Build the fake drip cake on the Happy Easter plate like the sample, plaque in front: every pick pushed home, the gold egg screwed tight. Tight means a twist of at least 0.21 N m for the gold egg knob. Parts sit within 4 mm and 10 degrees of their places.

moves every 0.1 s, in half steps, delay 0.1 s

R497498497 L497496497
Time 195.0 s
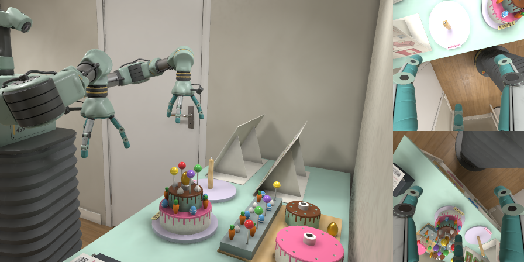C513 R428562469500600500518500598142t500418647i571541647m429541647e418519401 L487553554500600500482500402142t500582647i571459647m429459647e432510595

B501500502
B503500509
B506500518
B509501528
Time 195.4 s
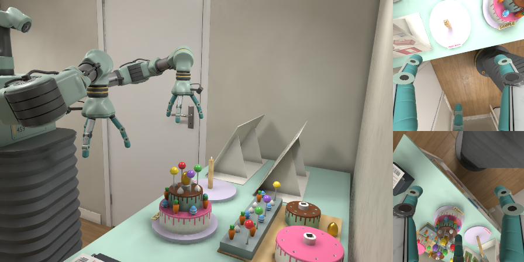C513 R429562470500600500516500599142t500418647i571541647m429541647e419519402 L487552556500600500484500401142t500582647i571459647m429459647e432510596

B512501537
L499500502 B515502547
B517502555
B519502562
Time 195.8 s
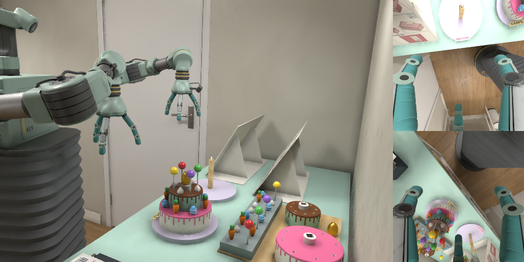C513 R437562480500600500505500600142t500418647i571541647m429541647e433520410 L485553572500600500495500400142t500582647i571459647m429459647e426510604

B521502568
B524503574
B525503579
B526503583
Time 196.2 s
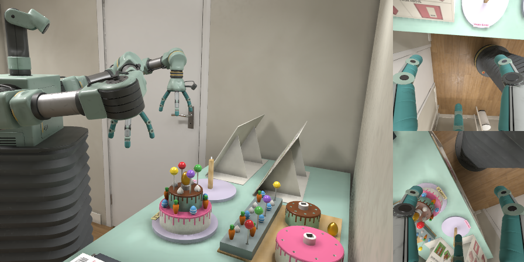C513 R447562499500600500486500599142t500418647i571541647m429541647e456519429 L476553599500600500514500401142t500582647i571459647m429459647e413510619

B527504586
B528504588
B528504589
B528504589
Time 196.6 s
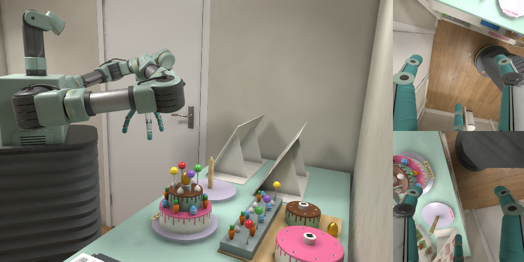C513 R455562526500600500462500593142t500418647i571541647m429541647e479519459 L459553629500600500538500407142t500582647i571459647m429459647e393510633

B528504587
B527503584
B525503580
B523503576
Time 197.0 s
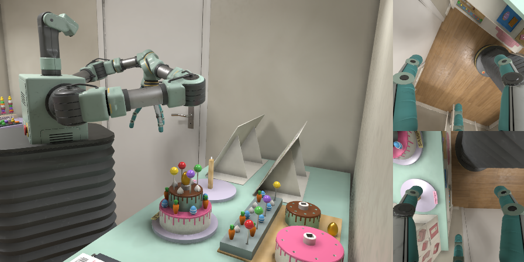C513 R456562553500600500441500581142t500418647i571541647m429541647e496519495 L434553655500600500559500419142t500582647i571459647m429459647e369510643

B522503570
B520502564
B518502556
B515501549
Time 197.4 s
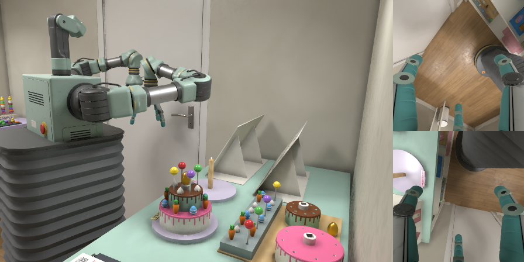C513 R451562575500600500427500568142t500418647i571541647m429541647e502519527 L411553670500600500573500432142t500582647i571459647m429459647e348510646

B513501540
B510501531
B507501521
B504500512
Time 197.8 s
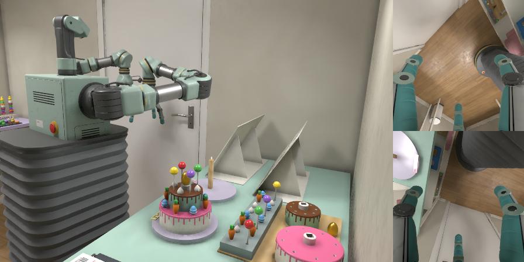C513 R447562586500600500420500560142t500418647i571541647m429541647e503519545 L397553677500600500580500440142t500582647i571459647m429459647e336510646

hold
hold
hold
hold
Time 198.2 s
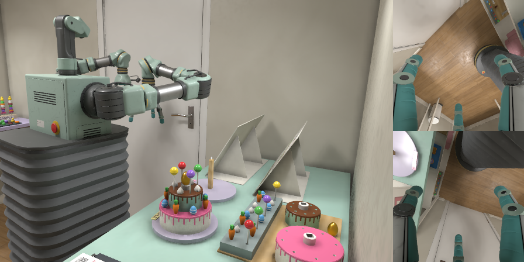C513 R447562587500600500419500559142t500418647i571541647m429541647e503519549 L395553677500600500581500441142t500582647i571459647m429459647e334510646

hold
R513502485t500504500i497498500m503498500
R528504468t500512500i490494500m510494500
R554510441500502500500i490494500m510494500
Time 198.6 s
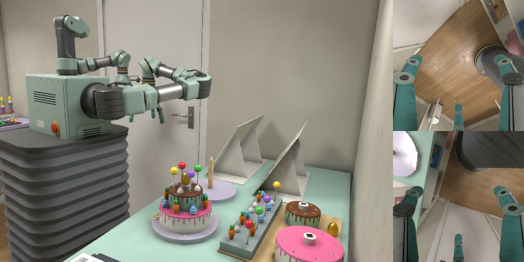C513 R447562587500600500419500559142t500421647i568539647m432539647e503520549 L395553678500600500581500441142t500582647i571459647m429459647e334510646

R577516418t500509499i491495499m509495499
R593520403500504500500t500506500i491495500m509495500
R601522397500504500500t500505500i490494500m510495500
R603522394500504500500t500506500i490494500m510494500
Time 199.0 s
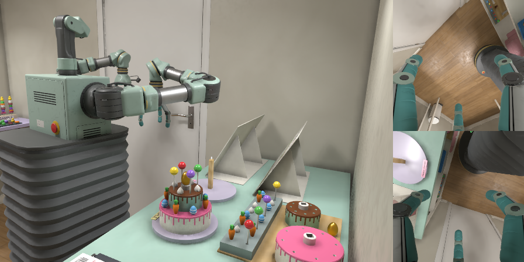C513 R459565576500600500420500560113t500434647i555532647m445532647e511522536 L395553677500600500581500441142t500582647i571459647m429459647e334510646

R603522394500504500500t500507500i490494500m510494500
R602524392500504500500t500508500i491495500m509495500
R602524392t500508500i496498500m504498500
R602524392498504499500t500508500i497498500m503498500
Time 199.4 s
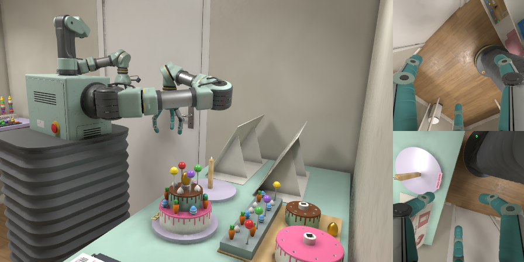C513 R475568560500600500421499562090t500442647i544525647m456525647e520525512 L395553677500600500581500441142t500582647i571459647m429459647e334510646

R602522392498504499500t500508500
R600522394498504499500t500503500i490494499m510494499
R599522395t500502500i499500500m501499500
R593520403500504500500t500508499i492496499m508496499
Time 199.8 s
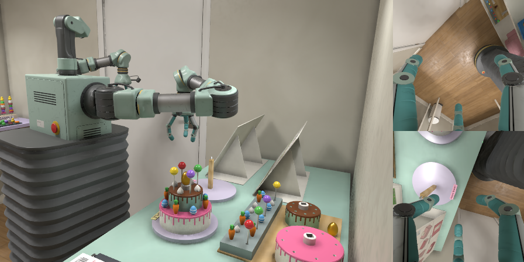C513 R490572544500600500422500563076t500450647i538522646m462522646e522527486 L395553677500600500581500441142t500582647i571459647m429459647e334510646

R581518414t500502500i504502500m496502500
R561514433
R542508455500502497500
R522504474
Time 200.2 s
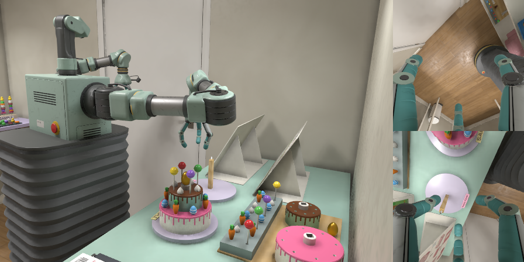C513 R503575531499600500423499564077t500453647i540523646m460523646e518529465 L395553677500600500581500441142t500582647i571459647m429459647e334510646

R511500488
hold
hold
hold
hold
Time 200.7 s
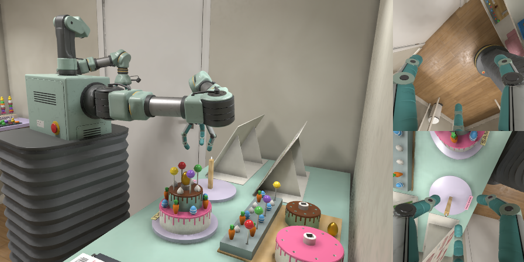C513 R505576529500600500424500565079t500452647i542524646m458524646e516530461 L395553677500600500581500441142t500582647i571459647m429459647e334510646

hold
R496496499
R496494499
hold
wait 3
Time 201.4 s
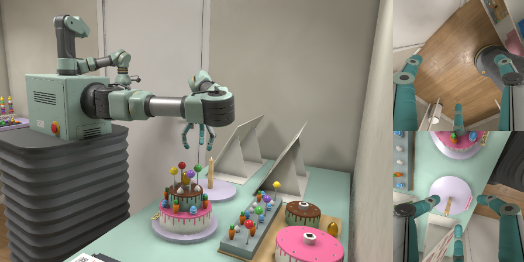C513 R505575529500600500424500565079t500452647i542524646m458524646e516529461 L395553677500600500581500441142t500582647i571459647m429459647e334510646

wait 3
R507490485t500508500i493496500m507496500
R520484467t500512500i489494500m510494500
R545484436t500512500i489494500m510494500
R567490408500498500500t500512500i490494500m510494500
R581498385498494499500t500506500i491495500m510495500
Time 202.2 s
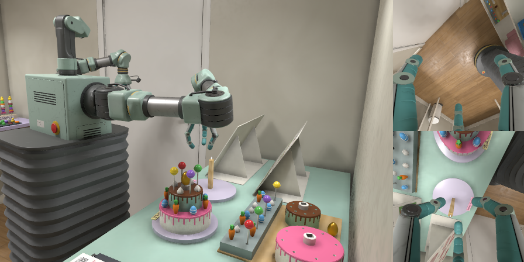C513 R509574524500600500424500565056t500465647i531518647m468518647e515529457 L395553677500600500581500441142t500582647i571459647m429459647e334510646

R591504375497490497500t500506500i496498500m504498500
R590508372497486497500t500501500
R592510373497484495500t500507498i493496498m506496498
R592512373497482495500t500502500i498499500m502499500e449506431
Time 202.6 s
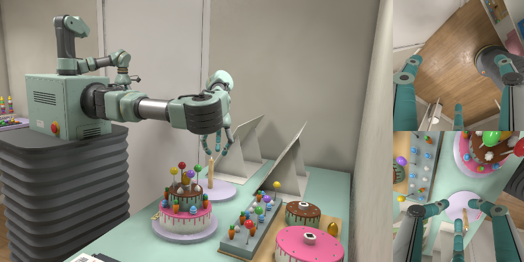C513 R523575506501600499420501561043t500471647i526515647m474515647e506531441 L395553677500600500581500441142t500582647i571459647m429459647e334510646

R592512373497482495500t500505498i494496498m506496498e454506444
R590514372497482495500t500498501i502501501m499501501e457504455
R589516373497482495500i502501501m499501501e465500464
R591516375495482493500e471498472
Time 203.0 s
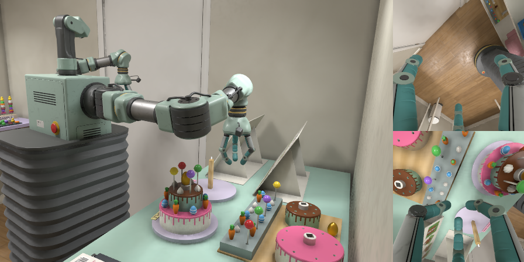C513 R538577487503600499415503553035t500474646i522513646m478513646e498531431 L396553677500600500581500441142t500582647i571459647m429459647e334510646

R591518375495482493500e480496480
R589518373495484493500e486496488
R589518373497484495500e495496496
R589520373497484495500e505498504
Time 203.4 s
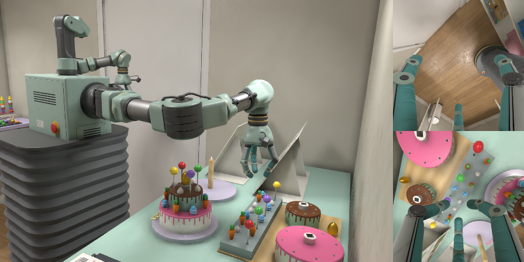C513 R552580468506600497411506545039t500472647i524513647m477514647e494531427 L396553677500600500581500441142t500582647i571459647m429459647e334510646

R589520373497482495500e514500512
R591522375497484495500
R589524376497486495500
R583528387
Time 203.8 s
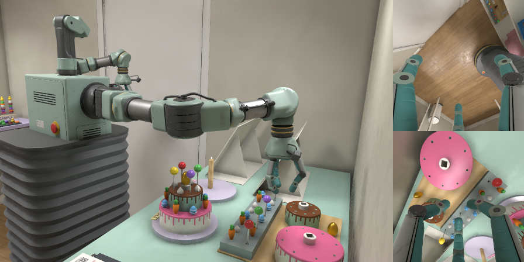C513 R566584449508600497408508537039t500472647i524514647m477514647e494531428 L396553677500600500581500441142t500582647i571459647m429459647e334510646

R573530401
R553528427
R534524452
R517514475
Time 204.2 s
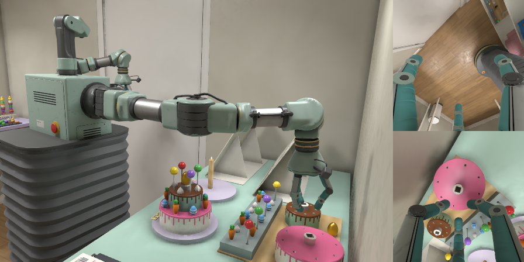C513 R578589434509600497407509534039t500472647i524514647m477514647e501531435 L396553677500600500581500441142t500582647i571459647m429459647e334510646

hold
hold
hold
hold
R498512496
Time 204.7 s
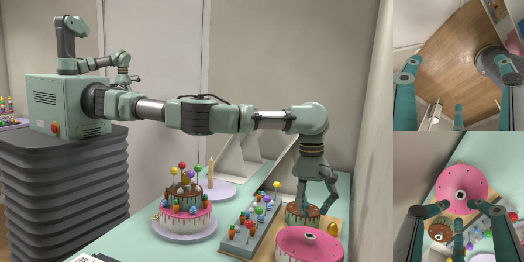C513 R579591432509599496407510534039t500472647i524514647m477514647e503531438 L395553677500600500581500441142t500582647i571459647m429459647e334510646

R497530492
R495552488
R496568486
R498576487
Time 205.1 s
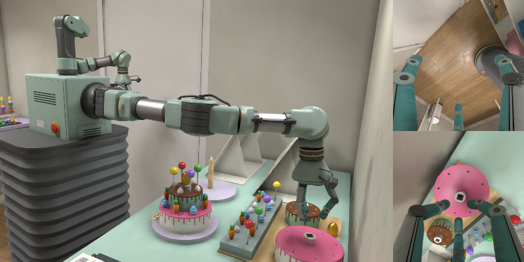C513 R579594431509599496407510534039t500472647i524514647m477514647e503532438 L396553677500600500581500441142t500582647i571459647m429459647e334510646

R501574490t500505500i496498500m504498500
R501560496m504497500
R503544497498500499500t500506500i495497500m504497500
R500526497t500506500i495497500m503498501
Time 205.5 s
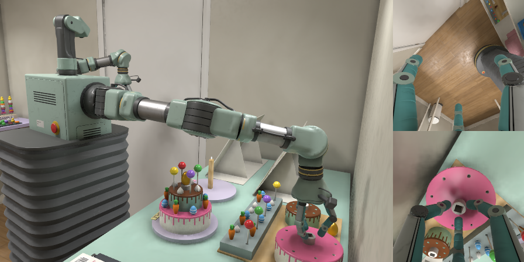C513 R580606430509600497407510534032t500476647i521512647m479512646e505534441 L396553677500600500581500441142t500582647i571459647m429459647e334510646

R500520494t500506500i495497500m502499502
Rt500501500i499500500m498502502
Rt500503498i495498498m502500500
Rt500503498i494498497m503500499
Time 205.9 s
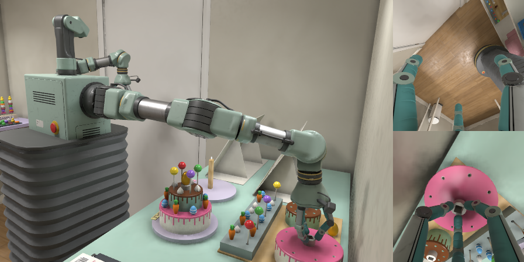C513 R580608430510599496407511534024t500481647i519510647m482509645e506535442 L395553678500600500581500441142t500582647i571459647m429459647e334510646

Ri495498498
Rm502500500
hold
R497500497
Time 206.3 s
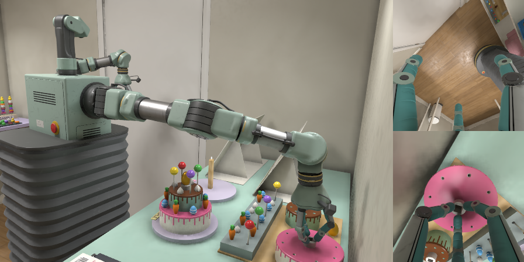C513 R580609430510599496407511534021t500483645i517509646m482508644e506535442 L395553677500600500581500441142t500582647i571459647m429459647e334510646

R497492497t500497500i500500499m500502501
R497482500t500492501i505503501m496505502
R496474502t500489501i508505501m493506502
R496470502
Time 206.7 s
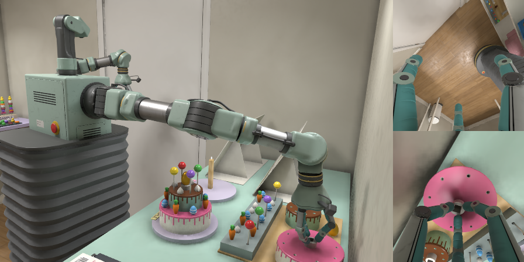C513 R580609429510599496407511534024t500480646i517509645m482510645e506535442 L396553677500600500581500441142t500582647i571459647m429459647e334510646

R494474500
Rt500498500i502502500
Ri501501500
hold
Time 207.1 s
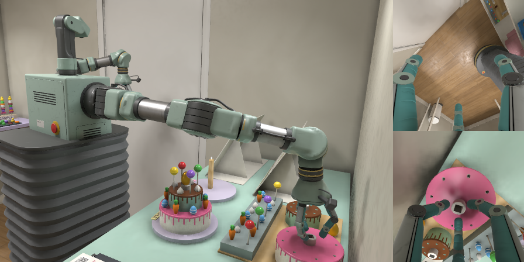C513 R580606430510599496407511534040t500472646i524514646m476514647e505534440 L396553677500600500581500441142t500582647i571459647m429459647e334510646

hold
R497506503
R496516505
R496524505
R497524503
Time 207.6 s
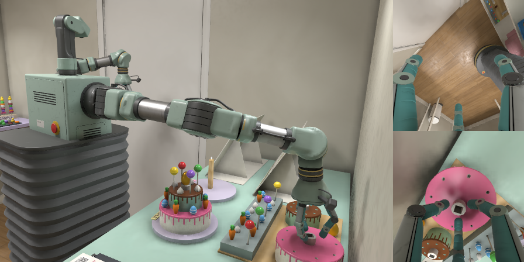C513 R580606430510599496407511534040t500471646i524514646m476514647e505534440 L396553677500600500581500441142t500582647i571459647m429459647e334510646

hold
hold
R498500499
Rt500504500i497498500m504498500
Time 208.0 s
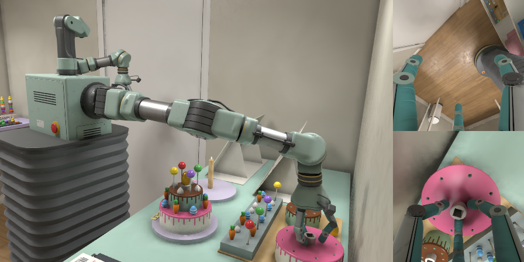C513 R580610430510599496407511534040t500471646i524514646m476514647e506534442 L396553677500600500581500441142t500582647i571459647m429459647e334510646

Ri496498500
Rt500505500i496498500m504498500
Rt500505500i496498500m504497500
Rt500504500i496498500m505497500
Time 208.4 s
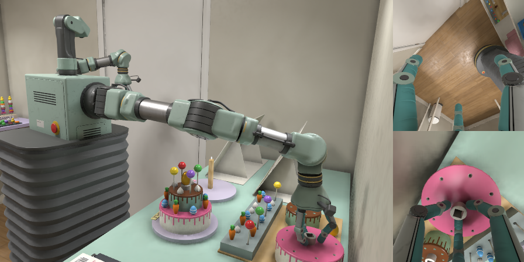C513 R580610430510599496407511534033t500475646i521512646m479512647e506535442 L396553677500600500581500441142t500582647i571459647m429459647e334510646

Rt500505500i496497500m501500500
Rt500502499i496498498m504498498
Rt500503498i495497497m506497497
Ri496498497m505497497
Ri497498498m504497498
hold
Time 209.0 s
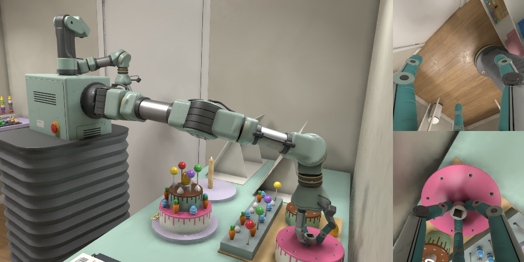C513 R580610430510599496407511534028t500478646i520511646m480511646e506535442 L396553677500600500581500441142t500582647i571459647m429459647e334510646

hold
hold
hold
R495494503
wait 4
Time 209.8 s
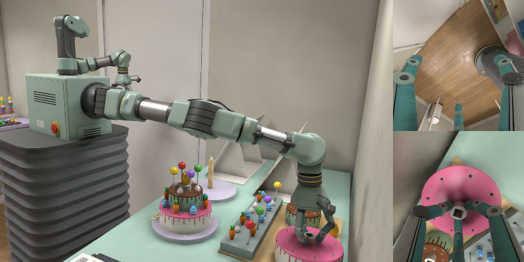C513 R580610431510599496407511534028t500478646i519511646m480511646e506534441 L396553677500600500581500441142t500582647i571459647m429459647e334510646

R496478499
R496458502
R493426508
R491400519
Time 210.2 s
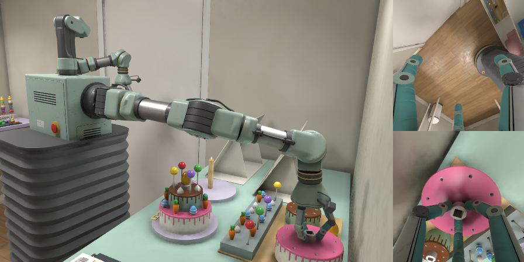C513 R580607431510599496407511534028t500478646i519511646m480511646e505534441 L396553677500600500581500441142t500582647i571459647m429459647e334510646

R487384536i496498499m505497498e483488474
R481380555e484490478
R475390577500504500500e488494484
R473404595500508500500
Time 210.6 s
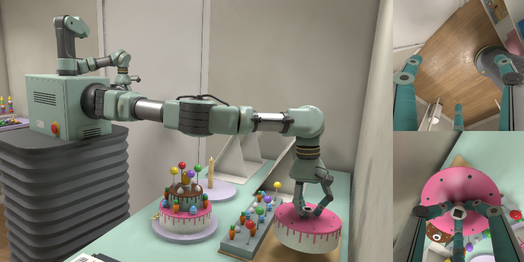C513 R578591436510599496407510534028t500478646i519511646m481511646e502532436 L395553677500600500581500441142t500582647i571459647m429459647e334511646

R468424610500512500500
R466440619500512500500
R462456626500512500500
R461466627500512500500
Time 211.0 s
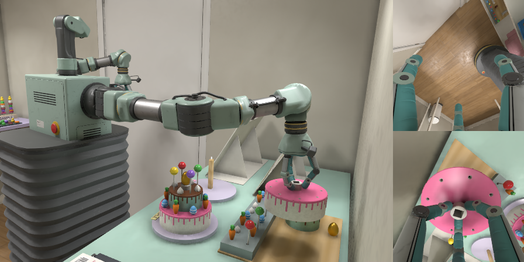C513 R574580453510599495409511539028t500478646i519511646m481511646e501531435 L396553677500600500581500441142t500582647i571459647m429459647e334510646

R458472630500512500500
R454476629502512501500
R451478630502512501500
R445478627502512501500
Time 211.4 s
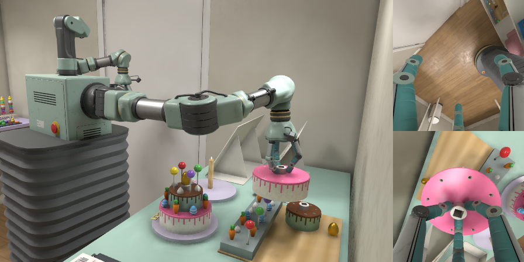C513 R568576472509599494411511545028t500478646i519511646m481511646e503530438 L396553677500600500581500441142t500582647i571459647m429459647e334510646

R441478626500512500500
R436476622500512500500
R432476621500512500500
R429476618500512500500
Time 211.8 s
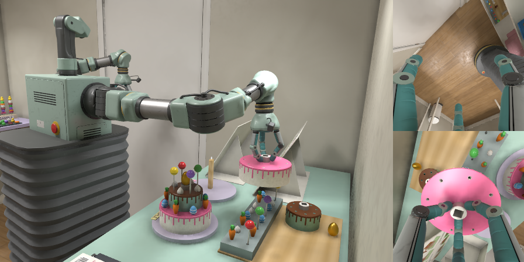C513 R559573492509599494414511550028t500478646i519511646m481511646e507530443 L396553677500600500581500441142t500582647i571459647m429459647e334510646

R423478616500514500500
R420478613500514500500e533494563 Le507500501
R415478609502514501500
R412478607502512501500i496500499
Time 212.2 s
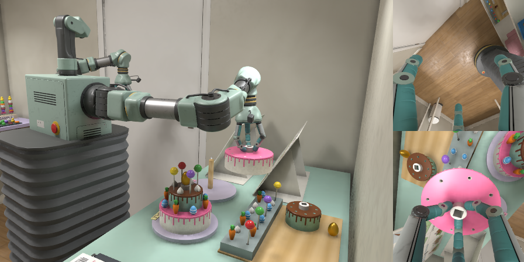C513 R548570509509599493418511556028t500478646i519511646m481511646e512531451 L396553677500600500581500441142t500582647i571459647m429459647e334510646

R409478604502512501500
R408480603500512500500e531488583
R406482604500512500500e530482587
R406486601500512500500e528480593
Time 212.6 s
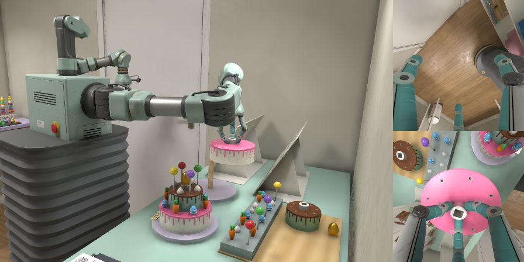C513 R535568525508599493422511562027t500479646i518511646m481511646e516529462 L396553677500600500581500441142t500582647i571459647m429459647e334510646

R410496597e525486593
R419506586500506500500e519486588
R439514564
R459520541
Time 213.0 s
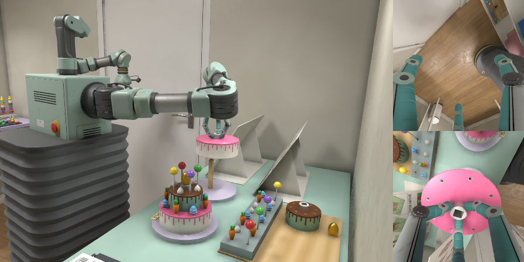C513 R522567540508599492425511565027t500479646i518511646m481511646e520526475 L395553677500600500581500441142t500582647i571459647m429459647e334510646

R477514520i497498498
hold
R494502500502500501500
hold
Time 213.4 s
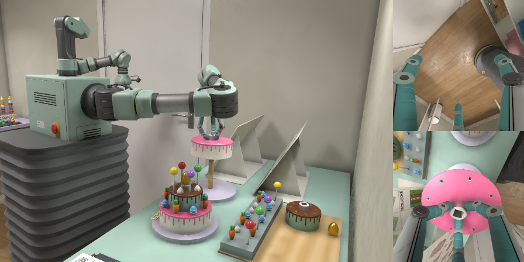C513 R518570544508599492425511565027t500479646i518511646m481511646e521527480 L395553677500600500581500441142t500582647i571459647m429459647e334511646

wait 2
R498496499
hold
R500496497
R501496496
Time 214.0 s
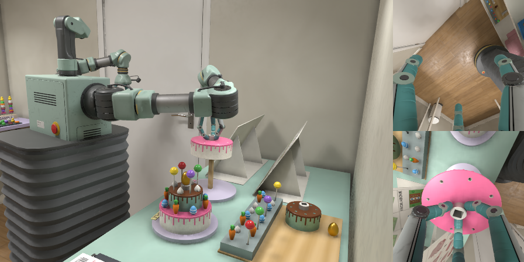C513 R518570544507599492425511565027t500479646i518511646m481511646e521527480 L395553677500600500581500441142t500582647i571459647m429459647e334510646

hold
hold
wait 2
R498500499
R497504497500500497500
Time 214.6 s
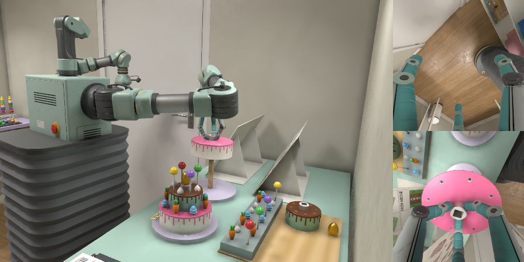C513 R518570544507599492425511565027t500479646i518511646m481511646e521527480 L395553677500600500581500441142t500582647i571459647m429459647e334510646

R497508497
R495510496501500496500
R495512496
R495514496t500503499i497500500m504497498
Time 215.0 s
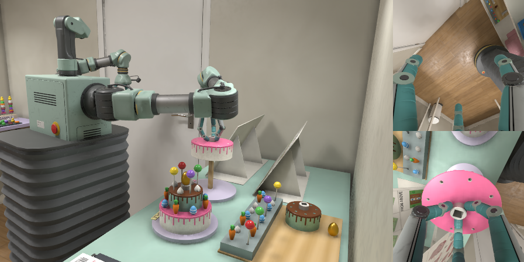C513 R518572544509599492425512565027t500479646i518511645m481511646e521528479 L395553677500600500581500441142t500582647i571459647m429459647e334510646

R497514497501500498500
R498514499
R498512499
R498512499
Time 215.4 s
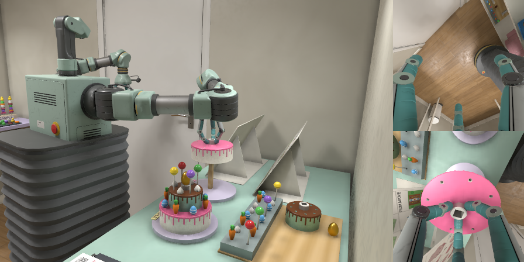C513 R518574543509599493425512565027t500479646i518511646m481511646e521529479 L395553677500600500581500441142t500582647i571459647m429459647e334510646

R498512499
R497514497
R497512497
hold
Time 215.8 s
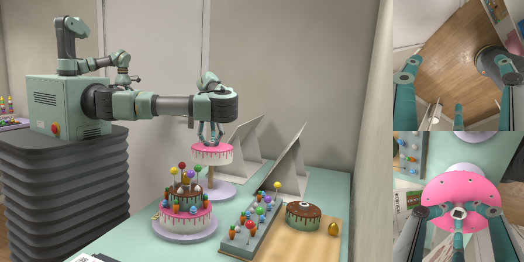C513 R518577543509599493425512565027t500479646i518511646m481511646e521530478 L395553677500600500581500441142t500582647i571459647m429459647e334510646

hold
hold
hold
Ri497498498m505497498
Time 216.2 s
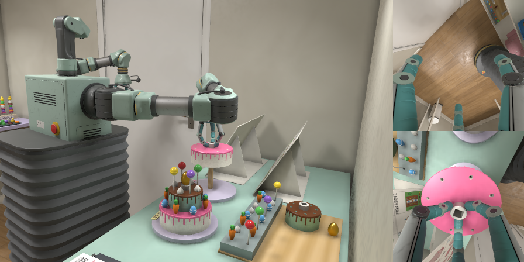C513 R518578543509599493425512565028t500479646i519512647m480511646e521531478 L395553677500600500581500441142t500582647i571459647m429459647e334511646

hold
R498502499
R498516499
R498536499
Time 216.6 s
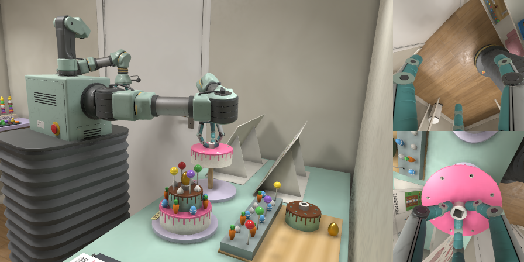C513 R518578543509599493425512565028t500479646i519512646m480511646e521531478 L395553677500600500581500441142t500582647i571459647m429459647e334511646

R498556499
R498570499
R498578499
R497582497
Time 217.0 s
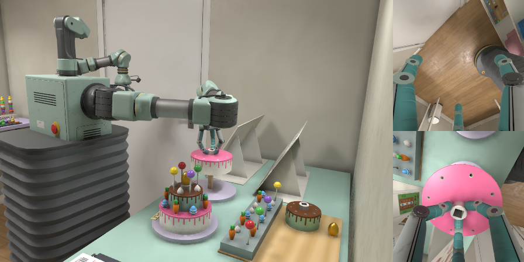C513 R518587543509599493425512565028t500478646i520512646m480511646e521534478 L395553677500600500581500441142t500582647i571459647m429459647e334510646

R497582497
R497580497
R498570499
R498558499
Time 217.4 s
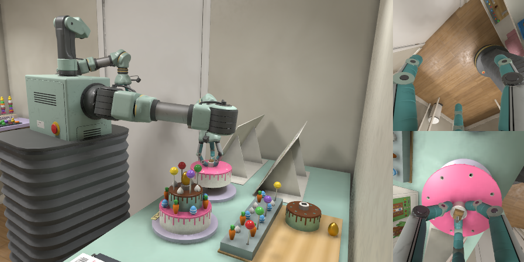C513 R518600543509599493425512565028t500478646i520512646m480511646e520540477 L395553677500600500581500441142t500582647i571459647m429459647e334510646

R498544499
R496530499
hold
hold
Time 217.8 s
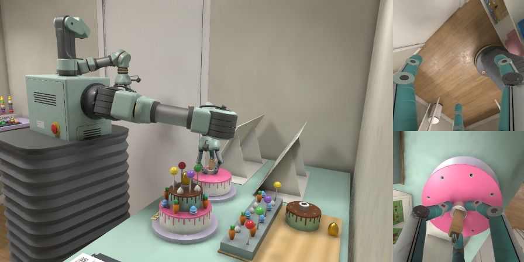C513 R518607543509599493425512566028t500478646i520512646m480511646e520544477 L395553677500600500581500441142t500582647i571459647m429459647e334510646

Ri496497499m505498499
hold
R498496499
hold
Rt500502499i497499499m503499499
Rt500501500i499500500m501500500
R498488499t500499500i501501500m499501500
R498470499t500497500i502501500m498501500
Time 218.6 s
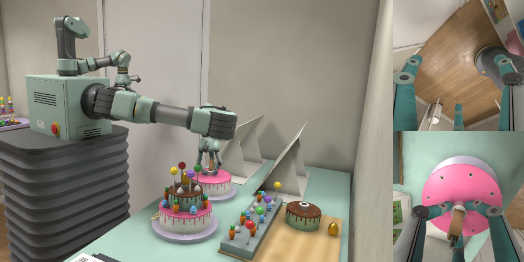C513 R518607543509599493425512565029t500478646i520511647m480511647e520544477 L395553677500600500581500441142t500582647i571459647m429459647e334510646

R498448499t500497500i503501500m497501500
R498426499
R497414497t500498500m498501500
R498412496
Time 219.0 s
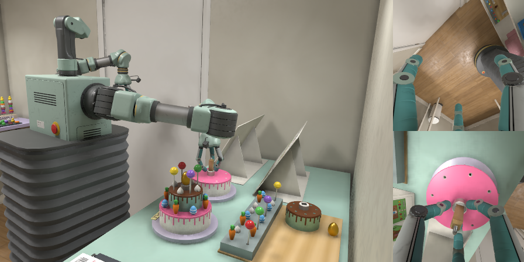C513 R518602543510599493425512565035t500475646i523513647m478513647e520542477 L395553677500600500581500441142t500582647i571459647m429459647e334510646

R504420483t500501500i498499499m503499499
R517436453500502500500t500505499i494497498m507496498
R531454421500506500500t500501500i499500500m501500500
R545472388502512501500t500503499i496498499m504498499
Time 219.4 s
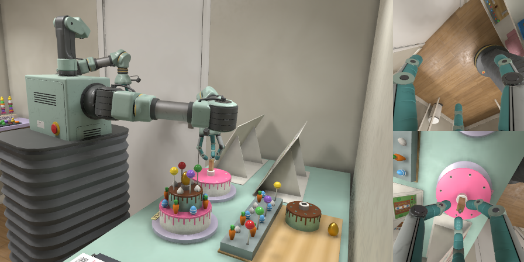C513 R519590542510599493425512565032t500476646i521512646m479512646e520537475 L395553677500600500581500441142t500582647i571459647m429459647e334510646

R553486369503516503500t500500501i500500501m499501501 L498496496
R557496356505518504500t500501500i498499500m503499499
R555502352505520504500t500500501i501501501m499501501
R551504351505520504500
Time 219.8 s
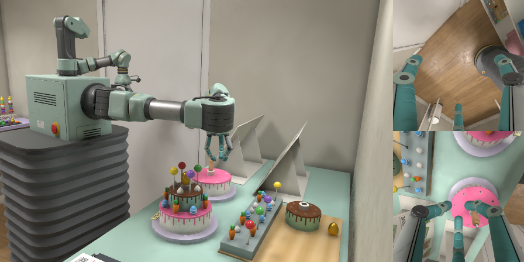C513 R527587524508600494430510571028t500477646i519511646m481511646e515534457 L395553677500600500581500441142t500582647i571459647m429459647e334510646

R542506348505522504500
R531506346503522503500m499500500
R519506344503522503500
R509506343503520503500
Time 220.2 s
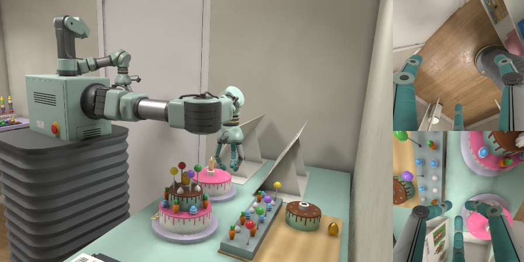C513 R534588501505600496438506578029t500477647i520512647m480512647e504531438 L396553677500600500581500441142t500582647i571459647m429459647e334510646

R499506343505520504500e409482413
R489506342505522504500e404490416
R481506343505522504500
R475508346505522504500
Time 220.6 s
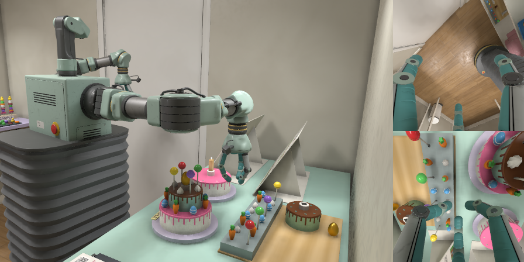C513 R535589477502600497447503585030t500477647i520512647m480511647e490527424 L396553677500600500581500441142t500582647i571459647m429459647e334511646

R471514350503520503500
R472520364503516503500
R477526387e437506466
R482528420
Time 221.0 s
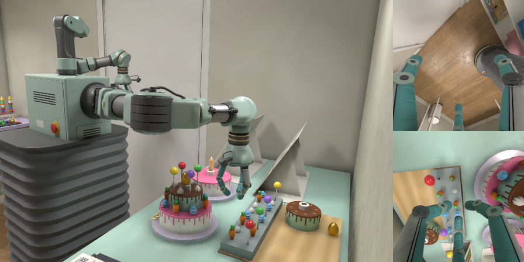C513 R532591454500600500456500590030t500477647i520512647m480511647e475526413 L396553677500600500581500441142t500582647i571459647m429459647e334510646

R488524450
R493516475
hold
hold
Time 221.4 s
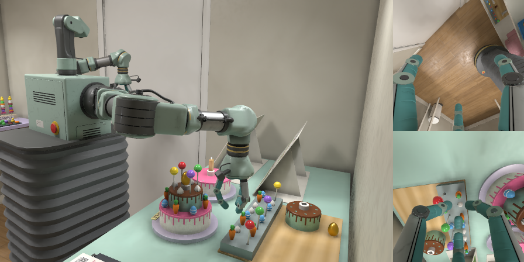C513 R530596444500600500458500591030t500477647i520512647m480511647e469527410 L396553677500600500581500441142t500582647i571459647m429459647e335510646

hold
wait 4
R496496502
hold
hold
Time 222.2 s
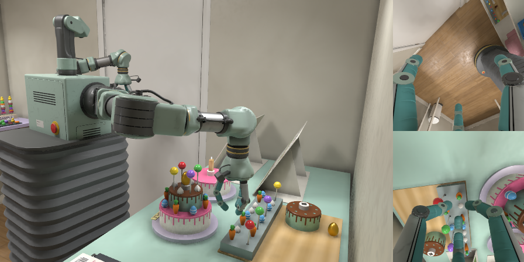C513 R530596444500600500458500591030t500477647i520512647m480511647e469527410 L396553677500600500581500441142t500582647i571459647m429459647e335510646

hold
R497512500
R497530500
R497554500
R496570502
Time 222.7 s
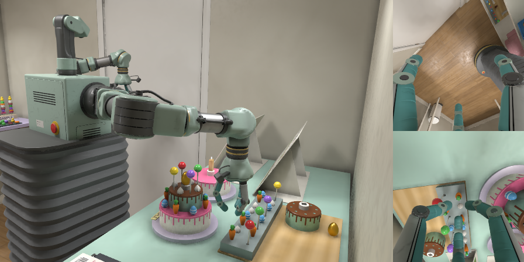C513 R530598444500600500458500591030t500477647i520512647m480511647e469528410 L396553677500600500581500441142t500582647i571459647m429459647e335510646

R494576500
R494574500e509536505
R496560499
R497544500
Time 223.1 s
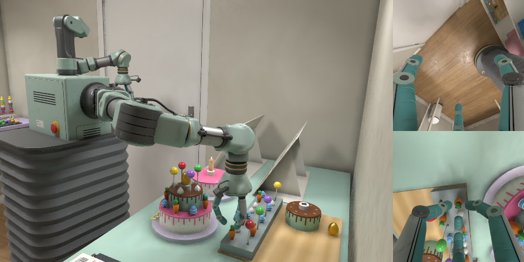C513 R530609444500600500458500591030t500477647i520512647m480511647e470532411 L396553677500600500581500441142t500582647i571459647m429459647e335510646

hold
R498510499
hold
Rt500505500i496498500m504498500
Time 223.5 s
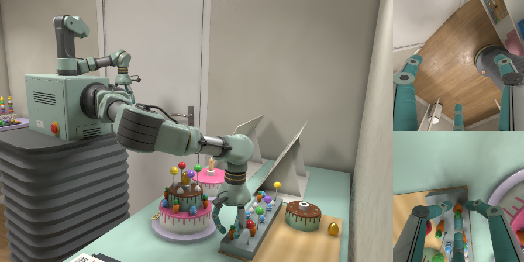C513 R530615444500600500458500591030t500477647i520512647m480511647e471535411 L396553677500600500581500441142t500582647i571459647m429459647e335510646

Rt500506500i496497500m505497500
Rt500506500i496497500
Rt500506500i495497500m505497500
Rt500506500i495497500m505497500
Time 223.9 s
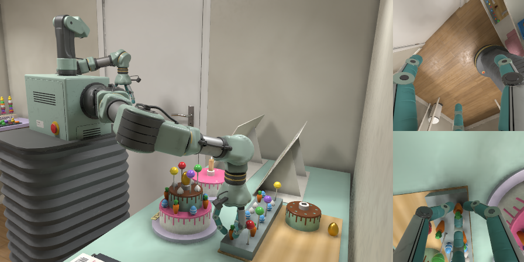C513 R530615444500600500458500591020t500483647i516509647m484509647e471535411 L396553677500600500581500441142t500582647i571459647m429459647e335510646

Rt500501500i495497500m503498500
Rt500504498i496498498m505497498
Rt500509495i491495494m510494494
R497498500t500513493i486492491m516491490
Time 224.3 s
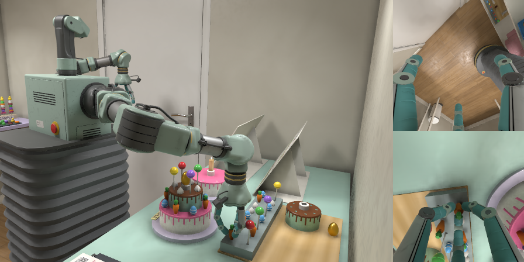C513 R530615444500600500458500591016t500485648i514508648m486508648e471535411 L396553677500600500581500441142t500582647i571459647m429459647e335510646

Rt500513493i485492491
hold
Rt500512494
Rm515490491
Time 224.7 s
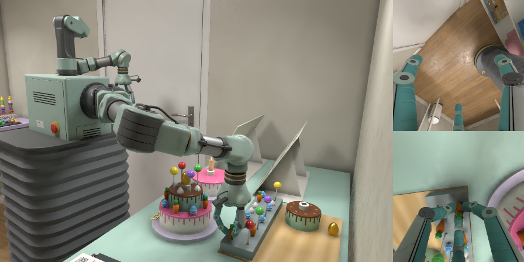C513 R530615444500600500458500591013t500487646i513508646m487508647e471535411 L396553677500600500581500441142t500582647i571459647m429459647e335510646

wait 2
R497478500
R497458500
R496440507
R497434521
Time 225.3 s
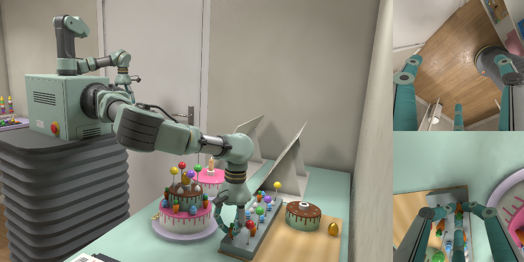C513 R530613444500600500458500591013t500487646i513508646m487508647e470534411 L396553677500600500581500441142t500582647i571459647m429459647e335510646

R498434557
R501438594500496500500e544488522
R502444626500494500500e563494534
R501452644500490500500e581502547
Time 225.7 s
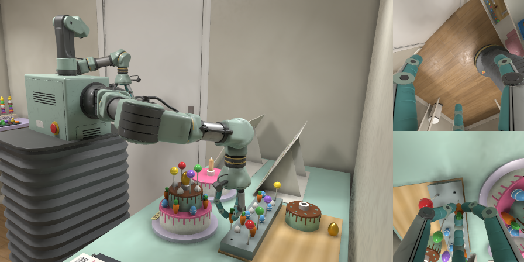C513 R530603450500600500458500591013t500487646i513508646m487508647e472530412 L395553677500600500581500441142t500582647i571459647m429459647e335510646

R502458653500490500500e590502558
R499462656500488500500e597506566
R492464655500488500500
R487464655500488500500
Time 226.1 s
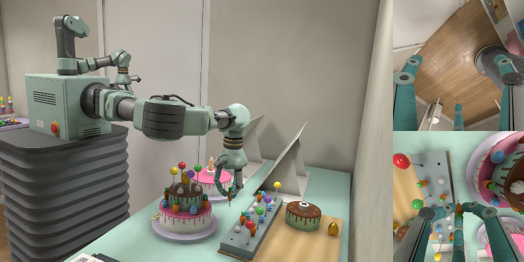C513 R530597473500600500453500588013t500487646i513508646m487508647e485531419 L396553677500600500581500441142t500582647i571459647m429459647e335510646

R478464653501488498500
R469464654501488498500
R461464652501488498500
R452464649500488500500
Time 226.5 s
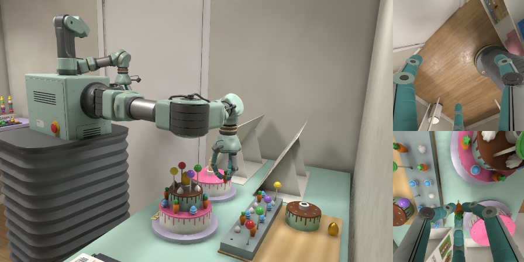C513 R528592497500600500448501585013t500487646i513508646m487508647e499531432 L396553677500600500581500441142t500582647i571459647m429459647e334510646

R445464646502488501500
R436466643502488501500i486491492m514489491
R429468640502488501500
R424474638500488500500
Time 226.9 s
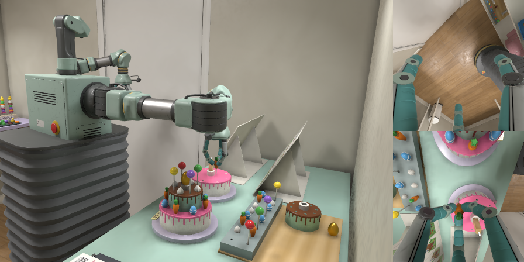C513 R520587519500600500442500582013t500487646i513508646m487508647e511532449 L396553677500600500581500441142t500582647i571459647m429459647e334510646

R423488637500488500500e556500649
R425508631500490500500e546504649
R435536611
R450558584
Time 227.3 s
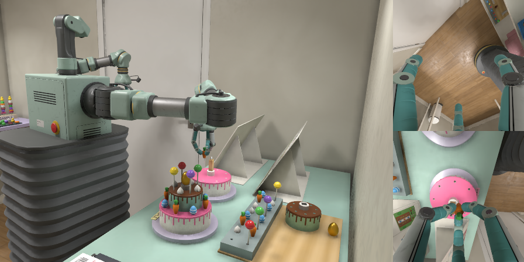C513 R509585540500600499438501578013t500487646i513507646m487508647e519532471 L396553677500600500581500441142t500582647i571459647m429459647e334510646

R467562550
R482552527
R492534509
hold
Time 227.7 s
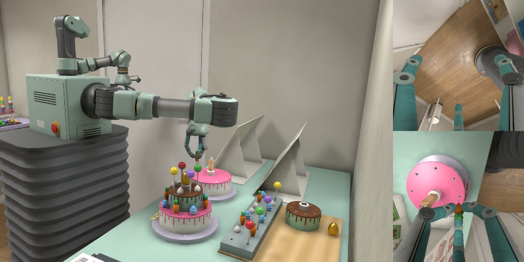C513 R503593551500600499436501577013t500487646i513507646m487508647e522536484 L395553677500600500581500441142t500582647i571459647m429459647e334510646

R498504499
hold
hold
hold
hold
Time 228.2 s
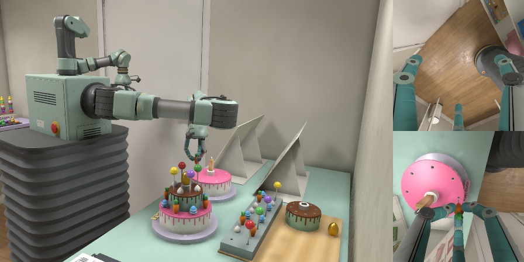C513 R503596552500600500436500577013t500487646i513507646m487508647e522537484 L395553677500600500581500441142t500582647i571459647m429459647e334510646

hold
hold
R498498499
R500498497
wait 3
R498498499
hold
hold
R498504499
R497512497
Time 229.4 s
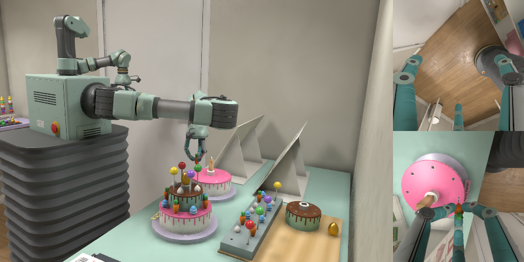C513 R503596552500600500436500577013t500487646i513507646m487508647e522537484 L395553677500600500581500441142t500582647i571459647m429459647e334510646

R497520497
R497524497
R497526497
R497530497
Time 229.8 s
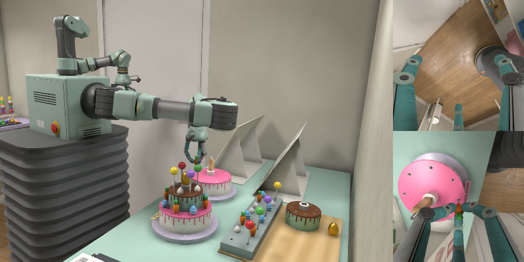C513 R503599551500600500436500577013t500487646i513507646m487508647e522538484 L395553677500600500581500441142t500582647i571459647m429459647e334510646

R498528499
R498526499
R500524497
R500522497
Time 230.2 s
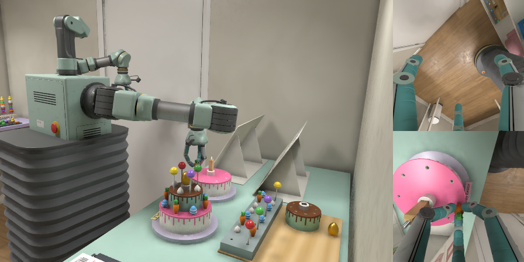C513 R503603551500600500436500577013t500487646i513507646m487508646e521540484 L395553677500600500581500441142t500582647i571459647m429459647e334510646

hold
R498508499
hold
hold
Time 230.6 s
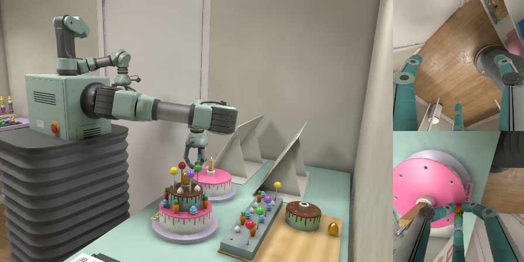C513 R503605551500600500436500577013t500486646i513507646m487507646e521541484 L395553677500600500581500441142t500582647i571459647m429459647e334510646

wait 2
Rt500509496i490494494m511492493
R498496496t500503499i496498498m504497498
R498482496t500499500i501500500m499500500
R498460496t500498500i502501500m498501500
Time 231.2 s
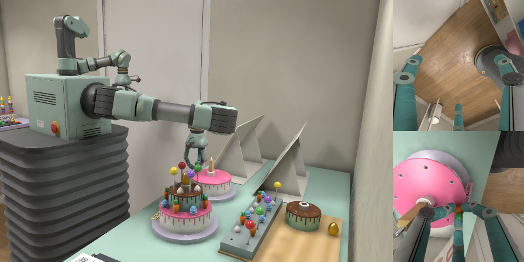C513 R503605552500600500436500577014t500486647i513507646m487508646e521542484 L395553677500600500581500441142t500582647i571459647m429459647e334510646

R500430497t500497500i503501500m498501500
R507404495t500497500i503502500m497502500
R524394484t500494500i504503500m495503500
R546400471500504500500
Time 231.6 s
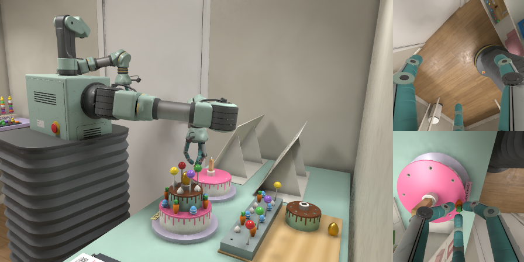C513 R503598551500600500436500577020t500482647i516509646m484509647e522538483 L396553677500600500581500441142t500582647i571459647m429459647e334510646

R576426452500508500500i502502500
R601456439500512500500
R618484428500514500500
R627502425500516500500i501500500
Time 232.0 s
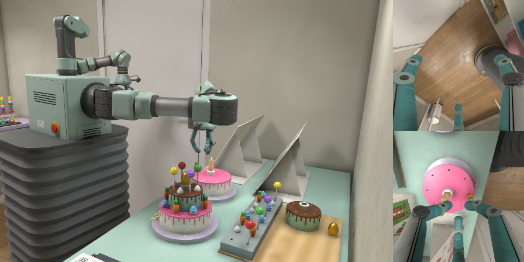C513 R512585546500600500439500579029t500478647i519511646m480511647e521532476 L395553677500600500581500441142t500582647i571459647m429459647e334510646

R629512422500518500500
R631516423501518498500
R629518422500518497500
R631518423500518497500
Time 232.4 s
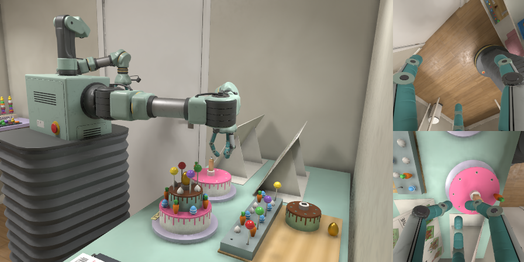C513 R532586535499600500446499584030t500478647i520511646m480512647e518532466 L396553677500600500581500441142t500582647i571459647m429459647e334510646

R629518422498518499500
R627520425498516499500e503498503
R614526430500514497500
R598532439500510497500
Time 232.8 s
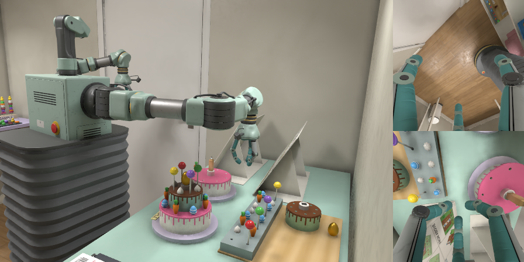C513 R553589524499600500454500589030t500478647i520511646m480512647e517533462 L396553677500600500581500441142t500582647i571459647m429459647e334510646

R569534457
R542532473
R519522487
hold
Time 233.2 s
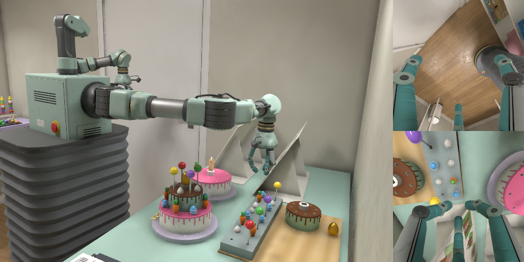C513 R566595516500600500458500591030t500478647i520511646m480512647e517533464 L396553677500600500581500441142t500582647i571459647m429459647e334510646

hold
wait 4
R496494502
hold
hold
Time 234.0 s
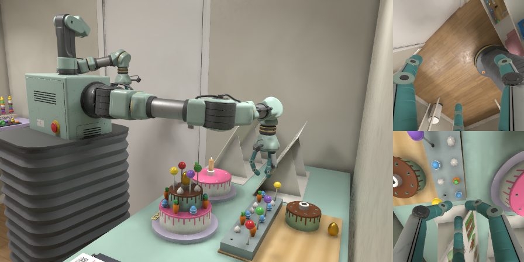C513 R567597515500600500458500591030t500478647i520511646m480512647e517534464 L396553677500600500581500441142t500582647i571459647m429459647e334510646

hold
hold
R496514499
R496534499
R497562500
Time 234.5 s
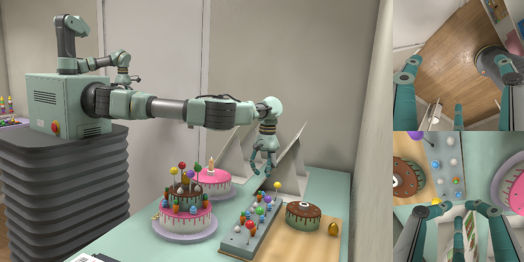C513 R567597516501600500458500591030t500478647i520511646m480512647e517534464 L396553677500600500581500441142t500582647i571459647m429459647e334510646

R497578500
R499586502
R497582500
R498568499
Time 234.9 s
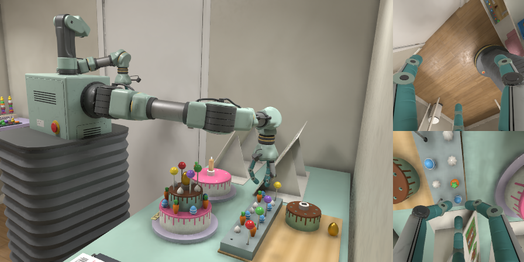C513 R567607516500600500458500591030t500478647i520511646m480512647e518537465 L396553677500600500581500441142t500582647i571459647m429459647e334510646

R496550499
R496528499
hold
R498502499
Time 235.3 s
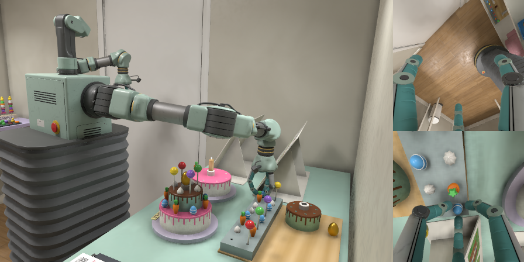C513 R567617516500600500458500591030t500478647i520511646m480512647e518541467 L396553677500600500581500441142t500582647i571459647m429459647e334510646

Rt500505500i497498500m504498500
Rt500506500i496498500
Rt500506500i496498500m504498500
Rt500506500i496498500m504497500
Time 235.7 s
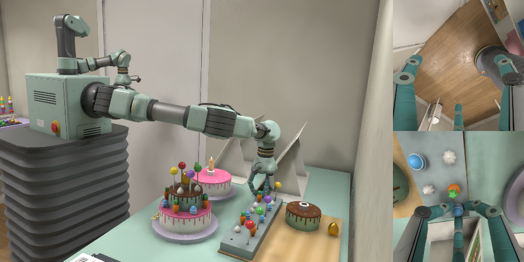C513 R567618516500600500458500591024t500481647i518510646m482510647e518541467 L396553677500600500581500441142t500582647i571459647m429459647e334510646

Rt500506500i496498500m504497500
Rt500501499i496498500m501500500
Rt500503498i498499499m503498498
Rt500508496i493496496m509495495
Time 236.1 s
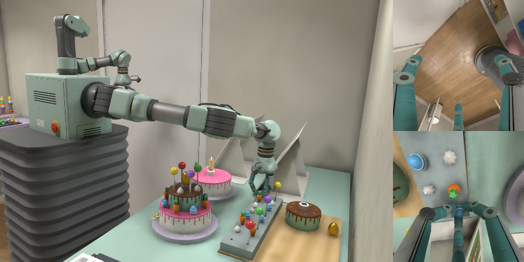C513 R567618516500600500458500591017t500485648i515509647m484509647e518541467 L396553677500600500581500441142t500582647i571459647m429459647e334510646

Rt500510496i491494495m511493494
hold
Ri491495495
hold
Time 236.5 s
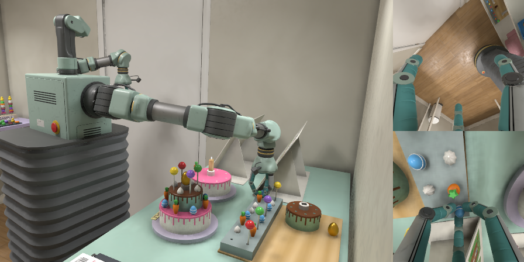C513 R567618516500600500458500591015t500487647i514508646m485509646e518541467 L396553677500600500581500441142t500582647i571459647m429459647e334510646

hold
R497476500
R494454500
R487426499
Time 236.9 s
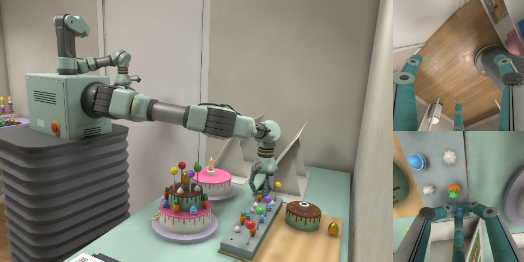C513 R567618516500600500458500591015t500487647i514508646m485509646e518541467 L396553677500600500581500441142t500582647i571459647m429459647e334510646

R473410498
R439410494
R403418492500498500500
R369440492
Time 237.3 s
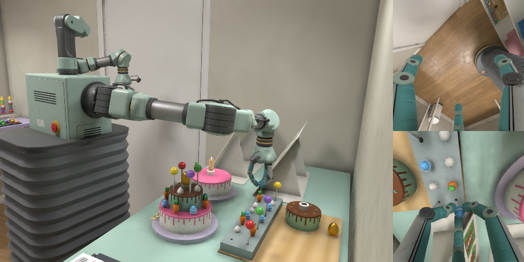C513 R564606516501600500458500591015t500487647i514508646m485509646e517537463 L396553677500600500581500441142t500582647i571459647m429459647e334510646

R349458493502494501500t500509496i490494495m511492494
R340470504t500510495i489494494m513491493
R338478518500494503500t500511494i487493493m514490492
R344480539499494502500
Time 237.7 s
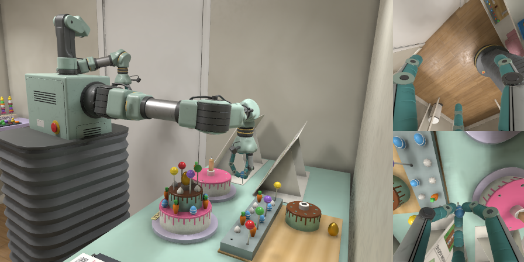C513 R544598515501600500456500590015t500487647i514508646m485509646e512533451 L395553677500600500581500441142t500582647i571459647m429459647e334510646

R351482558499494502500t500511495
R359484579499492502500
R369486593t500509496i489494495m512491494e541508586 Le506500500
R383494594500494500500t500510495i488493494m513491493
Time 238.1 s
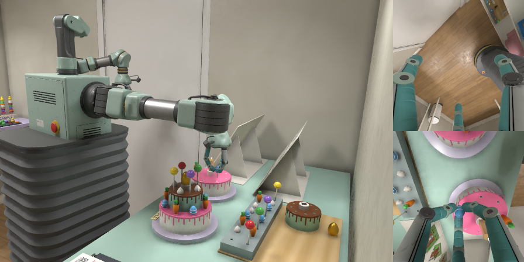C513 R521596522501600500453501588015t500487647i514508646m485509646e512533452 L395553677500600500581500441142t500582647i571459647m429459647e334510646

R398502586500496500500t500508497i491495496m510493495
R424514563
R449520540
R473518519t500508496
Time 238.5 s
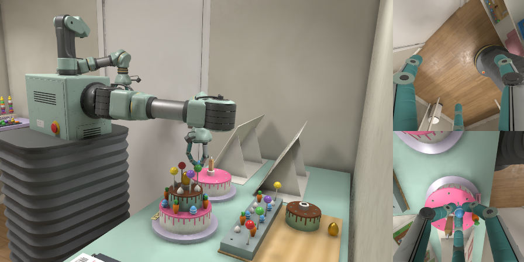C513 R505596535501600500451501587015t500486647i514508646m485509647e518535467 L396553677500600500581500441142t500582647i571459647m429459647e334510646

hold
hold
R497500500502500501500
hold
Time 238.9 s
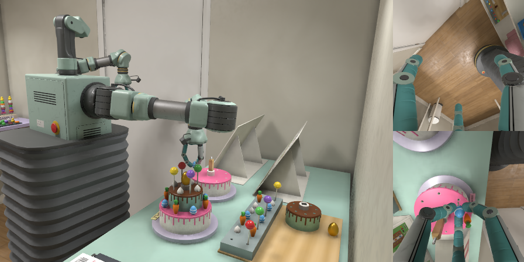C513 R501598538501600500451501587015t500487647i514508646m485509647e519537470 L395553677500600500581500441142t500582647i571459647m429459647e334510646

hold
hold
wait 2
R500498497
R501498496
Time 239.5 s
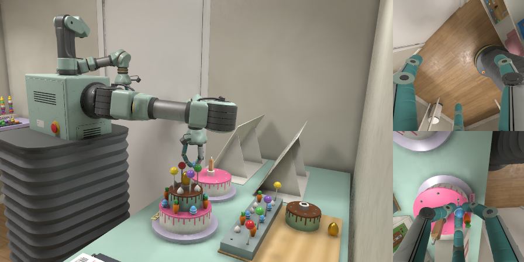C513 R501598538500600500451500587015t500487647i514508646m485509647e519537470 L395553677500600500581500441142t500582647i571459647m429459647e334510646

hold
hold
hold
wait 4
R498506496513500503500
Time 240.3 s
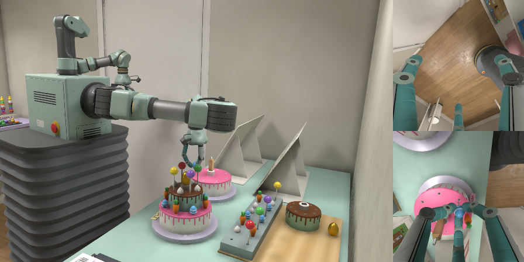C513 R502599538500600500451500587015t500487647i514508646m485509647e519537469 L395553677500600500581500441142t500582647i571459647m429459647e334510646

R501516493525500508500
R499522492526500507500
R499524492
R498526496
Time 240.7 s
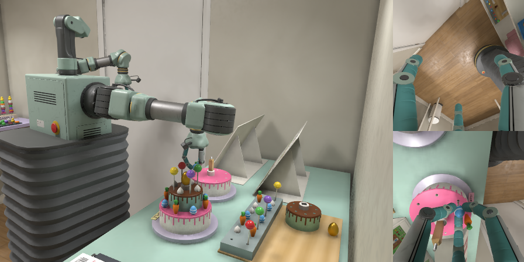C513 R502601537497599510451490587015t500487647i514508646m485509647e517537463 L395553677500600500581500441142t500582647i571459647m429459647e334510646

R498530499
R500530500502500501500
R498528499i490494494m511492494
R498526499t499509496i489494494m512491494
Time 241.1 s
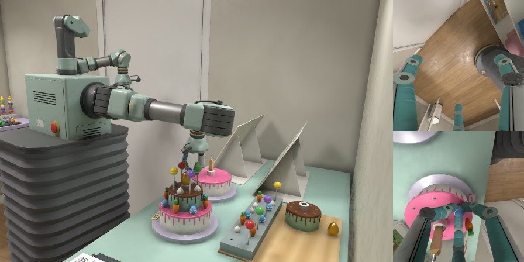C513 R502605537497599512451488586015t500487647i514508646m485509647e516538461 L395553677500600500581500441142t500582647i571459647m429459647e334510646

R498522499t499510495i488493493m513490492
R498516499t499511495i488493493m514490492
hold
hold
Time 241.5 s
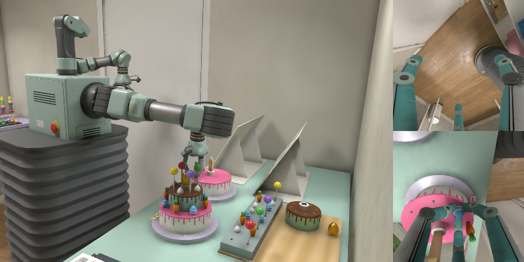C513 R502608537496599513451487586014t500487646i513508645m485509646e516539461 L395553677500600500581500441142t500582647i571459647m429459647e334510646

Rt499510495
hold
hold
Rt500508496i491495495m511493494
R497498497t500503499i497498499m504497499
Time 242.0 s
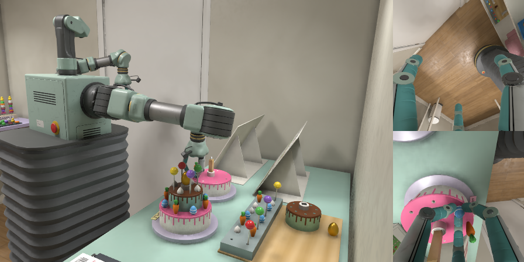C513 R502608537496599513451487586014t500487646i513508645m485508646e516539461 L395553677500600500581500441142t500582647i571459647m429459647e334510646

R497482497t500499500i501500500m499500500
R498464496t500498500i502501500m498501500
R505446488t500497500i502501500m497501500
R517438475t500496500i503502500m497502500
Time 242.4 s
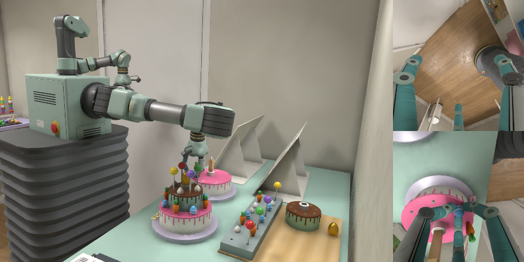C513 R502607537496599512451487586018t500485647i515509646m483510647e516539461 L396553677500600500581500441142t500582647i571459647m429459647e334510646

R539442446498500499500t500493500i504502501m497502500
R561452418496500499500
R581462395494500498500
R593472387491500498500
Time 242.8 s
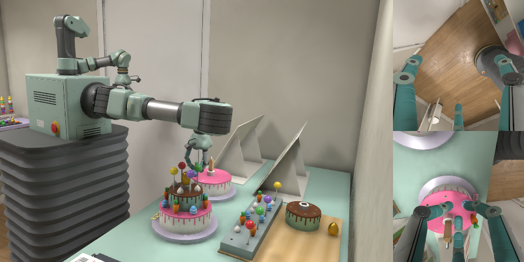C513 R506599531497599512451488586028t500479647i518511646m480511647e513535454 L395553677500600500581500441142t500582647i571459647m429459647e334510646

R605478392491500498500t500499500
R615482401490500496500
R628484420490500496500
R637484437490500496500
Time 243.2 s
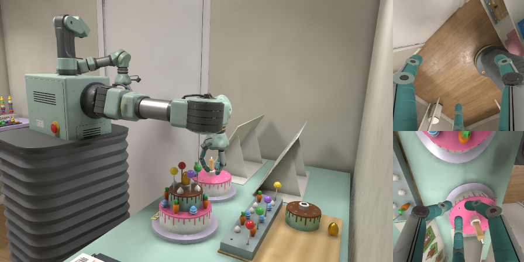C513 R522595515498600508451492587029t500477647i519511647m480512647e506531442 L395552677500600500581500441142t500582647i571459647m429459647e334510646

R644484456490498496500
R645486470490498496500
R636494481
R620504488494500498500
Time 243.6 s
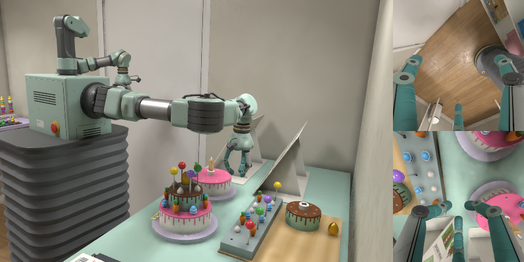C513 R544593507499600503450497587029t500477647i519511647m480512647e508532444 L396553677500600500581500441142t500582647i571459647m429459647e334510646

R587514491
R555520495
R527516497
hold
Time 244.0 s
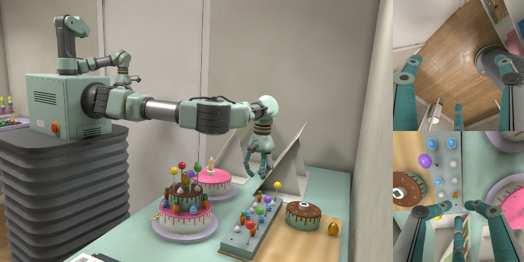C513 R560595505499600501450499587029t500477647i519511647m480512647e513534453 L396553677500600500581500441142t500582647i571459647m429459647e334510646

hold
hold
hold
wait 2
R496496502
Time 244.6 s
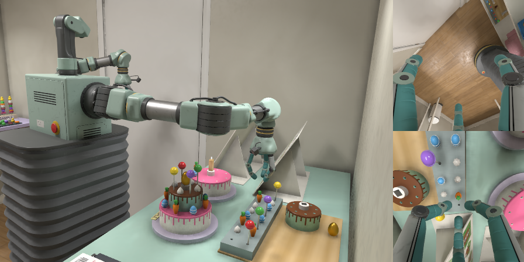C513 R562596505500600500450500587029t500477647i519511647m480512647e513535453 L396553677500600500581500441142t500582647i571459647m429459647e334510646

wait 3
R497512500
R497530500
R496554499
R496570499
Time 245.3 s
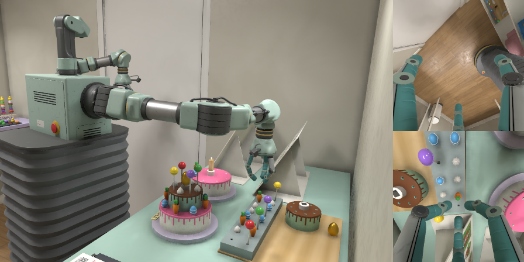C513 R562599505500600500450500587029t500477647i519511647m480512647e513535454 L396553677500600500581500441142t500582647i571459647m429459647e334510646

R496576499
R496574499
R497560497
R496544499
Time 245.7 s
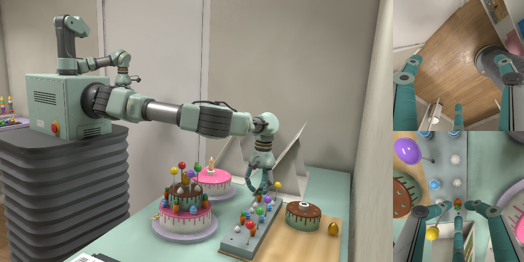C513 R561610505500600500450500587029t500477647i519511647m480512647e513538455 L396553677500600500581500441142t500582647i571459647m429459647e334510646

R498524499
R497510500
hold
Rt500504500i496498500m504497500
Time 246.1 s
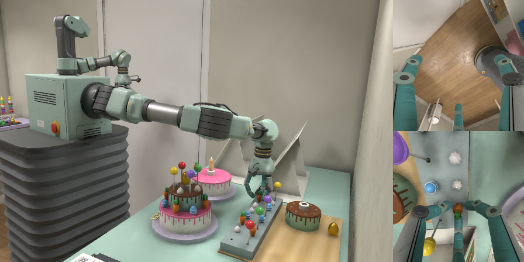C513 R562615505500600500450500587029t500477647i519511647m480512647e514539455 L396553677500600500581500441142t500582647i571459647m429459647e334510646

Rt500505500m505497500
Rt500505500i495497500m505497500
Rt500505500i495497500m505497500
Rt500505500i495497500m505497500
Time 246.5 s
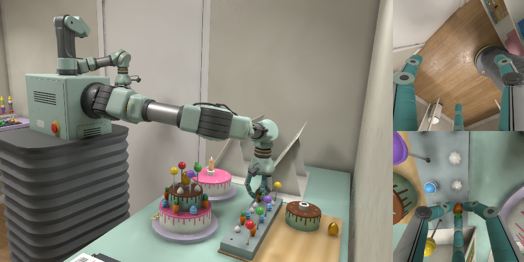C513 R561615505500600500450500587019t500482647i515509647m485509647e514539455 L396553677500600500581500441142t500582647i571459647m429459647e334510646

Rt500505500i495497500m506497500
Rt500503498i496497497m505497497
Rt500507495i490494493m511494493
Rt500512493i485491490m515491489
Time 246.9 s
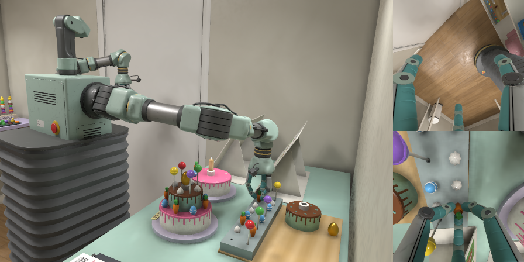C513 R561615505500600500450500587015t500484647i513507647m487508648e514539455 L396553677500600500581500441142t500582647i571459647m429459647e334510646

Ri485492491m515491491
Rm514492492
hold
hold
R497480500
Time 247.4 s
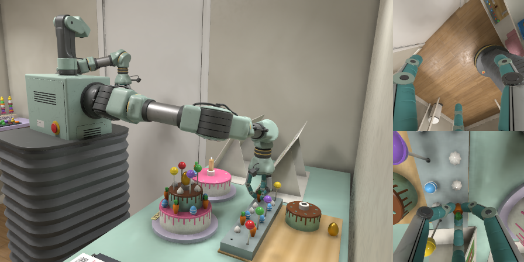C513 R561615505500600500450500587013t500485646i512507646m488507646e514539455 L396553677500600500581500441142t500582647i571459647m429459647e334510646

R497460500
R492442503
R481434507
R450434520498494499500
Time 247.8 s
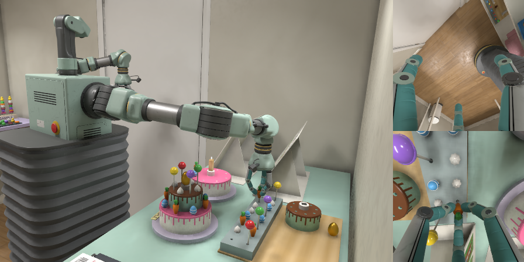C513 R561610506500600500450499587013t500485646i512507646m488507646e513538455 L396553677500600500581500441142t500582647i571459647m429459647e334510646

R417436534498488499500
R390442547500476500500
R372450556500468500500
R365456557500460500500
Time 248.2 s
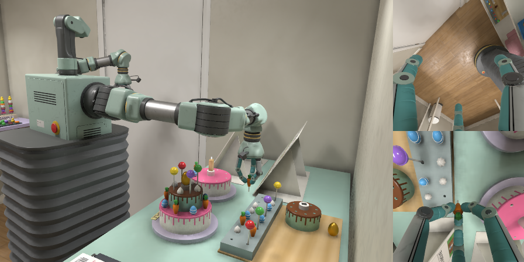C513 R550601511500600500444500583013t500485646i512507646m488507646e512535451 L396553677500600500581500441142t500582647i571459647m429459647e334510646

R361462559500456500500
R361468559500456503500m513491492
R361472559500458503500
R371480557500466503500
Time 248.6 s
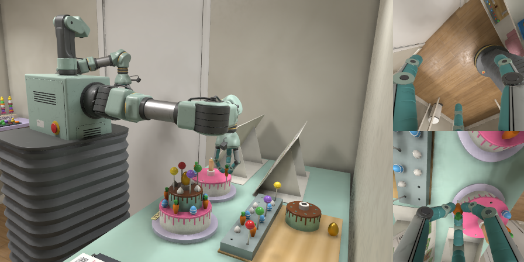C513 R529596520500600500427500569013t500485646i512507646m488507646e512534451 L395553677500600500581500441142t500582647i571459647m429459647e334510646

R386490549502474501500
R413502536
R443510522
R468510512
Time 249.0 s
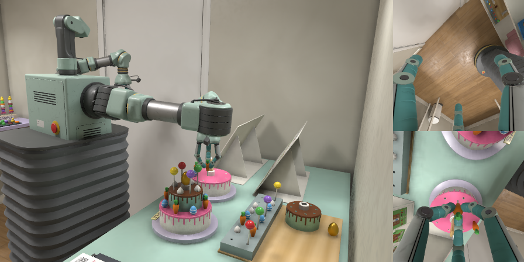C513 R512594527500600500419500558013t500485646i512507646m488507646e514536456 L395553677500600500581500441142t500582647i571459647m429459647e334510646

hold
hold
hold
hold
R498498499
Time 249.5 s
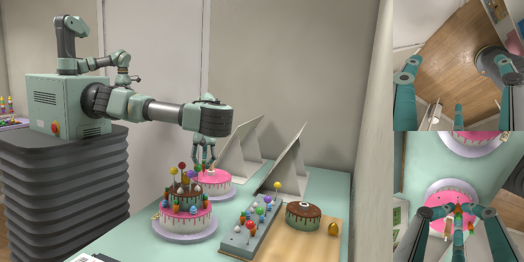C513 R510596528499600500418499558013t500485646i512507646m488507646e515537457 L395553677500600500581500441142t500582647i571459647m429459647e334510646

hold
R500498497
R500500497
hold
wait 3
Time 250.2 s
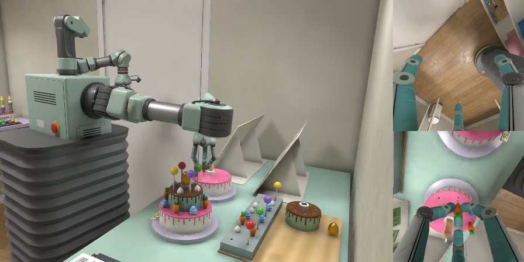C513 R510596528499600500418499558013t500485646i512507646m488507646e515537457 L395553677500600500581500441142t500582647i571459647m429459647e334510646

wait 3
R497504497
R495512496
R495520496
R497522497
R498526499
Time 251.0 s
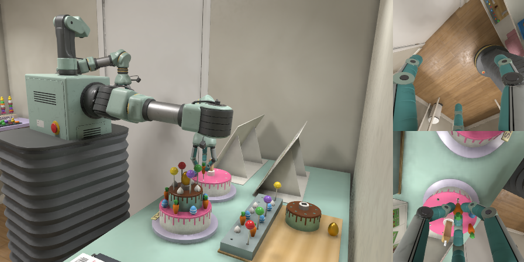C513 R510598528499600500418499558013t500485646i512507646m488507646e514538457 L395553677500600500581500441142t500582647i571459647m429459647e334510646

R498530499
R498528499e503502508
R497526497
R498524499
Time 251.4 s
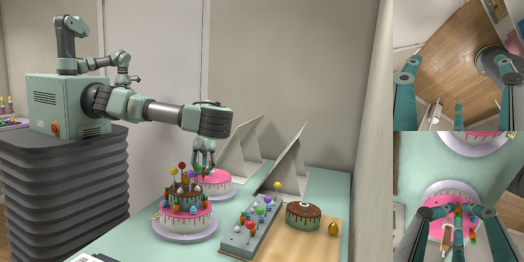C513 R510603528499600500418499558013t500485646i512507646m488507646e514539457 L395553677500600500581500441142t500582647i571459647m429459647e334510646

R497522497i487492492m513491492
hold
hold
hold
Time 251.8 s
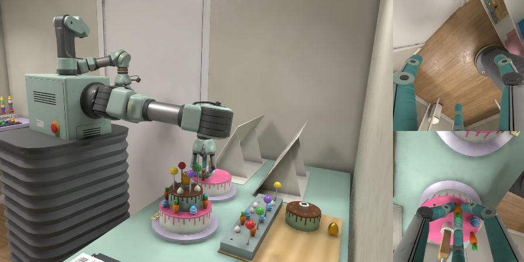C513 R510605528500600501418499558013t500485646i512506646m488506646e515539457 L395553677500600500581500441142t500582647i571459647m429459647e334510646

R498504499
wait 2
Rt500509496i490494495m510493495
R498496499t500503499i497498499m503498499
R498480499t500499500i501500500m499500500
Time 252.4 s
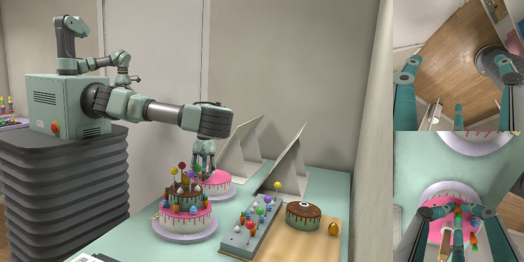C513 R510606528500600501418499558013t500484646i512507646m487507646e515539457 L395553677500600500581500441142t500582647i571459647m429459647e334510646

R500462497t500498500i502501500m498501500
R502446494t500497499i502501499m498501499
R511438488t500496499i503502499m497502499
R536442471t500496500i505503500m495503500
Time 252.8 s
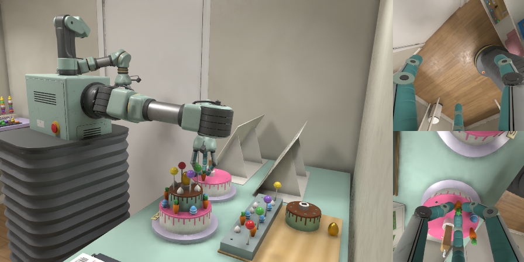C513 R510601527499600501418499558018t500481646i514508646m485508646e514538457 L396553677500600500581500441142t500582647i571459647m429459647e334510646

R569452451i505503501m496503501
R597464431t500498501
R615474420498500499500
R623482414m499501500
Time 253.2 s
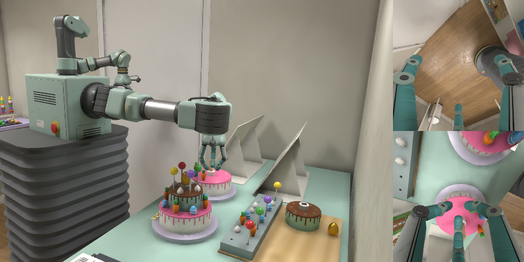C513 R520594521499600500418499558028t500478646i519511646m481511647e512534451 L395553677500600500581500441142t500582647i571459647m429459647e334510646

R624488412
R624492412
R624494412
R624496412
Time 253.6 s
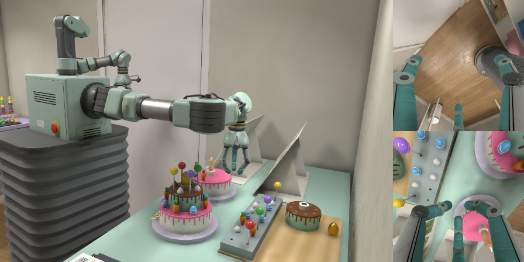C513 R540592508499600500418499558029t500477647i519511646m480511647e508532445 L396553677500600500581500441142t500582647i571459647m429459647e334510646

R623500411
R613508419
R597514428
R572518448
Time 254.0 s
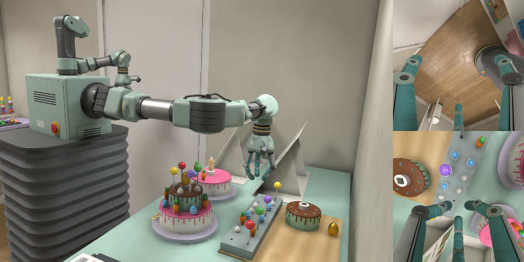C513 R559593495499600500418499558029t500477647i519511646m480511647e508532445 L396553677500600500581500441142t500582647i571459647m429459647e334510646

R546518466
R521514482
R508506491
hold
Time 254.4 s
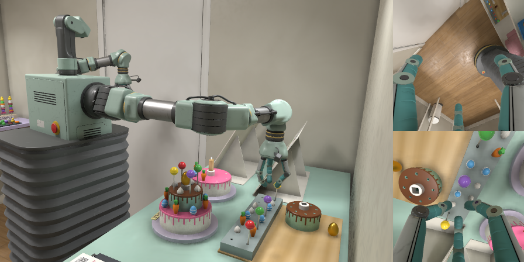C513 R567596490500600500418500558029t500477647i519511646m480511647e510533447 L396553677500600500581500441142t500582647i571459647m429459647e334510646

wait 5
R496496502
hold
hold
hold
R496514499
R496534499
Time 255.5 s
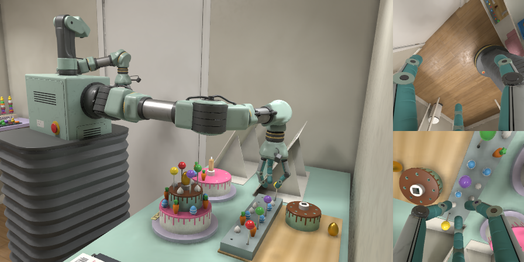C513 R567596490500600500418500558029t500477647i519511646m480511647e510533448 L396553677500600500581500441142t500582647i571459647m429459647e334510646

R496560499
R497578500
R497586500
R497584500
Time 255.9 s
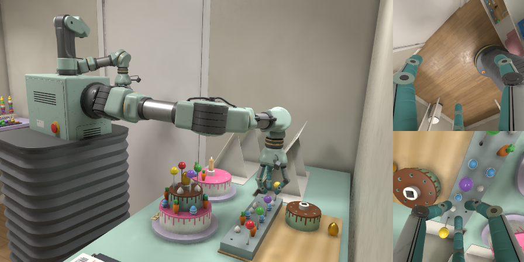C513 R567604490500600500418500558029t500477647i519511646m480511647e510534448 L396553677500600500581500441142t500582647i571459647m429459647e334510646

R497568497
R497550497
R497530497
hold
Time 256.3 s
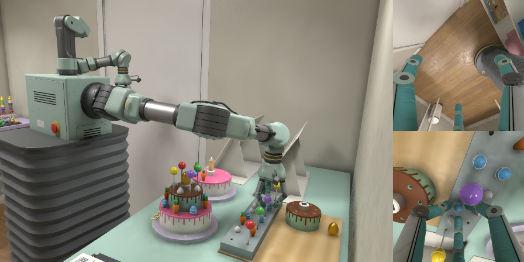C513 R567616490500600500418500558029t500477647i519511646m480511647e511537450 L396553677500600500581500441142t500582647i571459647m429459647e334510646

hold
R497498500t500505500i497499500m504498500
Ri496498500
Rt500505500m504498500
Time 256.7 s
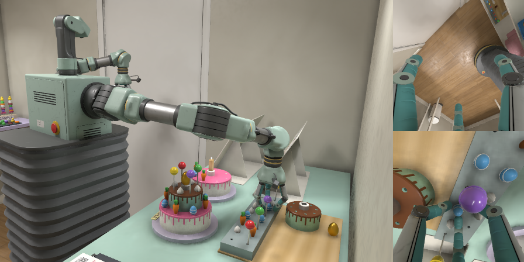C513 R567618489500600500418500558028t500478647i519511646m481511647e511538450 L396553677500600500581500441142t500582647i571459647m429459647e334510646

Rt500505500i496498500m505497500
Rt500505500i496498500
Rt500501500i496498500m502499500
Rt500503499i497498499m504498498
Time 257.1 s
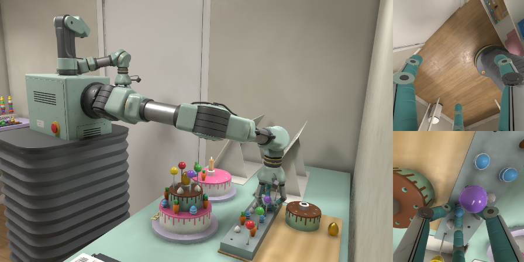C513 R567618490500600500418500558018t500484647i515509647m485509647e511538451 L396553677500600500581500441142t500582647i571459647m429459647e334510646

Rt500507496i493496496m509495495
Rt500509495i491495494m511494494
hold
Rt500507497
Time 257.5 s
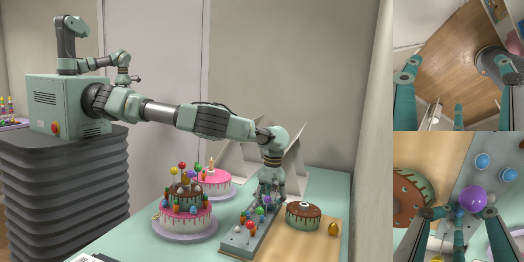C513 R567618490500600500418500558015t500485646i514508646m486509647e511538451 L396553677500600500581500441142t500582647i571459647m429459647e334510646

Rm509493495
Ri491495496
hold
hold
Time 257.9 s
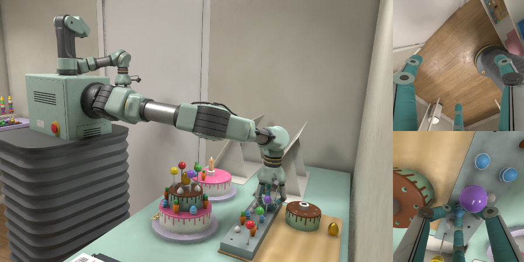C513 R567618490500600500418500558015t500485646i514508646m486508647e511538451 L396553677500600500581500441142t500582647i571459647m429459647e334510646

R497478500
R497460500
R492440503
R482434511
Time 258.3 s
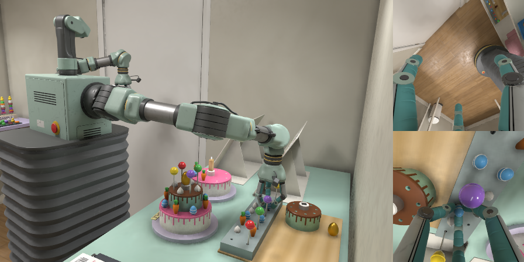C513 R567615490500600500418500558015t500485646i514508646m486508647e511537450 L396553677500600500581500441142t500582647i571459647m429459647e334510646

R457434534
R430436559
R406442580
R393450590
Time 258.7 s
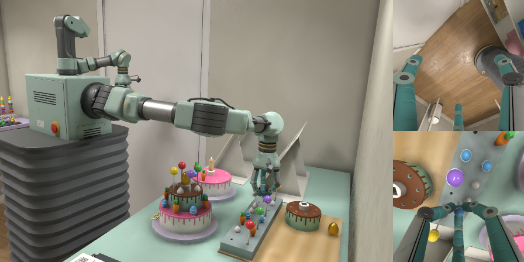C513 R561605495500600500418500558015t500485646i514508646m486508647e510534447 L396553677500600500581500441142t500582647i571459647m429459647e334510646

R386456594
R383462597
R382466599t500509496i490495495m511493494
R383472597i489494495m512493494e524512542
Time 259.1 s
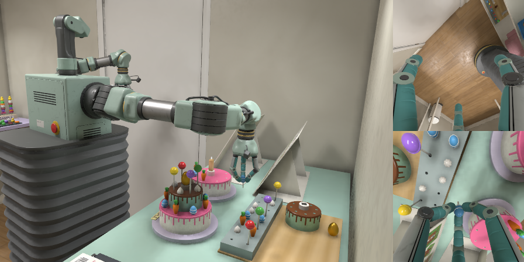C513 R544599509501600500418501558015t500485646i514508646m486508647e510534447 L396553677500600500581500441142t500582647i571459647m429459647e334510646

R390480593e529512549
R402490582
R426502560t500507497i491496496m509494495
R450510539i491496495
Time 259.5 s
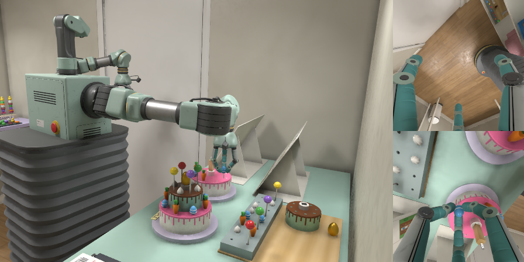C513 R528597523501600500418501558015t500485646i514508646m486508647e513535453 L396553677500600500581500441142t500582647i571459647m429459647e334510646

R473510519
hold
hold
hold
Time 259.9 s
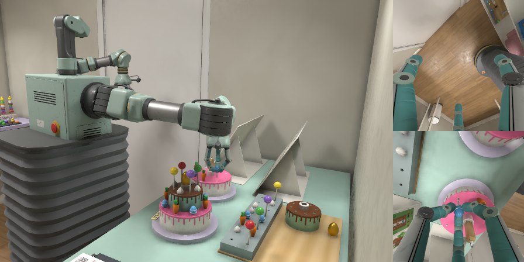C513 R523598527500600500418500558015t500485646i514508646m486508647e514537457 L396553677500600500581500441142t500582647i571459647m429459647e334510646

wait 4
R497498497
hold
hold
R498498499
hold
hold
R501506496510500504500
R502514491518500507500
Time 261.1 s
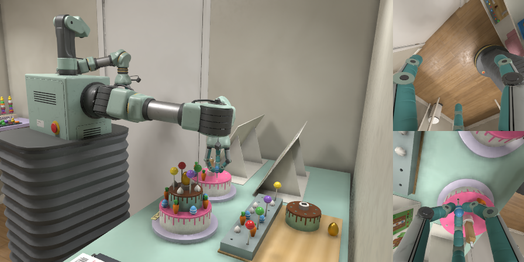C513 R523598527500600500418500558015t500485646i514508646m486508647e514537457 L396553677500600500581500441142t500582647i571459647m429459647e334510646

R502522491518500507500
R500524494
R500526497
R498528499503500500500
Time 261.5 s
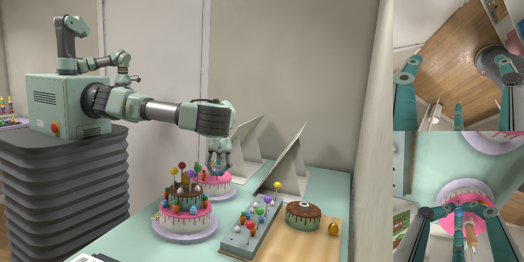C513 R524602526497600508418493557015t500485646i514508646m486508647e512536453 L395553677500600500581500441142t500582647i571459647m429459647e334510646

R497528500
R497528500i491495496m510493495
R497528497t500509496i490494495m512492493
R497526497t500510495i488493494m513491492
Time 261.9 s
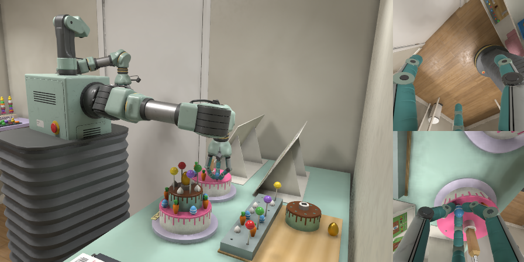C513 R524606526497600509418492557015t500485646i514508646m486508646e512537452 L395553677500600500581500441142t500582647i571459647m429459647e334510646

Rm514491492
hold
hold
hold
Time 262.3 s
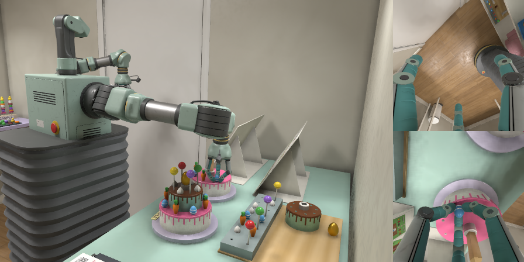C513 R524608526497600509418492557015t500486646i514508646m486508646e512537453 L395553677500600500581500441142t500582647i571459647m429459647e334510646

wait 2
Rt500507497i490495496m510493495
R498500499t500502499i497498499m504498499
R498484499t500499500i501500500m499500500
R498468496t500498500i502501500m498501500
R501452490t500497500i503502500m498501500
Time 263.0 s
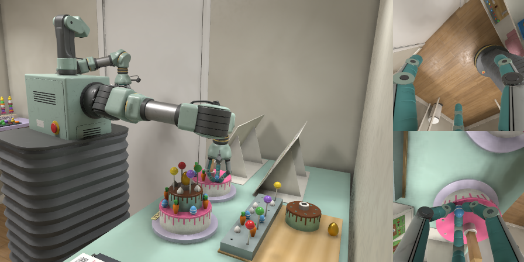C513 R524608526497600509418492557017t500484646i515508646m485509647e512537453 L395553677500600500581500441142t500582647i571459647m429459647e334510646

R503444476t500496500i503502500m497502500
R510446445500494500500t500495500i503502500m496502500
R520452414498486499500t500496500
R526460388497474497500i502501500m498501500
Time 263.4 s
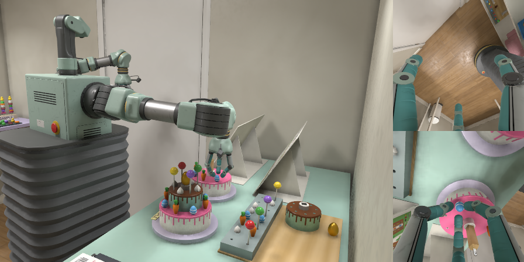C513 R525601524497600508418492557025t500480646i518510646m482510647e511535450 L396553677500600500581500441142t500582647i571459647m429459647e334510646

R531468373495462496500
R531474367494454495500
R532480366494450495500e443468432
R532482366494450495500e445470441
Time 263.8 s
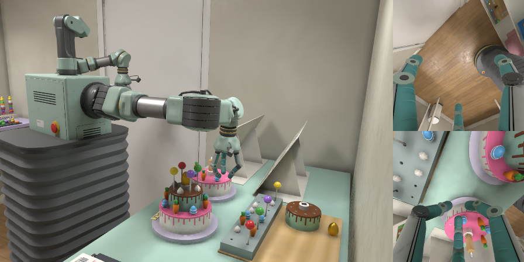C513 R529596506497600506410495543029t500478646i520511646m480511647e503528438 L395552677500600500581500441142t500582647i571459647m429459647e334510646

R532484366494450495500e445466447
R532488366494448495500e447464454
R529492366494450495500e449466458
R528498376495462496500
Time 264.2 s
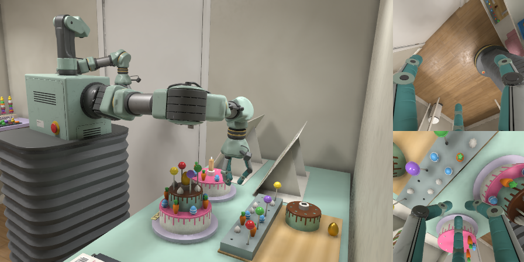C513 R535594486498600503402498518029t500478646i520511646m480511647e494523428 L396553677500600500581500441142t500582647i571459647m429459647e334510646

R525504389495474496500
R518512418
R510516445
R504514471
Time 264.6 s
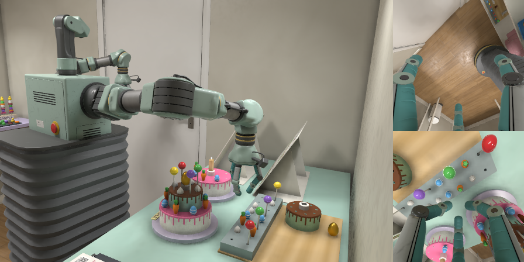C513 R539594468500600501400500501029t500478646i520511646m480511647e487519423 L396553677500600500581500441142t500582647i571459647m429459647e334510646

R501506487
hold
hold
hold
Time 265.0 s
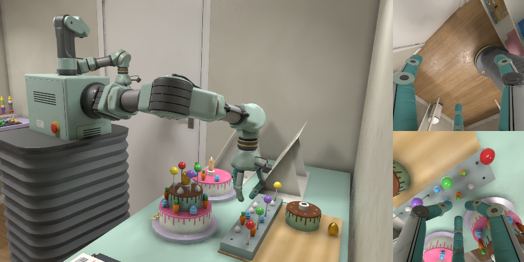C513 R540597464500600500400500500029t500478646i520511646m480511647e486519422 L396553677500600500581500441142t500582647i571459647m429459647e334510646

R498512499
R498530499
R500554497
R498570496
R498576496500500500500
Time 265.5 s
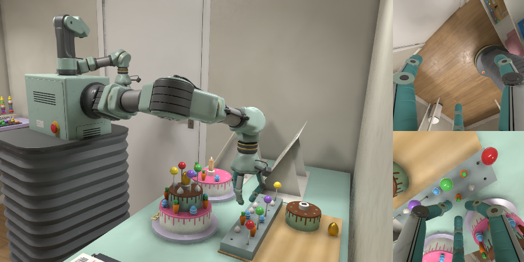C513 R540600464500600500400500500029t500478646i520511646m480511647e487520423 L396553677500600500581500441142t500582647i571459647m429459647e334510646

R498574496
R498560496
R497544497
R497524500
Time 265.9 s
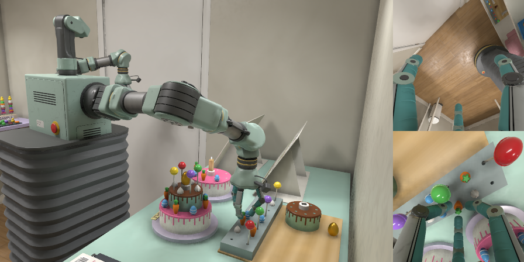C513 R541612464500600500400500500029t500478646i520511646m480511647e490522425 L396553677500600500581500441142t500582647i571459647m429459647e334510646

hold
hold
Rt500503501i497499501m504498500
Rt500504501i497498501
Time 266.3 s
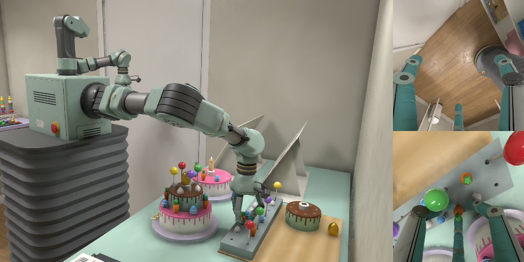C513 R541615464500600500400500500029t500478646i520511646m480511647e491523425 L396553677500600500581500441142t500582647i571459647m429459647e334510646

Rt500505500i496498500m505497500
Rt500506500i495497500m505497500
Rt500506500i495497500m505497500
Rt500506500i495497500m505497500
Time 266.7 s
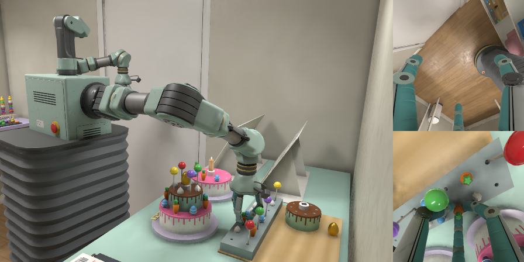C513 R541615464500600500400500500019t500483647i516509647m485508647e491523425 L396553677500600500581500441142t500582647i571459647m429459647e334510646

Rt500503498i497498498m503498498
Rt500507496i491495495m509495494
Rt500511494i486492491m515492491
Rt500512494i485491491m516491491
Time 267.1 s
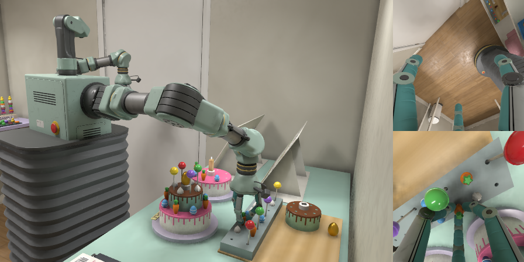C513 R541615464500600500400500500014t500486647i514508647m487508647e491523425 L396553677500600500581500441142t500582647i571459647m429459647e334510646

hold
hold
R496478499e495502496
R497460500e491498492
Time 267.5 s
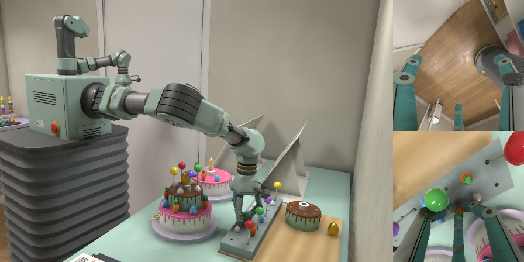C513 R541615464500600500400500500013t500487646i513507646m488507646e491523425 L396553677500600500581500441142t500582647i571459647m429459647e334510646

R496442507
R494436522
R493436557
R489442594
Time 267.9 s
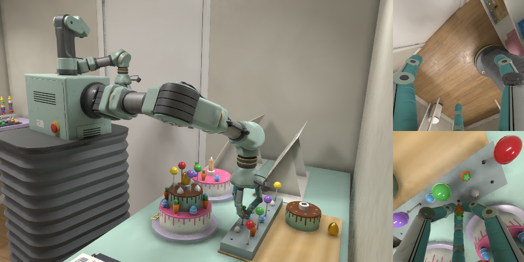C513 R541609465500600500400500500013t500487646i513507646m488507646e489522424 L396552677500600500581500441142t500582647i571459647m429459647e334510646

R487448627
R486456644
R485462651i485493491
R482466654
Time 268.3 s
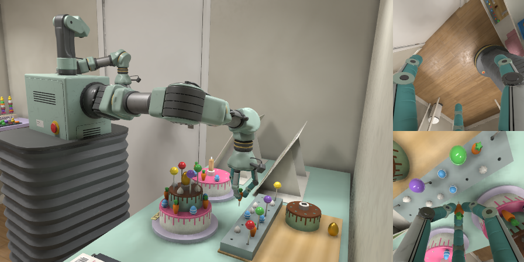C513 R539601481500600500400500500013t500487646i513507646m488507646e495523429 L396553677500600500581500441142t500582647i571459647m429459647e334510646

R482468654
R482470654
R482474657
R484478656
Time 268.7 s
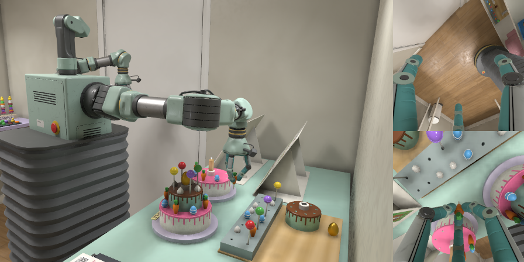C513 R537596504500600500400500500013t500487646i513508646m488507646e506530441 L396553677500600500581500441142t500582647i571459647m429459647e334510646

R484486646
R486494629e551536618
R488502596
R490510563
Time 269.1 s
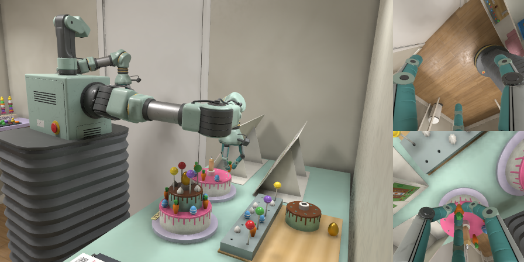C513 R535594527500600500400500500013t500487646i513508646m488507646e515538459 L396553677500600500581500441142t500582647i571459647m429459647e334510646

R492510533
hold
hold
hold
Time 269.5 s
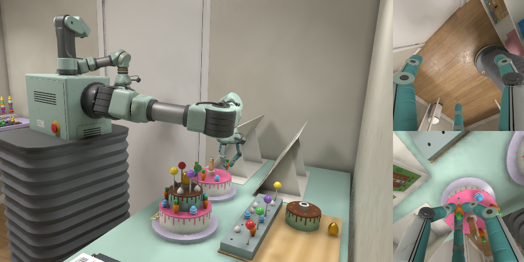C513 R534596535500600500400500500012t500487646i513508646m488507646e518540466 L395553677500600500581500441142t500582647i571459647m429459647e334510646

hold
hold
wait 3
R497506500494500498500i485494492m515491491
R499514502490500494500
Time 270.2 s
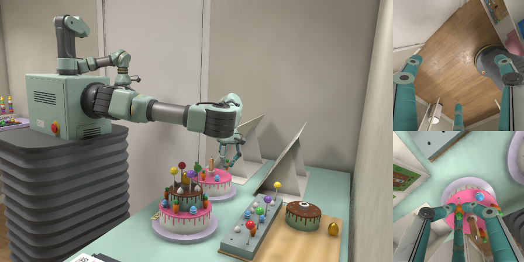C513 R534596535500600500400500500013t500487646i513508646m488507646e518540466 L395553677500600500581500441142t500582647i571459647m429459647e334510646

R499522502488500492500
R499524502
R497528500
R497530500
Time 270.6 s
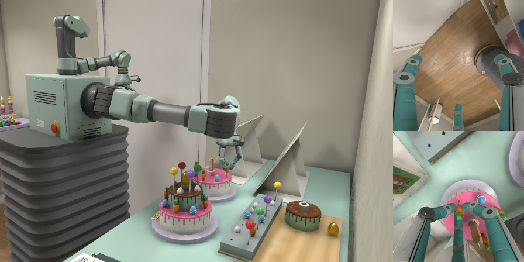C513 R534600536503600495400503500013t500487646i513508646m487507646e518541469 L396553677500600500581500441142t500582647i571459647m429459647e334510646

R498528499
R498526499
R498526499
R498524499
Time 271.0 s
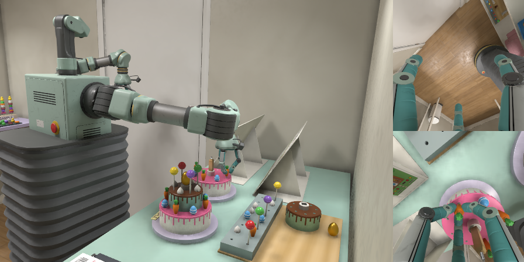C513 R534603536504600494400504500012t500487646i513508646m487507646e518542469 L395553677500600500581500441142t500582647i571459647m429459647e334510646

R498518499
hold
hold
hold
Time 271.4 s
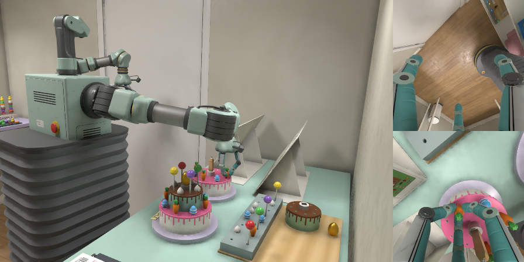C513 R534606536504600494400504500012t500487646i513508646m488507646e518543470 L395553677500600500581500441142t500582647i571459647m429459647e334510646

hold
Ri486493493m516492491
Rt500508496i489495495m512494494
Rt500503499i496498499m504498498
R498498499t500499500i500501500m499500500
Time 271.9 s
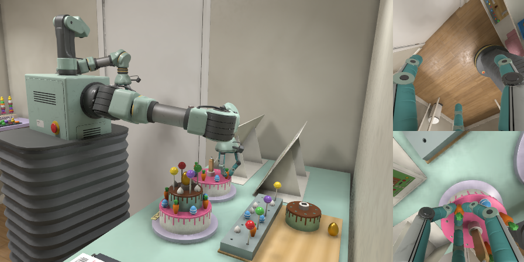C513 R534606536504600494400504500014t500486646i514508646m487507646e518543470 L395553677500600500581500441142t500582647i571459647m429459647e334510646

R497482497t500498500i502501500m498501500
R498460496t500497500i502502500m497501500
R501436490t500496500i503502500m497502500
R506420478t500493500i505503500m495504500
R515422447502504501500i504501500m496503500
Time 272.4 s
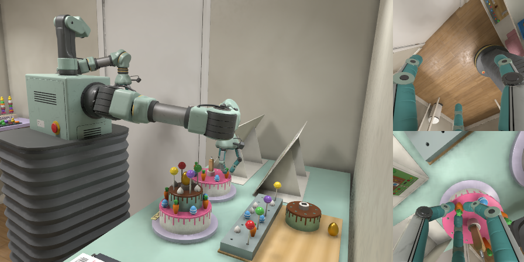C513 R534601535504600494400504500021t500482646i516510646m484509647e518542469 L396553677500600500581500441142t500582647i571459647m429459647e334510646

R525434413502508501500
R536452380502518501500i501500500
R543470360503526503500
R545484351504532501500
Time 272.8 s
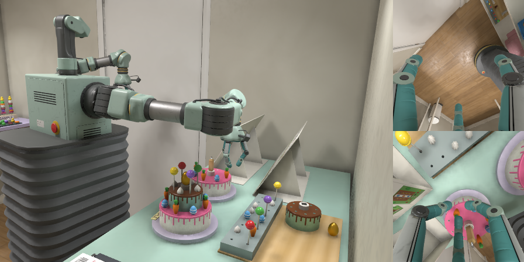C513 R538591523503600495400503505029t500477646i520511646m480512647e516537460 L395553677500600500581500441142t500582647i571459647m429459647e334510646

R546492349506536502500
R546498349504538501500
R546502349504538501500
R546508349504538501500
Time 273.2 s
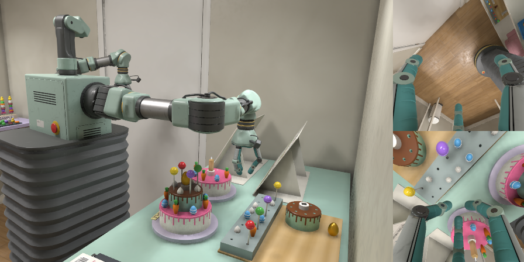C513 R546590500501600497403501524030t500477646i520511646m480512647e508531444 L396553677500600500581500441142t500582647i571459647m429459647e334510646

R545510351506536500500
R542516361503528500500e461490453
R537520378e469492468
R526522409501508498500e485502481
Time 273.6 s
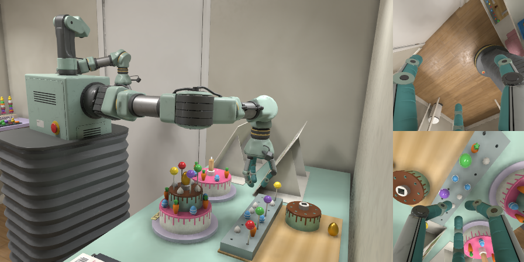C513 R553592478500600500409500541030t500477646i520511646m480512647e500527434 L396553677500600500581500441142t500582647i571459647m429459647e334510646

R517524441
R506516468
hold
hold
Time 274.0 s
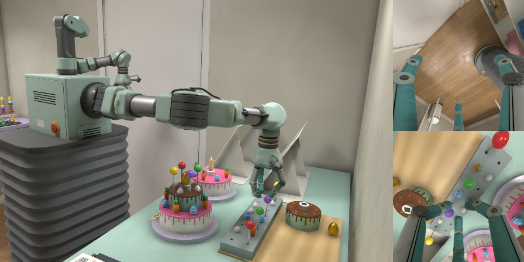C513 R557596468500600500410500543030t500477646i520511646m480512647e497527431 L396553677500600500581500441142t500582647i571459647m429459647e334510646

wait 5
R496496502
hold
hold
hold
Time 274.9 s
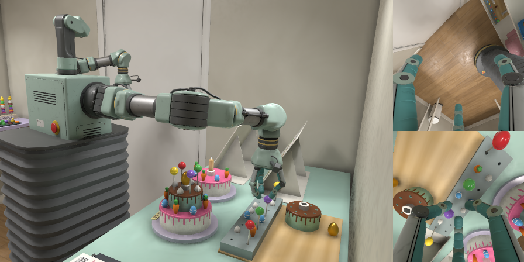C513 R556596468500600500410500543030t500477646i520511646m480512647e497527431 L396553677500600500581500441142t500582647i571459647m429459647e334510646

hold
R497514500
R497534500
R496562502
R496578505
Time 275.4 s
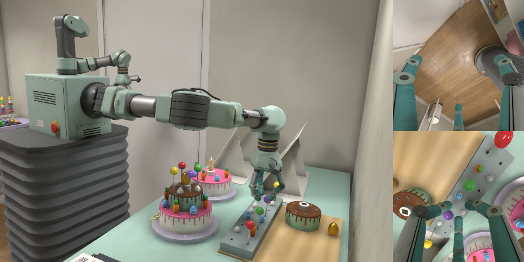C513 R556599469500600500410500543030t500477646i520511646m480512647e497527431 L396553677500600500581500441142t500582647i571459647m429459647e334510646

R496586505
R496582502
R497568500500500500500
R496550499
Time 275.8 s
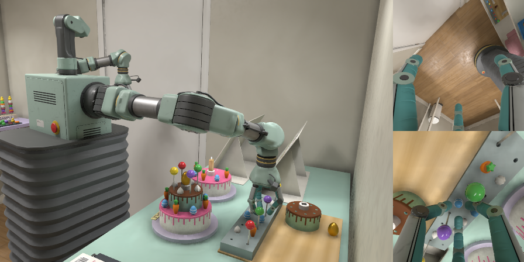C513 R556612469500600500410500543030t500477646i520511646m480512647e500529433 L396553677500600500581500441142t500582647i571459647m429459647e334510646

R497528500
hold
R497502500
Rt500504500i497498500m504498500
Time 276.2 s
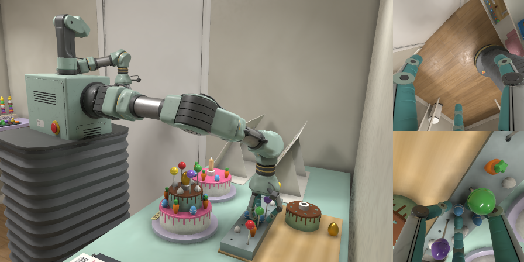C513 R556618469500600500410500543030t500477646i520511646m480512647e501530435 L396553677500600500581500441142t500582647i571459647m429459647e334510646

Rt500505500i496498500m504497500
Rt500505500m504497500
Rt500505500i496498500m505497500
Rt500505500i496498500m505498500
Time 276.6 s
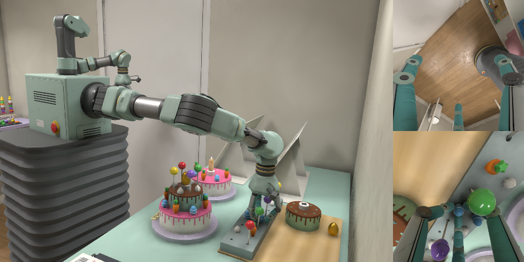C513 R556618469500600500410500543020t500482647i516509646m484509647e501530435 L396553677500600500581500441142t500582647i571459647m429459647e334510646

Rt500505500i496498500m505498500
Rt500502499i497498499m504498498
Rt500506496i492495495m509495494
Rt500510494i487492492m514492491
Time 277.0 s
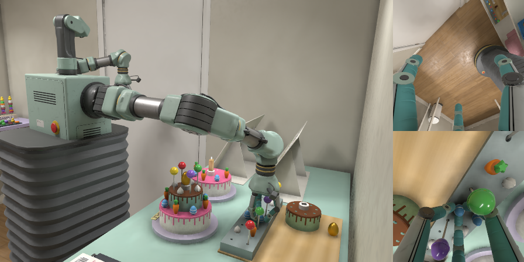C513 R556618469500600500410500543017t500484647i515509647m486508647e501530435 L396553677500600500581500441142t500582647i571459647m429459647e334510646

Ri486492492
Ri487493493
hold
hold
R497480500
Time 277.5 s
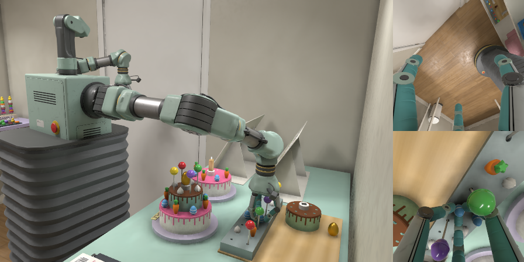C513 R556618469500600500410500543015t500485646i514508646m487508646e501530435 L396553677500600500581500441142t500582647i571459647m429459647e334510646

R497460500
R496430505
R494408516
R486396541
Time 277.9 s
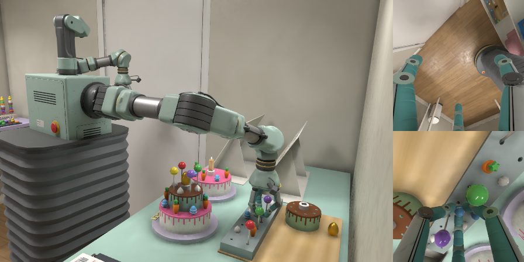C513 R556612470500600500410500543015t500485646i514508646m487508646e500529434 L396553677500600500581500441142t500582647i571459647m429459647e334510646

R479396569
R471408600
R467422620
R464438630
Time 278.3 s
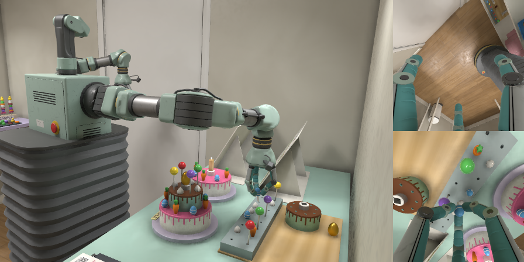C513 R553597480500600500410500543015t500485646i514508646m487507646e500527434 L395553677500600500581500441142t500582647i571459647m429459647e334510646

R461450636
R461460639
R459466642
R460472643
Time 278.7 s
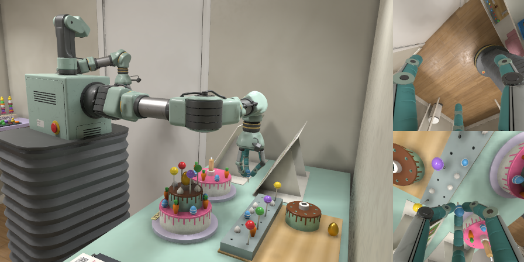C513 R548590500500600500410500543015t500485646i514508646m487507646e506530441 L396553677500600500581500441142t500582647i571459647m429459647e334510646

R459476645i487492492m512492493
R459484645e554526611
R459492645e549520617
R460506643
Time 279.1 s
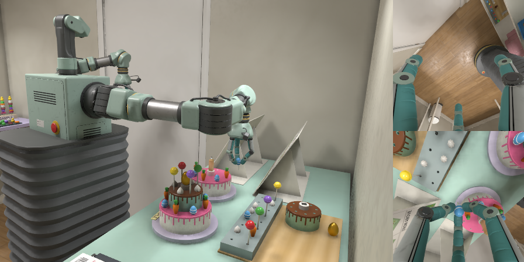C513 R542587523500600500410500543015t500485646i514508646m487507646e514535455 L396553677500600500581500441142t500582647i571459647m429459647e334510646

R461518639
R467540617
R471554591
R480558557
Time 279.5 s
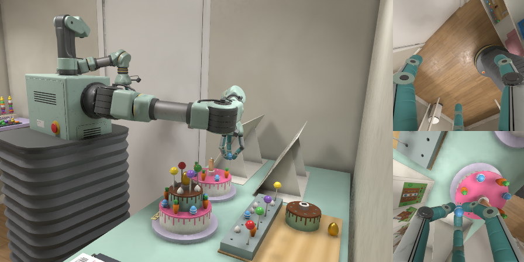C513 R537591543500600500410500543015t500485646i514508646m487507646e520538473 L396553677500600500581500441142t500582647i571459647m429459647e334510646

R489546530
R495530512
hold
hold
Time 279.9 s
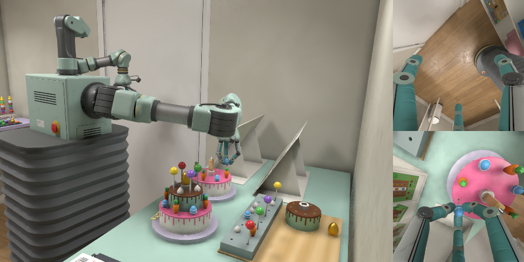C513 R535598549500600500410500543015t500485646i514508646m487507646e521542479 L395553677500600500581500441142t500582647i571459647m429459647e334510646

hold
hold
hold
Ri488492493m513494493
hold
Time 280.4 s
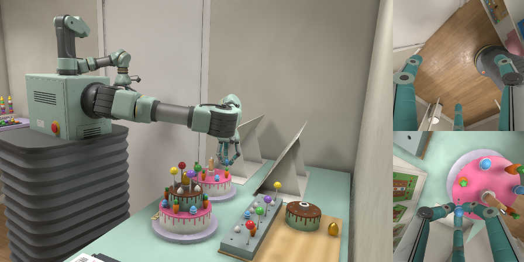C513 R535598549500600500410500543015t500485646i514508646m487507646e521542479 L395553677500600500581500441142t500582647i571459647m429459647e334510646

hold
hold
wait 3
R501506498501500508500
R503514500501500517500
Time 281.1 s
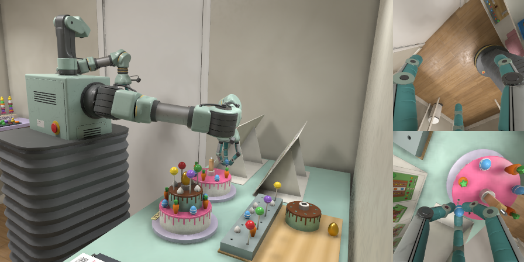C513 R535598549500600500410500543015t500485646i514508646m487507646e521542479 L395553677500600500581500441142t500582647i571459647m429459647e334510646

R502522501501500517500
R500526500
R498528499500500506500
R497530497
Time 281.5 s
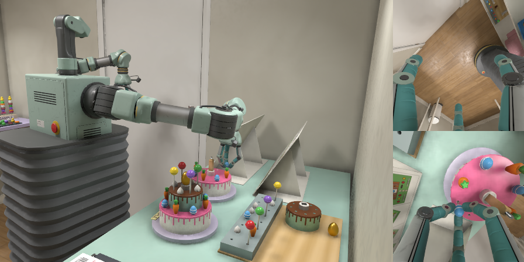C513 R535602549492600500410493543015t500485646i514508646m487507646e521544480 L396553677500600500581500441142t500582647i571459647m429459647e334510646

R497528497
R497526497
R498526499
R498524499m512493494
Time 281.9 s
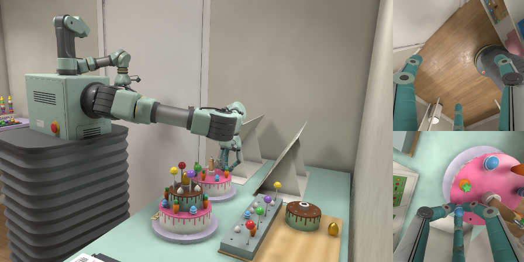C513 R535606549491600500410492543014t500485646i514508646m487507646e520546480 L395553677500600500581500441142t500582647i571459647m429459647e334510646

R498518499
hold
hold
hold
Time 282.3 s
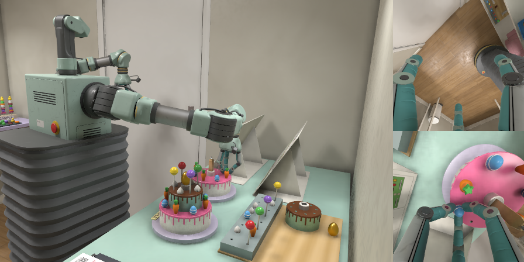C513 R535608549492600501410492543014t500485646i514508646m487507646e520547481 L395553677500600500581500441142t500582647i571459647m429459647e334510646

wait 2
Rt500507497i491494495m509495496
R498498496t500503499i497498499m503498499
R498480496t500499500i501500500m499500500
R500458494t500498500i502501500m498501500
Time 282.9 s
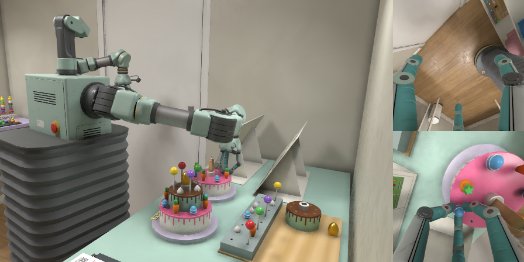C513 R535608549491600501410492543015t500485646i515508646m487507646e520547481 L395553677500600500581500441142t500582647i571459647m429459647e334510646

R499430483t500497500i503501500m498501500
R501408466t500496500i503502500m497502500
R504408429t500495500m496503500
R507420395i502502500
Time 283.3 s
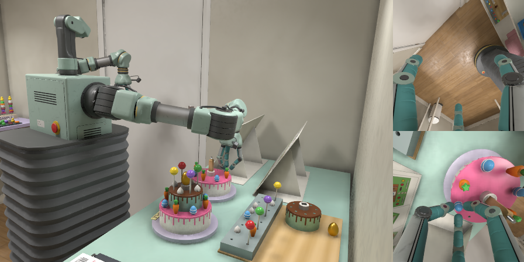C513 R536601547491600500410492543022t500481646i517510646m484509646e520543479 L396553677500600500581500441142t500582647i571459647m429459647e334510646

R510440363500500497500m497502500
R511458348t500499500
R512474340498500496500
R512486338498500496500
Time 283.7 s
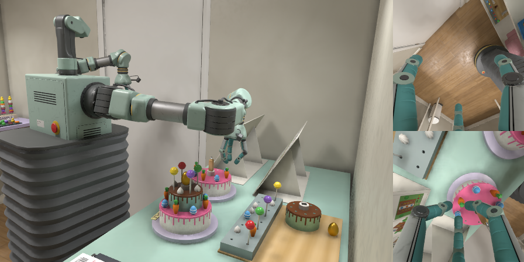C513 R537590530493600501410493543029t500478646i519511646m480511646e517537463 L395553677500600500581500441142t500582647i571459647m429459647e334510646

R512494338500500494500
R512498338500500494500
R512502338500500494500
R512504338500500494500
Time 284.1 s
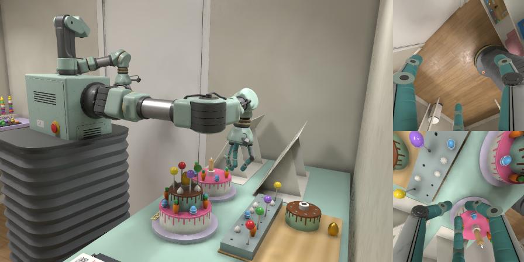C513 R540589505495600500410495543029t500477646i519511646m480512646e507531443 L396553677500600500581500441142t500582647i571459647m429459647e334510646

R512506338e423470415
R512508338500500494500e425474424
R512510338500500494500
R510514339
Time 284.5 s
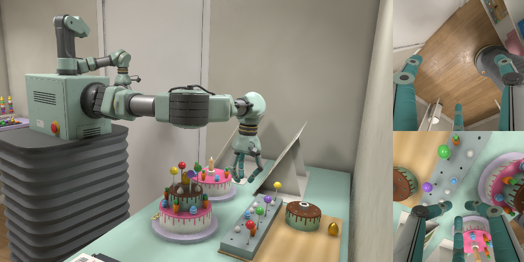C513 R542590480497600501410497543029t500477646i519511646m480512646e495525429 L396553677500600500581500441142t500582647i571459647m429459647e334510646

R510518349
R509522368
R507522400
R504522432
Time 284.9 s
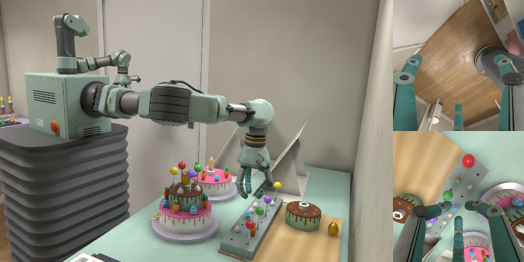C513 R545593457499600501410499543029t500477646i519511646m480512646e486522421 L396553677500600500581500441142t500582647i571459647m429459647e334510646

R500516463498500499500
hold
hold
hold
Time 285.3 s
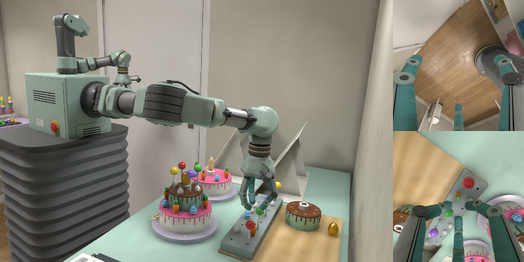C513 R546596449499600500410499543029t500477646i519511646m480512646e483522419 L396553677500600500581500441142t500582647i571459647m429459647e334510646

hold
R497512497
R498528496
R500552494
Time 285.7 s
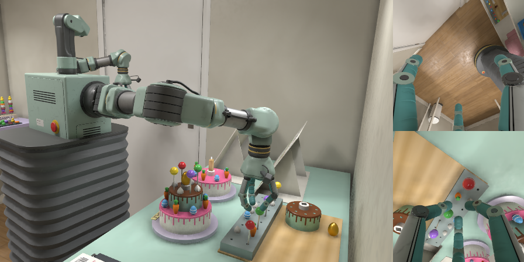C513 R546597448500600500410500543029t500477646i519511646m480512646e483522419 L396553677500600500581500441142t500582647i571459647m429459647e334510646

R500570494e510526506
R497576495e516534509
R498574496e512530508
R497558497
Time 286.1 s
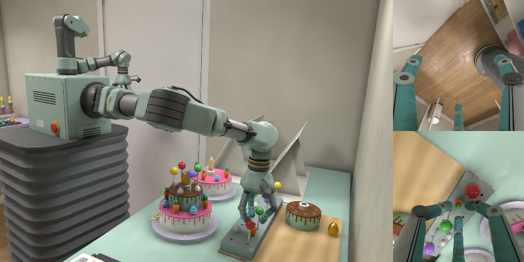C513 R546608448499600500409499543029t500477646i519511646m480512646e485525420 L396553677500600500581500441142t500582647i571459647m429459647e334510646

R497542497
R497524500
hold
hold
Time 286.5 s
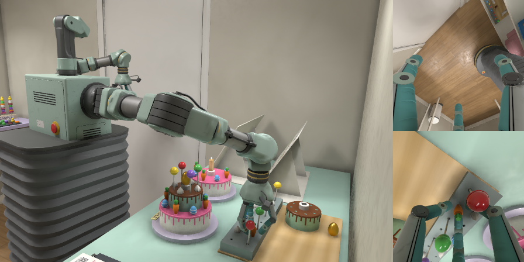C513 R546615447499600500410499543029t500477646i519511646m480512646e486528421 L396553677500600500581500441142t500582647i571459647m429459647e334510646

Rt500503500i498498500m503498500
Rt500504500i497498500m504498500
Rt500504500m504498500
Rt500504500i497498500m504498500
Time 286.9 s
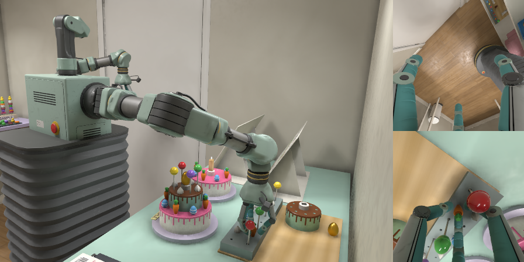C513 R546615447499600500410500543024t500481646i517510646m483510647e487528421 L396553677500600500581500441142t500582647i571459647m429459647e334510646

Rt500504500i497498500m504497500
Rt500504500i497498500m504497500
Rt500504500i496498500m504497500
Rt500501500i499499500m502499499
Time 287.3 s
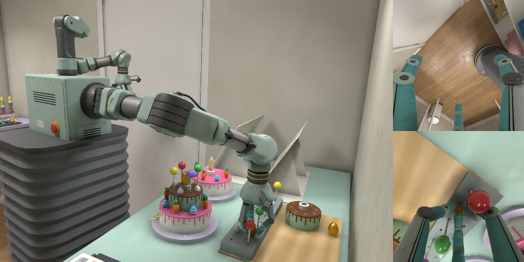C513 R546615447500600500410500543016t500484647i515508646m486508647e487528421 L396553677500600500581500441142t500582647i571459647m429459647e334510646

R497498497t500504498i494497497m507496496
Rt500508495i489494493m512493492
Rt500510494i487493492m514492491
Ri488493493m513493493
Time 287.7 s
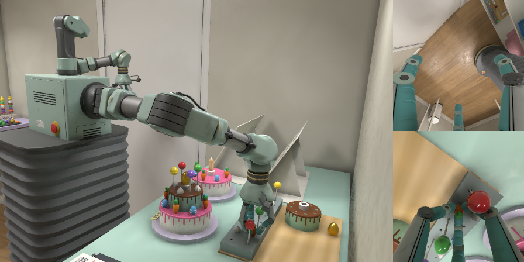C513 R546615447499600500410500543014t500485646i513508646m487507646e487528421 L396553677500600500581500441142t500582647i571459647m429459647e334510646

Rt500509496
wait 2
R497478500
R497454500
R496422507
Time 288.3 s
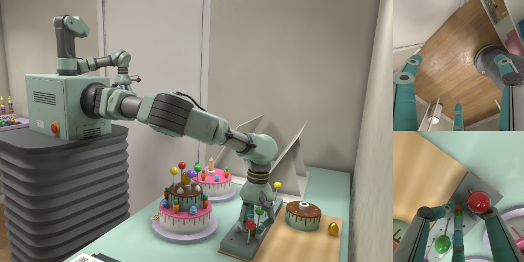C513 R546614447500600500410500543013t500485646i513507646m487507646e486528421 L396553677500600500581500441142t500582647i571459647m429459647e334510646

R496396517t500507497i492495496m510495495
R489382546e494474498
R484382573e502474504
R479396606t500508496i490495495e517482514
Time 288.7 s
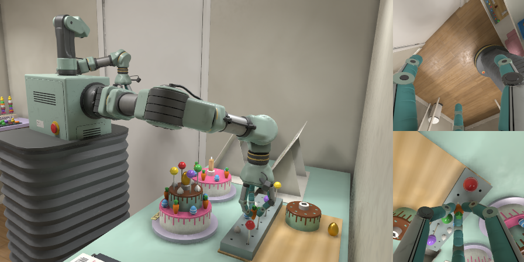C513 R545600451500600500410500543014t500485646i514507646m487507646e484524420 L396553677500600500581500441142t500582647i571459647m429459647e334510646

R476416625t500509496i489494494m512494494e534492527
R474434642500500500500t500510495i488493493m513493493
R472448648t500509496i489494494m512494494
R471460652t500507497i491495496m509495496
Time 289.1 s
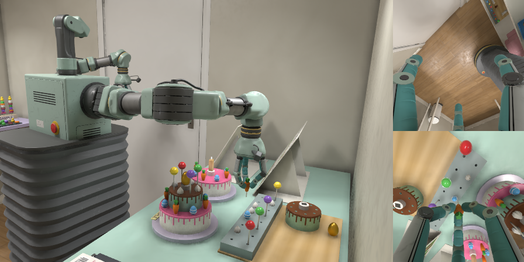C513 R542587470500600500410500543013t500486646i513507646m487507646e488522423 L396553677500600500581500441142t500582647i571459647m429459647e334510646

R469470654
R471478655m510495495
R470484657
R470488657
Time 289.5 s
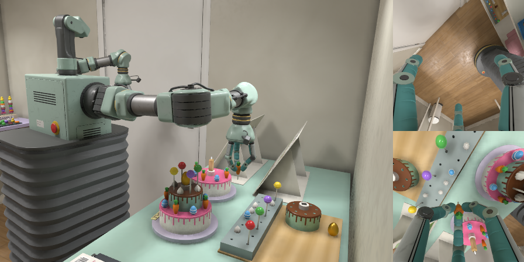C513 R538583493500600500410500543014t500485646i514508646m487507646e498525432 L396553677500600500581500441142t500582647i571459647m429459647e334510646

R470492657
R470494657
R471498658
R470504659e564538646
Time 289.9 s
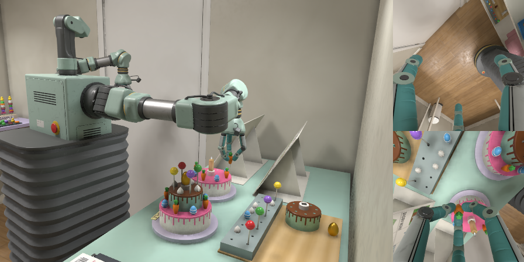C513 R534582517500600500410500543014t500485646i514508646m487507646e510532448 L396553677500600500581500441142t500582647i571459647m429459647e334510646

R470510657e553536647
R470520657e543532649
R471530649
R474548631
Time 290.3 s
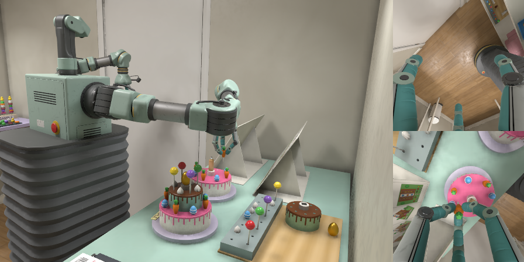C513 R530584541500600500410500543014t500485646i514508646m487507646e519538470 L396553677500600500581500441142t500582647i571459647m429459647e334510646

R479560606
R485560569
R490550539
R494530516
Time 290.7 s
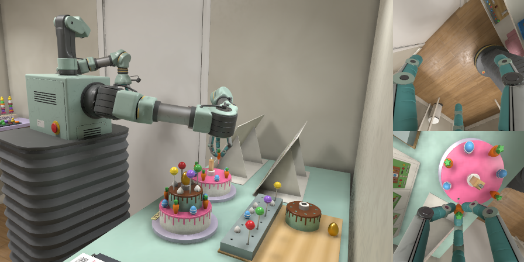C513 R526593557500600499410500543014t500485646i514508646m487507646e521544487 L395553677500600500581500441142t500582647i571459647m429459647e334510646

hold
hold
R498500499
hold
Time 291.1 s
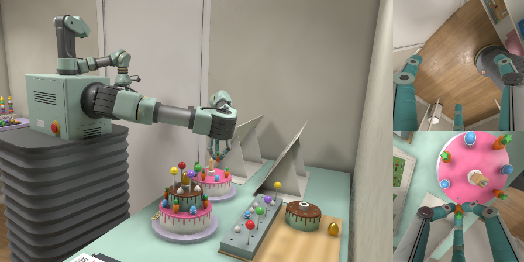C513 R526596559500600500410500543014t500485646i514508646m487507646e521546489 L395553677500600500581500441142t500582647i571459647m429459647e334510646

hold
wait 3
R500508500490500502500
R500516503482500503500
R500524506482500503500
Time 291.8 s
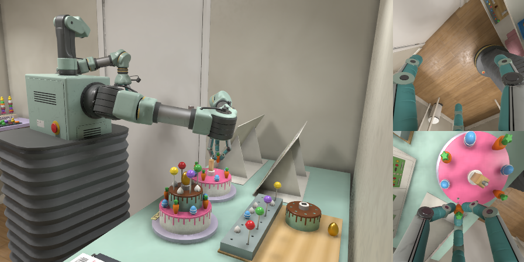C513 R526597559499600498410500543014t500485646i514508646m487507646e521546489 L395553677500600500581500441142t500582647i571459647m429459647e334510646

R499526504487500502500
R499528502
R497530497i491494495
R498528496
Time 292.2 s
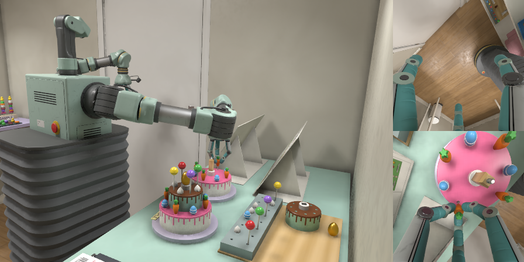C513 R526601559498600491410502543014t500486646i514508646m487507646e521547494 L395553677500600500581500441142t500582647i571459647m429459647e334510646

R498528496t500508496i490493494m510494495
R498528499t500509495i488492493m511494494
R498524499t500511495i487492492m513493493
R498518499
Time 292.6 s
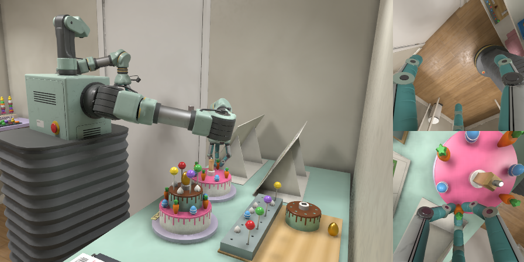C513 R526605559498600491410502543013t500486645i514507646m488507646e521549494 L395553677500600500581500441142t500582647i571459647m429459647e334510646

Rt500510495
hold
hold
hold
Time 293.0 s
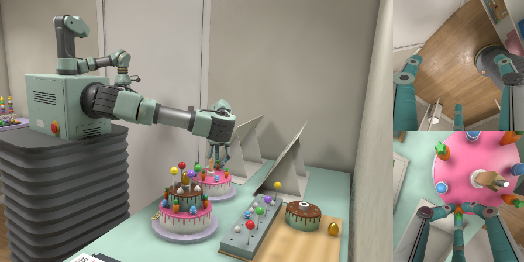C513 R526606559498600491410502543013t500486645i514507645m488507645e521550494 L395553677500600500581500441142t500582647i571459647m429459647e334510646

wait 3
R498502496t500508497i490494495m509494496
R498498496t500503499i496498499m503498499
R498484496t500499500i501500500m499500500
R498464496t500498500i502501500m498501500
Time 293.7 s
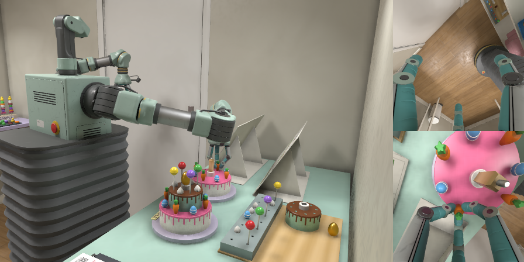C513 R526606559498600491410502543014t500485646i514507646m488507646e520550494 L395553677500600500581500441142t500582647i571459647m429459647e334510646

R501436493t500497499i503501499m498502499
R503412484t500496499i503502499m497502499
R508406457t500495500i503502500m495503500
R513412427t500496501i502502501
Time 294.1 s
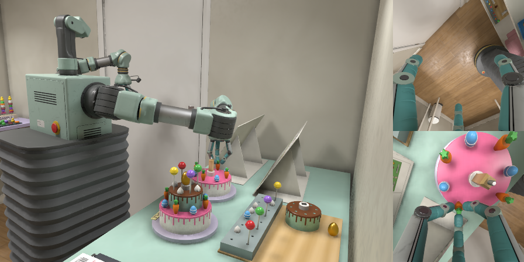C513 R527599559498600491410502543020t500482645i517508645m485509645e521546493 L396553677500600500581500441142t500582647i571459647m429459647e334510646

R520432392i502502501m497502501
R525452371503500500500m498501501
R529472358506500500500i501501501
R528486352t500499500
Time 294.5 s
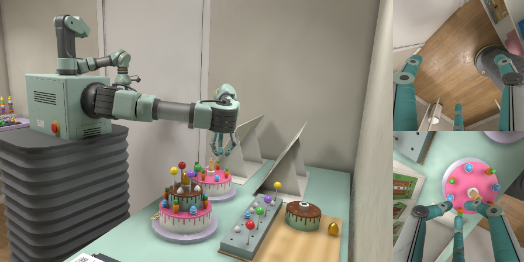C513 R530588546498600491410502543028t500478646i519511646m481511646e521539481 L395553677500600500581500441142t500582647i571459647m429459647e334510646

R529496351506500500500
R529502351504500498500
R529508351504500498500
R528510352505500497500
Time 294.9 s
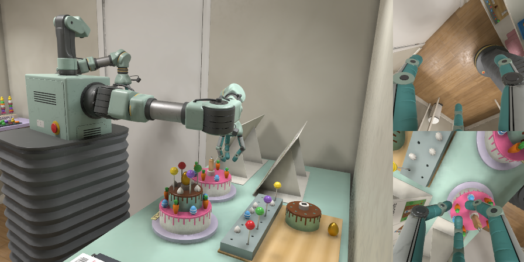C513 R535587523498600495410501543030t500477646i520511647m480511647e515535459 L396553677500600500581500441142t500582647i571459647m429459647e334510646

R528514352507500498500
R528516352507500498500
R530518353
R528520355504500498500
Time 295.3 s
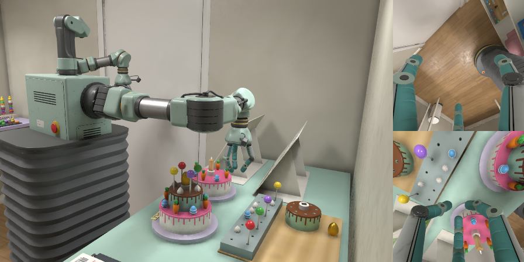C513 R540589501499600498410500543030t500477646i520511647m480511647e505530440 L396553677500600500581500441142t500582647i571459647m429459647e334510646

R525524368
R522528384
R515528415
R509524444
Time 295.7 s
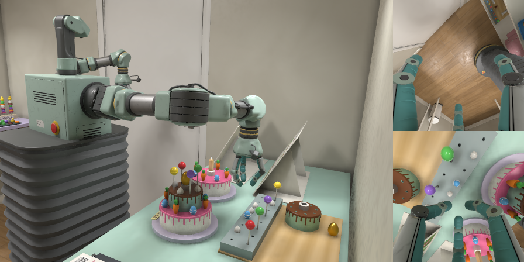C513 R544593480500600500409500542030t500477646i520511647m480511647e496524430 L396553677500600500581500441142t500582647i571459647m429459647e334510646

R504516471
hold
hold
hold
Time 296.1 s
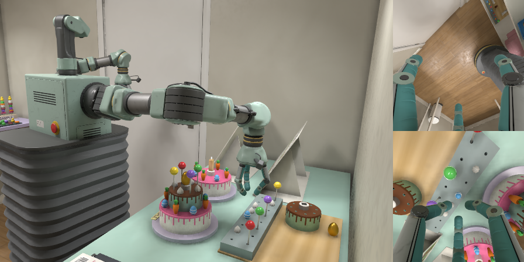C513 R546597473500600500409500542030t500477646i520511647m480511647e494523428 L396553677500600500581500441142t500582647i571459647m429459647e334510646

hold
hold
hold
hold
R496496502
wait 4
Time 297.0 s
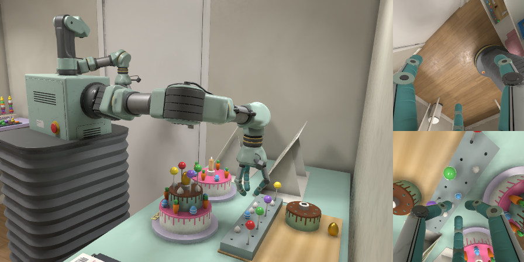C513 R546597474500600500410500543030t500477646i520511647m480511647e494523428 L396553677500600500581500441142t500582647i571459647m429459647e334510646

R497514500
R497534503
R496560505e513524509
R496578507e518524516
R496584505e520524517
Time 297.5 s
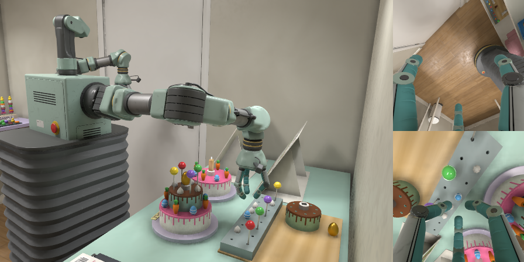C513 R546601474500600500409500543030t500477646i520511647m480511647e495524428 L396553677500600500581500441142t500582647i571459647m429459647e334510646

R496584505
R496568502
R496550502501502498500
R497528500
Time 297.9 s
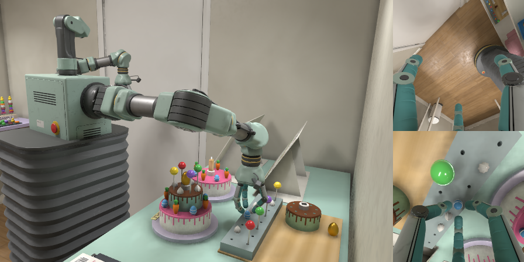C513 R546614475500600500409500542030t500477646i520511647m480511647e497528431 L396553677500600500581500441142t500582647i571459647m429459647e334510646

hold
hold
Rt500503501i496498500m504498500
R496498499t500504501i495498500m504497500
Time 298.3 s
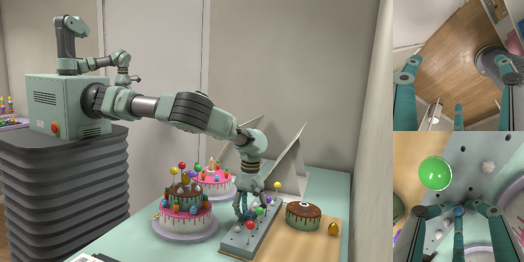C513 R546618475500600500410500543030t500477646i520511647m480511647e498528432 L396553677500600500581500441142t500582647i571459647m429459647e334510646

Rt500505500i495497500m505497500
Rt500506500i495497500m505497500
Rt500506500i495497500m505497500
Rt500501500i499499500m503499500
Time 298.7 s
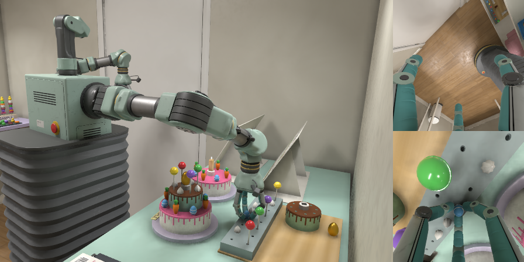C513 R545618475500600500410500543018t500482647i515509647m485508647e498528432 L396553677500600500581500441142t500582647i571459647m429459647e334510646

Rt500504498i494496497m506497497
Rt500509495i489493493m511494493
Rt500512494i485492491m514492491
hold
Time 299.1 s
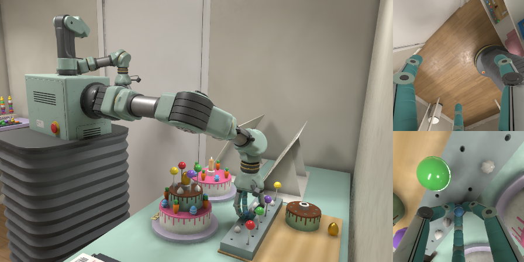C513 R545618475500600500410500543015t500484647i514508647m487508647e498528432 L396553677500600500581500441142t500582647i571459647m429459647e334510646

Ri486492492m513493493
hold
hold
R497476500
R499458502
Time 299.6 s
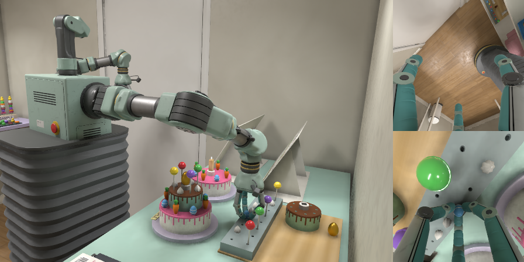C513 R545618475500600500410500543015t500484647i513508647m487507646e498528432 L396553677500600500581500441142t500582647i571459647m429459647e334510646

R498438509
R497428521
R495424557500502500500
R494426593500506500500
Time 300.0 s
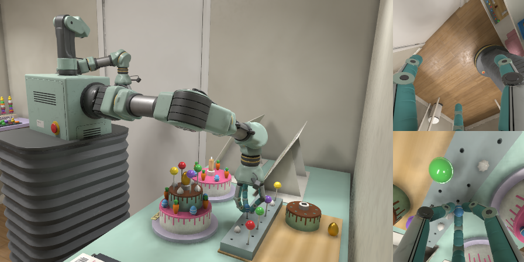C513 R545611476500600500410500543015t500484646i513508647m487507646e497527430 L396553677500600500581500441142t500582647i571459647m429459647e334510646

R493432627500512500500
R491438644500516500500
R488442651500518500500
R482444651500518500500
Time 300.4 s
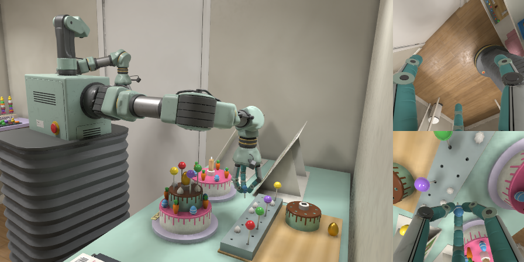C513 R545601492500600500412500547015t500484646i513508647m487507646e502529436 L396553677500600500581500441142t500582647i571459647m429459647e334510646

R473444649500518500500
R462444647500518500500
R450444642500518500500e556520610
R439444640500518500500e549512611
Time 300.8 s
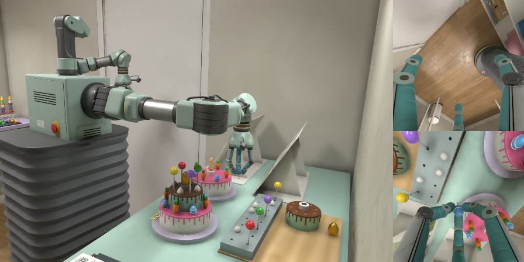C513 R542593515500600500417500556015t500484646i513508647m487507646e512534451 L396553677500600500581500441142t500582647i571459647m429459647e334510646

R428446634500518500500e543504612
R418448630500520500500
R409456625501520498500
R406468623501518498500i487491492
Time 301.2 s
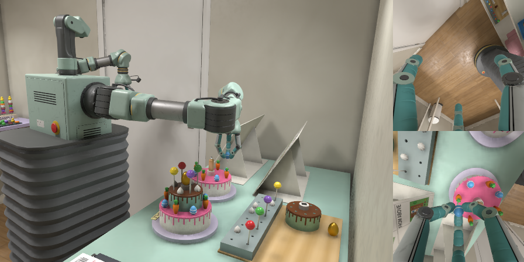C513 R532585536500600500423500563015t500484646i513508647m487507646e518535467 L396553677500600500581500441142t500582647i571459647m429459647e334510646

R407500613500516500500
R417534598502512501500
R436570574
R457590550
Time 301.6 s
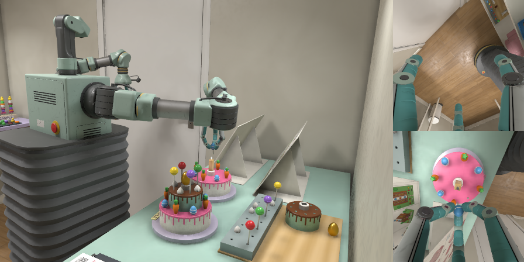C513 R518583554500600500429501570015t500484647i513508647m487507646e522537484 L395553677500600500581500441142t500582647i571459647m429459647e334510646

R475584526
R488566511
R495538503
hold
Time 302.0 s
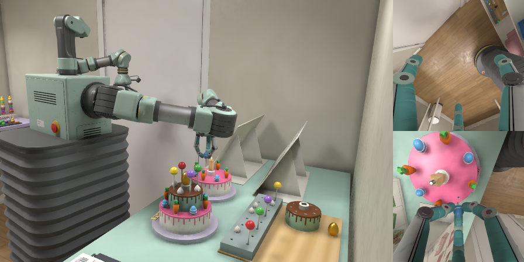C513 R513596560500600500430500571015t500484647i513508647m487507646e521545490 L395553677500600500581500441142t500582647i571459647m429459647e334510646

hold
hold
hold
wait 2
R498498496
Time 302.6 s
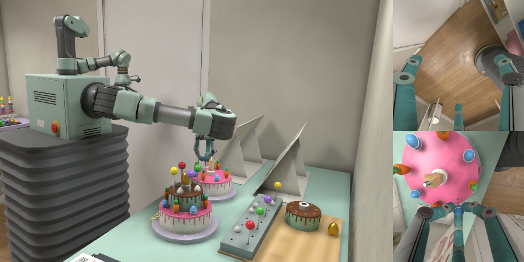C513 R513598560500600500430500571015t500484647i513508647m487507646e521547490 L395553677500600500581500441142t500582647i571459647m429459647e334510646

R500498494
hold
hold
hold
hold
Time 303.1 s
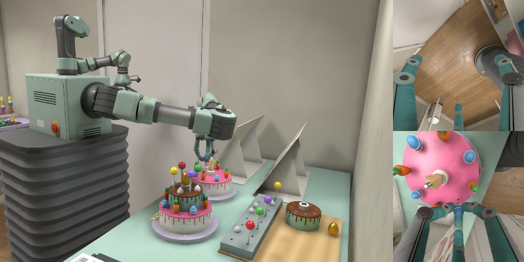C513 R513598560500600500430500571015t500484647i513508647m487507646e521547490 L395553677500600500581500441142t500582647i571459647m429459647e334510646

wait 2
R501506498501500508500
R504514501500500516500
R504522501500500516500
R503526500
R498528499
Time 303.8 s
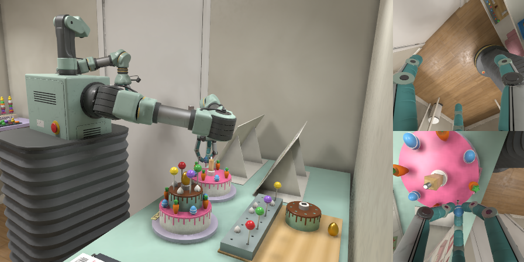C513 R513600560494600500430496571015t500484647i513508647m487507646e521548490 L395553677500600500581500441142t500582647i571459647m429459647e334510646

R497530497
R497528497
R497526497
R498526499
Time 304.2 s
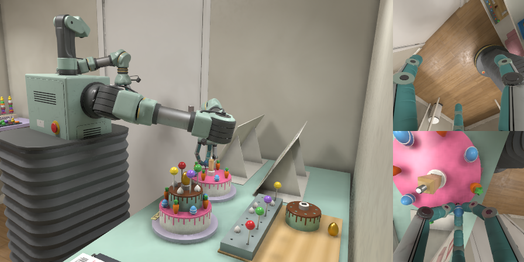C513 R513604560492600500430494571014t500484646i513508646m487507646e520550489 L395553677500600500581500441142t500582647i571459647m429459647e334510646

R498524499i487490492m512493494
R498520499
hold
hold
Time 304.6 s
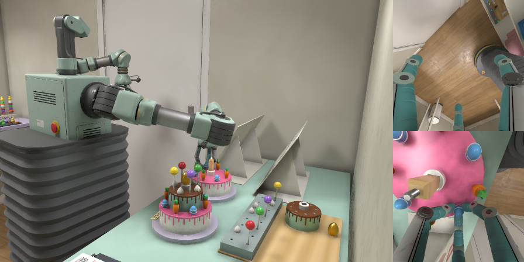C513 R513608560492600500430494571014t500484646i514507646m487507646e520552489 L395553677500600500581500441142t500582647i571459647m429459647e334510646

hold
hold
hold
R500502497t500508496i490493494m509495495
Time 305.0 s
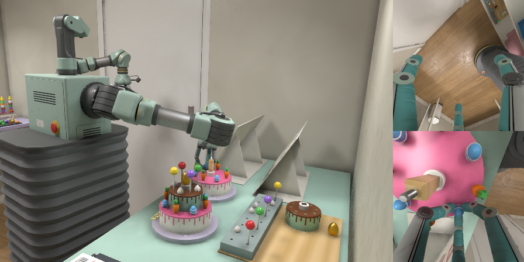C513 R513608560492600500430494571014t500484646i514507646m487507646e520552489 L395553677500600500581500441142t500582647i571459647m429459647e334510646

R498498496t500503499i496498499m503498499
R498482496t500499500i501500500m499500500
R501462496t500498500i502501500m498501500
R505432494t500497500i503501500m498501500
R516406488t500501500i499500500m501500500
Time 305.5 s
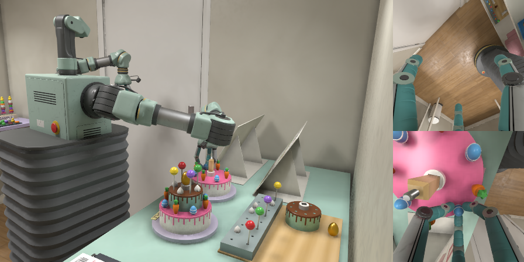C513 R513607560492600500430494571018t500482647i515509647m486508647e520551489 L395553677500600500581500441142t500582647i571459647m429459647e334510646

R541400475500496500500t500496500i504502500m496502500
R569408457498492499500t500490500i509505500m491505500
R598432442500486497500m491505500
R614454433500478494500m493504500
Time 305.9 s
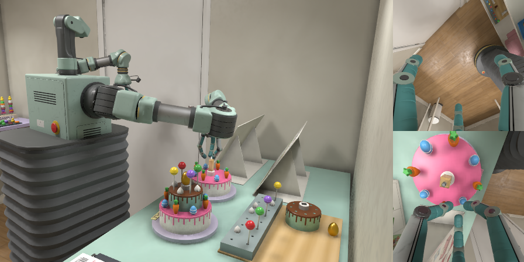C513 R518593557493600500429495570027t500478647i519511647m482510646e521544487 L395553677500600500581500441142t500582647i571459647m429459647e334510646

R624476428499474492500
R628488423498470490500
R626498419498470490500
R623502414498468490500
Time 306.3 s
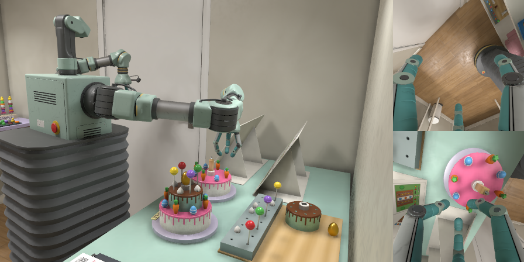C513 R537588547496600499421497561041t500472647i525514647m476514646e521538480 L395553677500600500581500441142t500582647i571459647m429459647e334510646

R620504408499468489500
R614504403499468489500
R609504396499470489500
R602504390498470490500
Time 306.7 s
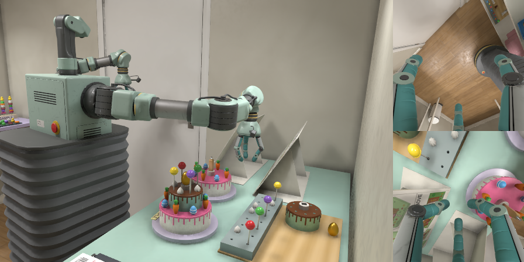C513 R556589534501600498412501547041t500471647i525514647m475514646e520535474 L396553677500600500581500441142t500582647i571459647m429459647e334510646

R596504384496470489500
R590504379496468489500
R584504374498468487500
R578504371499468489500
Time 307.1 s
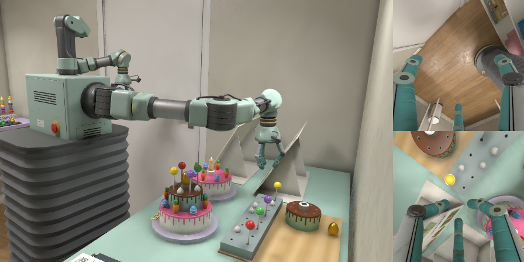C513 R572590518506600498406506533041t500471647i525514647m475514646e519535468 L396553677500600500581500441142t500582647i571459647m429459647e334510646

R575508369499468489500
R572510372498470490500
R566518382498476493500
R555522397498484493500
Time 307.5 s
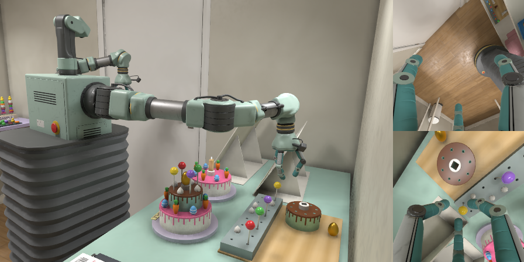C513 R584592498511599499402511516041t500471647i525514647m475514646e517534462 L396553677500600500581500441142t500582647i571459647m429459647e334510646

R539524425
R524522452
R511516475
hold
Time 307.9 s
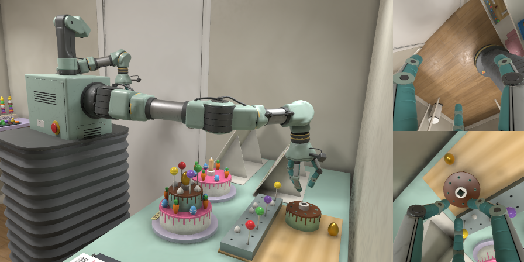C513 R592596485514599499401514509041t500471647i525514647m475514646e517535462 L396553677500600500581500441142t500582647i571459647m429459647e334510646

hold
hold
hold
R496496499
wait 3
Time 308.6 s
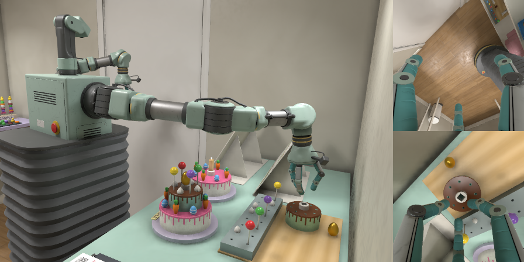C513 R593597483514599499401514509041t500471647i525514647m475514646e517536463 L396553677500600500581500441142t500582647i571459647m429459647e334510646

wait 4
R496496502
hold
hold
R494496500
hold
hold
hold
R495514493500500503500
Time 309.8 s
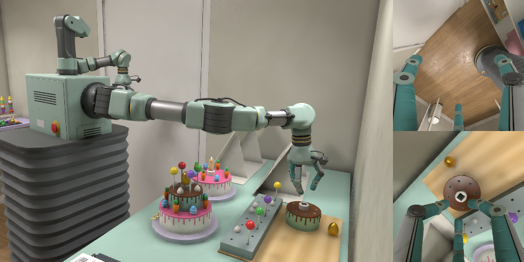C513 R593597484514599499401514509041t500471647i525514647m475514646e517536463 L396553677500600500581500441142t500582647i571459647m429459647e334510646

R498534487
R499556486
R502566489500500503500
R502562494
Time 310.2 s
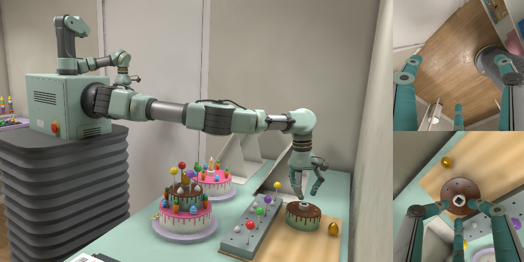C513 R593603482513599499401513509041t500471647i525514647m475514646e517537464 L396553677500600500581500441142t500582647i571459647m429459647e334510646

R503550497
R500530497
R498514499
hold
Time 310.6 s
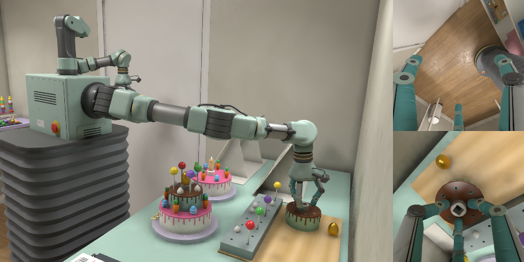C513 R594611482512599499401512509041t500471647i525514647m475514646e518541467 L396553677500600500581500441142t500582647i571459647m429459647e334510646

Rt500505500i495498500m503498500
Rm504498500
Rt500505500i495497500m504498500
Rt500505500i495497500m504498500
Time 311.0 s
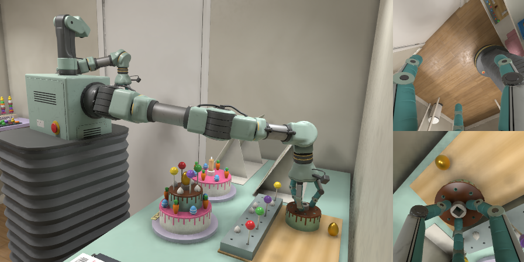C513 R594611481512599499401512509033t500476647i521512647m478513646e518542468 L396553677500600500581500441142t500582647i571459647m429459647e334510646

Rt500505500i495497500m504498500
Rt500501500i499499500m504498500
Rt500503499i496497498m503498499
Rt500505498i494496497m505497498
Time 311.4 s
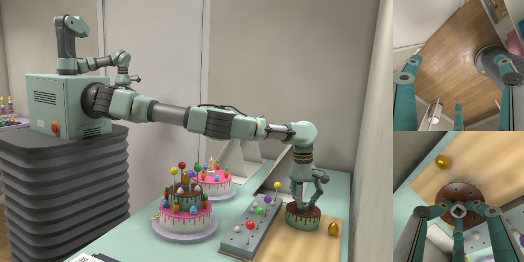C513 R594611481512599499401512509029t500478647i519511648m480512647e518542468 L396553677500600500581500441142t500582647i571459647m429459647e334510646

Rt500504498i494497497m503498498
hold
hold
R494496500i496497498m504498498
hold
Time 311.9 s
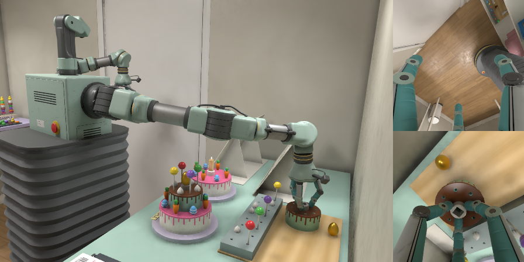C513 R594611481512599499401512509027t500479647i518511647m480511646e518542468 L396553677500600500581500441142t500582647i571459647m429459647e334510646

hold
R496496499
R496494499
R496478499
R494458500
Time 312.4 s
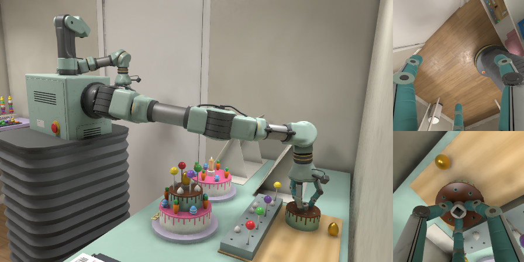C513 R594611481512599499401512509027t500479647i518510647m481511646e518542468 L396553677500600500581500441142t500582647i571459647m429459647e334510646

R492424503
R485396508
R472378520
R458372533
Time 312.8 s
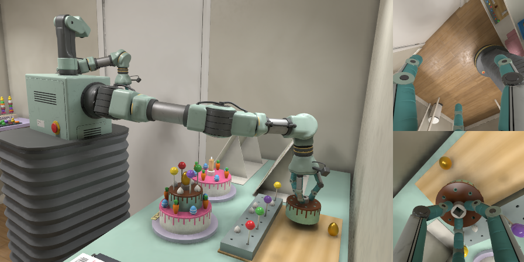C513 R593603482512599499401512509027t500479647i518510647m481511646e518538465 L396553677500600500581500441142t500582647i571459647m429459647e334510646

R442380545
R429392555500502500500t500504499i495498498m504497499
R417408565500506500500
R407420573500510500500
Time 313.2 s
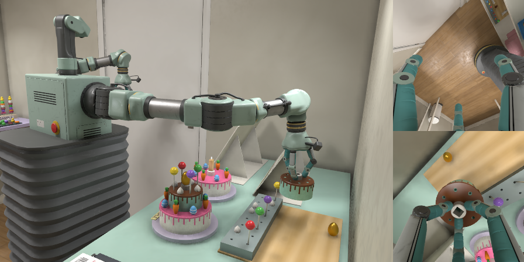C513 R586585488512599499401512509027t500479647i518510647m481511646e515532458 L396553677500600500581500441142t500582647i571459647m429459647e334510646

R400434578500514500500i495497498m504497498
R396446582500516500500
R394458585502516501500
R393466587500516503500
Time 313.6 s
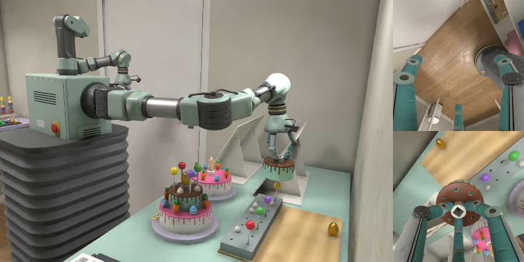C513 R572574499513599498402513515027t500479647i518511647m481511646e513530454 L396553677500600500581500441142t500582647i571459647m429459647e334510646

R390474587500514503500
R388480588499514502500
R388484588500514500500
R388486588500514500500e517492544
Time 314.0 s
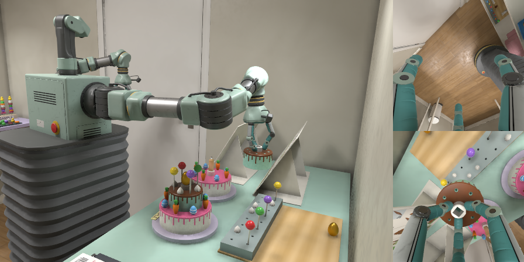C513 R556570512512599497404512523027t500479647i518511647m481511646e514530455 L396553677500600500581500441142t500582647i571459647m429459647e334510646

R388488588502514501500
R388488588502514501500
R388492588502514501500
R391496588502514501500i496498498
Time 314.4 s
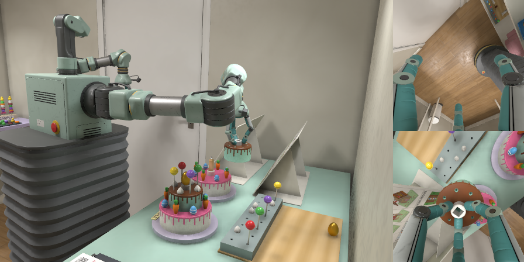C513 R540568526512599496406513530026t500479647i518511647m481511646e517529462 L396553677500600500581500441142t500582647i571459647m429459647e334510646

R396502582m504498498
R406508574t500503499e518500582
R427514556e513498567
R449518538i496497498
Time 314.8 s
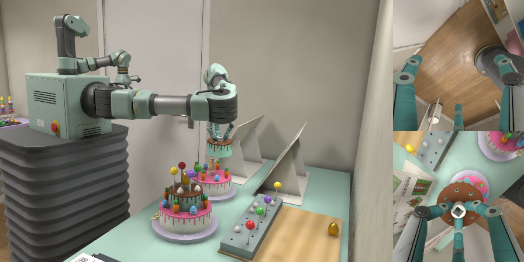C513 R524569539512599496408512536026t500479647i518511646m481511646e520529473 L396553677500600500581500441142t500582647i571459647m429459647e334510646

R473514519t500503498i495497498
R486508507i496498499m503498499
Rt500503499
hold
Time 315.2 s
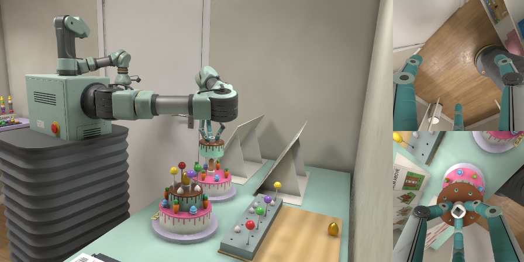C513 R518571544511599496408512536026t500479646i518510647m481511646e521529478 L395553677500600500581500441142t500582647i571459647m429459647e334510646

hold
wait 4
R500498497
hold
hold
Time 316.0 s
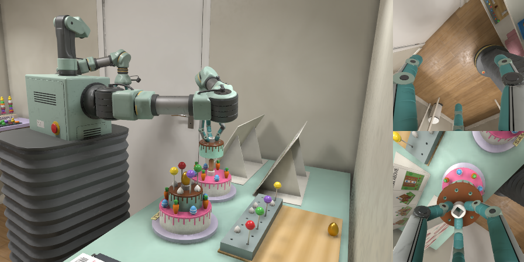C513 R518572544511599496408512536026t500480646i518511647m481511646e521529478 L395553677500600500581500441142t500582647i571459647m429459647e334510646

R498500499
R500504497497500500500
R500508497497502500500
R500512497496502502500
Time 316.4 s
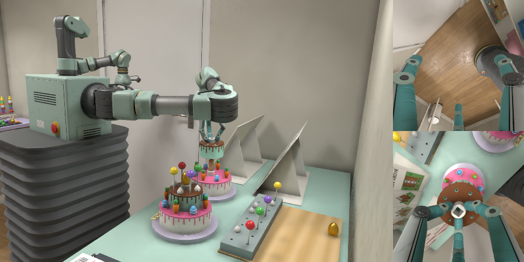C513 R518572544511599496408512536026t500480646i518511647m481511646e521530478 L395553677500600500581500441142t500582647i571459647m429459647e334510646

R500514497
R500514497
R497514497
R497512497
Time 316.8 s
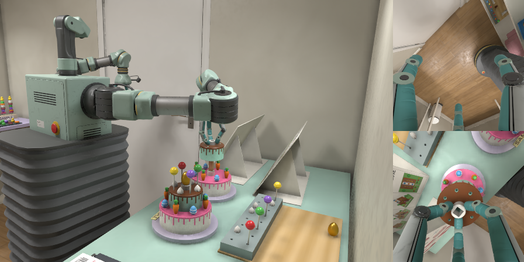C513 R518575543510599494408512537026t500480646i518511647m481511646e521531479 L395553677500600500581500441142t500582647i571459647m429459647e334510646

R497512497
R498512499
R498514499
R498514499
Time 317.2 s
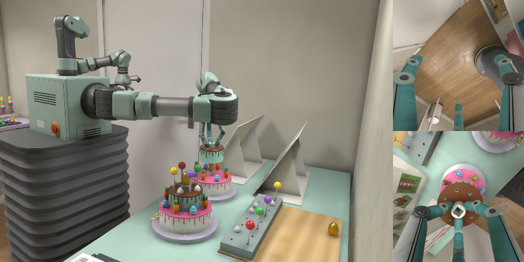C513 R518577543510599494408512537026t500480646i518511647m481511646e521532478 L395553677500600500581500441142t500582647i571459647m429459647e334510646

R498514499m504499499
R498514499
R497514500
R496514499
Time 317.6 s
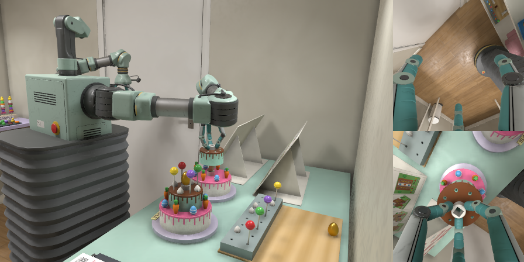C513 R518580543510599494408512537026t500480646i518511647m481512646e521533478 L395553677500600500581500441142t500582647i571459647m429459647e334510646

R497512500
R498512499
R498512499
hold
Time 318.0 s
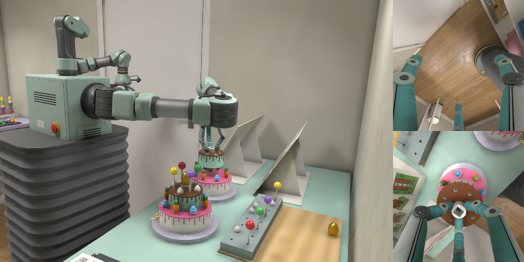C513 R518582544510599494408512537026t500480646i518511647m481512646e521534478 L395553677500600500581500441142t500582647i571459647m429459647e334510646

Rt500502499m504497498
hold
hold
R498514499
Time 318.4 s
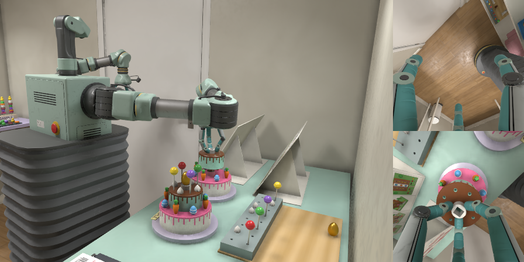C513 R518583543510599494408512537026t500479646i518511647m481512646e521535478 L395553677500600500581500441142t500582647i571459647m429459647e334510646

R498530499
R497544497
R500554497
R501550498
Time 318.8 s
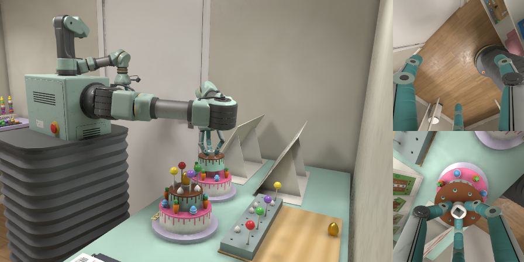C513 R518587543510599494408512537027t500479647i518510647m481511646e521536478 L395553677500600500581500441142t500582647i571459647m429459647e334510646

R498536499
R498520499
hold
hold
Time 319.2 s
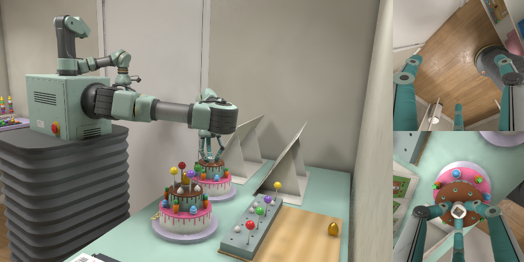C513 R518593543510599494408512537027t500479647i518511647m481511646e521539477 L396553677500600500581500441142t500582647i571459647m429459647e334510646

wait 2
Rt500502499i498499499m501499499
R498494499t500499500i499500500m501500500
R498478499t500498500i501501500m499501500
R498460499t500497500i502501500m498501500
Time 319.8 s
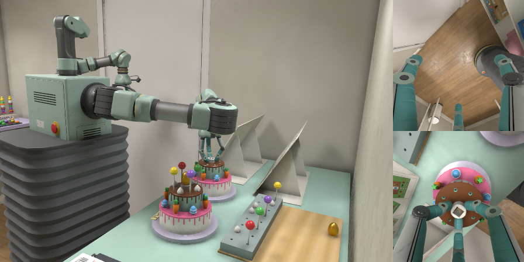C513 R518593543510599494408512537029t500478647i519511647m480511646e520539477 L395553677500600500581500441142t500582647i571459647m429459647e334510646

R505448491t500496500i503502500m496502500
R517448480m497502500
R545462454i503502500m499501500
R573478431t500497500i504502500m498501501
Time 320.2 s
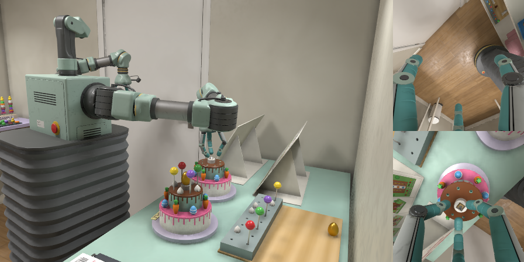C513 R519586542510599494408512537036t500474647i522513647m477513646e521537476 L395553677500600500581500441142t500582647i571459647m429459647e334510646

R596496408498498493500t500497500i504502500m497501501
R606506399498494487500
R610514395495490482500m498501500
R612518393494488479500
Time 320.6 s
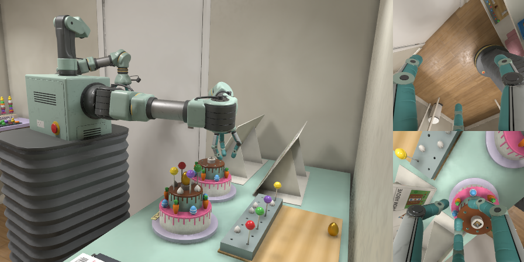C513 R534586530513599494408515535042t500471647i526515647m475514647e518534465 L395553677500600500581500441142t500582647i571459647m429459647e334510646

R612520393493488478500
R612520393494488476500
R612520393494488476500
R610522392494490476500
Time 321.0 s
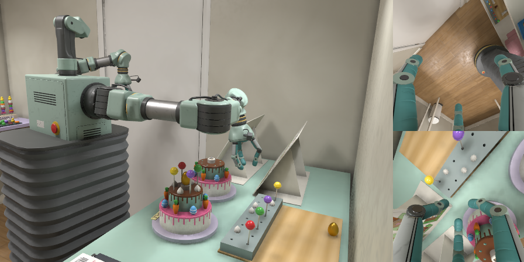C513 R552589514525597492408526529043t500470647i526515647m474515647e513534453 L396553677500600500581500441142t500582647i571459647m429459647e334510646

R610524392494490476500
R609526393494490476500
R609528393494488476500
R609528396494488476500
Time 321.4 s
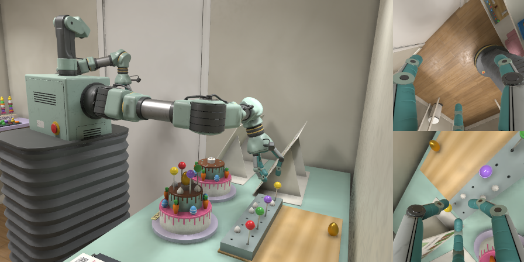C513 R569593498536593491410537523043t500470647i526515647m474515647e509533445 L396553677500600500581500441142t500582647i571459647m429459647e334510646

R609530396494488476500
R609534396496488478500
R606540396496490480500
R605544398496492483500
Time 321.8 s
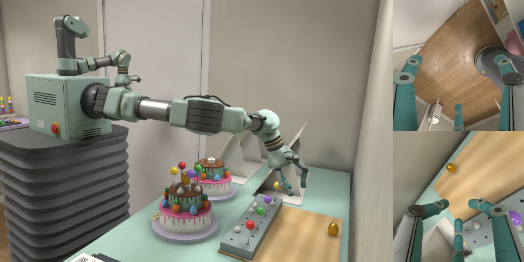C513 R587599482547588491414548516043t500470647i526515647m474515647e507532442 L396553677500600500581500441142t500582647i571459647m429459647e334510646

R594550410
R581552422
R557548446
R535540466
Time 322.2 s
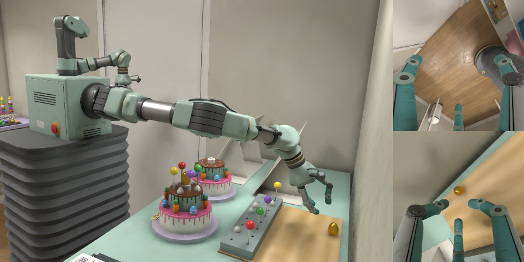C513 R602607468552585491416552513043t500470647i526515647m474515647e509535446 L396553677500600500581500441142t500582647i571459647m429459647e334510646

R514524483
hold
hold
hold
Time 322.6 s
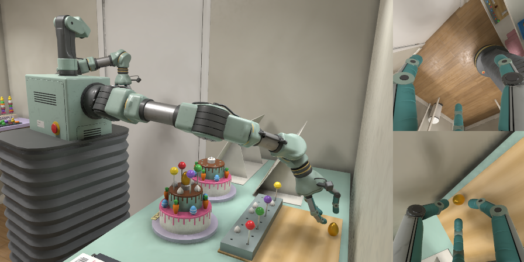C513 R605611465552585491416553513043t500470647i526515647m474515647e511538449 L396553677500600500581500441142t500582647i571459647m429459647e334510646

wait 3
R496496502
hold
R496496502
R496496502
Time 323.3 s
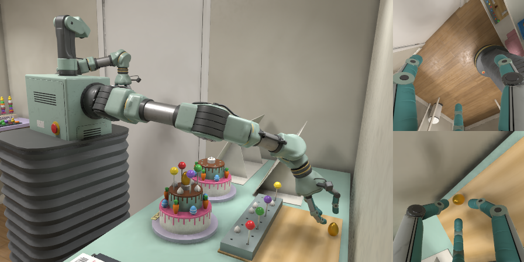C513 R605611466552585491416553513043t500470647i526515647m474515647e511538449 L396553677500600500581500441142t500582647i571459647m429459647e334510646

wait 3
R497496500
hold
hold
R506510500
R514524499502500501500
R520536499
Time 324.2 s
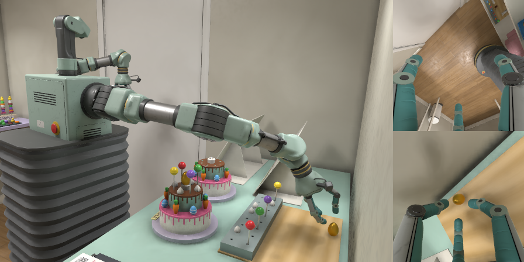C513 R606612466552585491416553513043t500470647i526515647m474515647e511538450 L396553677500600500581500441142t500582647i571459647m429459647e334510646

R521538497
R521538497
R520534496500500500500
R518530495
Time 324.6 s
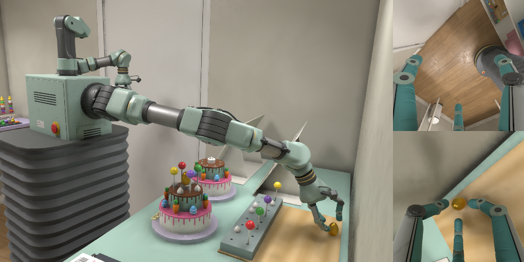C513 R609618466551585492416552513043t500470647i526515647m474515647e514542456 L396553677500600500581500441142t500582647i571459647m429459647e334510646

R515524498
R510516498
R504508498500500500500
hold
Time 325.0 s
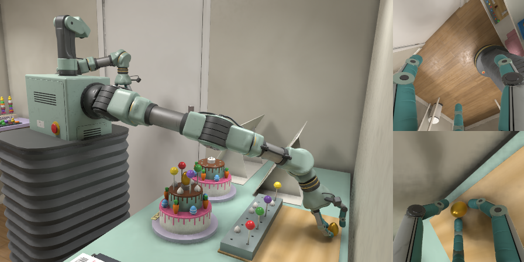C513 R612623465551586492416552513043t500470647i526515647m474515647e515547462 L396553677500600500581500441142t500582647i571459647m429459647e334510646

Rt500505500i495497500m504498500
Rt500506500m505498500
Rt500506500i494497500m505498500
Rt500506500i494497500m505497500
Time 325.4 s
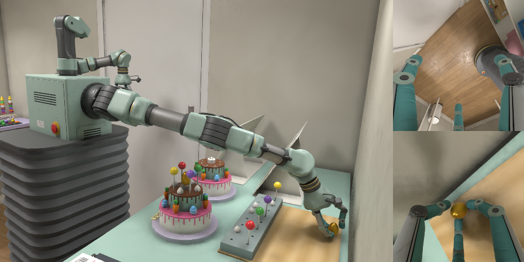C513 R612623465551586492415552513035t500475647i522513647m477513647e516548464 L396553677500600500581500441142t500582647i571459647m429459647e334510646

Rt500506500i494497499m504497500
Rt500501500i498498499m501499500
Rt500504498i494496497m506497497
Rt500508496i490494495m510495495
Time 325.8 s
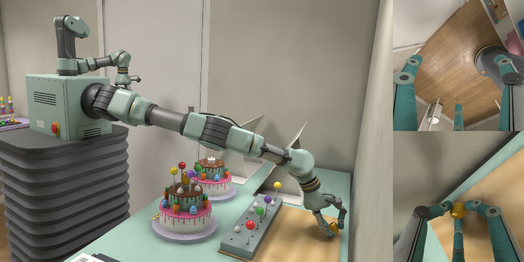C513 R612623465551586492415552513030t500478648i519512647m479512647e516548464 L396553677500600500581500441142t500582647i571459647m429459647e334510646

Rt500510495i488493494m512494494
Rt500509496
hold
Rt500507497
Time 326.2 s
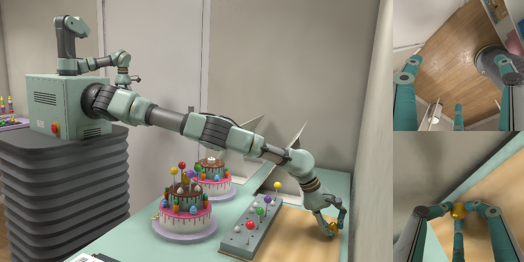C513 R612623465551586492415552513027t500480646i518511647m480511646e516548464 L396553677500600500581500441142t500582647i571459647m429459647e334510646

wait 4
R494494500
hold
hold
hold
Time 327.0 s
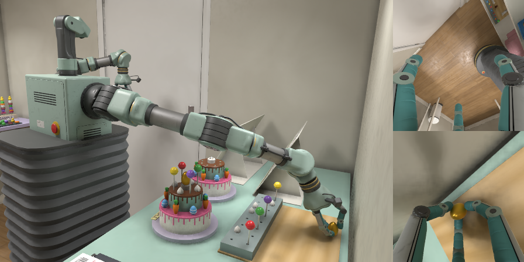C513 R612623465551586492415552513027t500480646i518511647m480511646e516548463 L396553677500600500581500441142t500582647i571459647m429459647e334510646

hold
R496476499
R492454503
R477424514
R459402528
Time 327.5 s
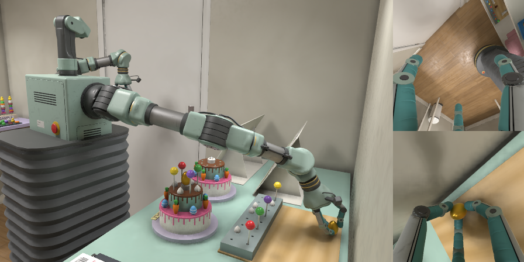C513 R612621465551586492415552513027t500480646i518511647m480511646e515547462 L396553677500600500581500441142t500582647i571459647m429459647e334510646

R438398547m512495495
R423404561500496500500
R417420565500476500500
R418434567500452503500
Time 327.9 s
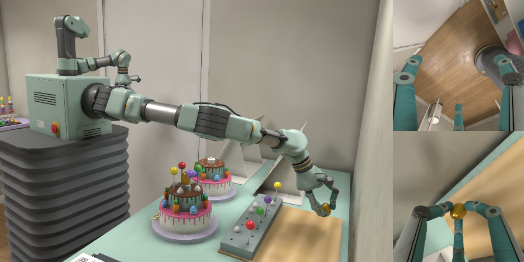C513 R605607471551586492415552513027t500480646i518511647m480512646e511537450 L395553677500600500581500441142t500582647i571459647m429459647e334510646

R419446562500430503500
R421454561499420504500
R421458561500414503500
R419462562499414504500
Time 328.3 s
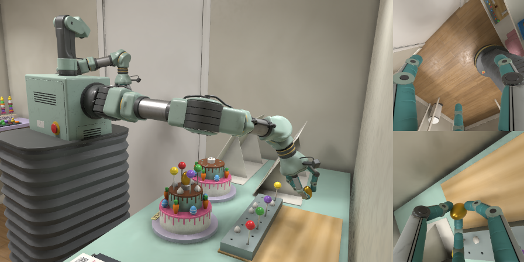C513 R593598481550586506415551488027t500480646i518511647m480512646e505531440 L396553677500600500581500441142t500582647i571459647m429459647e334510646

R421464564500412503500
R421466566500412503500
R422466565500412503500e491502486
R422468565499412504500
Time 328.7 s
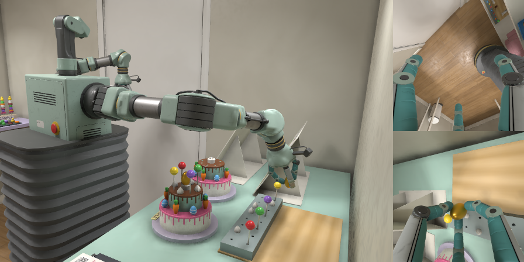C513 R581593491541587527428549451027t500480646i518511647m480512646e500528434 L396553677500600500581500441142t500582647i571459647m429459647e334510646

R421470564499412504500
R419472565499412504500
R420474568502412504500
R420474568502412504500
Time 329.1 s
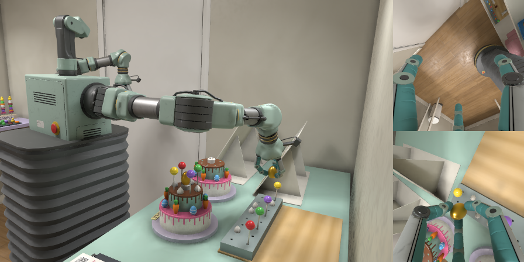C513 R569589501523588541456547424027t500480646i518511647m480512646e500529433 L396553677500600500581500441142t500582647i571459647m429459647e334510646

R420474568500414503500
R421474569499414504500
R421476569499412504500
R421478569499412504500
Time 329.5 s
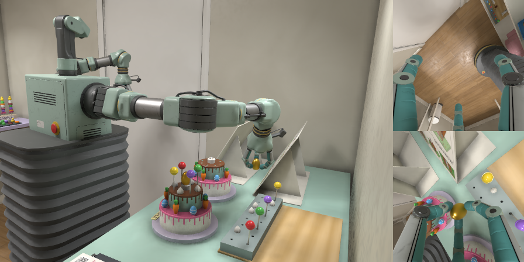C513 R556586512501588547493547412027t500480646i518511647m480512646e503529437 L396553677500600500581500441142t500582647i571459647m429459647e334510646

R421478569500412503500
R420478571500414503500
R418480569500414503500
R417482571499416504500
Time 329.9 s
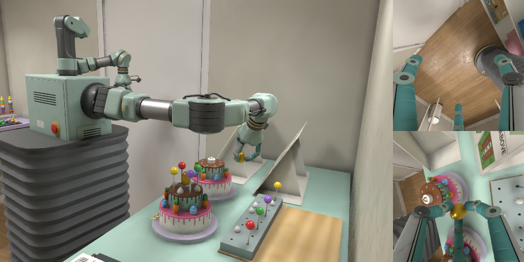C513 R544583522479589541532546417027t500480646i518511647m480512646e509532445 L396553677500600500581500441142t500582647i571459647m429459647e334510646

R414484574499426504500
R412486577500440503500m513495494
R410492576499462502500
R414500571500480500500e520504547
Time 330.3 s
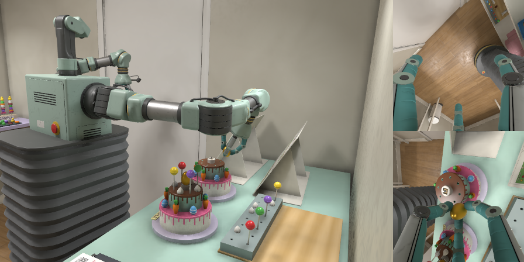C513 R531581533463588529561547436027t500480646i518511647m480512646e515535457 L396553677500600500581500441142t500582647i571459647m429459647e334510646

R431510554500492500500e512504532
R453516536e507504519
R473514519e504508511
hold
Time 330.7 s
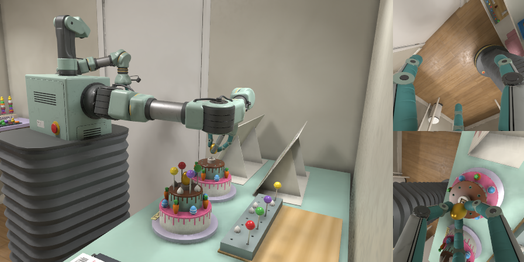C513 R520582542460588525567547442027t500480646i519511647m481512646e517536462 L395553677500600500581500441142t500582647i571459647m429459647e334510646

hold
hold
hold
hold
hold
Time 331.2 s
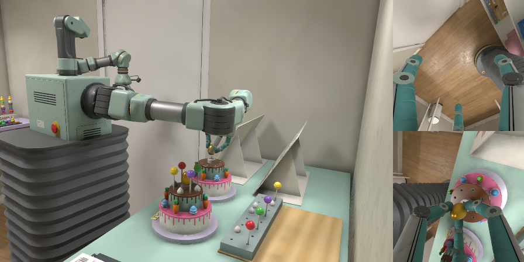C513 R518583543460588525567547442027t500480646i519511647m481512646e517536462 L396553677500600500581500441142t500582647i571459647m429459647e334510646

R500498497i488495495
hold
hold
hold
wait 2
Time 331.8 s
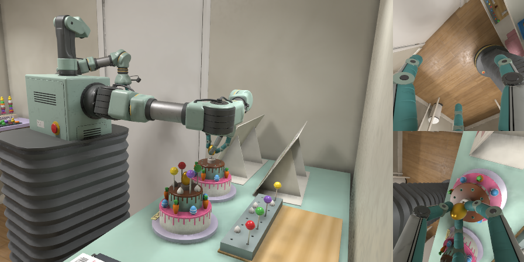C513 R519583543460588525567547442027t500480646i518511647m481512646e517536462 L396553677500600500581500441142t500582647i571459647m429459647e334510646

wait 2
R498500499
R498504499
R498510499
R498512499
R498512499
R497510500
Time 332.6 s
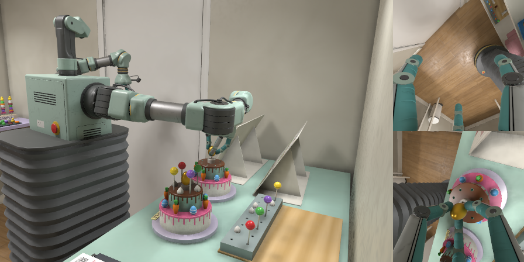C513 R519585543460588525567547442027t500480646i518511647m481512646e517537462 L396553677500600500581500441142t500582647i571459647m429459647e334510646

R496510499
R496510499
R497510497
hold
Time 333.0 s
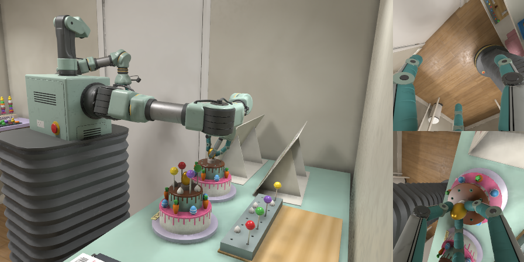C513 R519587543460588525567547442027t500480646i519511647m481512646e517537462 L396553677500600500581500441142t500582647i571459647m429459647e334510646

R498496499
hold
hold
hold
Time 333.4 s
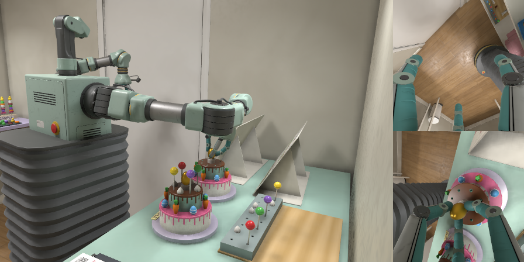C513 R519587543460588525567547442027t500479646i519510646m481511646e517537462 L395553677500600500581500441142t500582647i571459647m429459647e334510646

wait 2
Rt500505498i491497497m508496497
Rt500501499i497499499m502499499
Rt500499500i501500500m499500500
R497498497t500498500i502501500m498501500
Rt500497500i503502500m498502500
Rt500495500i504503500m497502500
Rt500494500i506504500m496503500
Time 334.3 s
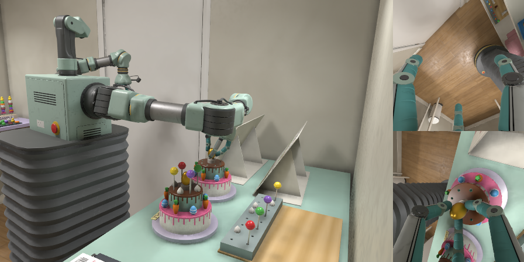C513 R519587543460588525567547442032t500476646i521511647m479513646e517537462 L396553677500600500581500441142t500582647i571459647m429459647e334510646

Rt500495500m496502500
Ri503502500
hold
R497498500501496498500t500498500i501501500m498501500
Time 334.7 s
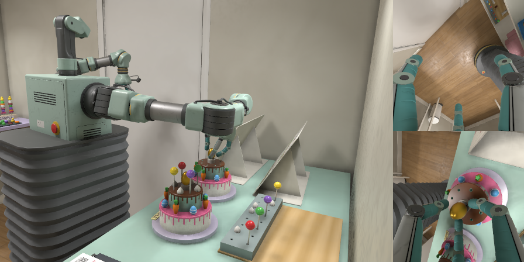C513 R519587543460588525567547442044t500470646i527515647m474515646e517537462 L396553677500600500581500441142t500582647i571459647m429459647e334510646

R497496500501484493500
R497496500502470489500
R496496502503452481500
R496496502503440476500
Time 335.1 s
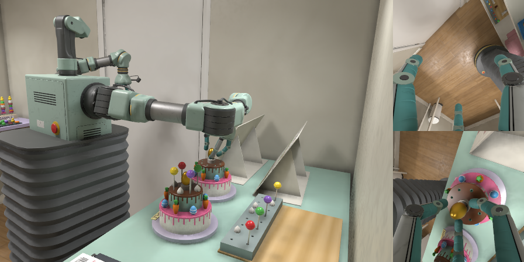C513 R519587543461589522573545449047t500468646i527516647m473516646e517537463 L396553677500600500581500441142t500582647i571459647m429459647e334510646

R495496503502430473500
R496496502504426471500
R493496502504424471500
R494496500504426471500
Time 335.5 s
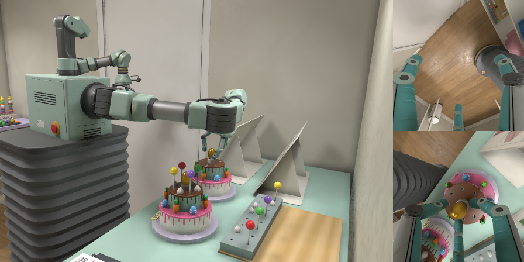C513 R519587543467594511592534479047t500468646i527516647m473516646e519537468 L396553677500600500581500441142t500582647i571459647m429459647e334510646

R494496500504426471500
R494494500504426471500
R494496500502424470500
R493496499502424470500i499500500
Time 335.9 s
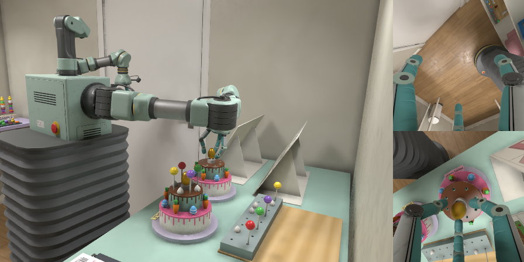C513 R519587543479598503596520517047t500468646i527516647m473516646e520535471 L395553677500600500581500441142t500582647i571459647m429459647e334510646

R493496499504426471500t500503499i495497498m504497499
R493496499505430473500t500504500i497498500m503498500
R496496499504442477500t500502500i497498499
R496496499502458483500t500505499i494496498m506497498
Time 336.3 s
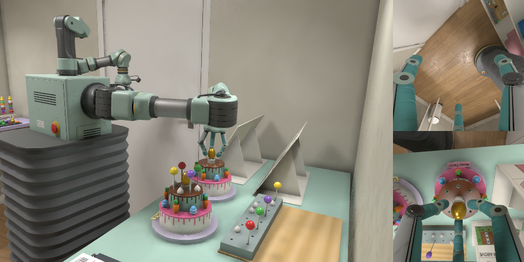C513 R518587543494600500584505553041t500471646i524514646m475514646e520533473 L395553677500600500581500441142t500582647i571459647m429459647e334510646

R498496499501474490500t500504501i497498501m503498501
Rt500503501i498499501m502498501
R498498499t500503501i498499501m502499501
Rt500505500i496498500m504498500
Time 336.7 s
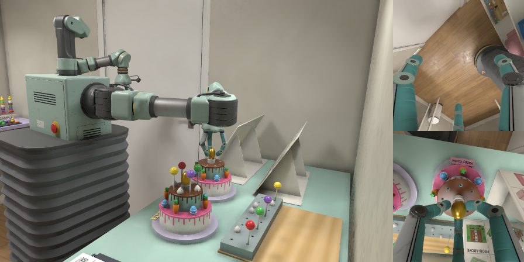C513 R518587543500600500576500565033t500475647i521512646m478512647e520533473 L395553677500600500581500441142t500582647i571459647m429459647e334510646

Rt500505500i496498500m504498500
Rt500505500i501500500m504498500
Rt500500499i501500500m502499500
Rt500504498i495497498m504497498
Rt500507497i489494496m508495496
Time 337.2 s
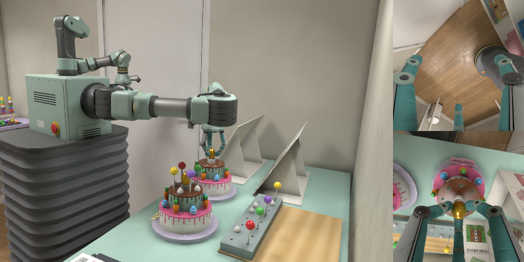C513 R518587543500600500576500566028t500478647i520512647m482511647e520533473 L395553677500600500581500441142t500582647i571459647m429459647e334510646

Ri490494496
Rm507496497
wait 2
R498498499500546500500t500508497i490494496m509495496 L509500484
R498498499500592500500t500509496i488493494m510494495 L521504470
R498498499500632500500m511494495 L535508454
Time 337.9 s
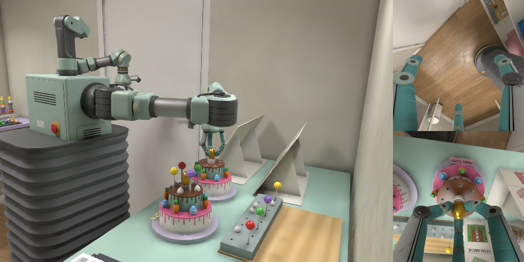C513 R518587543500600500581500559025t500479647i519510647m483510646e520533473 L396553677500600500581500441142t500582647i571459647m429459647e334510646

R498498499500648500500 L543512445
R498498499500654500500t500509496 L548516439
R498498499501656498500 L550518437
R498498499501658498500 L551518436497500497500
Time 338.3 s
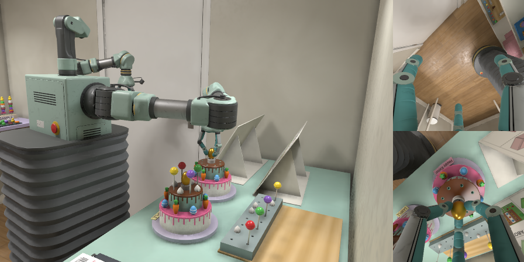C513 R518587543500600500599500487025t500479646i519510646m483510646e520535473 L403555669500600500581500441142t500582647i571459647m429459647e337511646

R498498499500658500500t500511496i486494494m512493494 L551520436497500495500
R498498499500658500500t500510496i487495495m510494495 L551518436494502492500
R498498499500658500500i487494494m511493494 L551520436492502491500
R498498499500656500500t500512495i486493493m513493493 L550518437492502491500
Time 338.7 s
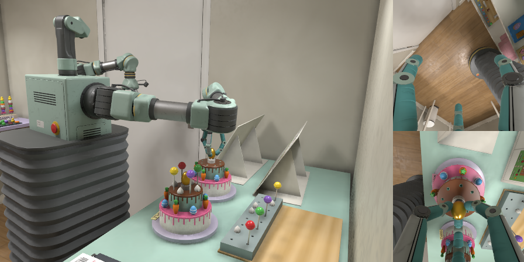C513 R518587543500600500558500419025t500479646i518510646m483510646e520537473 L411558659502600498581497441142t500582647i571459647m429459647e341514647

R498498499500656500500t500513494i484492492m515492492 L550520437492502491500
R498498499500656500500 L550520437492502491500e539540504
R500498497500658500500i483491492 L551520436491502489500
R500498497500658500500 L550520437491502489500
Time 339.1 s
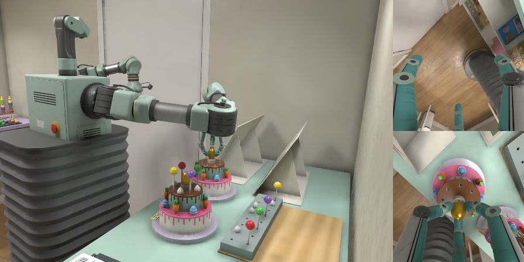C513 R518587543500600500480500402024t500480646i518510646m483510646e520540473 L419561650507600494580491440142t500582647i571459647m429459647e346519648

R500498497500658500500 L550518437491502489500
R500498497500658500500 L550518437492502491500
R500498497500658500500i484491492m516491492 L549520434492500491500
R500498497500656500500 L551520436494500489500
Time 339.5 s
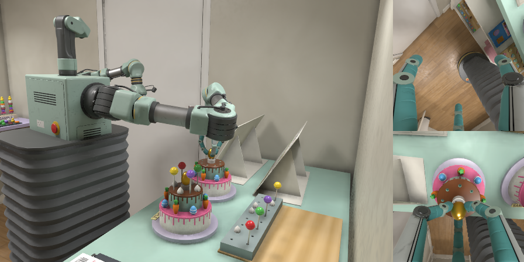C513 R518587543500600500415500448024t500480646i517510646m482510646e520543474 L427565640512599490578484440142t500582647i571459647m429459647e351525648

R500498497500656500500e499520510 L551520436494500489500
R498498499500656500500e501510508 L550520437494502489500
R497498497500658500500 L550520437492502491500
R497498497500658500500e501504508 L548520436491502489500
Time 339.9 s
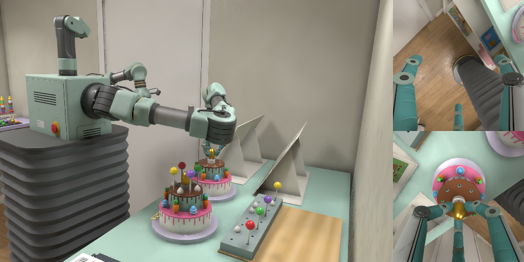C513 R518587543500600500404500527024t500480646i517511646m482510646e519546475 L435568631517598486577478440142t500582647i571459647m429459647e358530648

R497498497500658500500e501504508 L548520436491502489500
R497498497500658500500e500502506 L550520437491502489500
R497498497500656500500e502498504 L550520437492502491500
R497498497500656500500 L550520437492502491500
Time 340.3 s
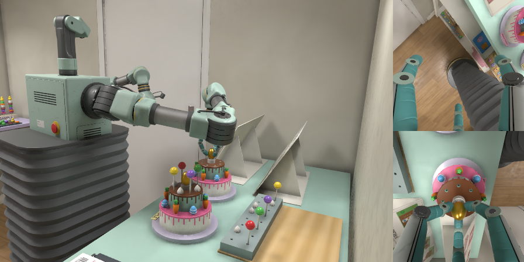C513 R518587543500600500454500589024t500480646i518511646m482510646e519546475 L443572621522596482575471441142t500582647i571459647m429459647e364536646

R498498499500650500500t500509497i488493494m513493494 L550520437492502491500
R498498499500614500500t500503499i496497498m504498498 L550520437494502489500
R498498499500564500500t500499500i500501500m499500500 L550520437494502489500e549546477
R497498497500488500500t500498500i501501500m498501500 L547520437494502489500
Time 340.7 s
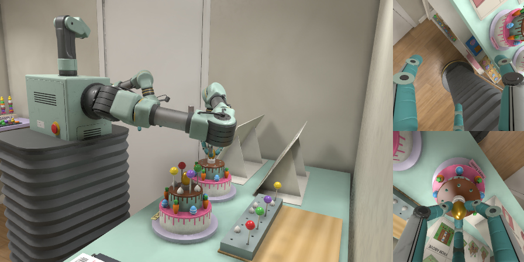C513 R518587543500600500525500597026t500480647i519510647m483511646e519548475 L452575612526594478573466441142t500582647i571459647m429459647e372541644

R497498500500426500500t500497500i501502500m496501500 L547520437491502489500
R497498500500382500500t500496500i502502500m496502500 L548520439491502489500
R496498499500362500500t500496500i504502500m496502500 L548522439491500489500
R496496499500354500500t500497500 L548522439492500491500
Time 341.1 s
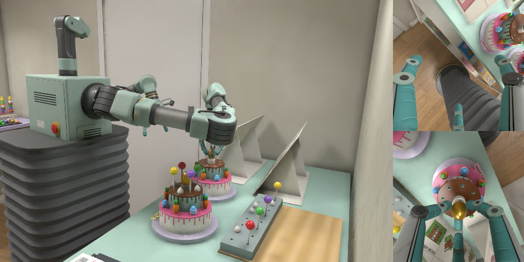C513 R519587543500600500492500600033t500476647i521513647m479512646e519546475 L460578602531591474571459442142t500582647i571459647m429459647e379548640

R496496499500352500500t500498500m498501500 L548520436492500491500
R497496500500350500500 L548520436494502489500
R497498500500350500500t500499500 L550520437494502489500
R497498500500352500500 L548522439494502489500
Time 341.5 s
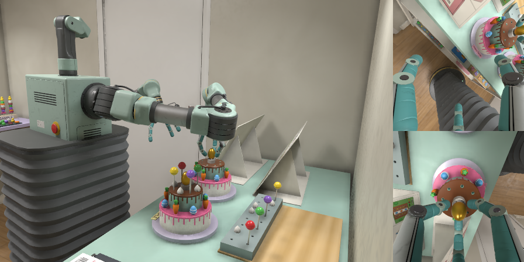C513 R518587543500600500425500566039t500473647i524514647m476514646e520543474 L468582593535589470568454443142t500582647i571459647m429459647e385553636

R496496499500352500500 L548522439492502491500
R497496500500352500500 L548522439494502492500e544540456
R496496499500350500500 L548522436495500493500
R497496500501350498500 L550520437497500495500
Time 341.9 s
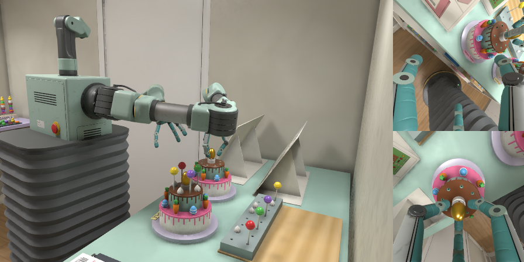C513 R518587543500600500400500494039t500473647i524514647m476514646e520539474 L476586583539586466565449444142t500582647i571459647m429459647e392558631

R497496497501350498500 L550520437
R498496499501352498500 L550522437
R497498497500352500500 L547522440
R497498500500352500500 L540526448500500500500
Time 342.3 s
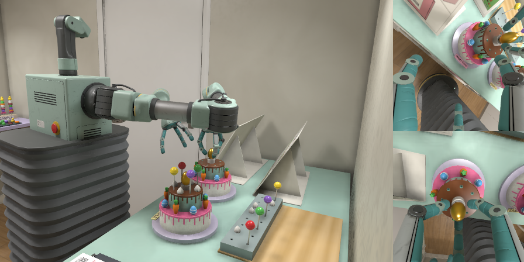C513 R519587543500600500434500425039t500473647i524514647m476514646e520537473 L484589574540585466565447445142t500582647i571459647m429459647e399562623

R497498500500350500500 L534526458
R497496500500350500500 L526530467
R496496499500350500500 L522530474
R496496499500352500500 L520530480
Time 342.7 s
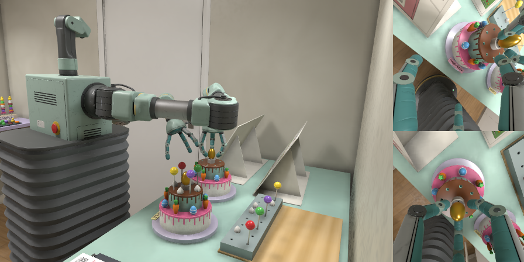C513 R518587543500600500506500400039t500473647i524514647m476514646e520535473 L490594567540585465565447445142t500582647i571459647m429459647e405564617

R496496499500352500500 L518532479
R497496500500352500500 L517532480
R497496500500350500500 L518532479
R497498500501350498500 L517528483
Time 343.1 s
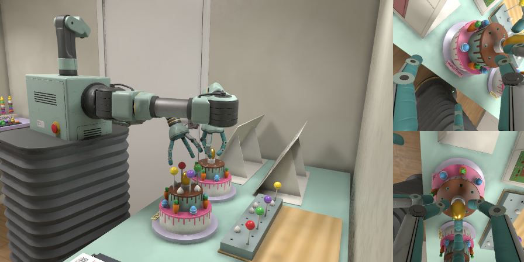C513 R518587543500600500574500433039t500473647i524514647m476514646e520533473 L493599564540585465565447445142t500582647i571459647m429459647e407566613

R497498500500350500500 L515526486
R496498499500352500500 L509522489
R497496500500352500500 L504518493
R497496500500352500500 L500514497
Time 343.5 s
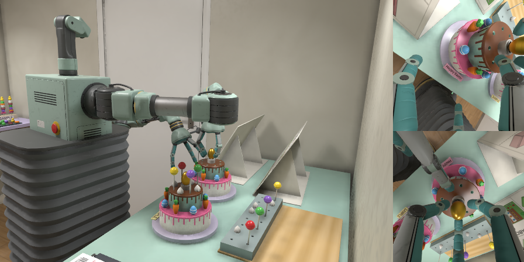C513 R518587543500600500600500505039t500473647i524514647m476514646e520531473 L496603562540585465565447445142t500582647i571459647m429459647e409568610

R497496500500358500500t500504500i496497499m503498500 L497512500
R497496500500396500500t500505500i495497499m504498500 L496512499
Rt500505500i495497500m504498500 L496510499
Rt500505500i496498500m504498500 L496506499
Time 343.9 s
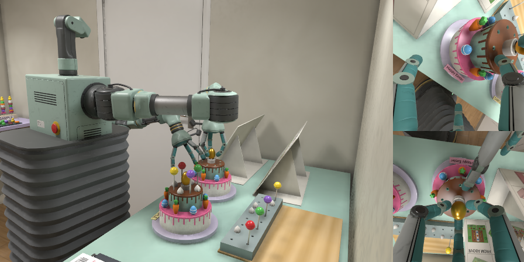C513 R518587543500600500574500567032t500477647i521512646m479512646e520529473 L496606562540585466565447445142t500582647i571459647m429459647e409570609

Rt500501500i496498500m504498500
Ri500500499m504498500
Rt500504499i497497499m503498499 Lt500498501
Rt500509497i490494496m508495496
Rt500512495i487492494m511494494
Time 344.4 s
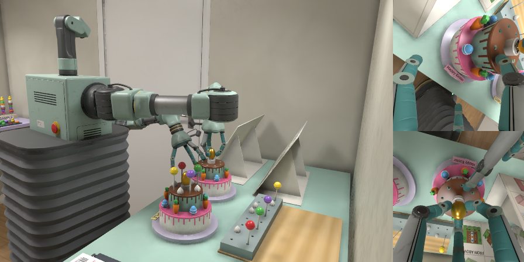C513 R518587543500600500570500571027t500478647i519511647m482511647e520529473 L496607562540585465565447445142t500583646i571459647m429459647e408570609

R496498499500508500500 Lt500497501
R497498497500546500500t500510496m510494495
R498498499500590500500
R498498499500628500500m510493495
R497498500500646500500
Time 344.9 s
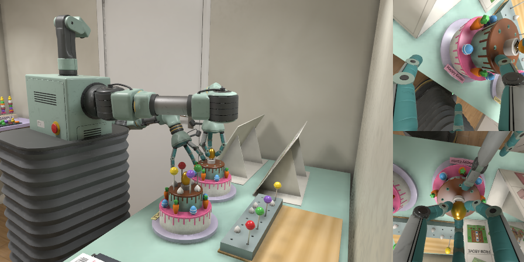C513 R518587543500600500581500558026t500479647i519510646m483511646e520529473 L496607562540585465565447445142t500582646i571459647m429459647e408570609

R497498500500654500500t500510496i487493494m510492495
R497498500500656500500e500508506
R498498499498658499500t500511495i486493493m511492494 Le504506493
R498498499498658499500i487494494 Lt500498501
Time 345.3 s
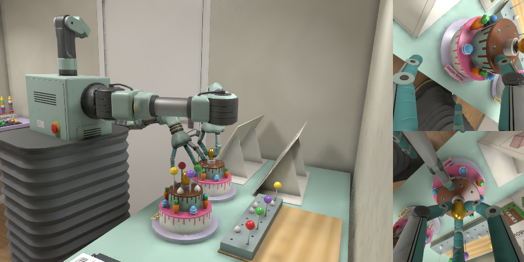C513 R518587543499600500599501485026t500479647i518510646m483510646e520531473 L496607562540585465565447445142t500582647i571459647m429459647e409570609

R498498499498658499500t500512495i486493494m512492494
R498496499500658500500t500514494i485492493m514492493
R498498499501658498500i484491492m515491492
R498498499501658498500
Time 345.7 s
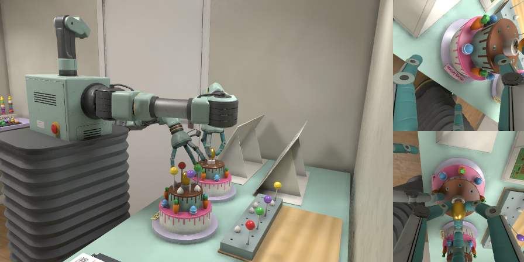C513 R518587543500600500556500417025t500479647i518510646m482510646e520533473 L496607562540585465565447445142t500582647i571459647m429459647e409571609

R498498499500658500500i485491492
R498498499500658500500
R498498499500658500500
R498496499500658500500e500510506
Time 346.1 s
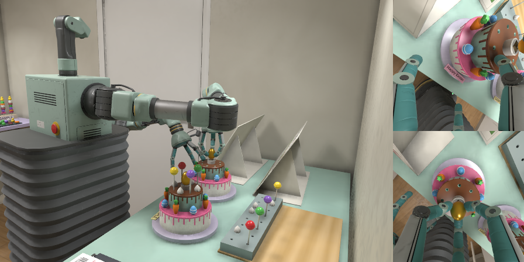C513 R518587543500600500477500403025t500479647i517510646m482510646e520536473 L496607562540585465565447445142t500582647i571459647m429459647e409571608

R498498499500658500500
R498498499500658500500 Lt500499500
R498498499500658500500
R500498497500658500500
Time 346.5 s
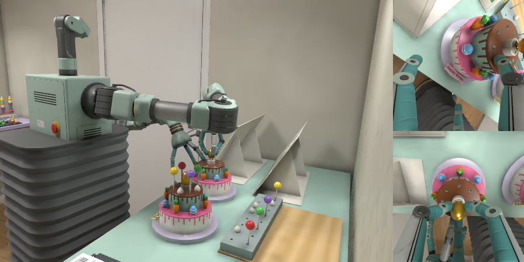C513 R518587543500600500413500451025t500479646i517511646m482510646e520538473 L496607562540585465565447445142t500581647i571459647m429459647e409571608

R500498497500658500500
R500498497500660500500
R498498499500660500500
R498498499500658500500
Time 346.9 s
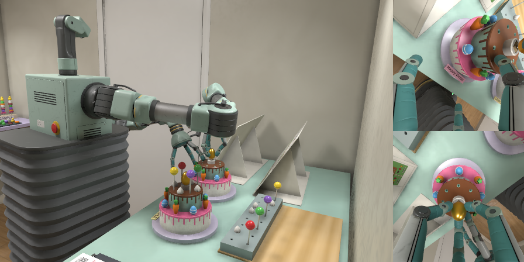C513 R518587543500600500405500530025t500480646i517511646m482511646e520540474 L496607562540585465565447445142t500582647i571459647m429459647e409571608

R498498499500658500500
R498498499500658500500
R497498497500658500500
R497498497500650500500t500510496i489492494m511491494
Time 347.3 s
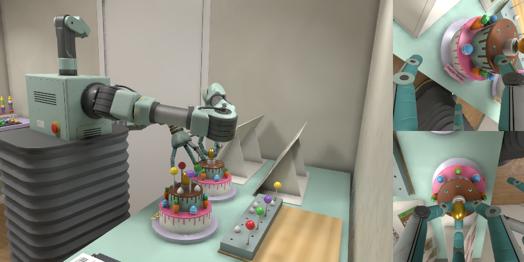C513 R518587543500600500458500591025t500480646i518511646m482511646e520544475 L496607562540585465565447445142t500582647i571459647m429459647e409571608

R498498499500614500500t500503498i496497498m504497498
R498498499500564500500t500499500i500501500m499500500
R497498497500490500500t500498500i501501500m498501500
R497498497500426500500t500497500i502502500m497501500
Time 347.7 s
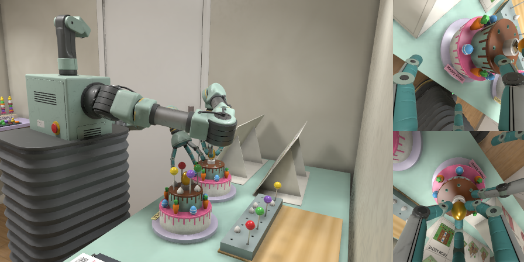C513 R518587543500600500523500597027t500479646i519511647m482512646e519547475 L496607562540585465565447445142t500582647i571459647m429459647e409571608

R497498500500382500500t500496500i503502500m496502500 L497498500
R497496500500360500500t500496500i504502500m496502500 Lt500499500
R497496500500354500500t500497500i503501500m497501500 Lt500499500
R497496500500352500500 Lt500500501
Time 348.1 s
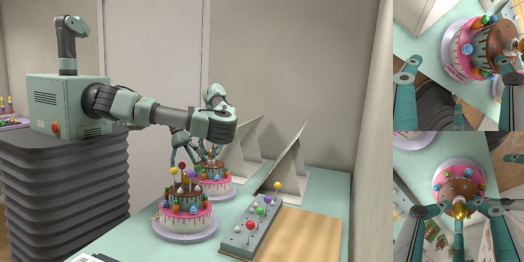C513 R518588543500600500477500597036t500474646i522514647m478514646e519545475 L496607562540585465565447445142t500582647i571459647m429459647e408571608

R496496499500352500500 Lt500500501
R496496499500352500500
R496496499501352498500 Lt500499500
R497498500500350500500
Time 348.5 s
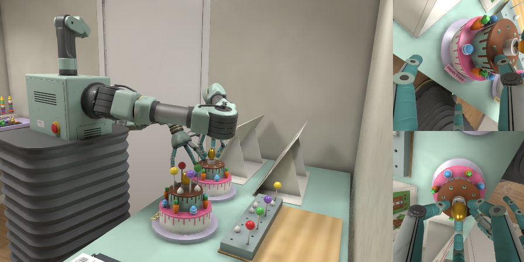C513 R518587543500600500416500554039t500473646i524514647m477514646e520541474 L496607562540585465565447445142t500582647i571459647m429459647e408571609

R497498500500350500500
R497496500500350500500 Lt500499500
R497496500500352500500
R496496499501352498500
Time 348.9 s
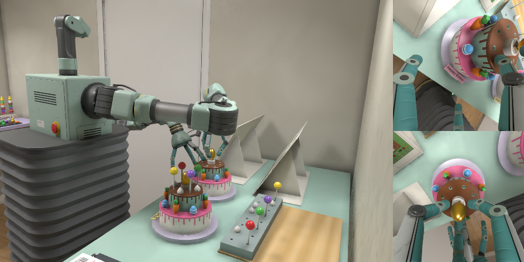C513 R518588543500600500402500479039t500473646i524514647m477514646e520538474 L496607562540585465565447445142t500582647i571459647m429459647e408571608

R496496499501352498500
R497496497501350498500
R497498497500350500500
R498498499500350500500
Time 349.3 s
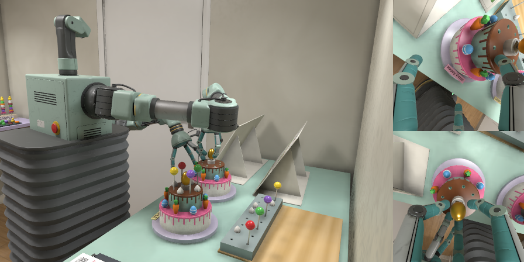C513 R518587543500600500445500416039t500473646i524514647m477514646e520536473 L496607562540585465565447445142t500582646i571459647m429459647e408571608

R497498500500352500500
R497496500500352500500
R497496500500352500500
R497496500500350500500
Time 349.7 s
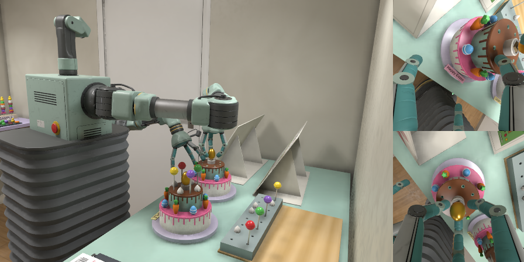C513 R518588543500600500520500402039t500473646i524514647m477514646e520534473 L496607562540585465565447445142t500582646i571459647m429459647e408571608

R497496500500350500500
R497496500500350500500
R497496500500352500500
R496498499500352500500
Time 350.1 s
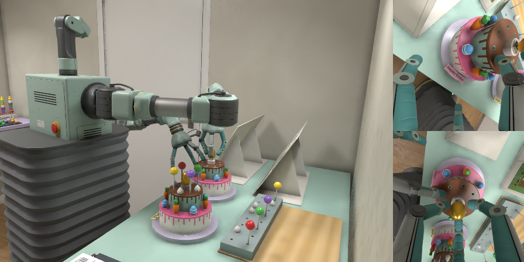C513 R518587543500600500584500445039t500473646i524514647m477514646e520532473 L496607562540585465565447445142t500582646i571459647m429459647e408571608

R496498499500352500500
R496498499500350500500
R498496499500350500500
R497496500500358500500t500504500i496498500m503498500
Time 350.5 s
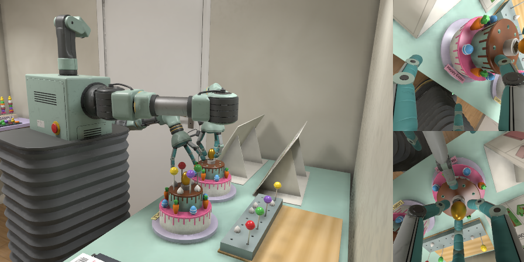C513 R518588543500600500598500519039t500473646i524514647m477514646e520530473 L496607562540585465565447445142t500582646i571459647m429459647e408571608

R497496500500396500500t500505500i496497500
Rt500505500i496497500m504498500
Rt500505500i495497500m504498500
Rt500500501i495497500m504498500
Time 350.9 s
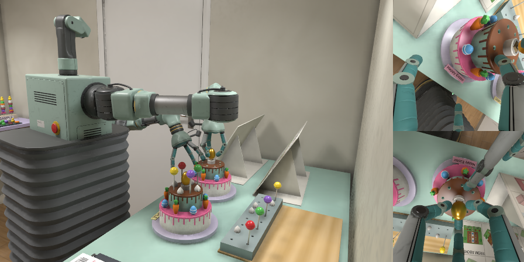C513 R518587543500600500569500573031t500477647i521512647m479512646e520529473 L496607562540585465565447445142t500582646i571459647m429459647e408571608

Rt500499500i500500499m504498500
Rt500502499i498498499m500499500
Rt500508497i492495496m505497497
Rt500512496i486492494m510494495
R498498499501508498500t500511496m511494495
R498496499501546498500i487492494
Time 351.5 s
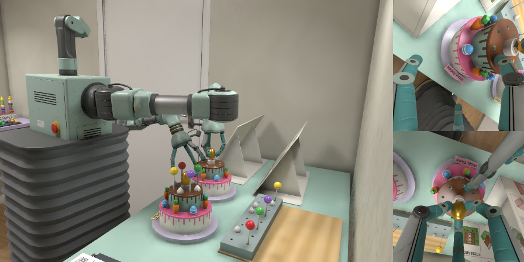C513 R518587543500600500566500575026t500479647i519511647m483510646e520529473 L496607562540585465565447445142t500582646i571459647m429459647e408571608

R498496499501592498500
R497498500500630500500i486492494m510493495
R497498500500650500500t500512495i484492492m511492494
R497498500500656500500t500513494i482491491m513491493
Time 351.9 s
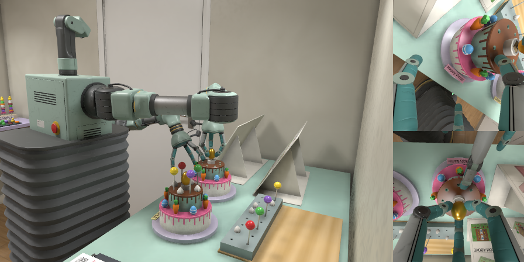C513 R518587543500600500588500548025t500479647i519510647m484511646e520530473 L496607562540585465565447445142t500582646i571459647m429459647e408571608

R498498499500658500500t500514494e499510504
R498498499500658500500m514491492
R498496499500660500500
R498498499500660500500
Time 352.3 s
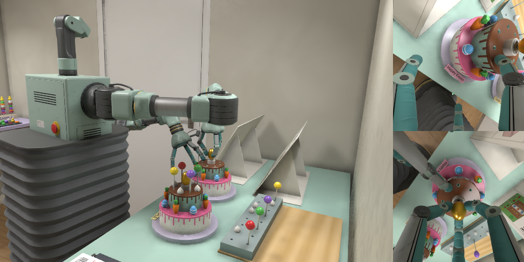C513 R518588543500600500595500469025t500479647i518510647m483510646e520531473 L496607562540585465565447445142t500582646i571459647m429459647e409571608

R498498499501660498500
R498498499501660498500
R498498499498660499500 Lt500499501
R498498499500660500500
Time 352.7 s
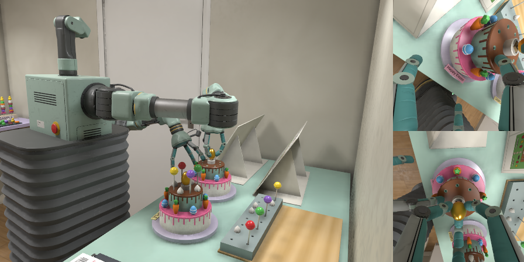C513 R518588543500600500541500409025t500479647i518510647m483510646e520534473 L496607562540585465565447445142t500582646i571459647m429459647e409571608

R500498497500660500500
R500498497500658500500
R500498497500658500500 Lt500498500
R498498499500660500500
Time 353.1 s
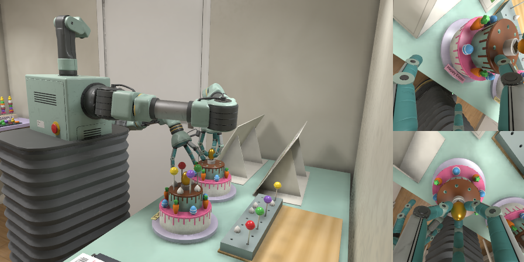C513 R518588543500600501460500408025t500479647i517510646m483510646e520536473 L496607562540585465565447445142t500582647i571459647m429459647e409571608

R498498499500660500500 Lt500499500
R497498497500660500500
R497498497500660500500e500510506
R497498497499660502500
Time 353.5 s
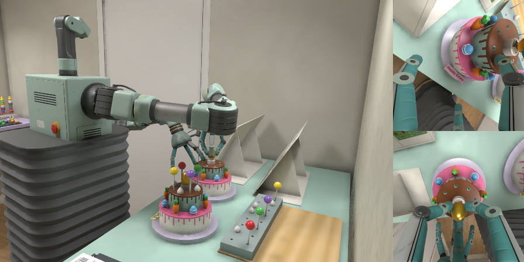C513 R518588543500600501405500468025t500480647i517511646m483510646e520539473 L496607562540585465565447445142t500582647i571459647m429459647e409571608

R497498497499660502500
R497498497499658502500
R497498497500658500500
R498498499500658500500 Lt500498501
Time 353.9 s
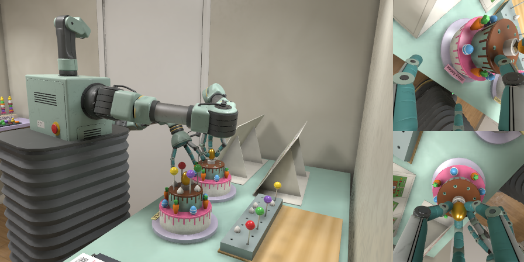C513 R518588543500600500413500549025t500480647i517511646m483511646e520541474 L496607562540585465565447445142t500582647i571459647m429459647e409571609

R498498499500660500500
R498498499500660500500
R498498499500652500500t500510496i488492494m511492494
R497498500500614500500t500503498i495497498m504497498
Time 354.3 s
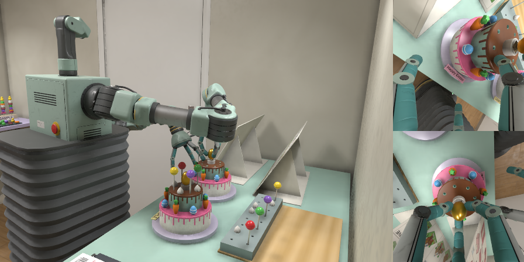C513 R518588543500600500477500597025t500480646i518511647m483511646e520544474 L496607562540585465565447445142t500581647i571459647m429459647e409571609

R497498500500564500500t500499500i500501500m499500500
R497498500500490500500t500498500i501501500m497501500
R497498500500426500500t500497500i502502500m497501500
R497498500500382500500t500496500i503502500m496502500 Lt500499500
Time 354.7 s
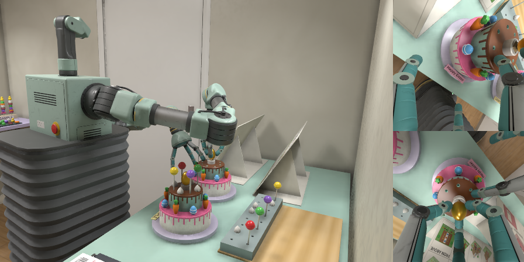C513 R518588543500600500522500597028t500478647i520512647m482512646e519546475 L496607562540585465565447445142t500581647i571459647m429459647e409571609

R496496499500362500500t500495500i504502500m496502501
R496496499500354500500t500497500
R497496497500352500500i501500500
R496496499500352500500m498500500
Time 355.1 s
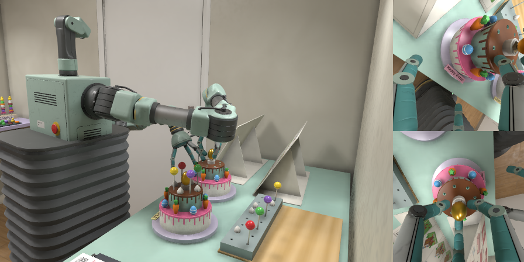C513 R518588543500600500459500591038t500473647i524514647m478514647e520543474 L496607562540585465565447445142t500581647i571459647m429459647e409571609

R498496499500352500500
R497496500501350498500m499500500 Lt500499501
R497496500501350498500
R497496500501350498500
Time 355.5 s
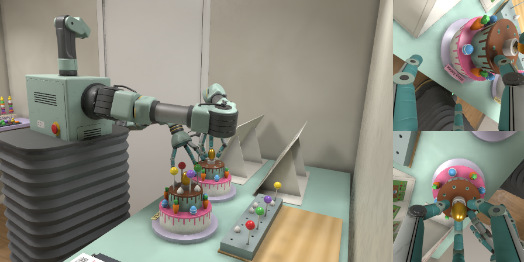C513 R518588543500600500407500536039t500473647i524514647m476514647e520540474 L496607562540585465565447445142t500581647i571459647m429459647e409571609

R496498499500352500500
R496498499498352499500
R498498499500352500500 Lt500499500
R497496500500350500500
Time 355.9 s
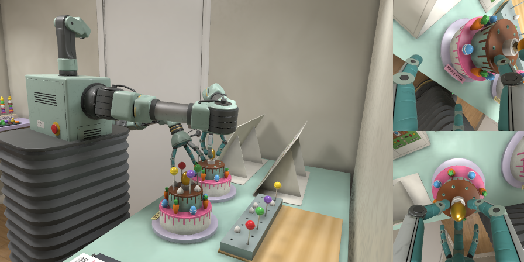C513 R518588543500600500408500460039t500473647i524514647m476514647e520537473 L496607562540585465565447445142t500581647i571459647m429459647e408571609

R497496500500350500500 Lt500500499
R497496500500350500500
R496496499500352500500
R497498497500352500500 Lt500500501
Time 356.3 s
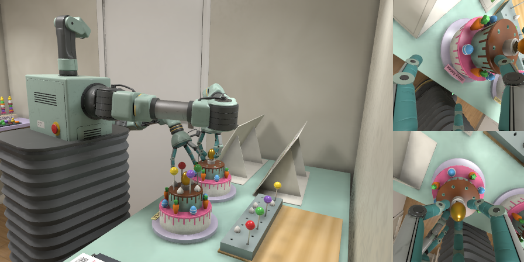C513 R518588543500600500463500407039t500473647i524514647m476514647e520535473 L496607562540585465565447445142t500581646i571459647m429459647e409571609

R498496499501352498500
R497496500501350498500
R497496500500350500500
R496498499500350500500
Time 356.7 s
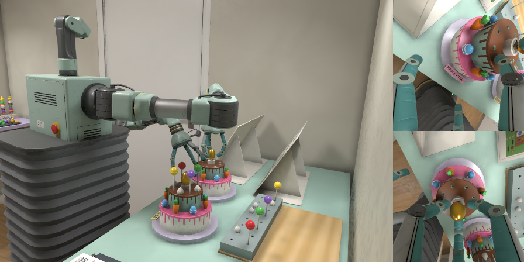C513 R519588543500600500539500408039t500473647i524514647m476514647e520533473 L496607562540585465565447445142t500582647i571459647m429459647e409571609

R497498500500352500500 Lt500499500
R497496500500352500500
R497496500500352500500
R497496500500350500500
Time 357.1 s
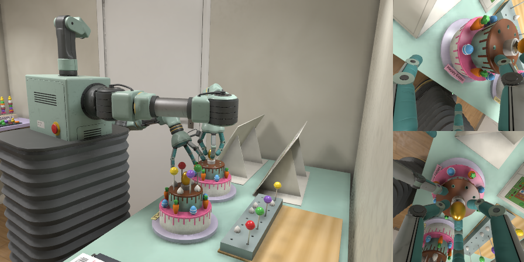C513 R518588543500600500593500462039t500473647i524514647m476514647e520532473 L496607562540585465565447445142t500582647i571459647m429459647e409571609

R496498499500350500500
R496498499500350500500
R496496499500358500500t500504500i496497500m504498500
R498496499500396500500t500505500i495497500
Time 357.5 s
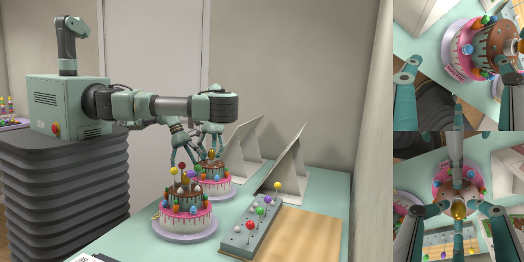C513 R518588543500600500592500538039t500473647i524514647m476514647e520530473 L496607562540585465565447445142t500582647i571459647m429459647e409571609

Rt500505500i495497500m505497500 Lt500500499
Rt500505500i495497500m504497500 Lt500500499
Rt500505500i499499499m504497500 Lt500500501
Rt500500499m505497500 Lt500500501
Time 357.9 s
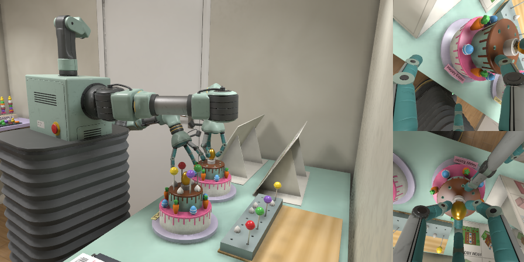C513 R518588543500600500567500575028t500478647i520512648m481511647e520529473 L496607562540585465565447445142t500582646i571459647m429459647e409571609

Rt500503499i496497498m502499499 Lt500499501
Rt500508497i489493496m507496496
Rt500512495i484491493m511493493
R496498499500508500500t500512495i483490492m513493493
R496498499500546500500t500513494i483489491m514492493 Lt500498500
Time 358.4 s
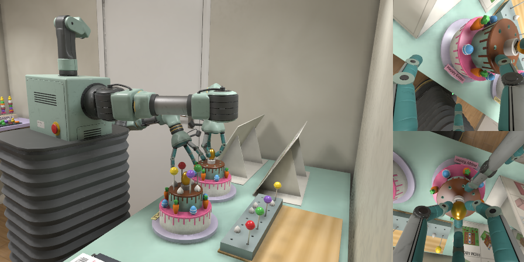C513 R519588543500600500566500575025t500480647i519511647m484509646e520529473 L496607562540585465565447445142t500583647i571459647m429459647e409571609

R496498499500592500500t500513494i482489490m514492492
R497498500500630500500t500514494i482488490m515491492
R497498500500650500500i481488490
R497496500500656500500e500506506
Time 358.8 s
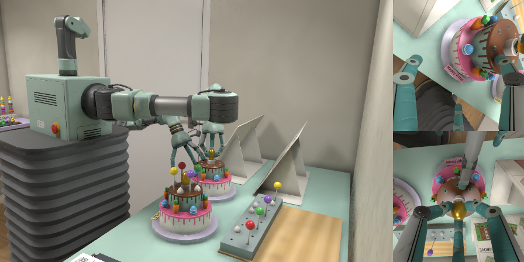C513 R518588543500600500592500539024t500480646i518511647m484509646e520530473 L496607562540585465565447445142t500582646i571459647m429459647e409571609

R497498500500658500500t500516493i480487489m517490491 Lt500499501
R497498500498658499500
R497498500498660499500i479487488m518490490
R499498502498660499500t500518492i478486487m520489489
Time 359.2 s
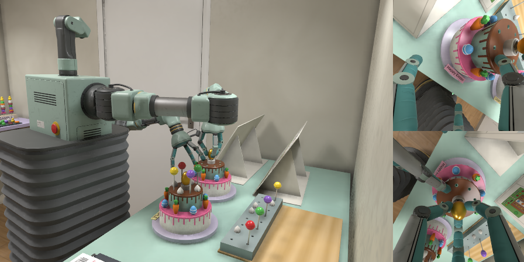C513 R518588543500600500591500459024t500480647i518511647m484509646e520531473 L496607562540585465565447445142t500582647i571459647m429459647e409571609

R500498500501660498500t500518491m520489488
R500498500501660498500
R500498500501660498500
R500498500500660500500
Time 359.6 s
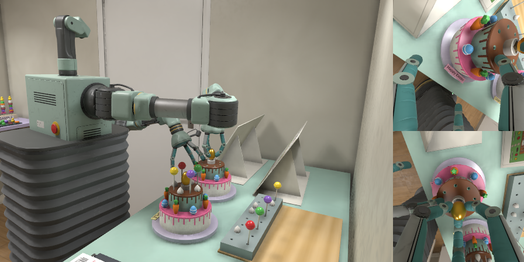C513 R518588543500600500531500405024t500480647i518511647m484509646e520533473 L496607562540585465565447445142t500582647i571459647m429459647e409571608

R501498498500660500500
R501498498500660500500
R501498498498660499500i479484486
R500498497498660499500
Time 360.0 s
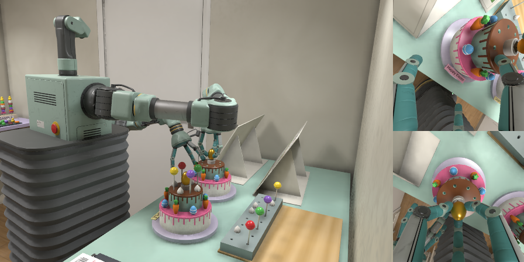C513 R518588543499600500451500413024t500480646i517511647m483509646e520536473 L496607562540585465565447445142t500582647i571459647m429459647e409571608

R500498497498660499500
R500498497498660499500
R500498497498660499500
R500498497500660500500 Lt500499500
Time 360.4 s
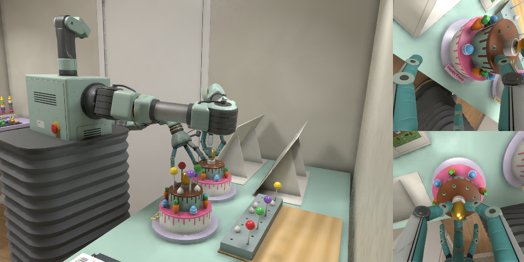C513 R518588544500600500402500478024t500480646i518511647m484509646e520538474 L496607562540585465565447445142t500582647i571459647m429459647e409571608

R498498496500660500500
R498498496500658500500
R498498496498658499500
R498498496497660500500
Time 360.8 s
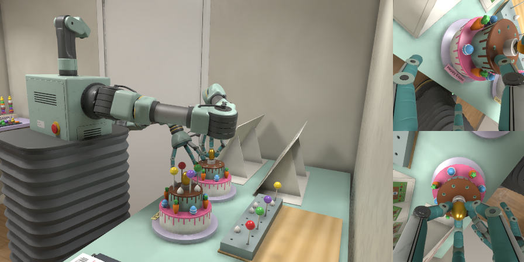C513 R518588544500600501418499557024t500480646i518511647m484509646e520542474 L496607562540585465565447445142t500582646i571459647m429459647e409571608

R498498496499660502500
R495498496500660500500
R495498496500652500500t500514494i483487491m515491492
R495498496500614500500t500505499i494496498m505497498
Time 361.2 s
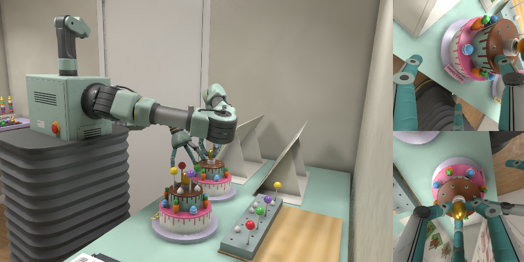C513 R519588543500600500487500599024t500480646i518511647m484510646e519545475 L496607562540585465565447445142t500582646i571459647m429459647e409571608

R497498497499564502500t500499500i500501500m499500500 Lt500499501
R496498499499490502500t500498500i501501500m498501500 Lt500498501
R496498499500428500500t500497499i502501499m497501499
R496498499500382500500t500496500i503501500m496501500
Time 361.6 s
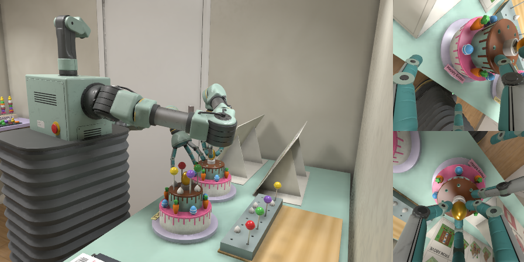C513 R518588543500600500518500598028t500478647i520513648m482511646e519547475 L496607562540585465565447445142t500582647i571459647m429459647e409571609

R496498499500362500500t500495500i505502499m495503500
R497496500500354500500i503501499
R497496500501354498500 Lt500499500
R497496500501352498500
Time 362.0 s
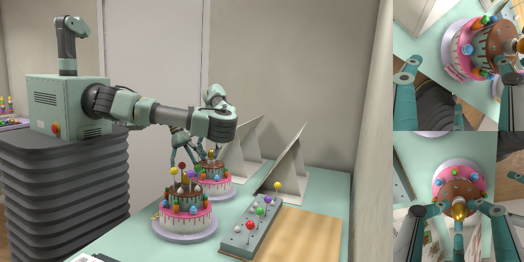C513 R518588543500600500451500587038t500473647i524514646m477513646e520544475 L496607562540585465565447445142t500581647i571459647m429459647e409571609

R497498497500352500500
R497498497500352500500
R497498500500352500500
R497496500500352500500
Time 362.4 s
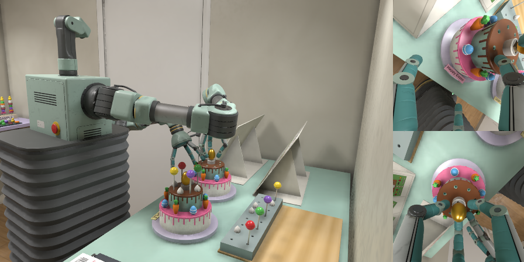C513 R518588543500600500404500528039t500473646i524514646m477514646e520541474 L496607562540585465565447445142t500582647i571459647m429459647e408571609

R497496500500352500500
R497496500501352498500 Lt500498501
R496496499501352498500
R496496499501352498500
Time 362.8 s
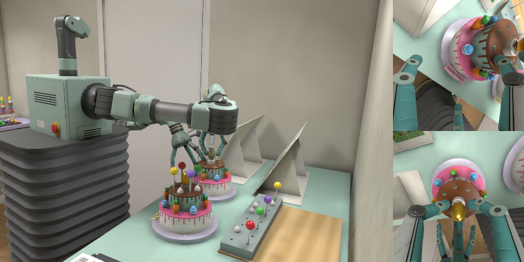C513 R518588543500600500412500453039t500473646i524514646m477514646e520538474 L496607562540585465565447445142t500581647i571459647m429459647e408571609

R496496499500352500500
R497498500500352500500
R498498499500350500500
R498498499500350500500
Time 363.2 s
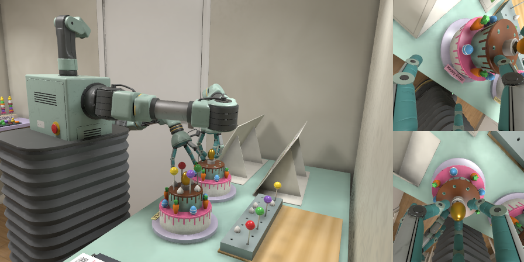C513 R518588543500600500470500404039t500473646i524514646m477514646e520536473 L496607562540585465565447445142t500581647i571459647m429459647e408571609

R498496499500350500500
R497496500501352498500
R497496500500352500500
R496496499500352500500
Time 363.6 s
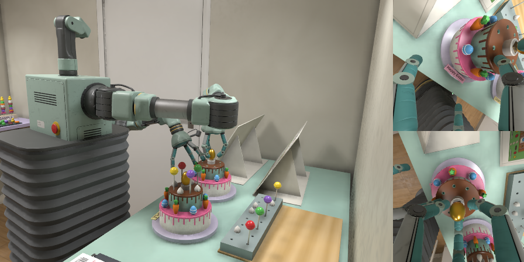C513 R519588543500600500546500411039t500473646i524514646m477514646e520534473 L496607562540585465565447445142t500581647i571459647m429459647e408571609

R496496499500352500500
R497496500500352500500
R497498500500360500500t500504500i497498500m502498500
R497498500500396500500t500505500m503498500
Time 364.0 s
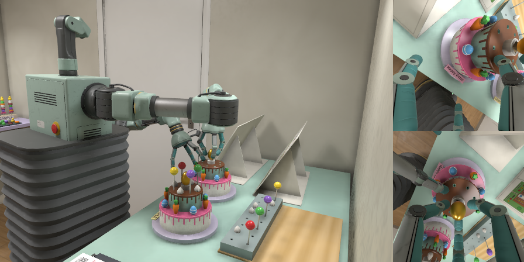C513 R518588543500600500595500469039t500473646i524514646m477514646e520532473 L496607562540585465565447445142t500581647i571459647m429459647e408571609

Rt500505500i497498500 Lt500499500
Rt500505500i496498500m503498500
Rt500499500m503498501
Ri496498501m503498501
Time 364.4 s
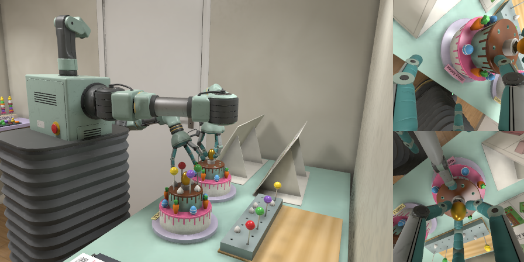C513 R518588543500600500600500504030t500477647i520512646m480511646e520531473 L496607562540585465565447445142t500581647i571459647m429459647e408571609

Ri501500500m504498500 Lt500499501
Rt500501500i499499500m501500500
Rt500508497i491495496m509495496
R496496499500508500500t500513495i484491492m515492492
R496498499500538500500t500513495i484491492m516491492e500498503
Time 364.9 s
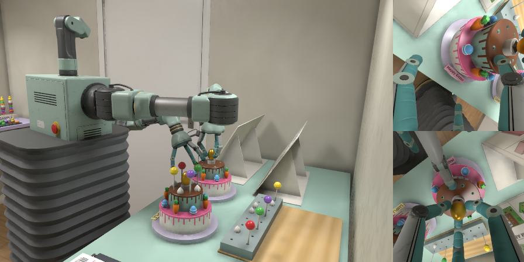C513 R518588543500600500600500505028t500477647i519511647m482510647e520531473 L496607562540585465565447445142t500581647i571459647m429459647e408571609

R496496499500576500500
R497496500500606500500m514491492
R497496500500624500500 Lt500500499
R497496500500628500500
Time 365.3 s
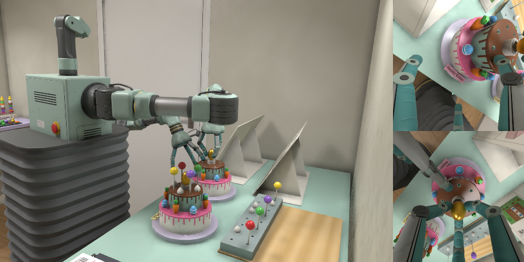C513 R518588543500600500597500476025t500478646i518510646m484510646e520531473 L496607562540585465565447445142t500581647i571459647m429459647e408571608

R497496500500632500500 Lt500501500
R497498500500632500500
R497498500498628499500t500512495i485493493 Lt500499501
R497496500498606499500t500513494i484492492m515490491
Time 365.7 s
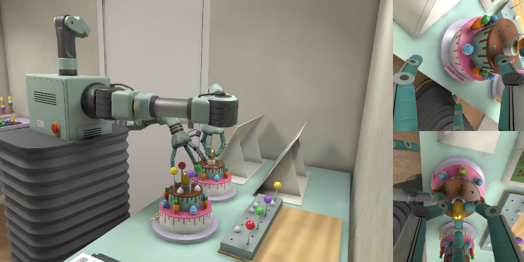C513 R518588543500600500560501420025t500478646i518510646m483510646e520533473 L496607562540585465565447445142t500582647i571459647m429459647e408571608

R498498499500582500500t500515494i483491491m518489490 Lt500499500
R500496500500560500500t500516492i481489489m520488488
R498496499500550500500t500512495i486492493m515491492
R498496499500546500500t500513494i485491492m517490490
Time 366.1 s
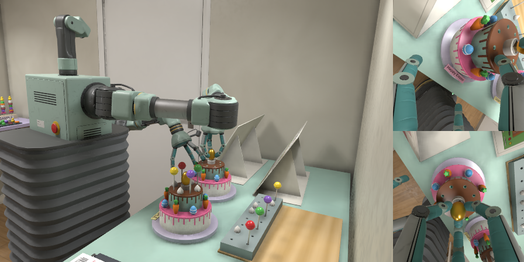C513 R518588543500600500515500401025t500478646i517510646m483509646e520534473 L496607562540585465565447445142t500582647i571459647m429459647e408571608

R498496499500546500500t500515493i483490490m519489488
R500496500500546500500t500517492i481488489m521488487
R500496500500546500500
R500496500501544498500
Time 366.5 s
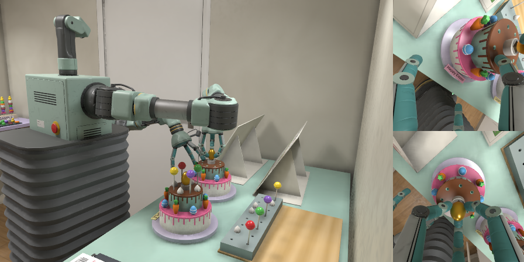C513 R518588543500600500490500400025t500478646i517510646m483509646e520535473 L496607562540585465565447445142t500582647i571459647m429459647e408571608

R500496500501544498500
R500496500501544498500
R500496500500546500500
R500496500500546500500i480490489m520486487
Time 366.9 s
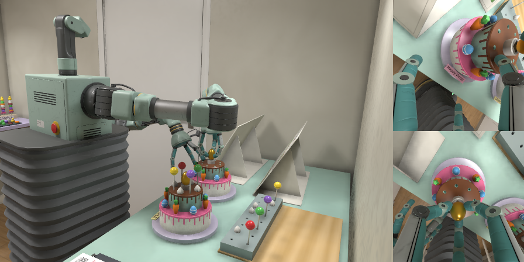C513 R518588543500600500468500405024t500478646i518509646m484511646e520536473 L496607562540585465565447445142t500582647i571459647m429459647e409571608

R501496498500546500500
R501496498500544500500
R501496498500544500500i479492489m518484487
R501496498500536500500
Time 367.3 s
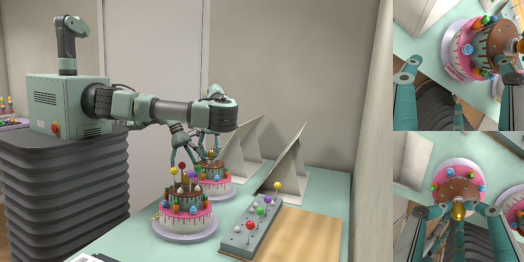C513 R518588543500600500446500416024t500479646i518508646m485512646e520537473 L496607562540585465565447445142t500582647i571459647m429459647e409571608

R500496497501528498500i478494489m518482487
R500496497501522498500
R500496497501518498500i477494489m517480487
R500496497500518500500
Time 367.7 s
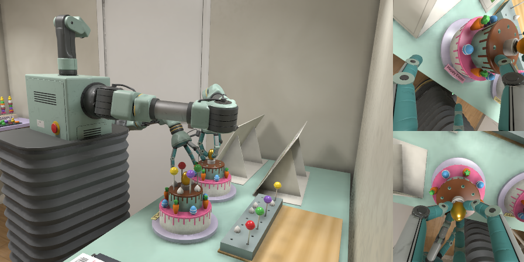C513 R518588543500600500433500426024t500479646i518508646m485513646e520537473 L496607562540585465565447445142t500582647i571459647m429459647e409571608

R501496498500516500500i477495489m516480487
R501496498500516500500
R500496500500516500500i477496489m516479487
R498496499500516500500
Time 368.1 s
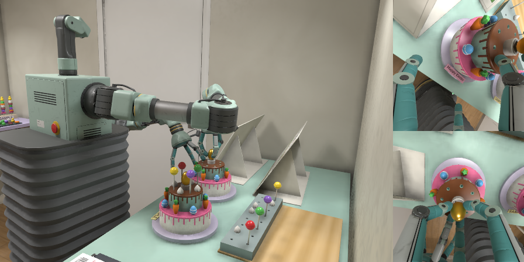C513 R518588543500600500427500431024t500479646i518508646m485513646e520537473 L496607562540585465565447445142t500582647i571459647m429459647e409571608

R497498500500496500500i476497489m515478487
hold
hold
R496496499i477498490
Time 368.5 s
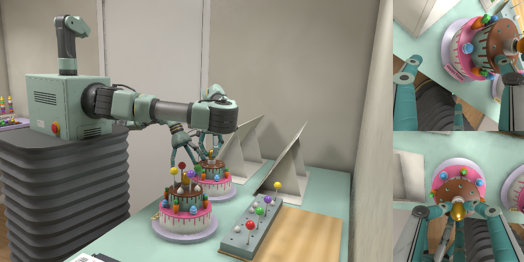C513 R518588543500600500426500432024t500479646i518508646m484512646e520537473 L496607562540585465565447445142t500582647i571459647m429459647e409571608

hold
Rt500508497i489497496m510491495
Rt500501500i500499500m501500500 Lt500498501
R496486499t500499500i501500500m499501500
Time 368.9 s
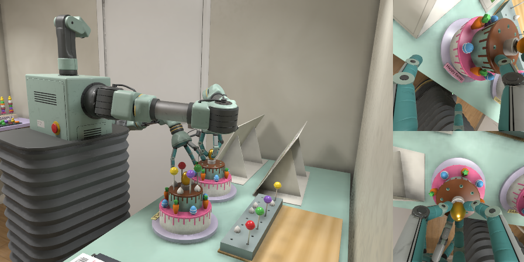C513 R518588543500600500428500431024t500479646i517509646m484511646e520537473 L496607562540585465565447445142t500582647i571459647m429459647e408571608

R496470499t500498500i502502500m498501500
R498454496t500497499i503502499m497501499 L497490500
R504444490t500497499 L496478499
R516452466t500503500i499500500m500499500 L492464503t500499500
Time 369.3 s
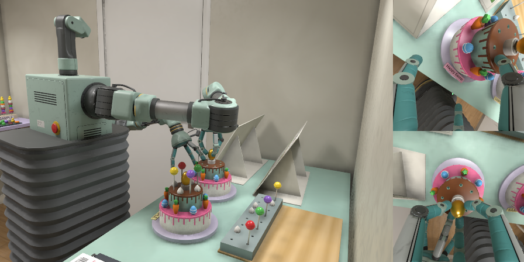C513 R518585543500600500427500431030t500476646i520510646m482513647e520536473 L496607562540585465565447445142t500582647i571459647m429459647e408571609

R534470434i498500501 L484454510t500501500
R550490403500502500500t500503500m500498500 L472444520
R560506382500504500500 L461436530
R565516371t500499500i500501500 L454432537
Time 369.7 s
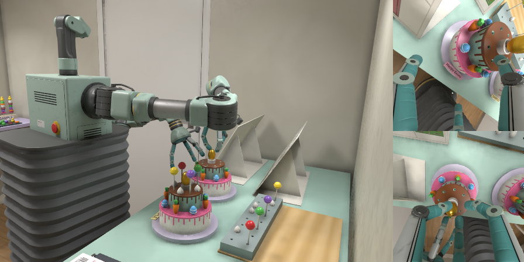C513 R523580536500600500427500432028t500478646i519511646m481512647e518533466 L495601564540585466565447445142t500582647i571459647m429459647e408568611

R567522368498506499500 L451438544
R567526368 L442444558t500500499
R569530369498506499500 L427450577e441480565
R568534371 L415450598502500501500e426478573
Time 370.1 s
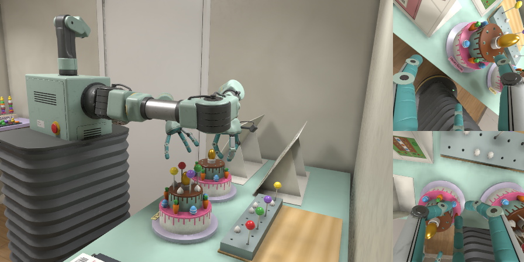C513 R533583516499600500425500433029t500477646i519511646m481511646e511532450 L488592570540585466565447445142t500582647i571459647m429459647e403563619

R566536369501506498500 L405452609505500507500
R562540377 L401452613508498509500
R556542387 L401452613511498515500
R545540412498502499500 L399454613512498516500
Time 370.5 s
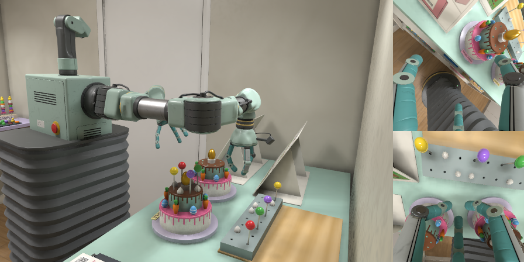C513 R544589497499600500424500435029t500477646i519511646m481511646e504530438 L475585585539586467566449444142t500582646i571459647m429459647e391559631

R530536438 L400454615514498517500e424432556
R516526466 L400454615513498519500
R506514484 L400454615514496520500
L400454615514496520500
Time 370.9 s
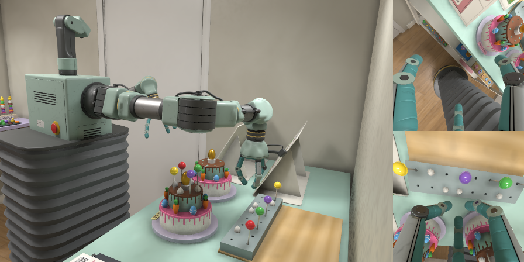C513 R550595485500600500423500436029t500477646i519511646m481511646e501529435 L460578603532591474570459442142t500582646i571459647m429459647e378549640

L400454615515496519500
L400454615514498517500
L399454613514498517500e422432522
L399456613514498517500
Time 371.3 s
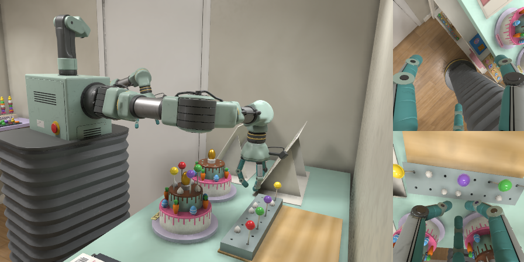C513 R551596485500600500423500436029t500477646i519511646m481511646e501529435 L444572620523596481575471441142t500582646i571459647m429459647e366537646

L399456613515496519500
L400456615515496519500
L400456615515496519500
L400456615514496517500
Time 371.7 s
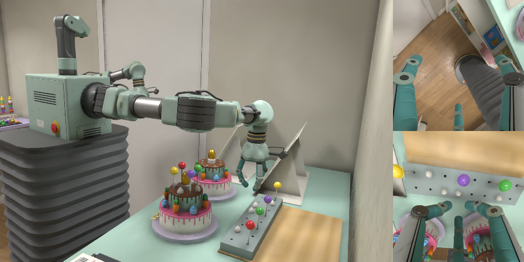C513 R551596485500600500423500436029t500477646i519511646m481511646e501529435 L429566638514598489578482440142t500582646i571459647m429459647e353527648

L400456615514498517500
L397456615512498516500
L399458616511498515500
L401460610509498511500e457460492
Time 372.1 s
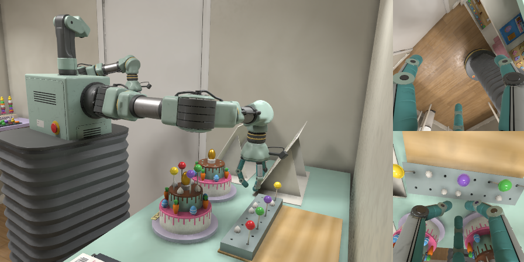C513 R551596485500600500423500436029t500477646i519511646m481511646e501529435 L414559656505600496580494440142t500582646i571459647m429459647e343517648

L409464601
L424472585
L442480564
L462488541
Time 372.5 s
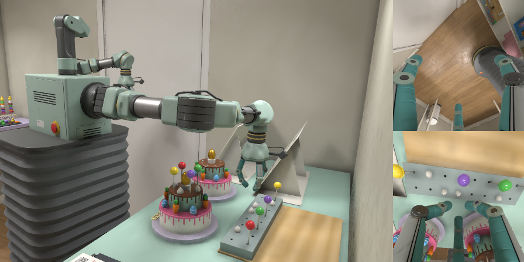C513 R551596485500600500423500436029t500477646i519511646m481511646e501529435 L400554672500600499581499441142t500582646i571459647m429459647e336511646

hold
hold
hold
hold
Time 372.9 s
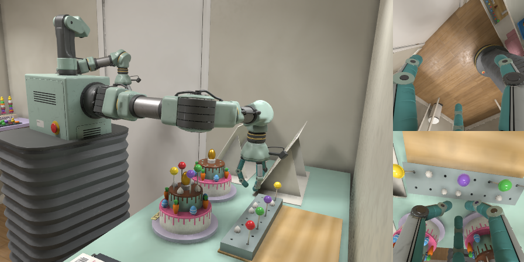C513 R551596485500600500423500436029t500477646i519511646m481511646e501529435 L396553677500600500581500441142t500582646i571459647m429459647e334510646

hold
hold
L496498499
L494496498
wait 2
L496498499
hold
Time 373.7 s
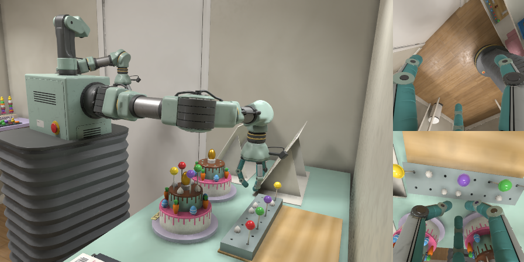C513 R551596485500600500423500436029t500477646i519511646m481511646e501529435 L395552677500600500581500441142t500582646i571459647m429459647e334510646

hold
R497514500
R497534500
R496562499
R496580499
R496588499
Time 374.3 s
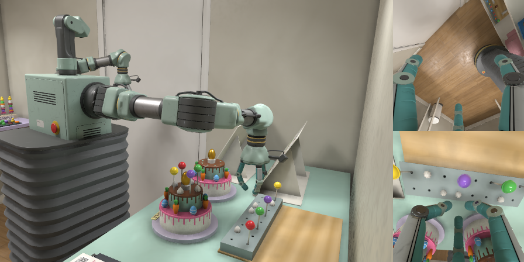C513 R551601485500600500423500436029t500477646i519511646m481511646e501529436 L395553677500600500581500441142t500582646i571459647m429459647e334510646

R496586499
R497570500
R498552499
R497530500
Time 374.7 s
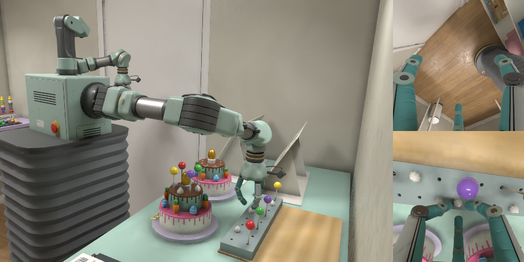C513 R551614485500600500423500436029t500477646i519511646m481511646e503531438 L395553677500600500581500441142t500582646i571459647m429459647e334510646

hold
R496504499
Rt500503500i497498500m503498500
Rt500504500i496498500m504498500
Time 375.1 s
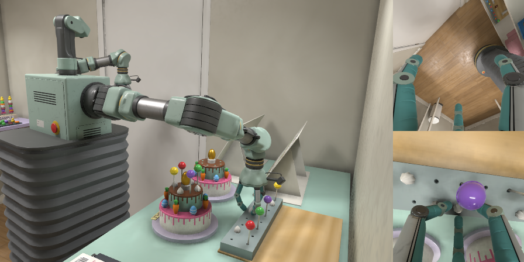C513 R551618485500600500423500436029t500477646i519511646m481511646e504532439 L395553677500600500581500441142t500582646i571459647m429459647e334510646

Rt500504500i496498500m504498500
Rt500504500i496498500m504498500
Rt500504500i496497500m504498500
Rt500504500i496497500m504498500
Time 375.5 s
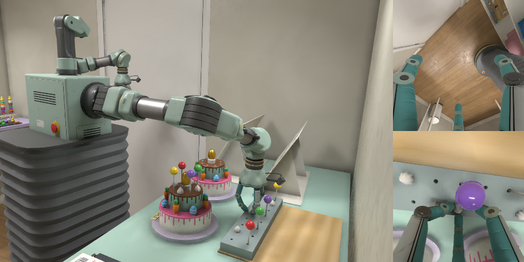C513 R551618485500600500423500436020t500482646i515509646m485509646e504532439 L395553677500600500581500441142t500582646i571459647m429459647e334510646

Rt500499500i496497500m504497500
Ri501500500m504497500
Rt500503499i497498498m502499499
Rt500508497i493496496m505498496
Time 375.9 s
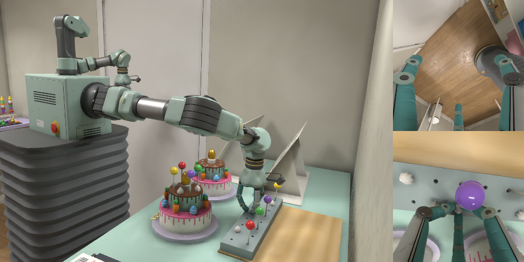C513 R550618485500600500423500436015t500482647i513508647m488507647e504532439 L395553677500600500581500441142t500582646i571459647m429459647e334510646

Ri491495495m507496495
Rt500506498
hold
hold
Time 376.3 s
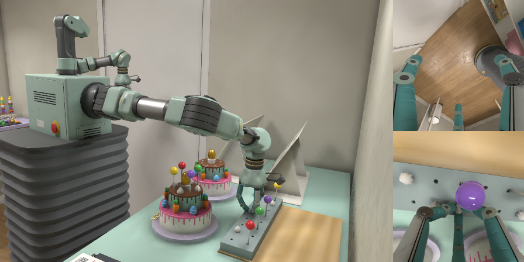C513 R551618485500600500423500436013t500485646i512508646m489506646e504532439 L395553677500600500581500441142t500582646i571459647m429459647e334510646

R497478500
R497458500
R492438503i494496498m505498498e492496485
R482426511i497498499m502499499e490498484
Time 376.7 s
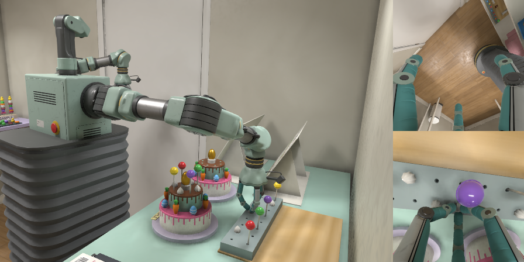C513 R551616485500600500423500436004t500488645i508505644m493504644e504531438 L395553677500600500581500441142t500582646i571459647m429459647e334510646

R455418530t500502499i497498499m503499499
R430418547500498500500t500499502i502501503m498502503
R435438544t500500502i500501503m499501503
R455462527t500501502i499500502m500500503
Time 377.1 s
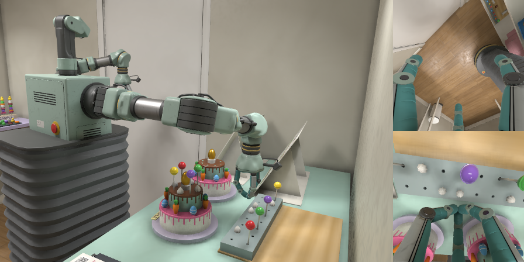C513 R546605488500600500423500436002t500490645i507504645m493504644e501530435 L395552677500600500581500441142t500582646i571459647m429459647e334510646

R480482511t500504501i496498501m503499501
Rt500505500i496497500m504498500
Rt500505500m504498500
Rt500505498i494496497m507496497
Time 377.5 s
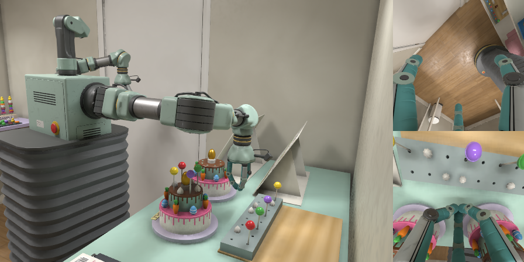C513 R541601492500600500424500435000t500492647i507504648m493504648e501530434 L395553677500600500581500441142t500582646i571459647m429459647e334510646

R498492499t500504497i494496496m506497496
R501480496t500498498i500500497m500500497
R511466491t500490500i508505499m492505499
R528454477t500486500i513507500m488507500
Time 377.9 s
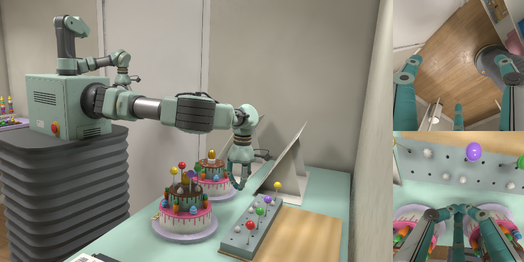C513 R541600492500600500424500435000t500492647i506504647m493504647e501530434 L395553677500600500581500441142t500582646i571459647m429459647e334510646

R545454467i512507500
R553470461500502500500m493504500
R547490464i503502500
R532506475
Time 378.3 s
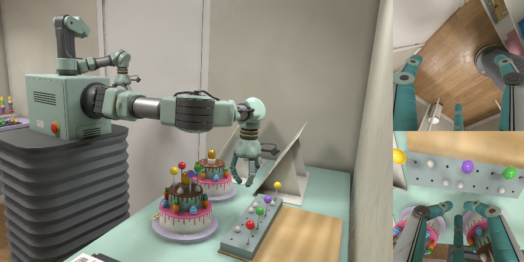C513 R546594488500600500424500436026t500478647i518511646m482510647e500529434 L395553677500600500581500441142t500582646i571459647m429459647e334510646

R517514486
R507512492
hold
R498500499
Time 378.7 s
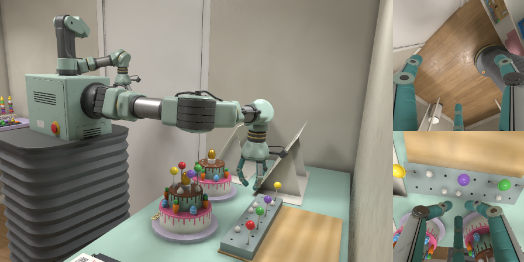C513 R551596485499600500423500436028t500478647i519511647m481511646e501529435 L395553677500600500581500441142t500582646i571459647m429459647e334510646

hold
hold
R497516500
R497536500
R497564500
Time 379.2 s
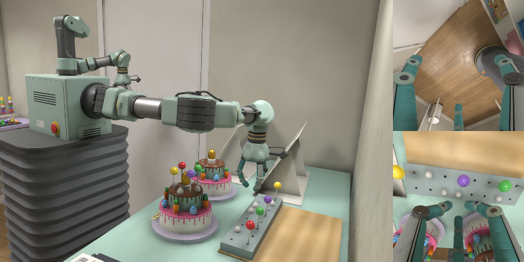C513 R551597485500600500423500436029t500478647i519511647m481511646e501529435 L395553677500600500581500441142t500582646i571459647m429459647e334510646

R497582500501500498500
R497590500
R496588499
R496570499
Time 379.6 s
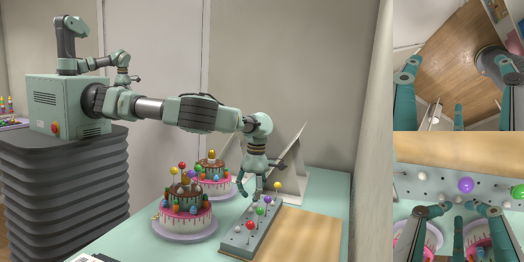C513 R551608485500600500423500436029t500478647i519511647m481511646e502530437 L395553677500600500581500441142t500582646i571459647m429459647e334510646

R496552499
R496530499
hold
hold
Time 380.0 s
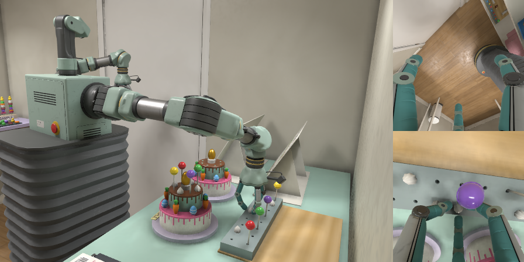C513 R551618485500600500423500436029t500478647i519511647m481511646e504532439 L395553677500600500581500441142t500582646i571459647m429459647e334510646

Rt500505500i496498500m503498500
Rm504498500
Rt500505500i495497500m504498500
Rt500505500i495497500m504498500
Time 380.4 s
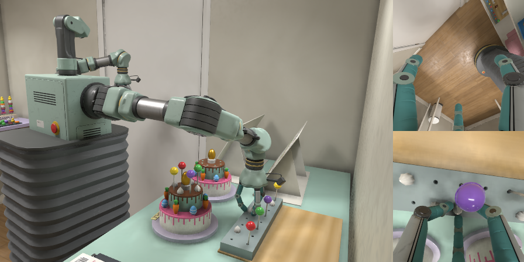C513 R551619484500600500423500436023t500481647i518510647m483510646e504532439 L395552677500600500581500441142t500582646i571459647m429459647e334510646

Rt500505500i495497500m504498500
Rt500503500i495497500m504498500
Rt500500499i495497499m502499500
Rt500504498i496497497m503498498
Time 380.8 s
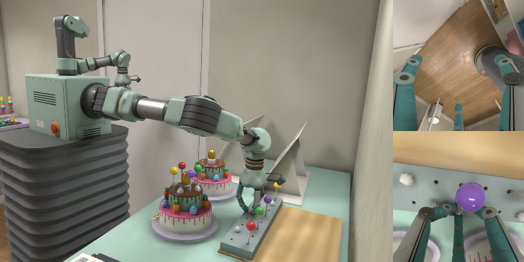C513 R551618485500600500423500436015t500485647i514508648m486508647e504532439 L395553677500600500581500441142t500582646i571459647m429459647e334510646

Rt500508497i492495496m507496496
Rt500511496i489494494m511493494
Rt500507497i492495496m507495496
Rt500508496i491494495m508495495
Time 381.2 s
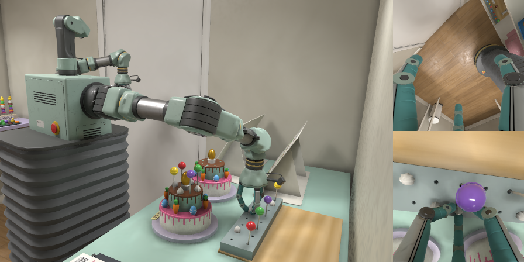C513 R551619485500600500423500436013t500486647i513508647m487508646e504532439 L395553677500600500581500441142t500582646i571459647m429459647e334510646

Ri490494495m509494495
hold
Ri490494494
Rt500509496i489493494m510494495
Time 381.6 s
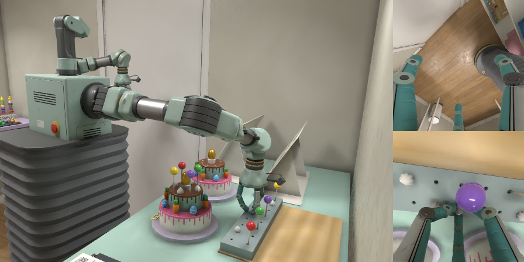C513 R551619485500600500423500436013t500486647i513508647m487508646e504532439 L395553677500600500581500441142t500582646i571459647m429459647e334510646

hold
R497494500
R497478500
R497460500
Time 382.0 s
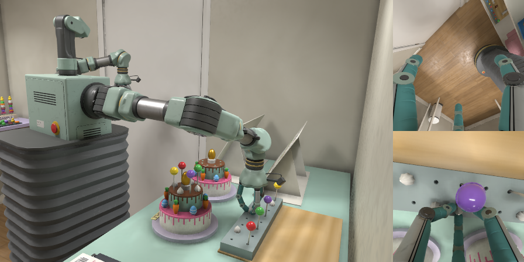C513 R551619485500600500423500436013t500486647i512508647m487507646e504532439 L395553677500600500581500441142t500582646i571459647m429459647e334510646

R492438503
R480426511
R455418530
R428416549e490498484
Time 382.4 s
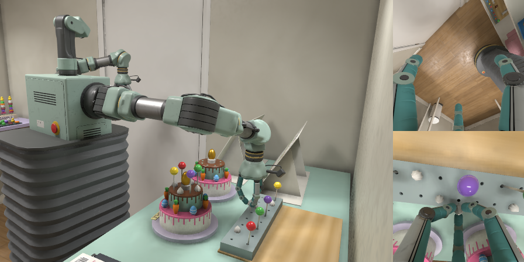C513 R550610486500600500423501436013t500486647i512508647m487507646e503531437 L395553677500600500581500441142t500582646i571459647m429459647e334510646

R405418566
R392422575
R388428583
R393430590
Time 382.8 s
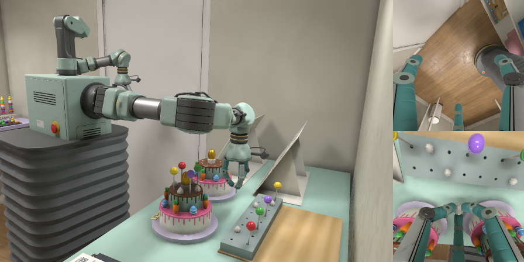C513 R536598495501600500423501436013t500486647i512508647m487507646e500530434 L395553677500600500581500441142t500582646i571459647m429459647e334510646

R400430599
R410430607
R423430616
R433430622
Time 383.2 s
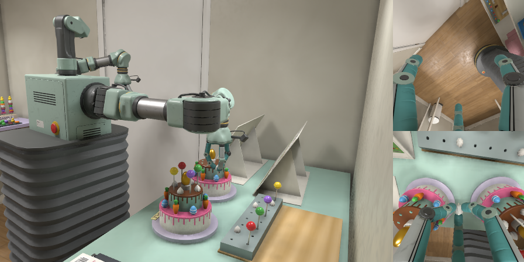C513 R521588510501600500423501436013t500486647i512508647m487507646e505530440 L395553677500600500581500441142t500582646i571459647m429459647e334510646

R446432628
R455436633
R464454633e560502650
R469478627e547498644
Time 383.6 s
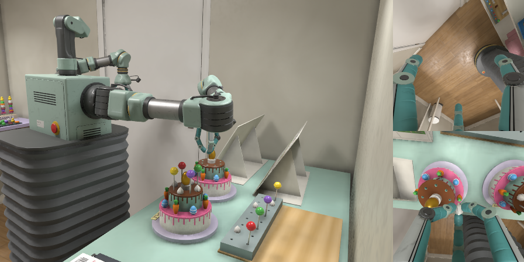C513 R513578530500600500423500436013t500486647i512508647m487507646e515533458 L395553677500600500581500441142t500582646i571459647m429459647e334510646

R476512604e529512616
R481542576e518522582
R487554545
R494550522
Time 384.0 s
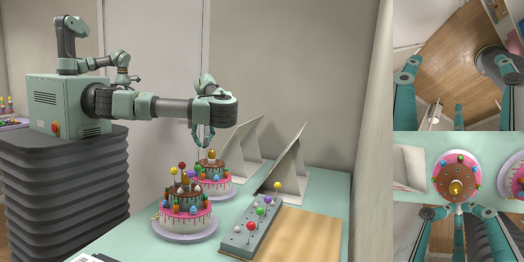C513 R510580546500600500423500436013t500486647i512508647m487507646e521534476 L395553677500600500581500441142t500582646i571459647m429459647e334510646

R496532507
hold
hold
hold
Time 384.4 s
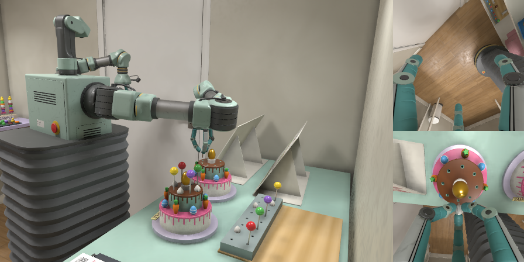C513 R509586548500600500423500436013t500486647i512508647m487507646e521537479 L395553677500600500581500441142t500582646i571459647m429459647e334510646

hold
hold
hold
R500498497
hold
R500498497i490492494m511494494
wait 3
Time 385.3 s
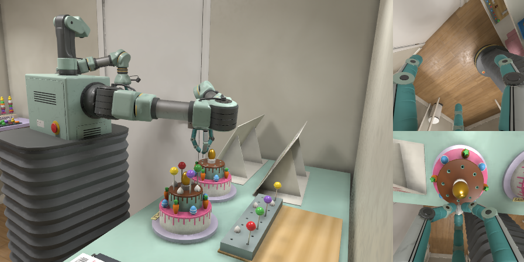C513 R509586548500600500423500436013t500486647i513507647m487508646e521537479 L395553677500600500581500441142t500582646i571459647m429459647e334510646

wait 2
R498504499
R498512499
R500520500
R498524499
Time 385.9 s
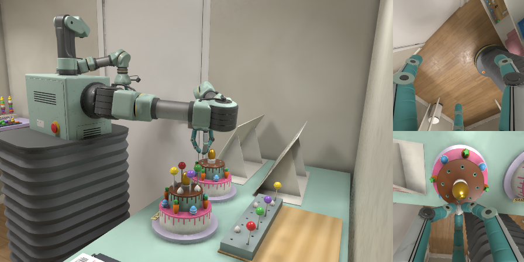C513 R509587548500600500423500436013t500486647i513507647m487508646e521537479 L395553677500600500581500441142t500582646i571459647m429459647e334510646

R498528499
R498530499
R498528499
R498528499
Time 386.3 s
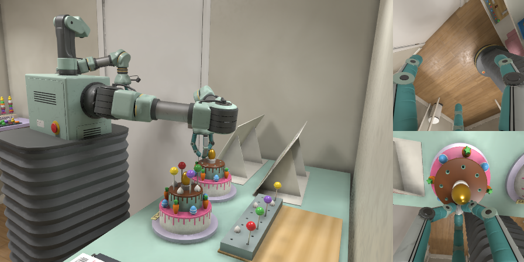C513 R510591548500600500423500436012t500486647i513507647m487507646e521539478 L395553677500600500581500441142t500582646i571459647m429459647e334510646

R500528497
R500530497
R500524497
hold
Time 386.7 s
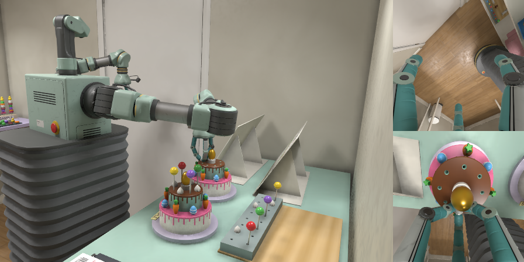C513 R510595548500600501423501436012t500486647i513507646m487508646e521541478 L395553677500600500581500441142t500582646i571459647m429459647e334510646

hold
hold
hold
Ri490494495m510493495
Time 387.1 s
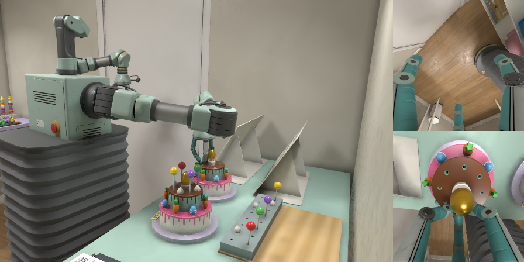C513 R510596548500600501423501436012t500486647i513507646m487508646e520542478 L395553677500600500581500441142t500582646i571459647m429459647e334510646

Rt500507497i492495496m507495496
R498498499t500502499i497498499m503498499
R498494499t500499500i501500500m500501500
R498480499t500498500i502501500m499501500
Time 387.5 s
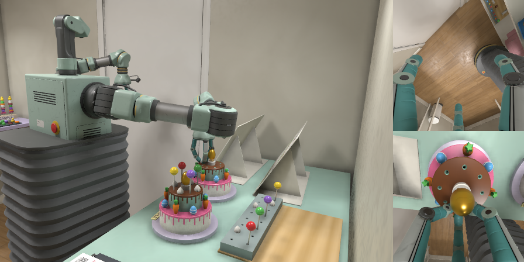C513 R510596548500600500423501436014t500486647i513507647m487508646e520542478 L395553677500600500581500441142t500582646i571459647m429459647e334510646

R500460497t500497500i503501500m497502500
R502430494t500496500i504502500m497502500
R506404487t500494500i505503500m495503500
R521394470m497502500
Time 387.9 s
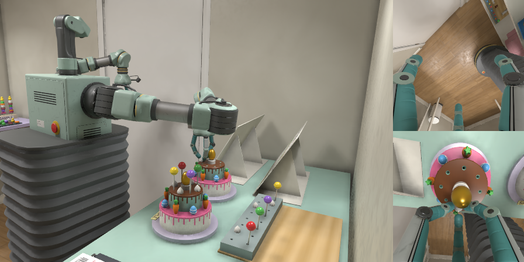C513 R510590548500600500423500436021t500481647i517509647m484510646e521540478 L395553677500600500581500441142t500582646i571459647m429459647e334510646

R539400449m498501500
R560428425500504500500
R579456407500508500500
R588488393500512500500
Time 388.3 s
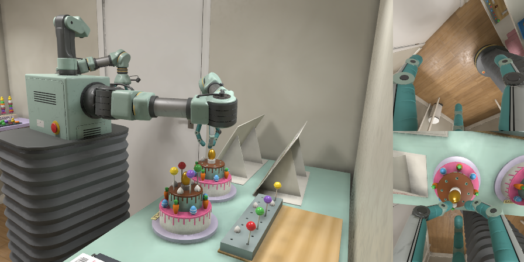C513 R516577540500600501423501437028t500478647i519511647m481511646e520533473 L395553677500600500581500441142t500582646i571459647m429459647e334510646

R594510389500514500500
R593528387500514500500
R593538390498514499500
R590544390498512499500
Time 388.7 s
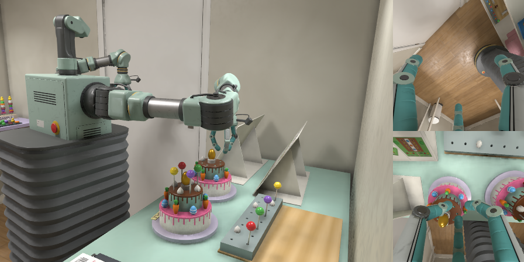C513 R531578524500600501418500442028t500478647i520511647m481511646e515532458 L395552677500600500581500441142t500582646i571459647m429459647e334510646

R589548392498512499500
R588552393498512499500
R588554396498512499500
R579554407
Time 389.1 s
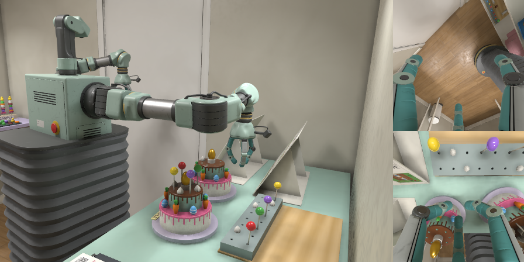C513 R545586508500600500415500448028t500478647i520511647m481511646e510532448 L395553677500600500581500441142t500582646i571459647m429459647e334510646

R565552419501506498500
R546544442
R529536461
R514522481
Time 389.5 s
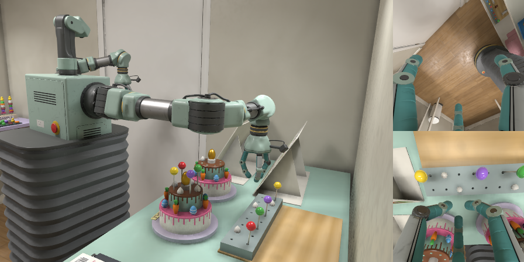C513 R555594496500600501413500450028t500478647i520511647m481511646e508532444 L395553677500600500581500441142t500582646i571459647m429459647e334510646

R505510491498500499500
hold
hold
hold
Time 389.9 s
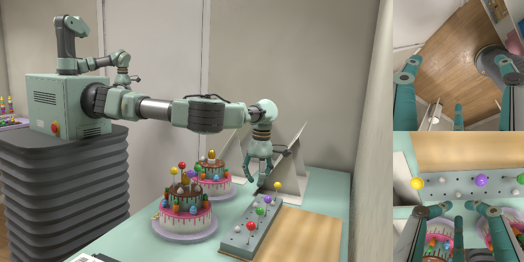C513 R557596494500600500413500450028t500478647i520511647m481511646e507532444 L395553677500600500581500441142t500582646i571459647m429459647e334510646

hold
hold
R496496502
R495496503
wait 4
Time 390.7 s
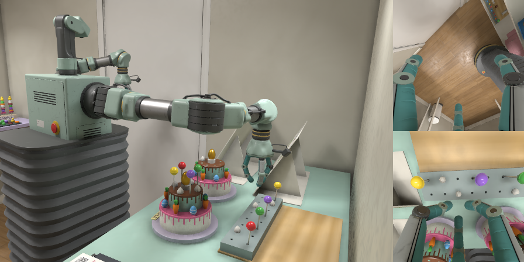C513 R557596495500600500413500450028t500478647i520511647m481511646e508532444 L395553677500600500581500441142t500582646i571459647m429459647e334510646

R497514500
R497536500
R496564499
R496582499
R496590499
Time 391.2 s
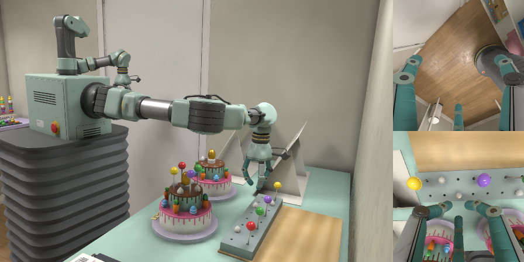C513 R557601495500600500413500450028t500478647i520511647m481511646e508532444 L395553677500600500581500441142t500582646i571459647m429459647e334510646

R496586499
R496572499
R496554499
R497530500
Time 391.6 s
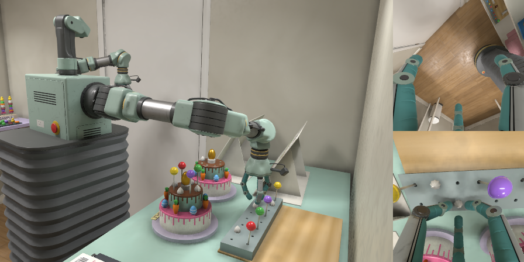C513 R556614495500600500413500450028t500478647i520511647m481511646e509535446 L395553677500600500581500441142t500582646i571459647m429459647e334510646

hold
R497502500
Rt500505500i496498500m503498500
Rt500506500i495497500m504498500
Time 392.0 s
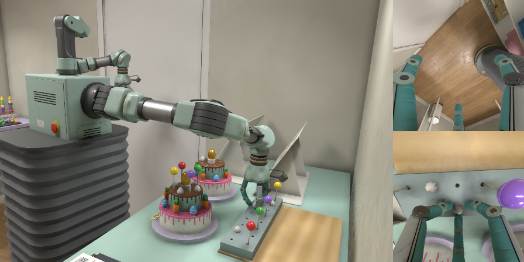C513 R556619495500600500413500450028t500478647i520511647m481511646e510535447 L395553677500600500581500441142t500582646i571459647m429459647e334510646

Rt500506500m504498500
Rt500506499i494497499m504498500
Rt500506499i494497499m504497500
Rt500503500i494497499m504497500
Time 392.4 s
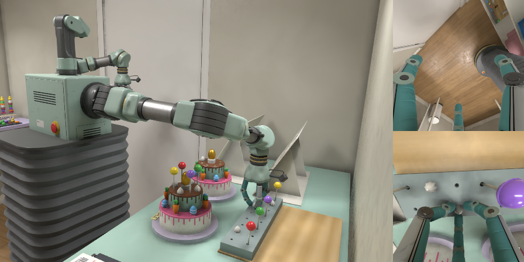C513 R556618495500600500413500450018t500485647i517509647m485509647e510535447 L395552677500600500581500441142t500582646i571459647m429459647e334510646

Rt500501499i498499499m501499499
Rt500504498i494497497m505497497
Rt500508496i490494494m509495494
Rt500509496i488493494m511494494
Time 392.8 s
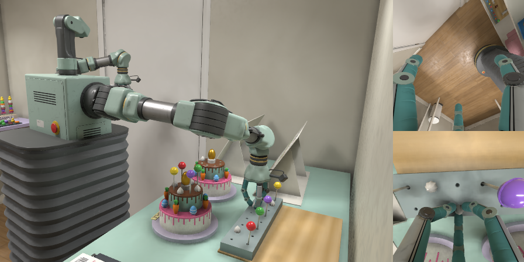C513 R556619495500600500413500450014t500486647i514508647m486508647e510535447 L395553677500600500581500441142t500582646i571459647m429459647e334510646

Ri489494494
hold
hold
R497478500
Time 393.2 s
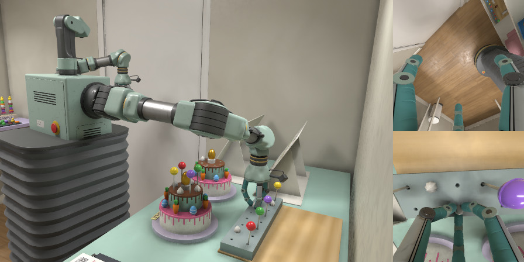C513 R556619495500600500413500450012t500487646i513507646m487508646e510535447 L395553677500600500581500441142t500582646i571459647m429459647e334510646

R496458499
R490436505
R480426514
R456418538500506500500
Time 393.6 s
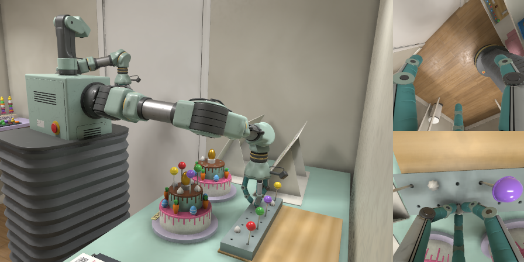C513 R556615495500600500413500450012t500487646i513507646m487508646e509534446 L395553677500600500581500441142t500582646i571459647m429459647e334510646

R432416563500512500500
R412416583500520500500
R399420592500526500500
R393426598500530500500
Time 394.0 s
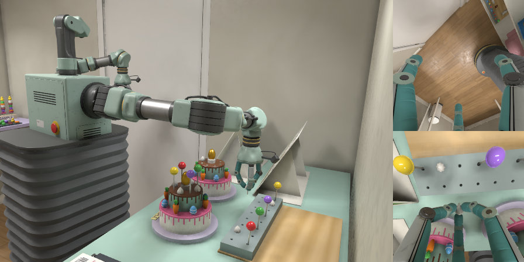C513 R548603503501600500411500454012t500487646i513507646m487508646e508533445 L395552677500600500581500441142t500582646i571459647m429459647e334510646

R390430598500532500500
R389432600500534500500
R389436600500534500500e538502573 Le506498500
R396446595502528501500e538498581
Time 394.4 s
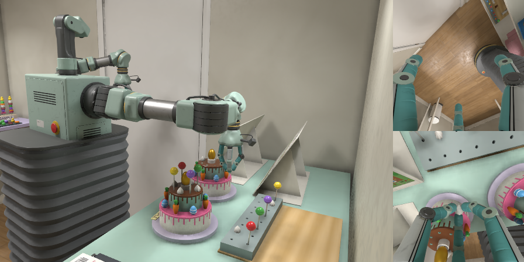C513 R532592518501600500405501469012t500487646i513507646m487508646e511533450 L395553677500600500581500441142t500582646i571459647m429459647e334510646

R404458586502520501500
R428478564500512500500
R448494545
hold
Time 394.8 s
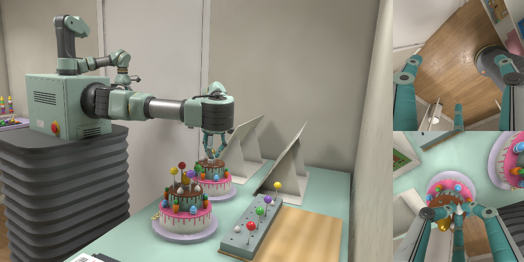C513 R517585531501600500402501482012t500487646i513507646m487508646e516533461 L395553677500600500581500441142t500582646i571459647m429459647e334509646

R484502510500502503500
R493500502
hold
hold
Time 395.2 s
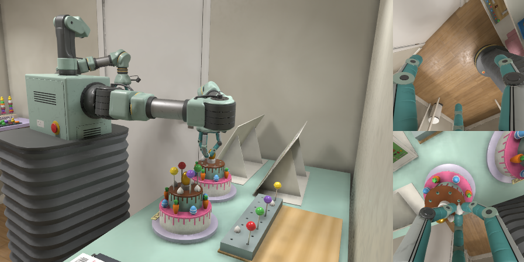C513 R514585534500600500401500483012t500487646i513507646m487508646e517534464 L395553677500600500581500441142t500582646i571459647m429459647e334509646

hold
hold
R498498499
R500498497
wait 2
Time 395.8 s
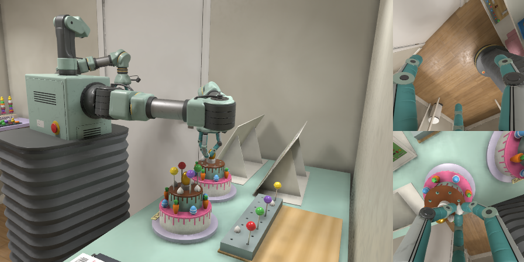C513 R514586534500600500401500483012t500487646i513507646m487508646e517534464 L395553677500600500581500441142t500582646i571459647m429459647e334509646

R498498499
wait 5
R497504500t500509495m509494495
R497512500
R497520500
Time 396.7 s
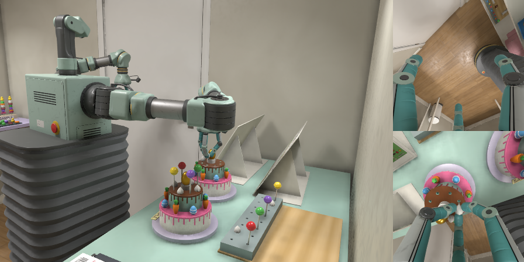C513 R514586534500600500401500483012t500487646i513507646m487508646e517534464 L395553677500600500581500441142t500582646i571459647m429459647e334509646

R498524499
R498526499
R498530499
R498528499
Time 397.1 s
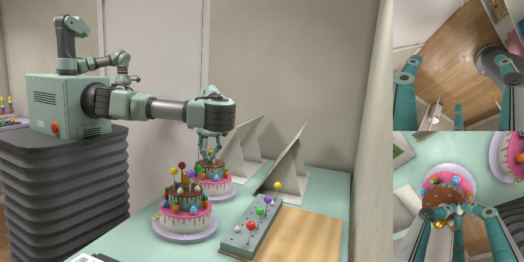C513 R514590534500600500401500483012t500488646i513508646m487508646e517535464 L395553677500600500581500441142t500582646i571459647m429459647e334509646

R498528499
R498530499
R498530499
hold
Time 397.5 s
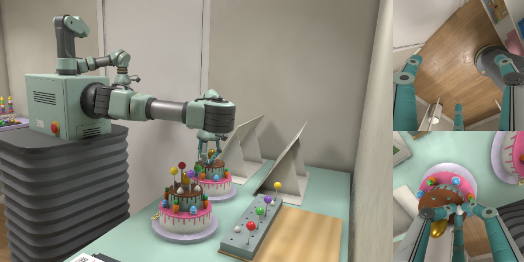C513 R514594535500600500401500483012t500488646i513507646m487507646e517536464 L395553677500600500581500441142t500582646i571459647m429459647e334509646

hold
R498508499
hold
hold
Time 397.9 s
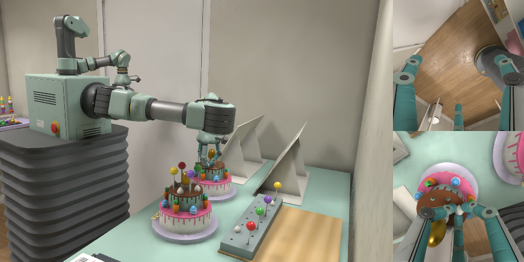C513 R514596535500600500401500483012t500488646i513507646m487507646e517537464 L395553677500600500581500441142t500582646i571459647m429459647e334509646

hold
Rt500506497i492495496m508496496
R498494499t500502499i497498499m503499499
R498478499t500499500i501500500m499500500
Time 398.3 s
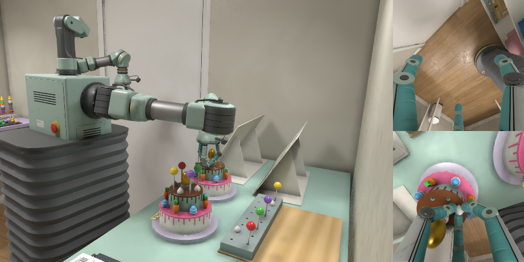C513 R514597535500600500401500483012t500487646i513507646m487508646e517537464 L395553677500600500581500441142t500582646i571459647m429459647e334509646

R500460497t500498500i502501500m498501500
R509440492t500497500i503502500m497502500
R523428483t500495500i503502500m496502500
R553432464t500493500i504503500m496502500
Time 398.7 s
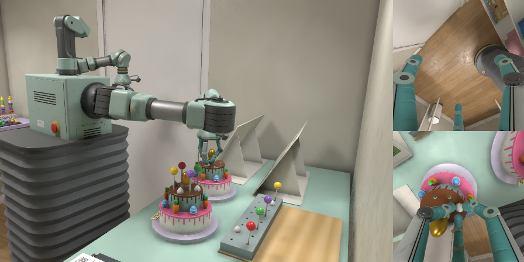C513 R515591534500600500401500483018t500484646i516509646m484509646e517536464 L395553677500600500581500441142t500582646i571459647m429459647e334509646

R583444448i503502500m497502500
R609464430
R622482424
R628496418
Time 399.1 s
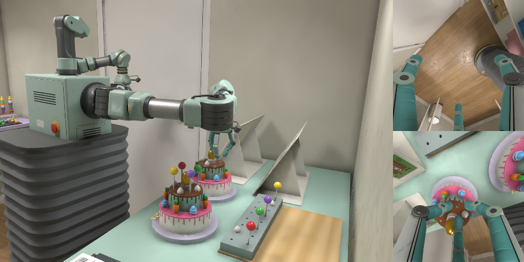C513 R527583527500600500401500483028t500478646i519511646m481511646e515533459 L395553677500600500581500441142t500582646i571459647m429459647e334509646

R630504417500500497500
R630510417
R628514418
R626522419
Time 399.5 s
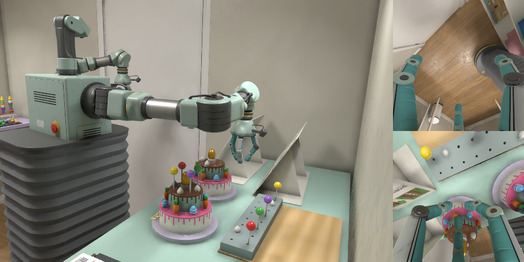C513 R547584515500600500401500483028t500478646i519511646m481511646e513532453 L395553677500600500581500441142t500582646i571459647m429459647e334509646

R622530421
R609542430
R590550443
R560550459
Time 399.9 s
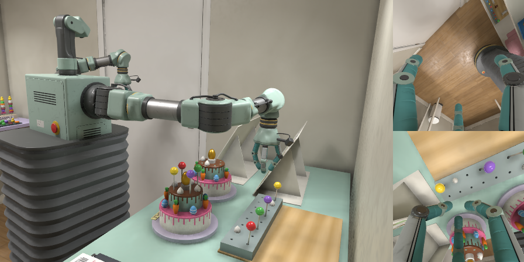C513 R566589503500600500401500483028t500478646i519511646m481511646e514533455 L395553677500600500581500441142t500582646i571459647m429459647e334509646

R534542476
R513526488
hold
hold
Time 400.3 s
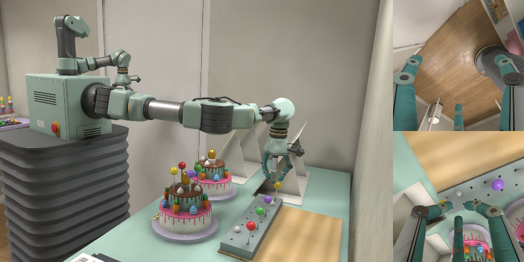C513 R573596499500600500401500483028t500478646i519511646m481511646e515535458 L395553677500600500581500441142t500582646i571459647m429459647e334509646

hold
R497498500
hold
R497500500
R497514500
R497534500
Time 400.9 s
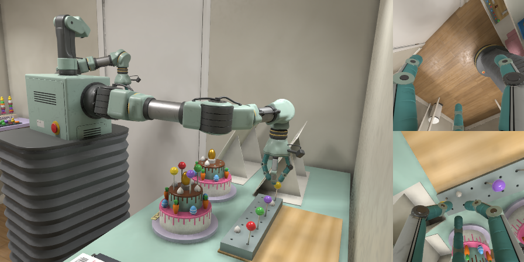C513 R573597499501600500401501483028t500478646i519511646m481511646e515535458 L395553677500600500581500441142t500582646i571459647m429459647e334509646

R496562499
R496582499
R496590499
R497586500
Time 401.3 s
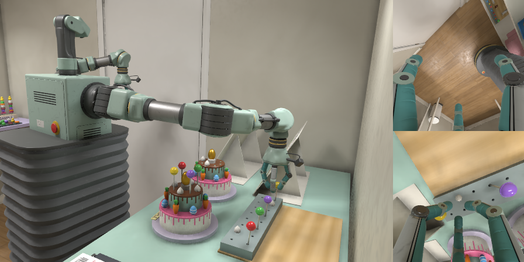C513 R573606499500600500401500483028t500478646i519511646m481511646e515537458 L395553677500600500581500441142t500582646i571459647m429459647e334509646

R497570500e505518518
R496552499
R496530499
hold
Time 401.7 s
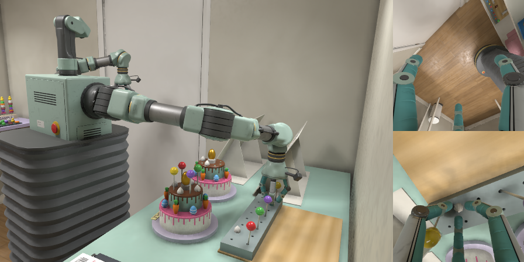C513 R573617499500600500401500483028t500478646i519511646m481511646e516540460 L395553677500600500581500441142t500582646i571459647m429459647e334510646

hold
Rt500503500i497498500m503498500
R497498500i496498500
Rt500504500i496498500m504498500
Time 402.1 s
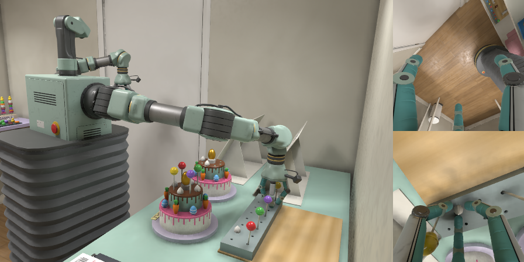C513 R572619499501600500401501483025t500480646i518510647m482510646e516541460 L395552677500600500581500441142t500582646i571459647m429459647e334510646

Rt500504500i496497500m504498500
Ri496497500m504498500
Rt500504500i495497500m504498500
Rt500504501i495497500m504498500
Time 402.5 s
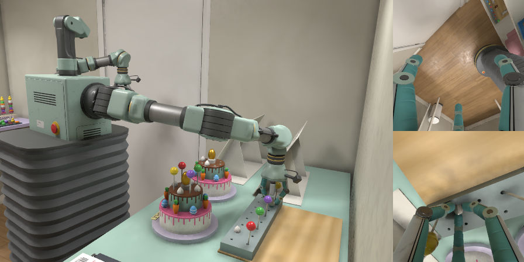C513 R572619499501600500401501483016t500484646i514508647m486508647e516541461 L395552677500600500581500441142t500582646i571459647m429459647e334510646

Rt500499500i495497499m499500500
Rt500502498i495497497m504497497
Rt500506497i492495495m508495495
Rt500509496i489494494m512493494
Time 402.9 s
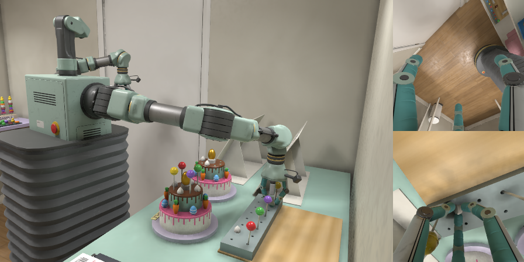C513 R572619499501600500401501483014t500484646i512507647m487507646e516541461 L395553677500600500581500441142t500582646i571459647m429459647e334510646

Ri490494494
hold
hold
R497480500
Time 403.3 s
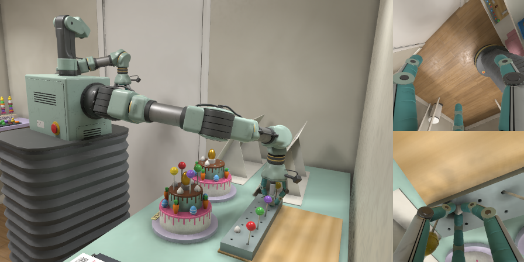C513 R572619500501600500401501483012t500485646i512507646m488507646e516541461 L395553677500600500581500441142t500582646i571459647m429459647e334510646

R497460500
R495430503
R488408508
R470392522
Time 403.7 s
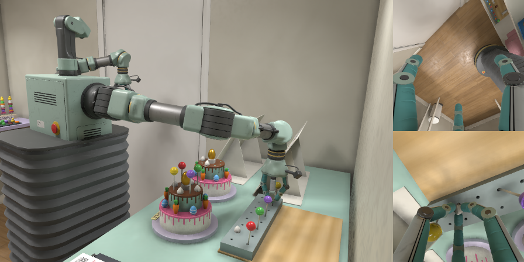C513 R572613500501600500401501483012t500485646i512506646m488507646e516539460 L395553677500600500581500441142t500582646i571459647m429459647e334510646

R452388537500502500500
R432396557500512500500
R415410570500524500500
R405426582500532500500
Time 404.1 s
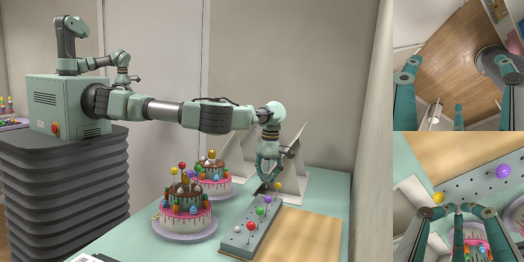C513 R566597506501600500401501486012t500485646i512506646m488507646e514535456 L395552677500600500581500441142t500582646i571459647m429459647e334510646

R397440588499538502500
R393450592500538500500
R390458593500540500500
R390464593502540501500
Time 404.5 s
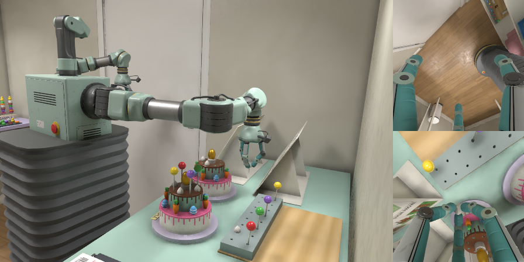C513 R551588519501600500400501505012t500485646i512506646m488507646e515534457 L395553677500600500581500441142t500582646i571459647m429459647e334510646

R391470591502538501500
R399480585502530501500
R412490574
R434500554500510500500t500508496m509493495
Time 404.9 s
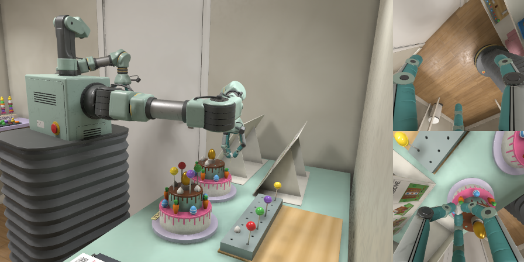C513 R535584533501600500403501523012t500485646i512506646m488507646e517534463 L395553677500600500581500441142t500582646i571459647m429459647e334510646

R456508536e511502533
R476508519
hold
R494500500502500501500
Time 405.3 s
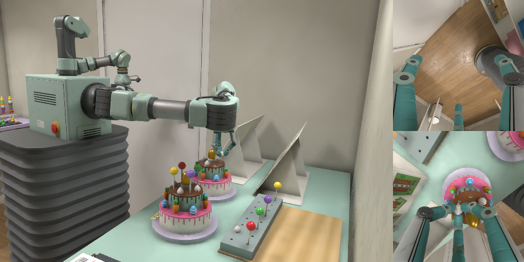C513 R528585539501600500403501526012t500485646i512506646m487507646e519535469 L395553677500600500581500441142t500582646i571459647m429459647e334510646

hold
hold
R498498499
Ri491495495
hold
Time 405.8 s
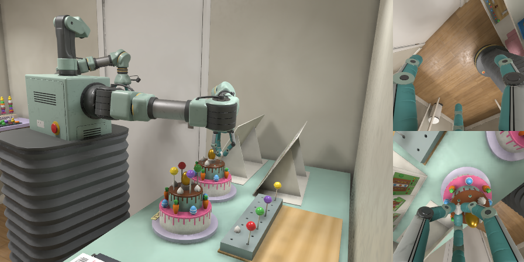C513 R528586539501600500403501526012t500485646i512507646m487507646e519535469 L395553677500600500581500441142t500582646i571459647m429459647e334510646

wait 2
R496504499498500496500
R493512499499500492500
R493520499499500492500
R493524499
R496526499
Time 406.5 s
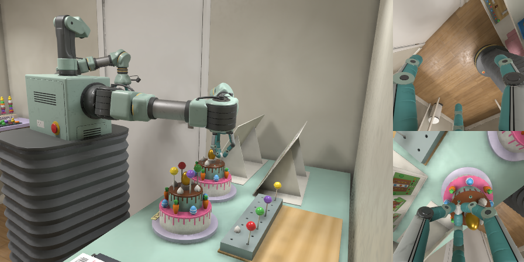C513 R527587539504600500404503526012t500485646i512507646m487507646e519535469 L395553677500600500581500441142t500582646i571459647m429459647e334510646

R498530499
R498528499
R498526499
R498528499
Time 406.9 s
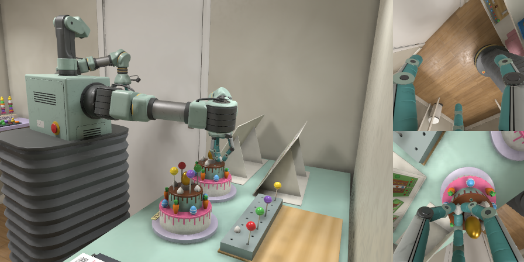C513 R527592539505600500404504526012t500485646i512507646m487507646e519537468 L395553677500600500581500441142t500582646i571459647m429459647e334510646

R498528499
R498522499
hold
Ri492495496
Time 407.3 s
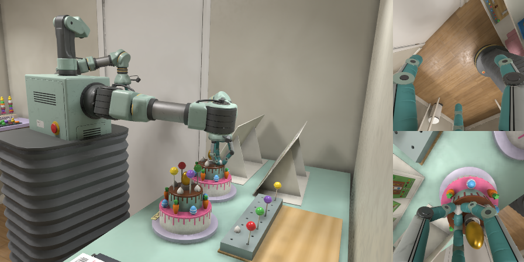C513 R527595539505600500404504526012t500485646i512506646m487507646e519538468 L395553677500600500581500441142t500582646i571459647m429459647e334510646

hold
hold
hold
Rt500507497i494496497m507495496
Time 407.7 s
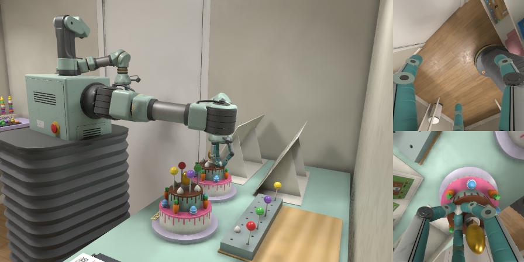C513 R527596539505600500404504526012t500485646i512506646m487507646e518538468 L395553677500600500581500441142t500582646i571459647m429459647e334510646

R498494499t500502499i498499499m503498499
R498478499t500499500i501500500m499500500
R498460496t500498500i502501500m498501500
R503448487t500497500i503502500m497502500
R511444470t500496500i504503500m496503500
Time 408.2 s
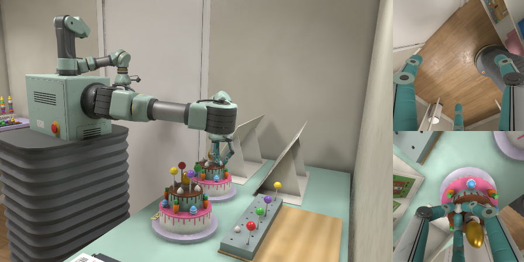C513 R527594539505600500404504526016t500483646i513507646m486508646e519538468 L395553677500600500581500441142t500582646i571459647m429459647e334510646

R527454433t500496500i505503500m496503500
R544468398t500497500i504503500m497502500
R556484369499500502500
R560496356500500503500m499501500
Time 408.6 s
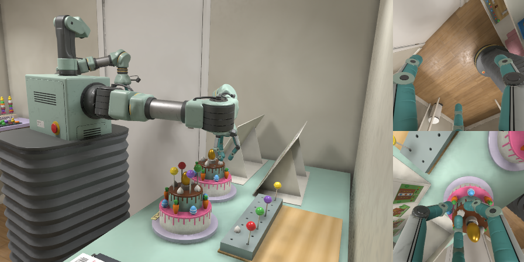C513 R532587529505600500404504526026t500479646i518510646m482510646e516535462 L395553677500600500581500441142t500582646i571459647m429459647e334510646

R555504349
R548506345500500503500
R533508340
R519508339500500503500
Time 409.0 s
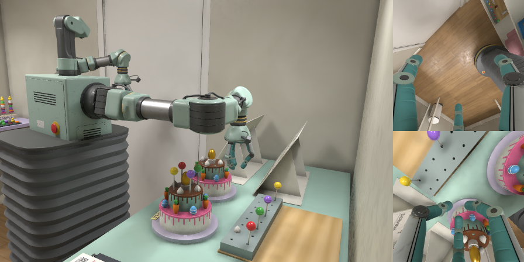C513 R540588506503600500404503526028t500478646i519511646m481511646e508532445 L395552677500600500581500441142t500582646i571459647m429459647e334510646

R500508338e421480408
R486508339t500499500e414484409
R472508340499500502500
R464512344
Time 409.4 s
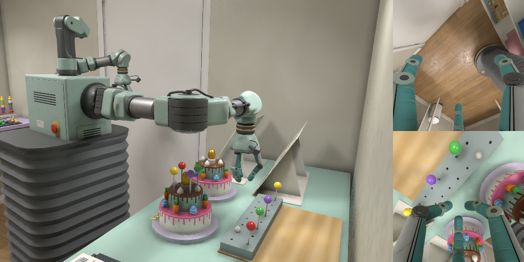C513 R542590482502600500403502526028t500478646i519511646m481511646e496528430 L395553677500600500581500441142t500582646i571459647m429459647e334510646

R462520355500500503500
R464524373
R474528405
R482528439499500502500
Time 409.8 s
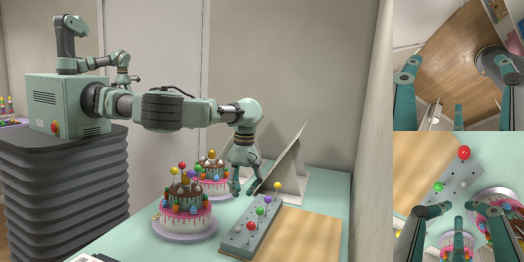C513 R537593460500600501403500526028t500477646i519511646m481511646e482526418 L395552677500600500581500441142t500582646i571459647m429459647e334509646

R489520467
hold
R497502495
hold
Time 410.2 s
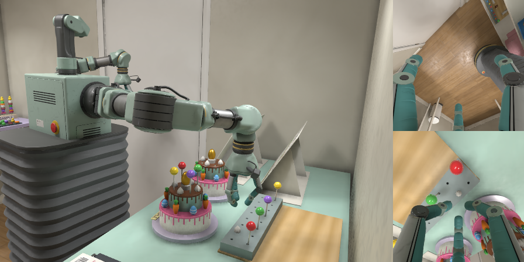C513 R535596454500600500403500526029t500477646i519511646m481511646e478525415 L395553677500600500581500441142t500582646i571459647m429459647e334509646

hold
R497516500e506516502
R497536500
R497564500
R496580499
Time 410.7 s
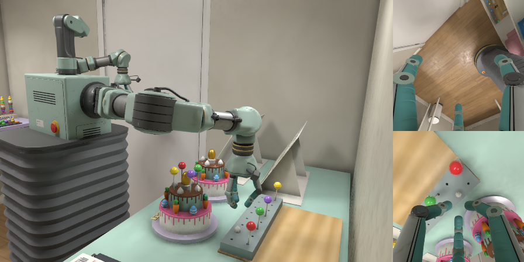C513 R535598454500600500403500526029t500477646i519511646m481511646e478527415 L395553677500600500581500441142t500582646i571459647m429459647e334509646

R497588497
R496586499
R496572499
R496554499e508522507
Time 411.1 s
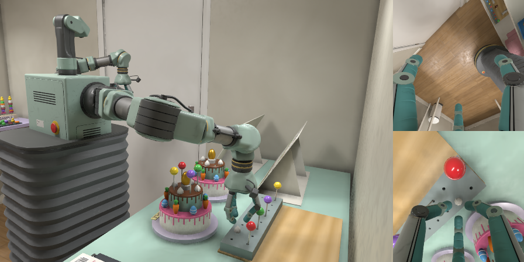C513 R535611454499600500403500526029t500477646i519511646m481511646e480530416 L395553677500600500581500441142t500582646i571459647m429459647e334509646

hold
R498514499
hold
Rt500503500i497498500m503498500
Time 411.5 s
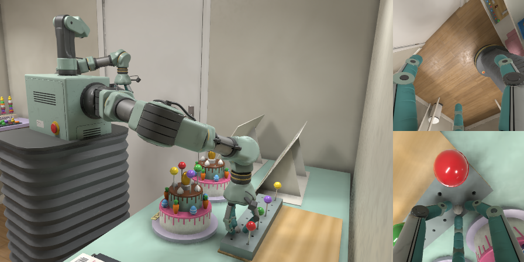C513 R535618454500600500403500526029t500477646i519511646m481511646e481533417 L395553677500600500581500441142t500582646i571459647m429459647e334510646

Rt500504500m504498500
Rt500504500i496498500m504498500
Rt500504500i496498500m504497500
Rt500504500i496498500m504497500
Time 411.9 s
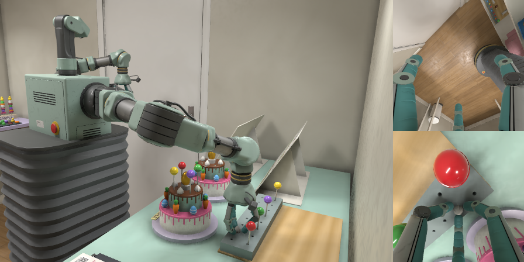C513 R535619454500600500403500526022t500481646i516510646m484510646e481533417 L395553677500600500581500441142t500582646i571459647m429459647e334510646

Rt500504500i496498500m504497500
Rt500504500i496498500m504497500
Rt500501500i498499499m502499499
Rt500504497i494496496m506497496
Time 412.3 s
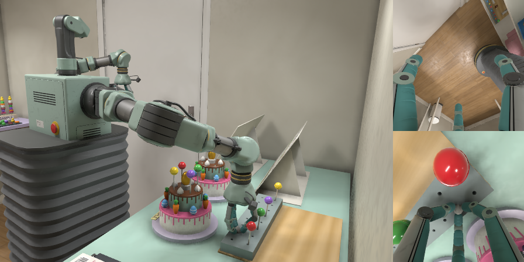C513 R535619454500600500403500526015t500484647i513508647m487508647e481533417 L395553677500600500581500441142t500582646i571459647m429459647e334510646

Rt500507496i490494494m510494494
Rt500508496i490494494m511494494
hold
hold
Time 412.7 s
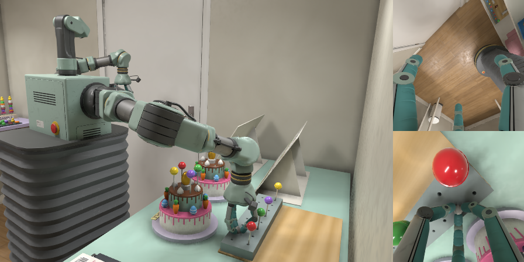C513 R535619454500600500403500526013t500485646i512507646m488507646e481533417 L395553677500600500581500441142t500582646i571459647m429459647e334510646

R497478500
R499460502
R498442506
R500434516
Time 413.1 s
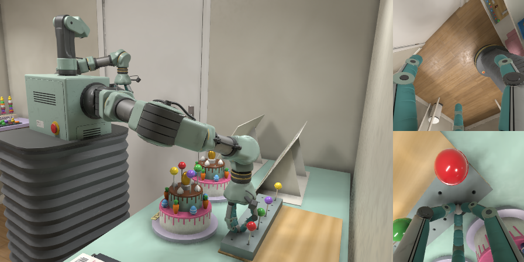C513 R535617454500600500403500526013t500485646i512507646m488507646e481533417 L395553677500600500581500441142t500582646i571459647m429459647e334510646

R505428546500494500500
R513426580500486500500
R519428612500472500500e560496541
R522434630500460500500
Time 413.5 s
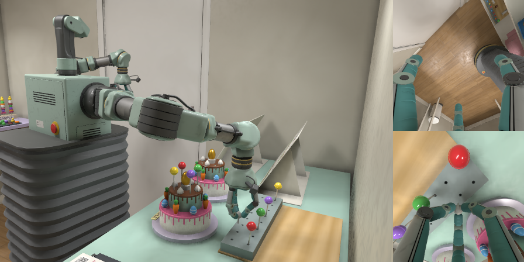C513 R536607459500600500403500524013t500485646i512507646m488507646e482529418 L395552677500600500581500441142t500582646i571459647m429459647e334510646

R521438637500452500500
R519442639500450500500
R514444639500448500500
R508444643500448500500
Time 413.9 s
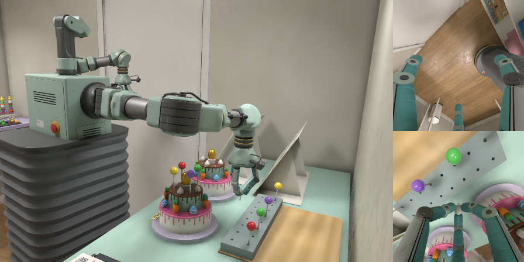C513 R540597479500600500400500502013t500485646i512507646m488507646e493529427 L395553677500600500581500441142t500582646i571459647m429459647e334509646

R500444643500448500500
R491444644500448500500
R483444642500448500500
R474444639500448500500
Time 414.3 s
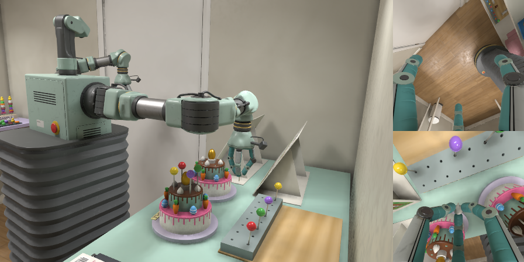C513 R541589501500600499403500475013t500485646i512507646m488507646e505531440 L395553677500600500581500441142t500582646i571459647m429459647e334509646

R463444637500448500500
R454444635500448500500
R447448634500448500500
R444454631500448500500
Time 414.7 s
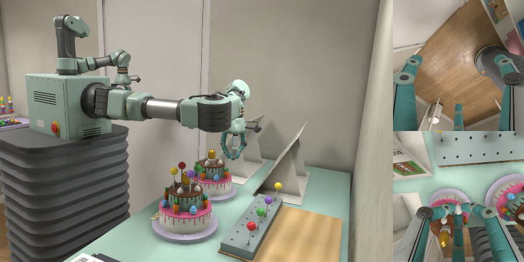C513 R536581522500600499414499449013t500485646i512507646m488507646e514532456 L395553677500600500581500441142t500582646i571459647m429459647e334509646

R442472630500452500500e535490621 Le507502501
R445492624502458501500
R453522602502470501500
R464546578
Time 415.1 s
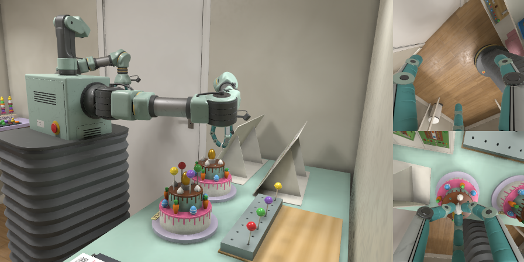C513 R528577542500600499430499429013t500485646i512507646m488507646e520531474 L395553677500600500581500441142t500582646i571459647m429459647e334510646

R478554544
R487548521
R493530508501500498500
hold
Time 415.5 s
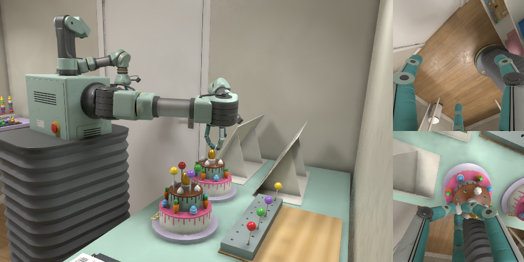C513 R524584552500600499435499424013t500485646i512507646m488507646e522534482 L395553677500600500581500441142t500582646i571459647m429459647e334510646

hold
hold
hold
hold
hold
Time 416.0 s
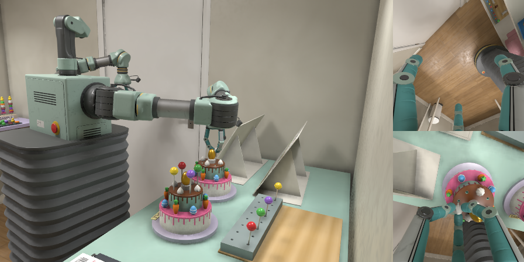C513 R523586553500600499435500424013t500485646i512507646m488507646e522536483 L395553677500600500581500441142t500582646i571459647m429459647e334510646

hold
R495504496505500497500
R494512495508500494500
R494520495508500494500
R495524496
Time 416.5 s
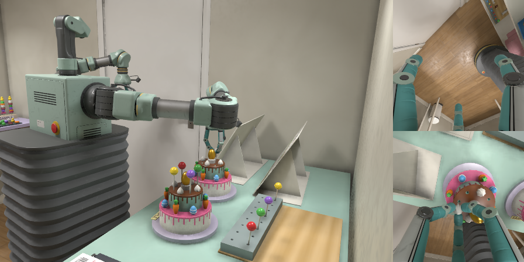C513 R523587552502600502435503424013t500485646i512507646m488507646e521536481 L395553677500600500581500441142t500582646i571459647m429459647e334510646

R497526497
R498530499
R498528499
R498528499
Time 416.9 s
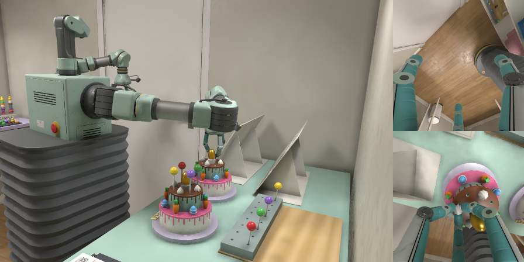C513 R523591552503600503435504424013t500485646i512507646m488507646e521538480 L395553677500600500581500441142t500582646i571459647m429459647e334510646

R498528499t500508496i491494495m509494495
R498528499
R498522499
hold
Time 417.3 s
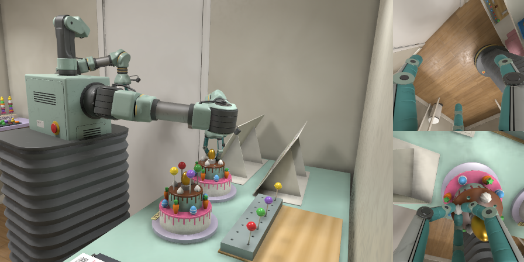C513 R523595552503600503435505424012t500485646i512507646m488507646e521540480 L395553677500600500581500441142t500582646i571459647m429459647e334510646

hold
hold
hold
hold
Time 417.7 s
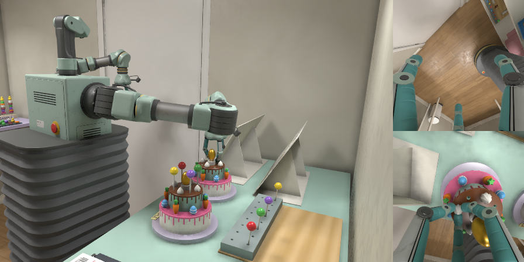C513 R523596552503600503435505424012t500485646i512507646m488506646e521541479 L395553677500600500581500441142t500582646i571459647m429459647e334510646

Rt500506497i493496497m506496497
R498496499t500502499i498499499m502499499
R498478499t500499500i501500500m499500500
R500456497t500498500i502501500m498501500
R507428492t500497500i503501500m497502500
R519410482t500499500i501501500m499501500
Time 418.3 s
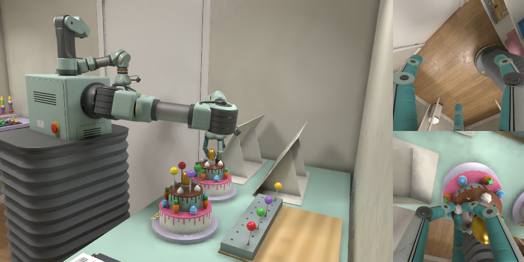C513 R523595552503600503435504424016t500483646i514508646m486507646e521540480 L395553677500600500581500441142t500582646i571459647m429459647e334510646

R544412459t500493500i507504500m493504500
R572426436502500501500m493504500
R598452415503500503500i506504501
R612476402505500504500t500497501m497502501
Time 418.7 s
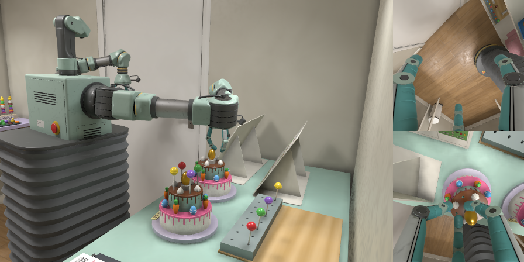C513 R528582548503600503435505424028t500477646i519511646m481510646e521534476 L395553677500600500581500441142t500582646i571459647m429459647e334510646

R619496397505500504500
R620510395505500504500
R620518395505500504500
R619524397
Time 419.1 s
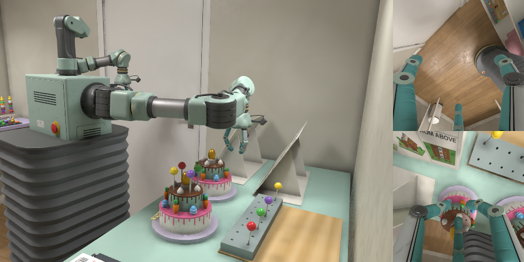C513 R546580533500600506435505424035t500474647i522513647m478512647e518532466 L395552677500600500581500441142t500582646i571459647m429459647e334510646

R619528397503500503500
R616532400503500503500
R606536406503500503500
R592540419
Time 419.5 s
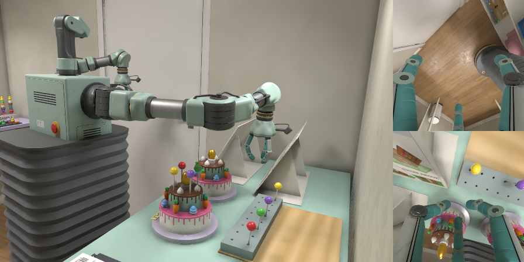C513 R565584518498600508435505424035t500474647i522513647m478512647e517533463 L395553677500600500581500441142t500582646i571459647m429459647e334510646

R567538439
R543532460
R521518479
hold
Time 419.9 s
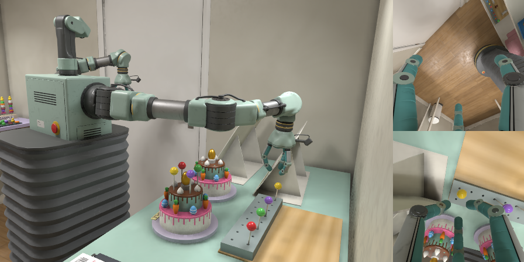C513 R578591508496600509435505424035t500474647i522513647m478512647e518534466 L395553677500600500581500441142t500582646i571459647m429459647e334510646

R500500497
hold
hold
hold
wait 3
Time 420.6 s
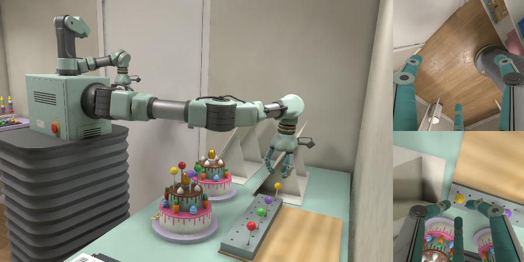C513 R579592506497600509435505424035t500474647i522513647m478512647e518535467 L395553677500600500581500441142t500582646i571459647m429459647e334510646

R497510497504500501500
R497528495510500501500
R497550495513500503500
R495562496511500502500
R494558500
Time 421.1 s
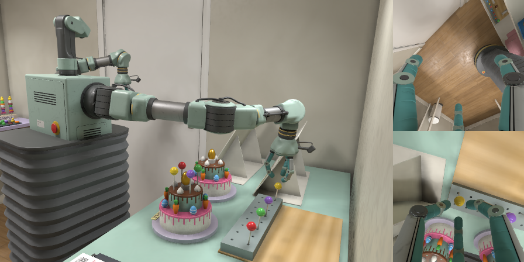C513 R579597506496599513435507424035t500474647i522513647m478512647e518536466 L395553677500600500581500441142t500582646i571459647m429459647e334510646

R495544503
R495526503
hold
hold
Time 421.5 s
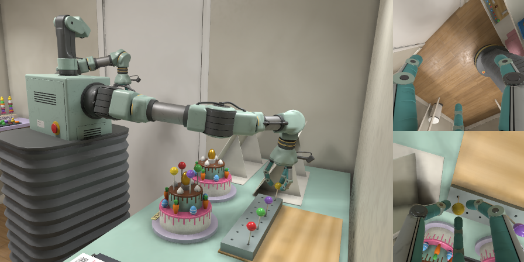C513 R579604506496599515435509424035t500474647i522513647m478512647e518539466 L395553677500600500581500441142t500582646i571459647m429459647e334510646

R497498500t500505500i496498500m504498500
Rt500506500i495497500m505497500
Rt500506500i495497500m505497500
Rt500506500i495497500m505497500
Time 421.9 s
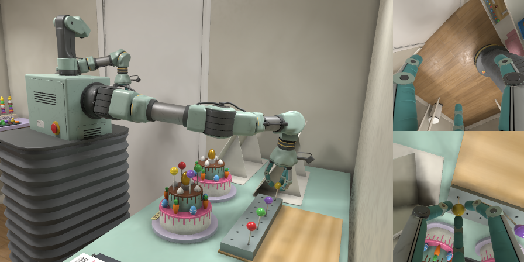C513 R579605507496599515435509424026t500479647i519511647m481510647e518540466 L395553677500600500581500441142t500582646i571459647m429459647e334510646

Rt500506500i495497500m505497500
Rt500502499i498499499m502499499
Rt500505497i493496496m507496496
Rt500510494i487492492m513493492
Rt500513494i484491491m516491491
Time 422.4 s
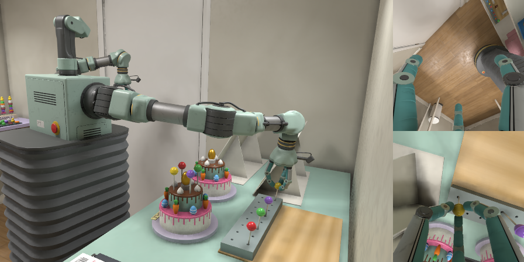C513 R579605507496599515435509424020t500482647i516509647m484509647e518540466 L395553677500600500581500441142t500582646i571459647m429459647e334510646

hold
Ri485491492m514492492
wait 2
R498476496
R497458495
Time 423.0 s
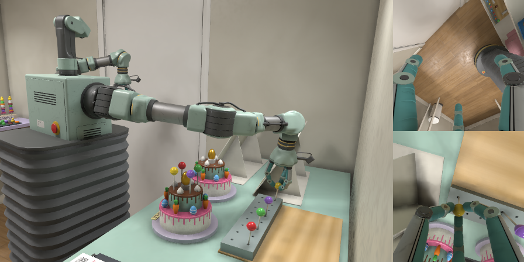C513 R579605507496599515435509424019t500483646i515509646m485509646e518540466 L395553677500600500581500441142t500582646i571459647m429459647e334510646

R491438495
R480430501
R452424519
R422422535
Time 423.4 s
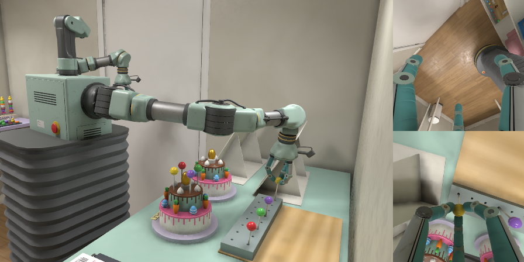C513 R578598506496599515435509424019t500483646i515509646m485509646e517537465 L395553677500600500581500441142t500582646i571459647m429459647e334510646

R393422553496500499500
R376426559493500499500
R367430564490500496500
R366432566489500498500
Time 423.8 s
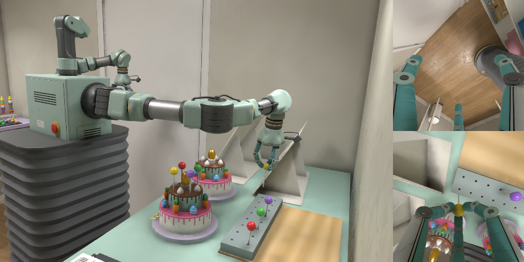C513 R565587512496599514435508424019t500483646i515509646m485509646e515534457 L395552677500600500581500441142t500582646i571459647m429459647e334510646

R364436567489500498500
R363436569489500498500
R363440569489500498500
R362444570489500498500
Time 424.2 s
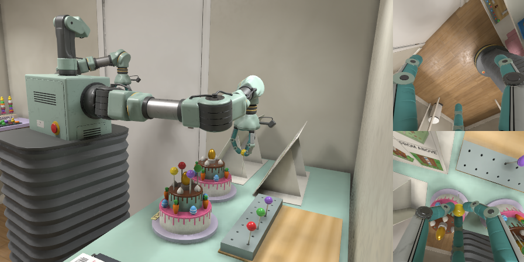C513 R545577522498600508435505424019t500483646i515509646m485509646e514532456 L395553677500600500581500441142t500582646i571459647m429459647e334510646

R360450569489500498500i486490492e525484569
R361456568490500496500e527482579
R371472563
R386490555496500499500
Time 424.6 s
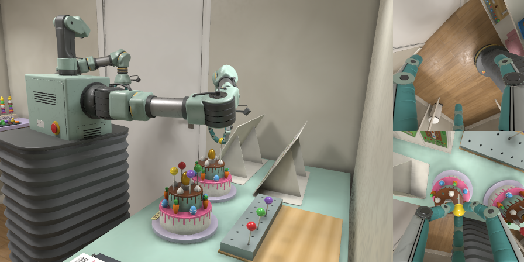C513 R524569533500600502435501424019t500483646i516509646m485509646e518530465 L395553677500600500581500441142t500582646i571459647m429459647e334509646

R416508538
R448520523
R472518510
hold
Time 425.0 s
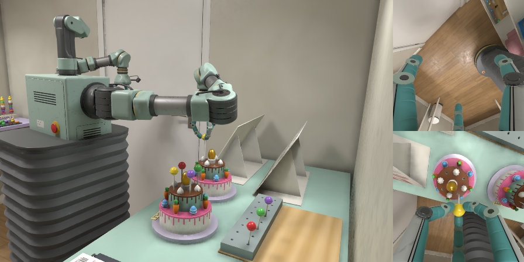C513 R510569540501600500435501424019t500483646i516509646m485509646e520530474 L395553677500600500581500441142t500582646i571459647m429459647e334510646

hold
hold
hold
hold
hold
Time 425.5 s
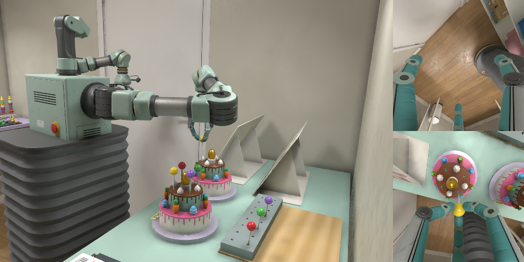C513 R508571541501600500435500424019t500483646i516509646m485509646e520531474 L395553677500600500581500441142t500582646i571459647m429459647e334510646

R501498498
hold
hold
R500498497
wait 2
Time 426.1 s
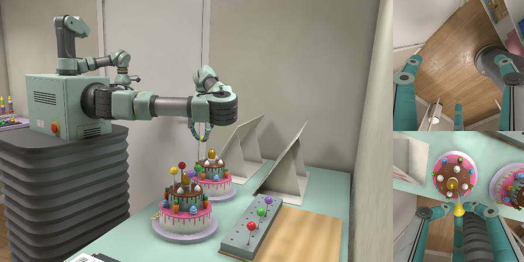C513 R509571541501600500435500424019t500483646i516509646m485509646e520531474 L395553677500600500581500441142t500582646i571459647m429459647e334510646

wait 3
R497506500
R497514500
R497522500
R498526499
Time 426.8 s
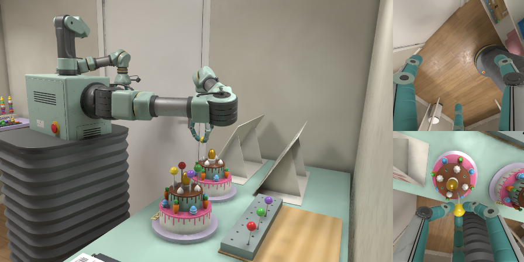C513 R509572541501600500435500424019t500483646i516509646m485509646e520531474 L395553677500600500581500441142t500582646i571459647m429459647e334510646

R498530499
R498532499
R498530499
R497530497
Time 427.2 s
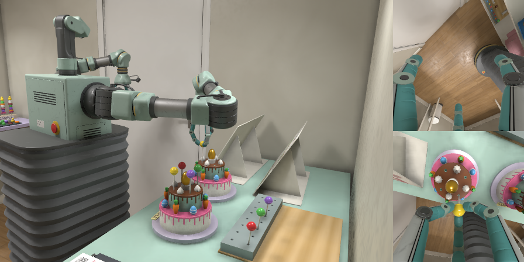C513 R509577541501600500435500424019t500483646i516509646m485509646e520533473 L395553677500600500581500441142t500582646i571459647m429459647e334510646

R498530499
R498530499
R498522499
hold
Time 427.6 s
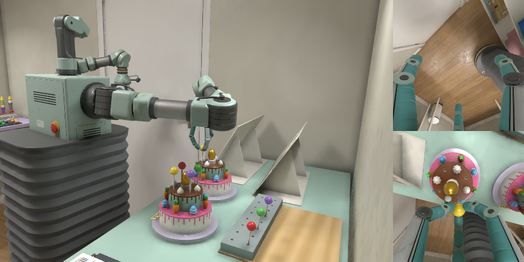C513 R509581541501600500435501424019t500483646i516509646m485509646e520535473 L395553677500600500581500441142t500582646i571459647m429459647e334510646

Rm513492493
hold
hold
hold
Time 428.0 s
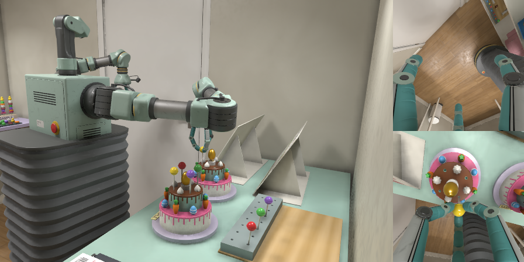C513 R509582541501600500435501424019t500483646i516509646m485509646e520536473 L395553677500600500581500441142t500582646i571459647m429459647e334510646

Rt500509496i489492494m510494495
R497496497t500503499i496497499m503498499
R497480497t500499500i501500500m499500500
R500462494t500498500i502501500m498501500
R507452485t500497499i503502499m498502499
R521450470t500496500i504502500m497502500
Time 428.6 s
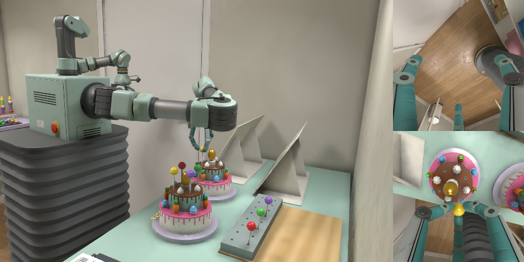C513 R509580541501600500435500424022t500481647i517510647m484509646e520535473 L395553677500600500581500441142t500582646i571459647m429459647e334510646

R547464440t500495500i504503500m495503500
R569478412502500501500t500496500
R589494389504500501500i502501500
R596502377
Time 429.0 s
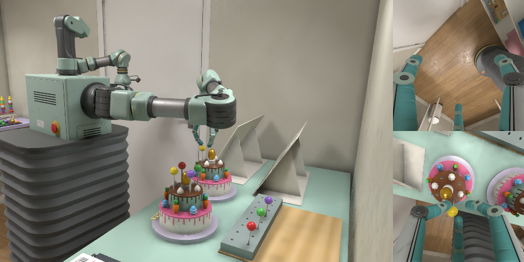C513 R514574534500600500435500424032t500476646i521512646m479512646e518532466 L395553677500600500581500441142t500582646i571459647m429459647e334510646

R599510374506500502500
R599514374506500502500
R599516374506500502500
R598518376506500500500
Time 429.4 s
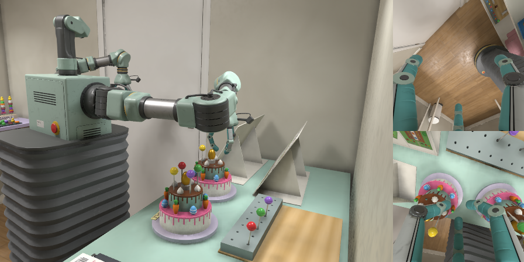C513 R530576516499600503435501424034t500475646i522512647m478513646e510531448 L395552677500600500581500441142t500582646i571459647m429459647e334510646

R598520376506500500500
R598524376506500500500
R598530376506500500500
R594538380504500501500
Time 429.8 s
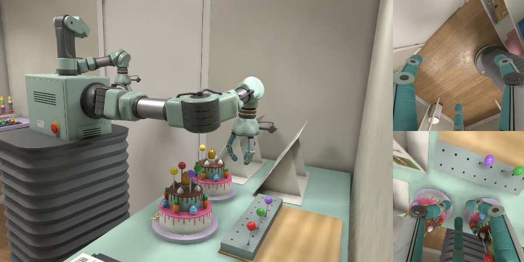C513 R545579498498600506435503424034t500475646i522512647m478513646e504529438 L395553677500600500581500441142t500582646i571459647m429459647e334510646

R585546391e498506496
R570554407e507512504
R548550436501500498500
R529542461
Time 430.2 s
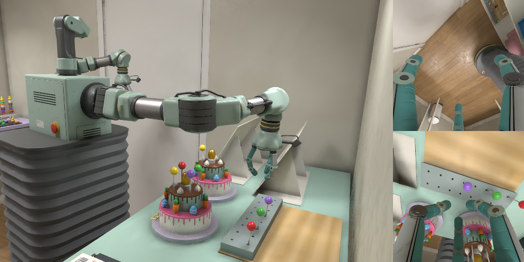C513 R559586481496600509435504424034t500475646i522512647m478513646e502530436 L395553677500600500581500441142t500582646i571459647m429459647e334510646

R511526481
hold
hold
R497498500
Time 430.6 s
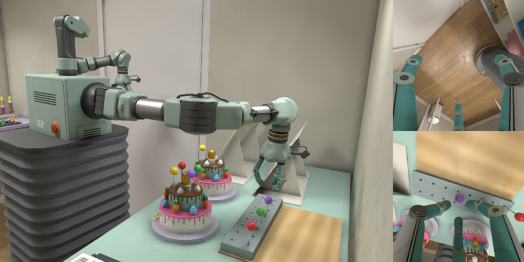C513 R563592476497600509435505424034t500475646i522512647m478513646e503531437 L395552677500600500581500441142t500582646i571459647m429459647e334510646

R497498500
hold
R497500500
R497512497504500501500
R497530495509500502500
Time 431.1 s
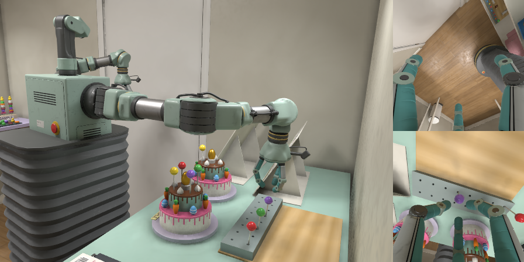C513 R563592476497600509435505424034t500475646i522512647m478513646e503531437 L395553677500600500581500441142t500582646i571459647m429459647e334510646

R497550495511500502500
R495560496511500502500
R496556499
R496544502
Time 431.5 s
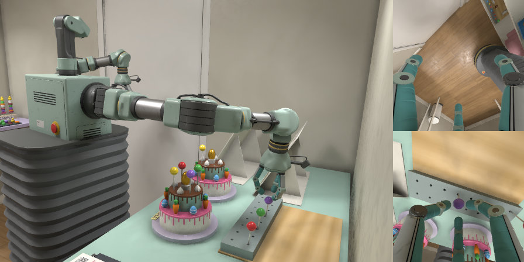C513 R563600475495599514435508424034t500475646i522512647m478513646e502531437 L395553677500600500581500441142t500582646i571459647m429459647e334510646

R497526503
hold
hold
Rt500504500i496498500m502499500
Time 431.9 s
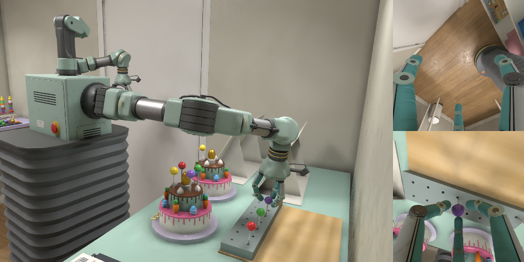C513 R563605476495599515435509424034t500475646i522512647m478513646e503532437 L395553677500600500581500441142t500582646i571459647m429459647e334510646

Rm503498500
Rt500504500i496498500
Rt500504500i496498500m503498500
Rt500504500i496498500m503498500
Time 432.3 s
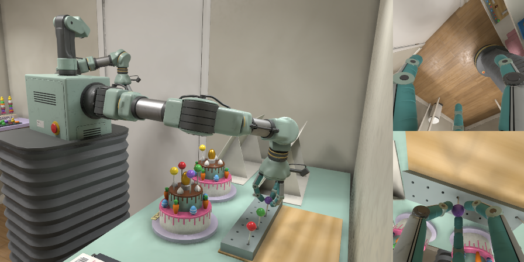C513 R563605476495599515435509424026t500479646i518510647m481511646e503532437 L395553677500600500581500441142t500582646i571459647m429459647e334510646

Rt500504500i496498500m503498500
Rt500499500i496497500m501500501
Rt500503499i496497498m503498499
Rt500508496i491495494m509495495
Rt500511495i488493493m513493493
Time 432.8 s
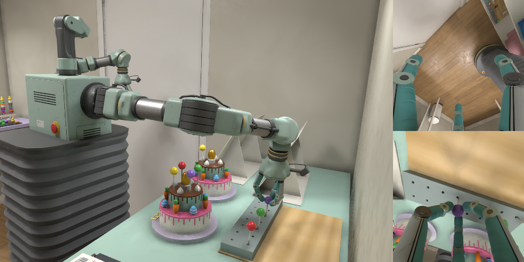C513 R563605476495599515435509424022t500481647i515508647m482510647e503532437 L395553677500600500581500441142t500582646i571459647m429459647e334510646

Rt500508496i491495495m510494495
hold
Rt500508497i490495495m509493495
hold
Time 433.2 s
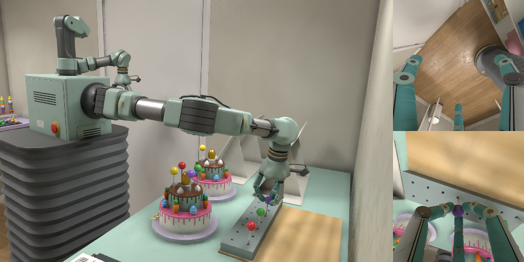C513 R563605476495599515435509424019t500482646i514508646m484510646e503532437 L395553677500600500581500441142t500582646i571459647m429459647e334510646

Rm510493495
Rt500509496
Rm511493494
Ri489494494m511492494
hold
Rt500510496
R494496500i488494494m512492494
hold
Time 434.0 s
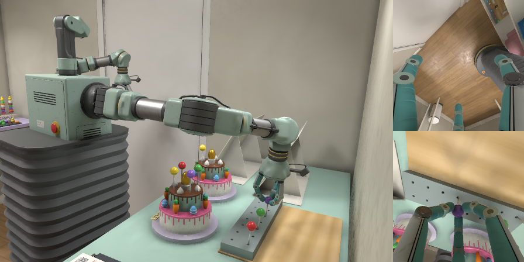C513 R563605476495599515435509424019t500482646i514508646m483510646e503532437 L395553677500600500581500441142t500582646i571459647m429459647e334510646

Rt500510495m512491493
Rm513491493
Ri488493493
Rt500511495i487493493m513490492
hold
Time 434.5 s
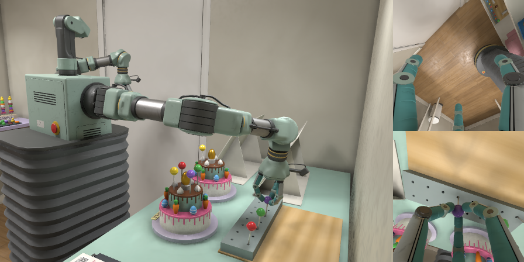C513 R563605476495599515435509424019t500483646i514508646m483510646e503532437 L395553677500600500581500441142t500582646i571459647m429459647e334510646

R498488499
R498470496
R498452496
R495440496
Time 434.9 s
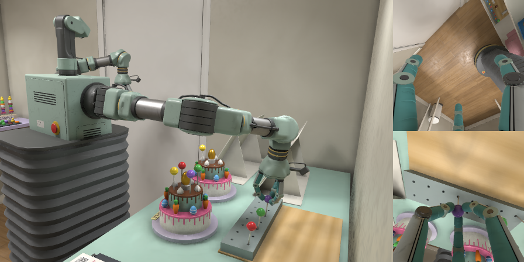C513 R563603476495599515435509424019t500483646i514508646m483509646e503531437 L395553677500600500581500441142t500582646i571459647m429459647e334510646

R485434514
R466430542
R447428570498498499500
R433430592494496498500
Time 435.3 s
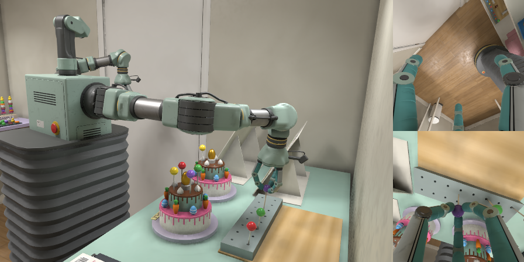C513 R561594478495599515435509424019t500483646i514508646m483509646e501530435 L395552677500600500581500441142t500582646i571459647m429459647e334510646

R424434606491496498500
R418438612490494496500
R417442613490494496500
R417444613490494496500
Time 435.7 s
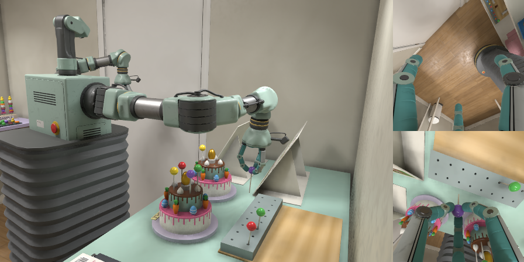C513 R550584494497599511437507423019t500483646i514508646m483509646e502529436 L395553677500600500581500441142t500582646i571459647m429459647e334510646

R417446613490494496500
R416448615488494495500
R416450615488494495500
R414452616487492497500e557504605 Le503500500
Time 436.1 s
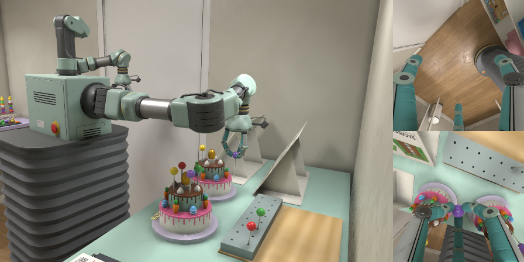C513 R537576511499600505440503420019t500483646i514508646m483509646e507530444 L395553677500600500581500441142t500582646i571459647m429459647e334510646

R418460612
R425468602493496499500
R440480581
R456494557
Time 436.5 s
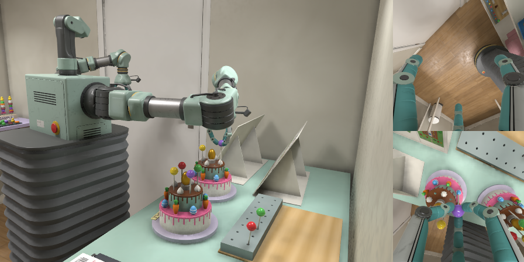C513 R525571528500600500442500418019t500483646i514508646m483509646e515531459 L395553677500600500581500441142t500582646i571459647m429459647e334509646

R471502533
hold
R493502505
Ri488493494m513490492
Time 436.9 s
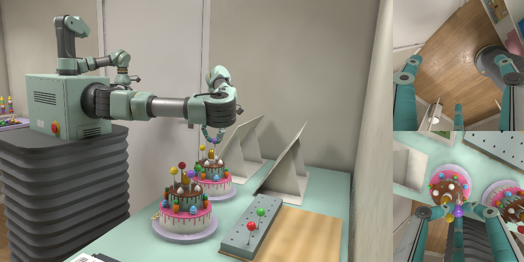C513 R521571534500600499442500418019t500483646i514508646m483509646e518531466 L395553677500600500581500441142t500582646i571459647m429459647e334509646

hold
hold
hold
hold
hold
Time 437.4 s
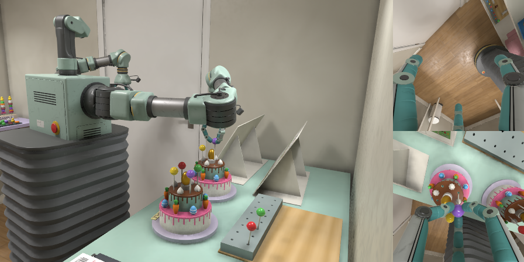C513 R521571534500600499442500418019t500483646i514508646m484509646e518531466 L395553677500600500581500441142t500582646i571459647m429459647e334509646

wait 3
R498506499
R498514499
R498522499
R498524499
R498528499
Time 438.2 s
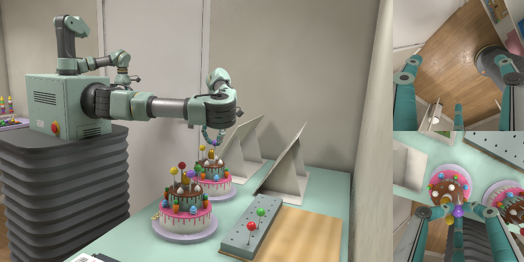C513 R521573534500600499442500418019t500483646i514508646m484509646e518532466 L395553677500600500581500441142t500582646i571459647m429459647e334509646

R497532497
R497530497
R497530497
R498530499
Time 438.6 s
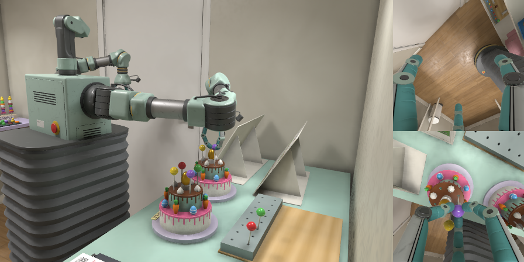C513 R521578534500600500442500418019t500483646i514508646m484509646e518533465 L395553677500600500581500441142t500582646i571459647m429459647e334509646

R498530499
R498522499
hold
R497510497500500500500
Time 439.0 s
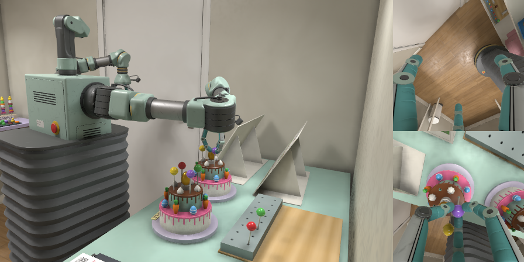C513 R521581534500600500442500418019t500483646i514508646m484509645e518535465 L395553677500600500581500441142t500582646i571459647m429459647e334509646

hold
hold
hold
Rt499508497i491495496m510492495
R498496499t500503499i497498499m504497499
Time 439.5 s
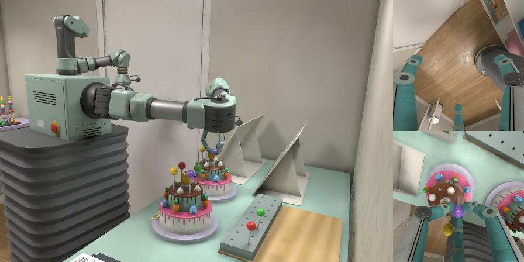C513 R521582534500600500442500418019t500482646i514508646m484509645e517535464 L395553677500600500581500441142t500582646i571459647m429459647e334509646

R498480499t500499500i501500500m499500500
R498464496t500498500i502501500m498501500
R503454484t500497499i503502499m497502499
R510454464t500496500i504503500m496502500
R525468429t500495500i506504500m498502500
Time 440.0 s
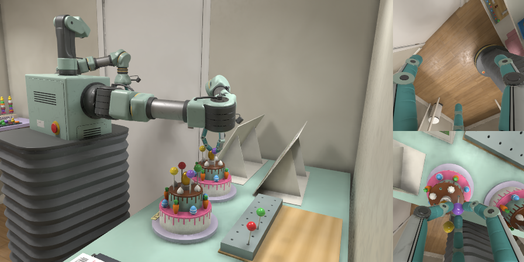C513 R521579533500600500442500418023t500480646i516509646m482510646e517534464 L395553677500600500581500441142t500582646i571459647m429459647e334509646

R538484395503500500500m498501501
R549500368506500502500i503502501m499501501
R552512355507500504500
R556518350509500502500
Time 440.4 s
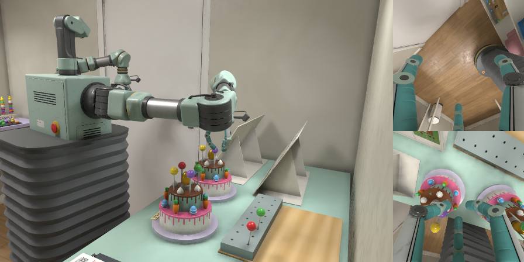C513 R526575521500600501442501418033t500475646i521512646m479512646e513531453 L395553677500600500581500441142t500582646i571459647m429459647e334509646

R554522350509500502500
R555522352509500502500e427490407
R555524352509500502500
R555526352509500502500
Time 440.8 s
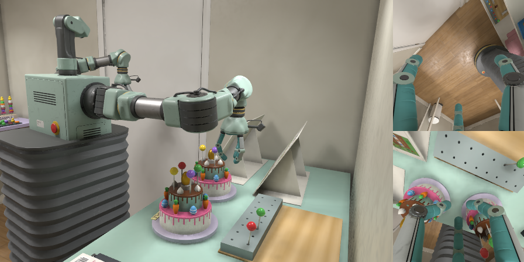C513 R535579498498600505442503418034t500475646i522513647m478512647e501528435 L395552677500600500581500441142t500582646i571459647m429459647e334509646

R555530352509500502500
R552532352509500502500
R552534355509500502500
R548538366e480502483
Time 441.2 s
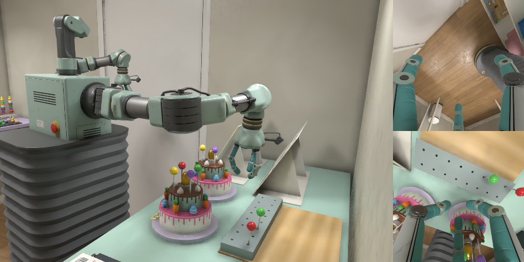C513 R544583476496599510442506419034t500475646i522513647m478513647e492527425 L395553677500600500581500441142t500582646i571459647m429459647e334509646

R542538382e491506492
R529536412
R519530442
R508518470
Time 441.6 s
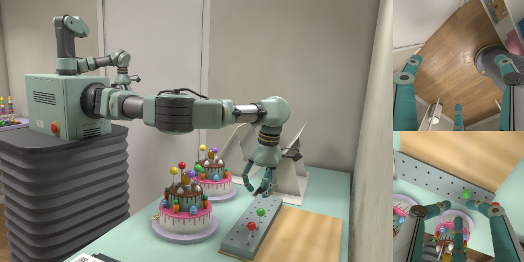C513 R552590458495599513442508419034t500475646i522513647m478513647e489528423 L395553677500600500581500441142t500582646i571459647m429459647e334509646

hold
hold
R498498499
hold
hold
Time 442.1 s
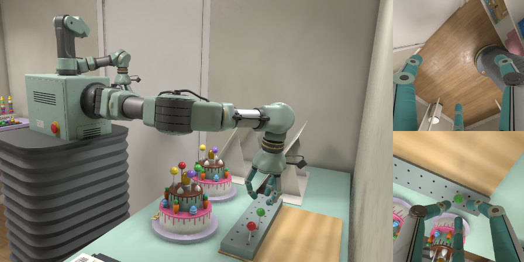C513 R553592454495599513442508419034t500475646i522513647m478513647e489528423 L395553677500600500581500441142t500582646i571459647m429459647e334509646

R496514502503500500500
R495530503
R495550506504500501500
R493560508
R493556508503500500500
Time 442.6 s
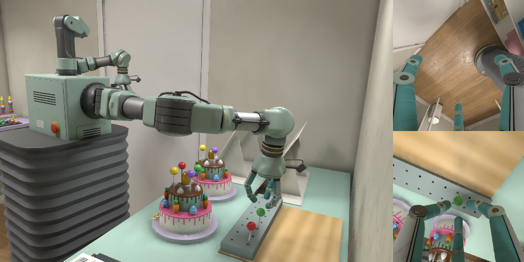C513 R553596454495599514442509419034t500475646i522513647m478513647e489529423 L395553677500600500581500441142t500582646i571459647m429459647e334509646

R495544506
R496526505
hold
hold
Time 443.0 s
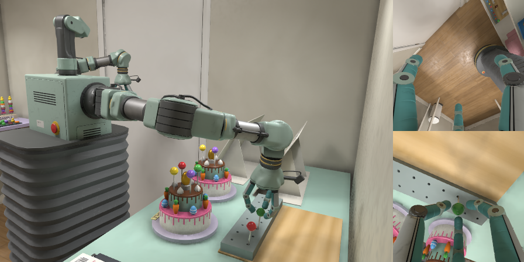C513 R552604455495599515442510419034t500475646i522513647m478513647e490531424 L395553677500600500581500441142t500582646i571459647m429459647e334509646

Rt500503501i496497500m504498500
Rt500504501i495497500
Rt500505500i495497500m504497500
Rt500506500i495497500m504497500
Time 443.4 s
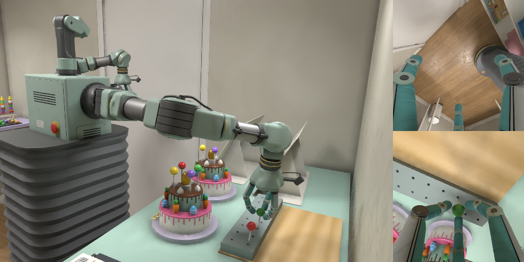C513 R552605455495599515442510419029t500477647i519511647m481511647e490531424 L395553677500600500581500441142t500582646i571459647m429459647e334509646

Rt500506500i495497500m504497500
Rt500501499i498499499m501500499
Rt500504497i493496496m507496496
Rt500509495i487493492m513493493
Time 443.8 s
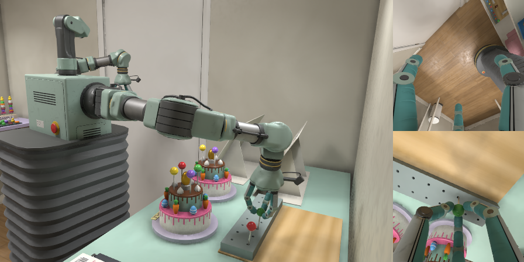C513 R552605456495599515442510419022t500481647i516510648m483510647e490531424 L395553677500600500581500441142t500582646i571459647m429459647e334509646

Rt500512495i484491491m516491492
Rt500512495i485491492m515492492
hold
hold
R498480496
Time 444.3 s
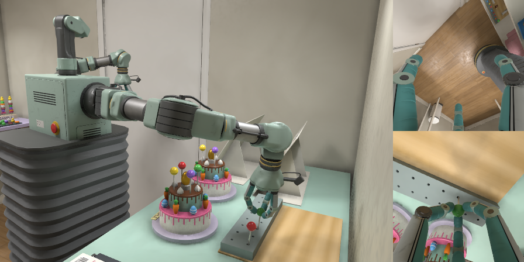C513 R552605455495599515442510419019t500482646i515509646m484509646e490531424 L395553677500600500581500441142t500582646i571459647m429459647e334509646

R498462493e497498497
R498444496e497496497
R495436506
R487432536
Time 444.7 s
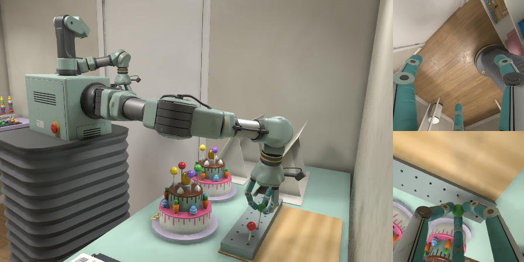C513 R553600455495599515442510419019t500482646i515509646m484509646e489530423 L395553677500600500581500441142t500582646i571459647m429459647e334510646

R479432569
R472434603498500499500
R466436621496500499500
R462440632494500498500
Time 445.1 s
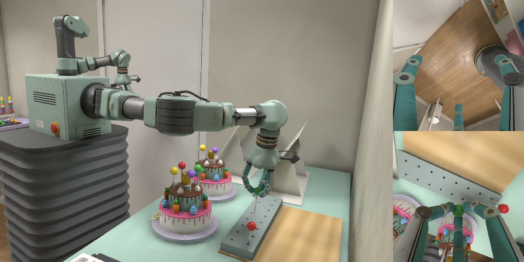C513 R550590465496599515442510419019t500482646i515509646m484509646e489529423 L395552677500600500581500441142t500582646i571459647m429459647e334509646

R461444636491500498500
R461446636491500498500
R460448637491500498500
R460448637491500498500
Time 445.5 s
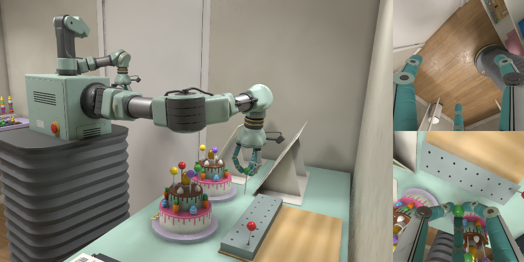C513 R545582486497599511442507419019t500482646i515509646m484509646e495528429 L395553677500600500581500441142t500582646i571459647m429459647e334509646

R461450639491500498500
R461450639491500498500
R461452639491500498500
R460456640493500496500e574512623 Le503500500
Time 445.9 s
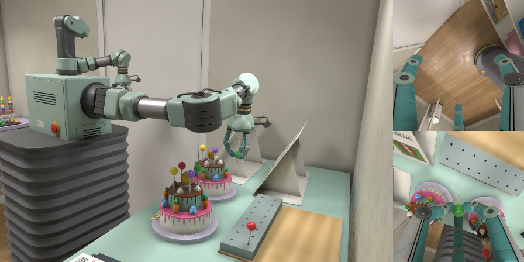C513 R539575506498600506443503418019t500482646i515509646m484509646e505529440 L395553677500600500581500441142t500582646i571459647m429459647e334509646

R460458640493500496500
R459464642493500496500
R460470640
R462484629496500499500
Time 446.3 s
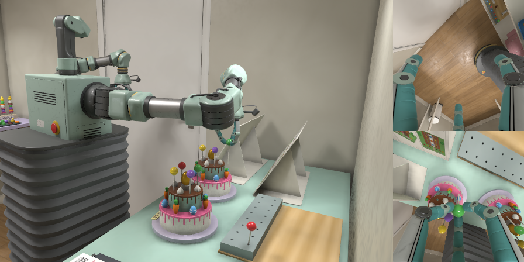C513 R533569528500600501442501418019t500482646i515509646m484509646e515531459 L395553677500600500581500441142t500582646i571459647m429459647e334509646

R467500611
R477512578
R485520548
R492516522m515493493
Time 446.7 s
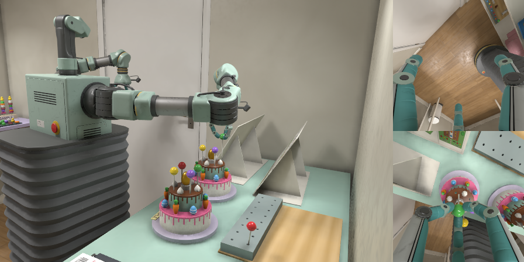C513 R529569545500600500443500418019t500482646i515509646m484509646e521531477 L395553677500600500581500441142t500582646i571459647m429459647e334509646

R495510506
hold
hold
R498498499
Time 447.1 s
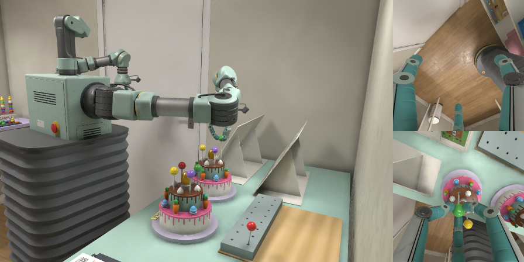C513 R528571546500600500443500418019t500483646i515509646m484509646e521532479 L395552677500600500581500441142t500582646i571459647m429459647e333509646

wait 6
R498498499
hold
hold
R500484497
R500472497
R504474495
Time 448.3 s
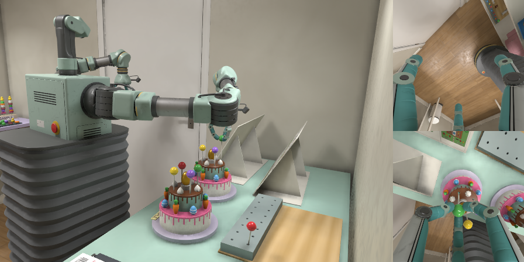C513 R528571546500600500442500418019t500483646i515509646m484509646e521532479 L395553677500600500581500441142t500582646i571459647m429459647e334509646

R508490497
R508508497
R505518497
R503516497
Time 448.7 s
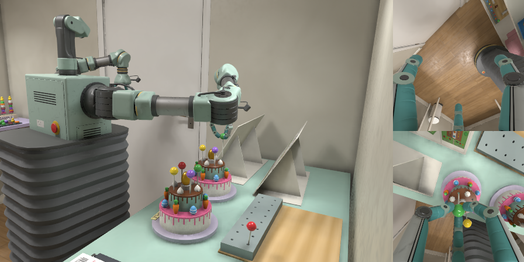C513 R530569546500600500443500418019t500483646i515509646m484509646e521531479 L395553677500600500581500441142t500582646i571459647m429459647e334509646

hold
hold
hold
hold
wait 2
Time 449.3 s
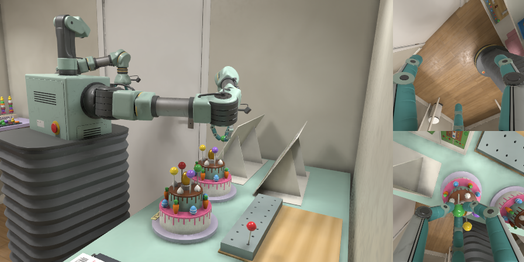C513 R530571546500600500443500418019t500483646i515509646m484509646e521532478 L395553677500600500581500441142t500582646i571459647m429459647e334509646

hold
R489504501
R483512501
R483520501
R489524501
R493528499
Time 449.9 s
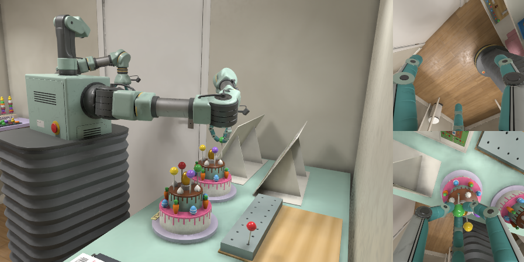C513 R528573546500600500443500418019t500483646i515509646m484509646e521533478 L395553677500600500581500441142t500582646i571459647m429459647e334509646

R496532499
R498530499
R498530499
R498528499
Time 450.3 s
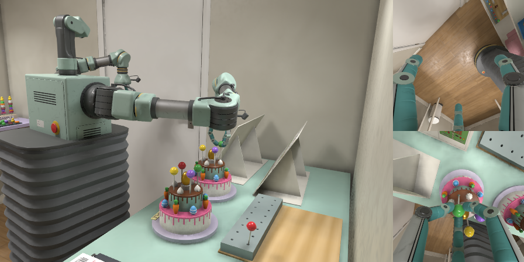C513 R528578546500600500442500418019t500483646i515509646m484509646e521536478 L395553677500600500581500441142t500582646i571459647m429459647e334509646

R498528499
R498522499
hold
hold
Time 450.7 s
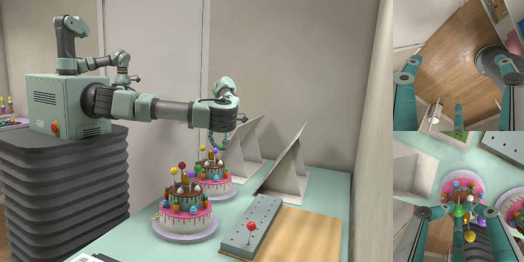C513 R528581546500600500442500418019t500483646i515509646m484509646e521537477 L395553677500600500581500441142t500582646i571459647m429459647e334509646

hold
Rt500510495i485492492m516493492
hold
hold
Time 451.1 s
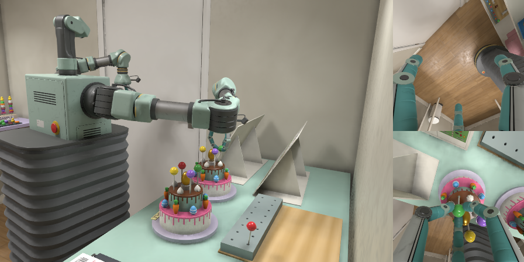C513 R528582546500600500442500418019t500483646i515509646m484509646e521538477 L395553677500600500581500441142t500582646i571459647m429459647e334509646

R497500497t500508497i488494494m512494494
R497496497t500503499i496498498m504498498
R497480497t500499500i501500500m499500500
R498462496t500498500i502501500m498501500
R501448487t500497500i502501500m497502500
R501440472t500496500i504503500m497502500
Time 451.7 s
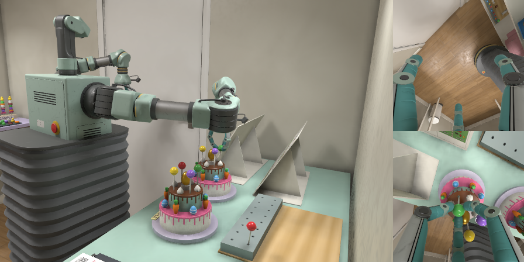C513 R528581546500600500443500418023t500481646i517510647m483510646e521537477 L395553677500600500581500441142t500582646i571459647m429459647e334509646

R504448437t500495500i505503500m496502500
R509460402m497502500
R513478373502500501500
R514492356504502501500t500499500
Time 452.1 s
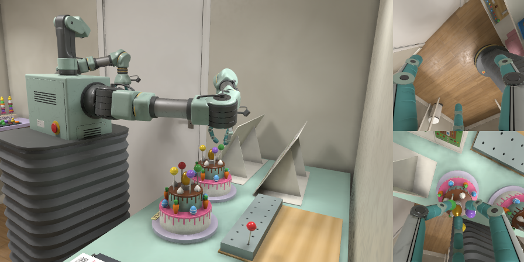C513 R529573539500600500443500418033t500476646i521512647m479512646e520533471 L395553677500600500581500441142t500582646i571459647m429459647e333509646

R515504349506500502500
R515512349506500502500
R515516349506500502500
R515518352506500502500
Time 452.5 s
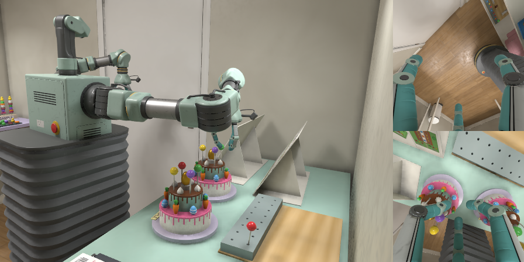C513 R532573517499600503442502418035t500475646i522513647m478513646e511531450 L395552677500600500581500441142t500582646i571459647m429459647e334509646

R515520352506500502500
R514522350506500502500
R514522350506500502500e415488412
R514524350506500502500
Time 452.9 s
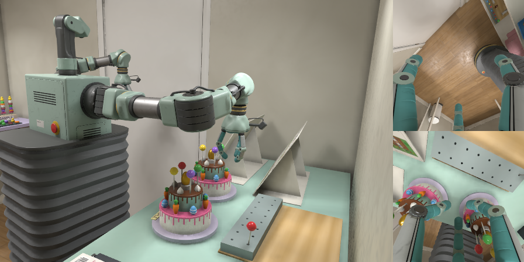C513 R535576495497600506442503418035t500475646i522513647m478513646e499527432 L395553677500600500581500441142t500582646i571459647m429459647e334509646

R515526352507500501500
R514528353
R514528353504502501500
R513528352504500501500e445496463
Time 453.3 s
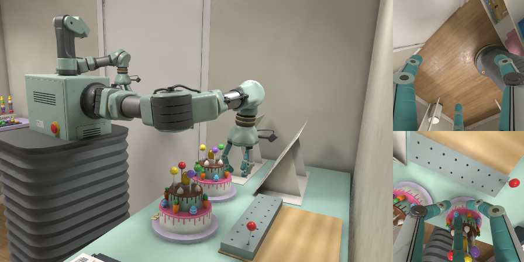C513 R538580472496599510442506418035t500475646i522513647m478513646e486526421 L395553677500600500581500441142t500582646i571459647m429459647e334509646

R514530353504500501500e454502471
R513534355504500501500
R512536367
R511536384
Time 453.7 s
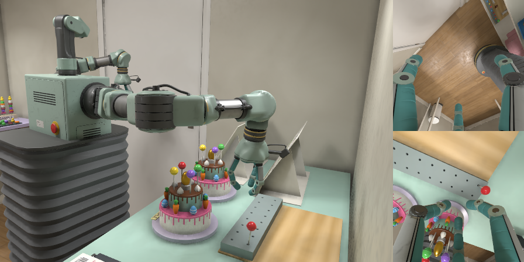C513 R540585450495599512442507419035t500475646i522513647m478513646e478525415 L395553677500600500581500441142t500582646i571459647m429459647e334509646

R507532416
R503526444
R499516470
hold
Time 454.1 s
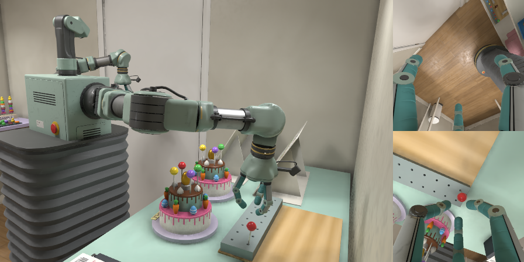C513 R542591435495599513442508419035t500475646i522513647m478513646e476526414 L395552677500600500581500441142t500582646i571459647m429459647e334509646

hold
R498498499
hold
hold
R497514500503500500500
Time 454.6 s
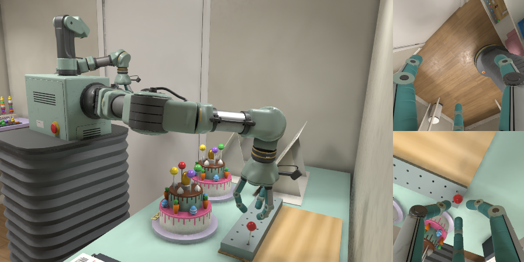C513 R542592433495599513442507419035t500475646i522513647m478513646e476526414 L395553677500600500581500441142t500582646i571459647m429459647e334509646

R496530502
R495550506506500500500
R493560508e503536500
R495556509
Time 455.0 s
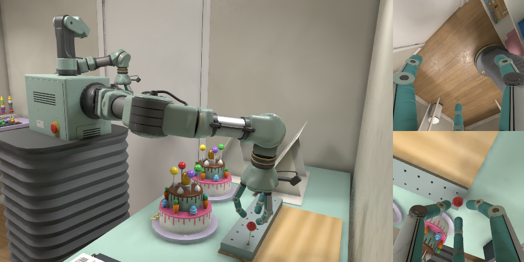C513 R542597434495599514442509419035t500475646i522513647m478513646e476528414 L395553677500600500581500441142t500582646i571459647m429459647e334509646

R495544506
R496524505
hold
hold
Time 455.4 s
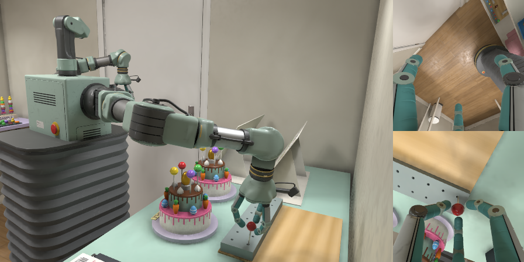C513 R542604435495599515442509419035t500475646i522513647m478513646e476532414 L395553677500600500581500441142t500582646i571459647m429459647e334510646

R497498500t500504500i496498500m503498500
Ri496497500m504498500
Rt500504500i496497500m504498500
Rt500504500i496497500m504498500
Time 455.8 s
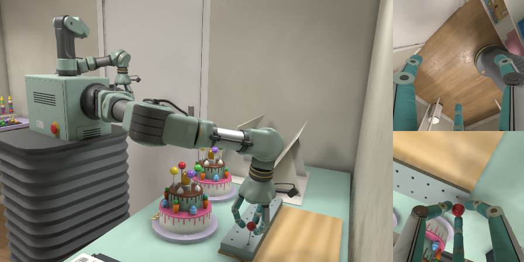C513 R542605435495599515442509419028t500478646i519511647m481511647e476532414 L395553677500600500581500441142t500582646i571459647m429459647e334510646

Rt500504500i495498500m504497500
Rt500504500i495498500m504497500
Rt500501499i498499499m501499499
Rt500505497i493496496m507496496
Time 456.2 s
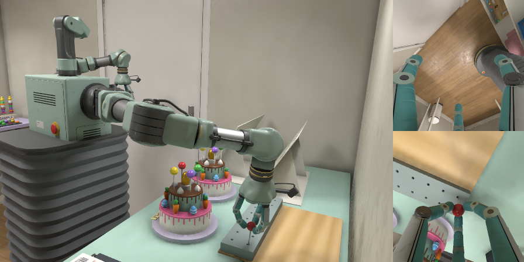C513 R542605435495599515442510419022t500481647i516509647m483510647e476532414 L395553677500600500581500441142t500582646i571459647m429459647e334510646

Rt500509496i488492493m513493493
Rt500512495i485491492m515492492
hold
Ri486492492
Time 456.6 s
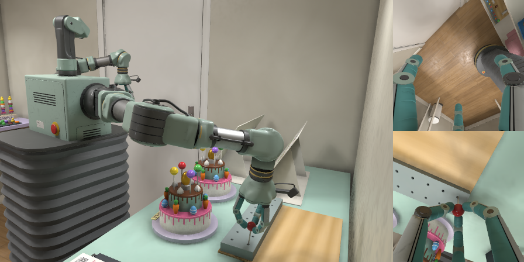C513 R542605435495599515442509419019t500482646i515508646m484509646e476532414 L395553677500600500581500441142t500582646i571459647m429459647e334510646

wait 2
R498478496
R500458494
R498436493
R496420499
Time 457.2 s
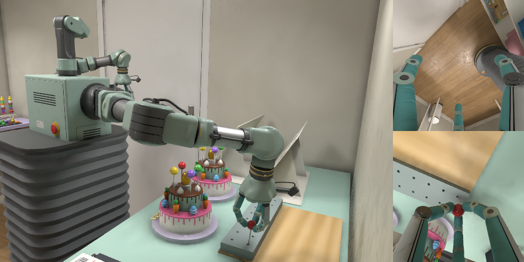C513 R542603435495599515442510419019t500482646i515508646m484509646e476532414 L395553677500600500581500441142t500582646i571459647m429459647e334510646

R484402521e488466495
R474390549
R459390578
R447400600497500500500
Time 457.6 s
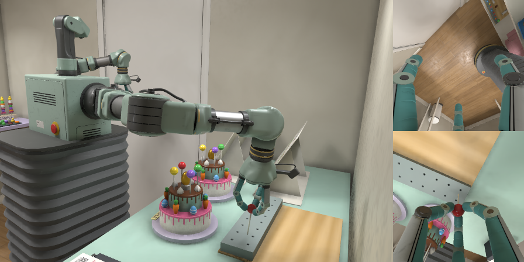C513 R541590437495599515442510419019t500482646i515508646m484509646e474526413 L395552677500600500581500441142t500582646i571459647m429459647e334509646

R440416618496500499500
R435430629494500498500e505488504
R433442635494500498500e518496510
R433450638494500498500e537508519
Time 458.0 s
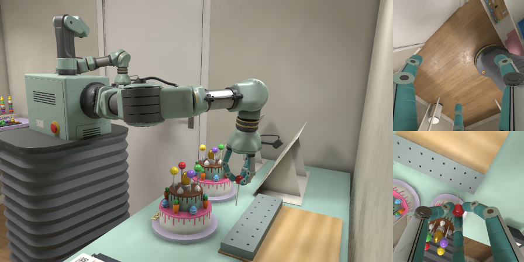C513 R533576453496599513442508419019t500482646i515508646m484509646e472521413 L395553677500600500581500441142t500582646i571459647m429459647e334509646

R436452640496500499500
R442454643496500499500
R448454645496500499500
R453456648494500500500
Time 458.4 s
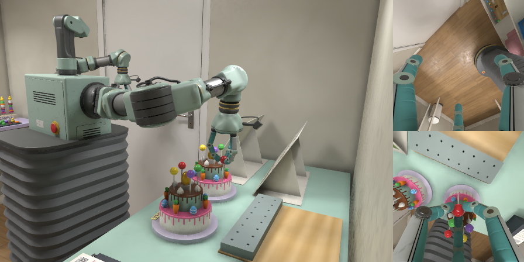C513 R523569474497599510442507419019t500482646i515508646m484509646e479522416 L395552677500600500581500441142t500582646i571459647m429459647e334509646

R461456649493500499500
R468456650
R476456652494500498500
R482456651496500499500
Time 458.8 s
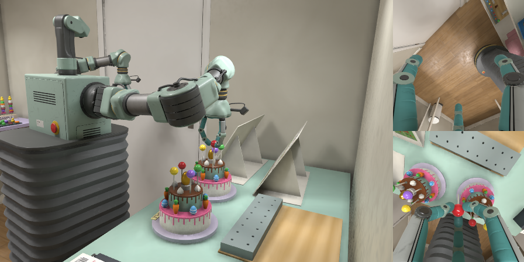C513 R517562497498600506442504418019t500482646i515508646m484509646e496523429 L395553677500600500581500441142t500582646i571459647m429459647e334509646

R488458654496500499500e621544690 Le506500500
R491460657496500499500e595516689
R494466659494500498500e573484681 Le504506501
R498476660493500496500e554462675
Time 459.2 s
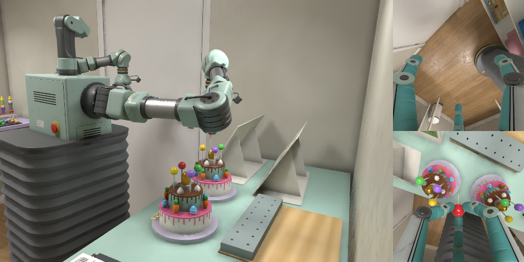C513 R515557520498600504442502418019t500482646i515508646m484509646e514531455 L395553677500600500581500441142t500582646i571459647m429459647e334509646

R499506650e537472649
R499536635e523482626
R500566603498500499500e514504587
R501586572e508524558
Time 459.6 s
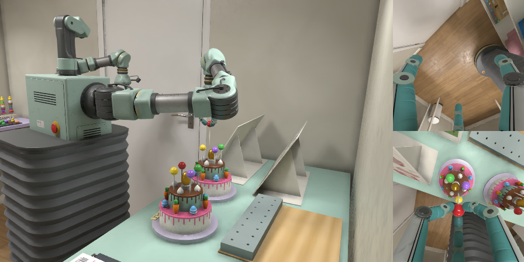C513 R515556543500600500442500418019t500482646i515508646m484509646e521526479 L395553677500600500581500441142t500582646i571459647m429459647e334510646

R500582540
R498566517
R498538506
hold
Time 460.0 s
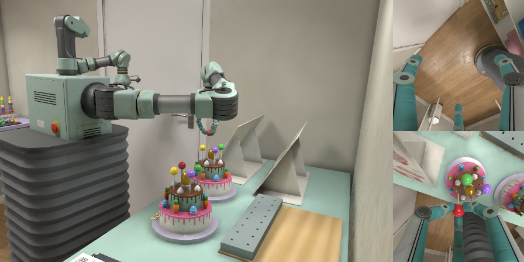C513 R516568553500600499442499418019t500482646i515508646m484509646e522530486 L395553677500600500581500441142t500582646i571459647m429459647e333510646

R498504499
hold
hold
hold
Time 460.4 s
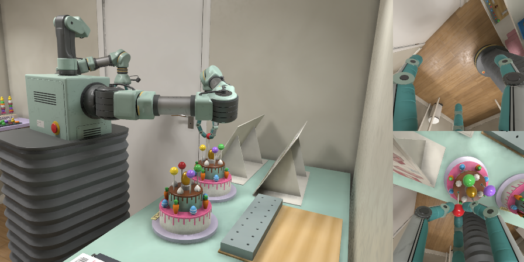C513 R516571553500600500442500418019t500482646i515508646m484509646e522531486 L395553677500600500581500441142t500582646i571459647m429459647e334510646

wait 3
R500504500
R502512501
R502520501
R500524500
R498528499
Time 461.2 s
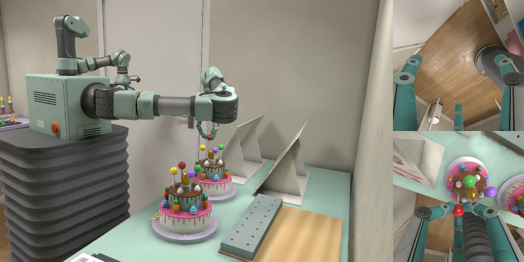C513 R516572553500600500442500418019t500482646i515508646m484509646e522532486 L395553677500600500581500441142t500582646i571459647m429459647e334510646

R498532499
R497532497
R498530499i487491492m515493492
R498530496
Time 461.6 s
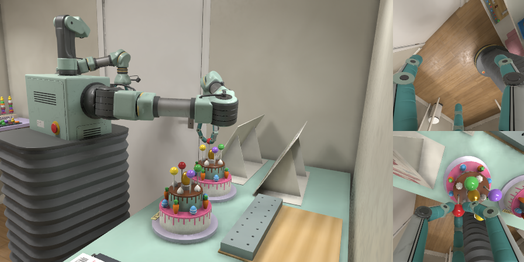C513 R516577553500600500442500418019t500482646i515508646m484509646e522534485 L395553677500600500581500441142t500582646i571459647m429459647e334510646

R500528497
R500522497
hold
hold
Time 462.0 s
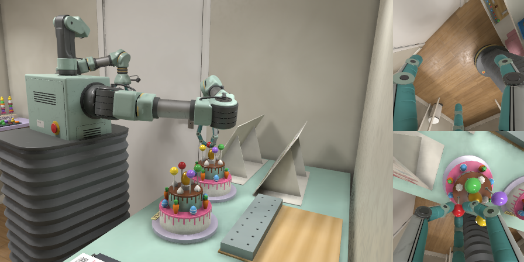C513 R516581553500600500442500418019t500482646i515508646m485509646e522536485 L395553677500600500581500441142t500582646i571459647m429459647e334510646

hold
Rm513493493
hold
hold
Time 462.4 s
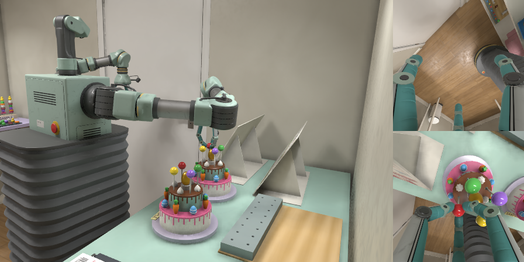C513 R516582553500600500442500418019t500482646i516508646m485509646e522537484 L395553677500600500581500441142t500582646i571459647m429459647e334510646

Rt500508496i489494494m510494495
R497496497t500503499i496498499m503498499
R497482497t500499500i501500500m499500500
R498462496
R501432487t500498500i501501500m499501500
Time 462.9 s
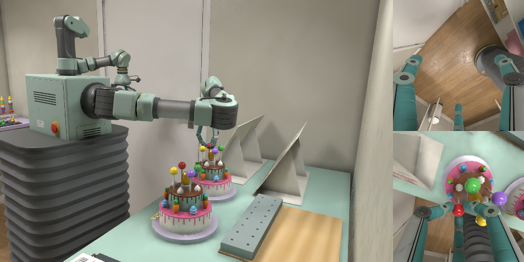C513 R516581553500600500442500418022t500481646i517508647m484510646e522537484 L395553677500600500581500441142t500582646i571459647m429459647e334510646

R502406473t500497500i502502500m498502500
R506392450t500489500i509506500m491506500
R511390430t500483500i515510500m485508500
R513404421
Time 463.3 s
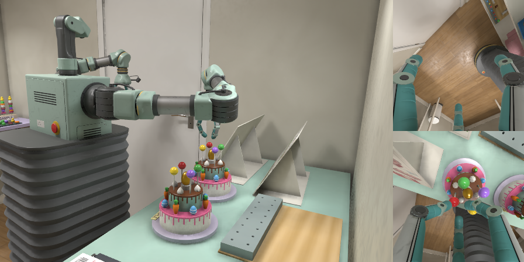C513 R517568549500600500442500418034t500474646i522512646m479513646e522530483 L395553677500600500581500441142t500582646i571459647m429459647e334510646

R513426424m491504500
R509458441i504502500
R506486460
R501500480
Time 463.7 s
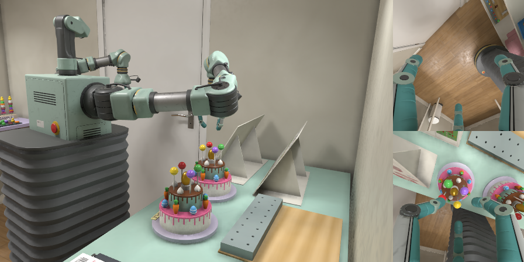C513 R519557538500600500442500418058t500463646i532519646m468518646e520524473 L395552677500600500581500441142t500582646i571459647m429459647e334510646

hold
hold
hold
R497498497
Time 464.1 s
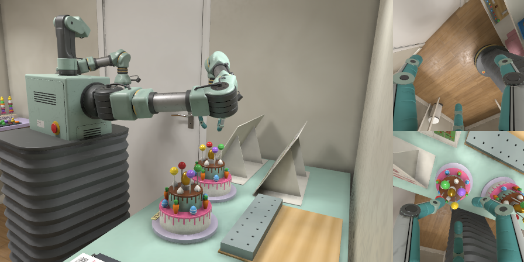C513 R520558537500600500442500418059t500463646i533519646m468519646e519524471 L395553677500600500581500441142t500582646i571459647m429459647e334510646

hold
hold
R498498499
hold
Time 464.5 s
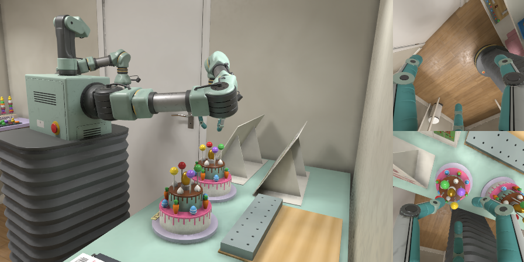C513 R520558537500600500442500418059t500463646i533519646m468519646e519524471 L395553677500600500581500441142t500582646i571459647m429459647e334510646

hold
hold
hold
hold
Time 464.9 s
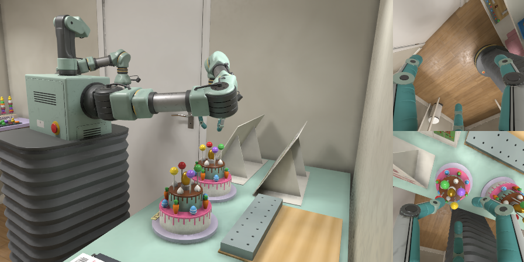C513 R520558537500600500442500418059t500463646i533519646m468519646e519524471 L395553677500600500581500441142t500582646i571459647m429459647e334510646

done
